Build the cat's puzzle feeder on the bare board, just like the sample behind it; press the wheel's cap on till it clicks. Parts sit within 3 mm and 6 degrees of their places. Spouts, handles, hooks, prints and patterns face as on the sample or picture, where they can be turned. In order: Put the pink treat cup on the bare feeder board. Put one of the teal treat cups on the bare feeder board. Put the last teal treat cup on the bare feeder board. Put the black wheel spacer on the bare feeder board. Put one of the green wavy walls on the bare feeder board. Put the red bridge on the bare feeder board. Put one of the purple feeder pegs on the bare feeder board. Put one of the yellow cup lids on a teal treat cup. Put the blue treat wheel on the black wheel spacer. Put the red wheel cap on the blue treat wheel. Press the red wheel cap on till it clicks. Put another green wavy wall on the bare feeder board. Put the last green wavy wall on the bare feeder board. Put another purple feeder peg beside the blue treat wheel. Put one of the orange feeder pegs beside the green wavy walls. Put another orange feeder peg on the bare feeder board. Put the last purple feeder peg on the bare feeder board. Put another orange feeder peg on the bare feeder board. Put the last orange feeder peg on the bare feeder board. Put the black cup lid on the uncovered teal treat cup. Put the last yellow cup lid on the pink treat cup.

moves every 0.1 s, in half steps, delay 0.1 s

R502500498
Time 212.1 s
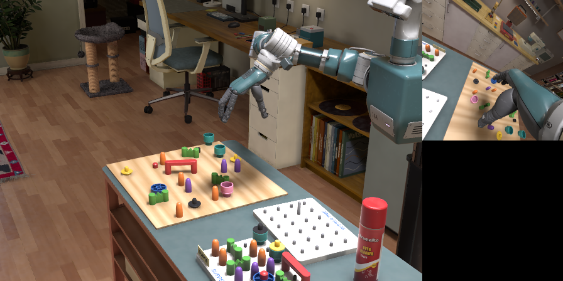C523 R523645627501600501402501478096t515488623i521606624m504606625r487607622l472604602e547617713

hold
Ri501500500r500489501l500498501
R504498498i502500500m501500500r500458494l502476507
Ri502500500m502500500r502437467l506446496
Rm502500500r503449447l507439468
Rr502476456l505461455
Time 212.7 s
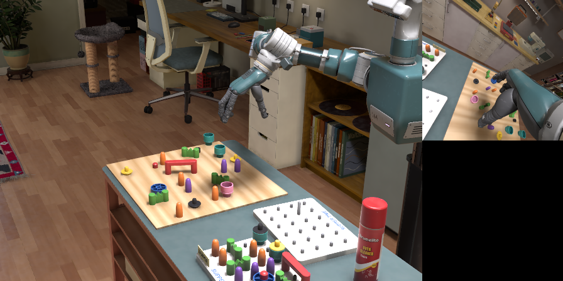C523 R523645627501600501402501478096t515488623i523605624m505606625r488550603l476563606e547617713

Rr501496479l501489465
Rl500501484
Rr500500498l500501494
R502496498r500501496l501500497
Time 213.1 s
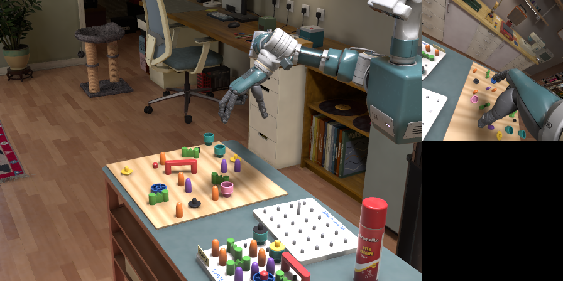C523 R523645627501600501402501478096t515488623i523606624m506606625r490539570l478539562e547617713

R502484498e500486502
R504468498r500500498e500470502
R504454498r500500499e500458502
R504446500e500452500
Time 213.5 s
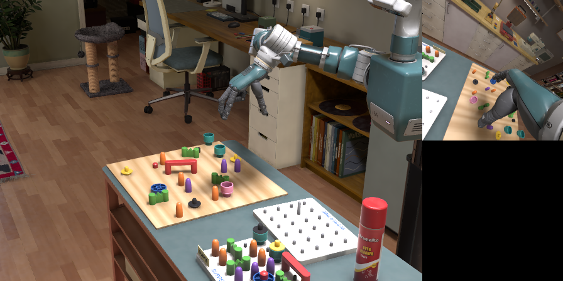C523 R523642627501600501402501478096t515488623i523606624m506606625r490540567l479539560e547613713

R502444500e500450500
R502448498e500452500
R502454498e500456500
R504456498e500458502
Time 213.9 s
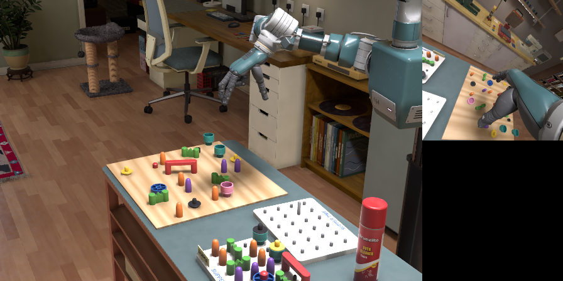C523 R523631628501600501402501478096t515488623i523606624m506606625r490540566l479539560e547603713

R504456498e500458502
R502454498e500456502
R502458498e500458502
R504468498e500464504
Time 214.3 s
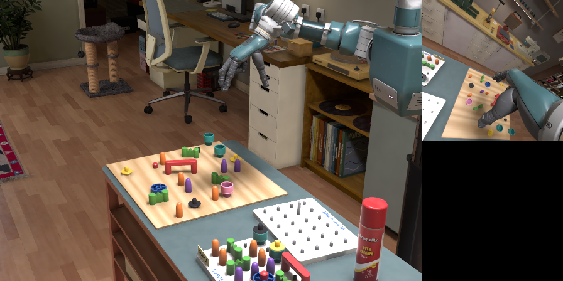C523 R523620627501600501402501478096t515488623i523606624m506606625r490540566l479539560e547591713

R504484498
hold
hold
hold
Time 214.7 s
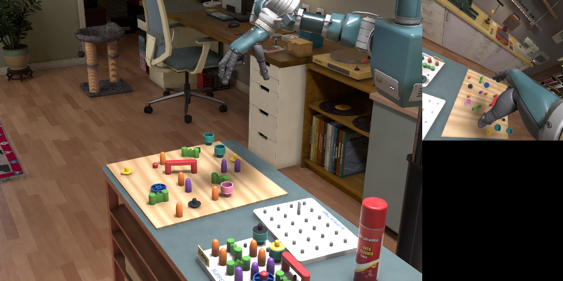C523 R523617627501600501402501478096t515488623i523606624m506606625r490540566l479539560e547589713

hold
hold
B500498503
B498494511
B497488522
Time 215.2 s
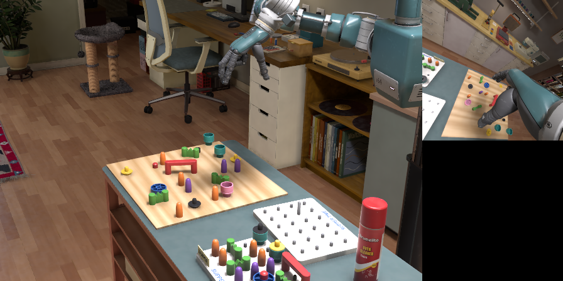C523 R523617627501600501403501477096t515488623i523606624m506606625r490540566l479539560e546589713

B496482533
B495476543
B494471552
B493467560
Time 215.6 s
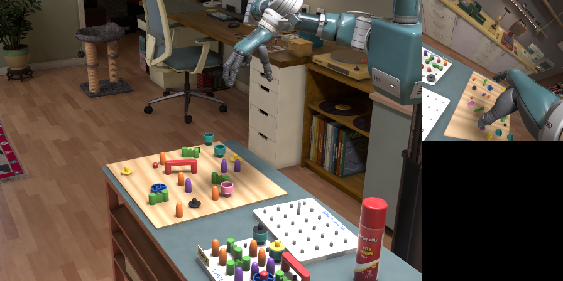C523 R526617622501600501405501468096t515488623i523606624m506606625r490540566l479539560e542589711

B493463566
B492460572
B492457577
B492456580
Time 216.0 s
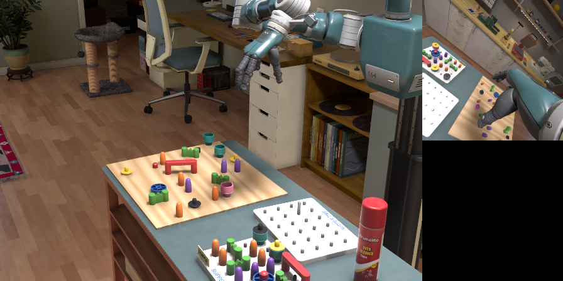C523 R535617613500600501415501447096t515488623i523606624m506606625r490540566l479539560e529589702

B492455582
B492454582
B492455581
B492456579
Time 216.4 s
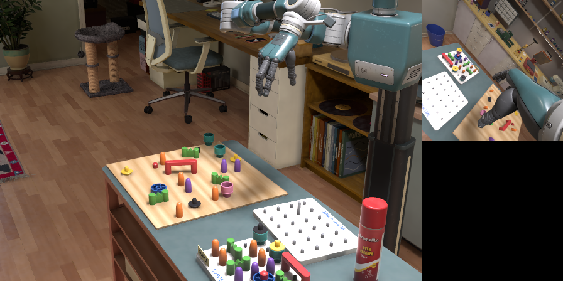C523 R544617607500600501428501430096t515488623i523606624m506606625r490540566l479539560e521589694

B492459575
B492461570
B493465563
B494469556
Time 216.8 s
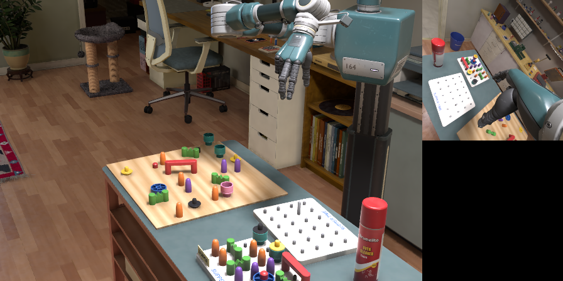C523 R556617602500600501447501415096t515488623i523606624m506606625r490540566l479539560e512589679

B495474548
B495479539
B496484529
R504498502 B497490519
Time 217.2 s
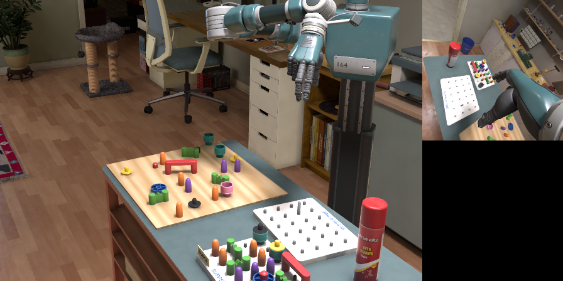C523 R563617601500600501458501409096t515488623i523606624m506606625r490540566l479539560e510589672

hold
hold
hold
B500499501
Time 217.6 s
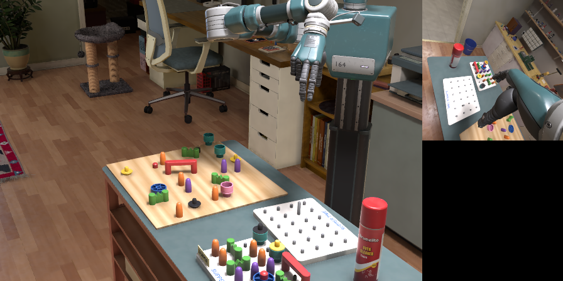C523 R564617601500600501459501409096t515488623i523606624m506606625r490540566l479539560e510588671

R504502504500500496500
R508506508502502492500
R516512508504504486500
R526516510506504478500e496510504
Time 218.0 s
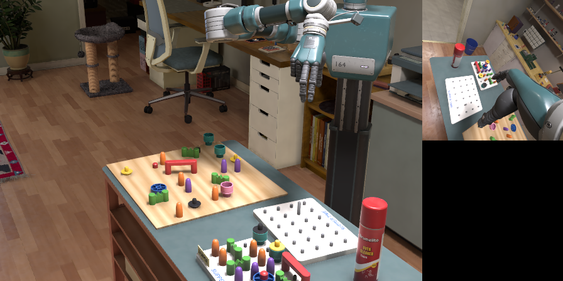C523 R565618602505600502458504409096t515488623i523606624m506606625r490540566l479539560e509590671

R534522514510506470500e492514508
R536522520512508464500e492520508
R542522521515510458500e488528510
R548520525517514452500e488528512
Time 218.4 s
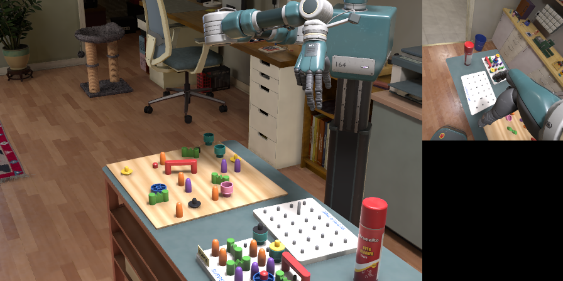C523 R572622605527596508456520412096t515488623i523606624m506606625r490540566l479539560e508592673

R554518529521518446500e488530514
R556512533527522442500e486538516
R558502535533524436500e486542518
R558492535537528431500e486542520
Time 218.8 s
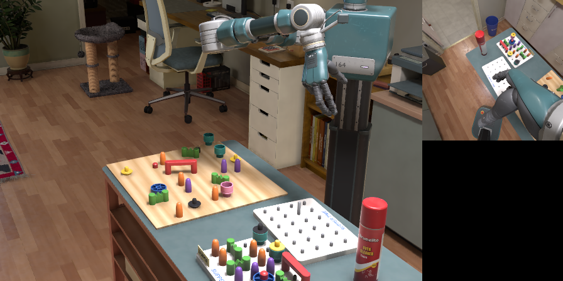C523 R586625612569570518461557428096t515488623i523606624m506606625r490540566l479539560e505601676

R556482533543532429500e484542526
R550470531551536427500e486542526
R542456525559538423500e486542530
R532452520569540421500e486550534
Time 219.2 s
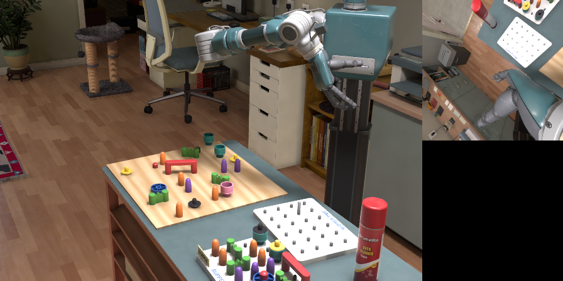C523 R598617618597519512486592463096t515488623i523606624m506606625r490540566l479539560e502609681

R518442512575540421500e487548538
R502438504583538421500e489548540
R486438494589536421500e491544540
R472442482593534419500e491542544
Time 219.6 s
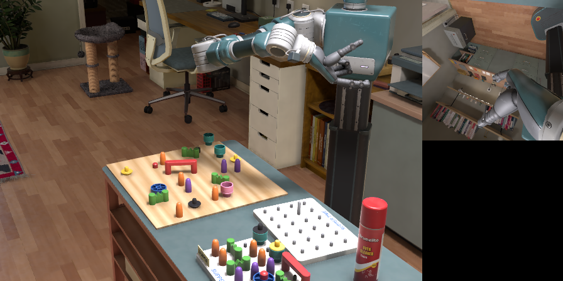C523 R598602618591466477538591518096t515488623i523606624m506606625r490540566l479539560e500618689

R456442471595532419500e491536546
R437434457589532417500e493526542
R421426443581538417500e491510540
R407430435575542419500e489498538
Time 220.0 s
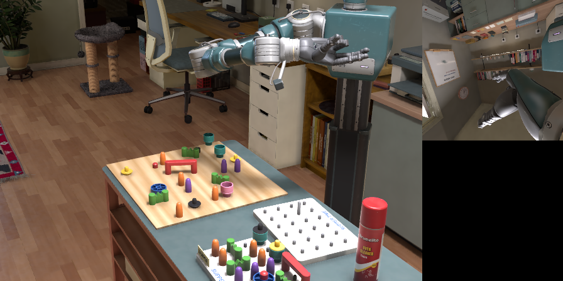C523 R584588607552453429585529544096t515488623i523606624m506606625r490540566l479539560e497623698

R395444435571542421500e490494534
R389466441571540423500e490490534
R389490451573536425500
R395514463573534425500
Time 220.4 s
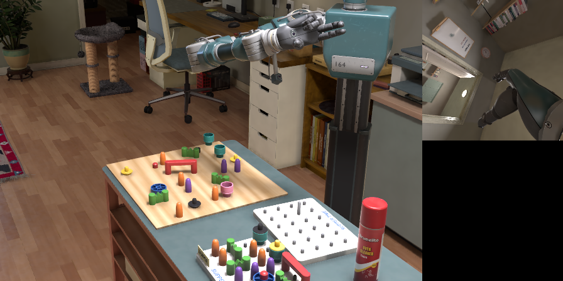C523 R562581594512479403593468519096t515488623i523606624m506606625r490540566l479539560e496621703

R404532477573532427500
R414550489571532429500e494494534
R422562503569532435500e494498536
R426576515567532447500e494492536
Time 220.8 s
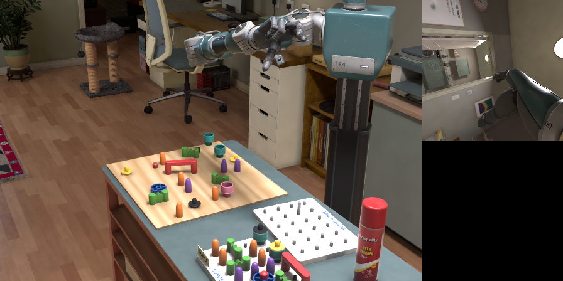C523 R539594590492538408557426464096t515488623i523606624m506606625r490540566l479539560e494618712

R424580527563532461500e495486538
R427582539560532471500
R433582549558530477500
R443576559554528479500
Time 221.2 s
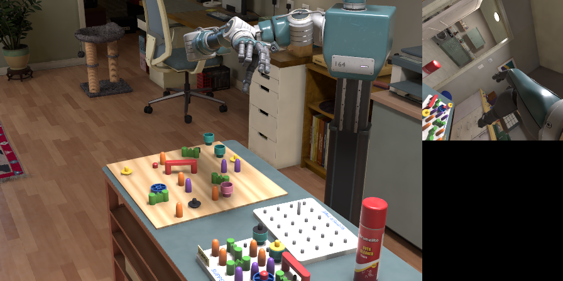C523 R524611597488572432531438428096t515488623i523606624m506606625r490540566l479539560e493616718

R455568565552524481500e498486534
R467562566548520483500e500492528
R475552566544518485500
R481542564540516487500
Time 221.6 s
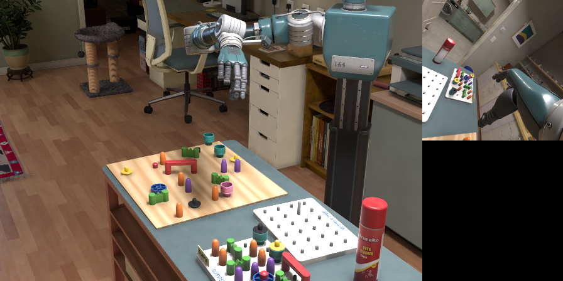C523 R514627613491594468508469405096t515488623i523606624m506606625r490540566l479539560e492612727

R487534562536512488500
R493528556532510490500
R495520548526508492500
R499516538520506494500
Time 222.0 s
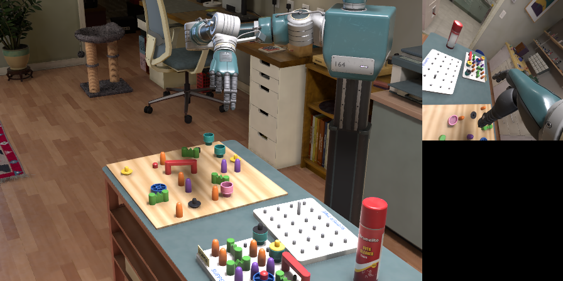C523 R512634626497600491499491400096t515488623i523606624m506606625r490540566l479539560e493610731

R500510530516504494500
R502506522512504496500
R502502512
hold
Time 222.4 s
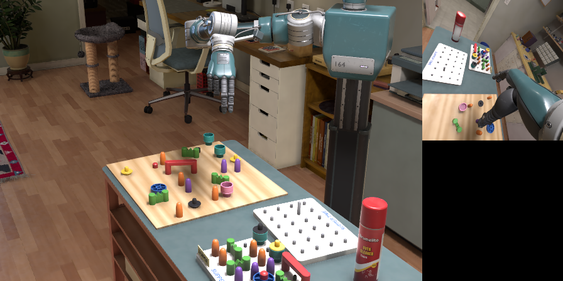C523 R511636631500600500495500400096t515488623i523606624m506606625r490540566l479539560e493610732

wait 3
R504498500
R506496500
hold
R506498502
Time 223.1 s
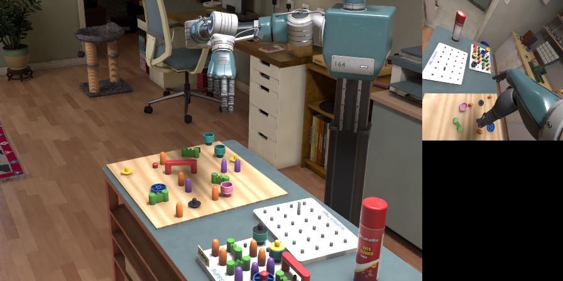C523 R511635631500600500496500400096t515488623i523606624m506606625r490540566l479539560e493610732

hold
hold
R502514500
R502534500
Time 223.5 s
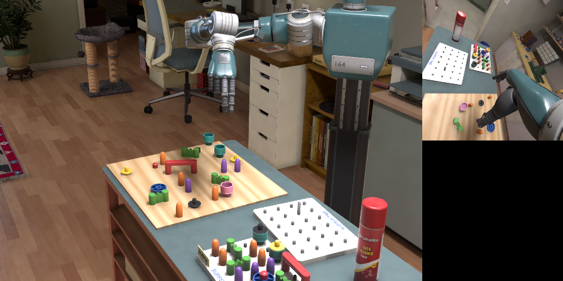C523 R512636631500600500496500400096t515488623i523606624m506606625r490540566l479539560e493610732

R504558500
R504578502t500503501i500494501m500497500
R504592502t500508501i500489501m500492500
R502598500t500512501i501486501m500488500
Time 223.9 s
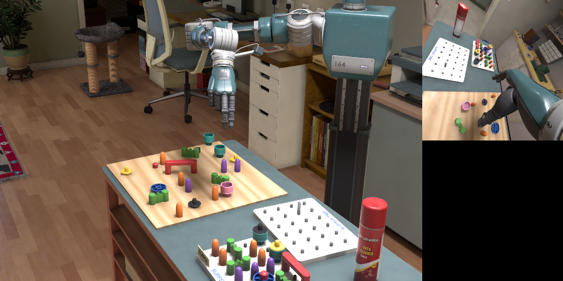C523 R512649631500600500496500400096t515489623i523602625m506605625r490540566l479539560e493611734

R504600500t500512500i501488500m500488500
R504600500t500511500i500489500m500488500
R502594500t500512500i500489500m500488500
R502588500t500514500i500489500m500488500
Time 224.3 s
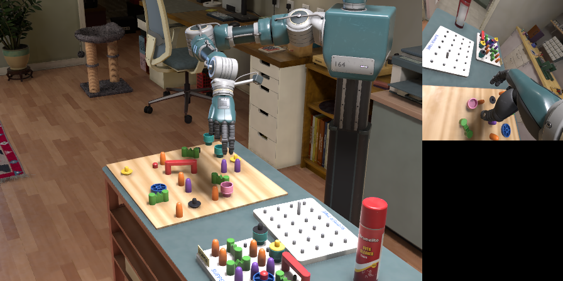C523 R511673631500600500496500400064t515506624i524584626m506587625r490540566l479539560e494617735

R504578502t500511500i500495500m500489500
R504566500t500504500i500496500m500495500
R502552500t500503500m500497500
R502538500t500505499i500495499m500497499l500500499
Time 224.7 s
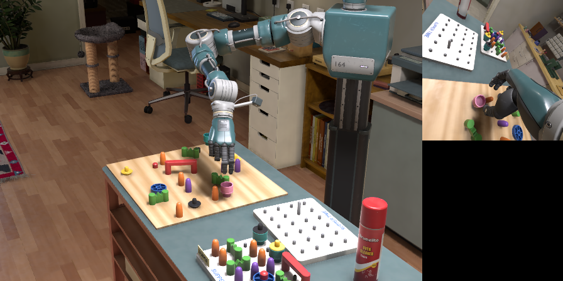C523 R512686631500600500496500400047t515516624i524577626m506578625r490540566l479539560e495621734

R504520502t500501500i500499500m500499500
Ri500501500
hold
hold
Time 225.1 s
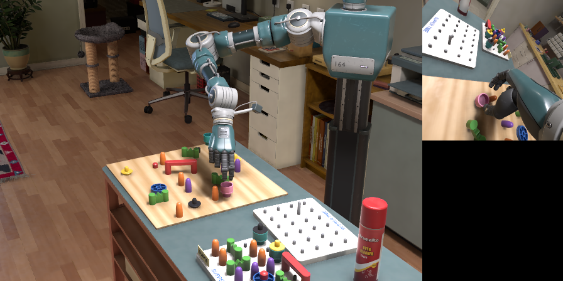C523 R512690631500600500496500400044t515517624i524576625m506577625r490540566l479539559e495623734

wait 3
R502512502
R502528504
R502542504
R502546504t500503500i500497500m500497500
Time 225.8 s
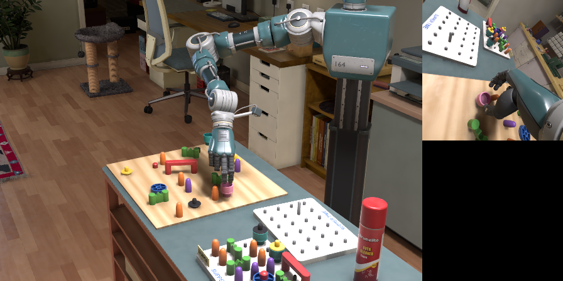C523 R512694631500600500496500400045t515517624i524577625m506577625r490540566l479539559e495624734

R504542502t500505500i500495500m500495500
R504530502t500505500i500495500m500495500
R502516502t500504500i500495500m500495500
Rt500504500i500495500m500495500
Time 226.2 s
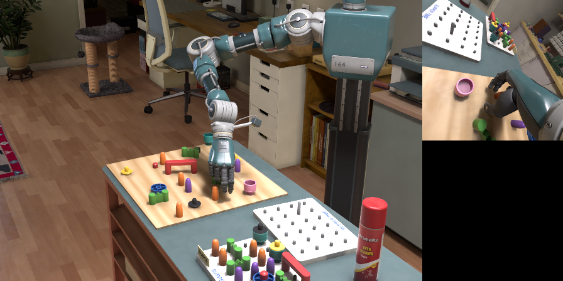C523 R512702632500600500496500400035t515521624i524572625m506572625r490540566l479539559e496628733

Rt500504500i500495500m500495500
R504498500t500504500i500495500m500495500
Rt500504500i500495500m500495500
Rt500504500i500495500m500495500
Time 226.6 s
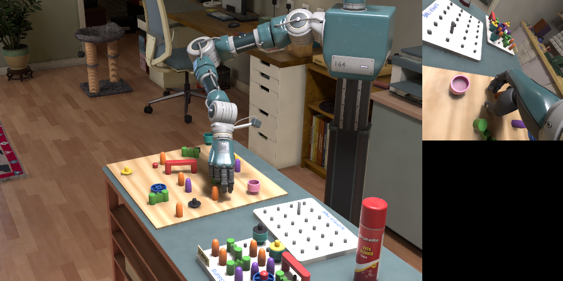C523 R512702632500600500496500400023t515526624i524565625m506565625r490540566l479539559e496628733

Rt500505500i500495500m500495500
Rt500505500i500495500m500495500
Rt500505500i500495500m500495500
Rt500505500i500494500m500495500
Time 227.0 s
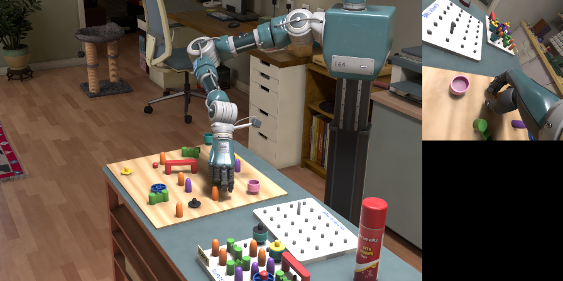C523 R512702632500600500496500400012t515532625i524559626m506559626r490540566l479539559e496628733

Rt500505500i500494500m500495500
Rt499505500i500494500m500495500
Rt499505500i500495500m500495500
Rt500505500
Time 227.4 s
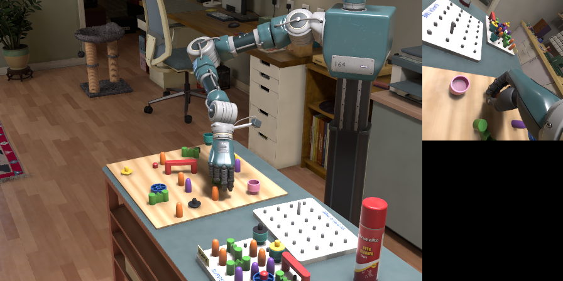C523 R512702632500600500496500400000t515538625i524552626m506552626r490540566l479539559e496628733

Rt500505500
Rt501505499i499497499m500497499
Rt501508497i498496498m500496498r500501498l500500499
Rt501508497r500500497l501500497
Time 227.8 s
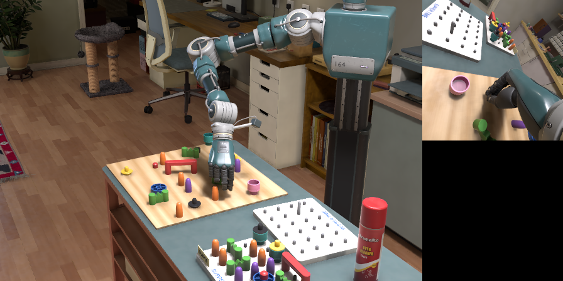C523 R512702632500600500496500400000t515541625i524550626m506550626r490540565l479539559e496628733

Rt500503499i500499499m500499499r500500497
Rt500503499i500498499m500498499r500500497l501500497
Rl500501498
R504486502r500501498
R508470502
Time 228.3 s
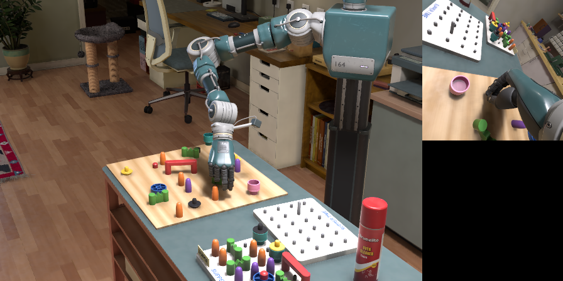C523 R512702632500600500496500400000t515542624i524550625m506550625r490540562l479539555e496628733

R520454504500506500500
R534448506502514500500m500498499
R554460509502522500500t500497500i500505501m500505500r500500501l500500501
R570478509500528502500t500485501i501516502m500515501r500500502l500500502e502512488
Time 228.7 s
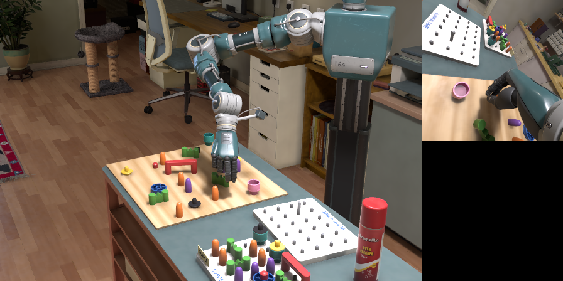C523 R516693633500600500489500401000t515541624i524550625m506550625r490541561l479540555e496626734

R574494511500530502500t500477500i501523500m501520500r500498503l500500503
R564500509500526500500t500479500i500518500m500521500r500499503
R546510507500518500500i499512499l500500502
R526514504500508500500r500500502
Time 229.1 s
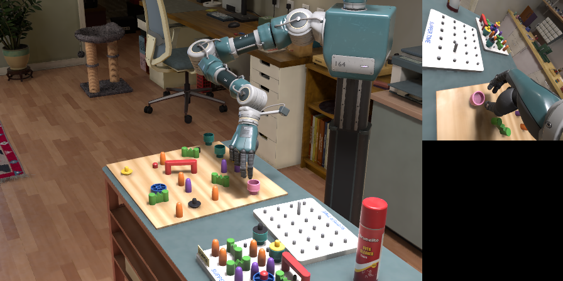C523 R530692634500600500470500405038t515520625i524572626m507573625r490539564l479540558e497632729

R512512504r500501502
R504504502500500500500l500499501
Ri500501500
hold
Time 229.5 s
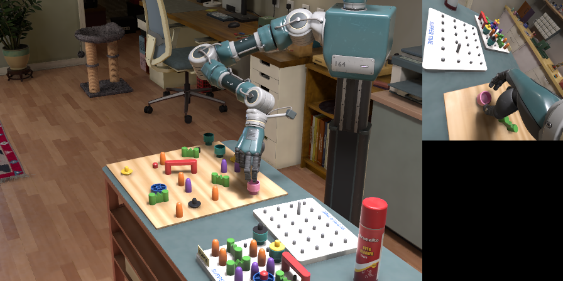C523 R532694635500600500468500405045t515517624i524577626m506576625r490540566l478539560e498633729

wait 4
R504516500
R504534500t500503500i500496500m500497500
R504540500t500505500i500494500m500495500
R504534500t500505500i500494500m500495500
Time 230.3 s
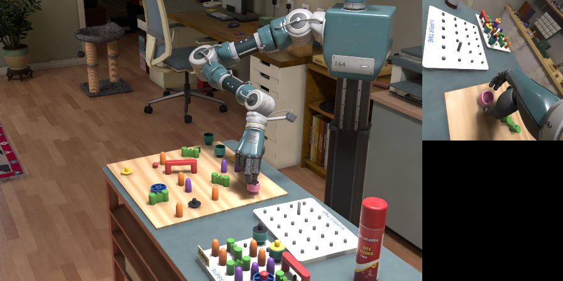C523 R532697635500600500468500405044t515517624i524576626m506576625r490540566l478539560e498635729

R502522502t500505500i500494500m500495500
R502508502t500504500i500494500m500495500
Rt500499500i500494500m500500499
Rt501506499i499497499m500498499r500500499
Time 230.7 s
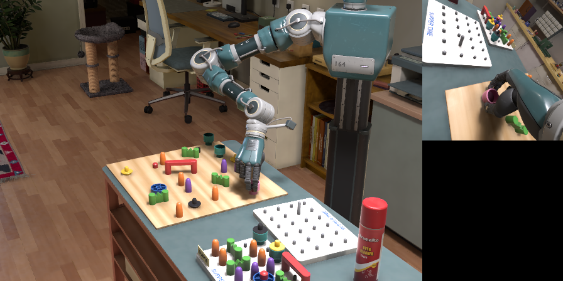C523 R532702635500600500468500405033t515521625i524569626m506570626r490540566l478539560e499637729

Rt501514497i499496498m500495498r500500497l501501498
Rt502518496i499495498m500493498
Rt501513498i499495499m500495499r500500497l501501497
Rt501512498i499494499m500494499r500500497
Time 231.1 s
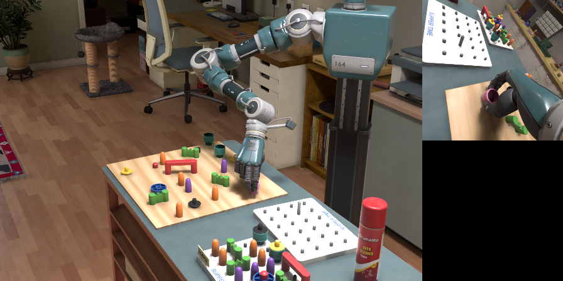C523 R532702635500600500468500405032t515523624i524568625m507570625r490540564l479540558e499637729

Rl500500498
Rr500500497l500500498
R502496500
R502482502m499493498r500500497l500501498
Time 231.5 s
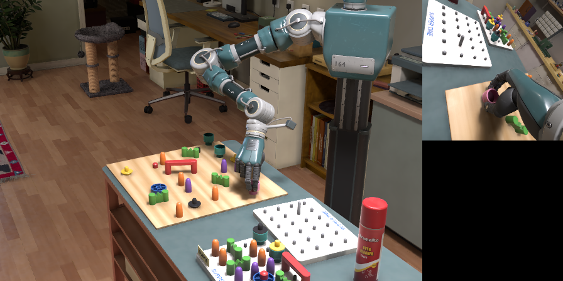C523 R532702635500600500468500405032t515523624i524568626m507570625r491540560l479540555e499637729

R504462500
R508438498500498500500r499501497l500501498
R518426492500494500500
R540434477500482500500
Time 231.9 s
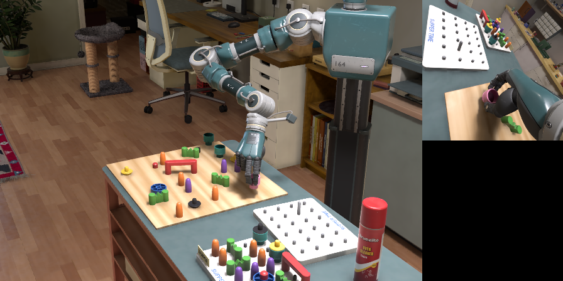C523 R533693634500600500469500405031t515523624i524568626m506570625r490541557l478541553e498633728

R561452461500472500500t500512498r500501499l500501498
R573476453502466500500
R579492453500464500500e511522434
R579500453500464500500t500513497r500502499e513520434
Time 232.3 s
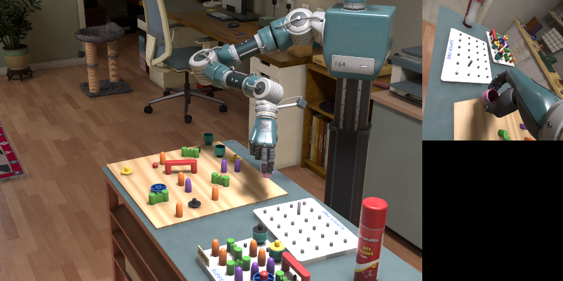C523 R545685626500600501489501401031t515522625i523568626m506570625r490542556l478542551e499637715

R579500453500464500500
R575502455500470500500
R569506459500476500500
R554512469t500514497i500493498m500493497
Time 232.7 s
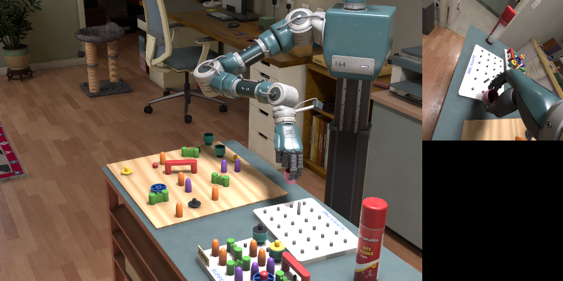C523 R561685616500600501513501401031t515523624i523568626m506570625r490543555l478542550e504642701

R536516482498496500500
R516510494i499493498m500492497
R506502500t500515497
hold
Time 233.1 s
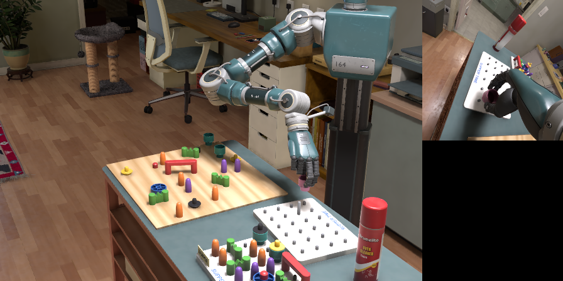C523 R567688612499600500517500401031t515523624i524567625m506570625r490543555l478542550e507645697

Rt501516496
hold
hold
Rt501517496i499492498m500491497
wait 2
R502510502
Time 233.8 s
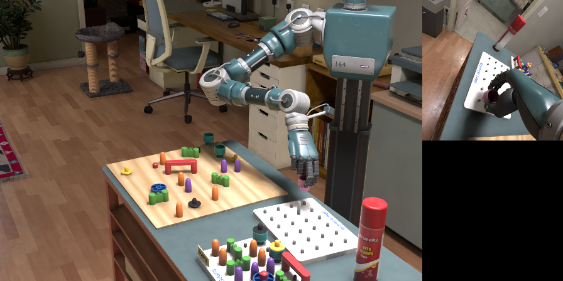C523 R567688612500600500516500401031t514523624i524567625m506570625r490543555l478542550e507645697

R504520502
R504526502
R504526500
R504528500
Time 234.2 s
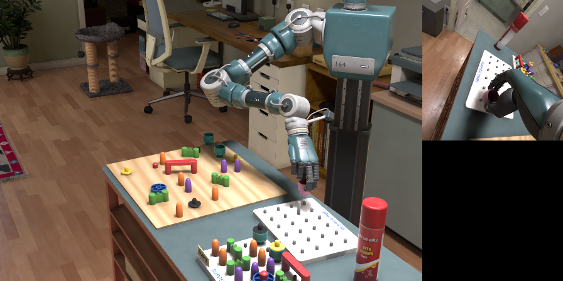C523 R567693613500600500516500401031t514523624i524567625m506570625r490543555l478542550e508647698

R504526502
R502522502500500500500
R502518502
R502514502
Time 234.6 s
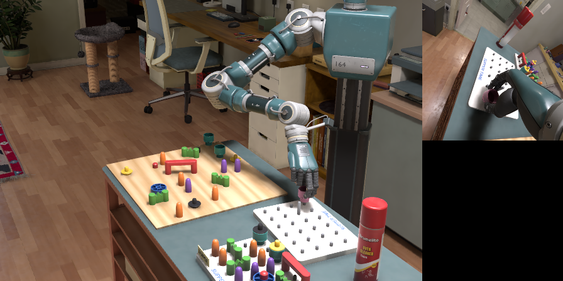C523 R567697613500600500516500401031t514523624i524567625m506570625r490543555l478542550e509649699

R504512504
R502510504
hold
hold
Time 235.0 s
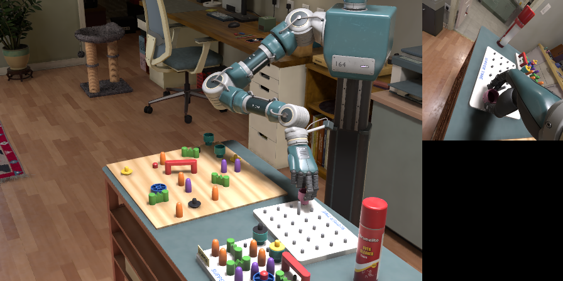C523 R567699613500600500517500401031t514523624i524567625m506570625r490543555l478542550e509650700

hold
R502512504t502521495i499491498m500490497
R502520504t502521494i499490498m500489497
R502526504
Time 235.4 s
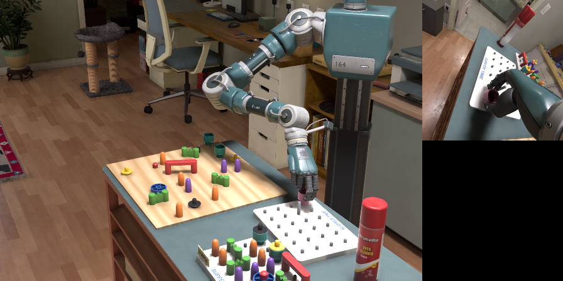C523 R567700613500600499517499401030t514523624i524567625m506570625r490543555l478542550e509650700

R502526506t502521494
R502522506
hold
hold
R502510504t501511498i499495499m500495499
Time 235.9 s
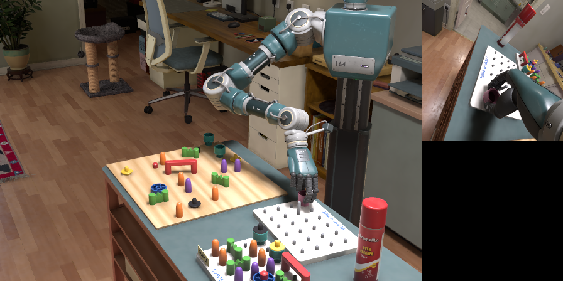C523 R567701613500600499517499401030t514523624i524567625m506570625r490543555l478542550e510651700

R502502502t500501500i500500501m500499500e496492496
R502502502t500499500i500501500m500501500
Rt500499500i500502500m500502500
Rt500499500i500502499m500502500
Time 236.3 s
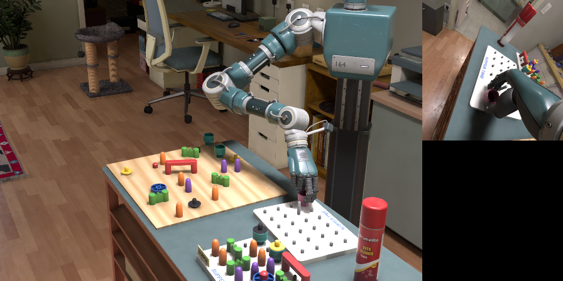C523 R567701612500600500517500401034t514521624i524568626m506571625r490543555l478542550e509650699

Rt500498500i500503500m500503500
Rt500497500i500503500
Rt500499500i500502500
R502496502i500504500r500499502l500499501
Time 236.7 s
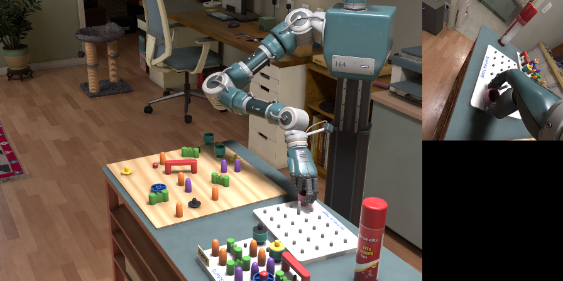C523 R567701613500600500517500401039t514519624i524572626m506574625r490543555l478542550e509650700

R502482502r500498506l501498505
R496464504500502500500t501500500i499502500r500498504l501497505
R478450516500508500500r500498507l501498506
R456446533500514500500t501498501i500502500m500502501l500500503
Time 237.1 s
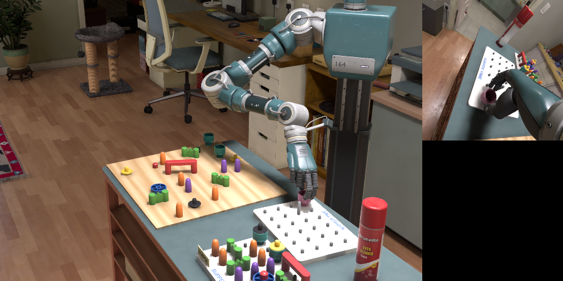C523 R565695614500600500514500401040t515519624i524575626m506574625r490541561l479539556e507647701

R435462547500520500500r500499505l500500503
R421484557500524500500t500498500m500502500r500500502
R415496561500526500500
R415498563500526500500l500500501
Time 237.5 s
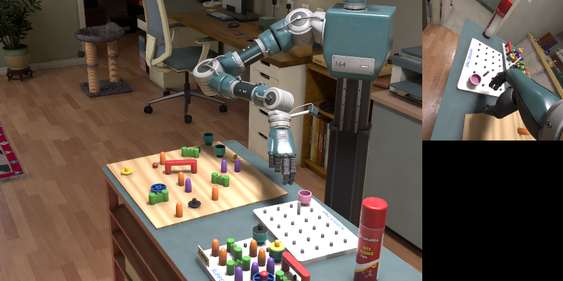C523 R549690625500600500498500400044t515517624i524577626m506576625r490540566l478539559e500639717

R419500569500526500500e477440588
R423500575502528500500
R429500581502528502500
R437498585500526502500
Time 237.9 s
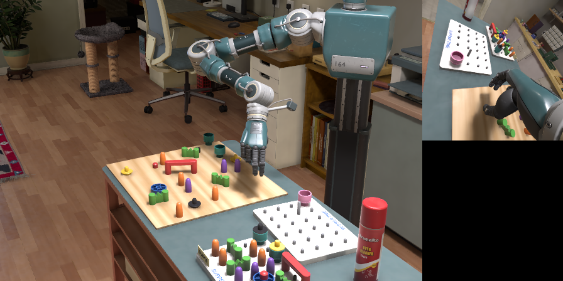C523 R532690641500600500478500403045t515517624i524577626m506577625r490540566l478539559e496626735

R445498591500524500500
R451500597500524500500
R457500599500524500500
R463500601500524500500
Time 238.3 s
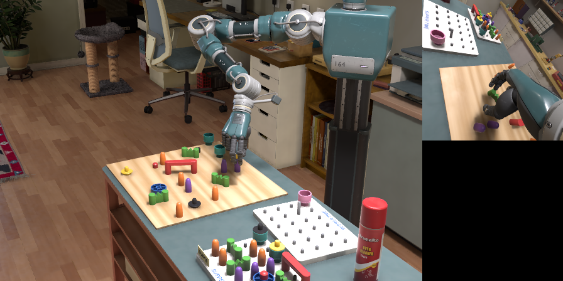C523 R522689658500600500463500407045t515517624i524577626m506577625r490540566l478539559e497613748

R469500602500524500500
R473500604502522500500
R473500606502522500500
R473500604500522500500e541424541
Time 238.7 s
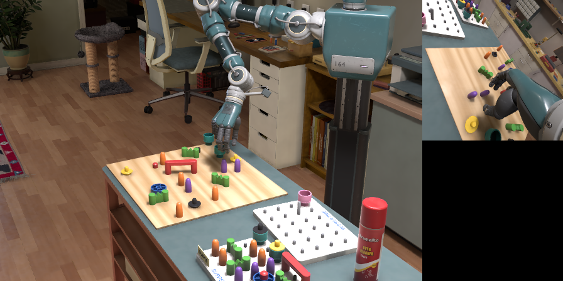C523 R515689679500600500448500415045t515517624i524577626m506577625r490540566l478539559e501591759

R475502596500520500500
R477506584500518500500
R483518558502512500500
R490526528
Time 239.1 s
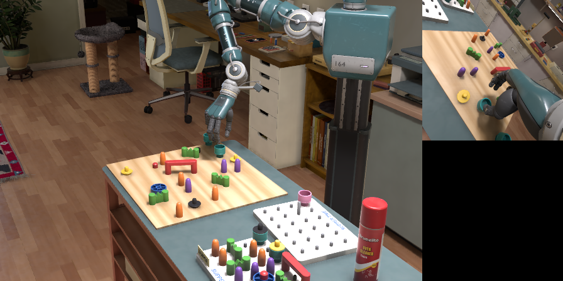C523 R509691700500600500435500424045t515517624i524577626m506577625r490540566l478539559e510577767

R498520508
hold
hold
hold
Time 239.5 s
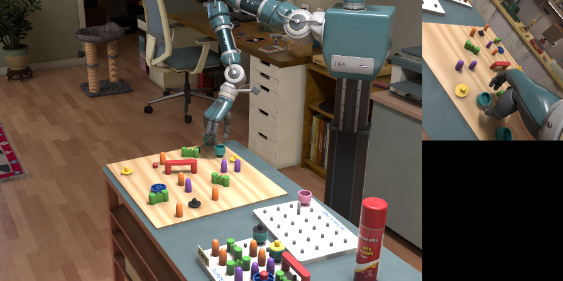C523 R508694701500600500435501424045t515517624i524577626m506577625r490540566l478539559e509579767

hold
R500500498
hold
R500500498
hold
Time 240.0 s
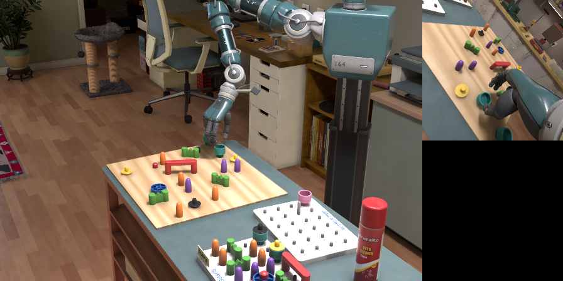C523 R508694701500600501435501424045t515517624i524577626m506577625r490540566l478539559e509579767

hold
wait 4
R504516502
R508534504t500503500i500497500m500498500
R506540502t500505500i500494500m500495500
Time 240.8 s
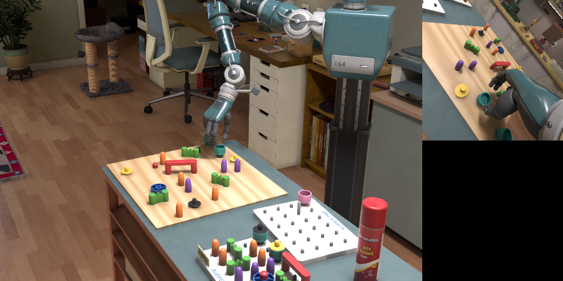C523 R508696701500600501435501424045t515517624i524577626m506577625r490540566l478539559e508582766

R504536500
R502522500t500504500i500494500m500495500
Rt500504500i500494500m500495500
Rt500499500i500494500m500499500
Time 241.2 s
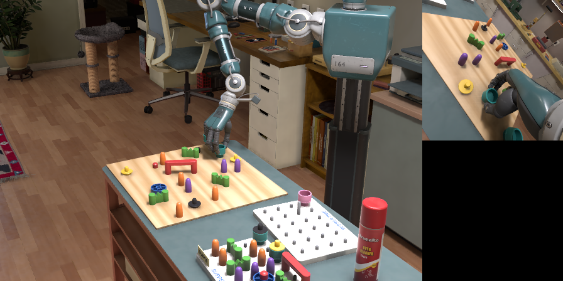C523 R508702702500600501435501424034t515521624i524570626m506571625r490540566l478539559e505587765

Rt500504499i499498499m500499499
Rt501512498i499497499m500497499r500500498l501500498
Rt502517496i499495498m500494498r500500497
Rt501512498i499495499m500495499l501501497
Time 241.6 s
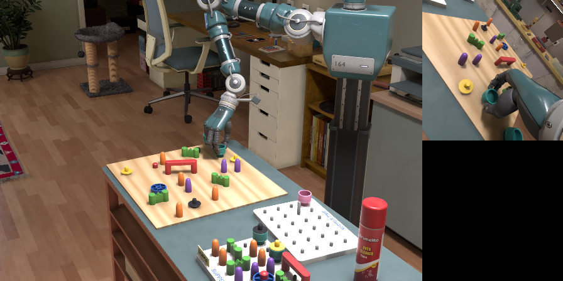C523 R509702702500600501435501424032t515522624i524569626m506570625r490540565l479539558e505587765

Rt501512498i499493499m500493499r500500497
Ri499492498m500493498r500500497l500500498
Rr500500497l500500498
R502498498t501513497r500500497l500500498
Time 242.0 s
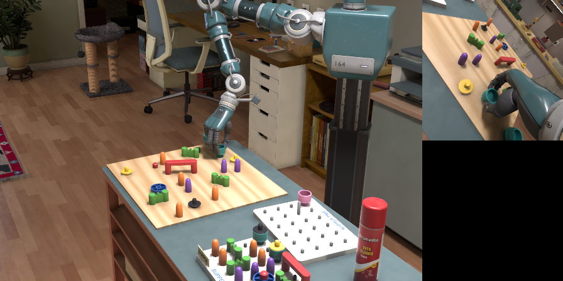C523 R509702702500600501435501424032t515522624i524568625m506570625r490540561l479540556e505587765

R502482498t501514497l500501498
R504462496t501515497r500501497l500501498
R508442482500498502500l500501498
R515434460500496500500l500501498
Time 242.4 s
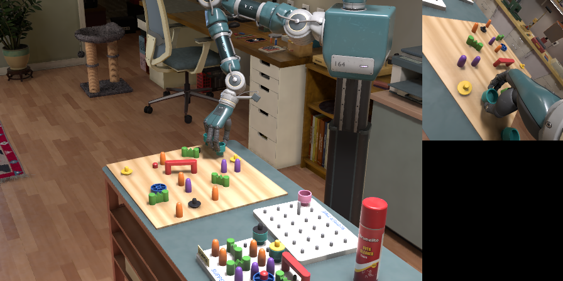C523 R509698701500600501435501424031t515522624i524568625m506570625r490540558l479541553e507584766

R525450432500490500500t502516496r499501499
R531474408500486500500m500493498
R533492396500486500500i499492498r499501499
R533498392498486500500r500502499
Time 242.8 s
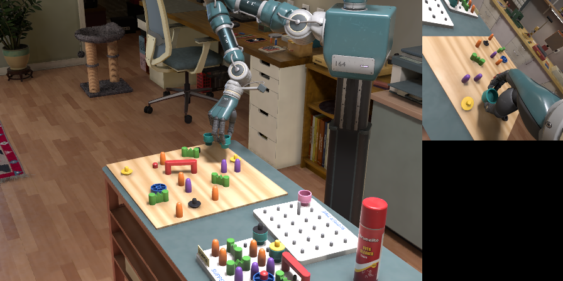C523 R513688688500600501440501420031t515523624i524568625m506570625r490541557l478542551e506583763

R535500394498486500500t501516496
R537498393500486500500m499492497
R537498393500484500500t502517496
R535498394498484500500
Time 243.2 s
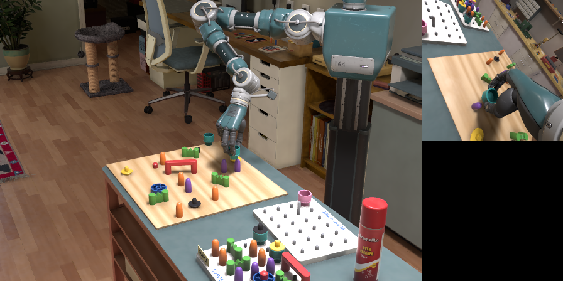C523 R521688663500600501450501413031t515523624i524568625m506570625r490543556l478542551e497610750

R535498396498486502500
R535498396500486502500
R537500395500484500500
R537500395498484500500
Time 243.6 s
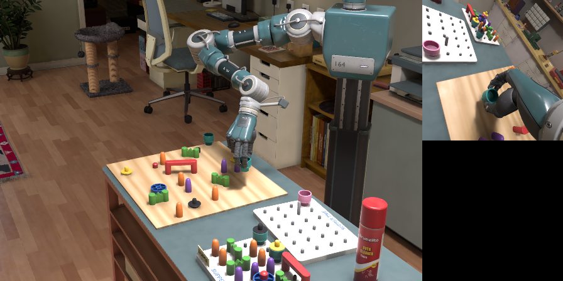C523 R527688643500600501459501409031t515523624i524568625m506569625r490543556l478542551e496625737

R537498397498486500500e513550406
R535498398500486500500e517538404
R535498396500486500500e521532404
R537498395498486500500
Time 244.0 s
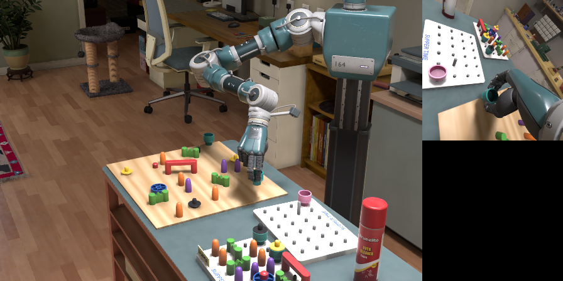C523 R534688621500600501470501405031t515523624i524568625m506569625r490543556l478542551e499637716

R537498397498484500500
R535498398498484502500
R535498398498486502500
R537498397498486500500
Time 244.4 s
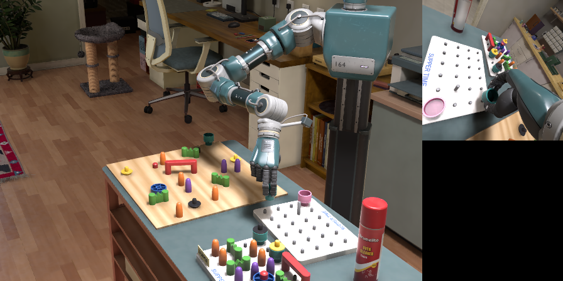C523 R541689598500600501481501402031t515523624i524568625m506569625r490543556l478542551e506642696

R537498395500486500500
R535498398500484500500
R535498398498484500500
R535500400498486500500e561480415
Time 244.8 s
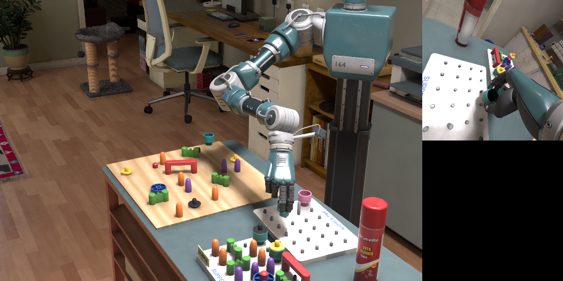C523 R549688573500600501493501400031t515523624i524568625m506569625r490543556l478542551e520642672

R533506406498488500500
R527510418498490500500
R519522448498494500500
R510530476
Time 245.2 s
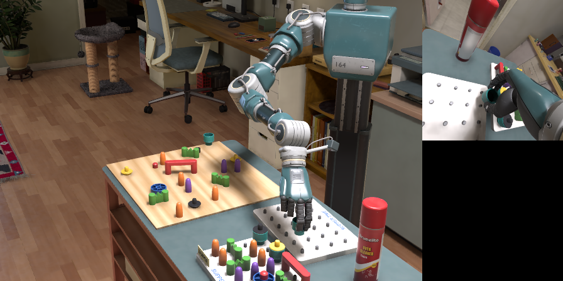C523 R555690554500600501502501400031t515523624i524568625m506569625r490543556l478542551e533638657

R502524496t500517496i498491498
hold
hold
hold
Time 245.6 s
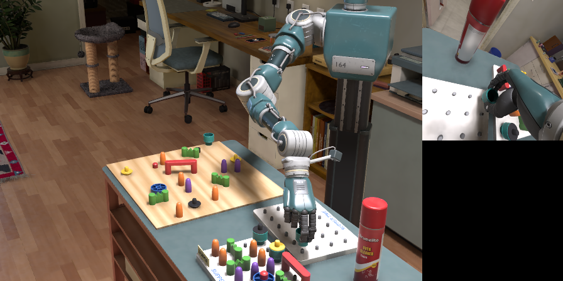C523 R555694553500600500502500400031t514523624i524568625m506570625r490543556l478542551e534639657

hold
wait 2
R502498504
hold
hold
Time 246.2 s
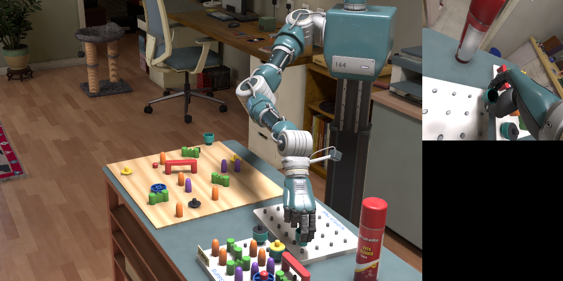C523 R555694553500600500502500400031t514523624i524568625m506570625r490543556l478542551e534640657

hold
hold
R504498502
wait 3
R504508498
R504516496
R504518498
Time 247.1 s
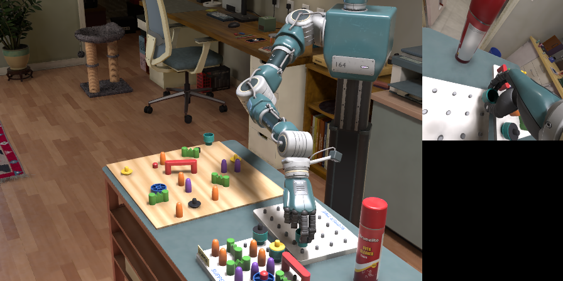C523 R556696552501600500502500400031t514523624i524568625m506570625r490543556l478542551e535640657

R504514502500498502500
R504514504
R504512504
R502510506
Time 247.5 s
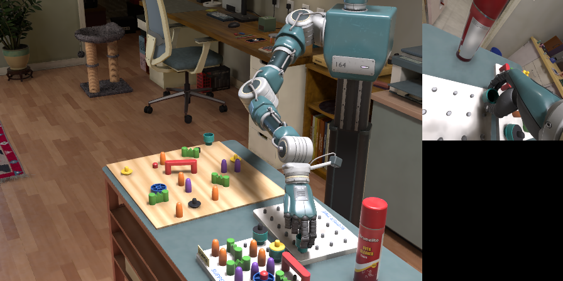C523 R556699552500600500503500400031t514523624i524568625m506570624r490543556l478542551e536641657

Rt503517496
hold
R502504504
Rt503519496i499490498m500491498
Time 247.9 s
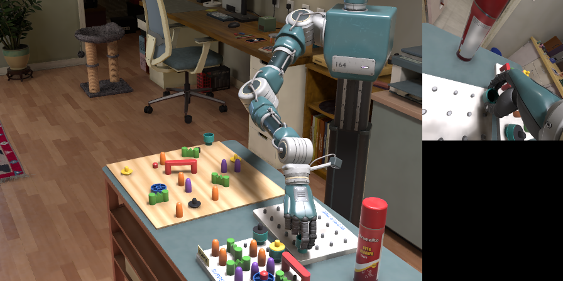C523 R556699552500600499503499400031t515523624i524568625m506570624r490543556l478542551e536641657

R502510506t502520495i499489497
R500518506t502521495m500490498
R500524506i498488497m500490497
R500524508
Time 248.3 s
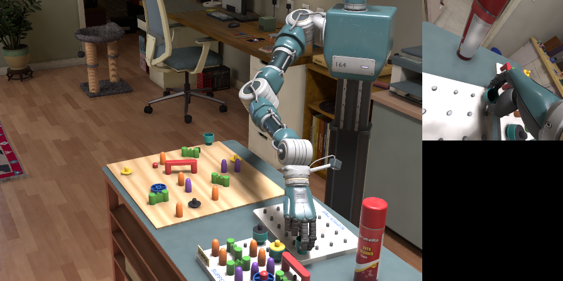C523 R555700552500600499503499400031t515524624i524568625m506570625r490543556l478542551e536642657

R502522508m500489497
hold
hold
R500512506t502515497i499491498m500492498
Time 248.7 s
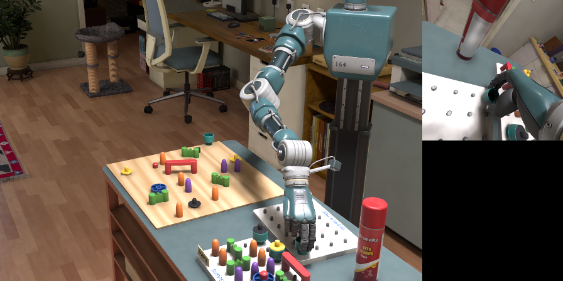C523 R555701552500600499503499400030t514524624i524569625m506570625r490543556l478542551e537642657

R500504504t501505499i500497499m500497499
R500502502t500499500i500501500m500501500
Rt500499500
Rt500499500i500502500m500502500
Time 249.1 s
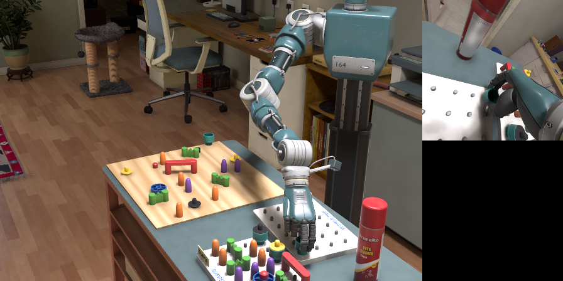C523 R555700552500600500503500400034t514522624i524570625m506571625r490543556l478542551e537642657

Rt500498500i500503500m500503500
R502502504t500497500i500503500m500503500
Rt500498500
R502494502i500502500m501500500r500499502l500500502
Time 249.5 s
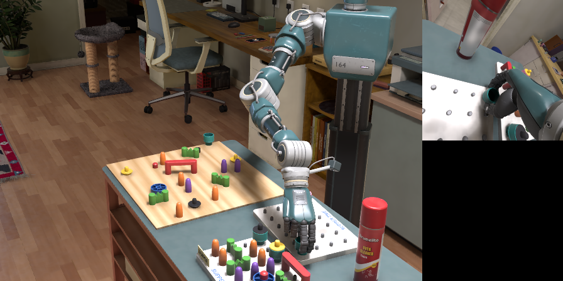C523 R555701552500600500503500400039t514519624i524573625m506575625r490543556l478542551e537642657

R502480504t501500500r500498506l500499503
R498462506500502500500r500498504l500499503
R484444520500506500500r500497504l501498505e464480514
R469438538500512500500t500498500i500502500m500502500r500498503
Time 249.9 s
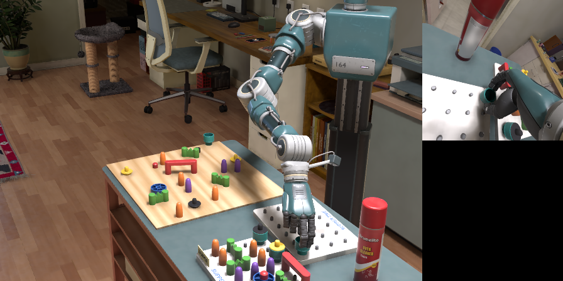C523 R555696553500600500502500400040t515519624i524574625m507574625r490541560l478541554e535641657

R447456561500518500500t500498500r500499503l501499504
R433480575500522500500r500500502l500500502
R427496581500524500500r500500502
R427498581500524500500l500500501
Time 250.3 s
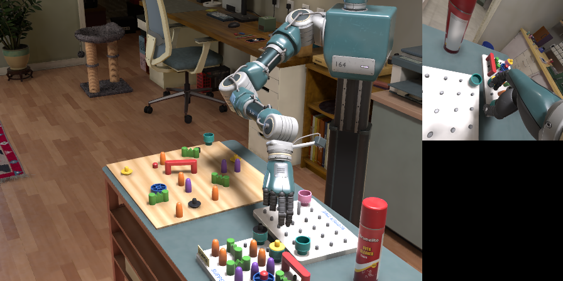C523 R540688568500600499486499401044t515518624i524576625m507576625r490539564l479539559e518640672

R427500581502524500500r500501501e447498573
R427498581502524500500r500501501e449492575
R427500583502524500500
R431500585500526500500
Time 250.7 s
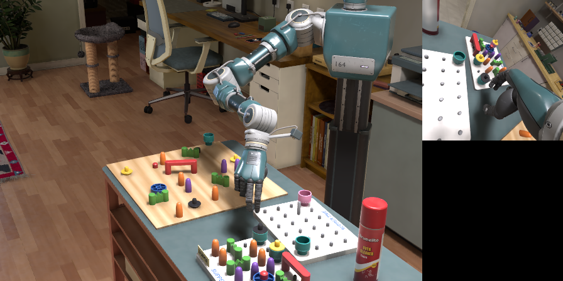C523 R524688585500600500468500405044t515517624i524576625m507576625r490540566l479539559e508640688

R435500589500526500500
R441498593500524500500
R447498597502524500500
R453498599502524500500e473472586
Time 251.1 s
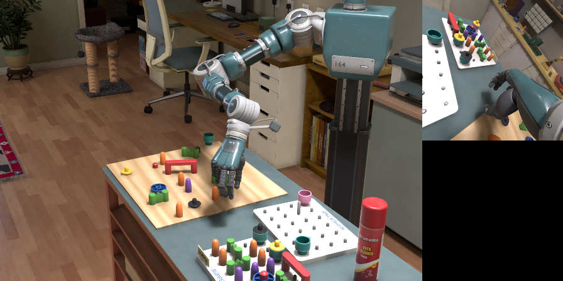C523 R511688605500600500451500413044t515517624i524576625m507576625r490540566l479539559e501638707

R459500603500522500500
R465500604500522500500
R471500606502522500500
R475498606502522500500
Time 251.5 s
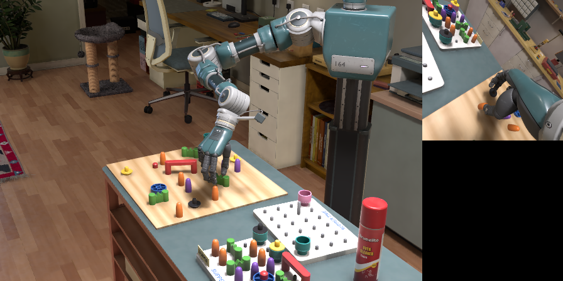C523 R502688627500600500437500422044t515517624i524576625m507576625r490540566l479539559e496630726

R481500608500522500500
R485500610500522500500
R489498610502520500500
R493498610502520500500
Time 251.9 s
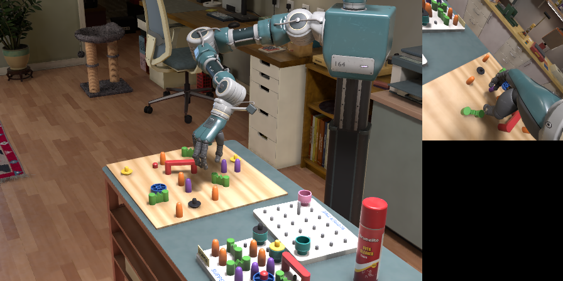C523 R499688650500600500426500433044t515517624i524576625m507576625r490540566l479539559e496617744

R498500612500520500500
R502500612500520500500
R506500612502518500500
R505500610502518500500e527410540
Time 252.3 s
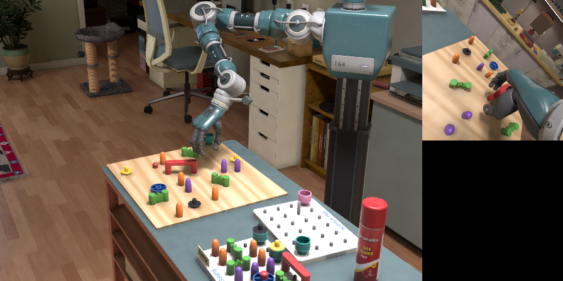C523 R498688671500600500418500443044t515517624i524576625m507576625r490540566l479539559e498602754

R505500610500518500500e533416540
R505498610500520500500
R506500612500520500500
R506500612502518500500
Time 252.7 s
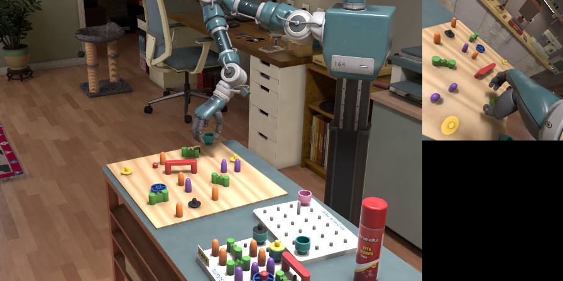C523 R499688697500600500410500456044t515517624i524576625m507576625r490540566l479539559e506580763

R506500612502518500500
R505500610500518500500
R505506602500516500500
R505512588502514500500
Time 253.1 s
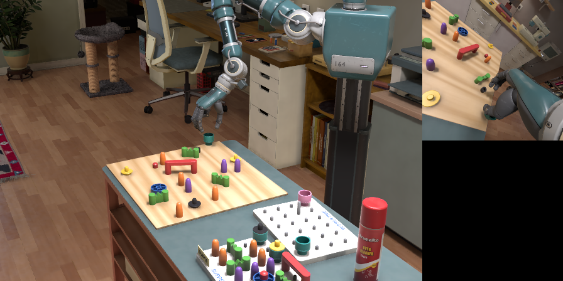C523 R500688720500600499405500468044t515517624i524576625m507576625r490540566l479539559e515569769

R501524558502510500500
R498530526
R500522506
hold
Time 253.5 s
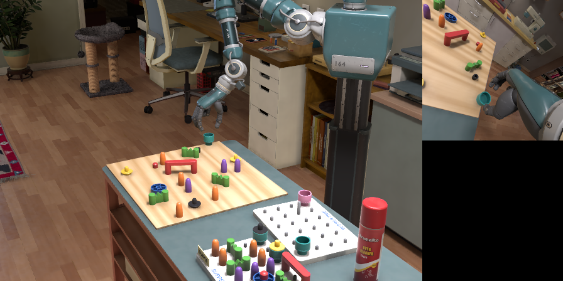C523 R499693728500600500404500472044t515517624i524576625m507576625r490540566l479539559e515571770

R502500498
R502500498
hold
hold
hold
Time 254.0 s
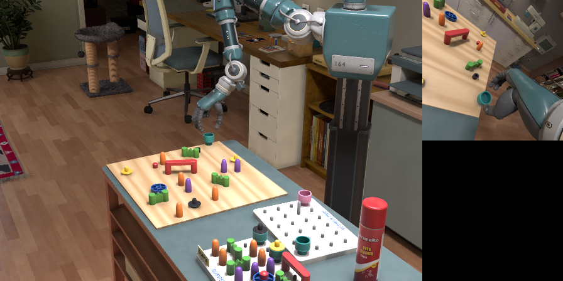C523 R499694728500600500404500472044t515517624i524576625m507576625r490540566l479539559e514572770

hold
hold
hold
R502500496
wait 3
R502516498
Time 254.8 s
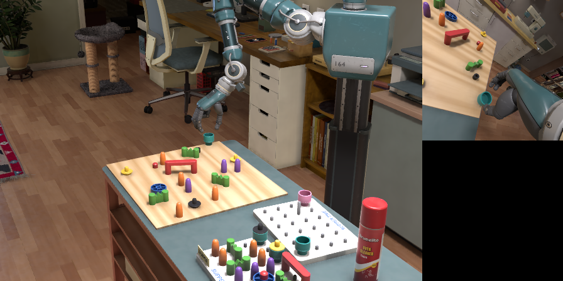C523 R499694728500600500404500472044t515517624i524576625m507576625r490540566l479539559e514572770

R502532498t500503500i500497500m500498500
R502540498t500505500i500495500m500495500
R502536498i500495500
R502522498t500504500i500495500m500496500
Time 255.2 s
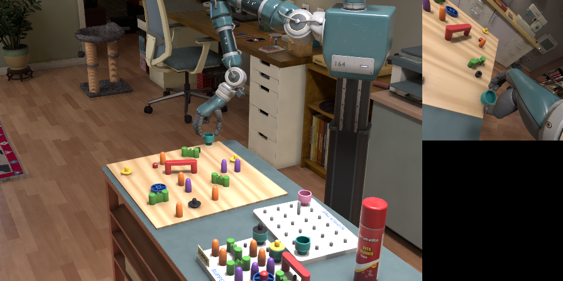C523 R499701728500600500404500472036t515521624i524572625m507572625r490540566l479539559e510579768

Rt500499500i500495500m500500501
Ri500494500m500501500
Rt500501500i500499500m500499500
Rt501508499i499498499m500496499r500500499l500500499
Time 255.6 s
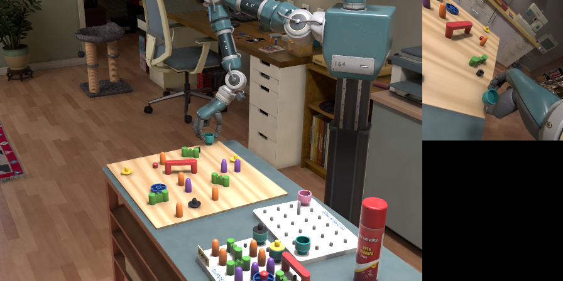C523 R499702728500600500404500472035t515520624i524568626m507572625r490540566l479539559e509580768

Rt501512498i499497499m500495499r500500497l501500497
Rt501509499i499497499m500497499
Rt501509499i499496499m500496499r500500497
Rt501510498i499495499m499495499r500500497l500500498
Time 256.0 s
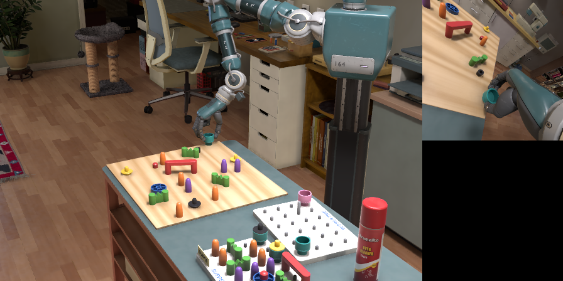C523 R499702728500600500404500472032t515523624i524569625m507571625r490540563l479539557e509580768

Rt501511498i499494499l500500498
R502498500t501512497i500493498m500493498r500500497l500500498
R502482498r500500497l500501498
R502462494l500501498
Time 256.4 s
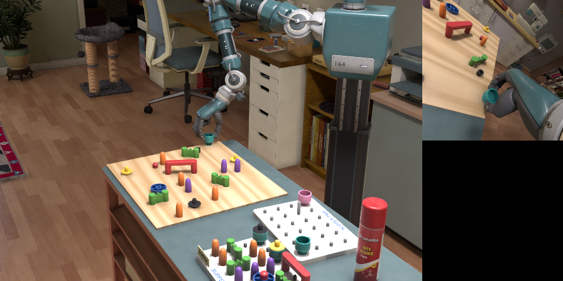C523 R499702728500600500404500472032t515523624i524568625m506571625r490540560l479540555e509580768

R502442478500496500500
R503434456500492500500i499494499r500501498l500501498
R503450426500488500500
R501476402500484500500
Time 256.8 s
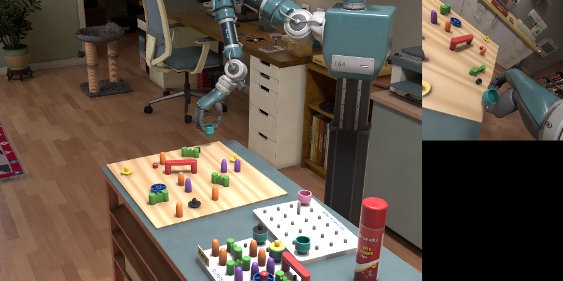C523 R500689719500600500405500467032t515523624i524568625m507570625r490541557l478541552e514571769

R500494388500482500500r499502499l500501499
R500498386500480500500
R502500386500480500500
R502498388498482500500
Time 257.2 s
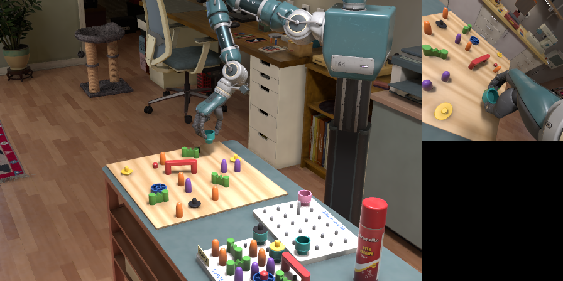C523 R499688695500600501411501454032t515523624i524568625m507570625r490542556l478542551e506582763

R502498388498482500500
R502498388498480502500
R506500388500480502500
R508498388500480500500
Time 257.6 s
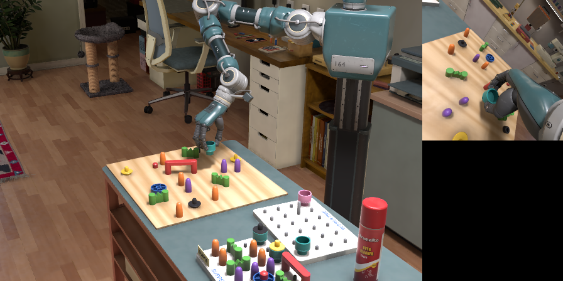C523 R500689672500600500418500442031t515523624i524568625m507570625r490542556l478542551e499600755

R513498390500480500500
R517498390498480500500
R523498392498478500500
R527498394498478502500
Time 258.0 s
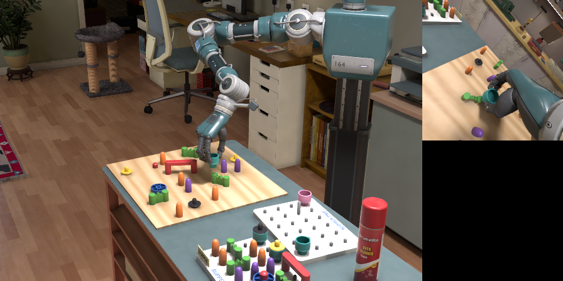C523 R503689648501600500428501430031t515523624i524568625m507570625r490542556l478542551e496619742

R533498394500478502500
R539498395500478500500
R543498397498478500500
R547500401498476500500
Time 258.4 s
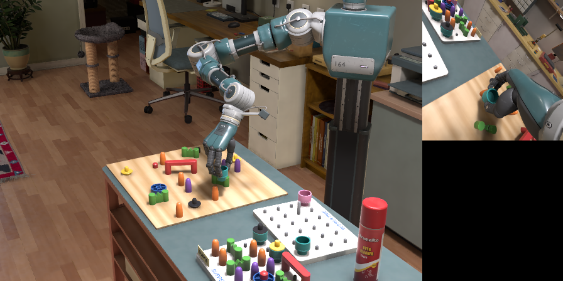C523 R510689625501600501440501420031t515523624i524568625m507570625r490542556l478542551e497633724

R555498403498476502500e517534412
R561498405500476502500t500514497i499493498r500501500
R565498409500476500500t500512498i499494499
R569498413498476500500
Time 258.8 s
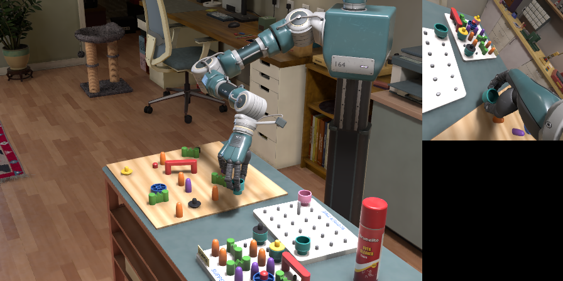C523 R522689605500600501456501410031t514523624i524568625m507570625r490543556l478542551e502640704

R571498415498476500500t501514497i499493498
R573498415498478500500t501513497i499494498
R573498415500478500500t501514497e541504415
R573498415500476500500e543498417
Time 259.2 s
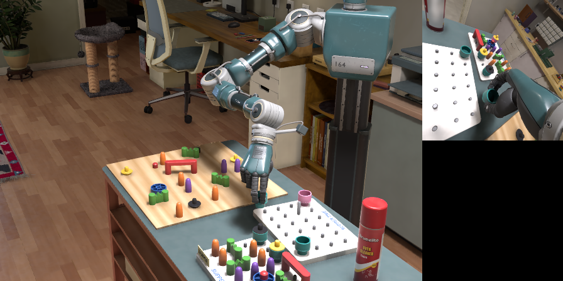C523 R536689587500600501472501404031t514523624i524568625m507570625r490543556l478542551e510643686

R567504421498478500500t502515497i498493499m500493498e545498425
R559512433498482500500t502517496i498492498m499492497
R537522457498488500500t502518496i499491498m499491497
R518528480i499491498
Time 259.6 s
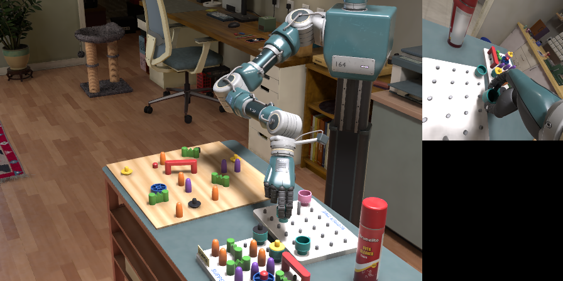C523 R548691572500600501485501401031t515523624i524568625m506570625r490543556l478542551e519643673

R504522496
Rt501512498i499494499m500494499
hold
hold
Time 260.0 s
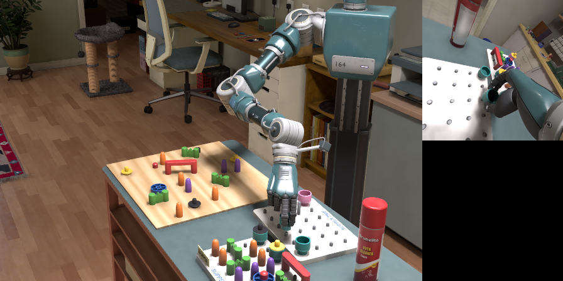C523 R548694571500600500485500401031t515523624i524568626m506570625r490543556l478542551e520644673

hold
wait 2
R502498504
hold
hold
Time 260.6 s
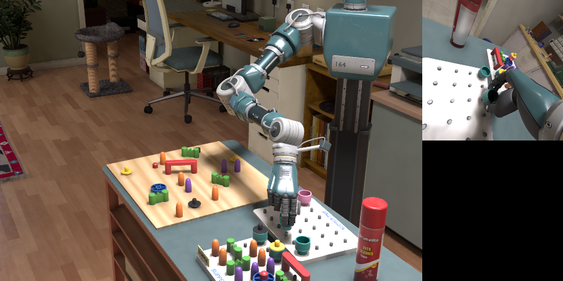C523 R548694572500600500485500401031t515523625i524568626m506570626r490543556l478542551e520644673

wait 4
R504508500
R504516500
R504518500
R502516502
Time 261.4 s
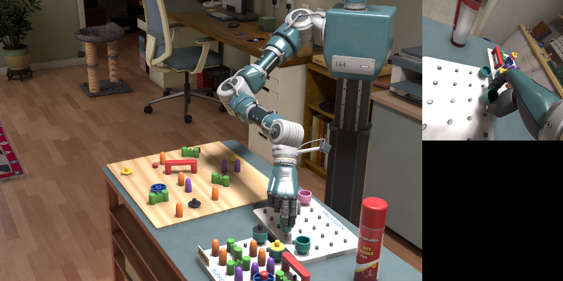C523 R548696572500600500485500401031t515523625i524568626m506570626r490543556l478542551e521645673

R502514504
R502514506
Rt500513497i499493498m501493498
Rt500515496i499492498m500493497
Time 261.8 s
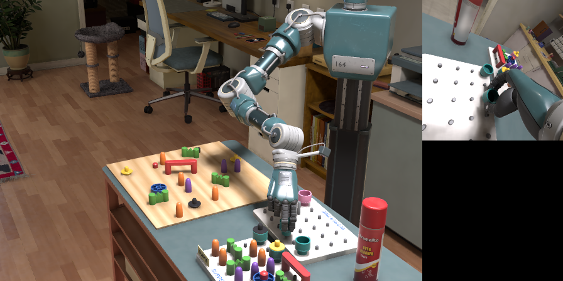C523 R549699572500600499485499401031t515523624i524568626m506570625r490543556l478542551e521646674

Rt501517496i499491498m500492497
Rt501518496
R502506504t502520495i498490497m500491497
R502512504t502521494i498489497m500490497
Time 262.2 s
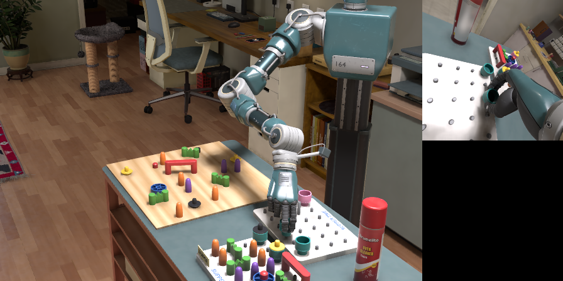C523 R549699572500600499485499401031t514523624i524568626m506570625r490543556l478542551e521647674

R502518504
R502522506t502522494
R502524506
hold
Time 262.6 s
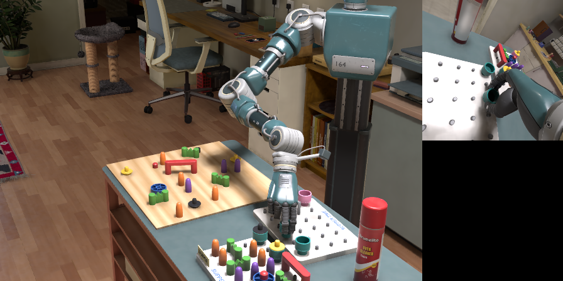C523 R549700572500600499485499401030t514523624i524567625m506570625r490543556l478542551e522647674

R502520506
hold
hold
R502510504t501511498i499494499m500494499
R500502502t500501500i500499500m500499500
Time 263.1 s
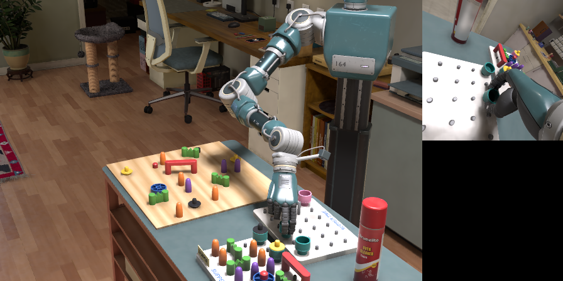C523 R549701572500600499485499401030t514524624i524567625m506570625r490543556l478542551e522647674

R502502502t500499500i500501500m500501500
Rt500499500i500502500m500502500
R502502504t500499500i500503500m500503500
Rt500498500i500503500m500503500
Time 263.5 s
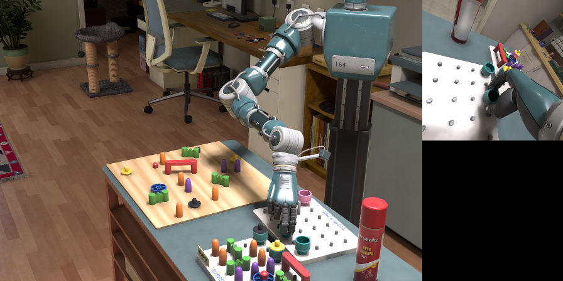C523 R548701572500600500485500401034t514521624i524569626m506572625r490543556l478542551e522647673

hold
Ri500504500m500501500r500499502l500499501
R502496502t501499500r500500504l501498505
R502480502r500499504l500499503
R500460506500502500500t501500500r500497504l501498505
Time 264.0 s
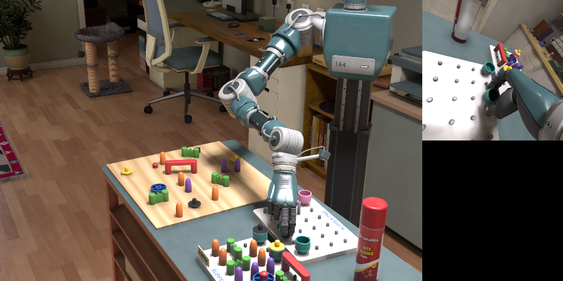C523 R548700572500600500485500401040t514519624i524574626m506575625r490543559l478541554e521647674

R492442526500510500500r500498504l501499504
R483438550500518500500t501503500i500496500m500498500r500499506l501499505e460478531
R469456578500526500500t501505500i500494500m500496500r500500504e455488553
R461482597502532500500i500494500m500496500e457500571
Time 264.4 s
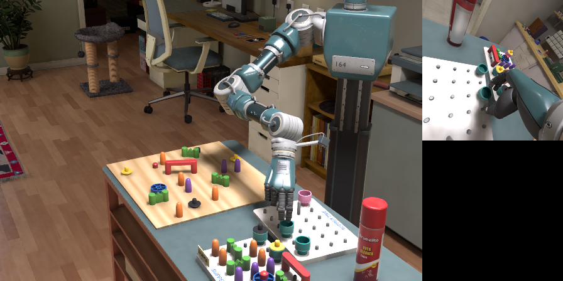C523 R546690577500600500478500402040t515520624i524574626m506574625r490540564l479539558e517644677

R459498605502534500500t500504500i500496500m500496500e461506579
R459500605500536500500t500501500m500499500e463502581
R457500607500536502500t500507499i499495499m500497499r500500499l500500499
R457500607502536502500t500499500i500499500m500501500r500500501l500500499
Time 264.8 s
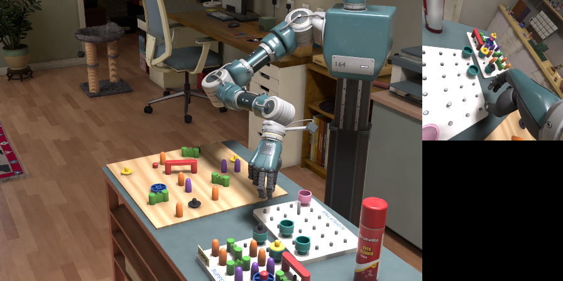C523 R537688598500600499456500410029t515524624i524568626m506570625r490540566l479539560e508644693

R457502607502536500500t500507499i499496499m500497499r500500499
R457502607502536500500t500499501i500502501m500499501r500500501l500500501
R457502607502536500500t500503500i500499500m500499500r500500499l501500500
R459500607502536500500t500497501i501503501m500500501r500500501
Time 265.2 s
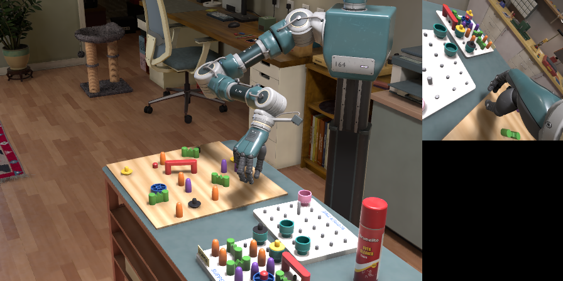C523 R527688623500600500432500427023t515528624i523566625m506568625r490540566l478539559e501641716

R459500607502536500500t500498500i500502500e479456582
R457500607500536500500i500502500
R457500605500536500500
R459500605502536500500
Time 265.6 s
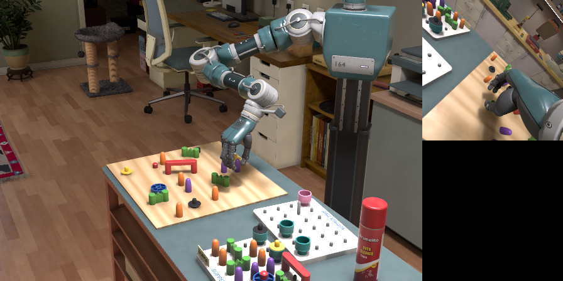C523 R518688642500600499417500445026t515526624i524567626m506568625r490540566l479539559e498634729

R459500605502536500500
R459500605502534500500
R459500605500534500500
R457498605500536500500
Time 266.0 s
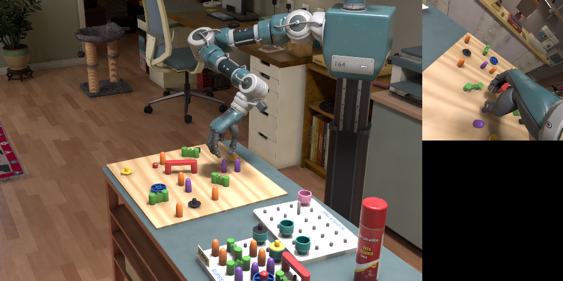C523 R509688665500600500405500468027t515526624i524568626m506568625r490540566l479539559e497619745

R457498607502536500500
R459500605502536500500
R459500605500534500500
R459500603500534500500
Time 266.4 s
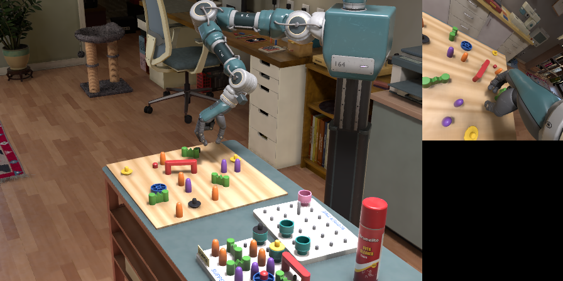C523 R499688689500600500400500497027t515526624i524568626m506568625r490540566l479539559e500593757

R463506595502530502500
R469514580502524500500e518456516
R479524556500514500500
R488528532
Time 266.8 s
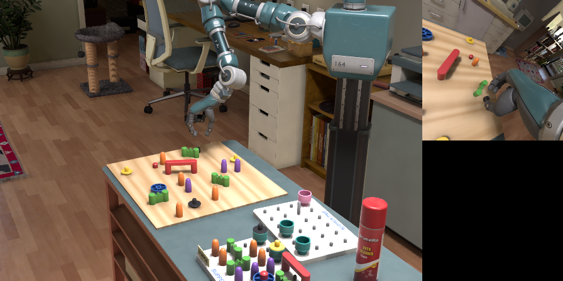C523 R491690707500600500401500516027t515526624i524568626m506568625r490540566l479539559e503583759

R498520512
R500506502
hold
hold
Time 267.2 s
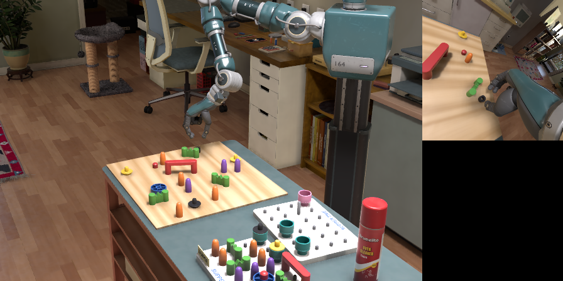C523 R489693711500600500402500518027t515526624i524568626m506568625r490540566l479539559e503583759

hold
hold
hold
R502500498
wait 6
R502514500
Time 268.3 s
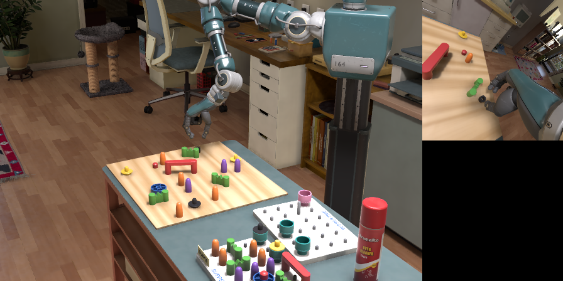C523 R489694711500600500402500518027t515526624i524568626m506568625r490540566l479539559e503584759

R502528500
R502542502
R500546502t500503500i500497500m500497500
R502542500t500505500i500494500m500495500
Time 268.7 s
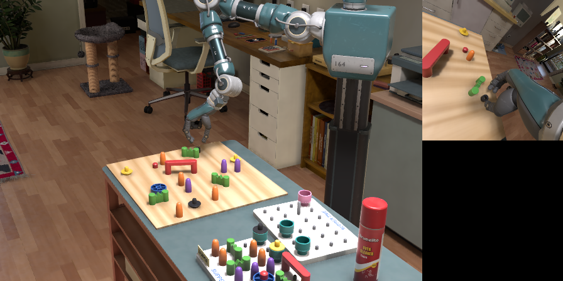C523 R489699711500600500402500518027t515526624i524568626m506568625r490540566l479539559e502588758

R502532500m500495500
R504518500t500504500i500494500m500495500
Rt500504500i500494500m500495500
Rt500504500i500494500m500497500
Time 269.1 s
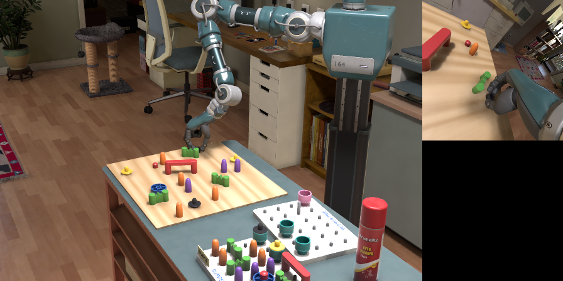C523 R489706711500600500402500518015t515531624i524561626m506562626r490540566l479539559e500595757

Rt500499500m500500499
Rt500505499i500498499m500497499r500500499
Rt501510497i499497498m500495498r500500497l500500498
hold
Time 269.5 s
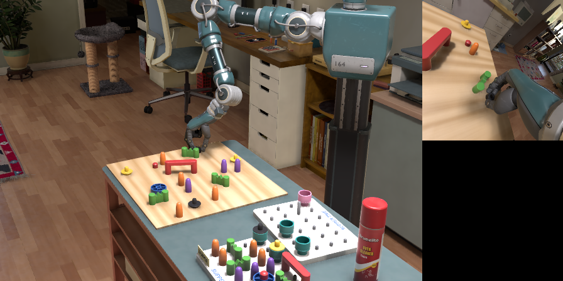C523 R489706711500600500402500518013t515531625i524558626m506561625r490540566l479539559e500595757

Rt501510497i499496498r500500497l500500497
Ri499495499m499495498r500500497
Rr500500497l501500498
R502496500r500500497l501501498
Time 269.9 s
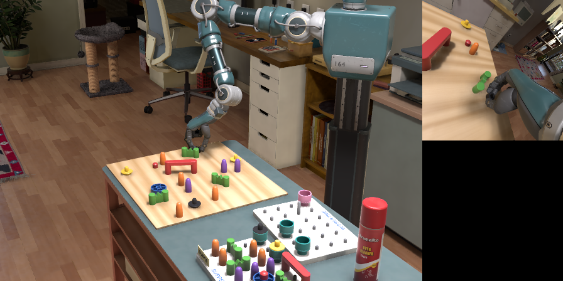C523 R489706711500600500402500518012t515532624i524558625m506560625r490540563l479539556e500595757

R502480500
R502458500m500494498r500500497l500500498
R504434492500498500500
R508420478500494500500r500501497l500500498
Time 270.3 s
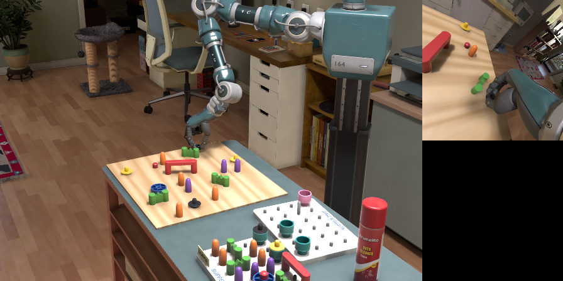C523 R489702711500600500402500518012t515532624i524558626m506560625r490540560l479540554e501591758

R517432448500488500500
R527456420500482500500
R533480398500478500500t501510497r499501499l500501499
R533494390500476500500
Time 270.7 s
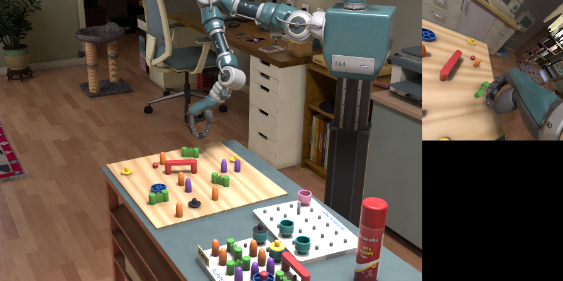C523 R493688698500600500400500508012t515532624i524557626m506560626r490541557l479540552e501591758

R534500388500474500500r500502499
R537500389500474500500i499495498l500501499
R539498391500474500500
R541498391500474500500
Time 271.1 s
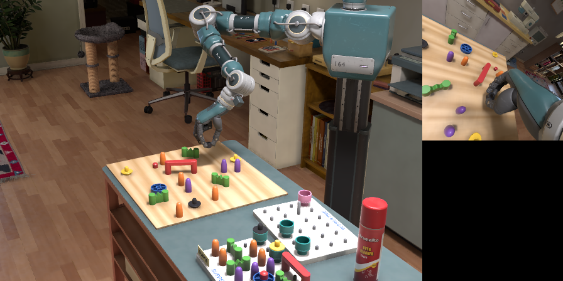C523 R500688675500600500401501489011t515532624i524557626m506560626r490543556l478541551e497614748

R545500393500474502500
R551500395498474502500
R557500397498474500500
R561498401498472500500e513560416
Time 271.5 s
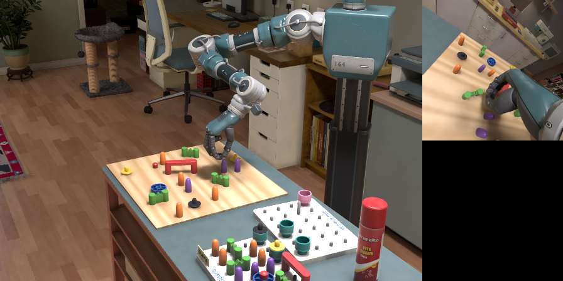C523 R510688652500600501405500470011t515532624i524557625m506560626r490543556l478542551e498634731

R567498405500472500500e515548416
R571498409500472500500e521544416
R577500413498472500500e525540418
R581500419498472500500e529534420
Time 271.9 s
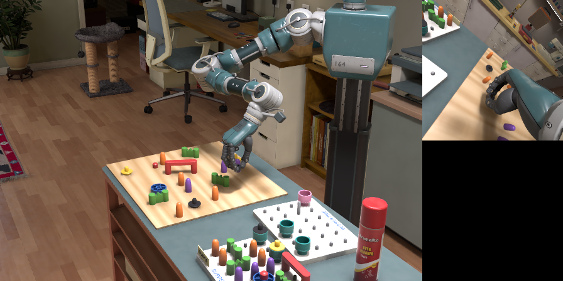C523 R523688632500600501413500451011t515532624i524557625m506560626r490543556l478542551e503644712

R585498423500472500500e531528420
R589498425500472500500e535524420
R591500427498472500500e539520421
R589500427498472500500e541514425
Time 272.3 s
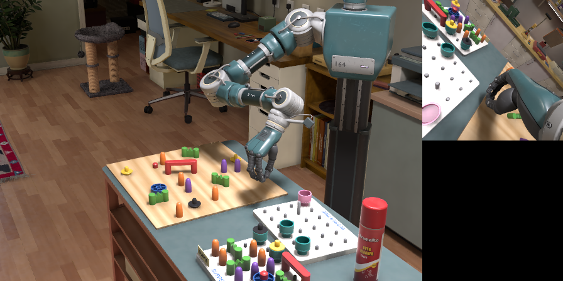C523 R541688615500600501425501434011t515532624i524557625m506560626r490543556l478542551e511649694

R585500431498472500500
R577502437500476500500
R555510455500484500500t500512497m500493497
R532518476498492500500
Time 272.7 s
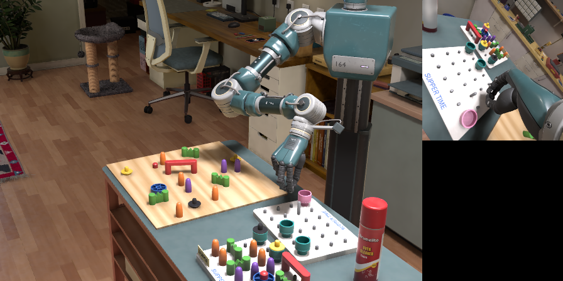C523 R558689601500600501438500421011t515532624i524557625m506560626r490543556l478542551e519651681

R512514492
hold
R504500500500500500500
hold
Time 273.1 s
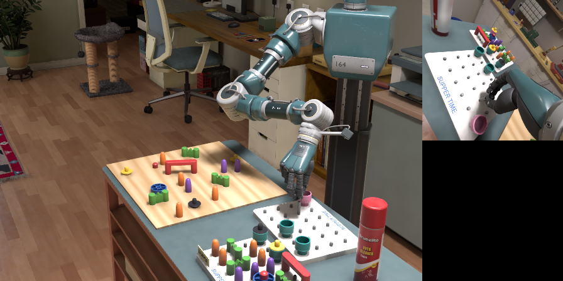C523 R560691599500600500440500420011t515532624i524557625m506560626r490543556l478542551e521652681

hold
R502498502
hold
hold
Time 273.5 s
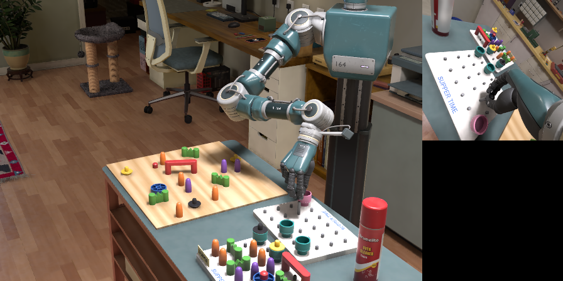C523 R560691598500600500440500420011t515532624i524557625m506560626r490543556l478542551e521652681

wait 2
R504510502
R506520502
R506522502
R504518500
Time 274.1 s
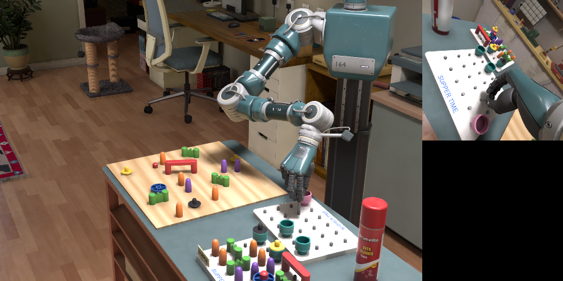C523 R560693599500600500440500420011t515532624i524557625m506560626r490543556l478542551e521653681

R502510500
hold
hold
hold
hold
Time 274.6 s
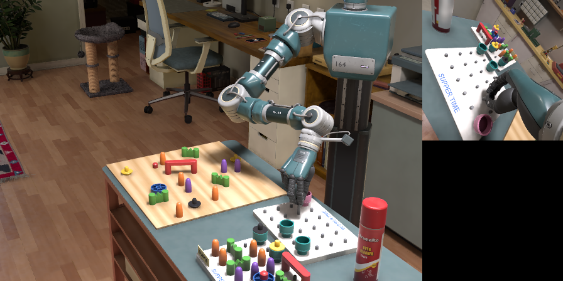C523 R561696599500600500440500420011t515532624i524557625m506560626r490543556l478542551e522654682

R502510500
R502522500t502512496m500492496
R502530502e500504504
R502530502
R502526502
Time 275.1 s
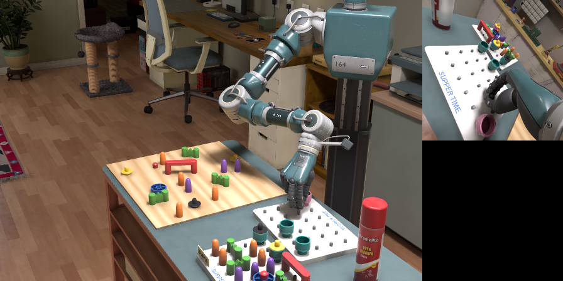C523 R560700599500600500440500420011t516532624i524557625m507559625r490543556l478542551e522655682

R504522502
hold
hold
hold
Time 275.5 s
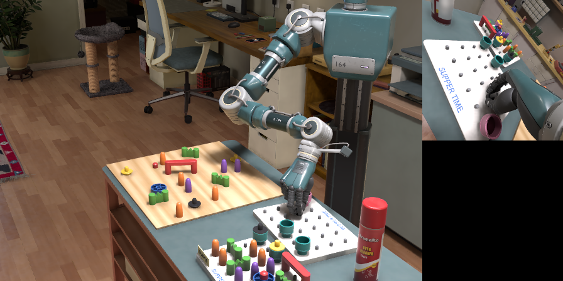C523 R561704599500600500440500420011t516532624i524557625m507559625r490543556l478542551e523656683

R502500500
Rt500509498i499496499m499495498
R502496500t500503499i500499499m500498499
R502494500t500499500i500501500m500501500
Rt500499500i500502500m500501500
Rt500499500i500502500m500502500
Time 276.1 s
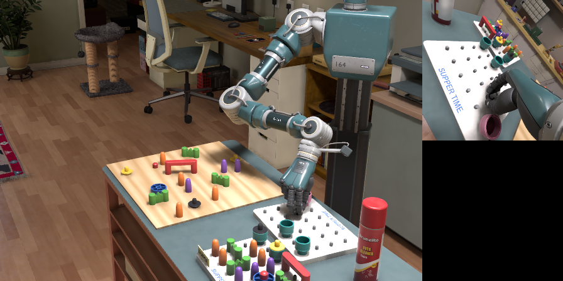C523 R560704598500600500440500420014t516530624i524558625m507561625r490543556l478542551e523656683

R502498502t500498500i500503500m500502500
Rt500497500m500503500
Rt500498500i500504500r500499502l500499501
Rt500501500r500497503l501497503
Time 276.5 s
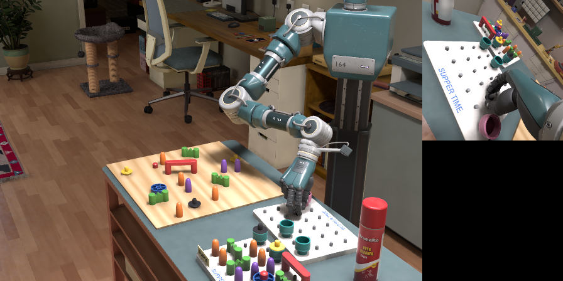C523 R560703599500600500440500420020t516528625i524562625m507564625r490542556l478542551e522656683

R504496502i500503500r500498506l500499504
R502480502l500499503
R500460506r500500503l500500505
R486442520500498500500t499500500r500500502
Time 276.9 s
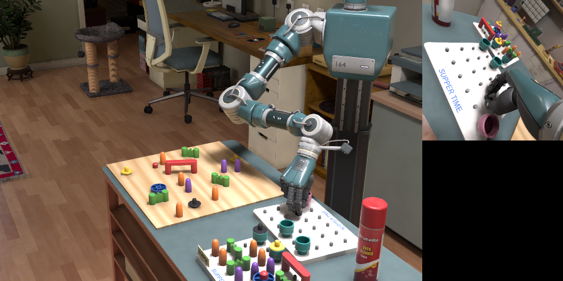C523 R560699599500600500440500420020t516529625i524565625m507564625r490540562l478539555e522655683

R473438542500494500500t499498500i500501500m500502500r500500502l501500504
R453456567500492500500e439468563
R441480583500490500500r500500502e433466589
R433494591500490500500r500500502e437462605
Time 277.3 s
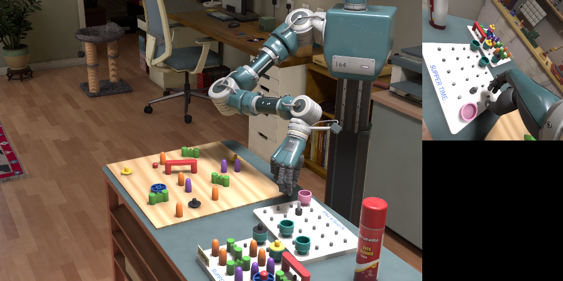C523 R551690611500600500444500417023t515528625i524565625m507566625r490540564l479539559e510649695

R433498591502490500500e444456613
R435500591502490500500e450446617
R435500591500490500500e458436621
R435500593500490500500e466424622
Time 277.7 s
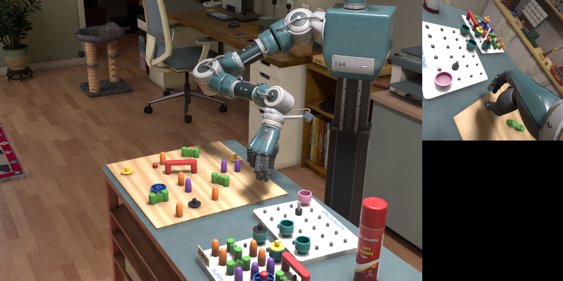C523 R536690630500600500450500413023t515528624i524566625m507566625r491540566l479539559e499638719

R433500593500490500500e476410618
R433500591500490500500
R433500591500490500500
R435498591500490500500
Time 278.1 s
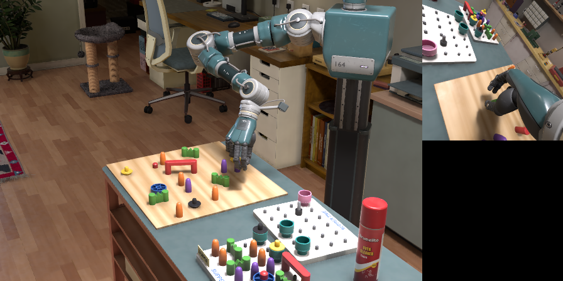C523 R522690650500600500457500410023t515528624i524566625m507566625r491540566l479539559e496618743

R435498591502490500500
R433500591502490500500
R433500591500490500500
R433498591500490500500
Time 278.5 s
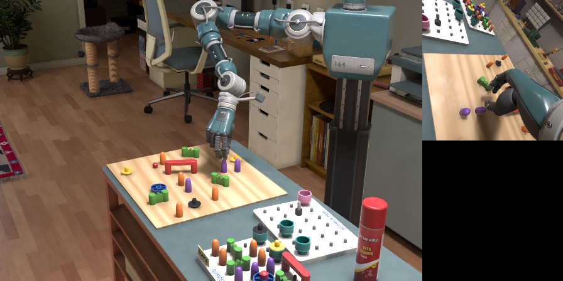C523 R509690667500600500463501407023t515528624i524566625m507566625r491540566l479539559e499600755

R433498591500490500500
R435500591500490500500
R435500591500490500500
R439500585500490500500
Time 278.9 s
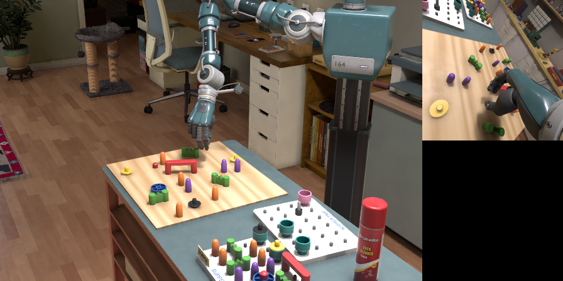C523 R493690688500600500470500404023t515528624i524566625m507566625r491540566l479539559e507580765

R445504577500490500500
R463512555
R478518532
R492514512
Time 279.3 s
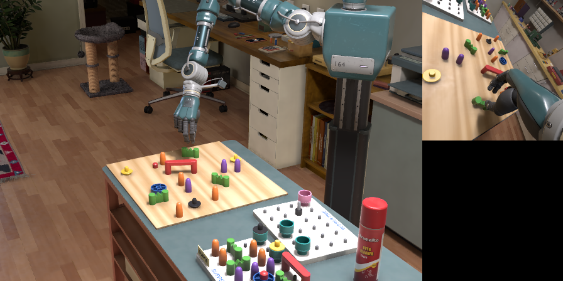C523 R484692700500600500475500403023t515528624i524566625m507566625r491540566l479539559e510577767

hold
hold
hold
hold
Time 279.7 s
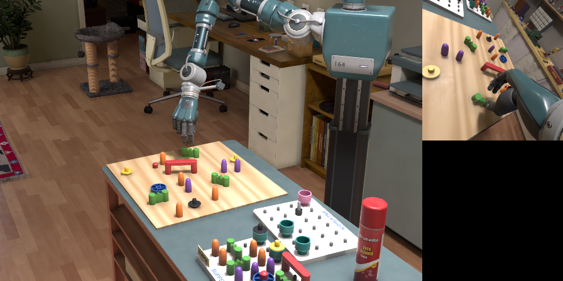C523 R483693701500600500475500403023t515528624i524566625m507566625r491540566l479539559e509579767

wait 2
R502512504
R504524506
R502534504
R502540502t500503500i500497500m500497500
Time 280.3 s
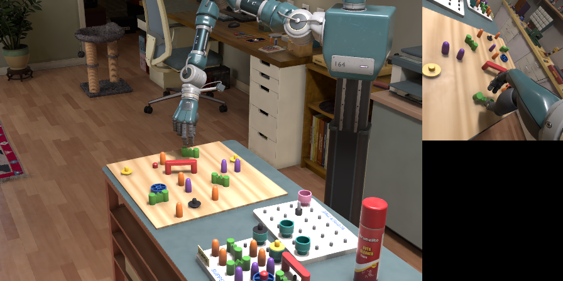C523 R483697702500600500475500403023t515528624i524566625m507566625r491540566l479539559e509583768

R502536500t500506500i500495500m500495500
R502526500i500495500m500495500
R502514500t500505500i500495500m500495500
Rt500505500i500495500m500495500
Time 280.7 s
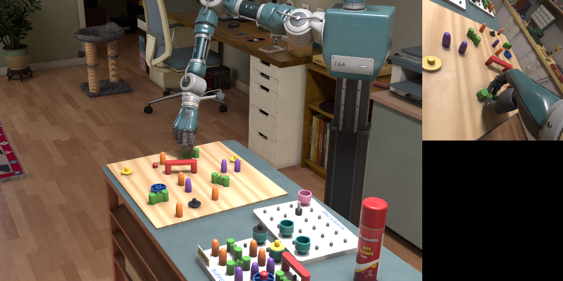C523 R483703702500600500475500403014t515532625i524561625m507562625r491540566l479539559e508588769

Rt500505500i500495500m500495500
Rt500500499i500494500m500494500
Rt501506498i499497499m499498499
Rt501512496i498496498m499496497r500500498l500500498
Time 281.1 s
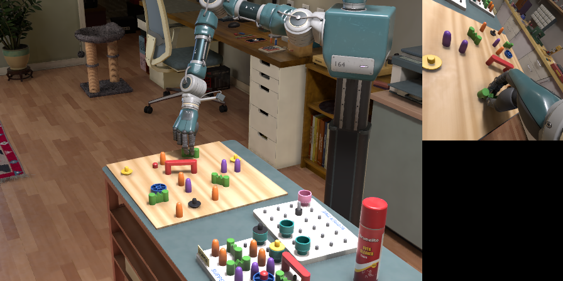C523 R483704702500600500475500403008t515534625i524557626m507558626r491540566l479539559e508589769

Rt502518494i498496497m499496496r500500497
Rt502516495m500494497l501500497
Ri499493497r500500497
Ri499492497m500493497r499500497l501500498
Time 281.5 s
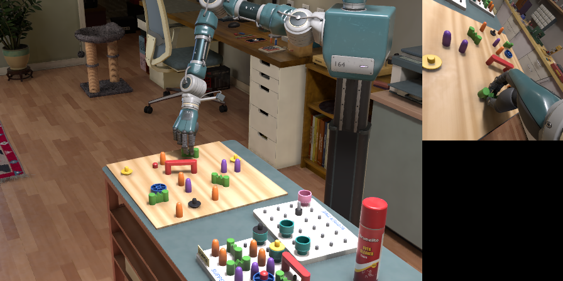C523 R483704702500600500474500403006t515536624i523558625m506558625r491540563l479540557e508589769

R504496500t501513496l500500498
R504482498r500500497l500500498
R506462496
R514442482500504500500r500501497l500501498
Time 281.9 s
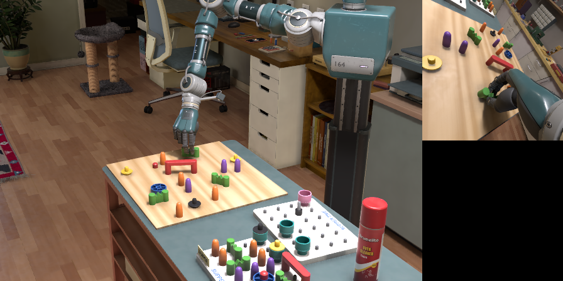C523 R483701702500600500474500403006t515536624i524557625m507558625r490540559l479540554e508585768

R526434464500510502500
R543452439500518500500
R555476419500524500500r500501499l500501498
R559492407500526500500
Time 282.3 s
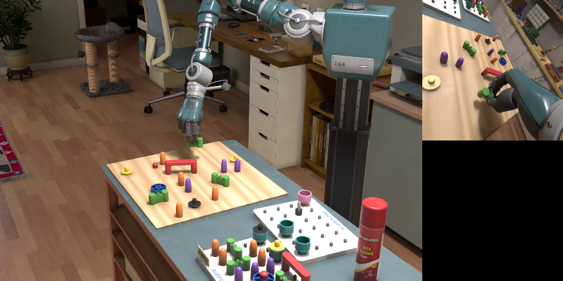C523 R490691692500600500465500406006t515536624i524557625m507558625r490541557l478541553e509582767

R561498405500526500500
R563500405498526500500i499493498r499501499
R563498407498526500500
R561498407500526500500
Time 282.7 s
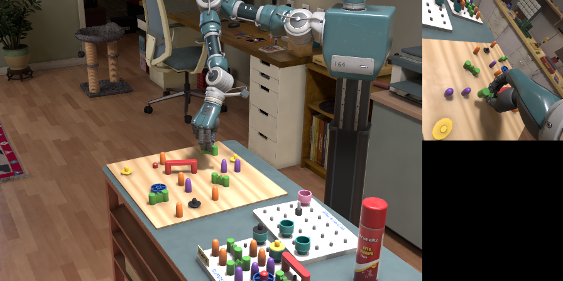C523 R501690675500600500450500413006t515536624i524557625m507558625r490542556l478541551e503593762

R561500407502526500500
R561500407500526502500
R561498407500526502500
R563498409500526502500
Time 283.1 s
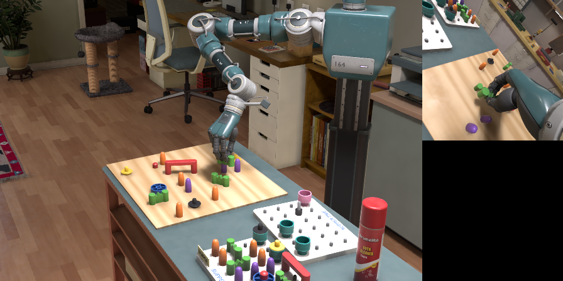C523 R515690653500600500433500426006t515536624i524557625m507558625r490542556l478541551e495619739

R563498409500526500500
R563500409500526500500e518572370
R563500407500526500500
R563500407500526502500
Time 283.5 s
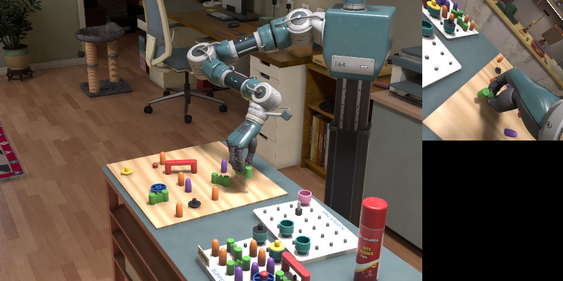C523 R527690633500600500420500440006t515536624i524557625m507558625r490542556l478541551e499635711

R563500409500526500500
R563498409500526500500
R561498411500526500500e566526387
R559504417500524500500e567518399
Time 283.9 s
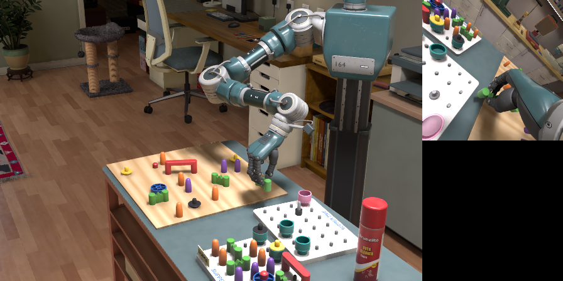C523 R538690616500600500411501454006t515536624i524557625m507558625r490542556l478541551e508643691

R551512427498520502500
R533524454498512502500
R516528480
R504520498
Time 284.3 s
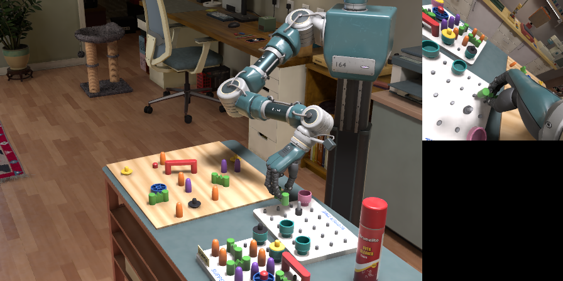C523 R548694600500600500405500468006t515536624i524557625m507558625r490542556l478541551e522648674

hold
R502500502500500500500
R504500500t502514496m499492497r500501500
hold
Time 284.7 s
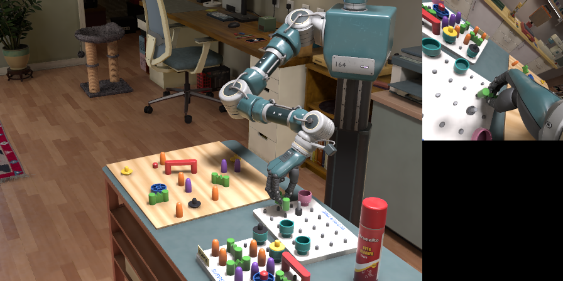C523 R548696600500600500405500467006t515536624i524557625m507558625r490542556l478541551e522648674

hold
hold
hold
hold
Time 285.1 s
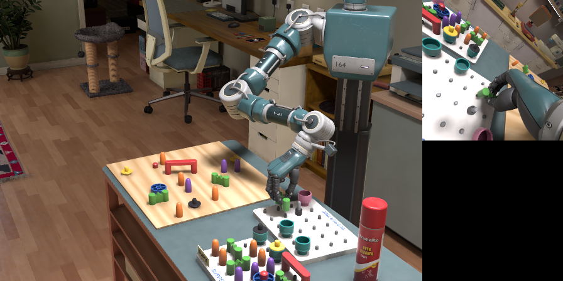C523 R549696600500600500405500467006t515536625i524557625m507558625r490543556l478541551e522648674

R500508500500502500500
R500518500
R502522502500502500500
R502520502
R502516502
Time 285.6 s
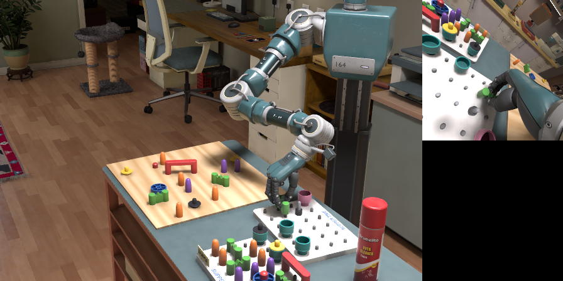C523 R548700600500600500405500469006t515536625i524557625m507558625r490543556l478541551e523650675

R502516504
R502516502
hold
hold
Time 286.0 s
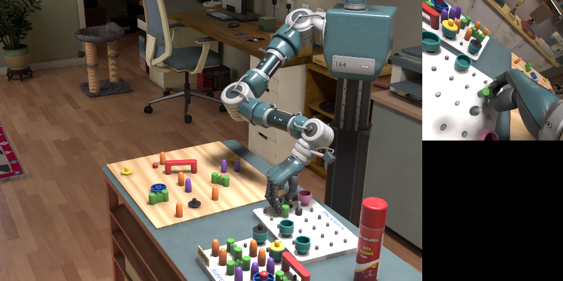C523 R548702600500600500405500469006t515536625i524557625m507557625r490543556l478541551e523650675

hold
hold
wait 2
R502510506
R502516506
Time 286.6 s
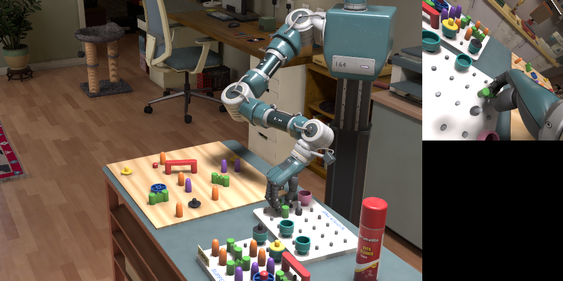C523 R548702600500600500405500469006t515536625i524557625m507558625r490543556l478541551e523651675

R502516506
hold
hold
R502508504t501507498i499496499m500497499
R502502502t500501500i500500501m500500501
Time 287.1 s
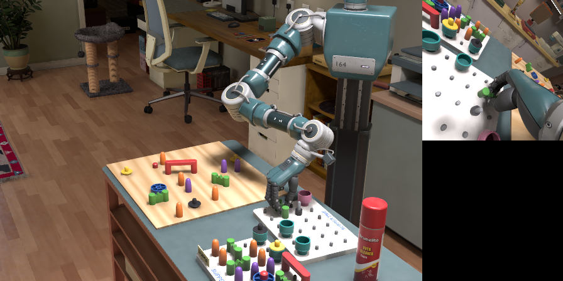C523 R548702600500600499405500469006t515536625i524557625m507557625r490543556l478541551e523651675

R502502502t500499500i500501500m500501500
Rt500499500i500502500m500502500
Rt500498499i500503499m500502499
Rt500498500i500503500m500503500
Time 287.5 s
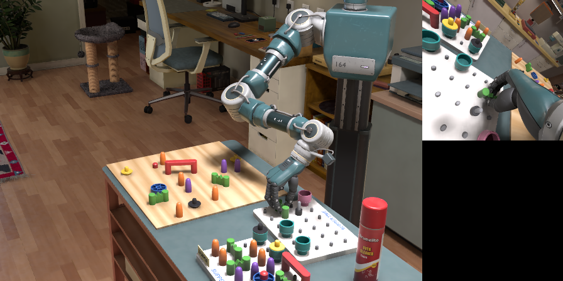C523 R548702600500600500405500469009t515534625i524558626m507559625r490543556l478541551e523651675

Rt500495500i500504500m500504500r500499502l500500502
Rt500497500r500498506l500499503
Rr500499505l501498506
hold
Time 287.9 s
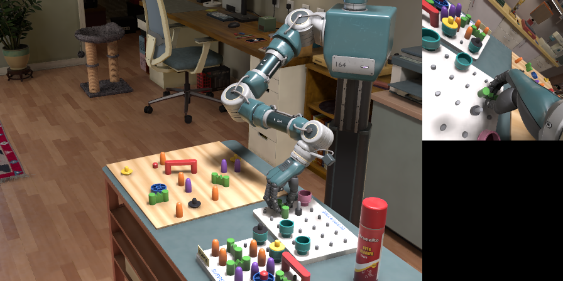C523 R548703600500600500405500469017t515530625i524562626m507563625r490542558l478541553e524651675

R502488502r500500502l500500503e494490496
R502470502r500500502l500500502
R492452510500494500500r500500502
R478438524500486500500r500500502
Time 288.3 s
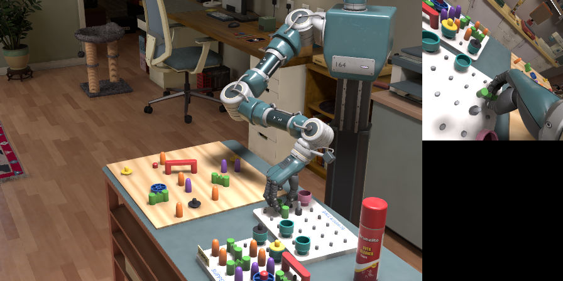C523 R548699600500600500405500468018t515530624i524563626m507563625r490541563l478540558e521648675

R459444543500478500500t500496500i499505500m499505500l501500501
R443466559500470500500r500500501e427464581
R433486569500464500500r500499501e425460603
R433496571500462500500t500498500m500501500l500500501e432458613
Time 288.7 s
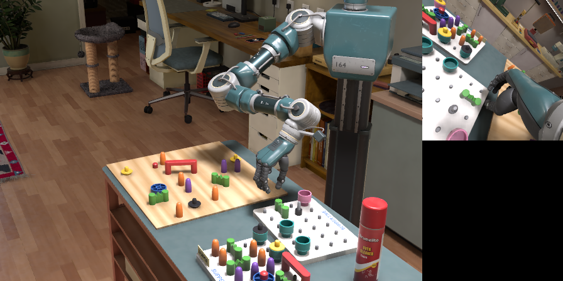C523 R538689610500600500412500452026t515527624i523567626m506568625r490541565l479540559e507641691

R433498571500462500500r500499501e442454619
R433500571500462500500e452446623
R433498571500462500500
R431500571500464500500
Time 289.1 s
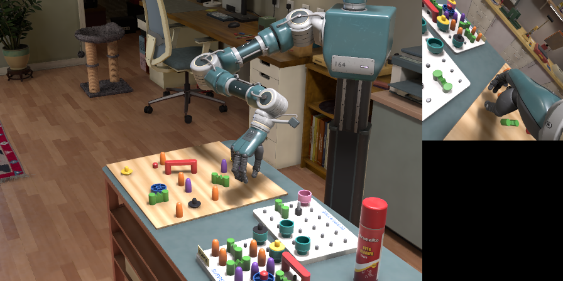C523 R525689623500600500427500432027t515526624i523568626m506568625r490540566l479539560e498633710

R431500571500464500500
R431498569500462500500
R433498569500462500500
R433500569500462500500
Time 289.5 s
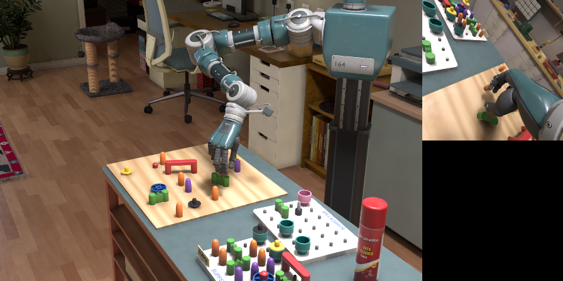C523 R508689640500600500451500413027t515526624i523568626m506568625r490540566l479539560e495616739

R433500571500462500500
R433500571500462500500
R437498567500464500500
R443498559500468500500
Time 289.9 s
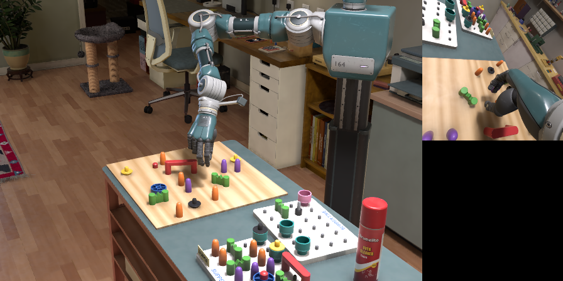C523 R493689655500600501476501403027t515526624i523568626m506568625r490540566l479539560e498604753

R449498553500470500500
R453500551500472500500
R453502551500472500500
R463510545500476500500
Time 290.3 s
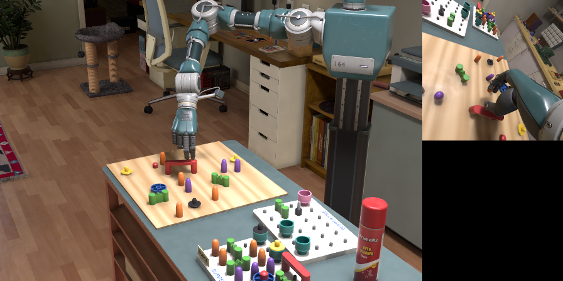C523 R481689666500600501497501400027t515526624i523568626m506568625r490540566l479539560e500599758

R478520526498484500500
R494522510500492500500
R502512502500496500500
hold
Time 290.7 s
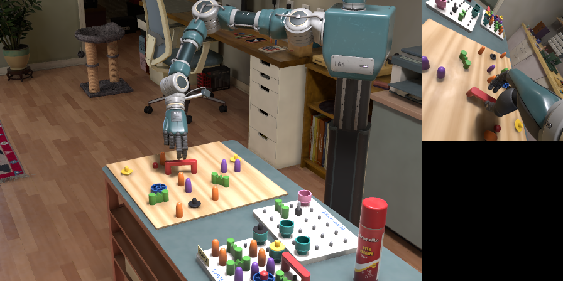C523 R476693671500600500506500400027t515526624i523568626m506568625r490540566l479539560e500600757

R504498500
hold
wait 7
R506498500
hold
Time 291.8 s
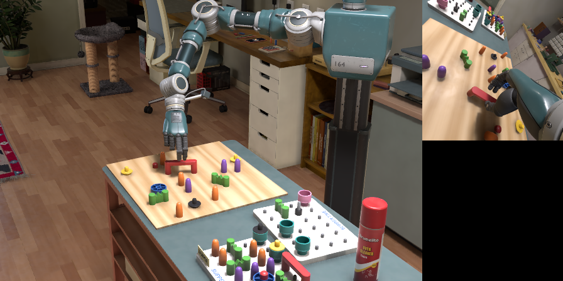C523 R476693671500600500507500400027t515526624i523568626m506568625r490540566l479539560e500600757

hold
hold
R500510500500502500500
R500520498t500503500i500497500m500497500
R502526498500502500500t500506500i500494500m500495500
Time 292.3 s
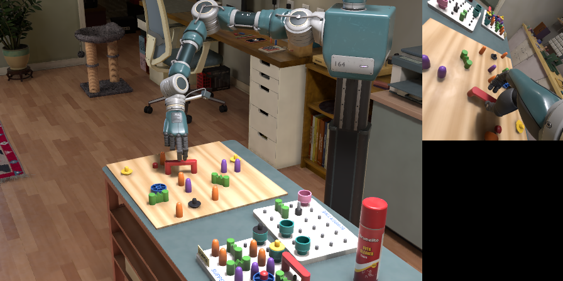C523 R476694671500600500506500400027t515526624i523568626m506568625r490540566l479539560e500601757

R502522500m500495500
R504514500t500505500i500494500m500495500
Rt500499500i500499500m500495500
Rt500504499i500498499m500499499
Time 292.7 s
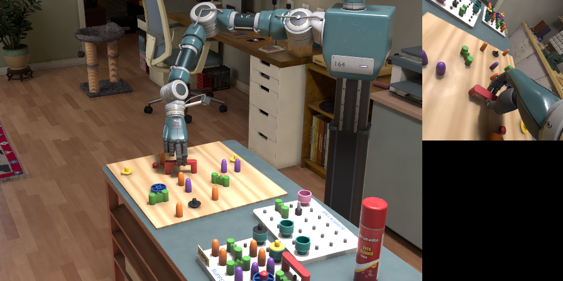C523 R476699670500600500506500400017t515530625i523562626m506563626r490540566l479539560e499603755

Rt501511497i500496498m500498498r500500498l500500498
Rt502516495i499494498m500496497r500500497
Ri499493498m500494498l501500497
Rr500500497
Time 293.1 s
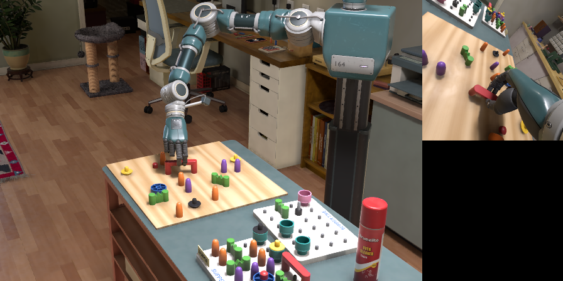C523 R476699671500600500506500400016t515532624i524562625m506563625r490540564l478540558e499603755

Rt501513496r500500497l501501498
Rl501500498
Rr500500497l500500498
R504496502
R504482500r500501497l500500498
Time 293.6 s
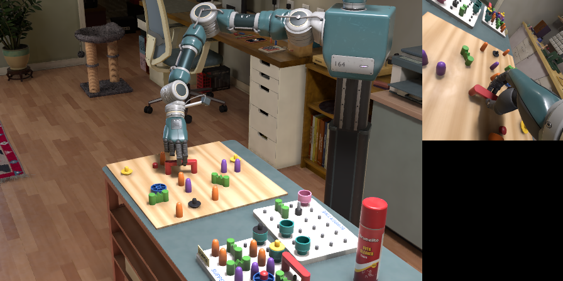C523 R476699671500600500506500400015t515532624i524562625m506562625r490540560l479540555e499603755

R506462496500502502500
R516442482500508502500r500501498l500501498
R530434470500516500500
R541452453500522500500
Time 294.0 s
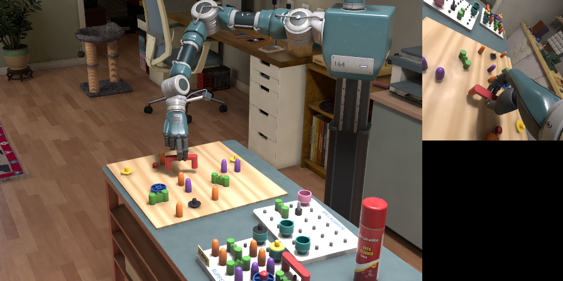C523 R478690668500600500502500400016t515532624i524562625m506562625r490541557l478540552e500599758

R551478441502528500500t502513496r500501499l500501499
R557492433500530500500
R557496429500532500500
R561498427498536500500r499502499
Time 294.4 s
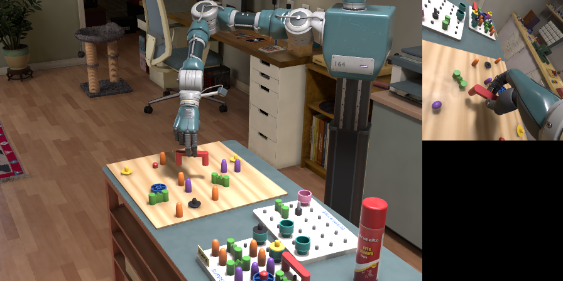C523 R488686656500600501483501402016t515532624i524562625m506562625r490542556l478542551e498604753

R563498423498538500500
R565498421498538500500e483556426
R567496421498538502500
R567496421500538502500
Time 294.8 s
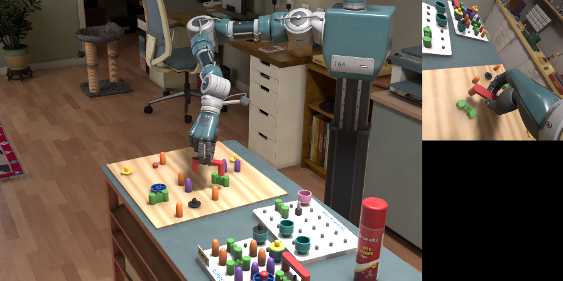C523 R501686640500600500457500410015t515532624i524562625m506562625r490543556l478542551e494616737

R567500423500538500500
R565500423500538500500
R567498423500538500500
R567498423500538500500e530552378
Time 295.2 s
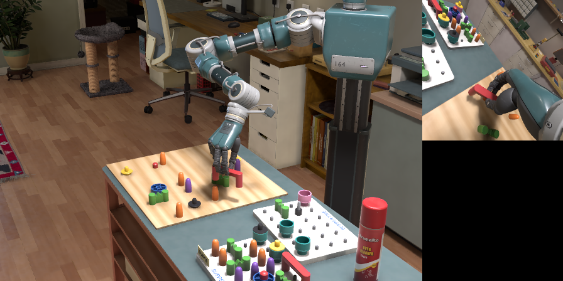C523 R515686623500600500434500425015t515532624i524562625m506562625r490543556l478542551e497631714

R567500423500538500500e540544377
R567500423500536502500e550538379
R567500423500536502500e562532381
R567500425500536500500e569526389
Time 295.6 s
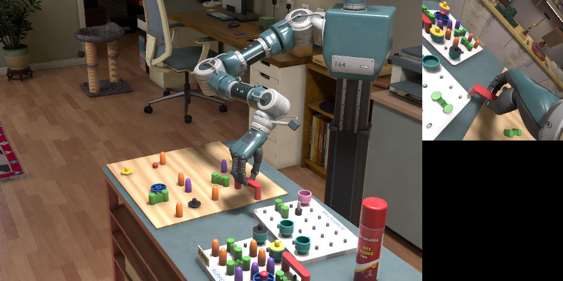C523 R528686606500600500416500445015t515532624i524562625m506562625r490543556l478542551e507639688

R563502429500534500500e573520399
R551510441500528500500e565514421
R532518464500516500500
R516522486
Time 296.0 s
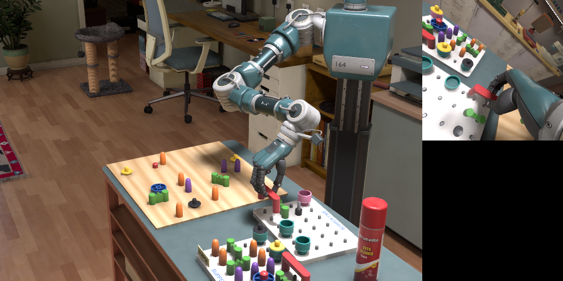C523 R540688592500600500406500465015t515532624i524562625m506562625r490543556l478542551e520642671

hold
R502504502
hold
hold
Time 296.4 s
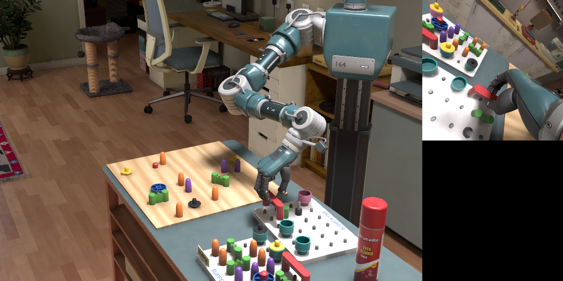C523 R541690591500600500406500466015t515532624i524562625m506562625r490543556l478542551e521643671

hold
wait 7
R498510500
R496520500
R498524502
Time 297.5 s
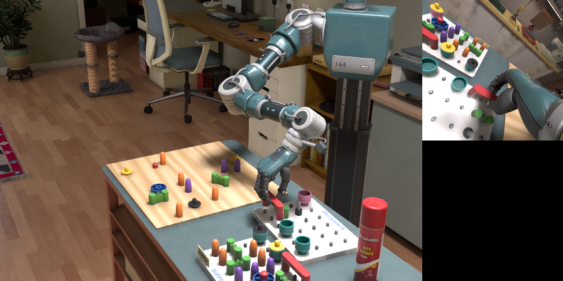C523 R540692591500600500406500466015t515532624i524562625m506562625r490543556l478542551e521644671

R502520502
R504518502
R504516502
R502514504
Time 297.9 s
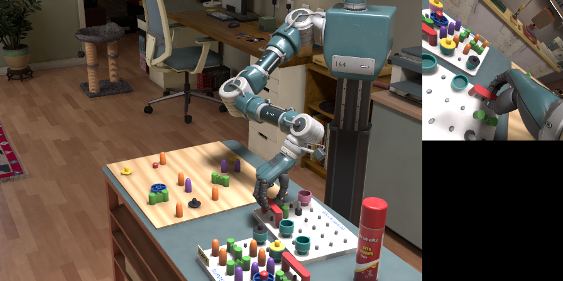C523 R540696591500600500406500466015t516532624i524562625m507562625r490543556l478542551e522646672

R502508502
hold
hold
hold
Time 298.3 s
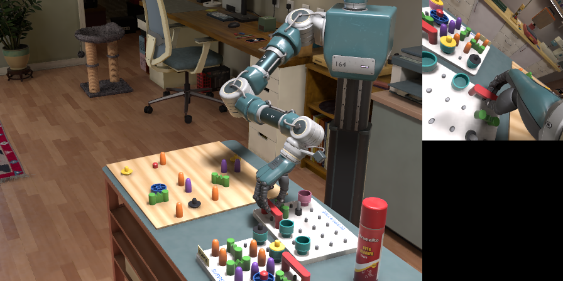C523 R540697591500600500406500466015t516532624i524562625m507562625r490543556l478542551e522646672

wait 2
R504506504
R504510504
R504512506
R506514506
hold
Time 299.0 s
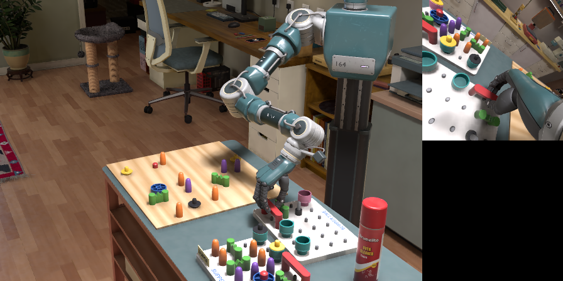C523 R540697591500600499406500466015t516532624i524562625m507562625r490543556l478542551e522646672

hold
R504508504t500509498i499494498m499495498
R504502502t500503499i500498499m500498499
Rt500499500i500501500m500501500
R504502504i500502500m500502500
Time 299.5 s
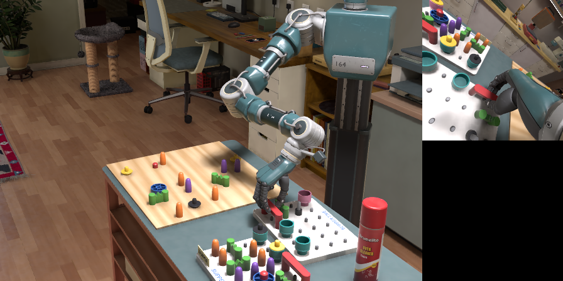C523 R540697591500600500406500466016t515531624i524562625m506562625r490543556l478542551e522646672

Rt500499500i500502500m500502500
hold
Rt500499500i500501500m500501500
hold
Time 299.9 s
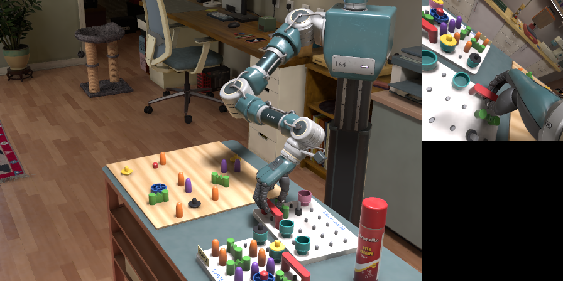C523 R540697591500600500406500466020t515530624i524565625m506565625r490543556l478542551e522646672

R502496502i500501500r500499501l500500501
R500482508500498502500t500499500r500498504l501498503
R494468520500496502500r500499503l500499503
R485468550500492500500r500498506l501498505e457484541
R473476578500488500500t500498500i500501500m500501500r500500504l500500503
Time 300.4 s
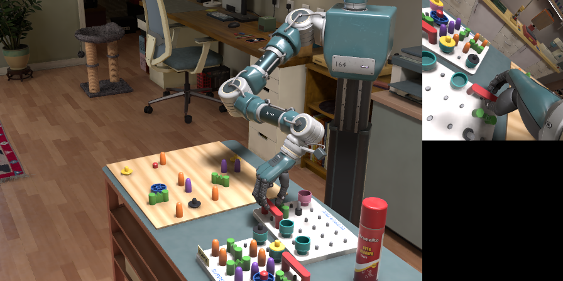C523 R540694593499600500406500465022t515529624i524565625m506565625r490542559l478540554e521645674

R465486598500486500500r500500503l500500503
R463496605500484500500r500500502l501500502
R465498606500482500500r500500502l501500502
R465498606500482500500r500500502e448466613
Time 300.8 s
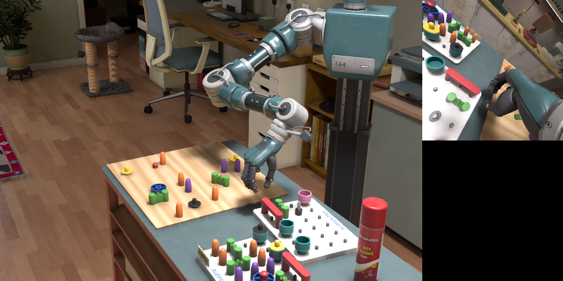C523 R531691615500600500411500454024t515527624i524566625m506566625r490541563l478540558e505642698

R463500607502484500500r500500502l500500501e454456617
R463500607502484500500l500499501e462446621
R463500607500484500500r500499501
R463500609500484500500
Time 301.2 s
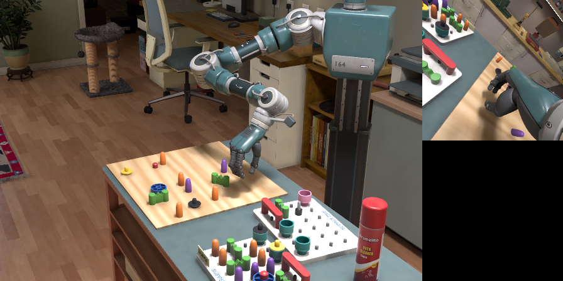C523 R523691637500600500418500443024t515527624i524566625m506566625r490541565l478539560e496631723

R463500609502482500500
R463498607502482500500
R465500600500484500500
R469502590500486500500
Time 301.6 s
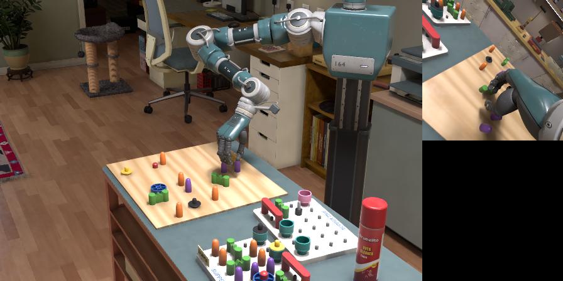C523 R515691660500600500425500434024t515527624i524566625m506566625r490540566l478539560e496612747

R479512564500490500500
R488518534
R496516512
R500506502
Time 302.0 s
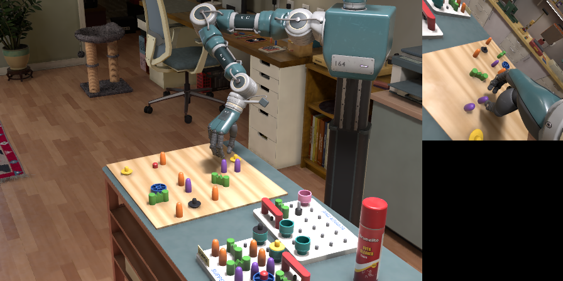C523 R511694672500600500429500429024t515527624i524566625m506566625r490540566l478539560e498603754

hold
hold
hold
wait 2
R504514500
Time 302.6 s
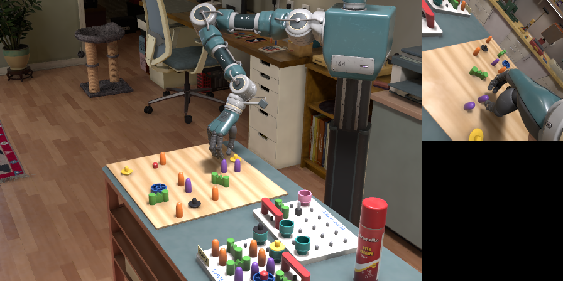C523 R511694672500600500429500429024t515527624i524566625m506566625r490540566l478539560e498603754

R506530500t500501500i500498500m500498500
R504536502t500503500i500495500m500496500
R502532502
R502518500t500503500i500495500m500496500
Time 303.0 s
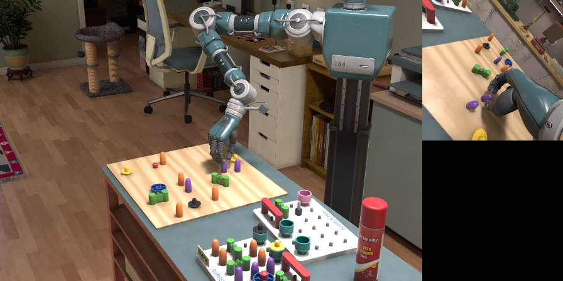C523 R511699672500600500429500429021t515528624i524564625m506564625r490540566l478539560e498607753

R504506500t500503500i500495500m500496500
Ri500495500m500496500
Rt500503500i500495500m500496500
Rt499498500i500495500m500501500
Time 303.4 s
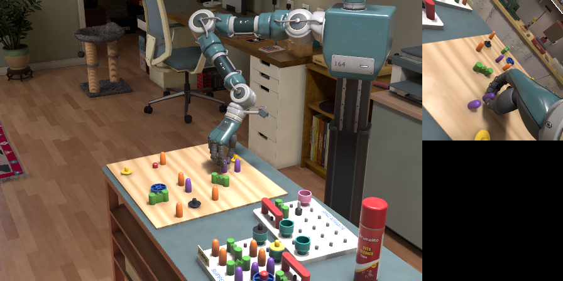C523 R511701672500600500429500429013t516531624i524557625m506560625r490540566l478539560e498608752

Ri500495500
Rt500502500i499499500m500498500
Rt501508499i499498499m500495499r500500499l501500499
Rt501509498r500500497l501500497
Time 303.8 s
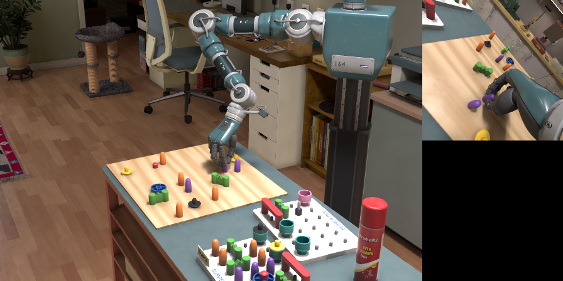C523 R511701672500600500429500429012t515530624i524554626m506559625r490540566l478539560e498608752

Rt501507498i499497498
R502496500t500508498i499496498m499496498r500500497l501500497
R502480500r500500497l501501497
R506460496500498500500t500509498m500495498
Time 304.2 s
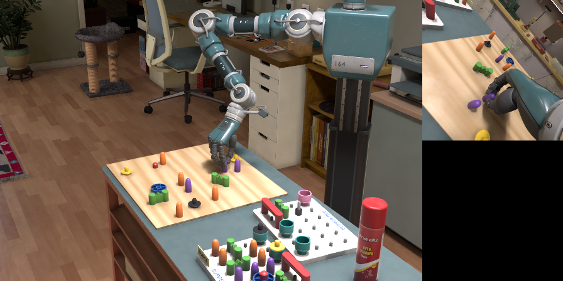C523 R511701672500600500429500429010t515532624i524554625m506559625r490540562l479539556e498607752

R518442482500492500500m500495498r500500497l500500498
R533434462500486500500r500501497l500500498
R551452437500480502500l500500498
R565478419500474500500i499496499r500501498l500501498
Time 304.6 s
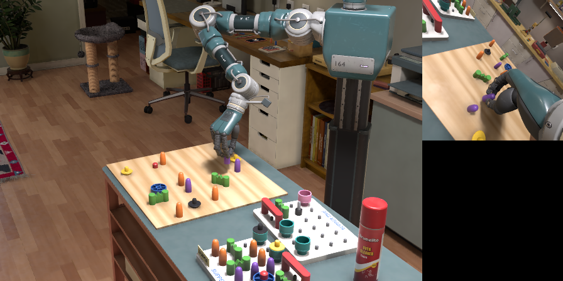C523 R514691668500600500433500426010t515532624i524554625m506559625r490540559l479539554e498605753

R573496411500470500500r500501498
R573498409500470500500t501510498l500501499e491570414
R573498409500470500500t501510497r500501499l500501499
R573498411500470500500r500501499l500501499
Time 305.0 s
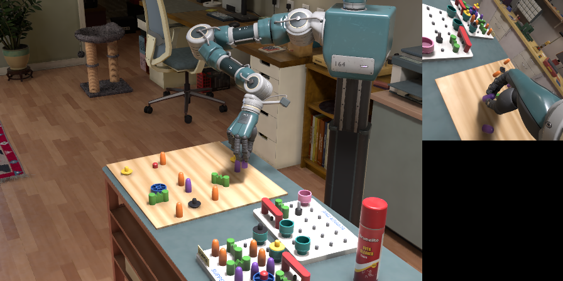C523 R528688650500600500449500414009t515532624i524554625m506559625r490541557l478540552e495620738

R575500413500472500500t500510497m500494497
R573498411498472500500r499501499
R573498411498470500500
R573500413498470500500e523528406
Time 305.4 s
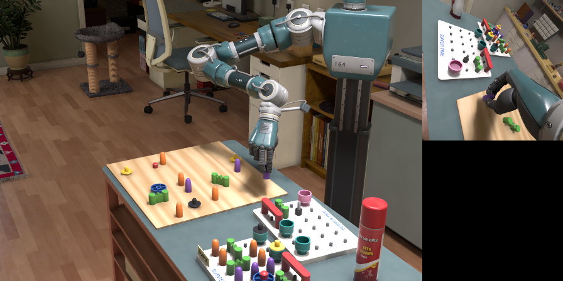C523 R543688631500600501469501405009t515532624i524554625m506559625r490542556l478541551e497633717

R573500413500470500500t500512496i499495498m499493497
R573498411500470500500
R573498411498470500500
R571500413498472500500
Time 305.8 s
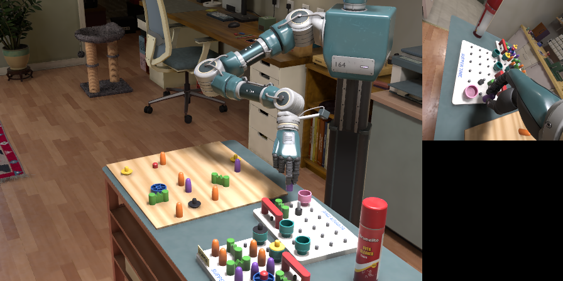C523 R560688609500600501493501400009t514532624i524554625m506559625r490543556l478541551e506639692

R567504419500474500500
R559508429500478500500e541500431
R539522455498486500500e529504460
R520530480498494500500
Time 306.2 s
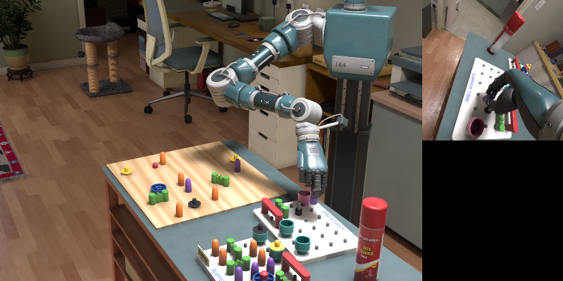C523 R573690593500600501511501401009t514532624i524554625m506559625r490543556l478541551e514640677

R506524496
hold
hold
R504498502
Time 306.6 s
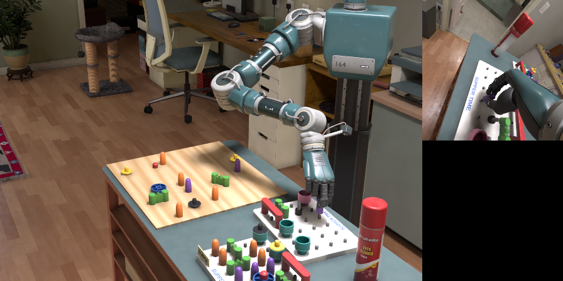C523 R574694591500600500513500401009t514532624i524554625m506559625r490543556l478541551e515642677

hold
hold
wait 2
R504508506
R506516508
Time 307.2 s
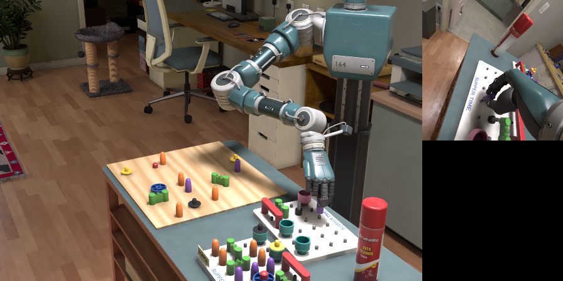C523 R574694591500600500512500401009t514532624i524554625m506559625r490543556l478541551e515642677

R504520508
R502518504
R502516504
R504512504
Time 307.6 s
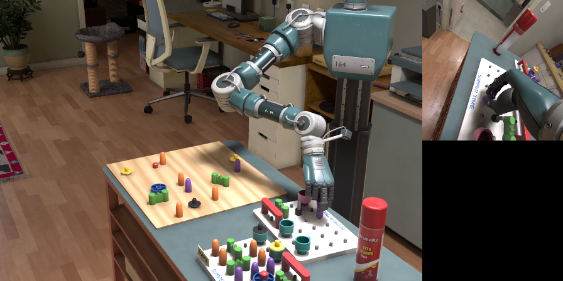C523 R574698593500600500513500401009t514532624i524554625m506559625r490543556l478541551e516644678

R502510504
hold
hold
R502512504t501518494i498493498m500490496
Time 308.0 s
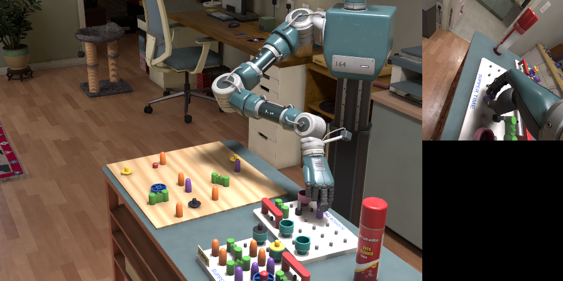C523 R574698593500600500513500401009t514532624i524554625m506558625r490543556l478541551e516644679

R502518504t502523492i498491497m500488495
R502520506i498491496m499487494
R502522506
R502526508
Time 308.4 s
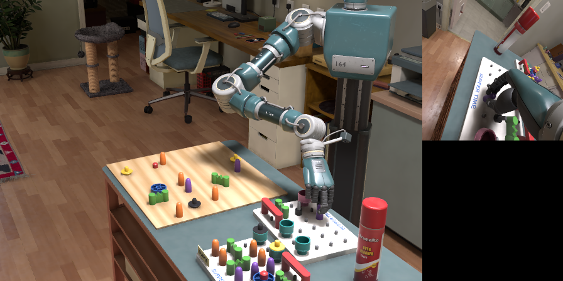C523 R575700593500600499513499401007t514533624i524552625m506559625r490543556l478541551e516645679

R500530508
Rt504523492i498492497m501488495
hold
hold
R500522504
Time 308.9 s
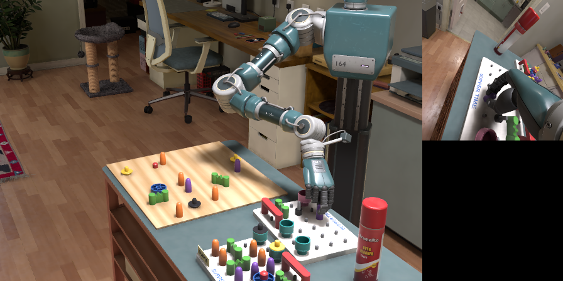C523 R575700593500600499513499401006t514534624i524551624m506559625r490543556l478541551e516645679

R500516504t503517494i498494497m499490496
R502510502t501506498i499498499m500496499
R500504502t500499500i500501500m500501500
R500504502t500499500i500501500
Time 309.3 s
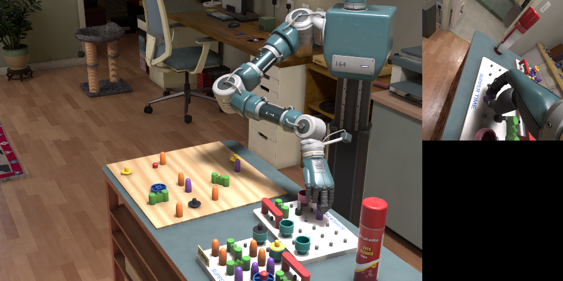C523 R575700593500600500513500401008t514532624i524552624m506560625r490543556l478541551e516645679

Rt500499500i500502500m500502500
Rt500498500i500503500m500503500
Rt500496500i500505500m500505500
Ri500505500
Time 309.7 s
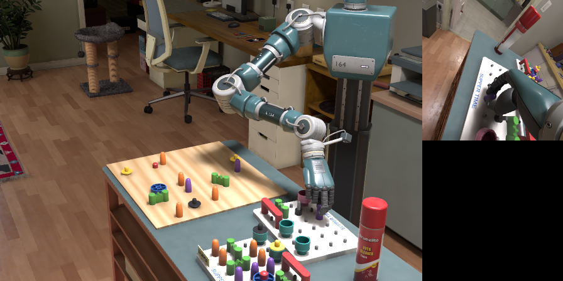C523 R575700593500600500513500401012t514530624i524553624m506562625r490543556l478541551e516645679

Rt500499500i501505501m500502500
Rt500501500m500499500
Ri500502500r500499502l500499501
R504488502t501501500i500505500r500499504l500499504
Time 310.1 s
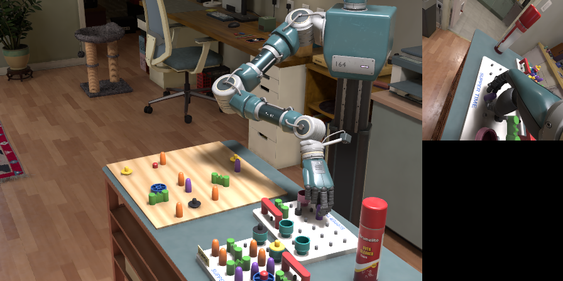C523 R574701593500600500512500401018t514529624i524559625m506565625r490543556l478541551e516645679

R502470504r500498507l500499503
R494452514i500504501l501499505
R484442536500502500500r500500503l501500503e466470522
R471450562500506500500t501502500i499500500r500500504l501499505e455470547
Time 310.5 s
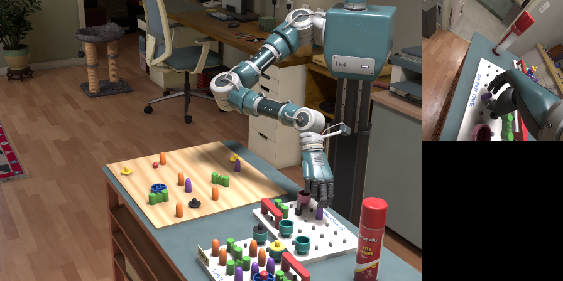C523 R573692596500600500512500401020t514529624i524564625m506564625r490541563l478540556e512641681

R459472585500508500500t501500500i499500500r500500502l501499503e451478571
R451492597500508500500r500500502
R451498599500508500500r500500501
R451500599500508500500
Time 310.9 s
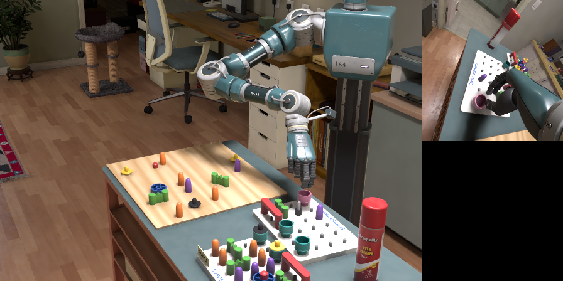C523 R562688615500600499506499400020t515529624i523564625m506564625r490541565l479539559e502637699

R451500599502508500500
R451500599502508500500
R451500599500508502500
R449502599500510502500
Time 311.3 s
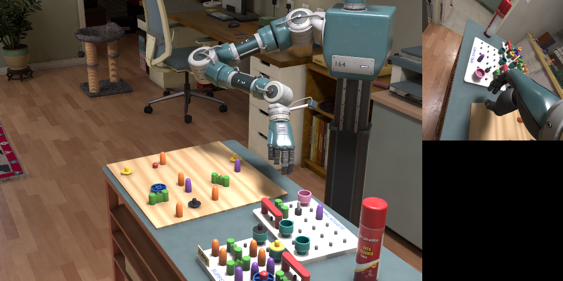C523 R553688634500600500501500400020t515529624i523564625m506564625r490540566l479539559e497632716

R449500599502510500500
R451500599502508500500
R451500599502508500500
R451500599500508500500
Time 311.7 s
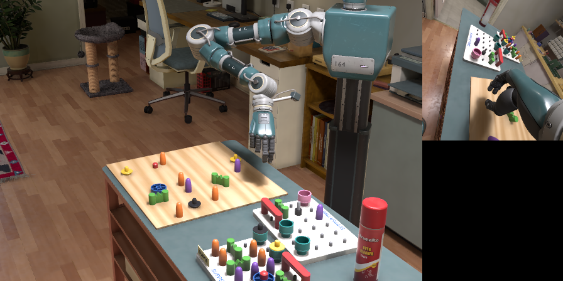C523 R540688657500600500493500400020t515529624i523564625m506564625r490540566l479539559e496614745

R451500599500508500500
R451502599500508500500
R451502597502508500500e545402571
R453506591502508500500e549424565
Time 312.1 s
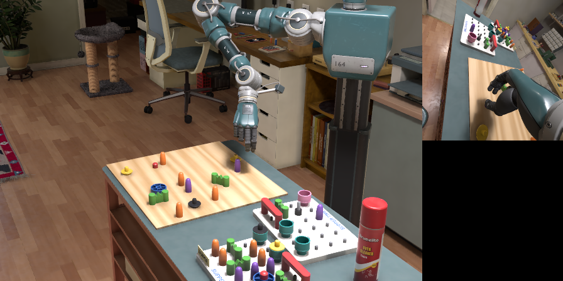C523 R530688678500600500487500401020t515529624i523564625m506564625r490540566l479539559e503592762

R457512581500506500500e545444553
R469520564500504500500
R481526540
R492524518
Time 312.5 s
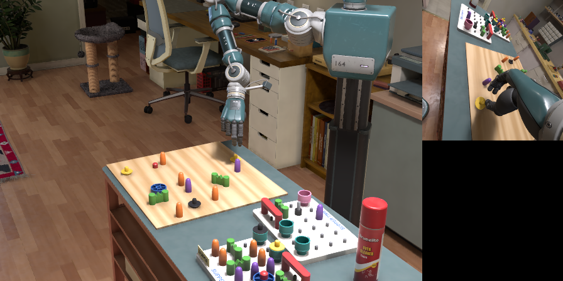C523 R522692691500600500484500401020t515529624i523564625m506564625r490540566l479539559e510585771

R498514506
hold
hold
hold
hold
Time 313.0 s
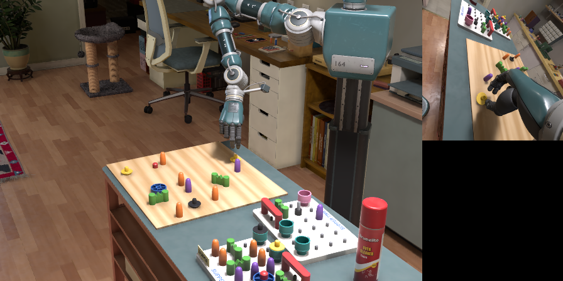C523 R522694692500600500484500401020t515529624i523564625m506564625r490540566l479539559e510586771

hold
R500500498
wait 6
R502510498
R504522496
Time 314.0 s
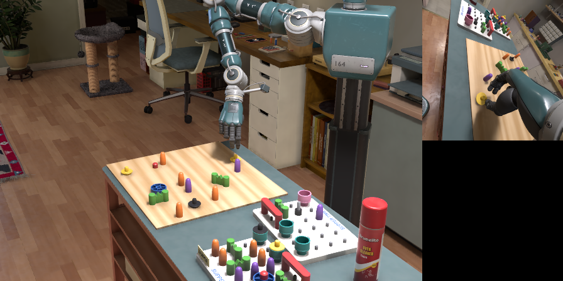C523 R522694692500600500484500401020t515529624i523564625m506564625r490540566l479539559e510587771

R504534496
R502538498t500501500i500498500m500498500
R502534498t500504500i500495500m500496500
R504524498
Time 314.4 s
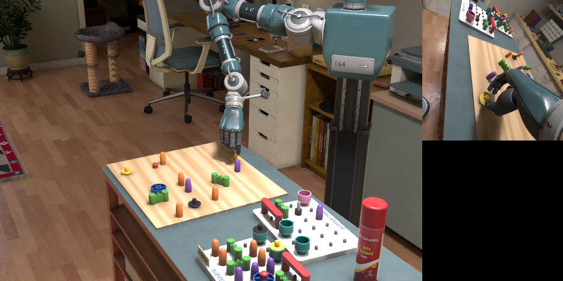C523 R522700692500600500484500401019t515529624i523564625m506564625r490540566l479539559e507592769

R502512500i500495500m500496500
Rt500503500i500495500m500496500
R502500500i500495500m500496501
Rt500503501i500495500m500496501
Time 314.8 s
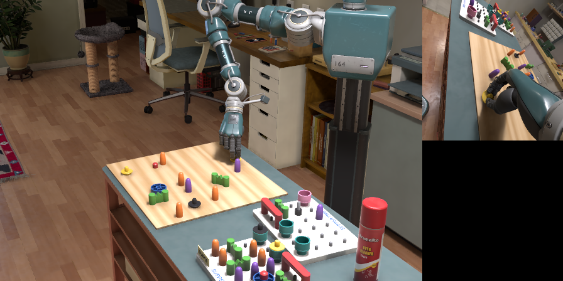C523 R522704692500600500484500401009t515534624i523557626m506558625r490540566l479539559e506595768

Rt500498500i500495500m500501500
Rt500503499i500499499m500499499
Rt500508497i499498498m500497498r500500498l500501499
Ri499498498m500496498r500500497l501500497
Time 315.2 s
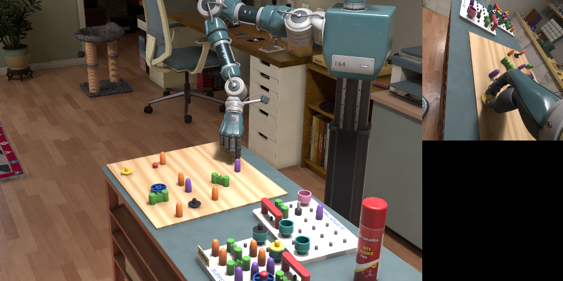C523 R522704692500600500484500401007t515533624i524553626m506557625r490540566l479539559e506595768

Rt500505499
Rt500505499r500500497l501500497
Rr500500497
Rt500507498i500496499m500496499l500500498
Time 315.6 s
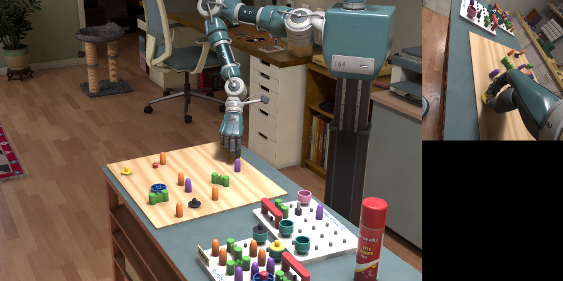C523 R522704692500600500484500401005t515535624i523554625m506556625r490540562l479539556e506595768

R502496500r500500497l500500498
Rl500500498
Rt501508498m499495498r500501497l500501498
Rl500501498
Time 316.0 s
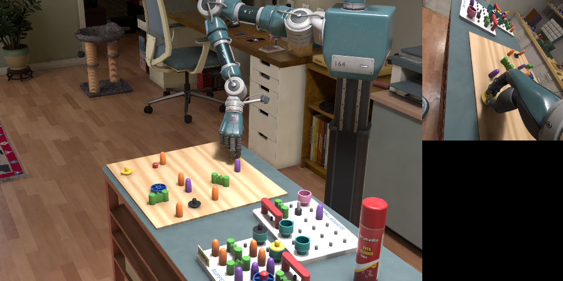C523 R522703692500600500484500401005t515535624i524553625m506556625r490540559l479539553e506594768

Rt501509498m500494498r500501498
Ri499496499r500501498l500501499
Rt500509497m500494497
R502496498r500501499l500501499
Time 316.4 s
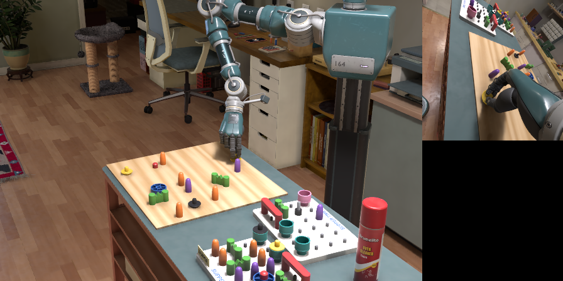C523 R522703692500600500484500401004t516536624i524553625m507556626r490541557l478540552e506594768

R502480498t500508497r500502499
R504460498i499497499m500495498
R506436492
R508422478
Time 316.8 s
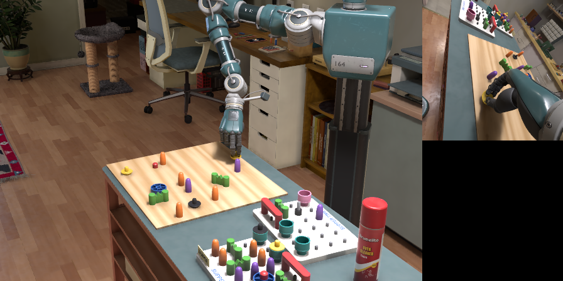C523 R522699692500600500484500401004t516535624i524552625m506556625r490543556l478541551e507591769

R513434446500498500500t499507498
R519458416
R523482396500496500500
R524494388i499498499
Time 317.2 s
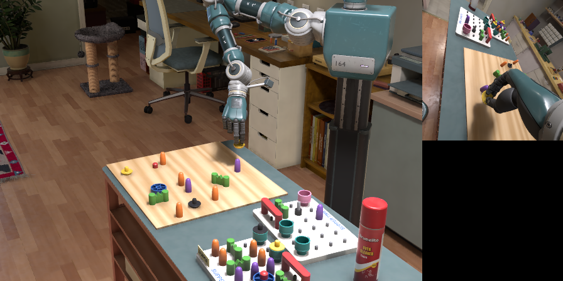C523 R525686679500600500485500401004t516535624i524552625m507556626r490543556l478541551e503590762

R526498386500498500500r499500501
R526498388500498500500t500507498
R527498390498496500500
R527498390
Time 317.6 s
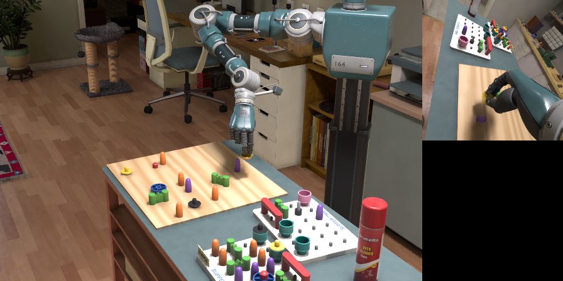C523 R529686658500600501487501401004t515535624i524553625m507556626r490543556l478541551e497608751

R527498390500498502500
R527498390500496502500e501572394
R527498390e507556394
R527498390498498500500e513548396
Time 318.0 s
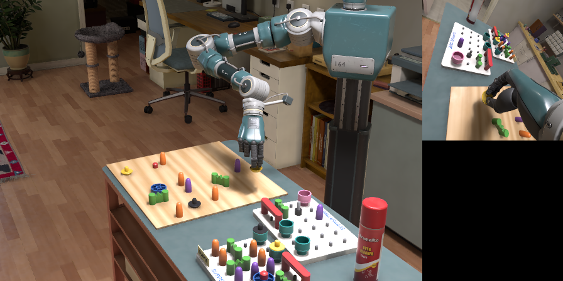C523 R535686631500600501490501400004t515535624i524553625m507556626r489543556l478541551e496629724

R527498392498498500500e521542398
R527498392498496500500e527534398
R527498392e531526400
R527500392500496502500
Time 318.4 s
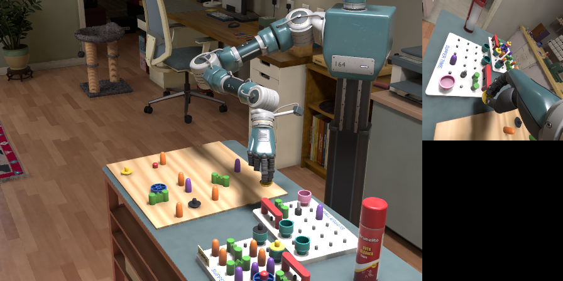C523 R540686608500600500492500400004t515535624i524553625m507556626r489543556l478541551e501637701

R527498390
R527498392498496500500
R525500398
R521502408498498500500
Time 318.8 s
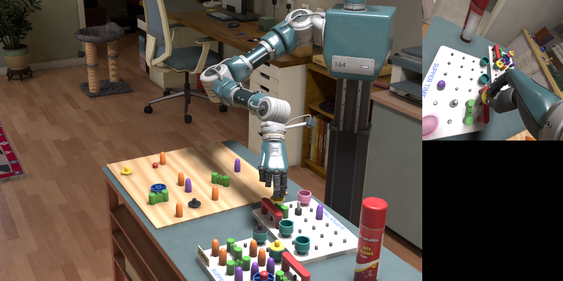C523 R544686587500600501495501400004t515535624i524553625m507556626r489543556l478541551e509639685

R517510434
R510516464
R504512488
hold
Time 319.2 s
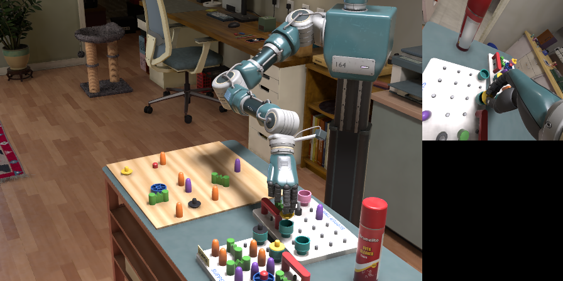C523 R548688572500600501496501400004t515535624i524553625m507556626r489543556l478541551e517640673

R502500502
hold
hold
hold
R504498502i500499500m499494497l500500501
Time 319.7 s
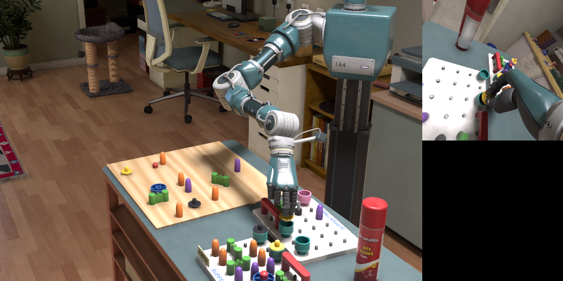C523 R547689572500600500496500400004t516535624i524553625m507556626r489543556l478541551e517640673

hold
hold
hold
hold
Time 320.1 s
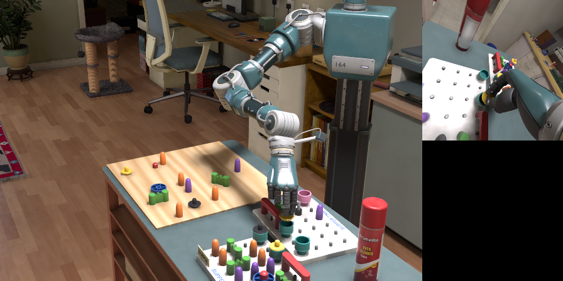C523 R548689572500600500496500400004t516535624i524553626m506556625r489543557l478541551e517640673

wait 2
R504508500
R504516500
R504520500
R502518500
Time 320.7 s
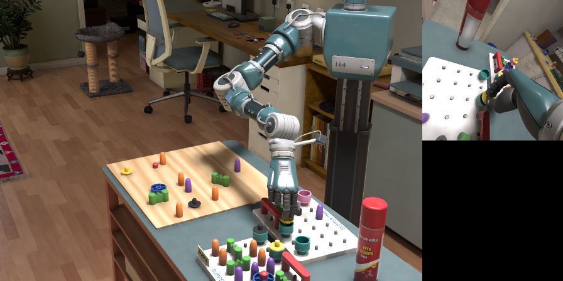C523 R548691571500600500496500400004t516535624i524553626m506556625r489543557l478541551e518641673

R502516502
R504514502
hold
hold
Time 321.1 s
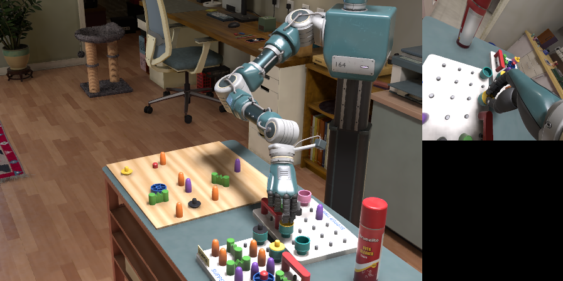C523 R548694571500600500496500400004t516535624i524553625m506555625r489543557l478541551e519642673

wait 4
Rt500504499m500498499
Rt500501500i500500501m500499500
R502502502t500499500i500501500m500501500
Rt500498500i500502500m500502500e498494498
Rt500498500i500504500m500503500
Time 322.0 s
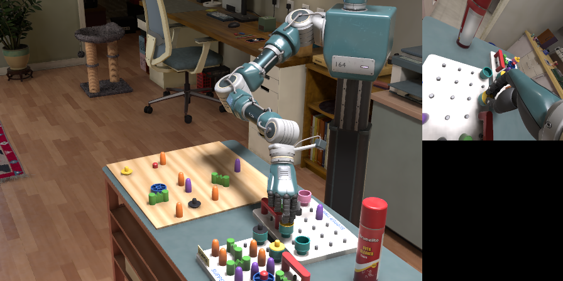C523 R548694571500600500496500400006t516534624i524553626m506556625r489543557l478541551e519642673

Rt500497500i500504500m500503500
Rt500497500i500503500m500504500
Rt500499500i500505500r500500502l500500501
Rt500501500i500505500r500498504
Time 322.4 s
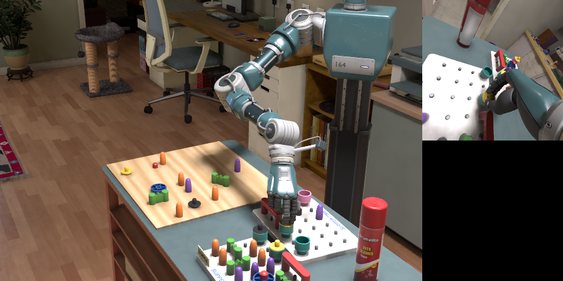C523 R548694572500600500496500400014t516530624i524558626m506561625r489543557l478541552e518642673

Rm500501500r501498506l501497504
Rt499501500r500499504l501499503
Rr500500502l501499505
Rr500500502l501500504
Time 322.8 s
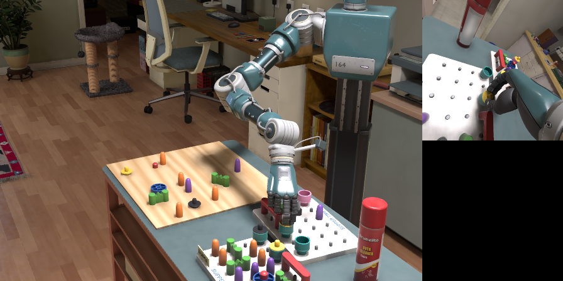C523 R548694572500600500496500400015t515532624i524562626m506562625r490542562l478540556e518642673

Rr500500502l501499504
Rl500500502
Rr500499501l500500501
Rr500499501
R500490504
R496476508r500499501
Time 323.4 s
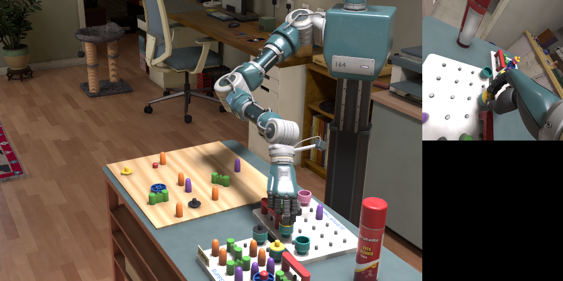C523 R548694572500600500496500400015t515532624i524562626m506562625r490541565l478539559e518642673

R478468520500506500500
R454472537500514500500
R435482555500518500500t500495500i500505499m500506500
R425490563500520500500t500489500i500511499m500511500
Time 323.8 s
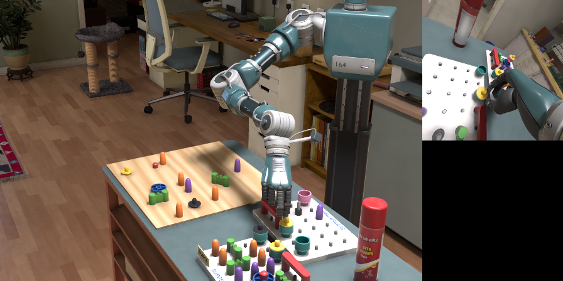C523 R543689575500600500491500400015t515532624i524562626m506562625r490540566l478539560e514640677

R421496567500522500500t500484500i500516500m500516500e457488571
R421500567500522500500t500484500i500516500m500515500
R419498567500522502500
R419498567502522502500
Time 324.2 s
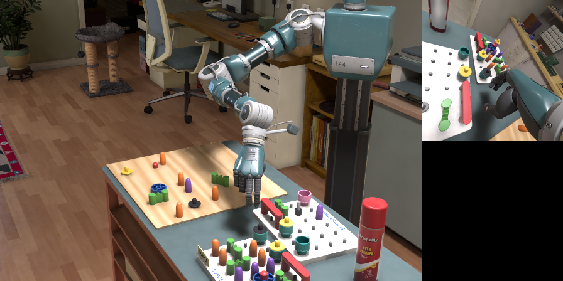C523 R523688591500600499474500404050t515515624i524580625m506579625r490540566l478539560e503637696

R421500567502522500500i500501500
R421500567500522500500
R419498567500522500500
R419498567500522500500e481470564
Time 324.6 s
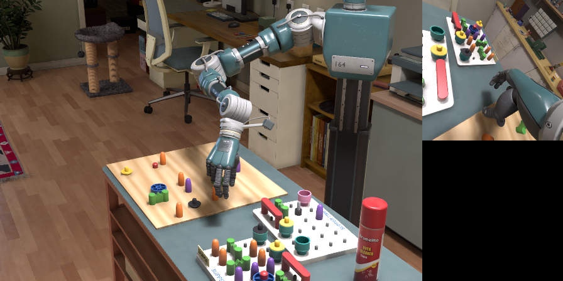C523 R508688603500600500460500408056t515511624i524582625m506582625r490540566l478539560e499635707

R419500567500522500500
R419500567500522500500
R421498567500522500500
R421498567500522500500
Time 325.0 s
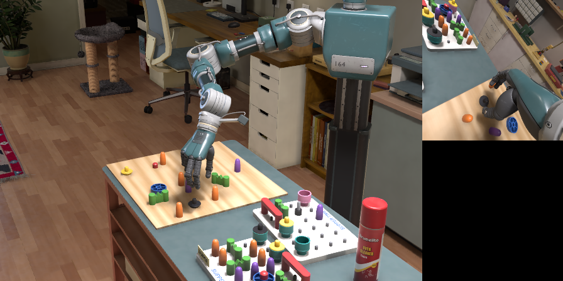C523 R488688619500600500444500417056t515511624i524582625m506582625r490540566l478539560e495628724

R421498567502522502500
R421500565502522502500
R427502561500520500500
R435512555500516500500
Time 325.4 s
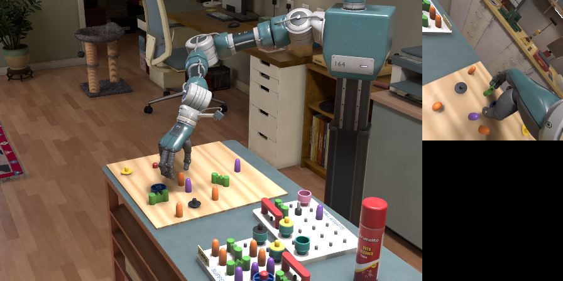C523 R473688631500600500433500426056t515511624i524582625m506582625r490540566l478539560e495624731

R451518543500510500500
R470526526
R488522512
R500512504500500502500
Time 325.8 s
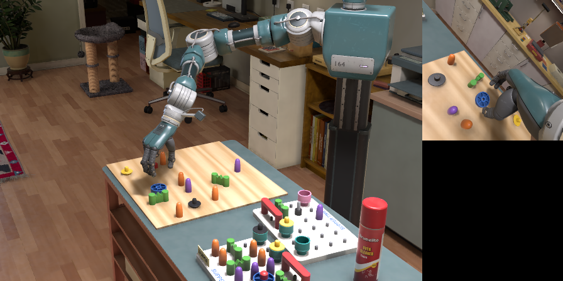C523 R461692640500600500427500431056t515511624i524582625m506582625r490540566l478539560e495621736

hold
R504498502
hold
hold
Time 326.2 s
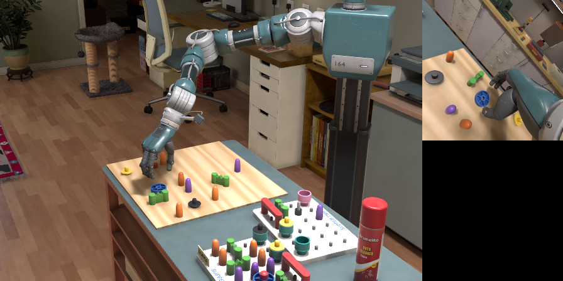C523 R461694641500600500427500431056t515511624i524582625m506582625r490540566l478539560e495622736

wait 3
R498510498
R494526496
R496544496
R500550498t500503500i500497500m500498500e502518484
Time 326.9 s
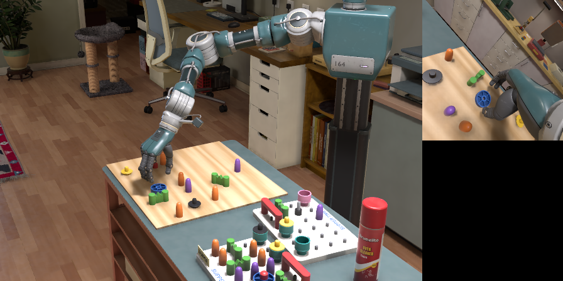C523 R459699640500600500427500431056t515511624i524582625m506582625r490540566l478539560e495624734

R502546502t500506500i500495500m500495500
R502534502i500495500
R502518502t500505500i500495500m500495500
Rt500504500i500495500m500495500
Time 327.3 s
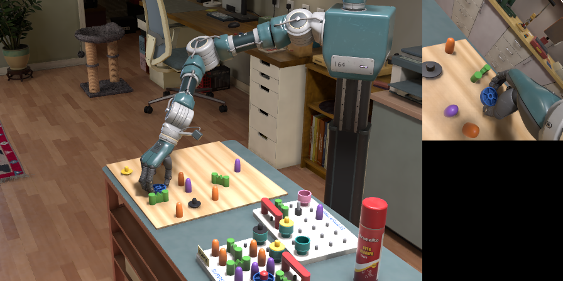C523 R459706640500600500427500431047t515516624i524577625m506578625r490540566l478539560e496627732

Rt500499500i500495500m500501500
R504500502t500503500i500499500m500499500
Rt501510499i499498500m500497499r500501498l501500498
Rt501516497i499496499m500493498r500500497
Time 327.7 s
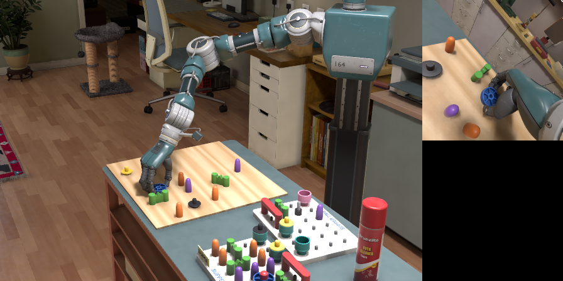C523 R459707640500600500427500431044t515516625i524575625m506576625r490540566l479539559e496627732

Ri499494499r500500497l501500497
Rt501515498i499492499m500492499r500500497
Rt501514498r500500497l501500497
Rr500500497
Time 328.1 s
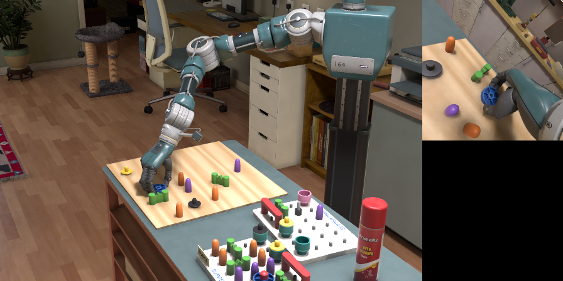C523 R459707640500600500427500431043t515518624i524575625m506576625r490540562l479539556e496627732

R504496500m500492498r500500497l500500498
R504482500r500501497l500500498
R504462500
R506436500500498500500r500501498l500501498
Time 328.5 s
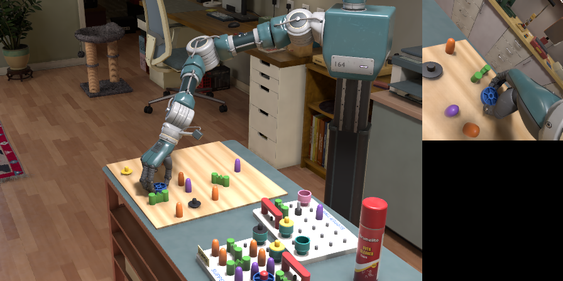C523 R460703640500600500427500431042t515518624i524575625m506576625r490541558l479539553e496626733

R514422498500494500500
R538426487500484500500
R560444477500474500500r500501499l500501499
R574470469500466500500
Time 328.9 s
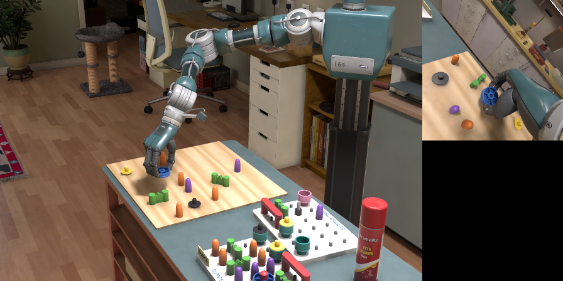C523 R464690638500600500433500426042t515518624i524575625m506576625r490541557l479540552e495621736

R578488469500464500500
R582498469500462500500r499501499l500501499
R582500469500462500500
R582500469500462500500
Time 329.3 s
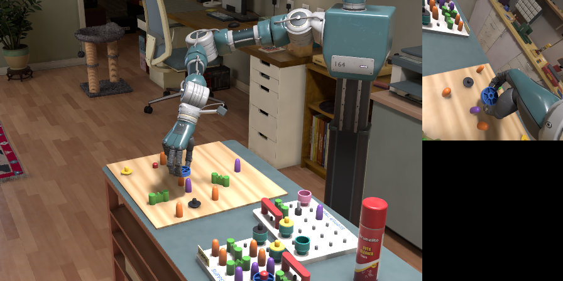C523 R483688630499600500458500409042t515518624i524575625m506576625r490542556l478542551e495622734

R580498469500464500500
R580498469500464498500e500510474
R580500469500464498500e500510470
R580498469500462500500e500510468
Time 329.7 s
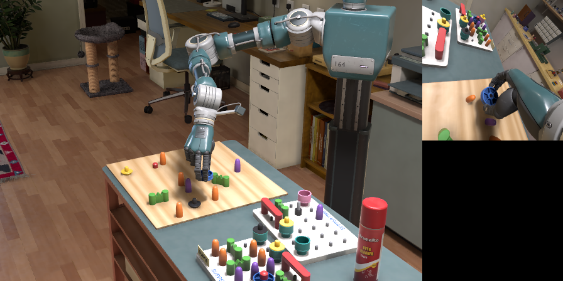C523 R497688624500600500480500402042t515518624i524575625m506576625r490542556l478542551e495624730

R582498471500462500500
R582498469500464500500
R580500469500464500500
R580500469500464500500
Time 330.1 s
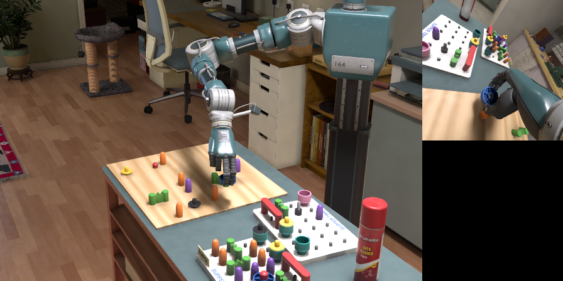C523 R515688617500600500511500401042t515518624i524575625m506576625r490542556l478542551e495628720

R580500471500464500500
R580498471500464500500
R580498469500464500500
R580498469500462498500
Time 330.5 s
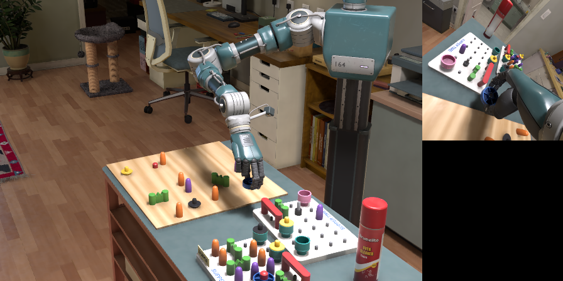C523 R532688610500600500537500407042t515518624i524575625m506576625r490542556l478542551e498632710

R580498469500462500500
R580498469500464500500
R582500471500464500500
R578500471498466500500e525510438
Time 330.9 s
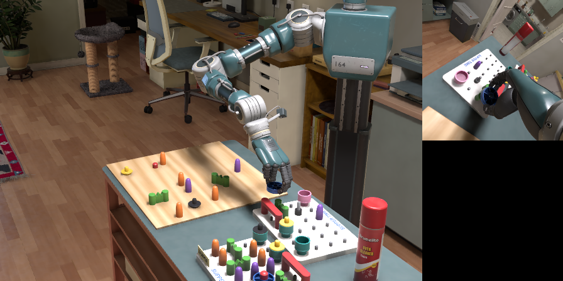C523 R546688604500600500558500418042t515518624i524575625m506576625r490542556l478542551e501635700

R574504473500468500500
R556510479500478500500
R536518488
R516514496
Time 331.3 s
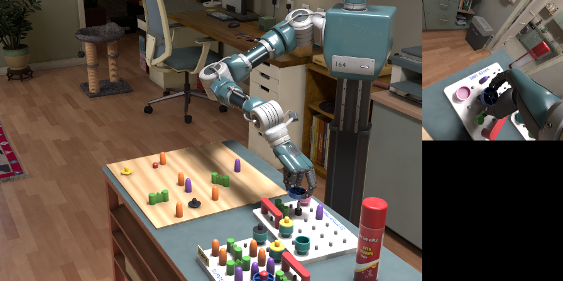C523 R560690599500600500573500431042t515518624i524575625m506576625r490542556l478542551e507638688

hold
R502498502500500500500t500515498r500501500
R502498502
hold
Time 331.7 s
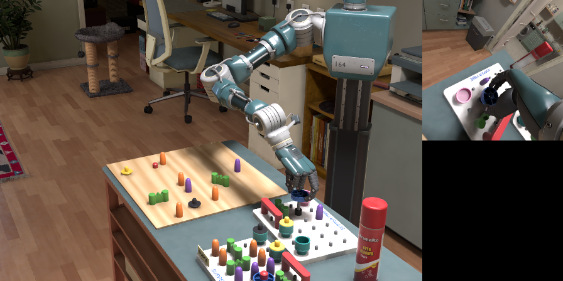C523 R560691599500600500573500431042t515518625i524575625m506576625r490543556l478542551e507639687

hold
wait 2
R502508502
R502514504
R502518504
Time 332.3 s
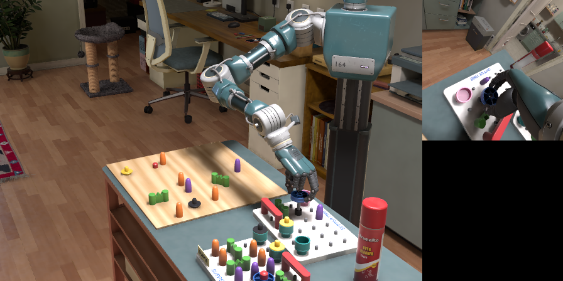C523 R560692599500600500572500431042t514518625i524575625m506576625r490543556l478542551e507639687

R502514502
R502514502
R502512500
hold
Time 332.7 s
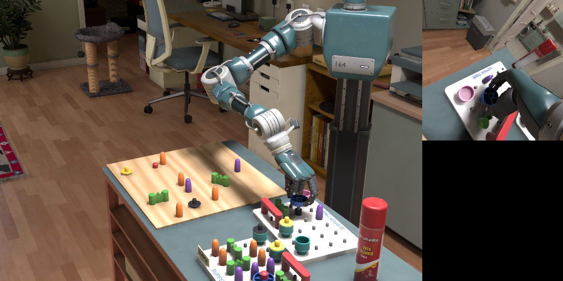C523 R560696599500600500573500431042t514518625i524575625m506576625r490543556l478542551e508641688

hold
hold
R504510502
R504522502
R502524502
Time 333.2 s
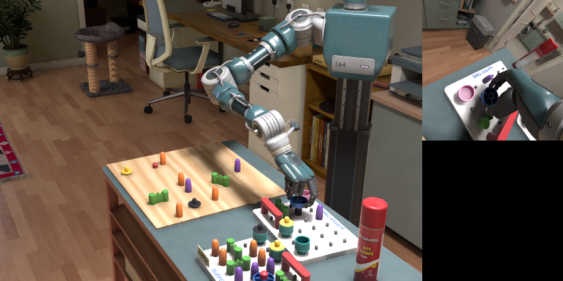C523 R560698599500600500572500431042t514518625i524575625m506576625r490543556l478542551e509642688

R502518500
hold
hold
hold
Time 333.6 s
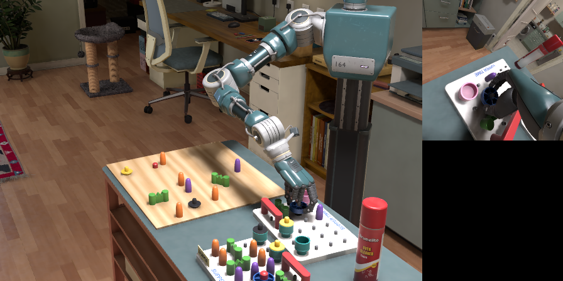C523 R560700599500600500572500431042t514518625i524575625m506575625r490543556l478542551e509643688

hold
Rt501510498i500495499m500495499
Rt500502500i500499500m500499500
Rt500499500i500501500m500501500
R502500502t500499500i500502500m500502500
Rt500499500i500502500m500502500
Rt500498500i500503500m500503500
Rt500496500i500504500m500503500
Rt500497500r500499502l500499501
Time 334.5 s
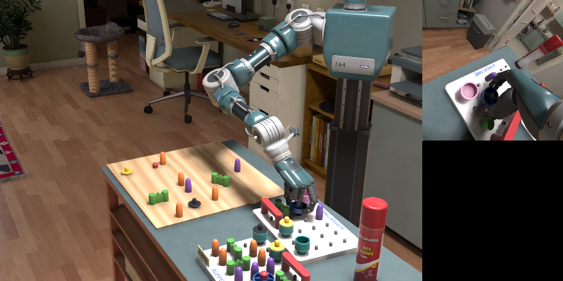C523 R560701599500600500572500431048t514515625i524577625m506578625r490543556l478542551e509643688

Ri500501500r500497503l500499503
Rt501500500r500498506l501498506
Rt501501500r500500505l501499504
Rr500500503
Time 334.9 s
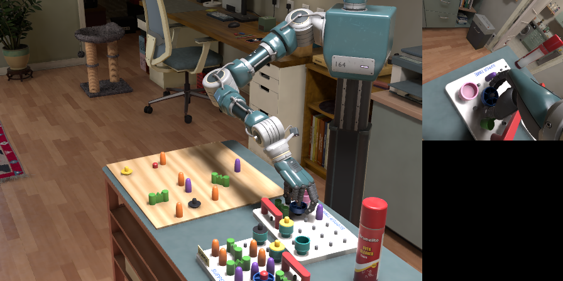C523 R560701599500600500572500431053t515512625i524580625m506580625r490541561l478540555e509643688

Rr500500502l500500502
Rr500500502
Rr500500502
Rr500500502l500500502
hold
R502494502l501500501
R500476504500502500500r500499501
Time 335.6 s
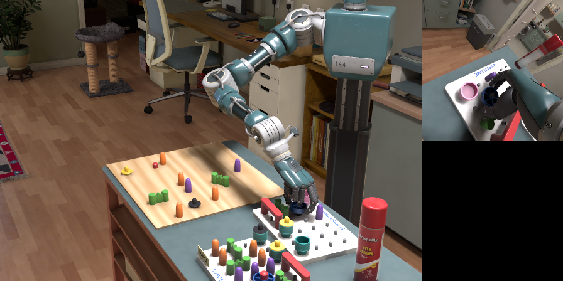C523 R560701599500600500572500431052t515513625i524580625m506581625r490541565l478540559e509643688

R492460510500508500500l501499501
R474454522500520500500
R456460537500530500500t500504500i500496500m500496500
R447474545500536500500t500509500i500490500m500490500
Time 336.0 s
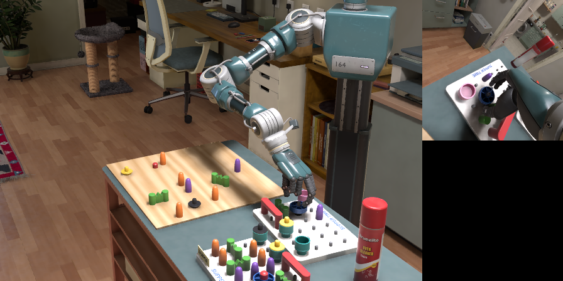C523 R556693602500600500565500424052t515513625i524580625m506580625r490540566l479539560e504639695

R445490547500538500500t500512500i500488500m500488500e471478566
R447498545500540500500t500504500i500499500m500496500
R447500545500540502500t500506499i499497499m500498499r500500499l500500499
R447500545500538500500t500502500i500496500m500497500r500501500l500501500
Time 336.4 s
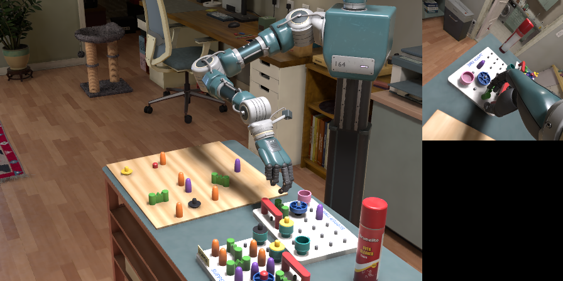C523 R544691612500600500542500409033t515523625i524571626m506571625r490540566l479539560e499635709

R445500547500538500500t500502500i500498500m500498500l500501500
R445500547500540500500t501506498i500497499m500496499r500500499l500500499
R445500545500540502500t500502500i500499500m500498500r500499500l500499500
R445498545500538500500t500504499i500497500m500498500
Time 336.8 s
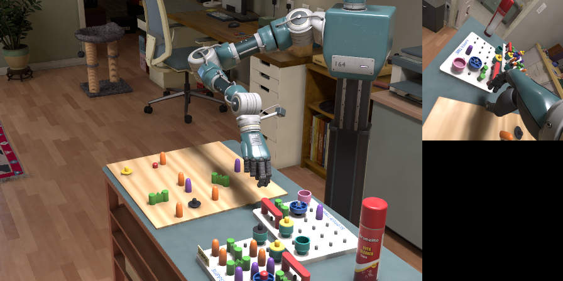C523 R533691620500600500518500402027t515526624i524568625m506568625r490541566l479540559e497632719

R445498545500538500500t500507498i499496499m500497499r500501498l500500498
R445500545500540500500t500499500i500501500m501500500r500501500l501500500
R447500545500540500500t500497501i500501500m500501500r500500501
R447500547502538500500
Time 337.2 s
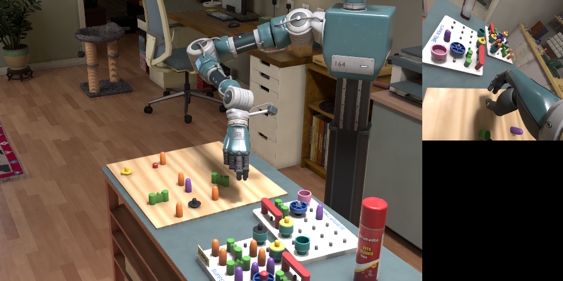C523 R521691629500600500489500401018t515532623i523564624m506565624r490541564l479539558e496627731

R445498547502538502500l500500501
R445498545500540502500
R447500545500540500500
R447500545500540500500
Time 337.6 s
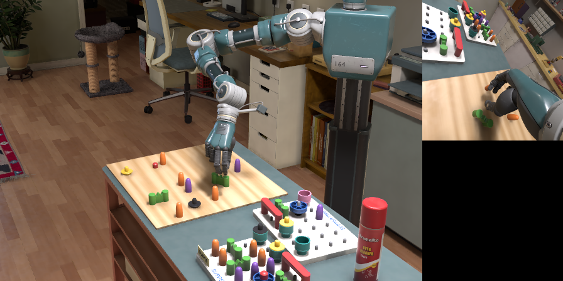C523 R508691639500600500461500408024t515527624i524566625m506567625r490540566l479539560e496622739

R445498545500538500500
R445498547500538500500
R445498547500540502500
R445498545500540502500
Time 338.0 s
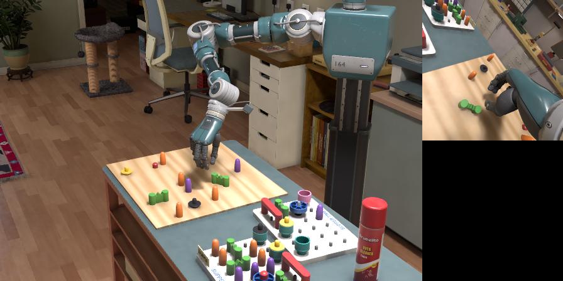C523 R495691650501600500434500425024t515527624i524566625m506567625r490540566l479539560e496614746

R445498545500538500500
R447500547500538500500
R447500547502538500500
R445498545502540500500
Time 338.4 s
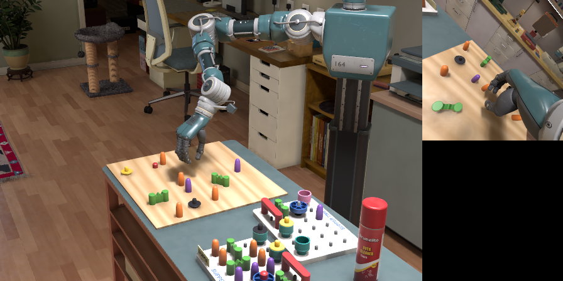C523 R482691659500600500415500447024t515527624i524566625m506567625r490540566l479539560e497609750

R445498545500540500500
R445498547500540502500
R447498547500538502500
R447498545500538500500
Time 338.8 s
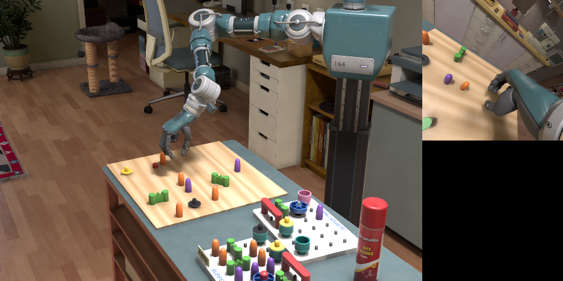C523 R470691669500600500404500473024t515527624i524566625m506567625r490540566l479539560e497606751

R445500545500538500500
R445500545500538500500
R449504543500534500500
R462512533500524500500
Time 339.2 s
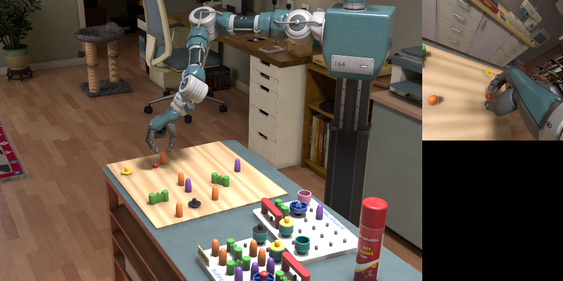C523 R458691678500600500400500501024t515527624i524566625m506567625r490540566l479539560e497606752

R478516520502512502500
R494510510
R500502504
R502498500500500500500
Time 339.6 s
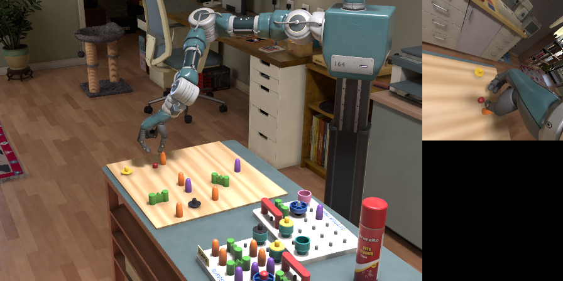C523 R453694681500600500400500509024t515527624i524566625m506567625r490540566l479539560e497607751

hold
hold
R504500502
hold
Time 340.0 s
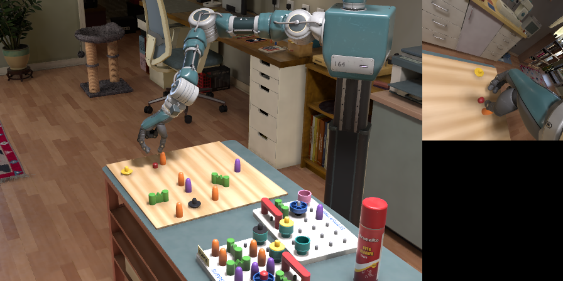C523 R453694681500600500400500509024t515527624i524566625m506567625r490540566l479539560e497607751

hold
hold
R504512500
R504530500
R504546500
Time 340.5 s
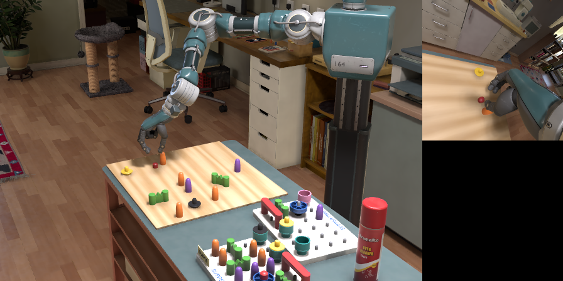C523 R453696681500600500400500509024t515527624i524566625m506567625r490540566l479539560e497609750

R504550500t500502500i500499500m500498500
R504544500t500505500i500497500m500496500
R504534502
R504518502t500504500i500497500m500496500
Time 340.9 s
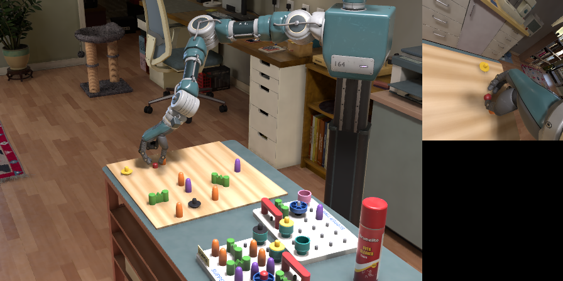C523 R454706681500600500400500509019t515530624i524564625m506564625r490540566l479539560e497614748

Rt500504500i500497500m500496500
Ri500497500m500496500
Rt500499500i500497500m500501500
Ri500497501m500501500
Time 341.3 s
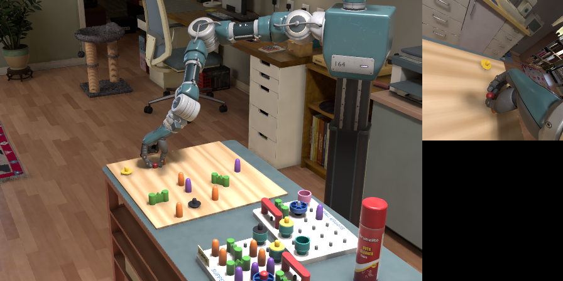C523 R454707681500600500400500509013t515533625i524561625m506561625r490540566l479539560e497614748

Ri500496501
Rt500503500i500501500m500499500
Rt500508498i499500499m500497499r500500498l500501499
Rt501512497i499498498m500495498r500500497l501500497
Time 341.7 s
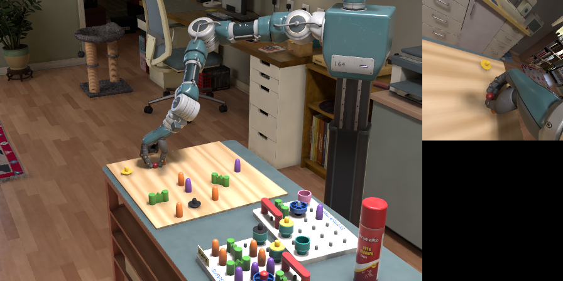C523 R454707682500600500400500509014t515532625i524560626m506562625r490540566l479539560e497614748

Rt501511497i499495498m500495498
R502496500i499494498m500494498r500500497l501500497
R502480500r500500497l501500497
R502458500r500500497
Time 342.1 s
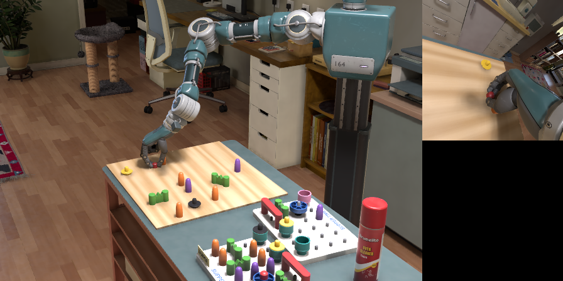C523 R454707681500600500400500509010t515535624i523560625m506561625r490540563l479539556e497614748

R508430498r500500497l500500498
R516416490500496500500
R540426471500486500500r500501497l500500498
R565448451500476500500
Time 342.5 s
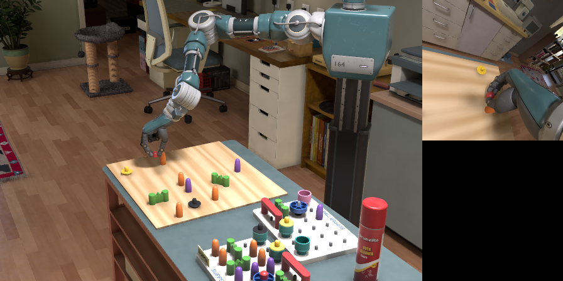C523 R456692680500600500400500507010t515535624i523560625m506560625r490540559l479539554e497606751

R583474439500470500500
R589492431500468500500r499501499l500501499
R593500429500466500500
R593500431500466500500e494536468
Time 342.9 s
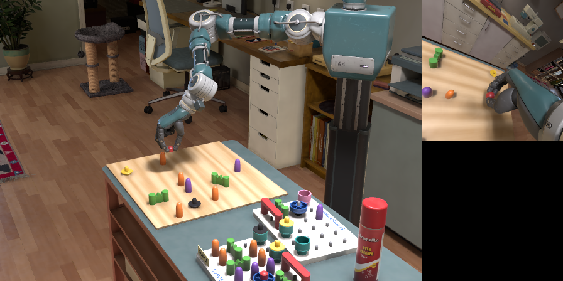C523 R473688667500600500401500485010t515535624i523560625m506560625r490541557l479540552e496612748

R593498431500466500500r500501499l500501499
R593498429500466500500
R595502431500466500500
R593500431498468500500r500502499l500501500
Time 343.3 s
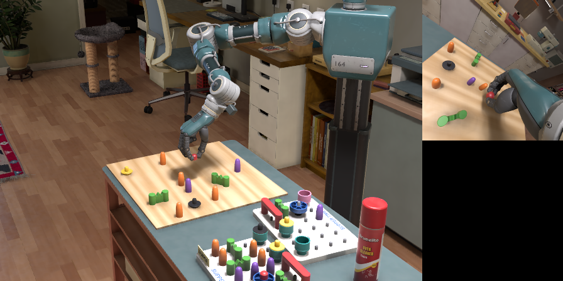C523 R490688653500600501407500464010t515535624i523560625m506560625r490542557l478541551e496619741

R593500431500468498500
R593498431500466500500
R593498431500466500500e507542436
R593500431500466500500e511540432
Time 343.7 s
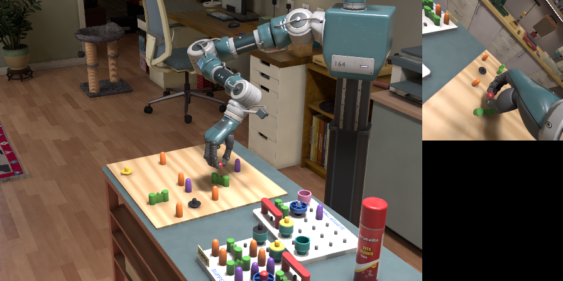C523 R511688637500600500420500440010t515535624i523560625m506560625r490543556l478542551e497633725

R593500431498466500500e517538428
R595500431500468500500
R593498431500468500500
R593498431500466498500
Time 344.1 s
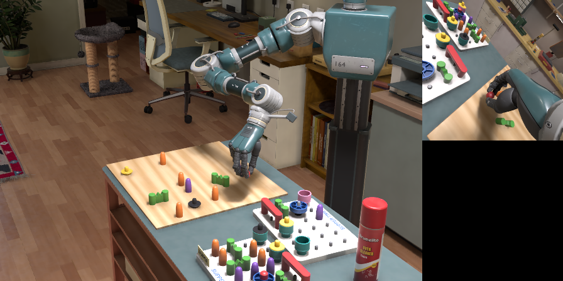C523 R528688624499600500435500424010t515535624i523560625m506560625r490543556l478542551e500639713

R593498431498466498500
R591498431498468500500e531516424
R587500435500468500500
R577502443500472500500
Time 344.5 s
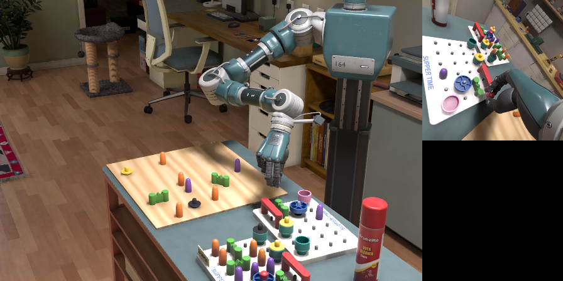C523 R550688607500600500458500409010t515535624i523560625m506560625r490543556l478542551e509646692

R557512461498482500500
R534518480498490500500
R514514492
hold
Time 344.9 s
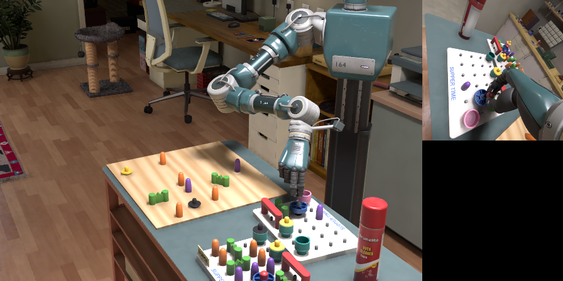C523 R560691599500600500469500405010t515535624i523560625m506560625r490543556l478542551e513648686

hold
hold
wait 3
R504508502
R506518504
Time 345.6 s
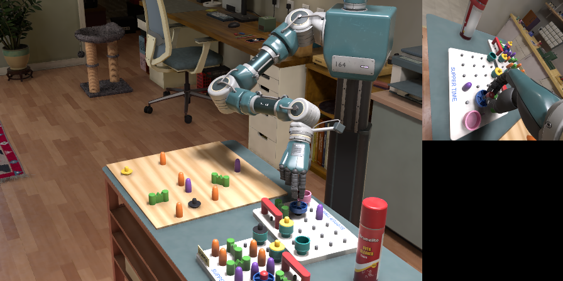C523 R560691599500600500469500405010t515535624i523560625m506560625r490543556l478542551e514648686

R506520504
R504518502
R504516502
R504514504
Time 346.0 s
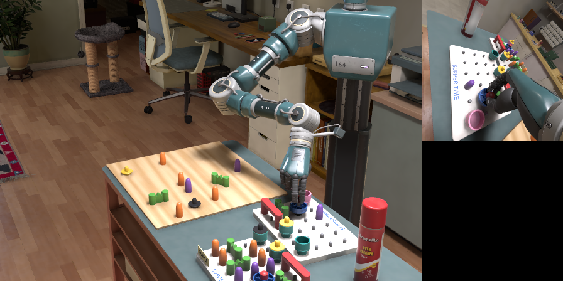C523 R560695600500600500469500405010t515535624i523560625m506560625r490543556l478542551e514650687

hold
hold
hold
Rt500507498i500496499m500496498
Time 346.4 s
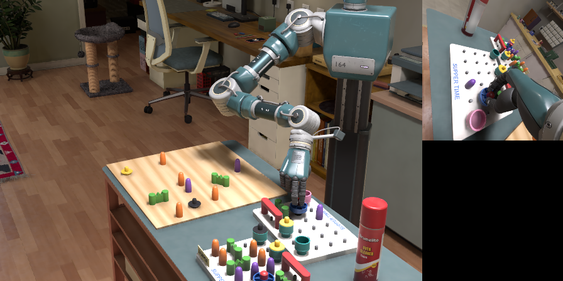C523 R560697600500600500469500405010t515535624i523560625m506561625r490543556l478542551e515650688

Rt500502500i500499500m500499500
Rt500499500i500501500m500501500
Rt500498500m500501500
Rt500498500i499502500m500501500
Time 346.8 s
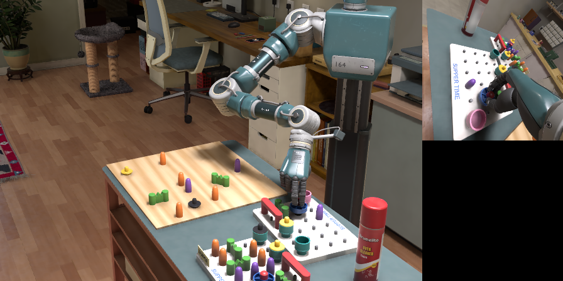C523 R560697600500600500469500405013t515534624i524561625m506563626r490543556l478542551e515651688

R502500502
hold
Ri500500499m500500499
R502498500
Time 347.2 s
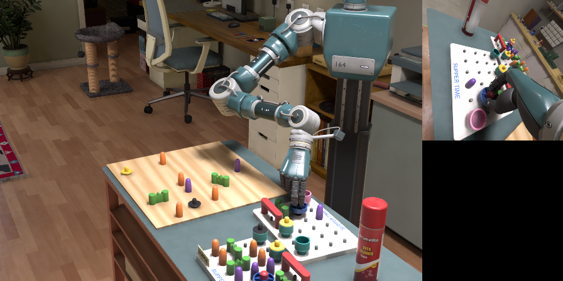C523 R560697600500600500469500405016t515533624i523563625m506564626r490543556l478542551e515651688

R502488500
R502478500t500502500i501502500r500497510l501497509
R502474500t500505500m500501500
R502476500t500503500e494484492
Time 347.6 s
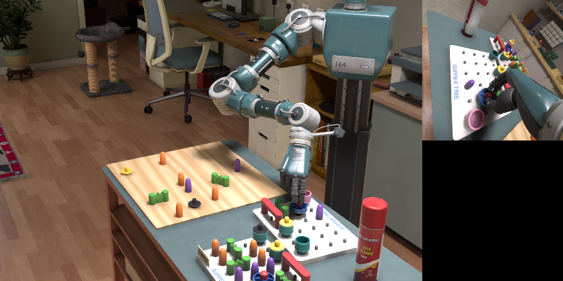C523 R560694600500600500469500405016t515533624i524564625m506564625r490541561l479539556e514650687

R502484498t501508497i499496499m500496499r500500502l500500501
Rt500501500i500499500m500499500r500500501l500501500
R504500502i500497501m500496501
R504500502m500497501
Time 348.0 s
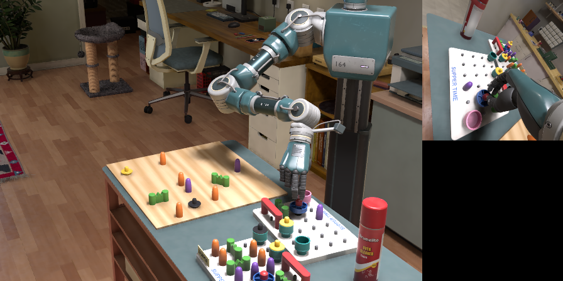C523 R560692599500600500469500405009t515539623i524563625m506562625r490540566l478539559e513648686

R504506502i500496500m500496500
R502516502i500494500m500496500
R502520504t501511496i499494498m500495497r500500499l500500499
R504520504t500501500i500499500m500498500r500499500l501500500
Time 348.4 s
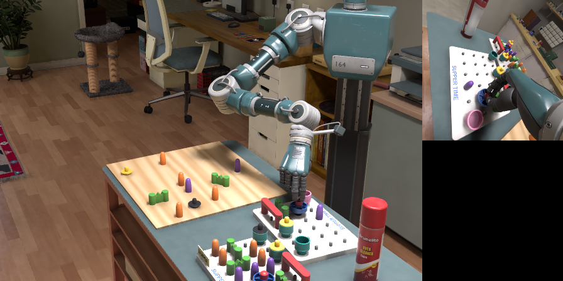C523 R560694599500600500469500405004t515539624i524557625m506558625r490540566l478539559e514649687

R506522506t500504499i499498499m500497499r500500499
R506528508t500503499i500498500r500500498l500500499
R504532508m500495498l500500498
R504538508r500500497l500500497
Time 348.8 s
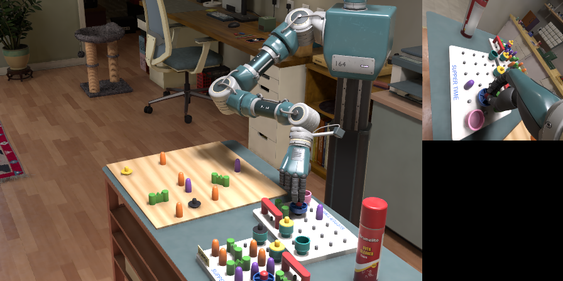C523 R560695600500600498469498405002t515541623i524556625m506560626r490540565l479540559e514649688

R504538508r500501498
R504538508
hold
hold
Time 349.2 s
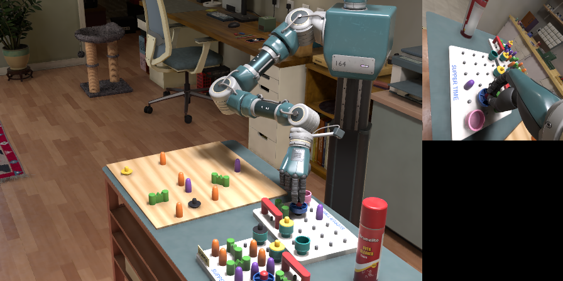C523 R560695600500600497469497405002t515541623i524556625m506560625r490541562l479540556e514650688

hold
hold
hold
R504540510
R504542510
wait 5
R504534508
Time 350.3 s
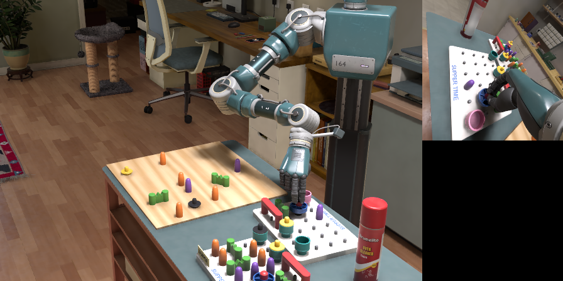C523 R560695600500600497469497405002t514541623i524556625m506560625r490541562l479539556e514650688

R504524506t501502500m500496499
R504516502t500501500i500499500m500499500
R504508502t500499500i500501500m500501500
R504506502t500499500i500502500m500502500
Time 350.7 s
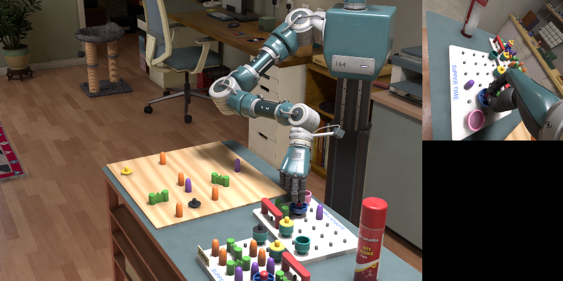C523 R560695599500600499469499405003t514540623i524556625m506560625r490541562l479539556e514650687

Rt500498500i500503500m500503500
Rt500497500i500503500m500503500
Rt501496501i500504501
Rt501495501i500504501
hold
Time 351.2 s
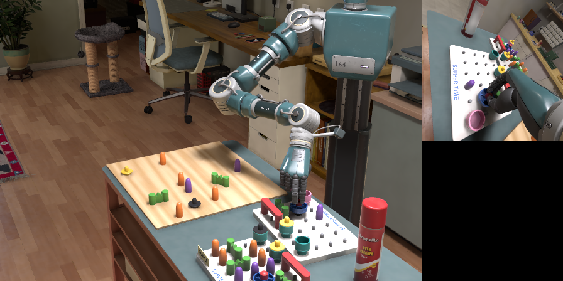C523 R560695599500600500469500405008t514539622i524560625m506563625r490541562l479539556e514650687

R502502504t501495501
R496488504
R486474506500496500500i500500499
R458468511500490500500t500501500i500500499
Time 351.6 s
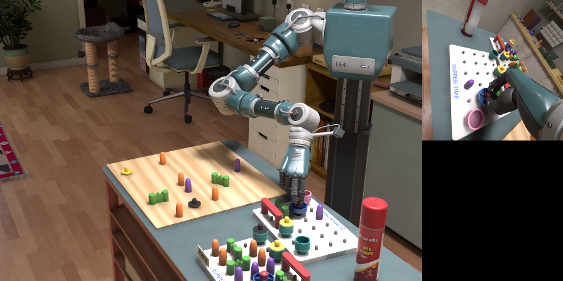C523 R559693600500600500470500404013t515534623i524561625m506563625r490541562l479539556e513649688

R430474517500482500500t500496501i500503500m500502500r500500502l500500502e451456547
R408484521500478500500t500495501i500504501e445450563
R400494525500476500500t500495501m500502500e451452571
R398498525500476500500t500497500i500502500r500500502l500500501
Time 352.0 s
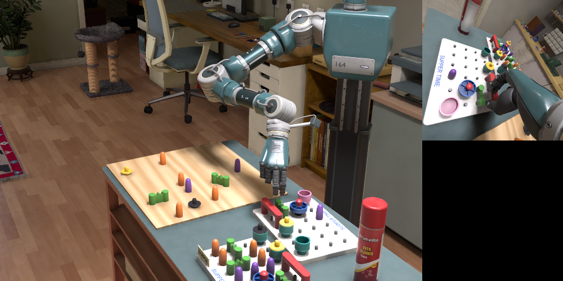C523 R544690603500600500482500402019t515531624i524564625m506565625r490541564l479539558e505642696

R398500525500476500500i500501500l500500501
R400500523500476500500t500499500
R398498523500474500500r500499501
R398498525500474500500
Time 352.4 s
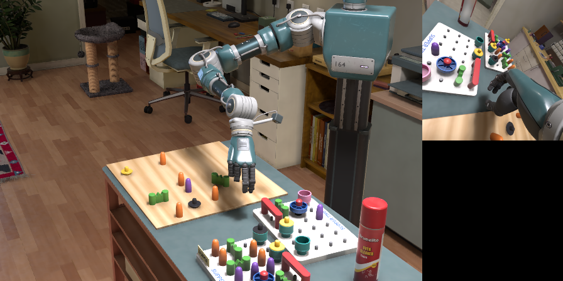C523 R519690609500600501503501400022t514528624i524566625m507566625r490541566l478539559e497631712

R398498525500476500500
R400500525500476500500
R400500525500474502500
R400500525498474502500
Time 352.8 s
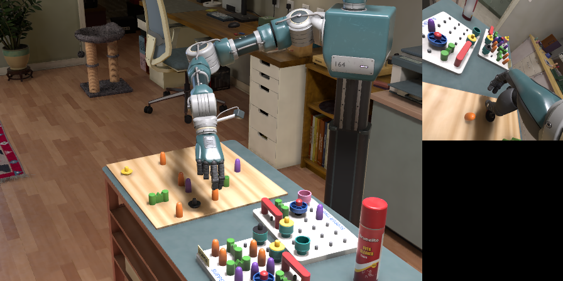C523 R497690614500600500520500402023t514528624i524566625m507566625r490540566l478539559e495627717

R400498527500474500500
R400500527500474500500
R402500523500474500500e505504460
R410504521500478502500
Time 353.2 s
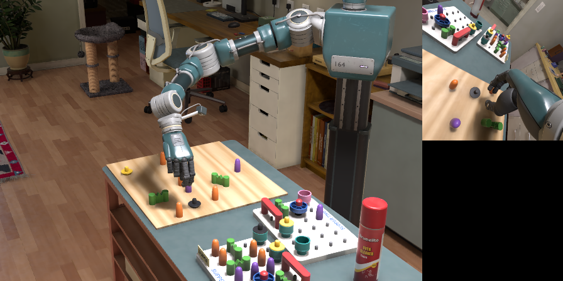C523 R475690619501600500538500407023t514528624i524566625m507566625r490540566l478539559e496628714

R422506519500482502500
R448518517500488502500
R474524510
R492518506
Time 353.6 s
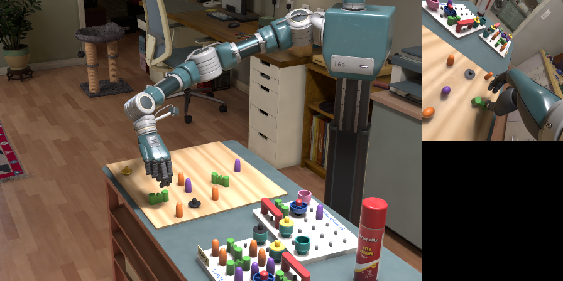C523 R462693622500600500546500411023t514528624i524566625m506566625r490540566l478539559e498629705

hold
hold
hold
R504498502500500500500
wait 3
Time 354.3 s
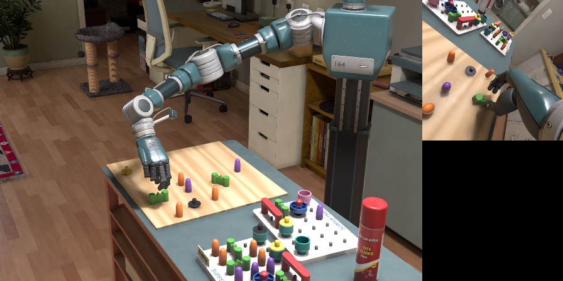C523 R462694622500600500546500411023t514528624i524566625m506566625r490540566l478539559e498630704

R500508504
R498522506
R500534504
R502538502t501502500i500497500m500497500
R502532502t501504500i500495500m500495500
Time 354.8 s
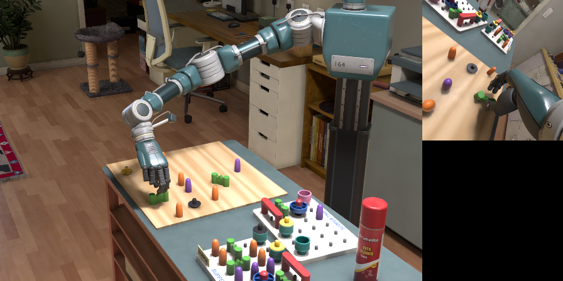C523 R461700623500600500546500411022t514528624i524566625m507566625r490540566l478539559e500632701

R504524502500502500500i500495500m500495500
R504512502t500504500i500495500m500495500
Rt500503500i500495500m500495500
Rt500503500i500495500m500495500
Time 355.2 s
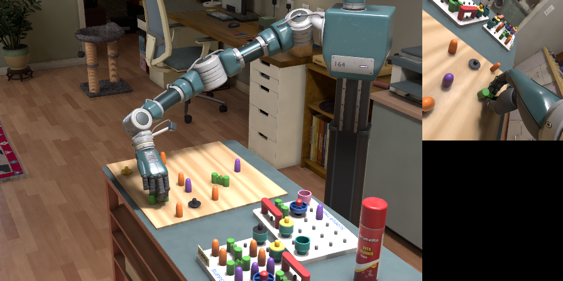C523 R460704623500600500545500411012t515533624i524560626m506559625r490540566l478539559e501634700

Rt500503500i500494500m500495500
Rt500501500i500499500m500499500
Rt500506498i499498498m500498498r500500499
Rt501512496i499496498m499496497r500500497l501500498
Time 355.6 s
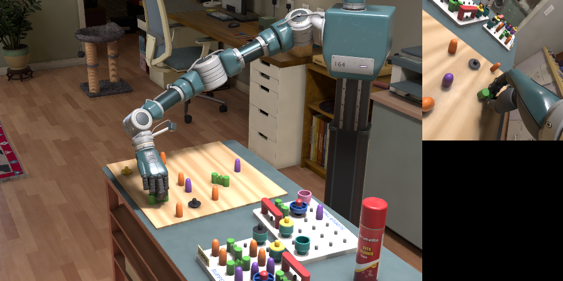C523 R461704623500600500545500411009t515533625i524556626m507557626r490540566l478539559e501634700

Rt502515495i499494497m499493496
Rr500500497l501501497
Rt501513496i498493498r500500497
Rr500500497l500500498
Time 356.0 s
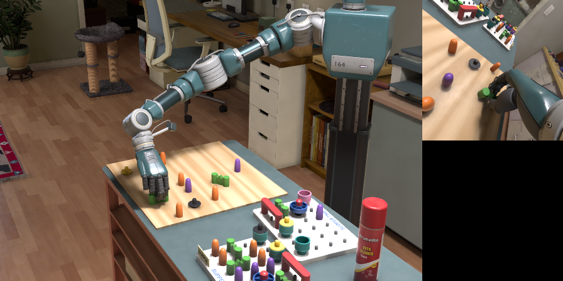C523 R460704623500600500545500411006t515535624i524556625m506556625r490540563l479540556e501634700

Rr500500497l500500498
R506496504
Ri499493497r500500497l500501498
R504496502
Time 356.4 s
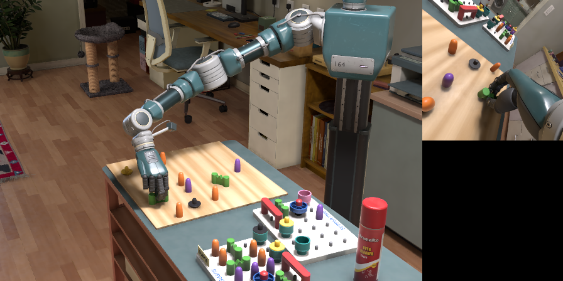C523 R461704623500600500545500411006t515535624i523556626m506556625r491540560l479540554e500634700

hold
R504496502r499501499l500501498
hold
R504488502
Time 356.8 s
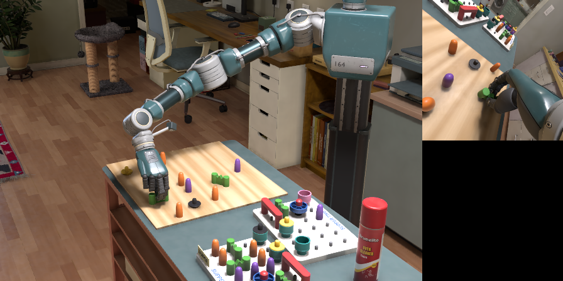C523 R461704623500600500545500411006t515535624i523556625m506556625r490540558l479541552e500634700

R504470502r500501499
R512446500
R528428494e482468534
R554432483r500502499
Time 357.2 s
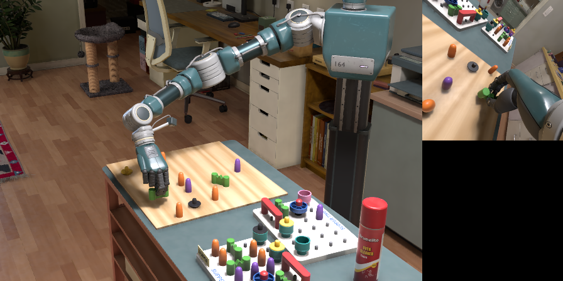C523 R462697622500600500545500411006t515535624i523556625m506556625r490541557l478542551e498630706

R582456473500502500500
R600482465500504500500
R607494461
R607496461500502500500
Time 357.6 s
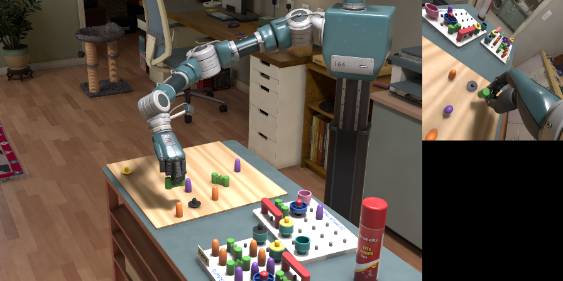C523 R479689616500600500543500410006t515535624i523556625m506556625r490543556l478542551e496628711

R609498461500504500500e502502490
R609498461e504504482
R609498461500504500500e506506476
R608498463e508508470
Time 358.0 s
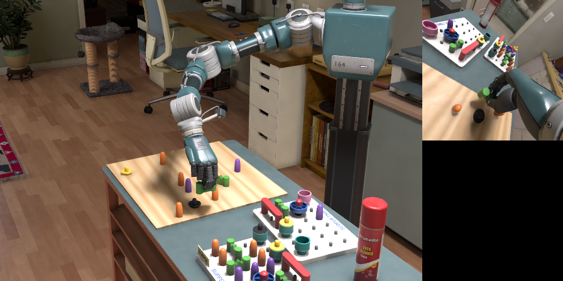C523 R501689608500600500542500409006t515535624i523556625m506556625r490543556l478542551e497629708

R608498463498502500500e510510464
R607498461498504500500e513512458
R609498461
R609498461500504500500
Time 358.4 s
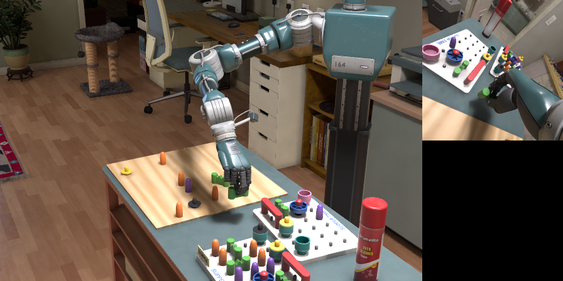C523 R524689599500600500539500408006t515535624i523556625m506556625r490543556l478542551e500631699

R608500463
R608498463500504500500
R608498463
R607498461498504500500e539514435
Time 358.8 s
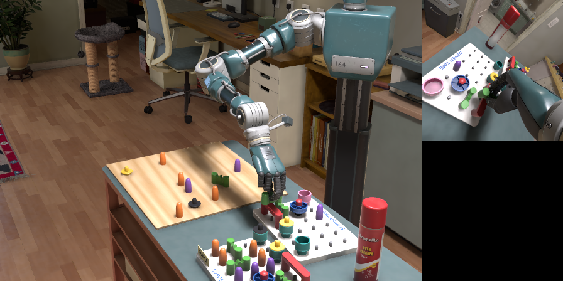C523 R546689591500600500537500407006t515535624i523556625m506556625r490543556l478542551e506635687

R606500463
R600506465500502500500
R586520471500502500500
R562530479
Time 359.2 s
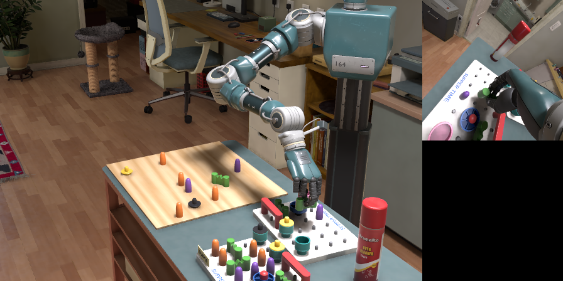C523 R567690583500600500536500407006t515535624i523556625m506556625r490543556l478542551e516639674

R532538492
R510532500
hold
hold
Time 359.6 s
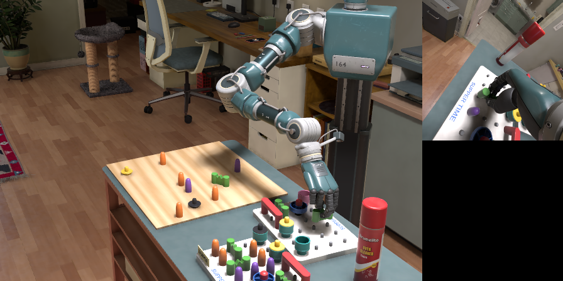C523 R573697581500600500535500406006t515535624i523556625m506556625r490543556l478542551e519642673

R502498500
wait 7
R502500500m500494498
hold
hold
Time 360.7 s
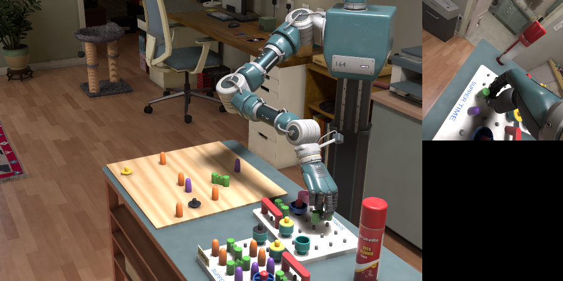C523 R573697581500600500535500406006t515535624i523556625m506556625r490543556l478542551e519643673

R502500502
hold
R502502502500502500500
R502508500
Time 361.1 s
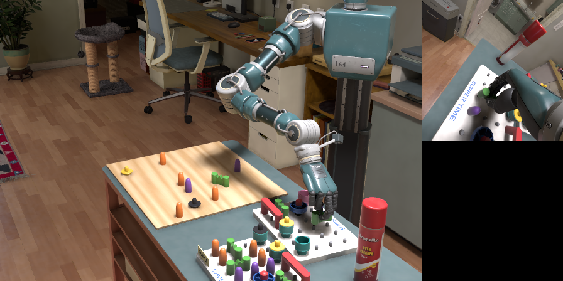C523 R573697581500600500535500406006t515535624i523556625m507556625r490543556l478542551e519643673

R500514500500504500500
R500518500
R502518502
R504516502
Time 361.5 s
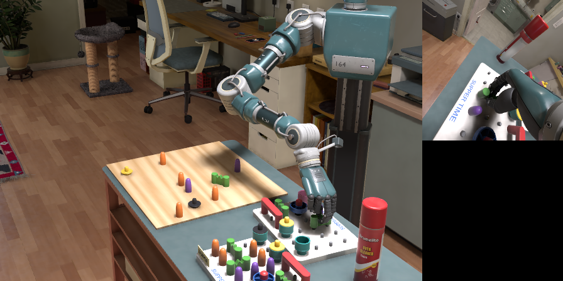C523 R572701581500600500533500406006t515535624i523556625m507556625r490543556l478542551e520644673

R504516504
hold
R502510504
hold
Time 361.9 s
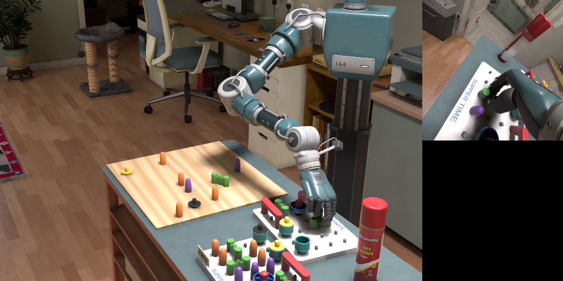C523 R573702581500600499533499406006t515535624i523556625m507556625r490543556l478542551e521645673

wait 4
R502512504
R502518504
hold
hold
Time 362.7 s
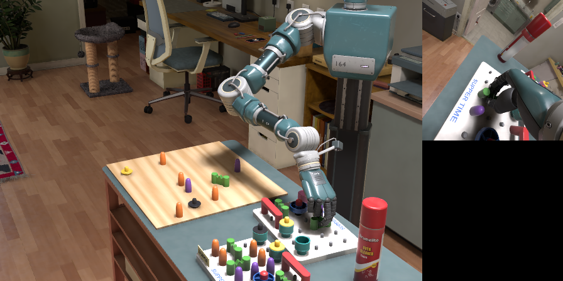C523 R573702581500600499533499406006t515535624i523555625m507556625r490543556l478542551e521645673

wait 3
R502520506t503520492i499492497m499491496
R502524506t504524490i498490496m499489495
R502528506
R504530506t503523491i498489496m499489495
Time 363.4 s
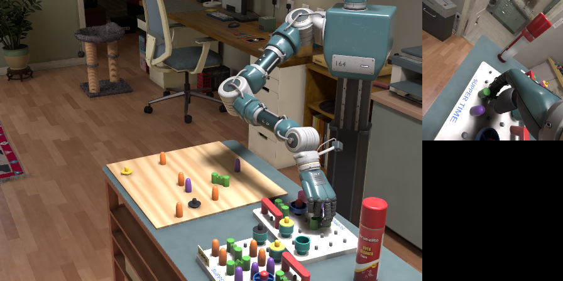C523 R572703581500600499533499406005t515535623i523555625m507556625r490543556l478542551e521646673

Ri498489496
R502526508
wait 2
R502520506
R502514504t502518494i498492497m499492496
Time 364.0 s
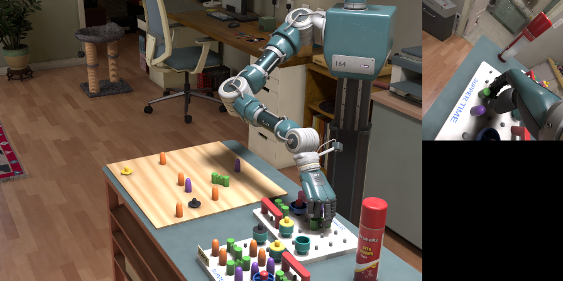C523 R573703581500600499533498406005t515535623i523555625m506555625r490543556l478542551e521646673

R502508504t501506498i499497499m500497499
R502502502t500499500i500501500m500501500e496492496
Rt500499500m500501500
Rt500499500i500502500m500502500
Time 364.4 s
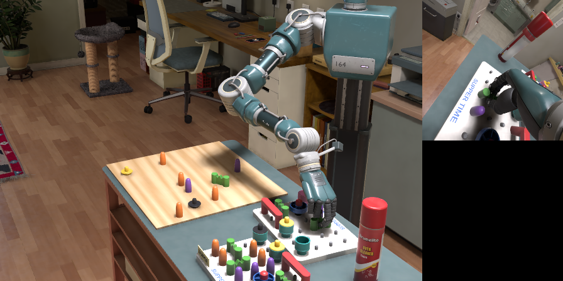C523 R573703581500600500533500406008t514533624i523556625m506556625r490543556l478542551e521645673

Rt500499500i500503500m500503500
Rt500497500i500504500m500504500
hold
R504498502t500499500i500504500m500504500r500499502l500500502
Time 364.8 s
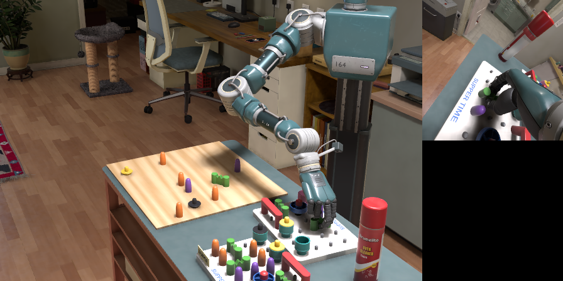C523 R573703581500600500533500406015t514530624i523560625m506560625r490543556l478542551e520645673

Rr500498506l501498505
Rr500499505l500499503
R502490502m500501501r500499503l501498505
R502474502i500501501r500498503l500499504
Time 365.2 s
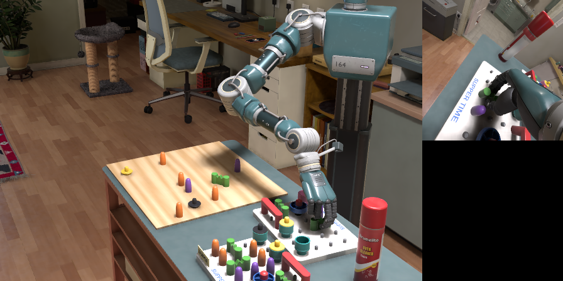C523 R573703581500600500533500406018t514530624i523563625m506563625r490541561l478540555e520644673

R494452508500502500500r500498503
R482436520500508500500r500499503
R463440541500516500500t501497501i500502500m500502500l500500501
R445464561500522500500
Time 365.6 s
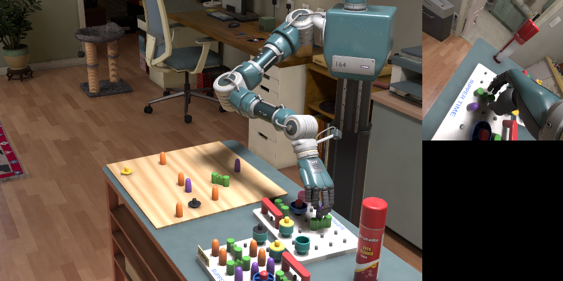C523 R568691585500600499528499404019t515530624i523564626m506564626r490539565l478539559e515640677

R433486573502528500500r500501501
R427496577502530500500r500501501
R427498577500530500500e457486585
R427500579500530502500e459482587
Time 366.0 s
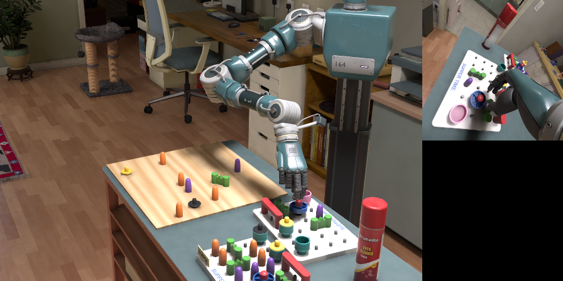C523 R553689601501600500507500400023t515527625i523565626m506565626r490540566l478539559e505639694

R427500579500530502500e465480586
R427502579502530500500
R427500577502530500500
R429500577500530500500
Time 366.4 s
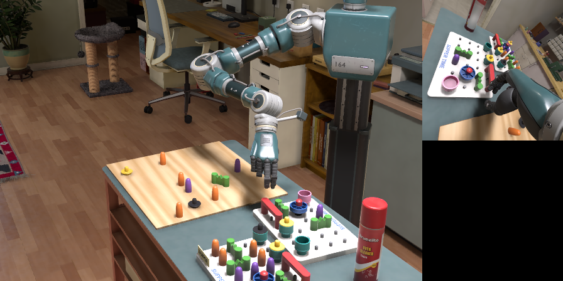C523 R539689615500600500487500401023t515527625i523565626m506565626r490540566l478539559e499636708

R427500577500530500500
R427500579502530500500
R427498579502532502500
R429500577500530502500
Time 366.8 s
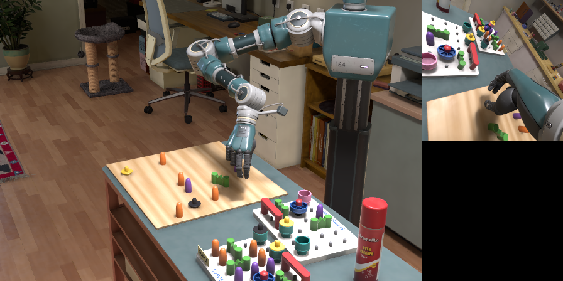C523 R521689634500600500463500407023t515527625i523565626m506566626r490540566l478539559e495626731

R431502573500528500500
R437506569500526500500
R451512553500518500500
R470520532
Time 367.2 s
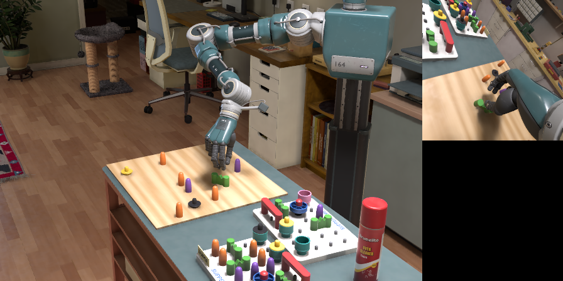C523 R508690647500600500447500415023t515527625i523565626m506566626r490540566l478539559e496618742

R488522516502502500500
R498512506
hold
hold
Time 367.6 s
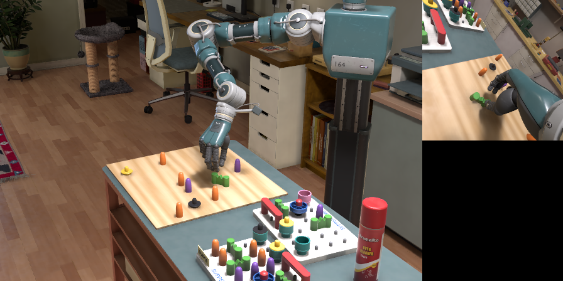C523 R505694650500600500446501416023t515527625i523565626m506566626r490540566l478539559e496615745

hold
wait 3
R510508502500502502500
R514520502
R512534502
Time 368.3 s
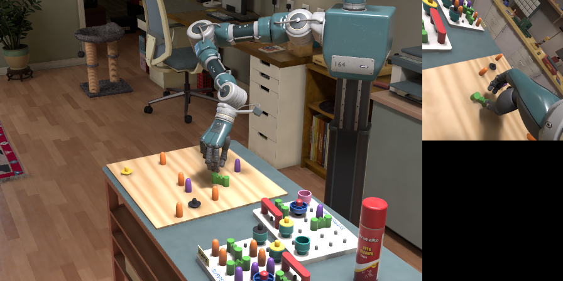C523 R507696650500600501445500416023t515527625i523565626m506566626r490540566l478539559e496617744

R506542500t500505500i500496500m500497500
R504540502t500507500i500494500m500494500
R504530500i500494500
R502514502t500506500i500494500m500494500e498496496
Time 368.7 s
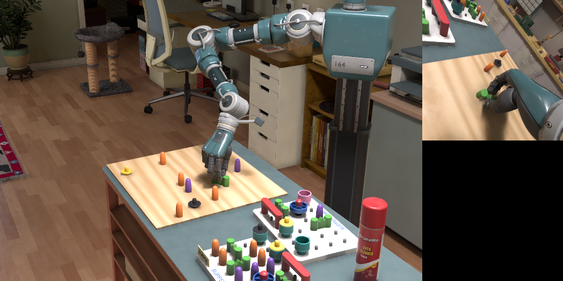C523 R507704650500600501445500416012t515533625i523560626m506561626r490540566l478539559e496621742

R502504502t500506500i500494500m500494500e498494498
Rt500504500i500493500m500494500
Rt500505498i500497499m500498499
Rt501512495i499496497m500497497r500500498l501500499
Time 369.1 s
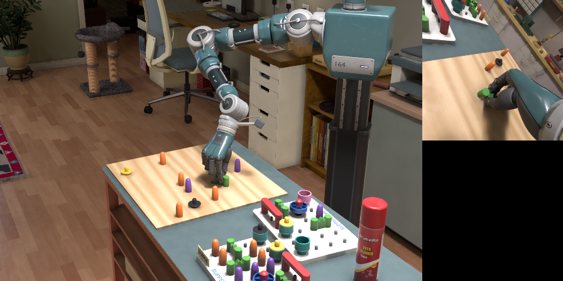C523 R507704650500600500445500416008t515534626i524556627m506557627r490540566l478539559e496621742

Rt502518494i498494497m499495496r500500497l501500497
Rt502517494i498493497m499493496
Rt501515495r500500497l501500497
Rr500500497
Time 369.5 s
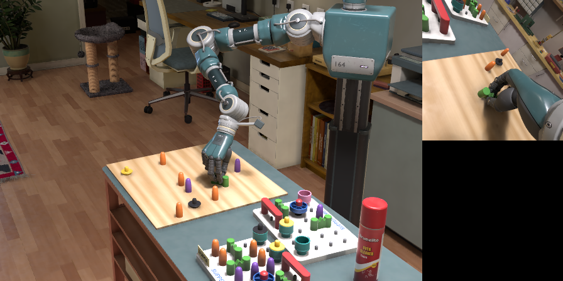C523 R507704650500600501445500416006t515536624i523557626m506558625r490540562l479539556e496621742

Rl500500498
R504496500t502514495i499492497r500500497l500500498
R504480500
R504460498r500501497l500501498
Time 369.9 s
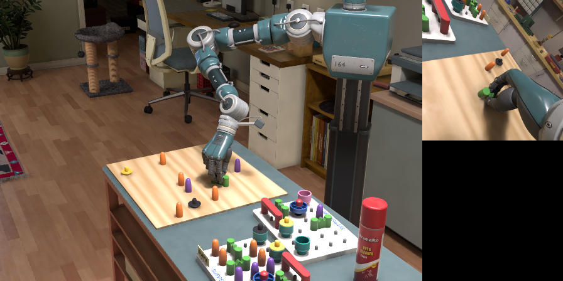C523 R507704650500600501445500416006t515536624i524557626m506558625r491540559l479539554e496621742

R512438488498504500500
R524428472498506500500
R543446447500512500500r499501499l500501499
R561470427502516500500
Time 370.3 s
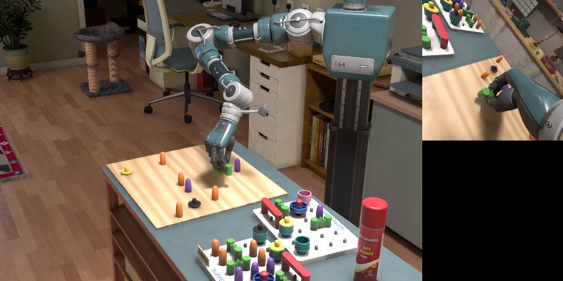C523 R511691644500600500441499419006t515536624i524557626m506558625r490541557l479541552e495621738

R569488415500520500500
R569496411500520500500r500501499l500501499e516572386
R571500413500520500500
R571498415500520500500
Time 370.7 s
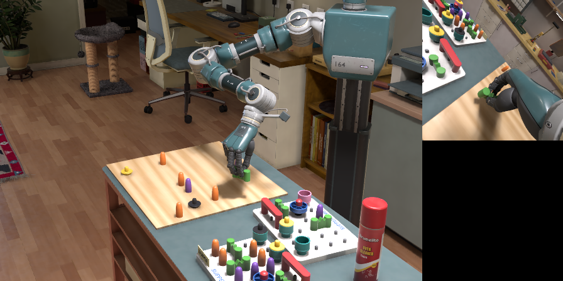C523 R525689625500600500430500428006t515536624i524557626m506558625r490542556l478542551e499637714

R573498415500520500500
R571498413500520500500
R571500413500520502500e560528387
R571500413500520502500
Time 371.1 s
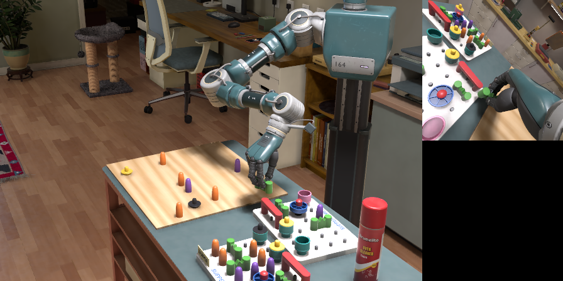C523 R538689609500600501422501438006t515536624i524557626m506558625r490542556l478542551e508645695

R571498413498520500500
R571498415498520500500
R569498415500520500500
R571498413500518500500e591488409
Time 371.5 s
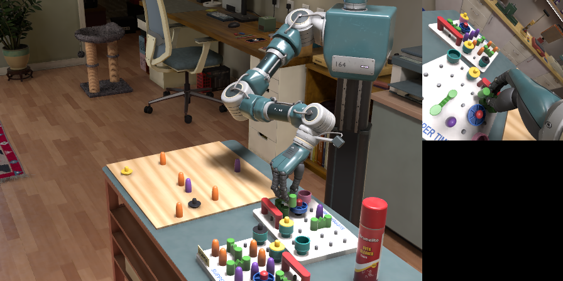C523 R554689588500600501412500452006t515536624i524557626m506558625r490542556l478542551e529649668

R571500413498518500500e595480415
R569500417498520502500e603474423
R563508425500518500500e603470433
R553518435500514500500e591460443
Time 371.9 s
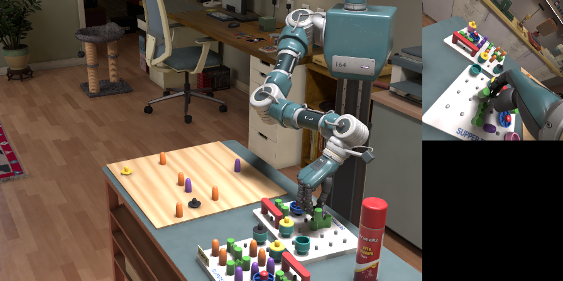C523 R567690572500600501407500463006t515536624i524557626m506558625r490542556l478542551e545645655

R531530462e556468465
R512532486e524482484
R500522500498500500500
hold
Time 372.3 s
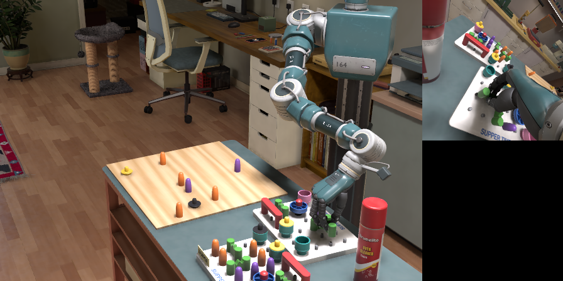C523 R573696565500600501405500468006t515536624i524557626m506558625r490542556l478542551e558639647

hold
R502500502
hold
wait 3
R500508498500502500500
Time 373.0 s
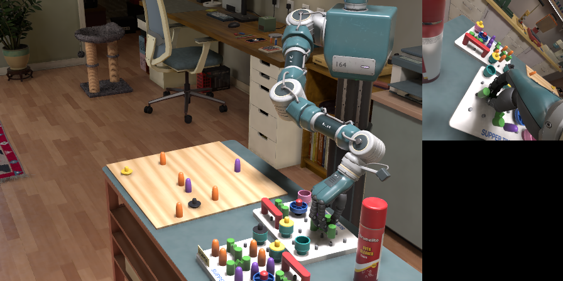C523 R573696565500600500405500467006t515536624i524557626m506558625r490542556l478542551e557639647

R500518494e516492492
R502522496e514492492
R500518500e506494496
R500516504e504498498
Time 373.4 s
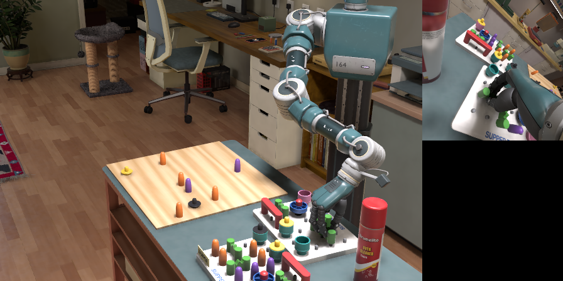C523 R573700564500600500405500468006t515536624i524557626m506558625r490542556l478542551e559638646

R500516504e506498498
hold
hold
hold
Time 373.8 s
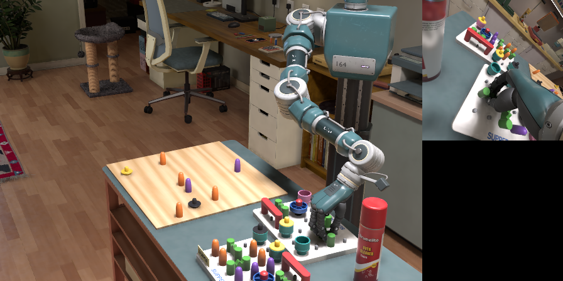C523 R572702564500600500405500468006t515536624i524557626m506558625r490542556l478542551e560638646

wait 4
R502508504t502519493i498489496m500492497r500501500
R502514506t503520492m500491496
R502516508
R500520508i497488495
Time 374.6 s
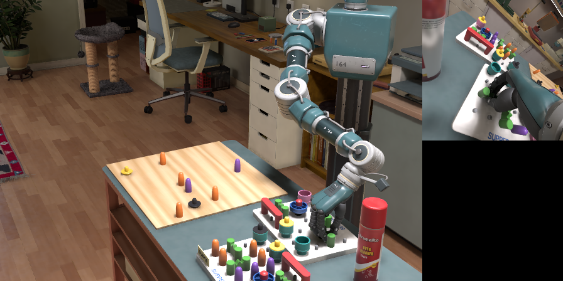C523 R572703564500600499405500468005t516537624i524557625m507557625r490543556l478542551e560638646

R500522506
hold
Rt502521492i498490496
hold
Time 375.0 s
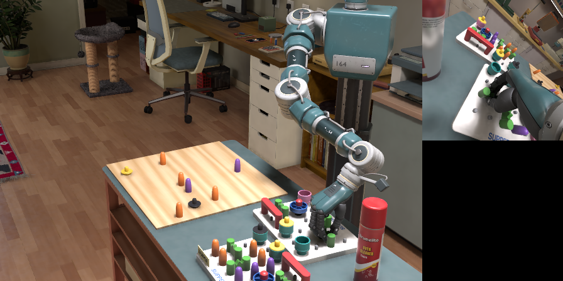C523 R572703564500600499405499468005t515536624i523556625m507557624r490543556l478542551e560638646

R502518508t501516495i499493498m499493498
R500510506t501505498i500497499m500498499
R500502502t500499500i499500500m500501500
Rt500499500i500501500
R502502504t500499500i500502500m500502500
Rt500499500i500503500m500503500
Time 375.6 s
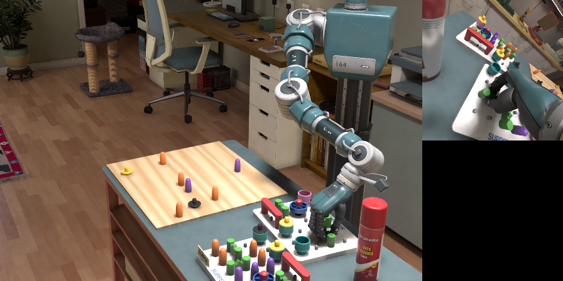C523 R572703564500600500405500468009t515534624i523557625m507558624r490543556l478542551e560638646

Rt500497500i500504500m500504500
hold
Ri500503500r500499502l500499501
R502494502r500499504l501498505
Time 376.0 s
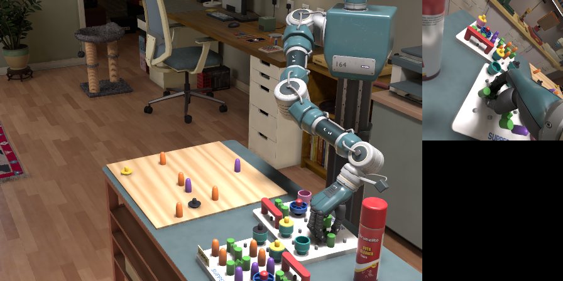C523 R572703564500600500405500468016t515531624i523562625m507562624r490543556l478542551e560639646

R502480502m500501501l500499503
R500460502r500498506l501498505e484474492
R492438510t500499500r500499505l500499504e462460493
R478428520500496500500t500497500i501503500m500503500r500499505e440462503
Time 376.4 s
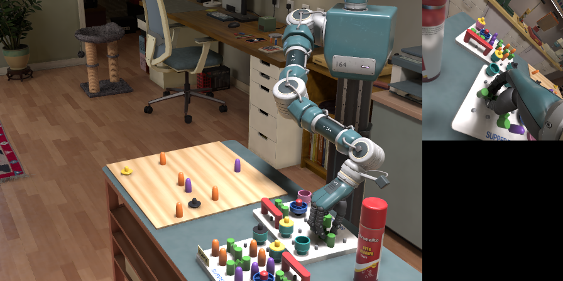C523 R572698564500600500405500468017t515531624i523563625m507563625r490541562l478540556e555634645

R455442541500492500500t500496500r500500502l500500502e414480523
R433464559500488500500t500497500i500503500r500500502e395494543
R421484571500486500500l501500501e389500559
R417494573500486500500e395500567
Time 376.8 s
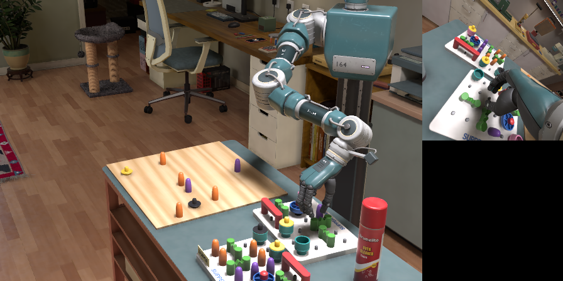C523 R563688571500600500407500463023t515527624i524566625m507566625r490540565l478539559e540631650

R417500573502486500500e403496573
R419500571502484500500
R421500571500484500500
R419500573500486500500
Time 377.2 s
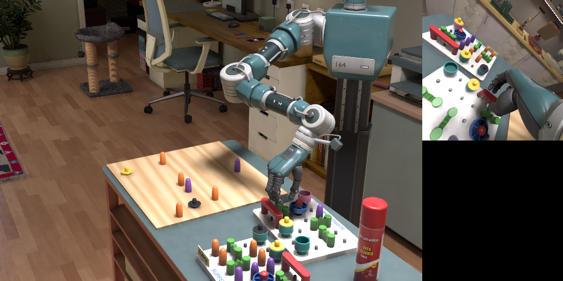C523 R543687588500600500412500452024t515527624i523566625m507566625r490540566l479539559e514631670

R419500573502486500500e431482593
R419498571502486500500e437476597
R419498571500486500500e445476601
R419500573500486500500e453476603
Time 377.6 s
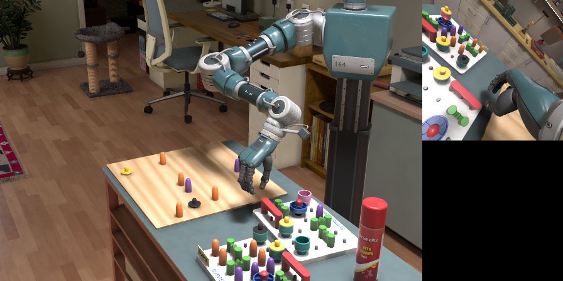C523 R528687602500600500417500444024t515527624i523566625m507566625r490540566l479539559e504628685

R419500573500484502500
R419498571500484500500
R417498571500486500500
R417498573500486500500
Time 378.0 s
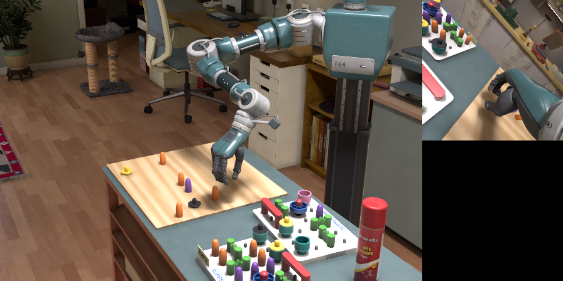C523 R508687619500600500425500434024t515527624i523566625m507566625r490540566l479539559e494621713

R419498573500486500500
R421500571500486500500
R427508565500486502500
R439518553500488502500
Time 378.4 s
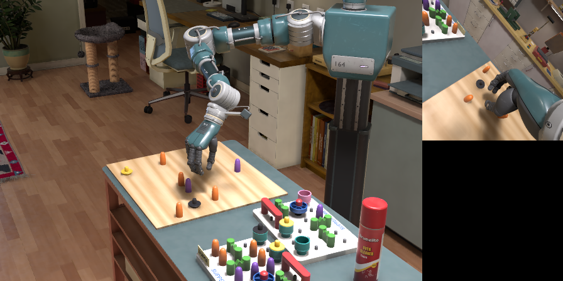C523 R492687632500600500431500428024t515527624i523566625m507566625r490540566l479539559e493616729

R466530532500494500500
R490534512
R502524500
hold
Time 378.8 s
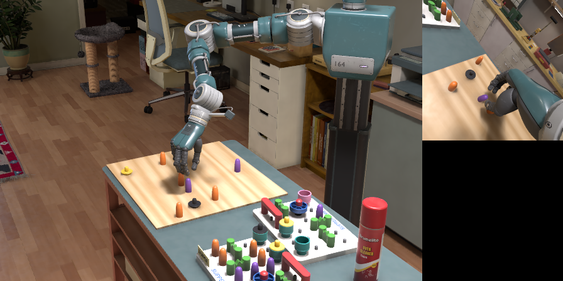C523 R483693640500600500435500424024t515527624i523566625m507566625r490540566l479539559e494614736

hold
hold
hold
hold
hold
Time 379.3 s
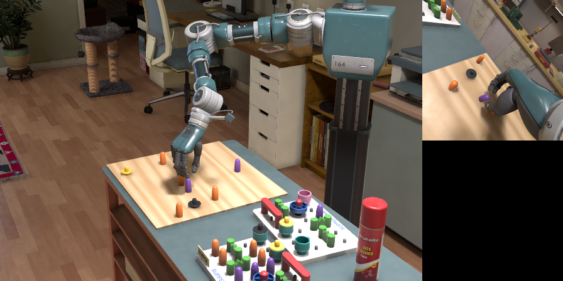C523 R483694639500600500435500424024t515527624i523566625m507566625r490540566l479539559e494614735

R500514500e498498492
R496530500t500503500i500498500m500497500
R496536498t500505500i500496500m500495500
R502534500i500496500m500495500
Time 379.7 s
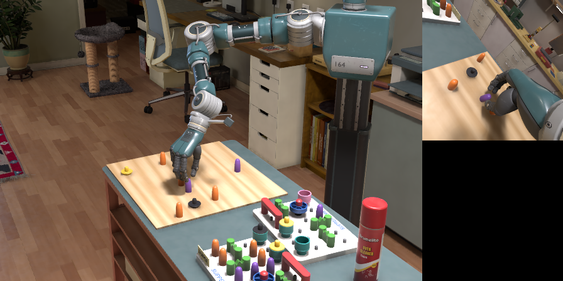C523 R482699639500600500435500424020t515529624i523565625m507564625r490540566l479539559e493615733

R504520502t500504500i500495500m500495500
Rt500504500i500495500m500495500
R502500502t500499500i500495500m499500500
Ri500495500
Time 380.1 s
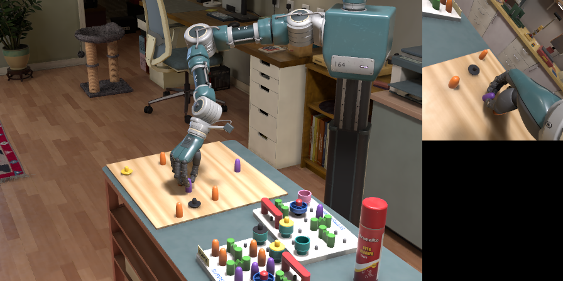C523 R483702639500600500435500424013t515532625i523559625m507560626r490540566l479539559e493616733

Ri500495500
Rt500504499i500499499m500498499
Rt501510498i500499499m500495499r500500498l500500499
Rt501513497i499498498m500494498r500500497l500500497
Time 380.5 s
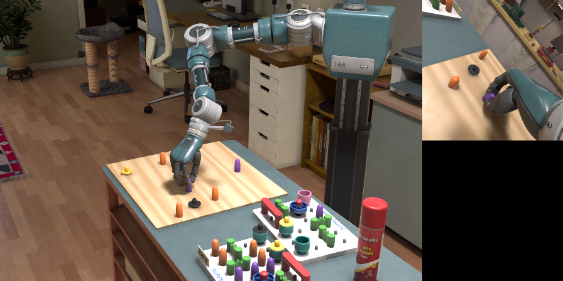C523 R482702639500600500435500424012t515531624i524557625m506560625r490540566l479539559e493616732

Rt501510498
Rt501508498i499496499r500500497l501500497
R502496500r500500497l501501498
R502480502l501501498
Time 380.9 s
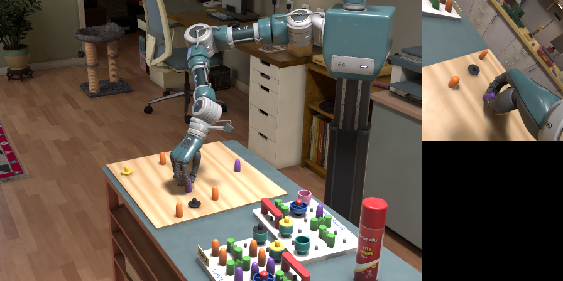C523 R482702639500600500435500424010t515533624i524558625m506559625r490540562l479539556e494617732

R504458500r500500497l500500498
R516434494
R530422484r500500497l500500498
R556438467500502500500
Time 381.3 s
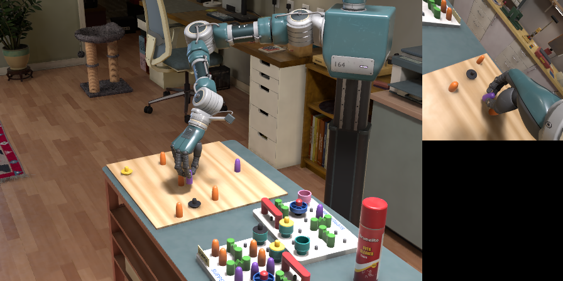C523 R484692638500600500435500424010t516533624i524558625m506559625r491540559l479540554e493614734

R579464451500504500500
R595486441t500509497i499495498r499501498l500501499
R599494439500504500500t500508497i499496498e501524418
R601500441500504500500t500508498l500501499e505524412
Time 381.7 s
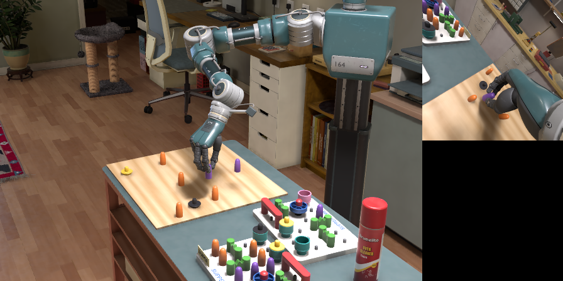C523 R503685626500600500433500426010t515533624i524557625m506559625r490541557l479541552e493618721

R599498441500504500500r500502499l500501499
R601500441500504500500
R599498439500504500500
R599500439500504500500e533524400
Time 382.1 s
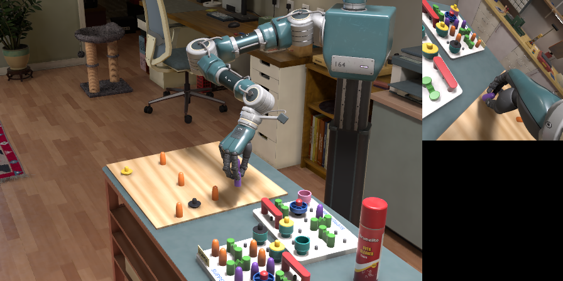C523 R524685613500600500431500428010t515533624i523557625m506559625r490543556l478542551e497624701

R599500441500504500500
R601498441500504500500
R599498441500504500500
R599498441500504500500e563518407
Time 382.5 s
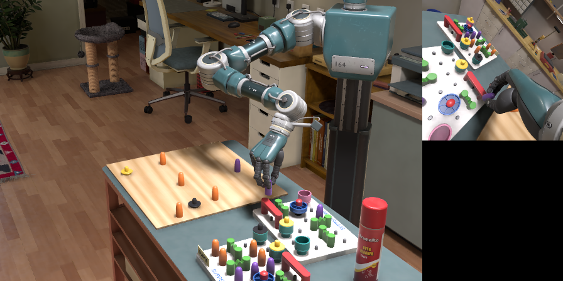C523 R542685602500600500429500430010t515533624i523557625m506559625r490543556l478542551e504628685

R597502443500504500500e567512413
R585512449e565516429
R569526459498502500500e559522447
R540536477498502500500e538520471
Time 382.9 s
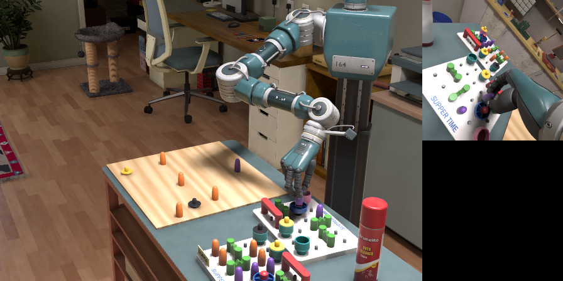C523 R560687590500600500427500432010t515533624i523557625m506559625r490543556l478542551e518632667

R516536494
R502524502
R500510502500500500500
R502500502
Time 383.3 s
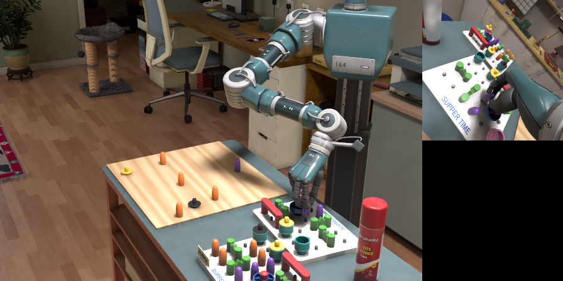C523 R563694588500600500426500432010t515533624i523557625m506559625r490543556l478542551e523635664

hold
hold
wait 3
R502508504
R502518506
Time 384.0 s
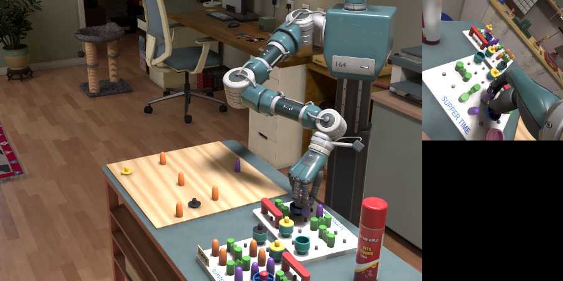C523 R563693588500600500427500432010t515533624i523557625m506559625r490543556l478542551e523636664

R502522506
R502518504
R504516504
R504514504i500497499
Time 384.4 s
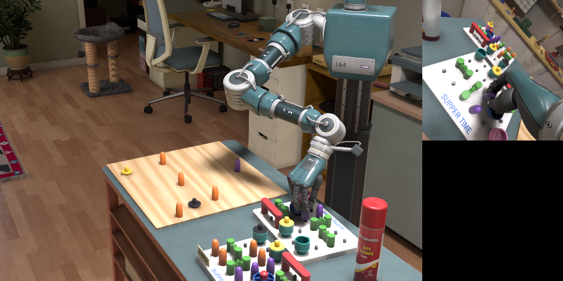C523 R563697589500600500427500432010t515533624i523557625m506559625r490543556l478542551e523637665

R502510504
Rt500511497i499496499m500494497
Rt500512496m500493497
R502504502t501513496
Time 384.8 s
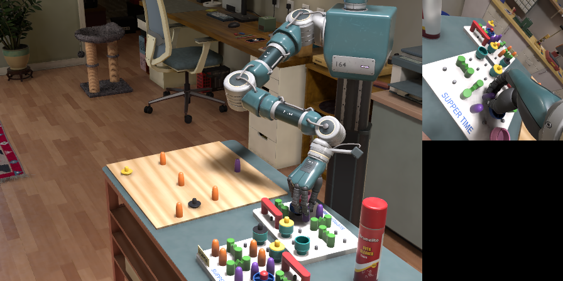C523 R564699589500600500427500432010t515533624i524557625m506559625r490543556l478542551e523638665

Rt501515495i499494498m500492496
R502510502t502522492i498490497m499488495
R502514502t502523491m499488494
R502516502i498490496
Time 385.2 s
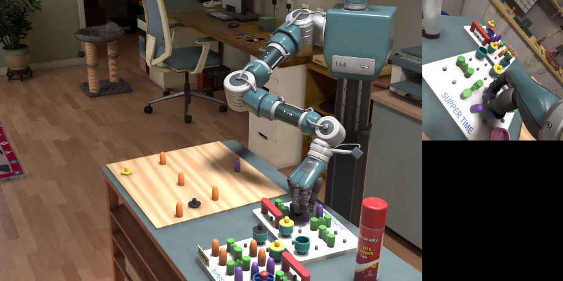C523 R563700589500600500427500432009t515534624i523557625m506559625r490543556l478542551e524639665

R502518504
R502522504
R500526504
Ri498489496m500489495
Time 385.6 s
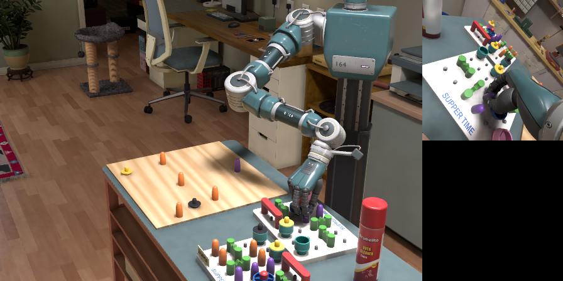C523 R564700589500600499427499432009t516534624i523557625m505559624r490543556l478542551e524639665

hold
hold
R500512504t501512496i499495498m500494498
R500502502t500500501i499500500m500499500
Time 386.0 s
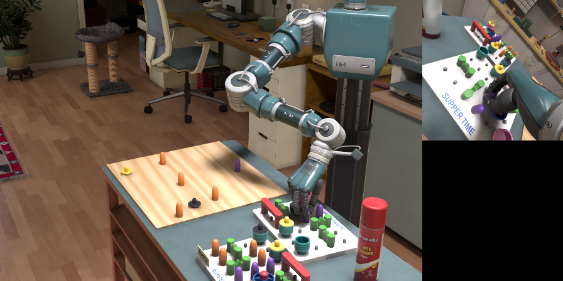C523 R564700589500600499427499432009t516534624i524557625m505559624r490543556l478542551e524639665

R500502500t500499500i500501500m500501500
R502502502t500499500i500502500m500502500
R502502504t500499499i500503500m500503500
Rt500498499i500503500m500503500
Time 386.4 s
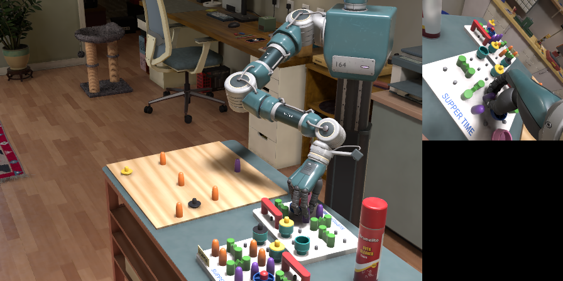C523 R564700589500600500427500432013t515531624i524559625m505560624r490543556l478542551e524639665

hold
Rt500499500
R502494502i500502500r500499502l500499502
R500480504t500500501i500503501m500501501r500499504l500499503e494484496
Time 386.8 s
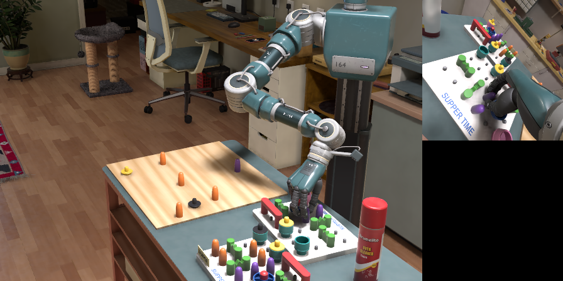C523 R563700589500600500427500432017t515529623i524561625m505562624r490543556l478542551e524639665

R494462506m501502501r500497505l501498506
R472450520i500502500r500499506l500499504
R449450539t500498500i500503500m501503500l500500503
R425466555r500501503l500500502
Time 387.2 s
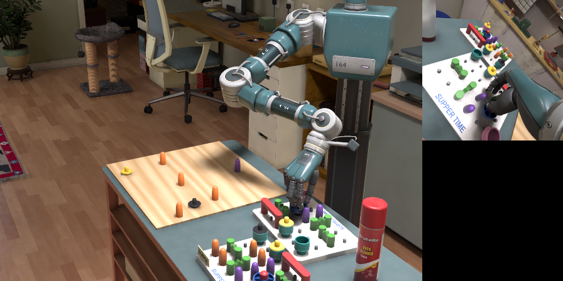C523 R559692592500600500427500432020t515529624i524564625m506564625r490540562l478540556e520635666

R415486565i500502500m500502500r500500502e433478579
R411500567r500500502e435476587
R409500565l500500501e441476593
R409500565r500500501e449476595
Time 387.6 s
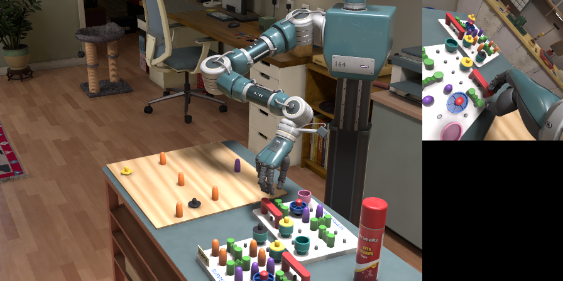C523 R541690605500600500427500432024t515528624i524566625m506566625r490541565l478540558e506630682

R409498567500498502500
R409500567l501499501
R409498567
R409498567
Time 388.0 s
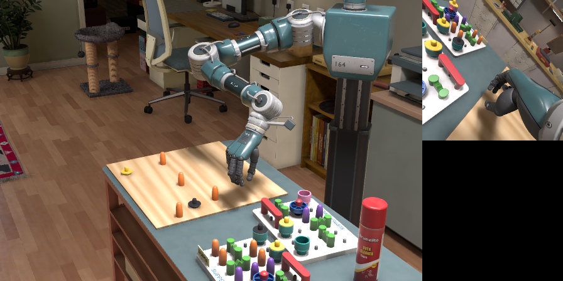C523 R518689621500600500427499431024t515527624i524567625m506567625r490541566l479539559e495624708

R409500567
R411500567500498500500e491462592
R411498567e497460586
R409498567e501460584
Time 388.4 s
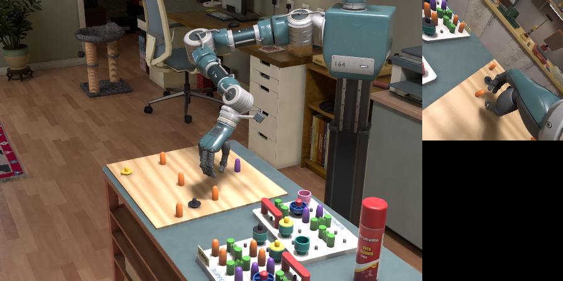C523 R501690633500600500428500431024t515527624i524567625m506567625r490541566l479539560e493618724

R409500567
R413500563
R425504557
R451516539
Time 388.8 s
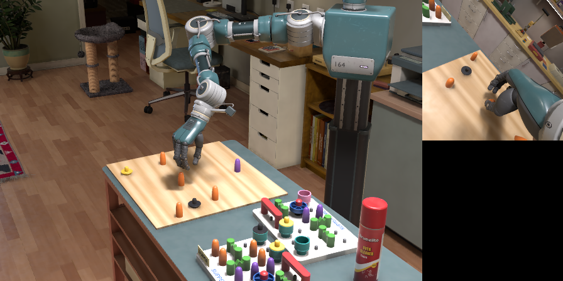C523 R480690648500600500428500431024t515527624i524567625m506567625r490541566l479539560e495610742

R476526518
R494520506
hold
hold
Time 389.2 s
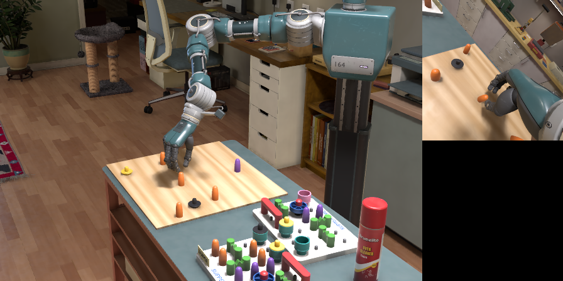C523 R476694650500600500428500431024t515527624i524567625m506567625r490541566l479539560e495610743

hold
hold
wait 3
R504516498
R504534496t500502500i500497500m500497500
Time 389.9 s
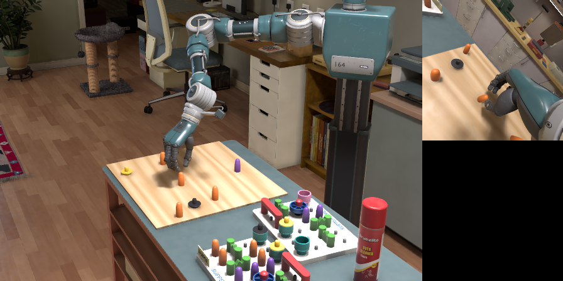C523 R476694650500600500428500431024t515527624i524567625m506567625r490541566l479539560e495610743

R504542498t500504500i500495500m500495500
R502534500500498500500t500504500i500495500m500495500
R504520502t500504500i500495500m500495500
R504506502t500503500i500495500m500495500
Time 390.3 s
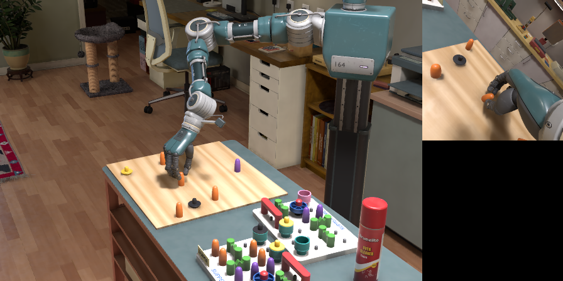C523 R476701649500600500428500431017t515531624i524562625m506562625r490541566l479539560e494613740

Rt500499500i500495500m500499500
Ri500494500m500501500
R502500500t500501500i500497500m500499500
Rt500507499i499498499m500496499
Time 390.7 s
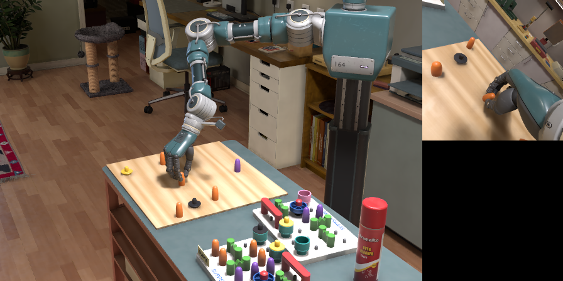C523 R477702650500600500428500430014t515530624i524557626m506561626r490541566l479539560e494613740

Rt501510497m500495498r500500497l500500497
Rt501509498
Ri500497499r500500497l501500497
Rt501509498i499495498m499495498r500500497l501501497
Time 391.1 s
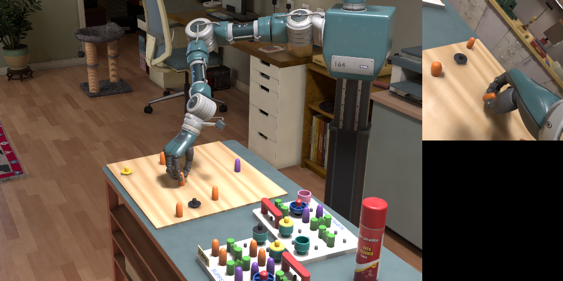C523 R477702649500600500428500430011t515532624i523558626m507559625r490540564l479539557e494613740

R502496502r500500497
R502480502r500500497l500500498
R504460500t501510497r500500497l500500498
R514436492500498500500
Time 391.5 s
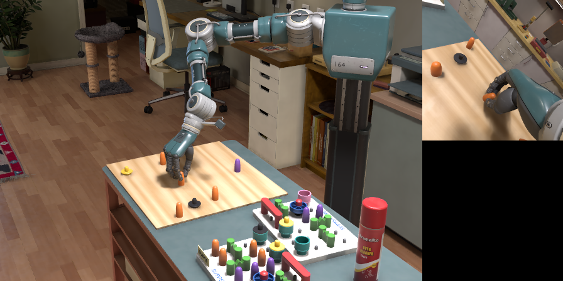C523 R476700650500600500428500430011t515532624i523557625m506559625r490540560l479540554e495612741

R528424484500494500500
R552438465500488500500r499501498l500501499
R575464447502484500500
R589486435502480500500e489512446
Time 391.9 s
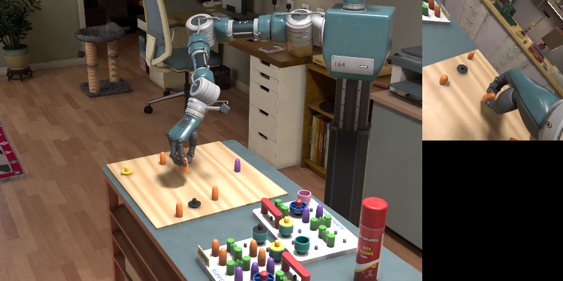C523 R484687644500600500433500426011t515533624i523557625m506559625r490541558l479540552e494611740

R593496433500478500500r500501499l500501499e491516440
R593498433498478500500
R593500437500478500500
R593498435500478500500r500501499
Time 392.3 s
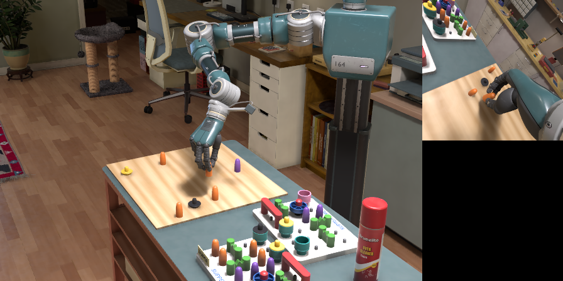C523 R501686632500600500443500418011t515533624i523557625m506559625r490542557l478541551e493614729

R593498433500478500500
R593500433500478500500
R593500435500478500500e513518418
R593498435498478500500e517514418
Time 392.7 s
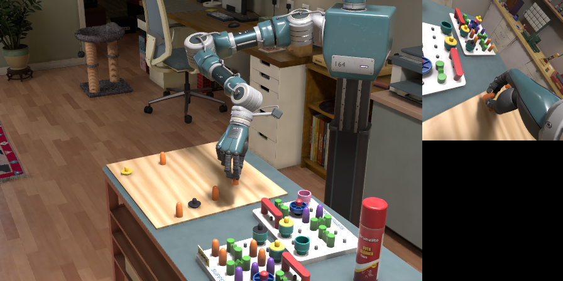C523 R520686618500600501457500410011t515533624i523557625m506559625r490542556l478542551e494620713

R593498435498478500500e521514418
R593498435500478500500
R593498435500478500500
R591498435500478500500
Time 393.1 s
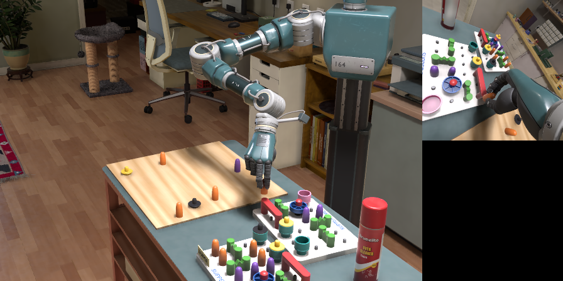C523 R541686602500600500474500403011t515533624i523557625m506559625r490542556l478542551e501625690

R593500435500478500500e543508417
R593498435498478500500e547504419
R593498435498478500500t500510497m500495498
R591498435498478500500t500511497i499495498m500494498
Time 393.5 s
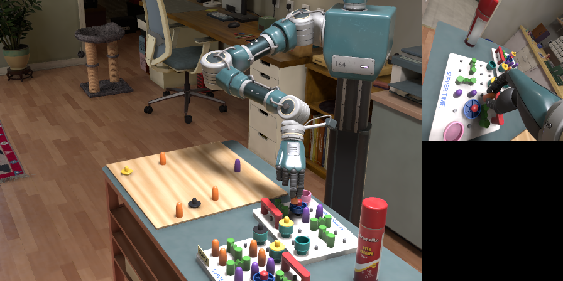C523 R558686589500600501488500401011t515533624i523557625m506559625r490542556l478542551e508626677

R589502437500478500500
R579512445500482500500t500512496i499494498m500493497
R565524457498486500500e553512453
R540536475e536514474
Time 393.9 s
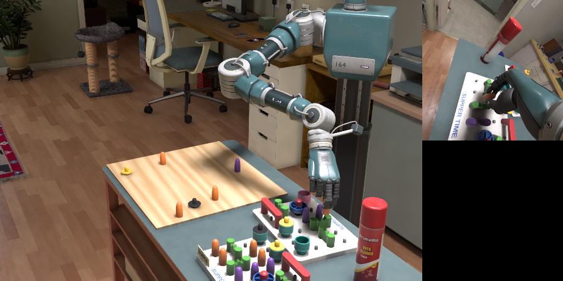C523 R576687576500600501504501400010t515533624i523557625m506559626r490542556l478542551e521628662

R516536492
R502524500
R502508502
hold
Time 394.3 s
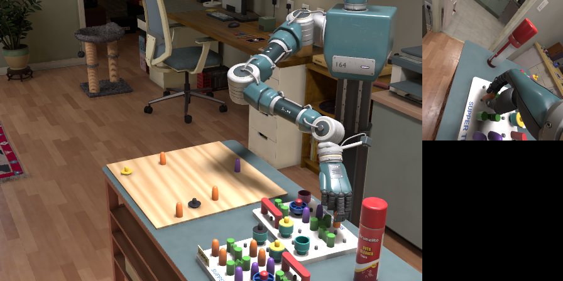C523 R581694572500600500507500400010t514533624i523557625m506559625r490542556l478542551e525631659

hold
hold
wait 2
R502508502
R502516504
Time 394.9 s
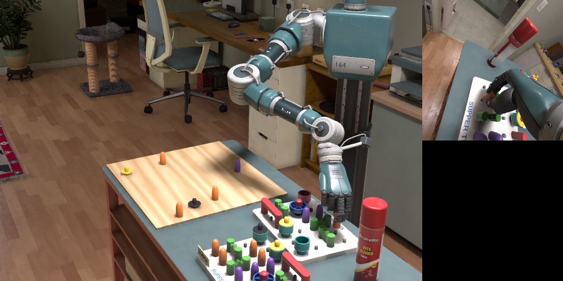C523 R581694573500600500507500400010t514533624i523557625m506559625r490542556l478542551e526631659

R502518504
R502516502
R502514504t502512496
R502514504
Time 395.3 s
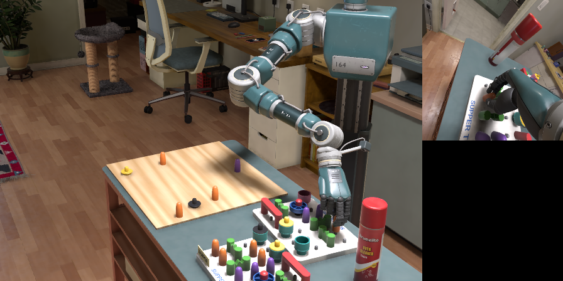C523 R581698573500600500507500400010t514533624i523557625m506559625r490542556l478542551e526633660

R502510504
hold
hold
R502510504t501518494i499492497m500491496
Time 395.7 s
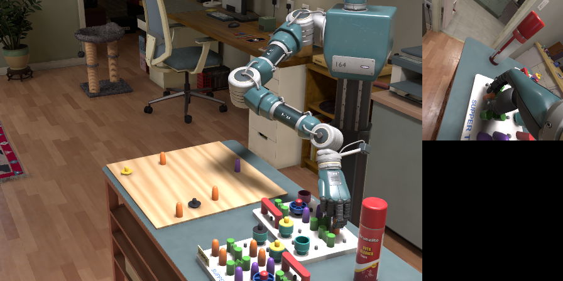C523 R581699573500600499507499400010t515533624i523557625m506559625r490542556l478542551e526634660

R502516506t502522492i498490496m499489495
R502520506t502523492i498489496m499488495
R502520506502500500500m499488494
R502524508
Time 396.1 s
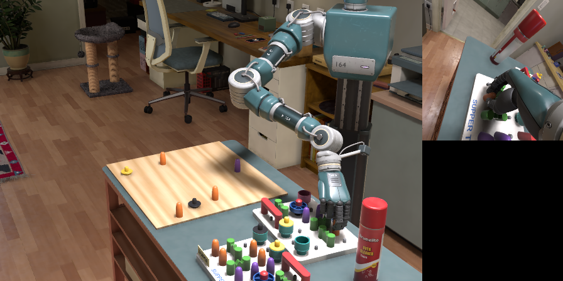C523 R581700573500600499507499400009t515534624i524556625m505559625r490542556l478542551e527635660

R502530508
hold
hold
R500522506
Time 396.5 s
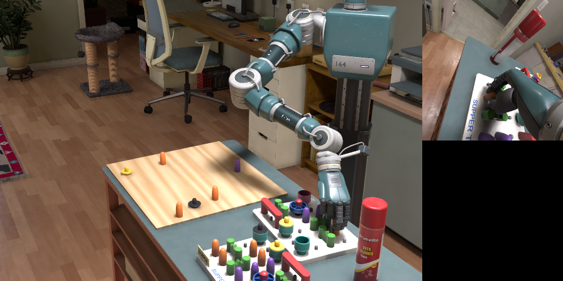C523 R581701573500600498507498400009t515534624i524556625m505559625r490542556l478542551e527635660

R500514504t502517494i498492497m500491497
R500508504t501506498i499497499m500497499
R500502502t500499500i500501500m500501500
Rt500499500i500501500
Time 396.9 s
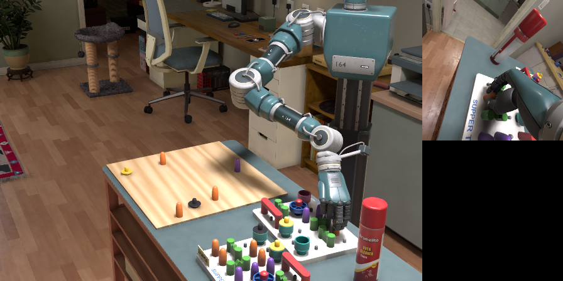C523 R581700573500600500507500400010t515533624i524556625m505560625r490542556l478542551e527635660

Rt500499500i500502500m500502500
Rt500498500i500502500m500503500
Rt500497500i500503500m500504500
Ri500503500
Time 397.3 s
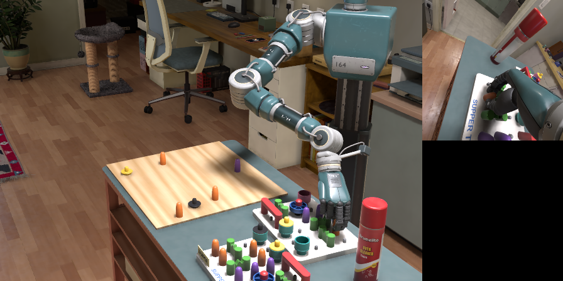C523 R581701573500600500507500400016t515530624i524559625m505563625r490542556l478542551e527635660

Rt500500499m500501500
R502494502t500501500m500499500
R502480502i500501500r500499501l500499501
R500462504i500502500r500499502e490476498
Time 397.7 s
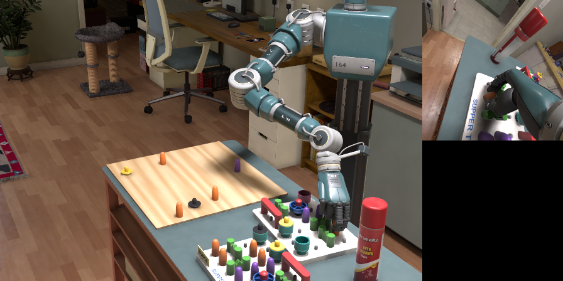C523 R581700573500600500507500400018t515530624i524561625m505564625r490542556l478542551e527635660

R486444516500504500500i500503500m500501500r500500504e474466506
R470436532500510500500t500497500i500504500m501503500r500499503l501499505
R447452553500516500500r500499506l501499504
R431478569500520500500i500502500
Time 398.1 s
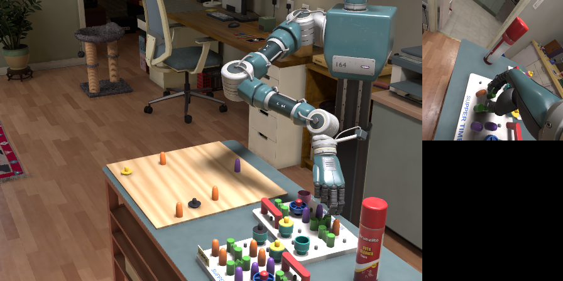C523 R574688579500600500500500400022t514528624i524565625m506566625r490541561l479540555e518628665

R423494577500522500500r500499504l500500502e441494571
R423498577502524500500r500500502e445492573
R423500577502524502500r500500502l500500502e449492577
R423502577500522502500l500500502e453494583
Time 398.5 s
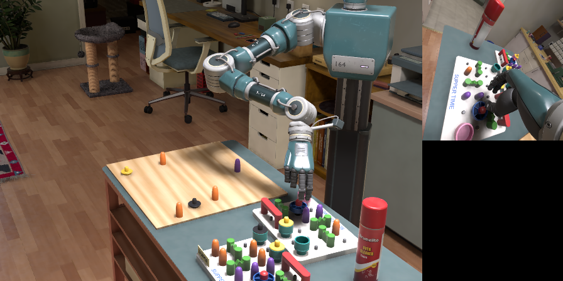C523 R559687594500600500485500401024t514527624i524566625m506566625r490540565l478540557e508627677

R423500577500522500500e457490587
R421500577502524500500e461486587
R421500577502524500500e467484588
R423500577500522500500e473482590
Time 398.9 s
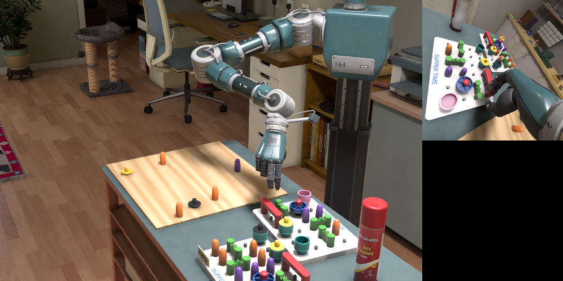C523 R542687610500600500469500405024t514527624i524566625m506566625r490540566l478540559e499625695

R423500577500522500500l501499501e477476592
R423500577502522502500
R423500575502524502500
R423500575500524500500
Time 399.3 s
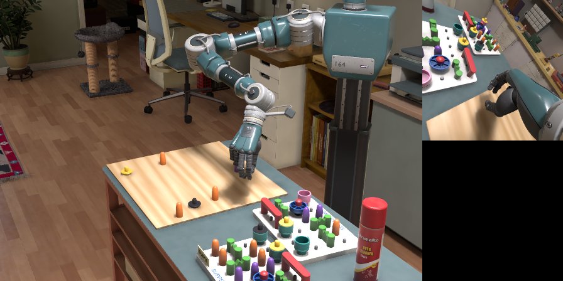C523 R523687628500600500451500413024t514527624i524566625m506566625r490540566l479539560e493620719

R423500577500522500500
R421498577500522500500
R421498577500524500500
R423498577500524500500
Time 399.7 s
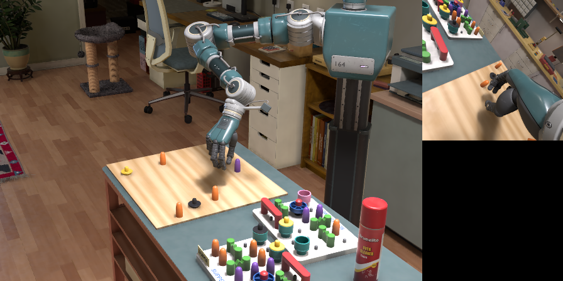C523 R508687642500600500439500421024t514527624i524566625m506566625r490540566l479539560e493615733

R423500577502524500500
R423500577502522502500
R423498577500522502500
R423498577500524500500
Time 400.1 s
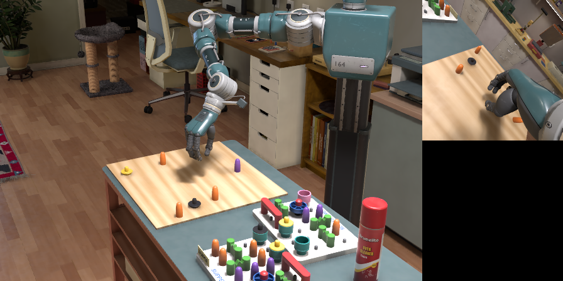C523 R491688658500600500427500432024t514527624i524566625m506566625r490540566l479539560e496607749

R421498577500524500500
R421498577500522500500
R423498577500522502500e523478544
R425500575500524502500
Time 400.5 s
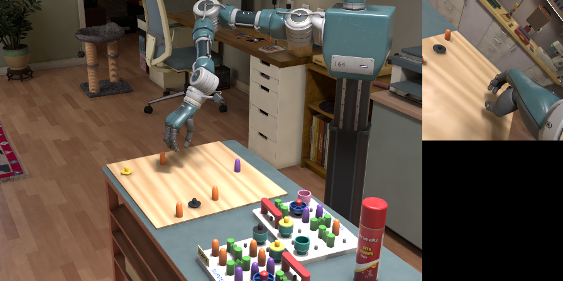C523 R472687676500600500415500447024t514527624i524566625m506566625r490540566l479539560e502599762

R431508567500522500500
R443518559500518500500
R466528534
R490534512
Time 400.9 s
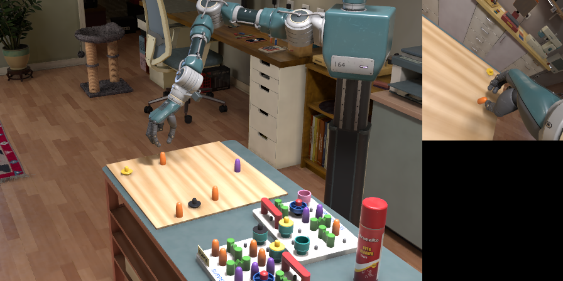C523 R460690688500600500409500458024t514527624i524566625m506566625r490540566l479539560e504597765

R502524500
hold
R504498500
hold
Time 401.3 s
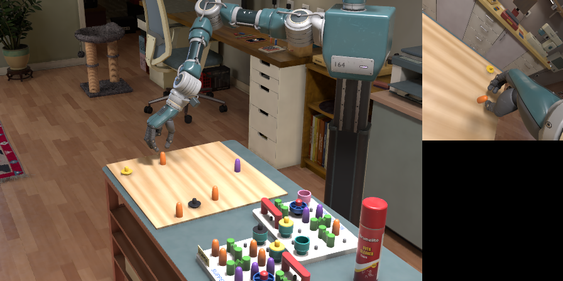C523 R459694688500600500409500458024t514527624i524566625m506566625r490540566l479539560e503598764

hold
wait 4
R506514500
R508530498t501501500i500498500m500498500
R506538498t501503501i500496501m500496501
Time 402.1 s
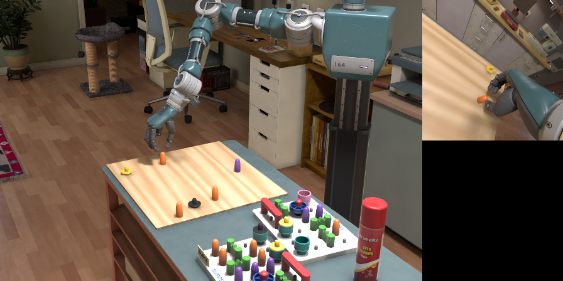C523 R460695688500600500409500458024t514527624i524566625m506566625r490540566l479539560e503598763

R504534500
R502520502500502500500t500504500i500495500m500496500
R504506500t500505500i500493499m500494500
Rt500505500i500493500
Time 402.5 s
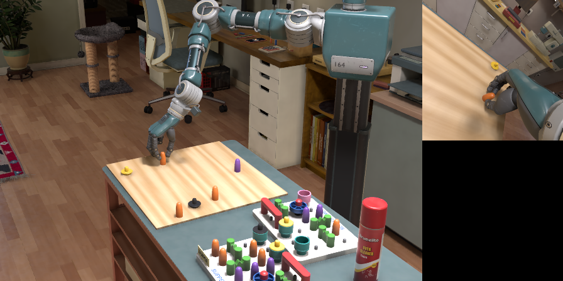C523 R460702688500600500409500459016t515531624i524561626m506561625r490540566l479539560e501601760

Rt500499500i500494500m500500499
Rt500503499i499499499m500498499
Rt500508497i499498498m500496498r500500499l500501499
Rt501513496i499497498m500494498r500500497l500500497
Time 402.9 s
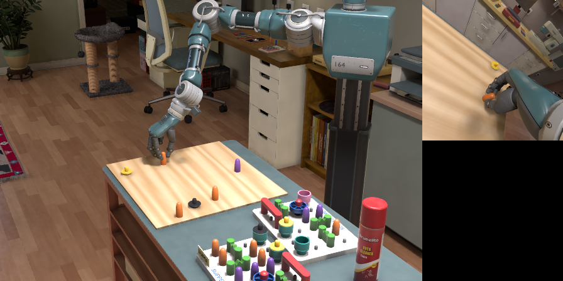C523 R460702688500600500409500459012t515531625i524557626m506560625r490540566l479539560e501601760

Rt501511497l501500497
Rr500500497l501500497
Rm499494498r500500497l501501497
R502496500r500500497
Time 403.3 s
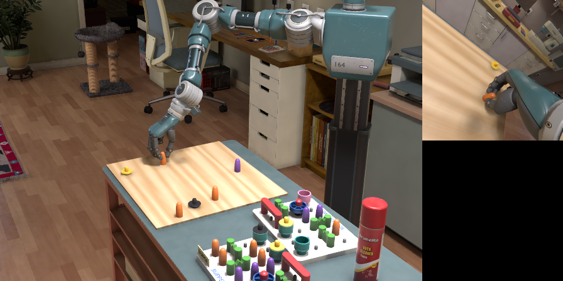C523 R460702688500600500409500459011t515532624i524557625m507559625r490540563l479539556e501601760

R502482500
R504460500r500500497l500500498
R512436492500498500500
R524426482500496500500
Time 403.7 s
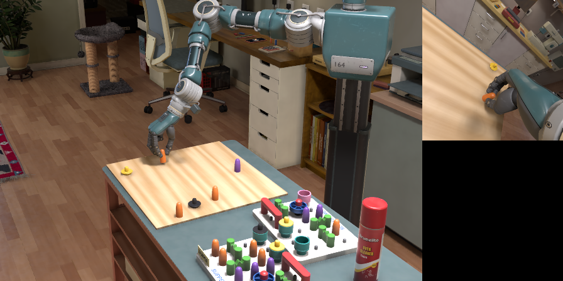C523 R460698688500600500409500459010t515533624i524557625m506559626r490540560l479540554e502600762

R545440459500490500500r500501498l500501498
R565464437500486500500
R577484423500484500500
R579496419500484500500r499501499l500501499
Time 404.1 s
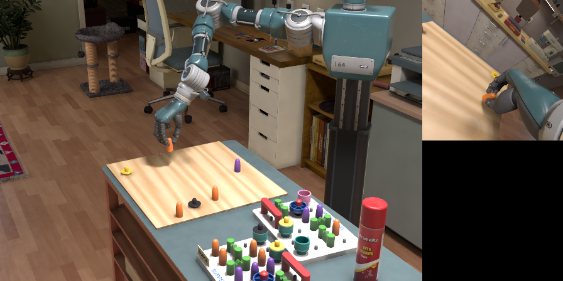C523 R470686677500600500412500452010t515533624i524557625m506559626r491541557l479541551e502599761

R581500419500484500500
R581500421500484500500
R583500423500482500500r500502499
R581498421500482500500e477534432
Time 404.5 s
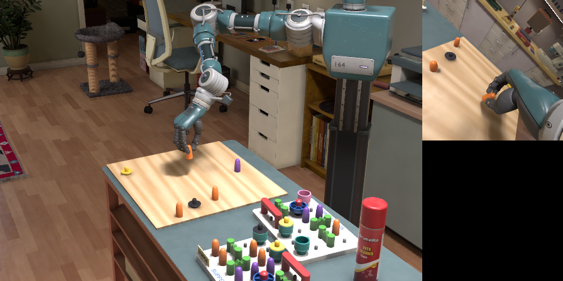C523 R485686663500600500418500443010t515533624i524557625m506559626r490541556l478542551e498605753

R581498421500484500500e481534424
R581498421500484500500e483530422
R583500423500484500500
R581498421498484500500
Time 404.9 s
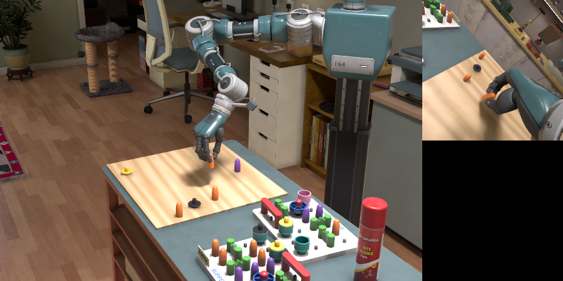C523 R504686644500600501427500432010t515533624i524557625m506559626r490543556l478542551e493614733

R581500421500484500500
R581500423500482500500
R581498423500482500500
R581498423500484500500e515524408
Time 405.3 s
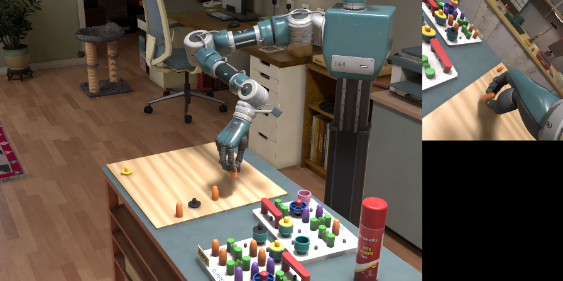C523 R518686629500600500434500425010t515533624i524557625m506559626r490543556l478542551e493620718

R581498421498484500500e521520406
R581498421498484500500e527518408
R581498423500484500500t500509498m500493497e533518410
R581498423500482500500e539516411
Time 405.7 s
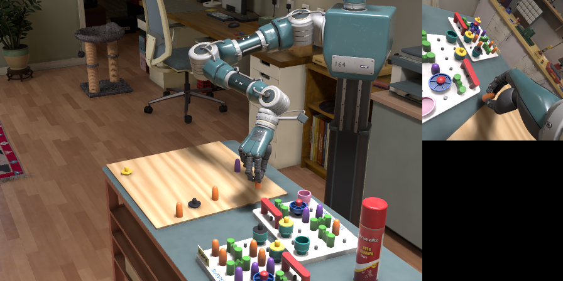C523 R537686610500600500445500416010t515533624i524557625m506559626r490543556l478542551e500626693

R581498423498482500500e543514415
R581498423498484500500e547510417
R581500423500484500500e553508419
R581498423500484500500e557506423
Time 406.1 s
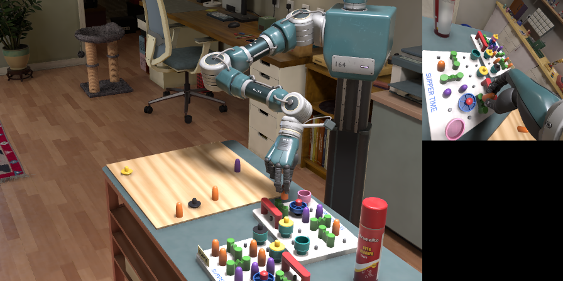C523 R554686593500600500456500410011t515532625i524556625m506559625r490543556l478542551e510628675

R581498423498484500500t501511497e561506427
R581498423498484500500t501513496i499496498m499492496e565504431
R581500423498482500500i499495498e571504433
R577502425498484500500e571498439
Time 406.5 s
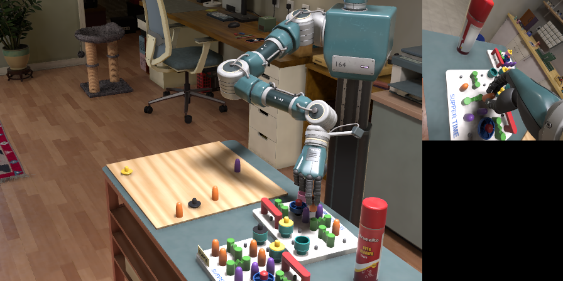C523 R570686577500600500467500406010t515533624i524556625m506559625r490543556l478542551e524629660

R567512435500486500500e569504449
R555524449500490500500e563512461
R534536472498494500500e544518479
R514538490
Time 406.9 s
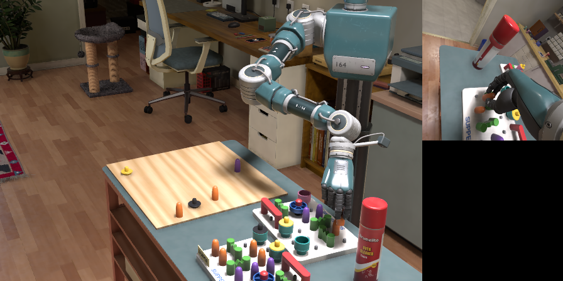C523 R582689564500600501475501403010t515533624i524556625m506559625r490543556l478542551e535630652

R502524498
hold
hold
hold
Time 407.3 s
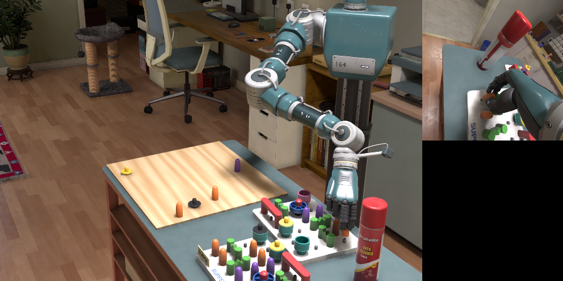C523 R584694563500600500476500403010t515533624i524556625m506559625r490543556l478542551e538632651

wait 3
R502508504
R504516504
R502518504
R502516504
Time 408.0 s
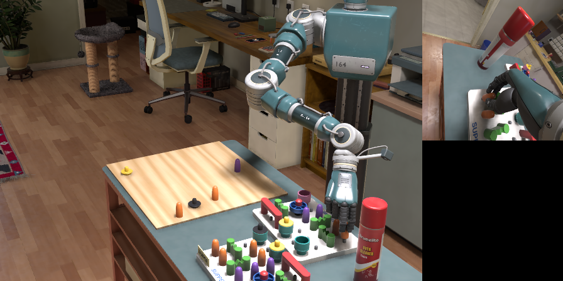C523 R584696563500600500476500403010t515533624i524556625m506559625r490543556l478542551e538633652

R502516506
R502514506
hold
R502506504502500500500
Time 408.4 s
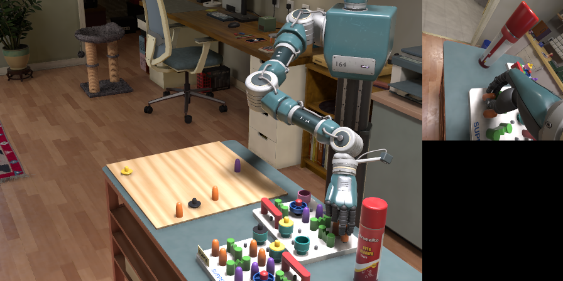C523 R584699564500600499476499403010t515533624i524556625m506559625r490543556l478542551e538635652

Rt499513496i499496499m500491496
hold
R504506502t500515495i498495498
R504510502t501522492i498491497m500487494
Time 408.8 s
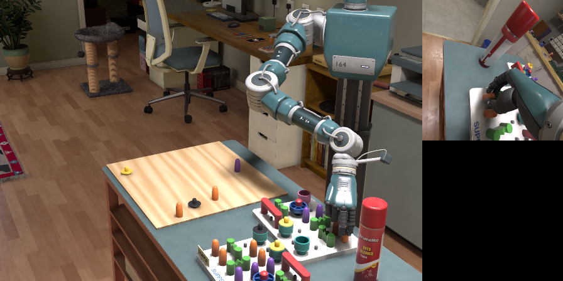C523 R584699563500600500476500403010t515533624i524556625m506559625r490543556l478542551e539635652

R504516504t501523491
R504520504i498491497m499486493
R504522504
R504524504
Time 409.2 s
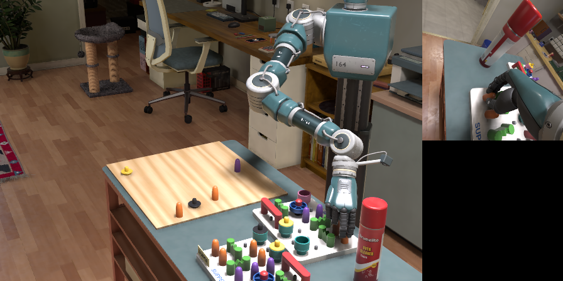C523 R584700563500600499476499403009t514534624i524556625m505559625r490543556l478542551e539636652

R502526504
R502526506t504523491i498490496m500488495
hold
hold
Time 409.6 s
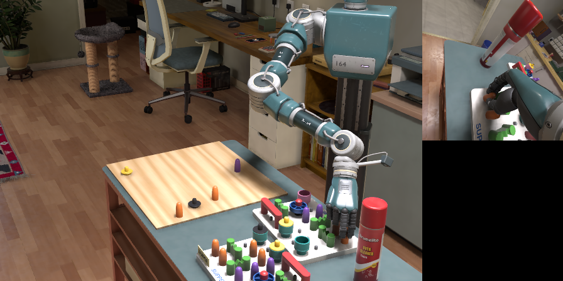C523 R585701563500600499476499403008t514533624i524555625m505559624r490543556l478542551e540636652

R500520504
R500512504t502518494i498493497m500491497
R500506502t501506498i499498499m500497499
R502502500t500499500i500501500m500501500
Rt500499500
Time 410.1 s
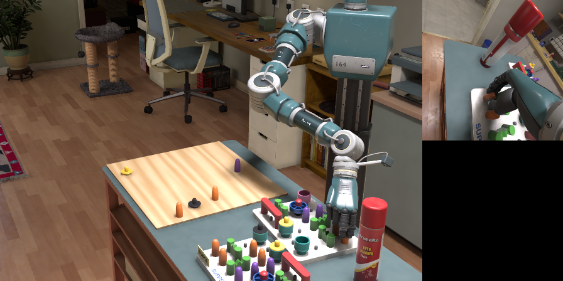C523 R585700563500600500476500403011t514532624i523556625m505559625r490543556l478542551e540636652

R502502502t500499500i500502500m500502500
Rt500499500i500503500m500503500
Rt500498500i500504500m500504500
R502500502
Ri500501500m500501500
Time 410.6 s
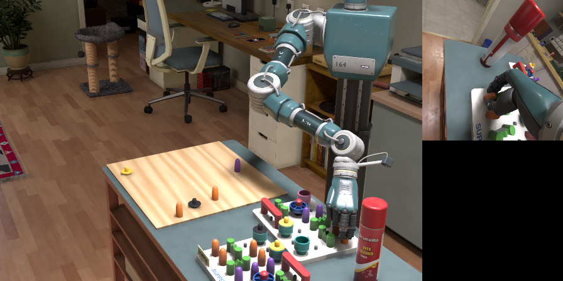C523 R584701563500600500476500403017t514529624i523560625m505563624r490543556l478542551e540636652

R502494502t501500500i500503500r500499502l500499501
R502480504i500503500m501500500r500496503l500498505
R498462508i500503501m501501501r500499505l500499504e486478496
R488446526i500502501r500499504l501498504
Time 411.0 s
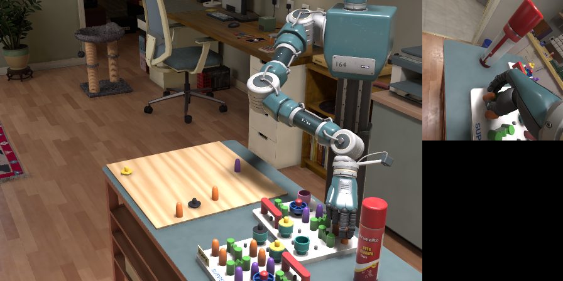C523 R584698563500600500476500403019t514529624i523563625m505563624r490540558l478540553e538634652

R473442550500502500500t501498500i500503500m501503500r500501505l501499504
R459460577500504500500l501499504
R449482593i500502500m500502500r500501503
R445498599502504500500r500500502e423496569
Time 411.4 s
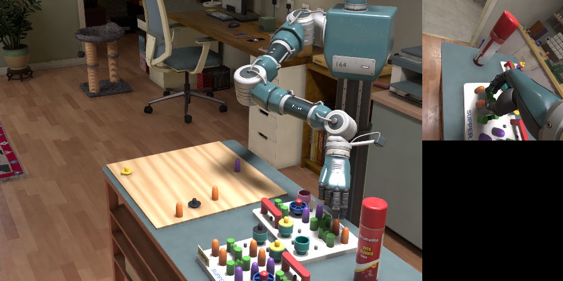C523 R579689572500600500475500403023t515528624i523565625m506566625r490541563l479539558e528631657

R445502599l500500501e427494573
R447502599500504502500e433494577
R447502601r500499501e437496585
R447500601502504500500e441492589
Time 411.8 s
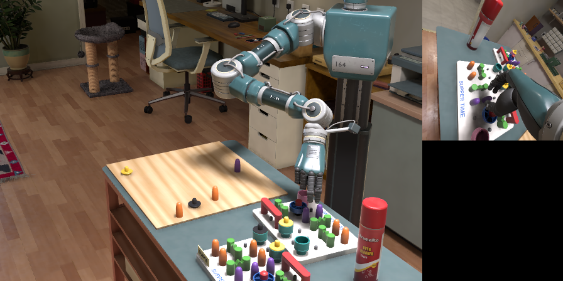C523 R566688595500600499472499404024t515527624i524566625m506567625r490541565l479539560e509630677

R445502601e445488595
R445502599502504500500e451486599
R445502599e457480603
R447500599500502500500
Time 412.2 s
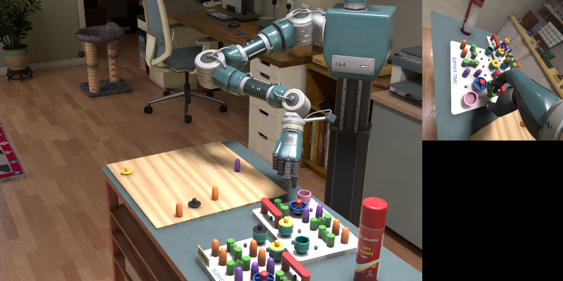C523 R554689617500600500470500405024t515527624i524566625m506567625r490540566l479539560e498627698

R447498599500504500500
R447500599
R447502599502504502500
R447500599
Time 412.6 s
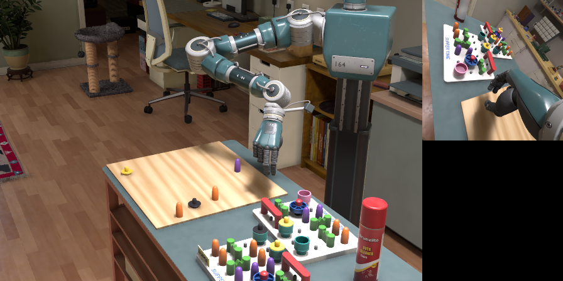C523 R542688637500600500468500405024t515527624i524566625m506567625r490540566l479539560e494620723

R447500599500504500500
R445500599
R447502597502504500500
R451504591
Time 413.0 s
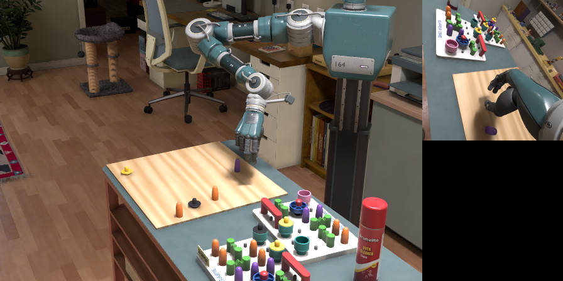C523 R530688658500600500465500406024t515527624i524566625m506567625r490540566l479539560e497608749

R457510579500502500500
R473522552500502500500
R488532522
R498526504
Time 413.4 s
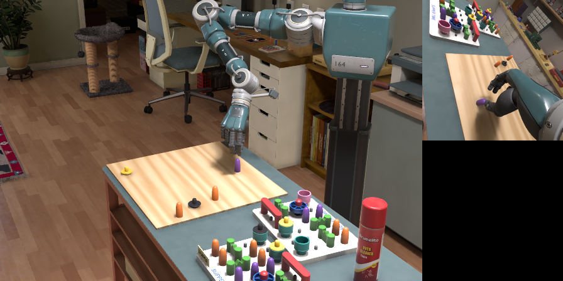C523 R522692672500600500464500407024t515527624i524566625m506567625r490540566l479539560e501601759

hold
hold
R504498500
hold
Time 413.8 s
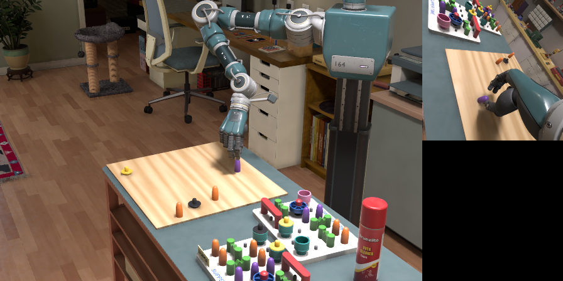C523 R522694672500600500463500407024t515527624i524566625m506567625r490540566l479539560e500602759

hold
hold
R502500498
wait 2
R502498500
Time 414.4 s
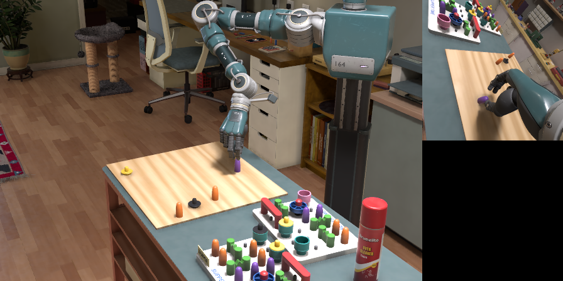C523 R522694672500600500463500407024t515527624i524566625m506567625r490540566l479539560e500602758

hold
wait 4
R504516504
R506532506t500501501i500497500m500497500
R506538506t500503501i500495500m500495500
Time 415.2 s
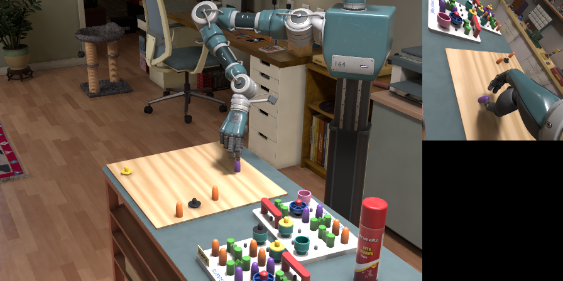C523 R522696672500600500463500407024t515527624i524566625m506567625r490540566l479539560e500602758

R504534502t500504500i500495500
R504522500t500506500i500495500m500495500
Rt500505500i500495500m500495500
Rt500505500i500495500m500495500
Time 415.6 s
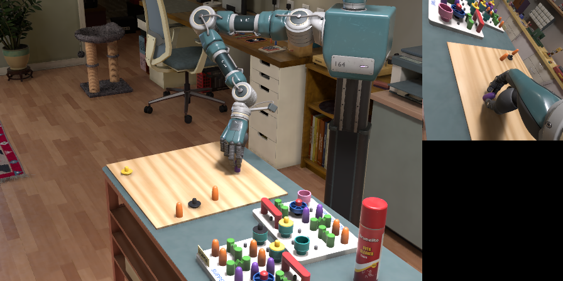C523 R522702673500600500463500407013t515532625i524559626m506561626r490540566l479539560e499606755

Rt500499500i500494500m500501500
Rt500504499i500498499m500498499
Rt500510497i499497498m500496498r500500499l500500499
Rt501513496m500495498r500500497l501500497
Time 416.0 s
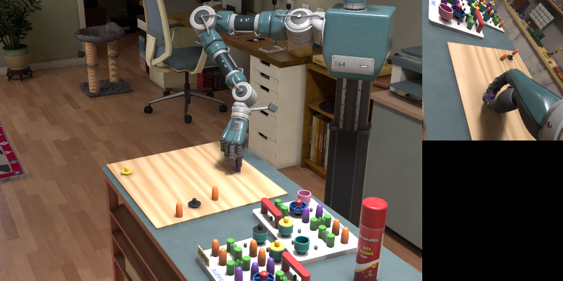C523 R522702673500600500463500407012t515532625i524557625m506560625r490540566l479539559e499605755

Ri499496499m500495498
Rt501510497r500500497l501501497
Ri499495498r500500497l501500497
R502496500m500494498
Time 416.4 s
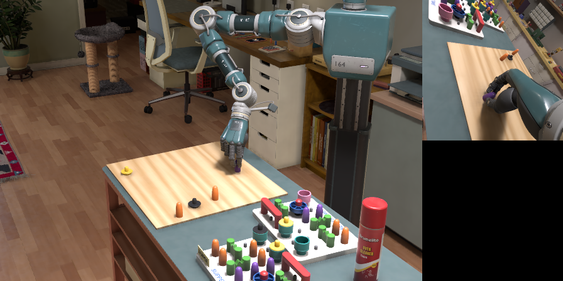C523 R522702673500600500463500407010t515534624i524558626m506560626r491540562l479539556e499605755

R502482500t501510497i499495498r500500497l500500498
R504464496500498500500t501511497r500500497l500500498
R512446478500492500500
R517440458500484500500m500493497r499501498l500501498
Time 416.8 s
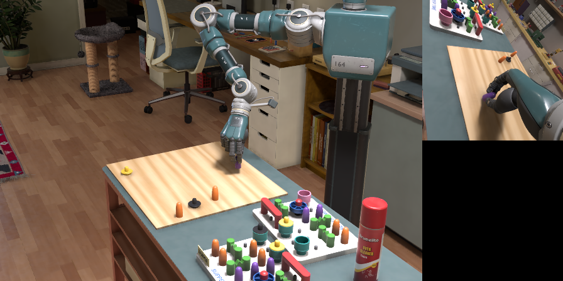C523 R523695671500600500466500406010t515533624i524558625m506560626r491540559l479539553e499603757

R527456432500474500500
R533480414500466500500t501512497i499494498
R537494401500464500500m499493497r500501499l500501499
R539498401500464500500e477538412
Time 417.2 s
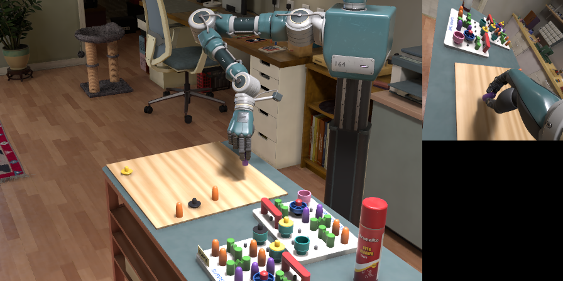C523 R529690654500600501487501401010t515533625i524557625m507560626r490541557l479540552e496610746

R539498403500464500500t501513496r500501499l500501499e481528408
R537496403498464502500m500492497r500501499
R539498405498464500500r500502499
R539498405500464500500
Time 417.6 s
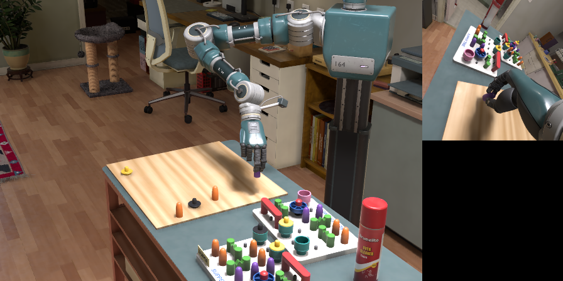C523 R536690633500600500514500401010t515534625i524557625m506560626r490542556l478541551e493616725

R537500405500464500500t502513496
R539500405498462500500
R539498405498462500500
R539496405498464500500e523496398
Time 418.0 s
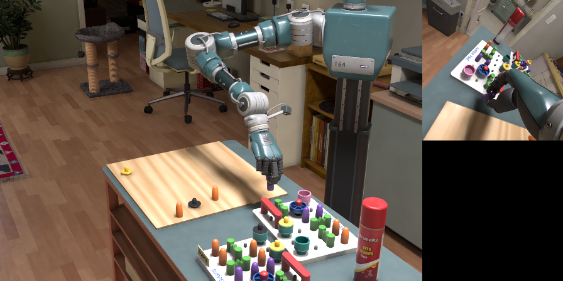C523 R544690613500600500540500408010t516534625i524557625m507560626r490543556l478541551e495618703

R537498405500464502500e531500398
R537498405500464502500e539510403
R537502411500466500500e545518411
R533506424498470500500
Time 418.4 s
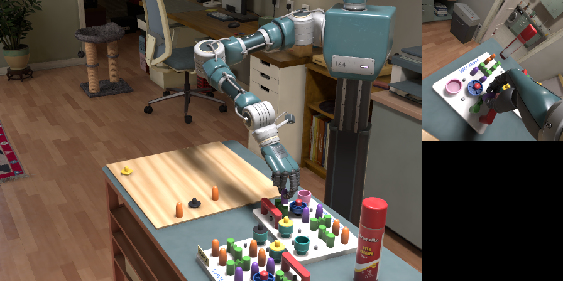C523 R551690593500600501562501421010t516534625i524557625m507560626r490543556l478541551e503620682

R523516450498482500500
R512524476498492500500
R504518494
hold
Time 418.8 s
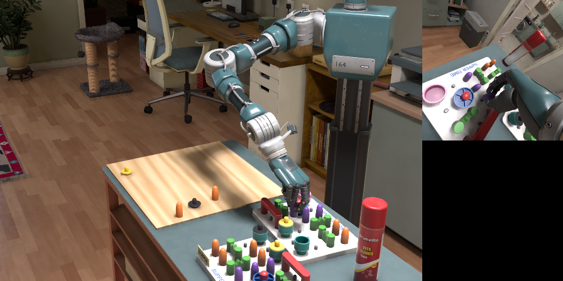C523 R554694585500600500569500427010t516534625i524557625m507560626r490543556l478541551e508624675

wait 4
R504498502
hold
hold
hold
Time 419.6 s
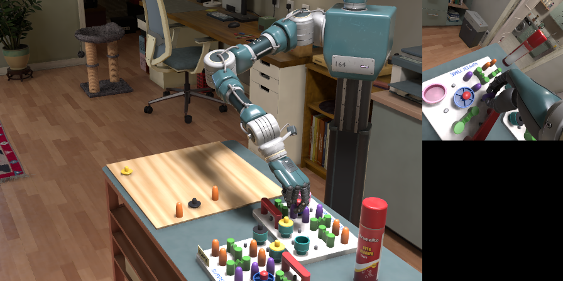C523 R554694585500600500569500427010t516534625i524557625m507560626r490543556l478541551e508624675

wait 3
R500508502
R496518502
R498520502
R500518502
R504516504
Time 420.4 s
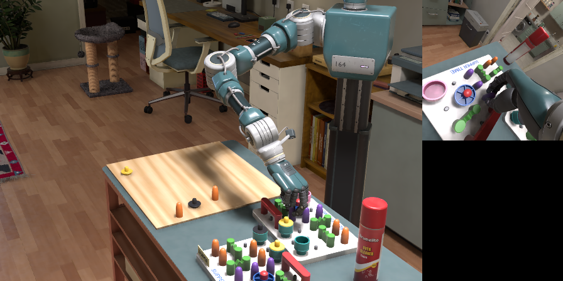C523 R553697585500600500569500427010t516534625i524557625m507560626r490543556l478541551e509625675

R504514506
R502510506
R502508504
hold
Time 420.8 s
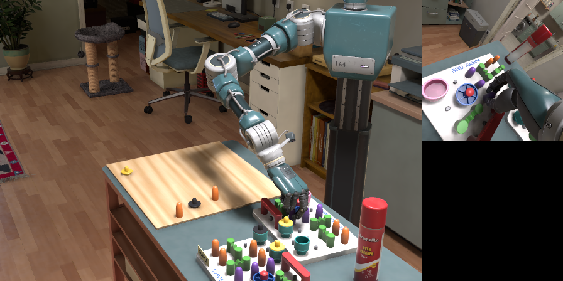C523 R553699586500600499568499427010t516534625i524557625m507559626r490543556l478541551e509627675

hold
R502512504t500516495i498493498m499491496
R502520506t501523491i498490496m499487493
R502524508t501524490
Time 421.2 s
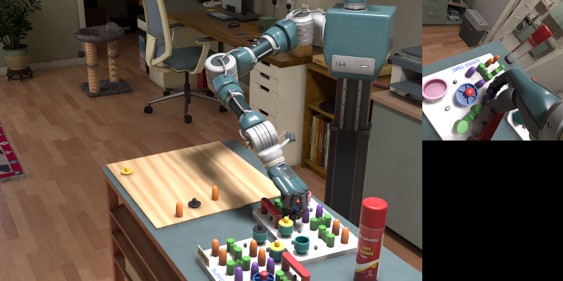C523 R553700586500600499568499427010t516534625i524557625m506559625r490543556l478541551e509627675

R502524508t502524490i498490496
R502524508
R502524508i497490496m499488495
hold
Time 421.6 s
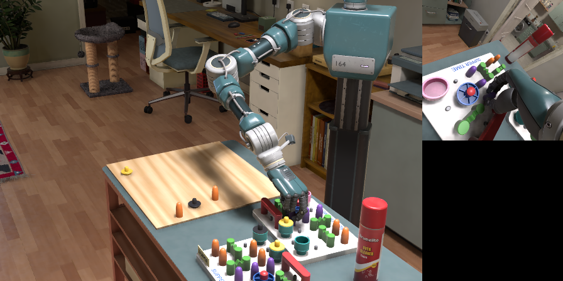C523 R553701586500600498568499427009t515534624i524556625m506559625r490543556l478541551e510628675

hold
R500512504t501512496i499495498m500494498
R500502502t501500500i501500500m501500500
R500500502t500499500i500501500m501501500e498492498
Rt500499500i500501500m500502500
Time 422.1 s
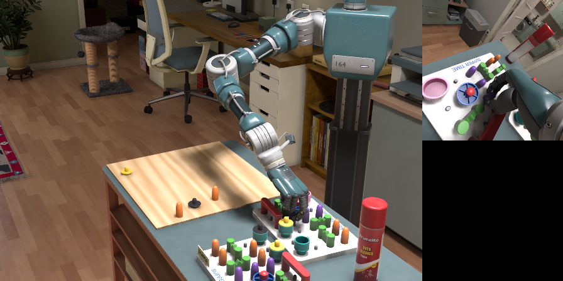C523 R553700586500600500569500427011t516532624i524557625m506560625r490543556l478541551e510628675

Rt500499500i500502500m500502500
Rt500498500i500503500m500503500
Rt500497500i500503500m500503500
Rt500498500m500503500
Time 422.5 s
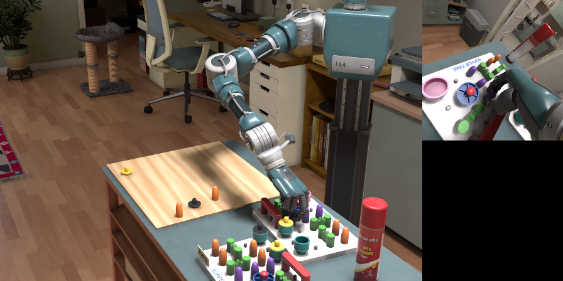C523 R553701586500600500569500427016t516531624i524560625m506563625r490543556l478541551e509627675

R502496500
R502480500m500499500
R500460504500502500500
R486442514500510500500i500502500m500499500r500498502l500499501
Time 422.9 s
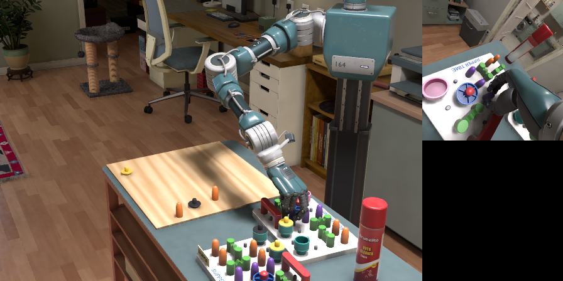C523 R553697586500600500568500427018t516529624i524561625m506564625r490543556l478541551e508625676

R470436528500520500500t499498500i500504500m500502500r500499504l500499503
R455452541500528500500r500497504l501498506
R447476549500534500500i499503500r500499506e463468561
R443494551502538500500r500499503
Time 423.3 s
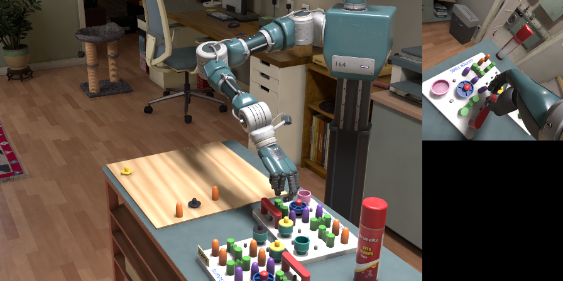C523 R544687594500600500553500415023t515528624i524565625m506566625r490540561l479539556e500618687

R443496551500538500500m500501500r500500502l500500502
R443500551500538500500r500500502l500500502
R441500551500538500500
R441500551502538500500r500500502l500500502
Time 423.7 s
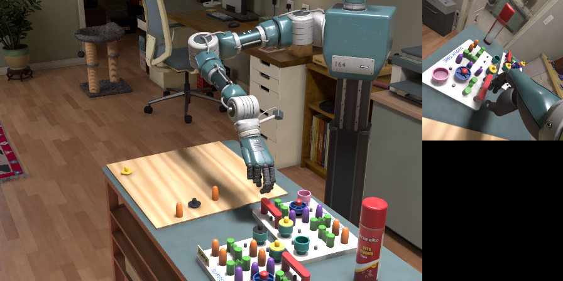C523 R532687603500600500531500405024t515528624i523566625m506566625r490540564l479539558e496615697

R443500553502538500500r500500502
R443500551500538500500
R441498551500538502500
R441500553500538502500
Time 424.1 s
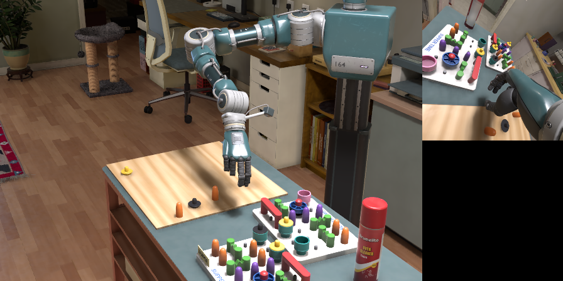C523 R519687613500600500503500400024t515527624i523566625m506566625r490540566l478539560e493615711

R443500551500538500500e497490554
R445508549500536500500e499490546
R451516543500532500500
R470530528500520500500
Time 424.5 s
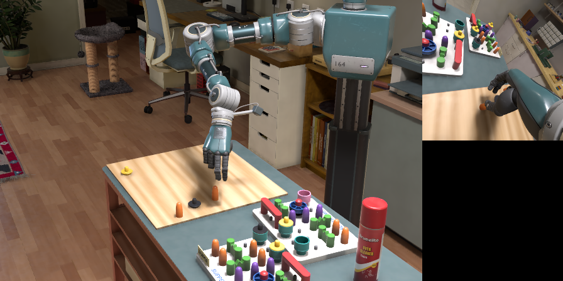C523 R505689625500600500474500403024t515527624i523566625m506566625r490540566l478539560e492613725

R490534512
R502524502
hold
R504500500
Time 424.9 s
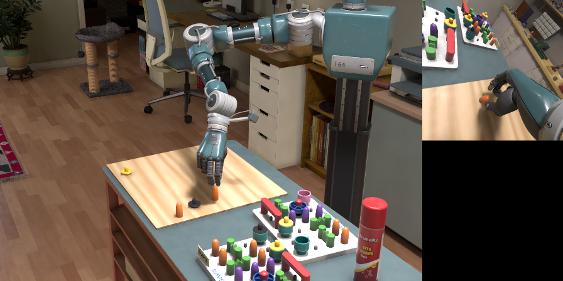C523 R504694626500600500471500404024t515527624i523566625m506566625r490540566l478539560e493615725

hold
hold
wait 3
R498516502
R494532502t500502500i500499500m500498500
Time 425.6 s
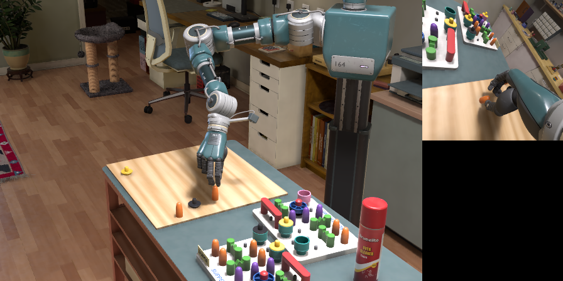C523 R504695626500600500471500404024t515527624i523566625m506566625r490540566l478539560e493615724

R496538502t500504500i500496500m500496500
R500534502t500504500
R502522502t500504500i500496500m500496500
Rt500504500i500496500m500496500
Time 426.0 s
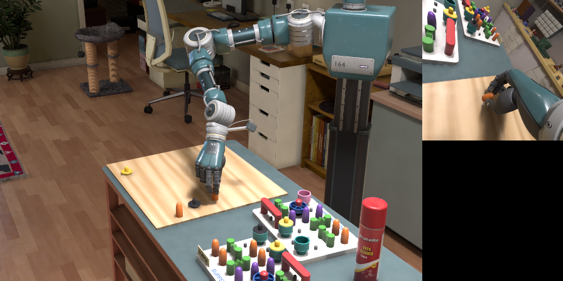C523 R503702626500600500471500404016t515532624i523562625m506562625r490540566l478539560e493618723

Ri500496500m500496500
Rt500499500i500496500m500501500
Ri500496500
Rt500502500i500501500m500499500
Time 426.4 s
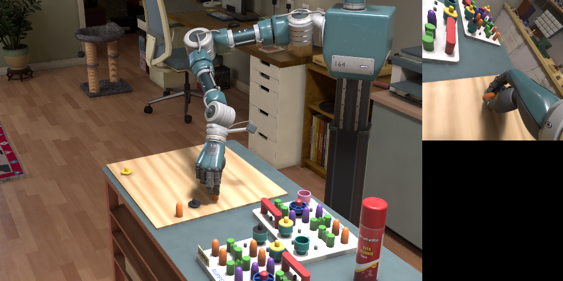C523 R503702626500600500471500404014t515531625i524558625m506562625r490540566l478539560e493618723

Rt501508498i500499499m500496499r500500499l501500499
Rt501510498r500500497l501500497
Rt500507498i499497499
Rt500507498m500496498r500500497
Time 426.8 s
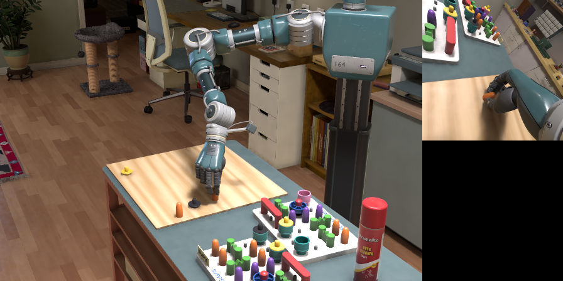C523 R503702626500600500471500404011t516534624i524559625m506561625r490540564l479539558e493618723

R504496502t500508498i499496499m500495498r500500497l500500497
R504482502
R504462500t501509497r500500497
R510440494500496500500r500500497l501501498
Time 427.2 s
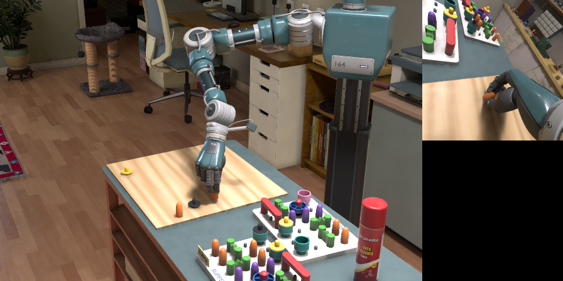C523 R503698626500600500471500404011t515534624i523559625m506561625r491540560l479539555e493617724

R520428486500490502500m500495498l501501498
R538440469500478502500i499496498r499501498l500501498
R551462455502468500500t501509497m499494498e497486460
R557482447502464500500r499501499l500501499
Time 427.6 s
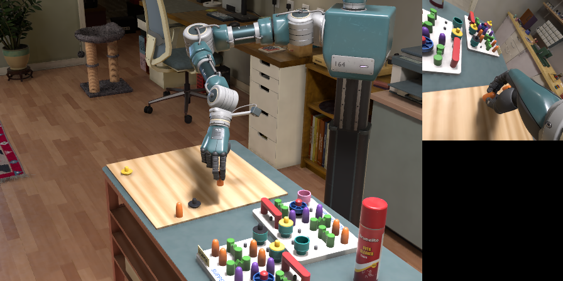C523 R508688622500600500482500402011t515534624i523558625m507561625r490541558l479540552e492614723

R559492445500464500500t501510497r500501499l500501499
R561498449500464500500i500495499
R559498449500464500500r500501499l500501499
R559498449498464500500t500511497r500501499
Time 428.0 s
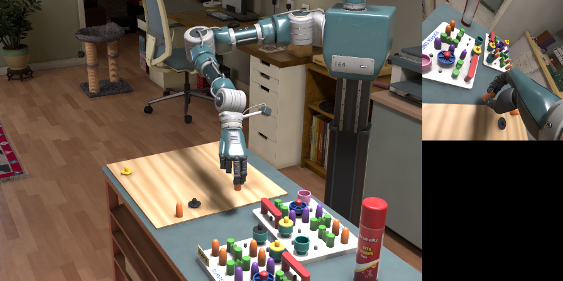C523 R520686610500600501508501400010t516534624i524558625m506560625r490542557l478541551e493614711

R559500449498464498500
R559498449500464500500r500501499e517504434
R559498449500464500500m500493497e521502430
R559498449500464500500
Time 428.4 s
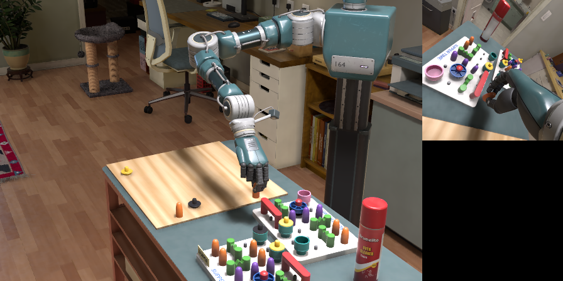C523 R533686598500600500537500407010t515534624i524558625m506560625r490543556l478542551e497615694

R559500451500464500500
R559500451500464500500
R559498449498464500500
R559500449498464500500
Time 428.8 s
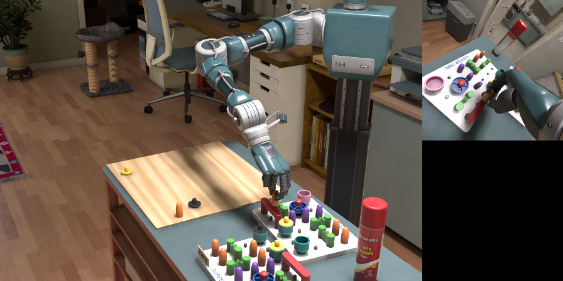C523 R545686587500600500560500420010t515534624i524558625m506560625r490543555l478542551e504618680

R559504451500466500500
R553514455500468500500
R546526463498474500500
R528536480498484500500e536520466
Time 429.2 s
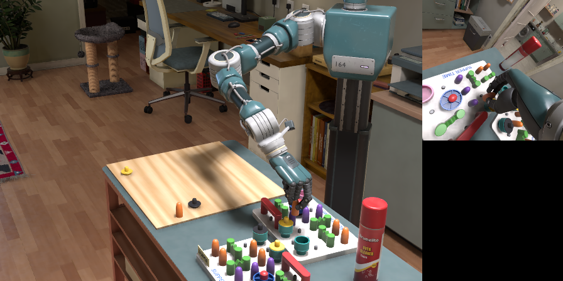C523 R556689577501600500577500436010t515534624i524558625m506560625r490543555l478542551e514624667

R510534494e520514482
R500520500500500502500e510512494
hold
hold
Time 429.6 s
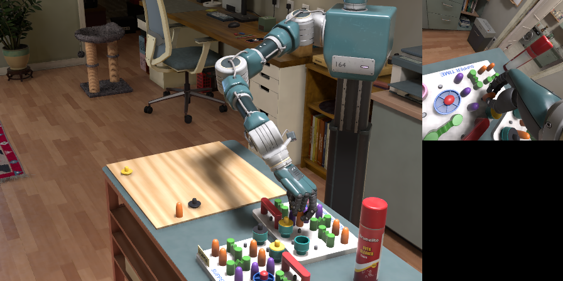C523 R557694576500600500578500438010t515534624i524558625m506560625r490543555l478542551e517626665

hold
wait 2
Rt502511497i498495498
hold
hold
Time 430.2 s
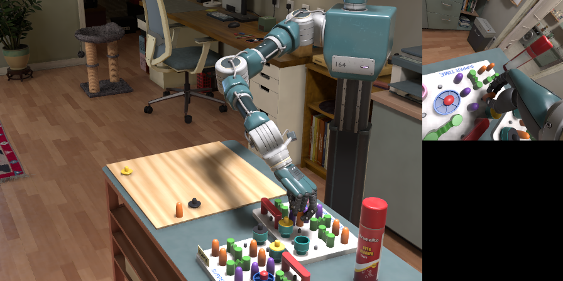C523 R557694576500600500578500438010t515534624i524558625m506560625r490543555l478542551e517626665

R504508500
R504516500
R504520502
R504516502
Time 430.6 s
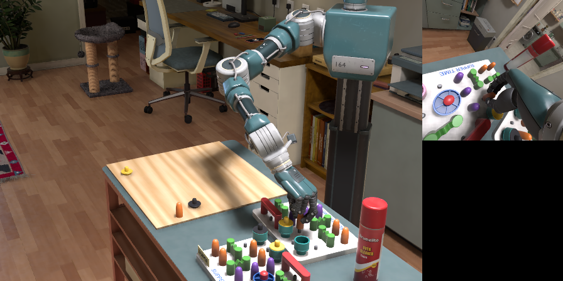C523 R557696576500600500578500438010t516534624i523558625m506560625r490543555l478542551e518627665

R504516504
R502512506
R502510506t500512496
hold
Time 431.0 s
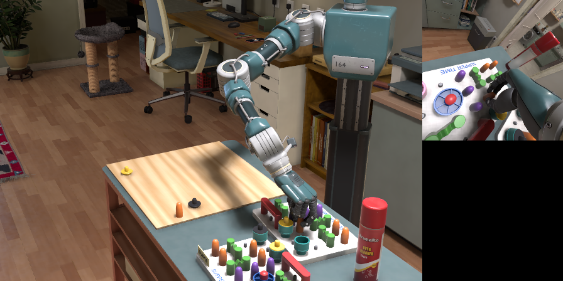C523 R557699576500600500578500438010t516534624i523558625m506560625r490543555l478542551e518629665

hold
hold
R502508504t501518493i499492497m500491496r500500501
R502514504t502522491i499490496m500489495
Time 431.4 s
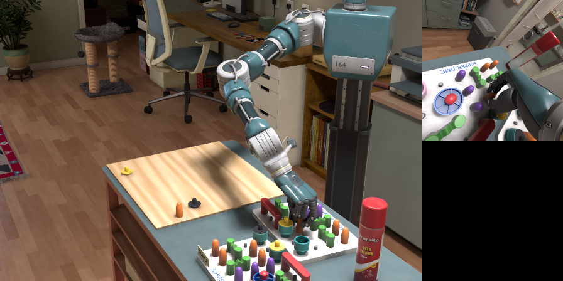C523 R557700576500600500578500438010t515534624i523558625m506560625r490543556l478542551e518629665

R502516504
R502518506r499500500
R502522506i498491497
R502526508
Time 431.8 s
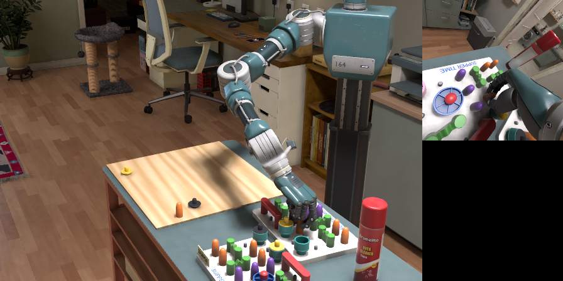C523 R557700576500600499578499438009t515534624i524557624m506560624r490543556l478542551e519630665

R502526508
hold
hold
R500520506
R500514504t502517494i498494498m500492497
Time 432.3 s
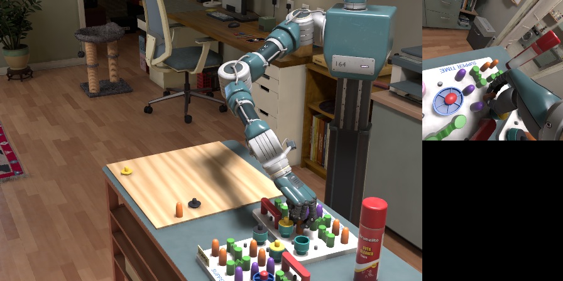C523 R557700576500600499578499438009t515534623i524557624m506560624r489543556l478542551e519630665

R500508502t500506498i499498499m500497499
R502502502t500499500i500501500m500501500
R502502502t500499500
Rt500499500i500502500m500502500
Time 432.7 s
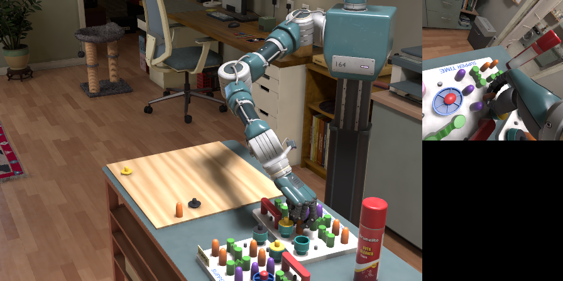C523 R557700576500600500578500438012t516532624i524558624m506561624r489543556l478542551e519630665

Rt500499500i500502500m500502500
Ri500502500m500502500
Rt500499500i500502500m500502500
Rm500501500
Rm500499500
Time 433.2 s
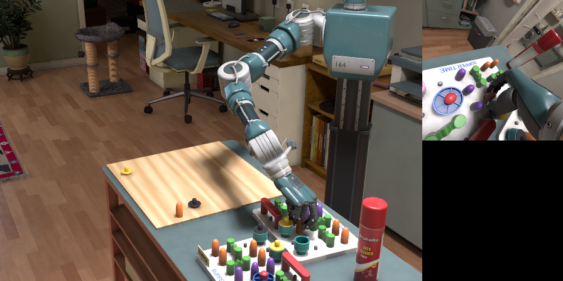C523 R557701576500600500578500438016t516531624i524561624m506563624r489543556l478542551e519630665

R502498502m500499500
hold
R500498502
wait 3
R502480502
R498460504500502500500e488476500
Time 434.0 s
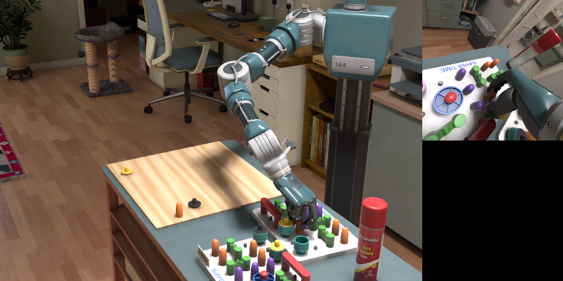C523 R556700576500600500578500438016t516531624i524561624m506563624r489543556l478542551e518630665

R482440508500510500500r500500501l500500501e472460514
R462436517500520500500t499497500i500504500m500503500r500500502l501498503
R440452523500530500500i500505501m500503501r500498506l501498506
R428478527500536500500t499497501m500503501r500499504l500499503
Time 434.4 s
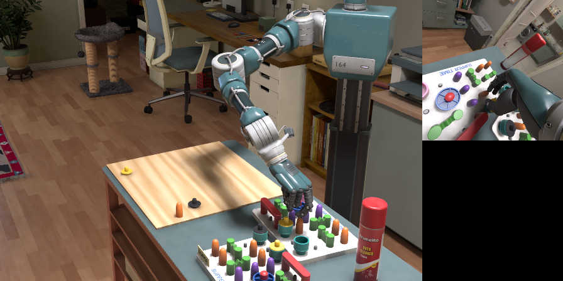C523 R550689578500600500572500430019t515529624i524563624m506564624r490542558l478541553e510621671

R424494527500538500500l501498503
R424498527500538500500m500501500r500500502l501499503e467482548
R426498527500538500500l501499503e471480544
R424498527500538500500r500500502e475484542
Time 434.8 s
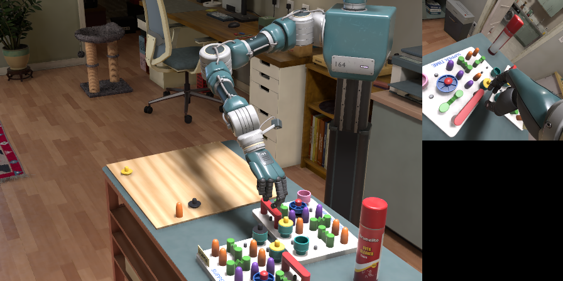C523 R534687584500600500550500413024t515527625i524566625m506566625r490541562l479539557e503617682

R424500527500538502500r500500502l500500502
R424498527500538502500
R424498527500538500500r500500502
R424498529500538500500r500499501
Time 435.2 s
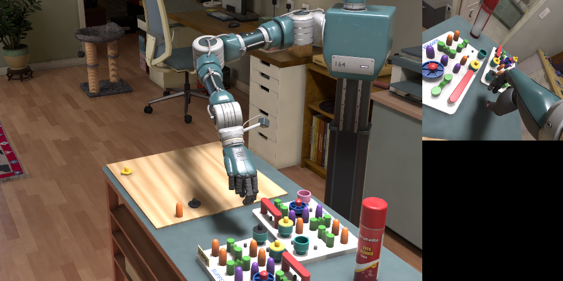C523 R519687588500600500527500404024t515527625i524566625m506566625r490541565l478539560e499615689

R424500529500538500500
R424498527500538502500e488486530
R424498527500538502500
R424498527500538500500
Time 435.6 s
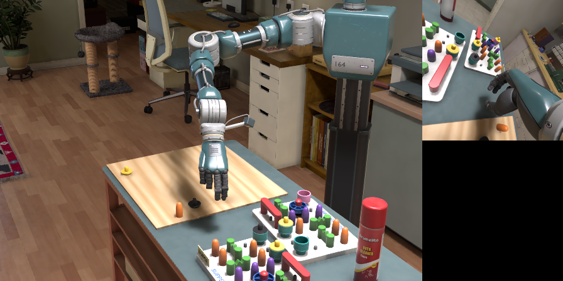C523 R500687595500600500496500400024t515527625i524566625m506566625r490540566l478539560e495613698

R424500529500538500500
R424500527500538500500
R428506527500536502500
R436516525500532502500
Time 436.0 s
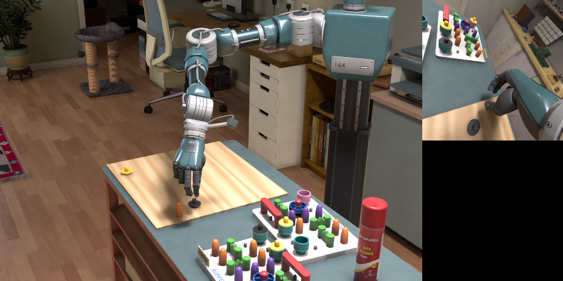C523 R484687600500600500469500405024t515527625i524566625m506566625r490540566l478539560e494613703

R462528515500520500500e502508492
R488534506500508500500
R502524500
hold
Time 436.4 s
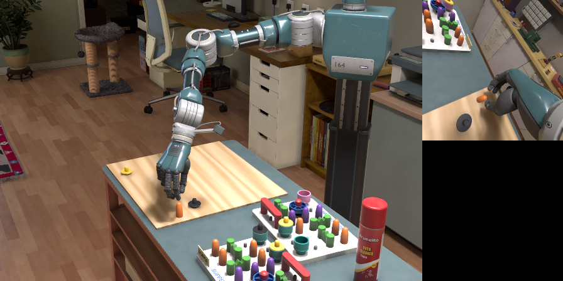C523 R476693603500600500457500410024t515527625i524566625m506566625r490540566l478539560e495614702

hold
hold
hold
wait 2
R504514502
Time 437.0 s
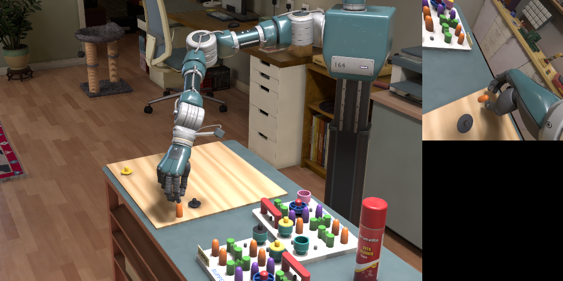C523 R476694603500600500457500410024t515527625i524566625m506566625r490540566l478539560e495615702

R504532502t500504500i500498500m500498500
R504540502t500506500i500495500m500495500
R504534500t500506500
R504520500t500506500i500495500m500495500
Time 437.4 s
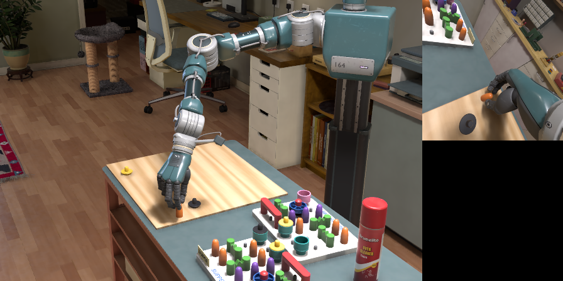C523 R476701603500600500457500410015t515532625i524562625m506562625r490540566l478539560e496618700

Rt500505500i500495500m500495500
Rt500500499i500495500m500501500
Rt501505498i499499499m500499499
Rt501511496i499498498m500497498r500500498l501501498
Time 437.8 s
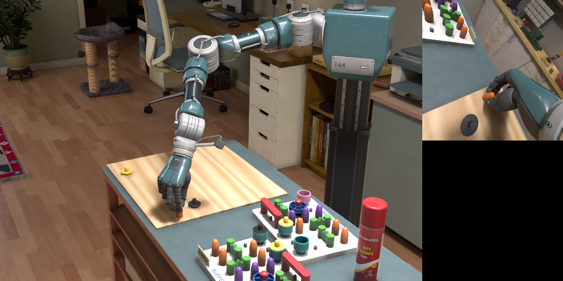C523 R476702602500600500457500409012t515533625i524559626m506561625r490540566l478539560e496619700

Rt501512497i499498499r500500497
Rt501510498i499496499m500496499l501500497
Rt501508498i499495499r500500497l501500497
Rr500500497
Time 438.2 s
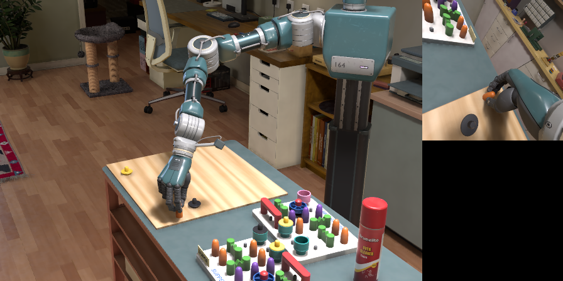C523 R476702602500600500457500409011t515535624i524560626m506561625r490540563l479539557e496619700

Rt501509497m500495498l500500498
R502496502i499495498r500501497l500500498
R502482502
R504460502t501510497m499495498r500501497l500501498
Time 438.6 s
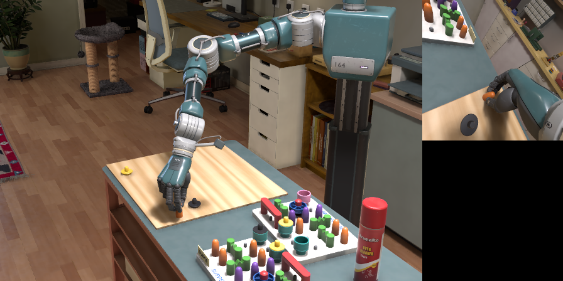C523 R476701603500600500457500410011t515535624i523560625m507561625r490541559l479540554e496618700

R510434498500498500500l500501498
R518420496500494500500r500501498l500501498e492466508
R542426483500484500500
R570446473500474500500
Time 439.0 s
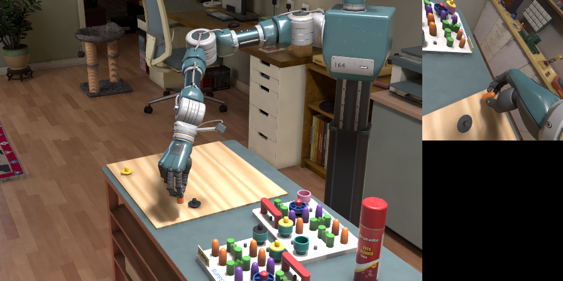C523 R480687601500600500462500407010t515535624i523560625m506560625r490542557l478541552e494612702

R590472463500466500500r500501499l500501499
R595488459500464500500
R595498461502464500500e513504456
R595500461500462500500e515504454
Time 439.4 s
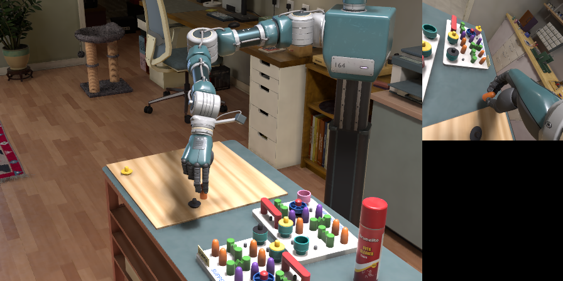C523 R498683593500600501487500401010t515535624i523560625m506560625r490543556l478542551e496612696

R595500461500462500500e517504454
R597500461500462500500e519508454
R597496461500462500500e523508446
R595498461500462500500
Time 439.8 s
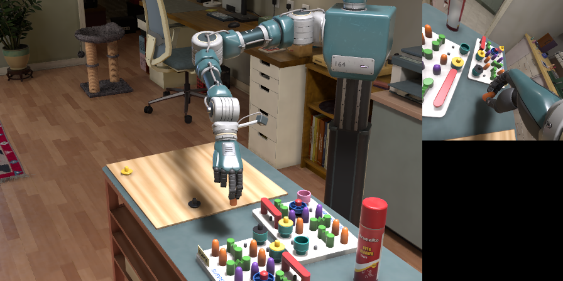C523 R518683584500600501515501401010t515535624i523560625m506560625r490543556l478542551e500613686

R595498461500464500500
R597500461500464498500
R595500461498462498500
R595500461498462500500e545514437
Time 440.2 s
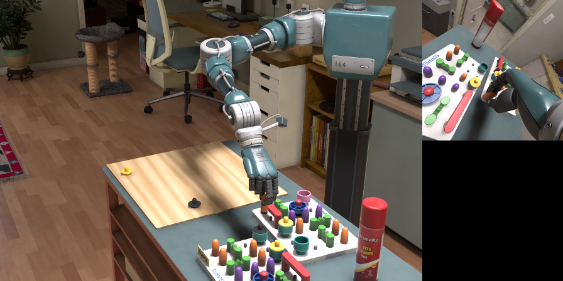C523 R538683575500600500541500409010t515535624i523560625m506560625r490543556l478542551e507616674

R595500461500464500500e551516439
R592506463500466500500e557522437
R576524471500472500500
R554540479498480500500t500511496i499494498m500494497
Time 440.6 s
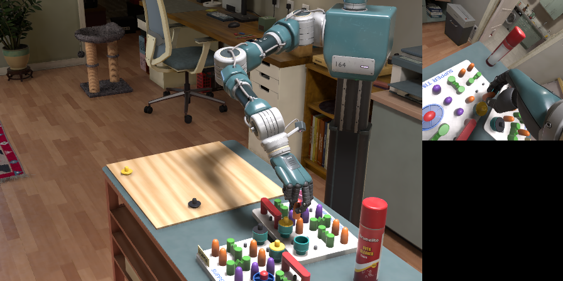C523 R555685568500600500560500420010t515535624i523560625m506560625r490543556l478542551e516619664

R528546492
R512540498
R504522502
R502508502t500512497
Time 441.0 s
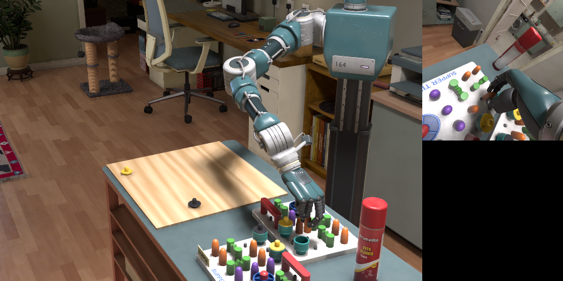C523 R560694566500600500565500424010t514535624i523560625m506560625r490543556l478542551e523626660

hold
hold
Rt501512496
hold
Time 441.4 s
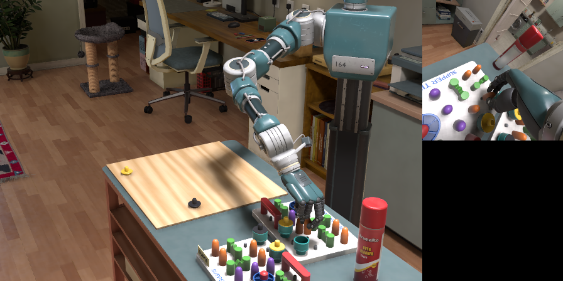C523 R560694566500600500565500424010t514535624i523560625m506560625r490543556l478542551e523626660

hold
R504508502
R506516502
R506520502
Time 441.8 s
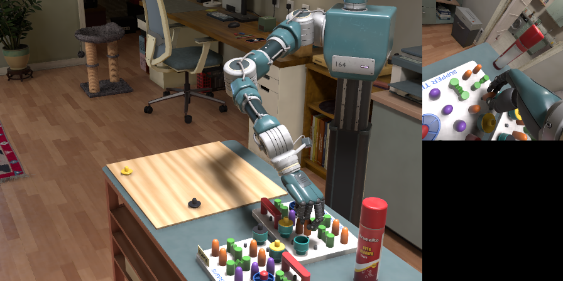C523 R560695566500600500565500424010t514535624i523560625m506561625r490543556l478542551e523626660

R504516502
R502514504
R502512506
R502510506
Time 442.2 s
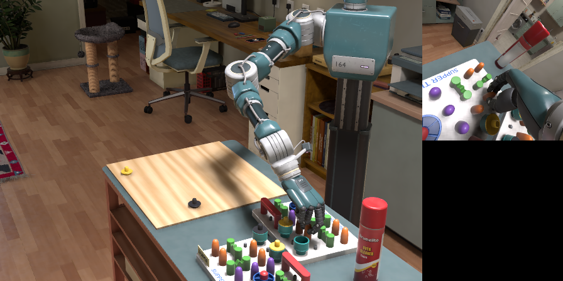C523 R560698566500600499565499424010t514535624i523560625m506560625r490543556l478542551e524628660

R502508504502498502500
R502506504
hold
Rt502514495i499493498m500492497
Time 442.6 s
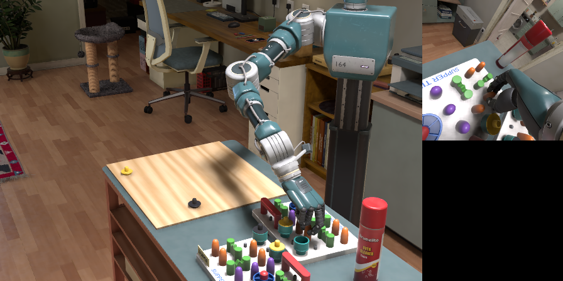C523 R560699566500600500566500424010t514535624i523560625m506561625r490543556l478542551e524629659

R502510504t503521492i498489496m500489495
R502514506t503522491
R502518506m499488495
R500520506
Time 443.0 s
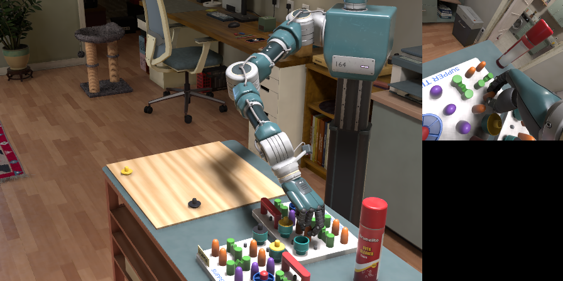C523 R560700566500600500566500424009t514536624i523559625m506561625r490543556l478542551e525629659

R502522508
R502526508
hold
Rt504523491m500489496
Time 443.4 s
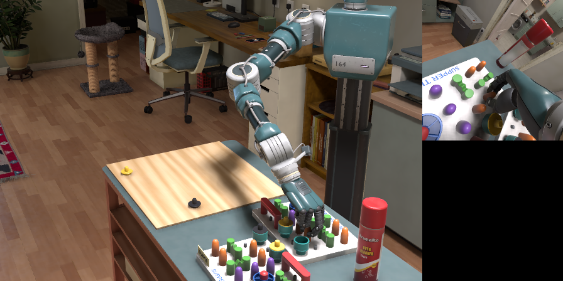C523 R560700566500600499565499424009t513535624i523559625m505560624r490543556l478542551e525630659

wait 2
R502518506
R500512504t503518494i499492498m500492497
R500506504t501506498i500497499m500497499e500496498
R502502502t500499500i500501500m500501500e500494498
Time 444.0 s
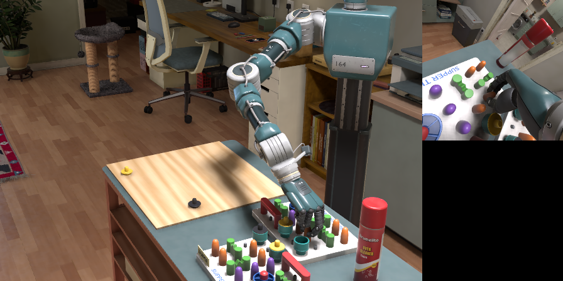C523 R560700566500600500565500424010t514535624i523559625m506560625r490543556l478542551e525629659

R502502502t500499500e502498498
Rt500499500i499502500m500502500
Rt500499500i500502500m500503500
Ri500502500
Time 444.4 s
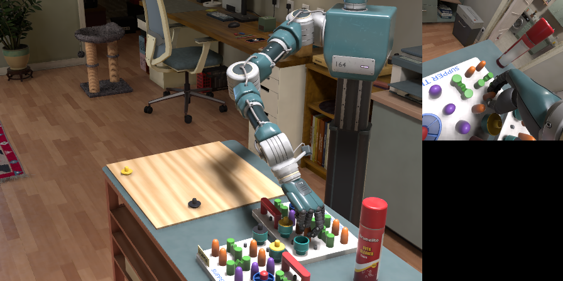C523 R560700566500600500566500424014t514533624i523561625m506562624r490543556l478542551e525629659

Rt500499500
R502498502i500501500m500499500
R502494502
R502478502
R500460504500502500500i500499500
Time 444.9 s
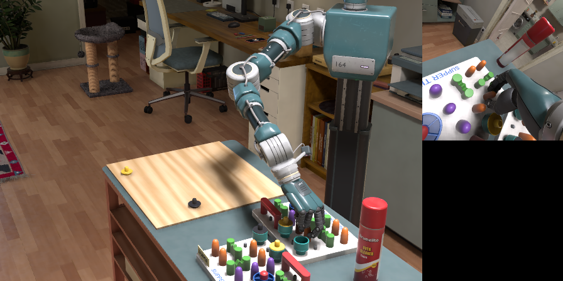C523 R560700566500600500566501425016t514532624i523563625m506563625r490543556l478542551e524628659

R486440512500510500500t500499500r500499502l500499501
R470432524500518500500t501498500i500501500r500499504l500499504
R451448539500528500500m500501500l501497504e443454545
R439474547500534500500m501501501r500499506l501499505e443462555
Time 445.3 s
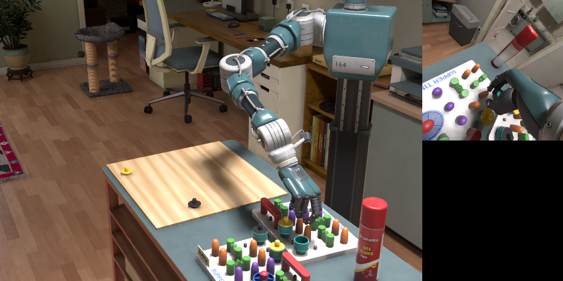C523 R555688569500600500558500419017t514531624i523563625m506563624r490541559l478541553e515620665

R433490551500538500500e447474561
R433496551500538500500r500499505l500500503e455480557
R431500551500538500500r500500502e459482561
R431500551500538500500r500500502l500500502e465486556
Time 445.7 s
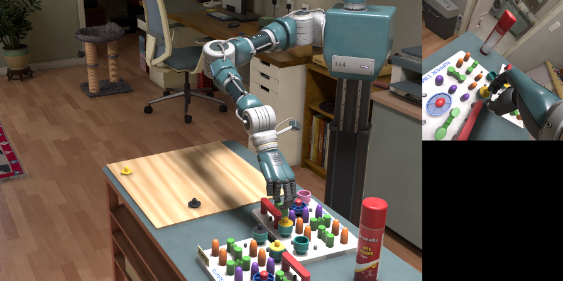C523 R540686580500600500534500406019t515530624i523564625m507564625r490540565l478539558e504614678

R431500551500538500500t500499501e469490556
R433498551500538500500
R433498551502538500500
R433500551502538500500
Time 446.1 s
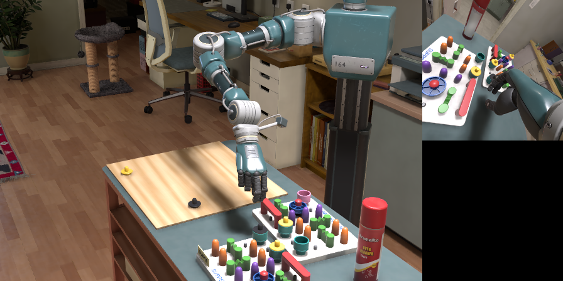C523 R525686590500600500507500400020t514529625i523564625m507564625r490540566l478539559e498613691

R433500551500538500500
R431500551500538500500
R431498551500540502500e487492550
R431498549500538502500
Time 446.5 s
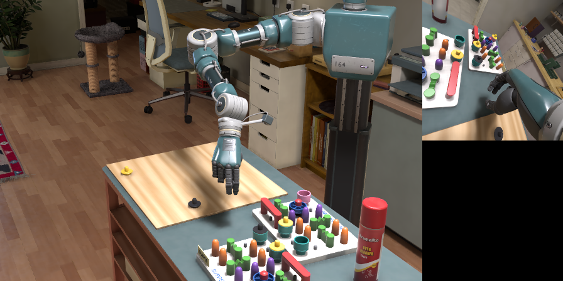C523 R512686600500600500483500401020t514529625i523564625m507564625r490540566l478539559e495613700

R433500549500538500500
R431504551500536500500
R437516549500530500500
R445528543502522500500
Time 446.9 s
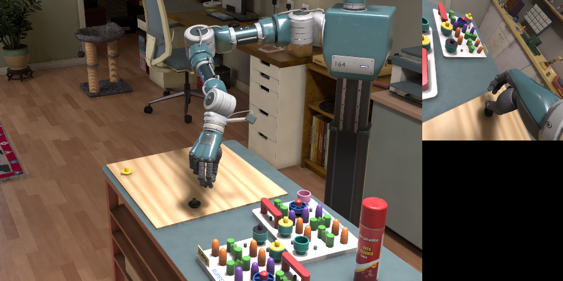C523 R495687611500600500454500411020t514529625i523564625m507564625r490540566l478539559e493612712

R462534529502512502500
R480532516500504502500
R494520508
hold
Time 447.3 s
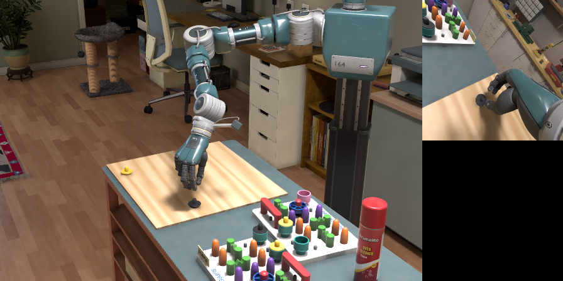C523 R487694617500600500447500415020t514529625i523564625m507564625r490540566l478539559e493614715

hold
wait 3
R504498498
hold
hold
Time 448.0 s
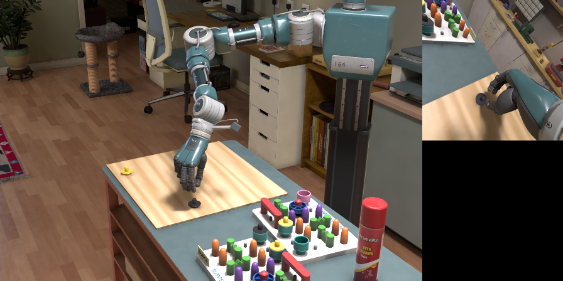C523 R487694617500600500447500415020t514529625i523564625m507564625r490540566l478539559e493614715

hold
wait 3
R502512502
R504524502
R504536502e502506486
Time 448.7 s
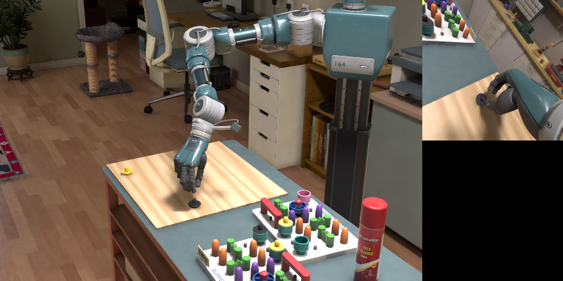C523 R487696617500600500447500415020t514529625i523564625m507564625r490540566l478539559e493616714

R504540502t501504500i500499501m500497500e504512486
R502534502t501506500i500497501m500495500e504516490
R504526502t501506500i500496500m500494500e502512492
R504514502t500506500i500494500m500494500e502508494
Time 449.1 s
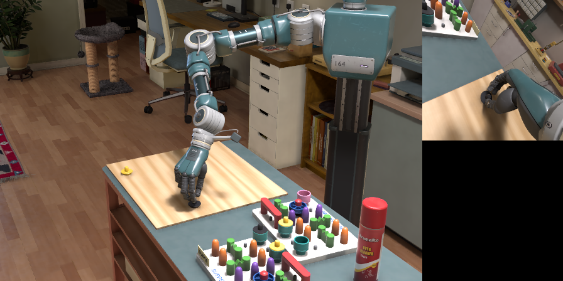C523 R487703617500600500447500415013t515533625i523562626m507560626r490540566l478539559e493618712

R504504500500500500500t500506500i500494500m500494500
Rt500501500i500494500m500499500
Rt500500499i500493499
Rt500506498i500498499m499496498
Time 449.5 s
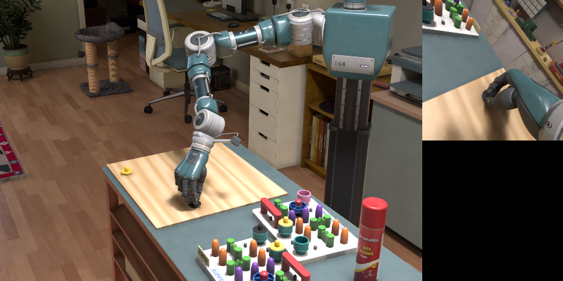C523 R487704617500600500447500415007t515535625i524556626m507558626r490540566l478539559e494618711

R502500502t500512497i499498499m499494498r500500499l501500499
Rt501515497i499498499r500500497l501500497
Rt501513497i499496499m500494498
Rt501513496i499494498m500493497r500500497
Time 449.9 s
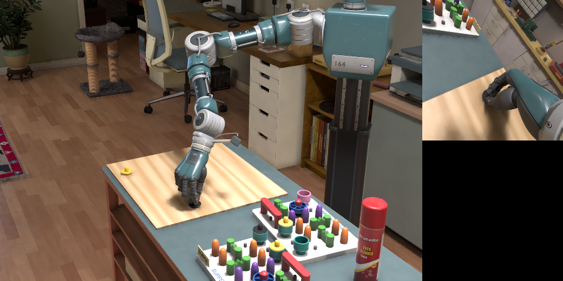C523 R487704617500600500447500415004t515537625i524556626m506557626r490540565l479540558e494618711

Ri499493497m500492496r500500497l500500498
R504496500t501514495l500500498
R504482500t500511496i499495498m499493497r500500497l501501498
R504462500t500509497i499496499m499495498r500500497l500501498
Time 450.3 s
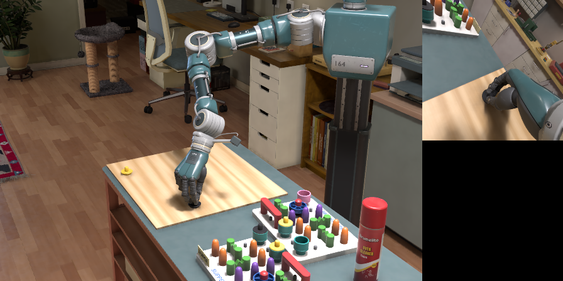C523 R487704617500600500447500415004t516537625i524556625m507557626r491540561l479540555e494618712

R506436498l500501498
R514422492500498500500r499501499
R534430470500492500500
R557450449500486500500r499502500e501482462
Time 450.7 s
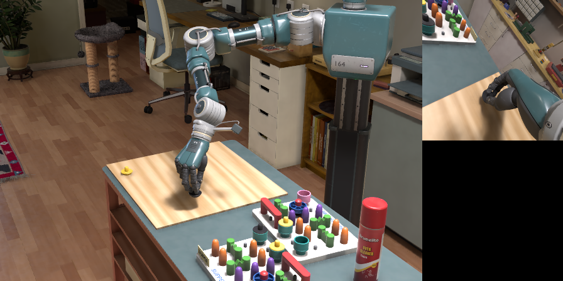C523 R488693616500600500447500415004t516537625i524556626m506557626r490540558l479541553e493614714

R573472433500482500500r500501500
R579488425500480500500
R581498425500480500500
R581500427500480500500
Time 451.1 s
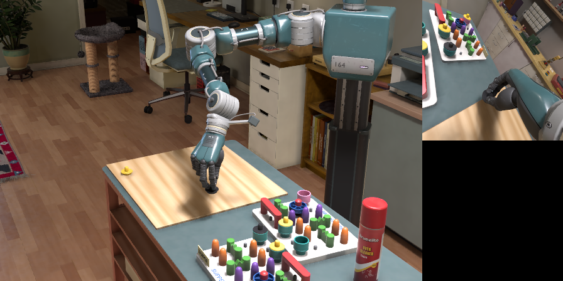C523 R504686600500600500460500408004t516537625i524556626m506557626r490542558l479541553e495613698

R581500427500480500500
R581498425500480500500e533504420
R581498425500480500500e539502417
R581498425498480500500e543506421
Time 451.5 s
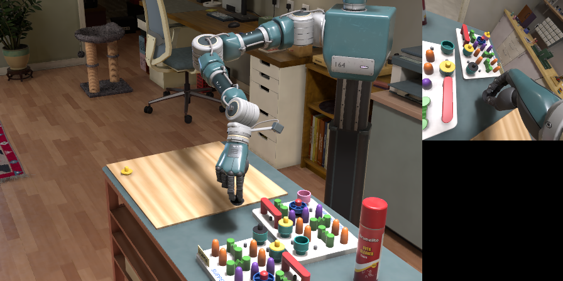C523 R520686585500600501474501403004t516537625i524556626m506557626r490542558l479541553e502614682

R581500427498480500500e547510425
R581498427500480500500e553510427
R581498427500480500500e559508427
R581500427498480500500t499508498r500500501l500500501e565512429
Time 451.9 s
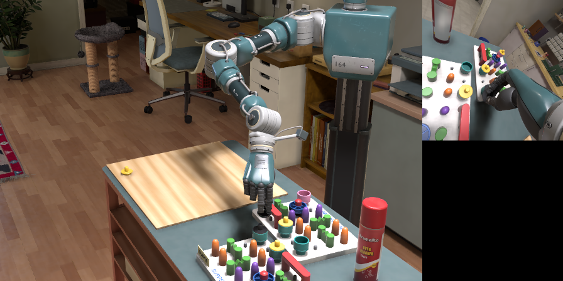C523 R537686569500600501488501401004t516537625i524556626m506557626r490542558l479541553e513616666

R575500431498482502500e567514437
R567502439500484500500t499510497i498495498e569514441
R549510459500490500500t500509497r500500499e553516461
R528516478498494500500i499496498e534514480
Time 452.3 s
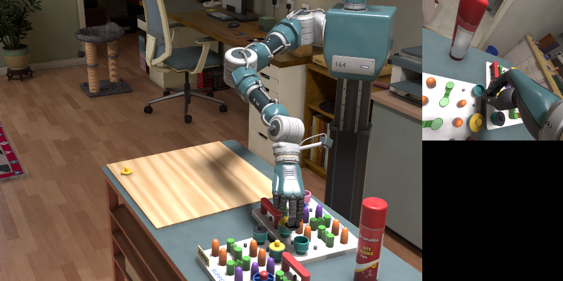C523 R550687556500600501500501400004t515537625i524555626m506557626r490542559l478541554e524618656

R512514494
hold
hold
hold
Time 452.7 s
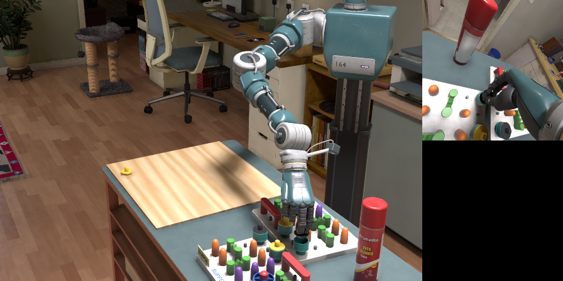C523 R554689552500600500503500400004t515537625i524555625m506557626r490542558l478541554e528620653

hold
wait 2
R502508502
R502516502
R504520502
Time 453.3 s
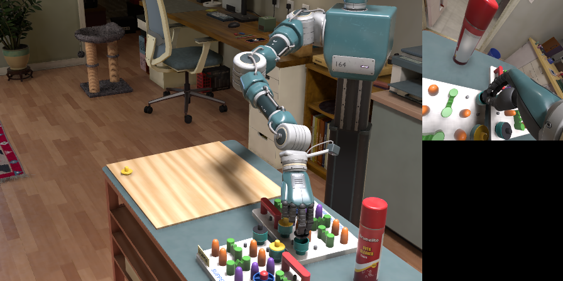C523 R554691552500600500503500400004t515537625i524555625m506557626r490542558l478541554e528620653

R504516502
R504514502
R502512502
R502508502
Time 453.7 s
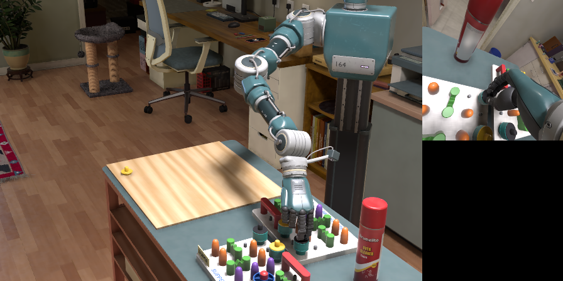C523 R554694552500600500503500400004t515537625i524555625m506557626r490542558l478541554e530622653

hold
Rt500510497
Rt501511497m500494498l500500499
Ri499495499r500501499
Rl500501498
Rr500501499
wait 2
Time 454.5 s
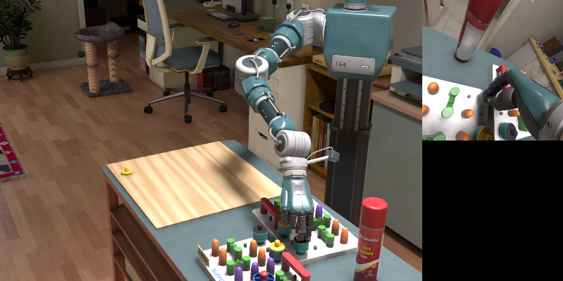C523 R554694552500600500503500400004t515537625i524555626m506556626r490543557l478542552e530623653

R502502502t500506498i499498499m500497499
R502500502t500501500i500501500m500499500
Rt500499500m500501500
Rt500499500i500502500m500502500
Rt500498500i500502500m500503500
Rt500497500i500503500m500503500
Rt500494499i500506500m500506499r500500502l501498502
Ri500505500m500504499r500498506l500499503
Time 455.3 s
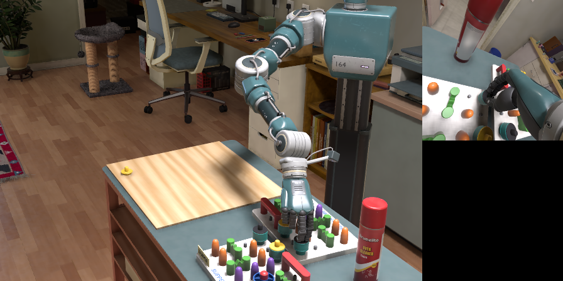C523 R554694552500600500503500400013t515533625i524559626m506561626r490543558l478541552e530623653

Ri500503500m500502500l501498506
Rt500501500r500500504
R500490504500502500500m500499500r500500502l500500503
R496474508r500500502l500500502
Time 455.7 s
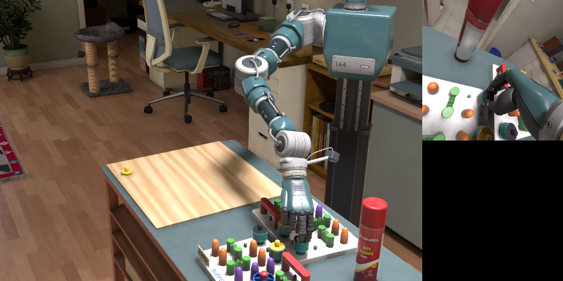C523 R554694552500600500502500400017t515530625i524562626m506563626r490541563l479539558e530622653

R480466524500506500500r500499502
R459470547500512500500
R437480565500518502500t500498500i500502500m500502500r500499501l500500501e435478551
R427490573500520500500e433482561
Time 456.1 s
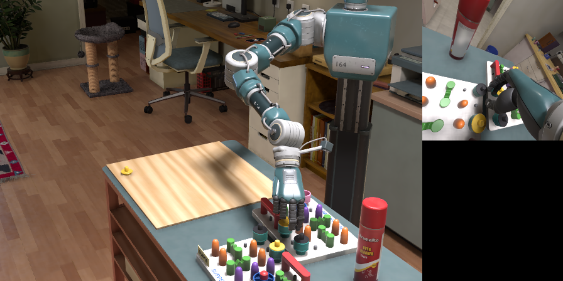C523 R545688561500600500494500400017t515531625i524563626m506563625r490540565l478539559e519618661

R427498577500520500500e439490563
R427500577500520500500e443494569
R427498577500520500500e449492569
R425498577502522500500
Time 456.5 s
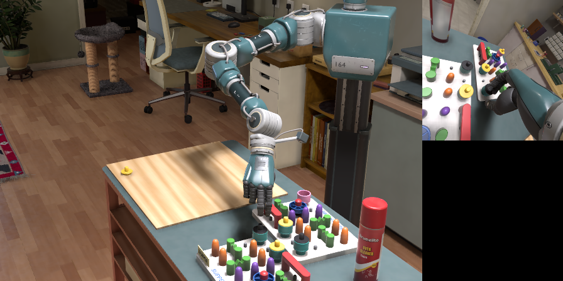C523 R531688575500600499481499402020t515529625i524564626m506564625r490540566l478539560e509616672

R425498577502522500500
R425500577500520500500
R425500577500520500500
R425500577502520502500e473490572
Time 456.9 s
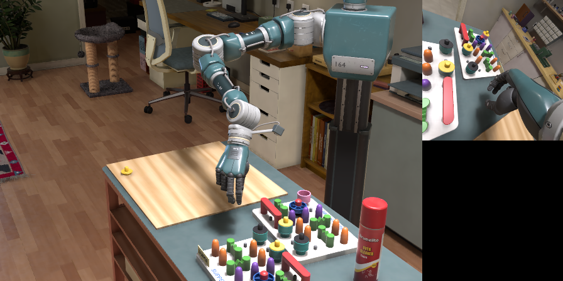C523 R512688593500600499464500407020t515529625i524564626m506564625r490540566l478539560e498615692

R425500577502520502500e477488572
R425498575500520500500e481490572
R425500577500522500500e485492572
R425498577500522500500e489492568
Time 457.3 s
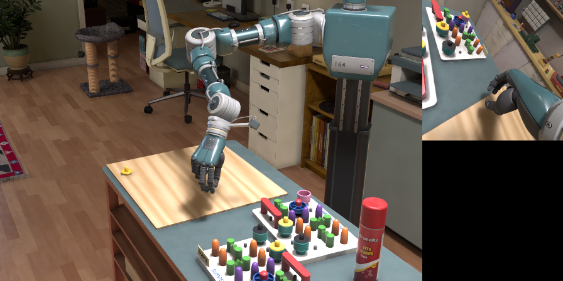C523 R496688609500600500450500413020t515529625i524564626m506564625r490540566l478539560e493613708

R425498577502520500500e493492568
R425498577500520500500e495488566
R425500577500522500500
R425500577500522500500
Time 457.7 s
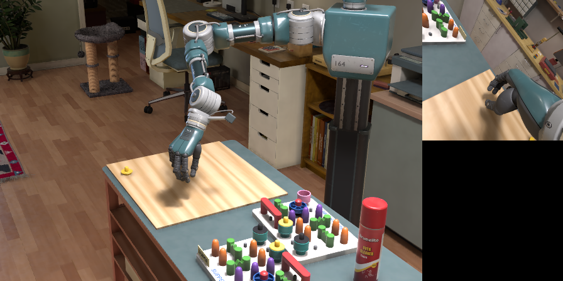C523 R479688625500600500438500422020t515529625i524564626m506564625r490540566l478539560e492610723

R425498577500520500500
R425498577500520502500
R425496577500522502500
R425498577502522500500
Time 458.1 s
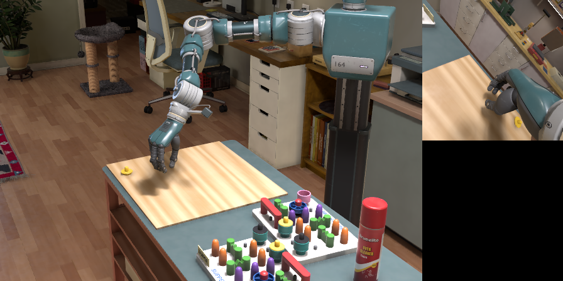C523 R462688641500600500426500432020t515529625i524564626m506564625r490540566l478539560e493609735

R425498577502520500500
R425498575500520500500
R425498575500520500500
R427500575500520502500
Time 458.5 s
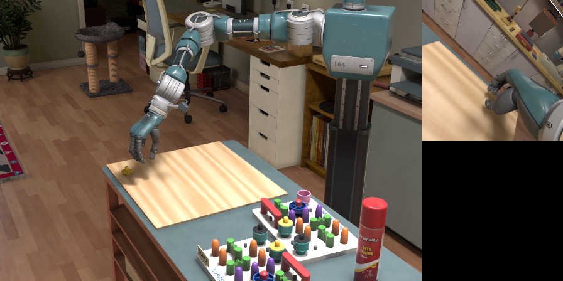C523 R446688657500600500417501444020t515529625i524564626m506564625r490540566l478539560e495607743

R433506571500518502500
R443514563500514500500
R457522547500508500500
R472526528
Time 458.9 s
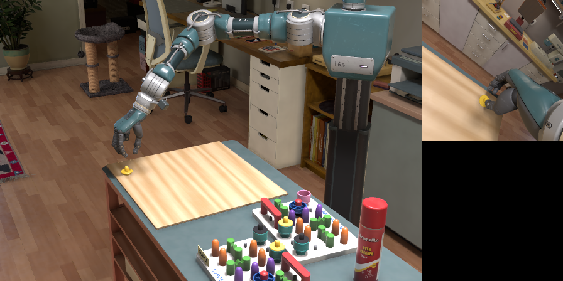C523 R433691670500600500412500453020t515529625i524564626m506564625r490540566l478539560e495607745

R488522514500502502500
R500510506
hold
R504498500
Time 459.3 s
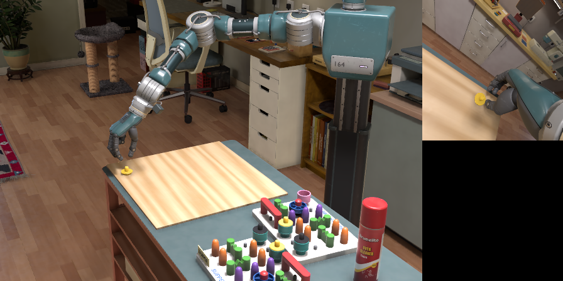C523 R431694672500600500411500454020t515529625i524564626m506564625r490540566l478539560e495608745

hold
hold
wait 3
R506510500
R508522498
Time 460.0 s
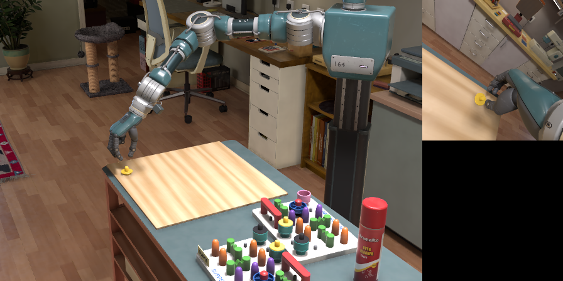C523 R431694672500600500411500454020t515529625i524564626m506564625r490540566l478539560e495608744

R508534496
R508538496t500504500i500496500m500497500e492508472
R506534498t500506500i500494500m500495500
R504522500t500506500i500494500m500495500
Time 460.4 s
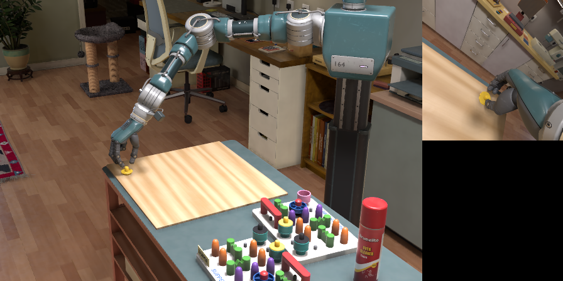C523 R432701671500600500411500454019t515530625i524564626m506564625r490540566l478539560e494610741

R504514504t500506500i500494500m500495500
Rt500505500i500494500m500495500
Rt500501500i500494500m500499500
Rt500503499i499498499m500498499
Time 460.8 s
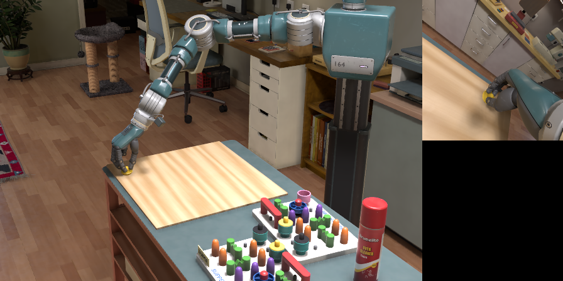C523 R432704671500600500411500454006t515536625i524556626m506558626r490540566l478539560e494610739

Rt500508497i499498498m500496497r500500499l501500499
Rt501512496i499497498m500494497r500500497l501500497
Rt501509497i499497499m500495498
Rr500500497
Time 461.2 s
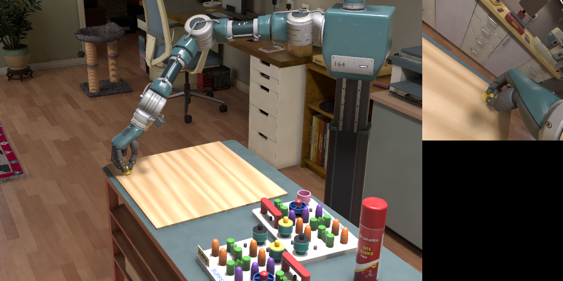C523 R432704671500600500411500454004t515537624i524555625m506558625r490540565l479539558e494610739

Rt500508498r500500497l500500498
Rl500500498
R504494500r500500497l500500498
R504478500t500507498r500500497l500501498
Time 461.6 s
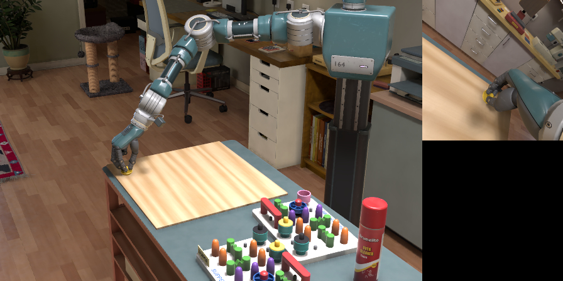C523 R432704671500600500411500454004t515537625i524555625m506558626r490540561l479540555e494610739

R506458500m500495498r500501498l500501498
R512434500500498500500t500506498i500498499
R522420494500494500500r499502499
R550430481500488500500
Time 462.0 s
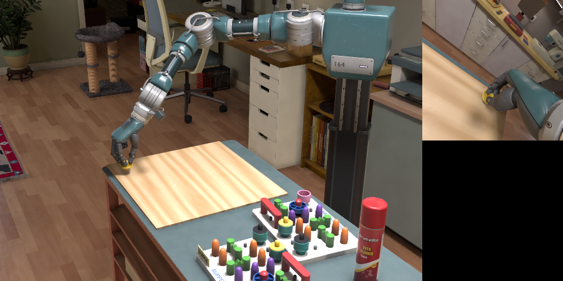C523 R433694670500600500412500453004t515537625i524554625m507558626r491541558l479541553e495607746

R578452467500482500500m499496498
R597476459500478500500
R605492457500474500500
R607500455500474498500
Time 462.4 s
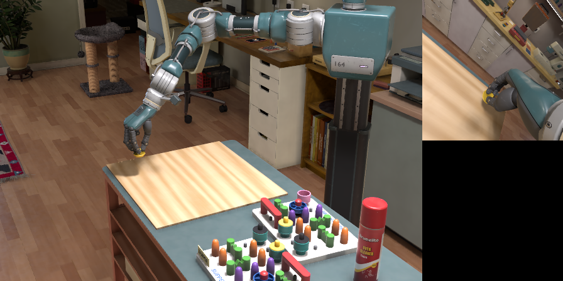C523 R449686663499600500419499441004t515537625i524554625m506558625r490542558l478541553e497605750

R607500455500474498500t500507498m500495498
R607500455500474500500t500506498m500496498
R607500457500474500500
R607500457500474500500r500500501
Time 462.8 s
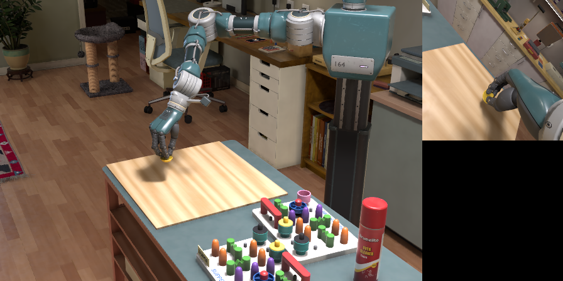C523 R468686655500600500430500429004t515537625i524554625m506558625r490542558l478541553e496606749

R607500457500474500500i499499500
R607500455500474498500
R607498455500474498500e487504456
R607498455500474500500
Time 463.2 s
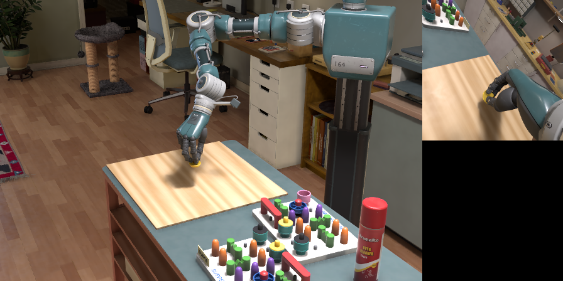C523 R491686645500600500445500417005t515537624i524555626m506558625r490542559l478541553e495608743

R607496455500474500500
R609500457500474500500
R607500457500474500500
R607500457500474500500t499505499i500498499m500496499l500500501
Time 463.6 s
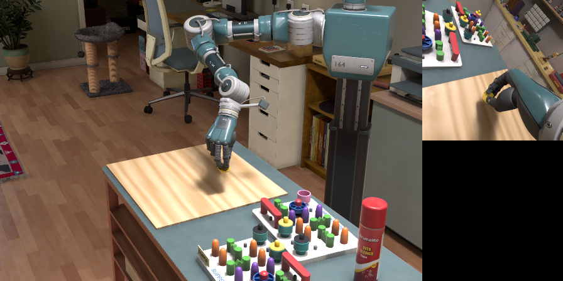C523 R516686635500600500464500407005t515537624i523555626m506558625r490542559l478541553e492611727

R607500455500474500500
R607500455500474500500e505514416
R607498457500474498500e509512416
R607498457500474498500e515514414
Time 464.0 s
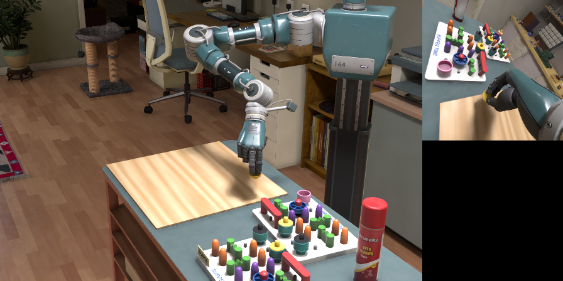C523 R538686625500600500482500402005t515537625i524555625m506558626r490542559l478541554e493614709

R605500457500474500500e521516412
R601500459498476500500e525514416
R592502463498478500500
R566510475500486500500
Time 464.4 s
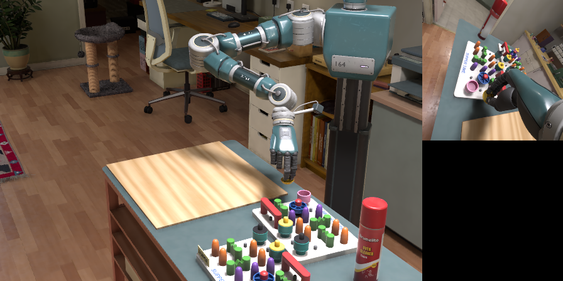C523 R559686616500600500501500400005t515537625i524555625m506558626r490542559l478541554e499618691

R538518485500492500500
R516514496
hold
hold
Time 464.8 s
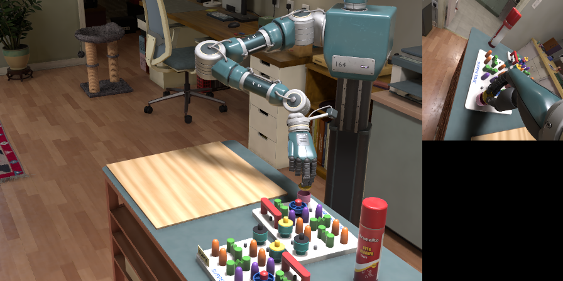C523 R566689613500600500506500400005t515537625i524555625m506558626r490542559l478541554e501620687

hold
hold
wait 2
R502508500
R502518500
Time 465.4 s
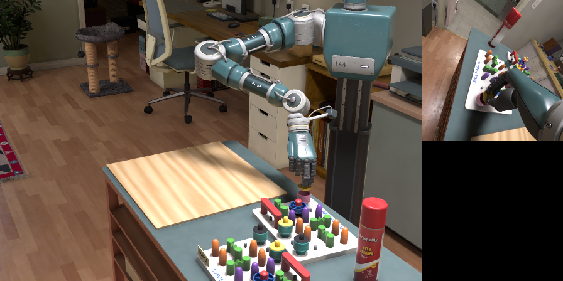C523 R566690613500600500506500400005t515537625i524555625m506558626r490542559l478541554e501620687

R502520502
R502516502
R502514502
R504514500
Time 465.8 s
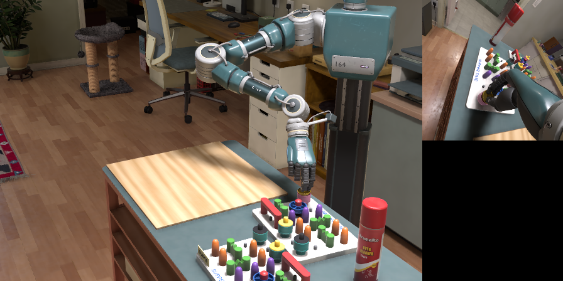C523 R566694613500600500506500400005t515537625i524555625m506558626r490542559l478541554e501623687

R504508500
hold
Rt500507498i500499500m500495498
Rr500500499l501500499
Rt500509497r500501499
Ri499498499r500501498l500501498
hold
Rm500494497
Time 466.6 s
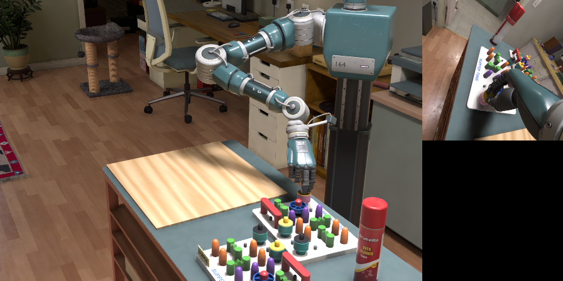C523 R566694613500600500506500400004t515537624i524554625m506558625r490542557l478541552e502623687

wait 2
Rt500504499i500499500m500497499
Rt500501500i500501500m500500501
Rt500499500m500501500
Rt500498500i500502500m500502500
Rt500498500i500503500m500503500
Rt500497500i500503500m500503500
Rt500495500i500504500m500504500
Rt500495500m500501500
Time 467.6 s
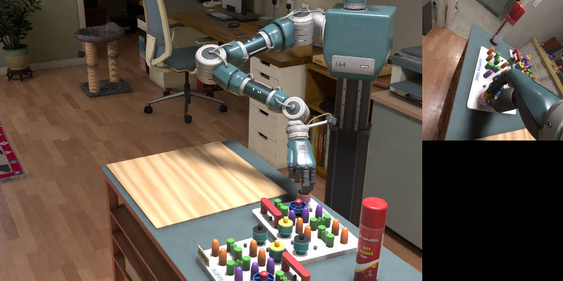C523 R566695613500600500506500400012t515534625i524559625m506562625r490542557l478542552e502623687

Rt500495500
hold
Rt500500499
Rt500502500
hold
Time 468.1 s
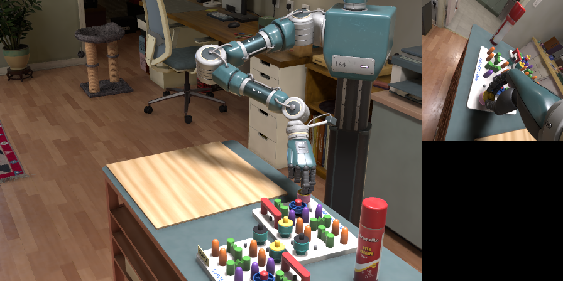C523 R566695613500600500506500400016t515530624i524560625m506562626r490542557l478542552e502623687

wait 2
R502480502
R502460502
R500436502500502500500i500501500r500499502l501499502e490460502
R492424504500504500500t500498500i500504500m500502500r500497504l500499502e488450506
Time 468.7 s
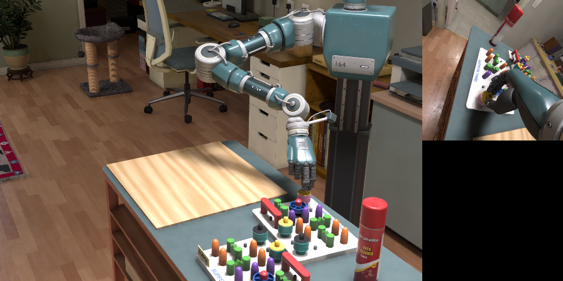C523 R566689613500600500506500400015t515531625i524560625m506562626r490542557l478542552e500619687

R468426508500510500500t500492500i500509500m500508500r500498506l501497504
R444440515500516500500t500487500i500514500m500513500r500499505
R424464519500522500500t500483500i500517500m500517500r500500504l501498503
R420488521500522502500t500485500i500515500m500515500l500500502
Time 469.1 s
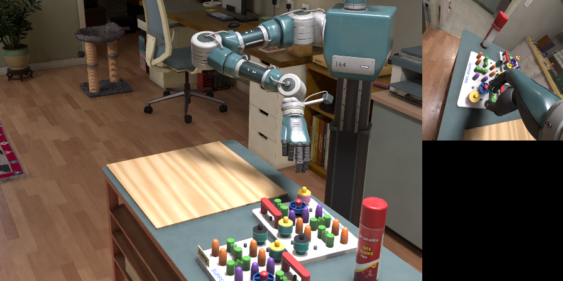C523 R559676614500600500499500400030t515524625i524569625m506569626r490540563l479539556e497612693

R436498517502518500500r500500502
R458500511500514500500l500500502
R480500506
R496500504500502502500l501500501
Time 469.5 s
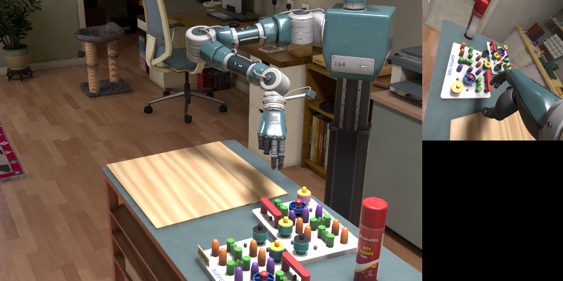C523 R545675618500600500485500401059t515510625i524584625m506584626r490540565l478538558e494611704

Rl500501501
hold
hold
hold
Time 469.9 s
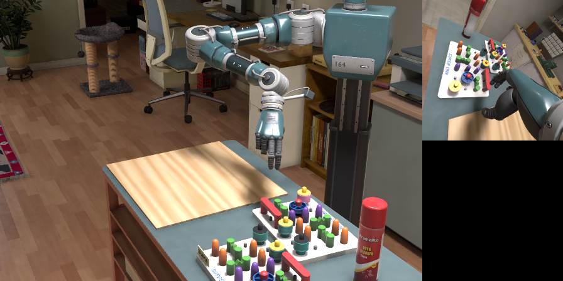C523 R544675618500600500484500401060t515509625i524584625m506584626r490540566l478539560e494611704

hold
hold
hold
hold
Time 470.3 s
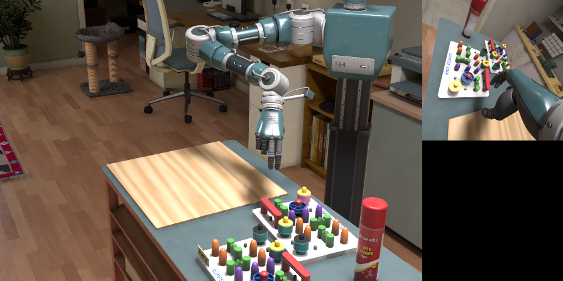C523 R544675618500600500484500401060t515509625i524584625m506584626r490540566l478539560e494611704

hold
hold
hold
hold
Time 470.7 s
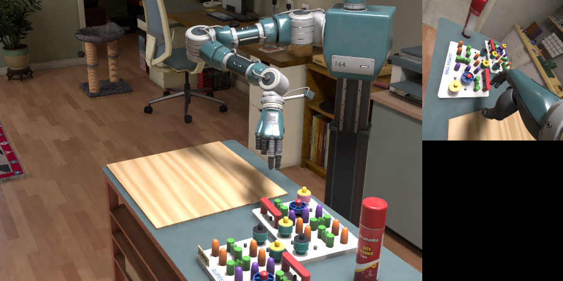C523 R544675618500600500484500401060t515509625i524584625m506584626r490540566l478539560e494611704

done
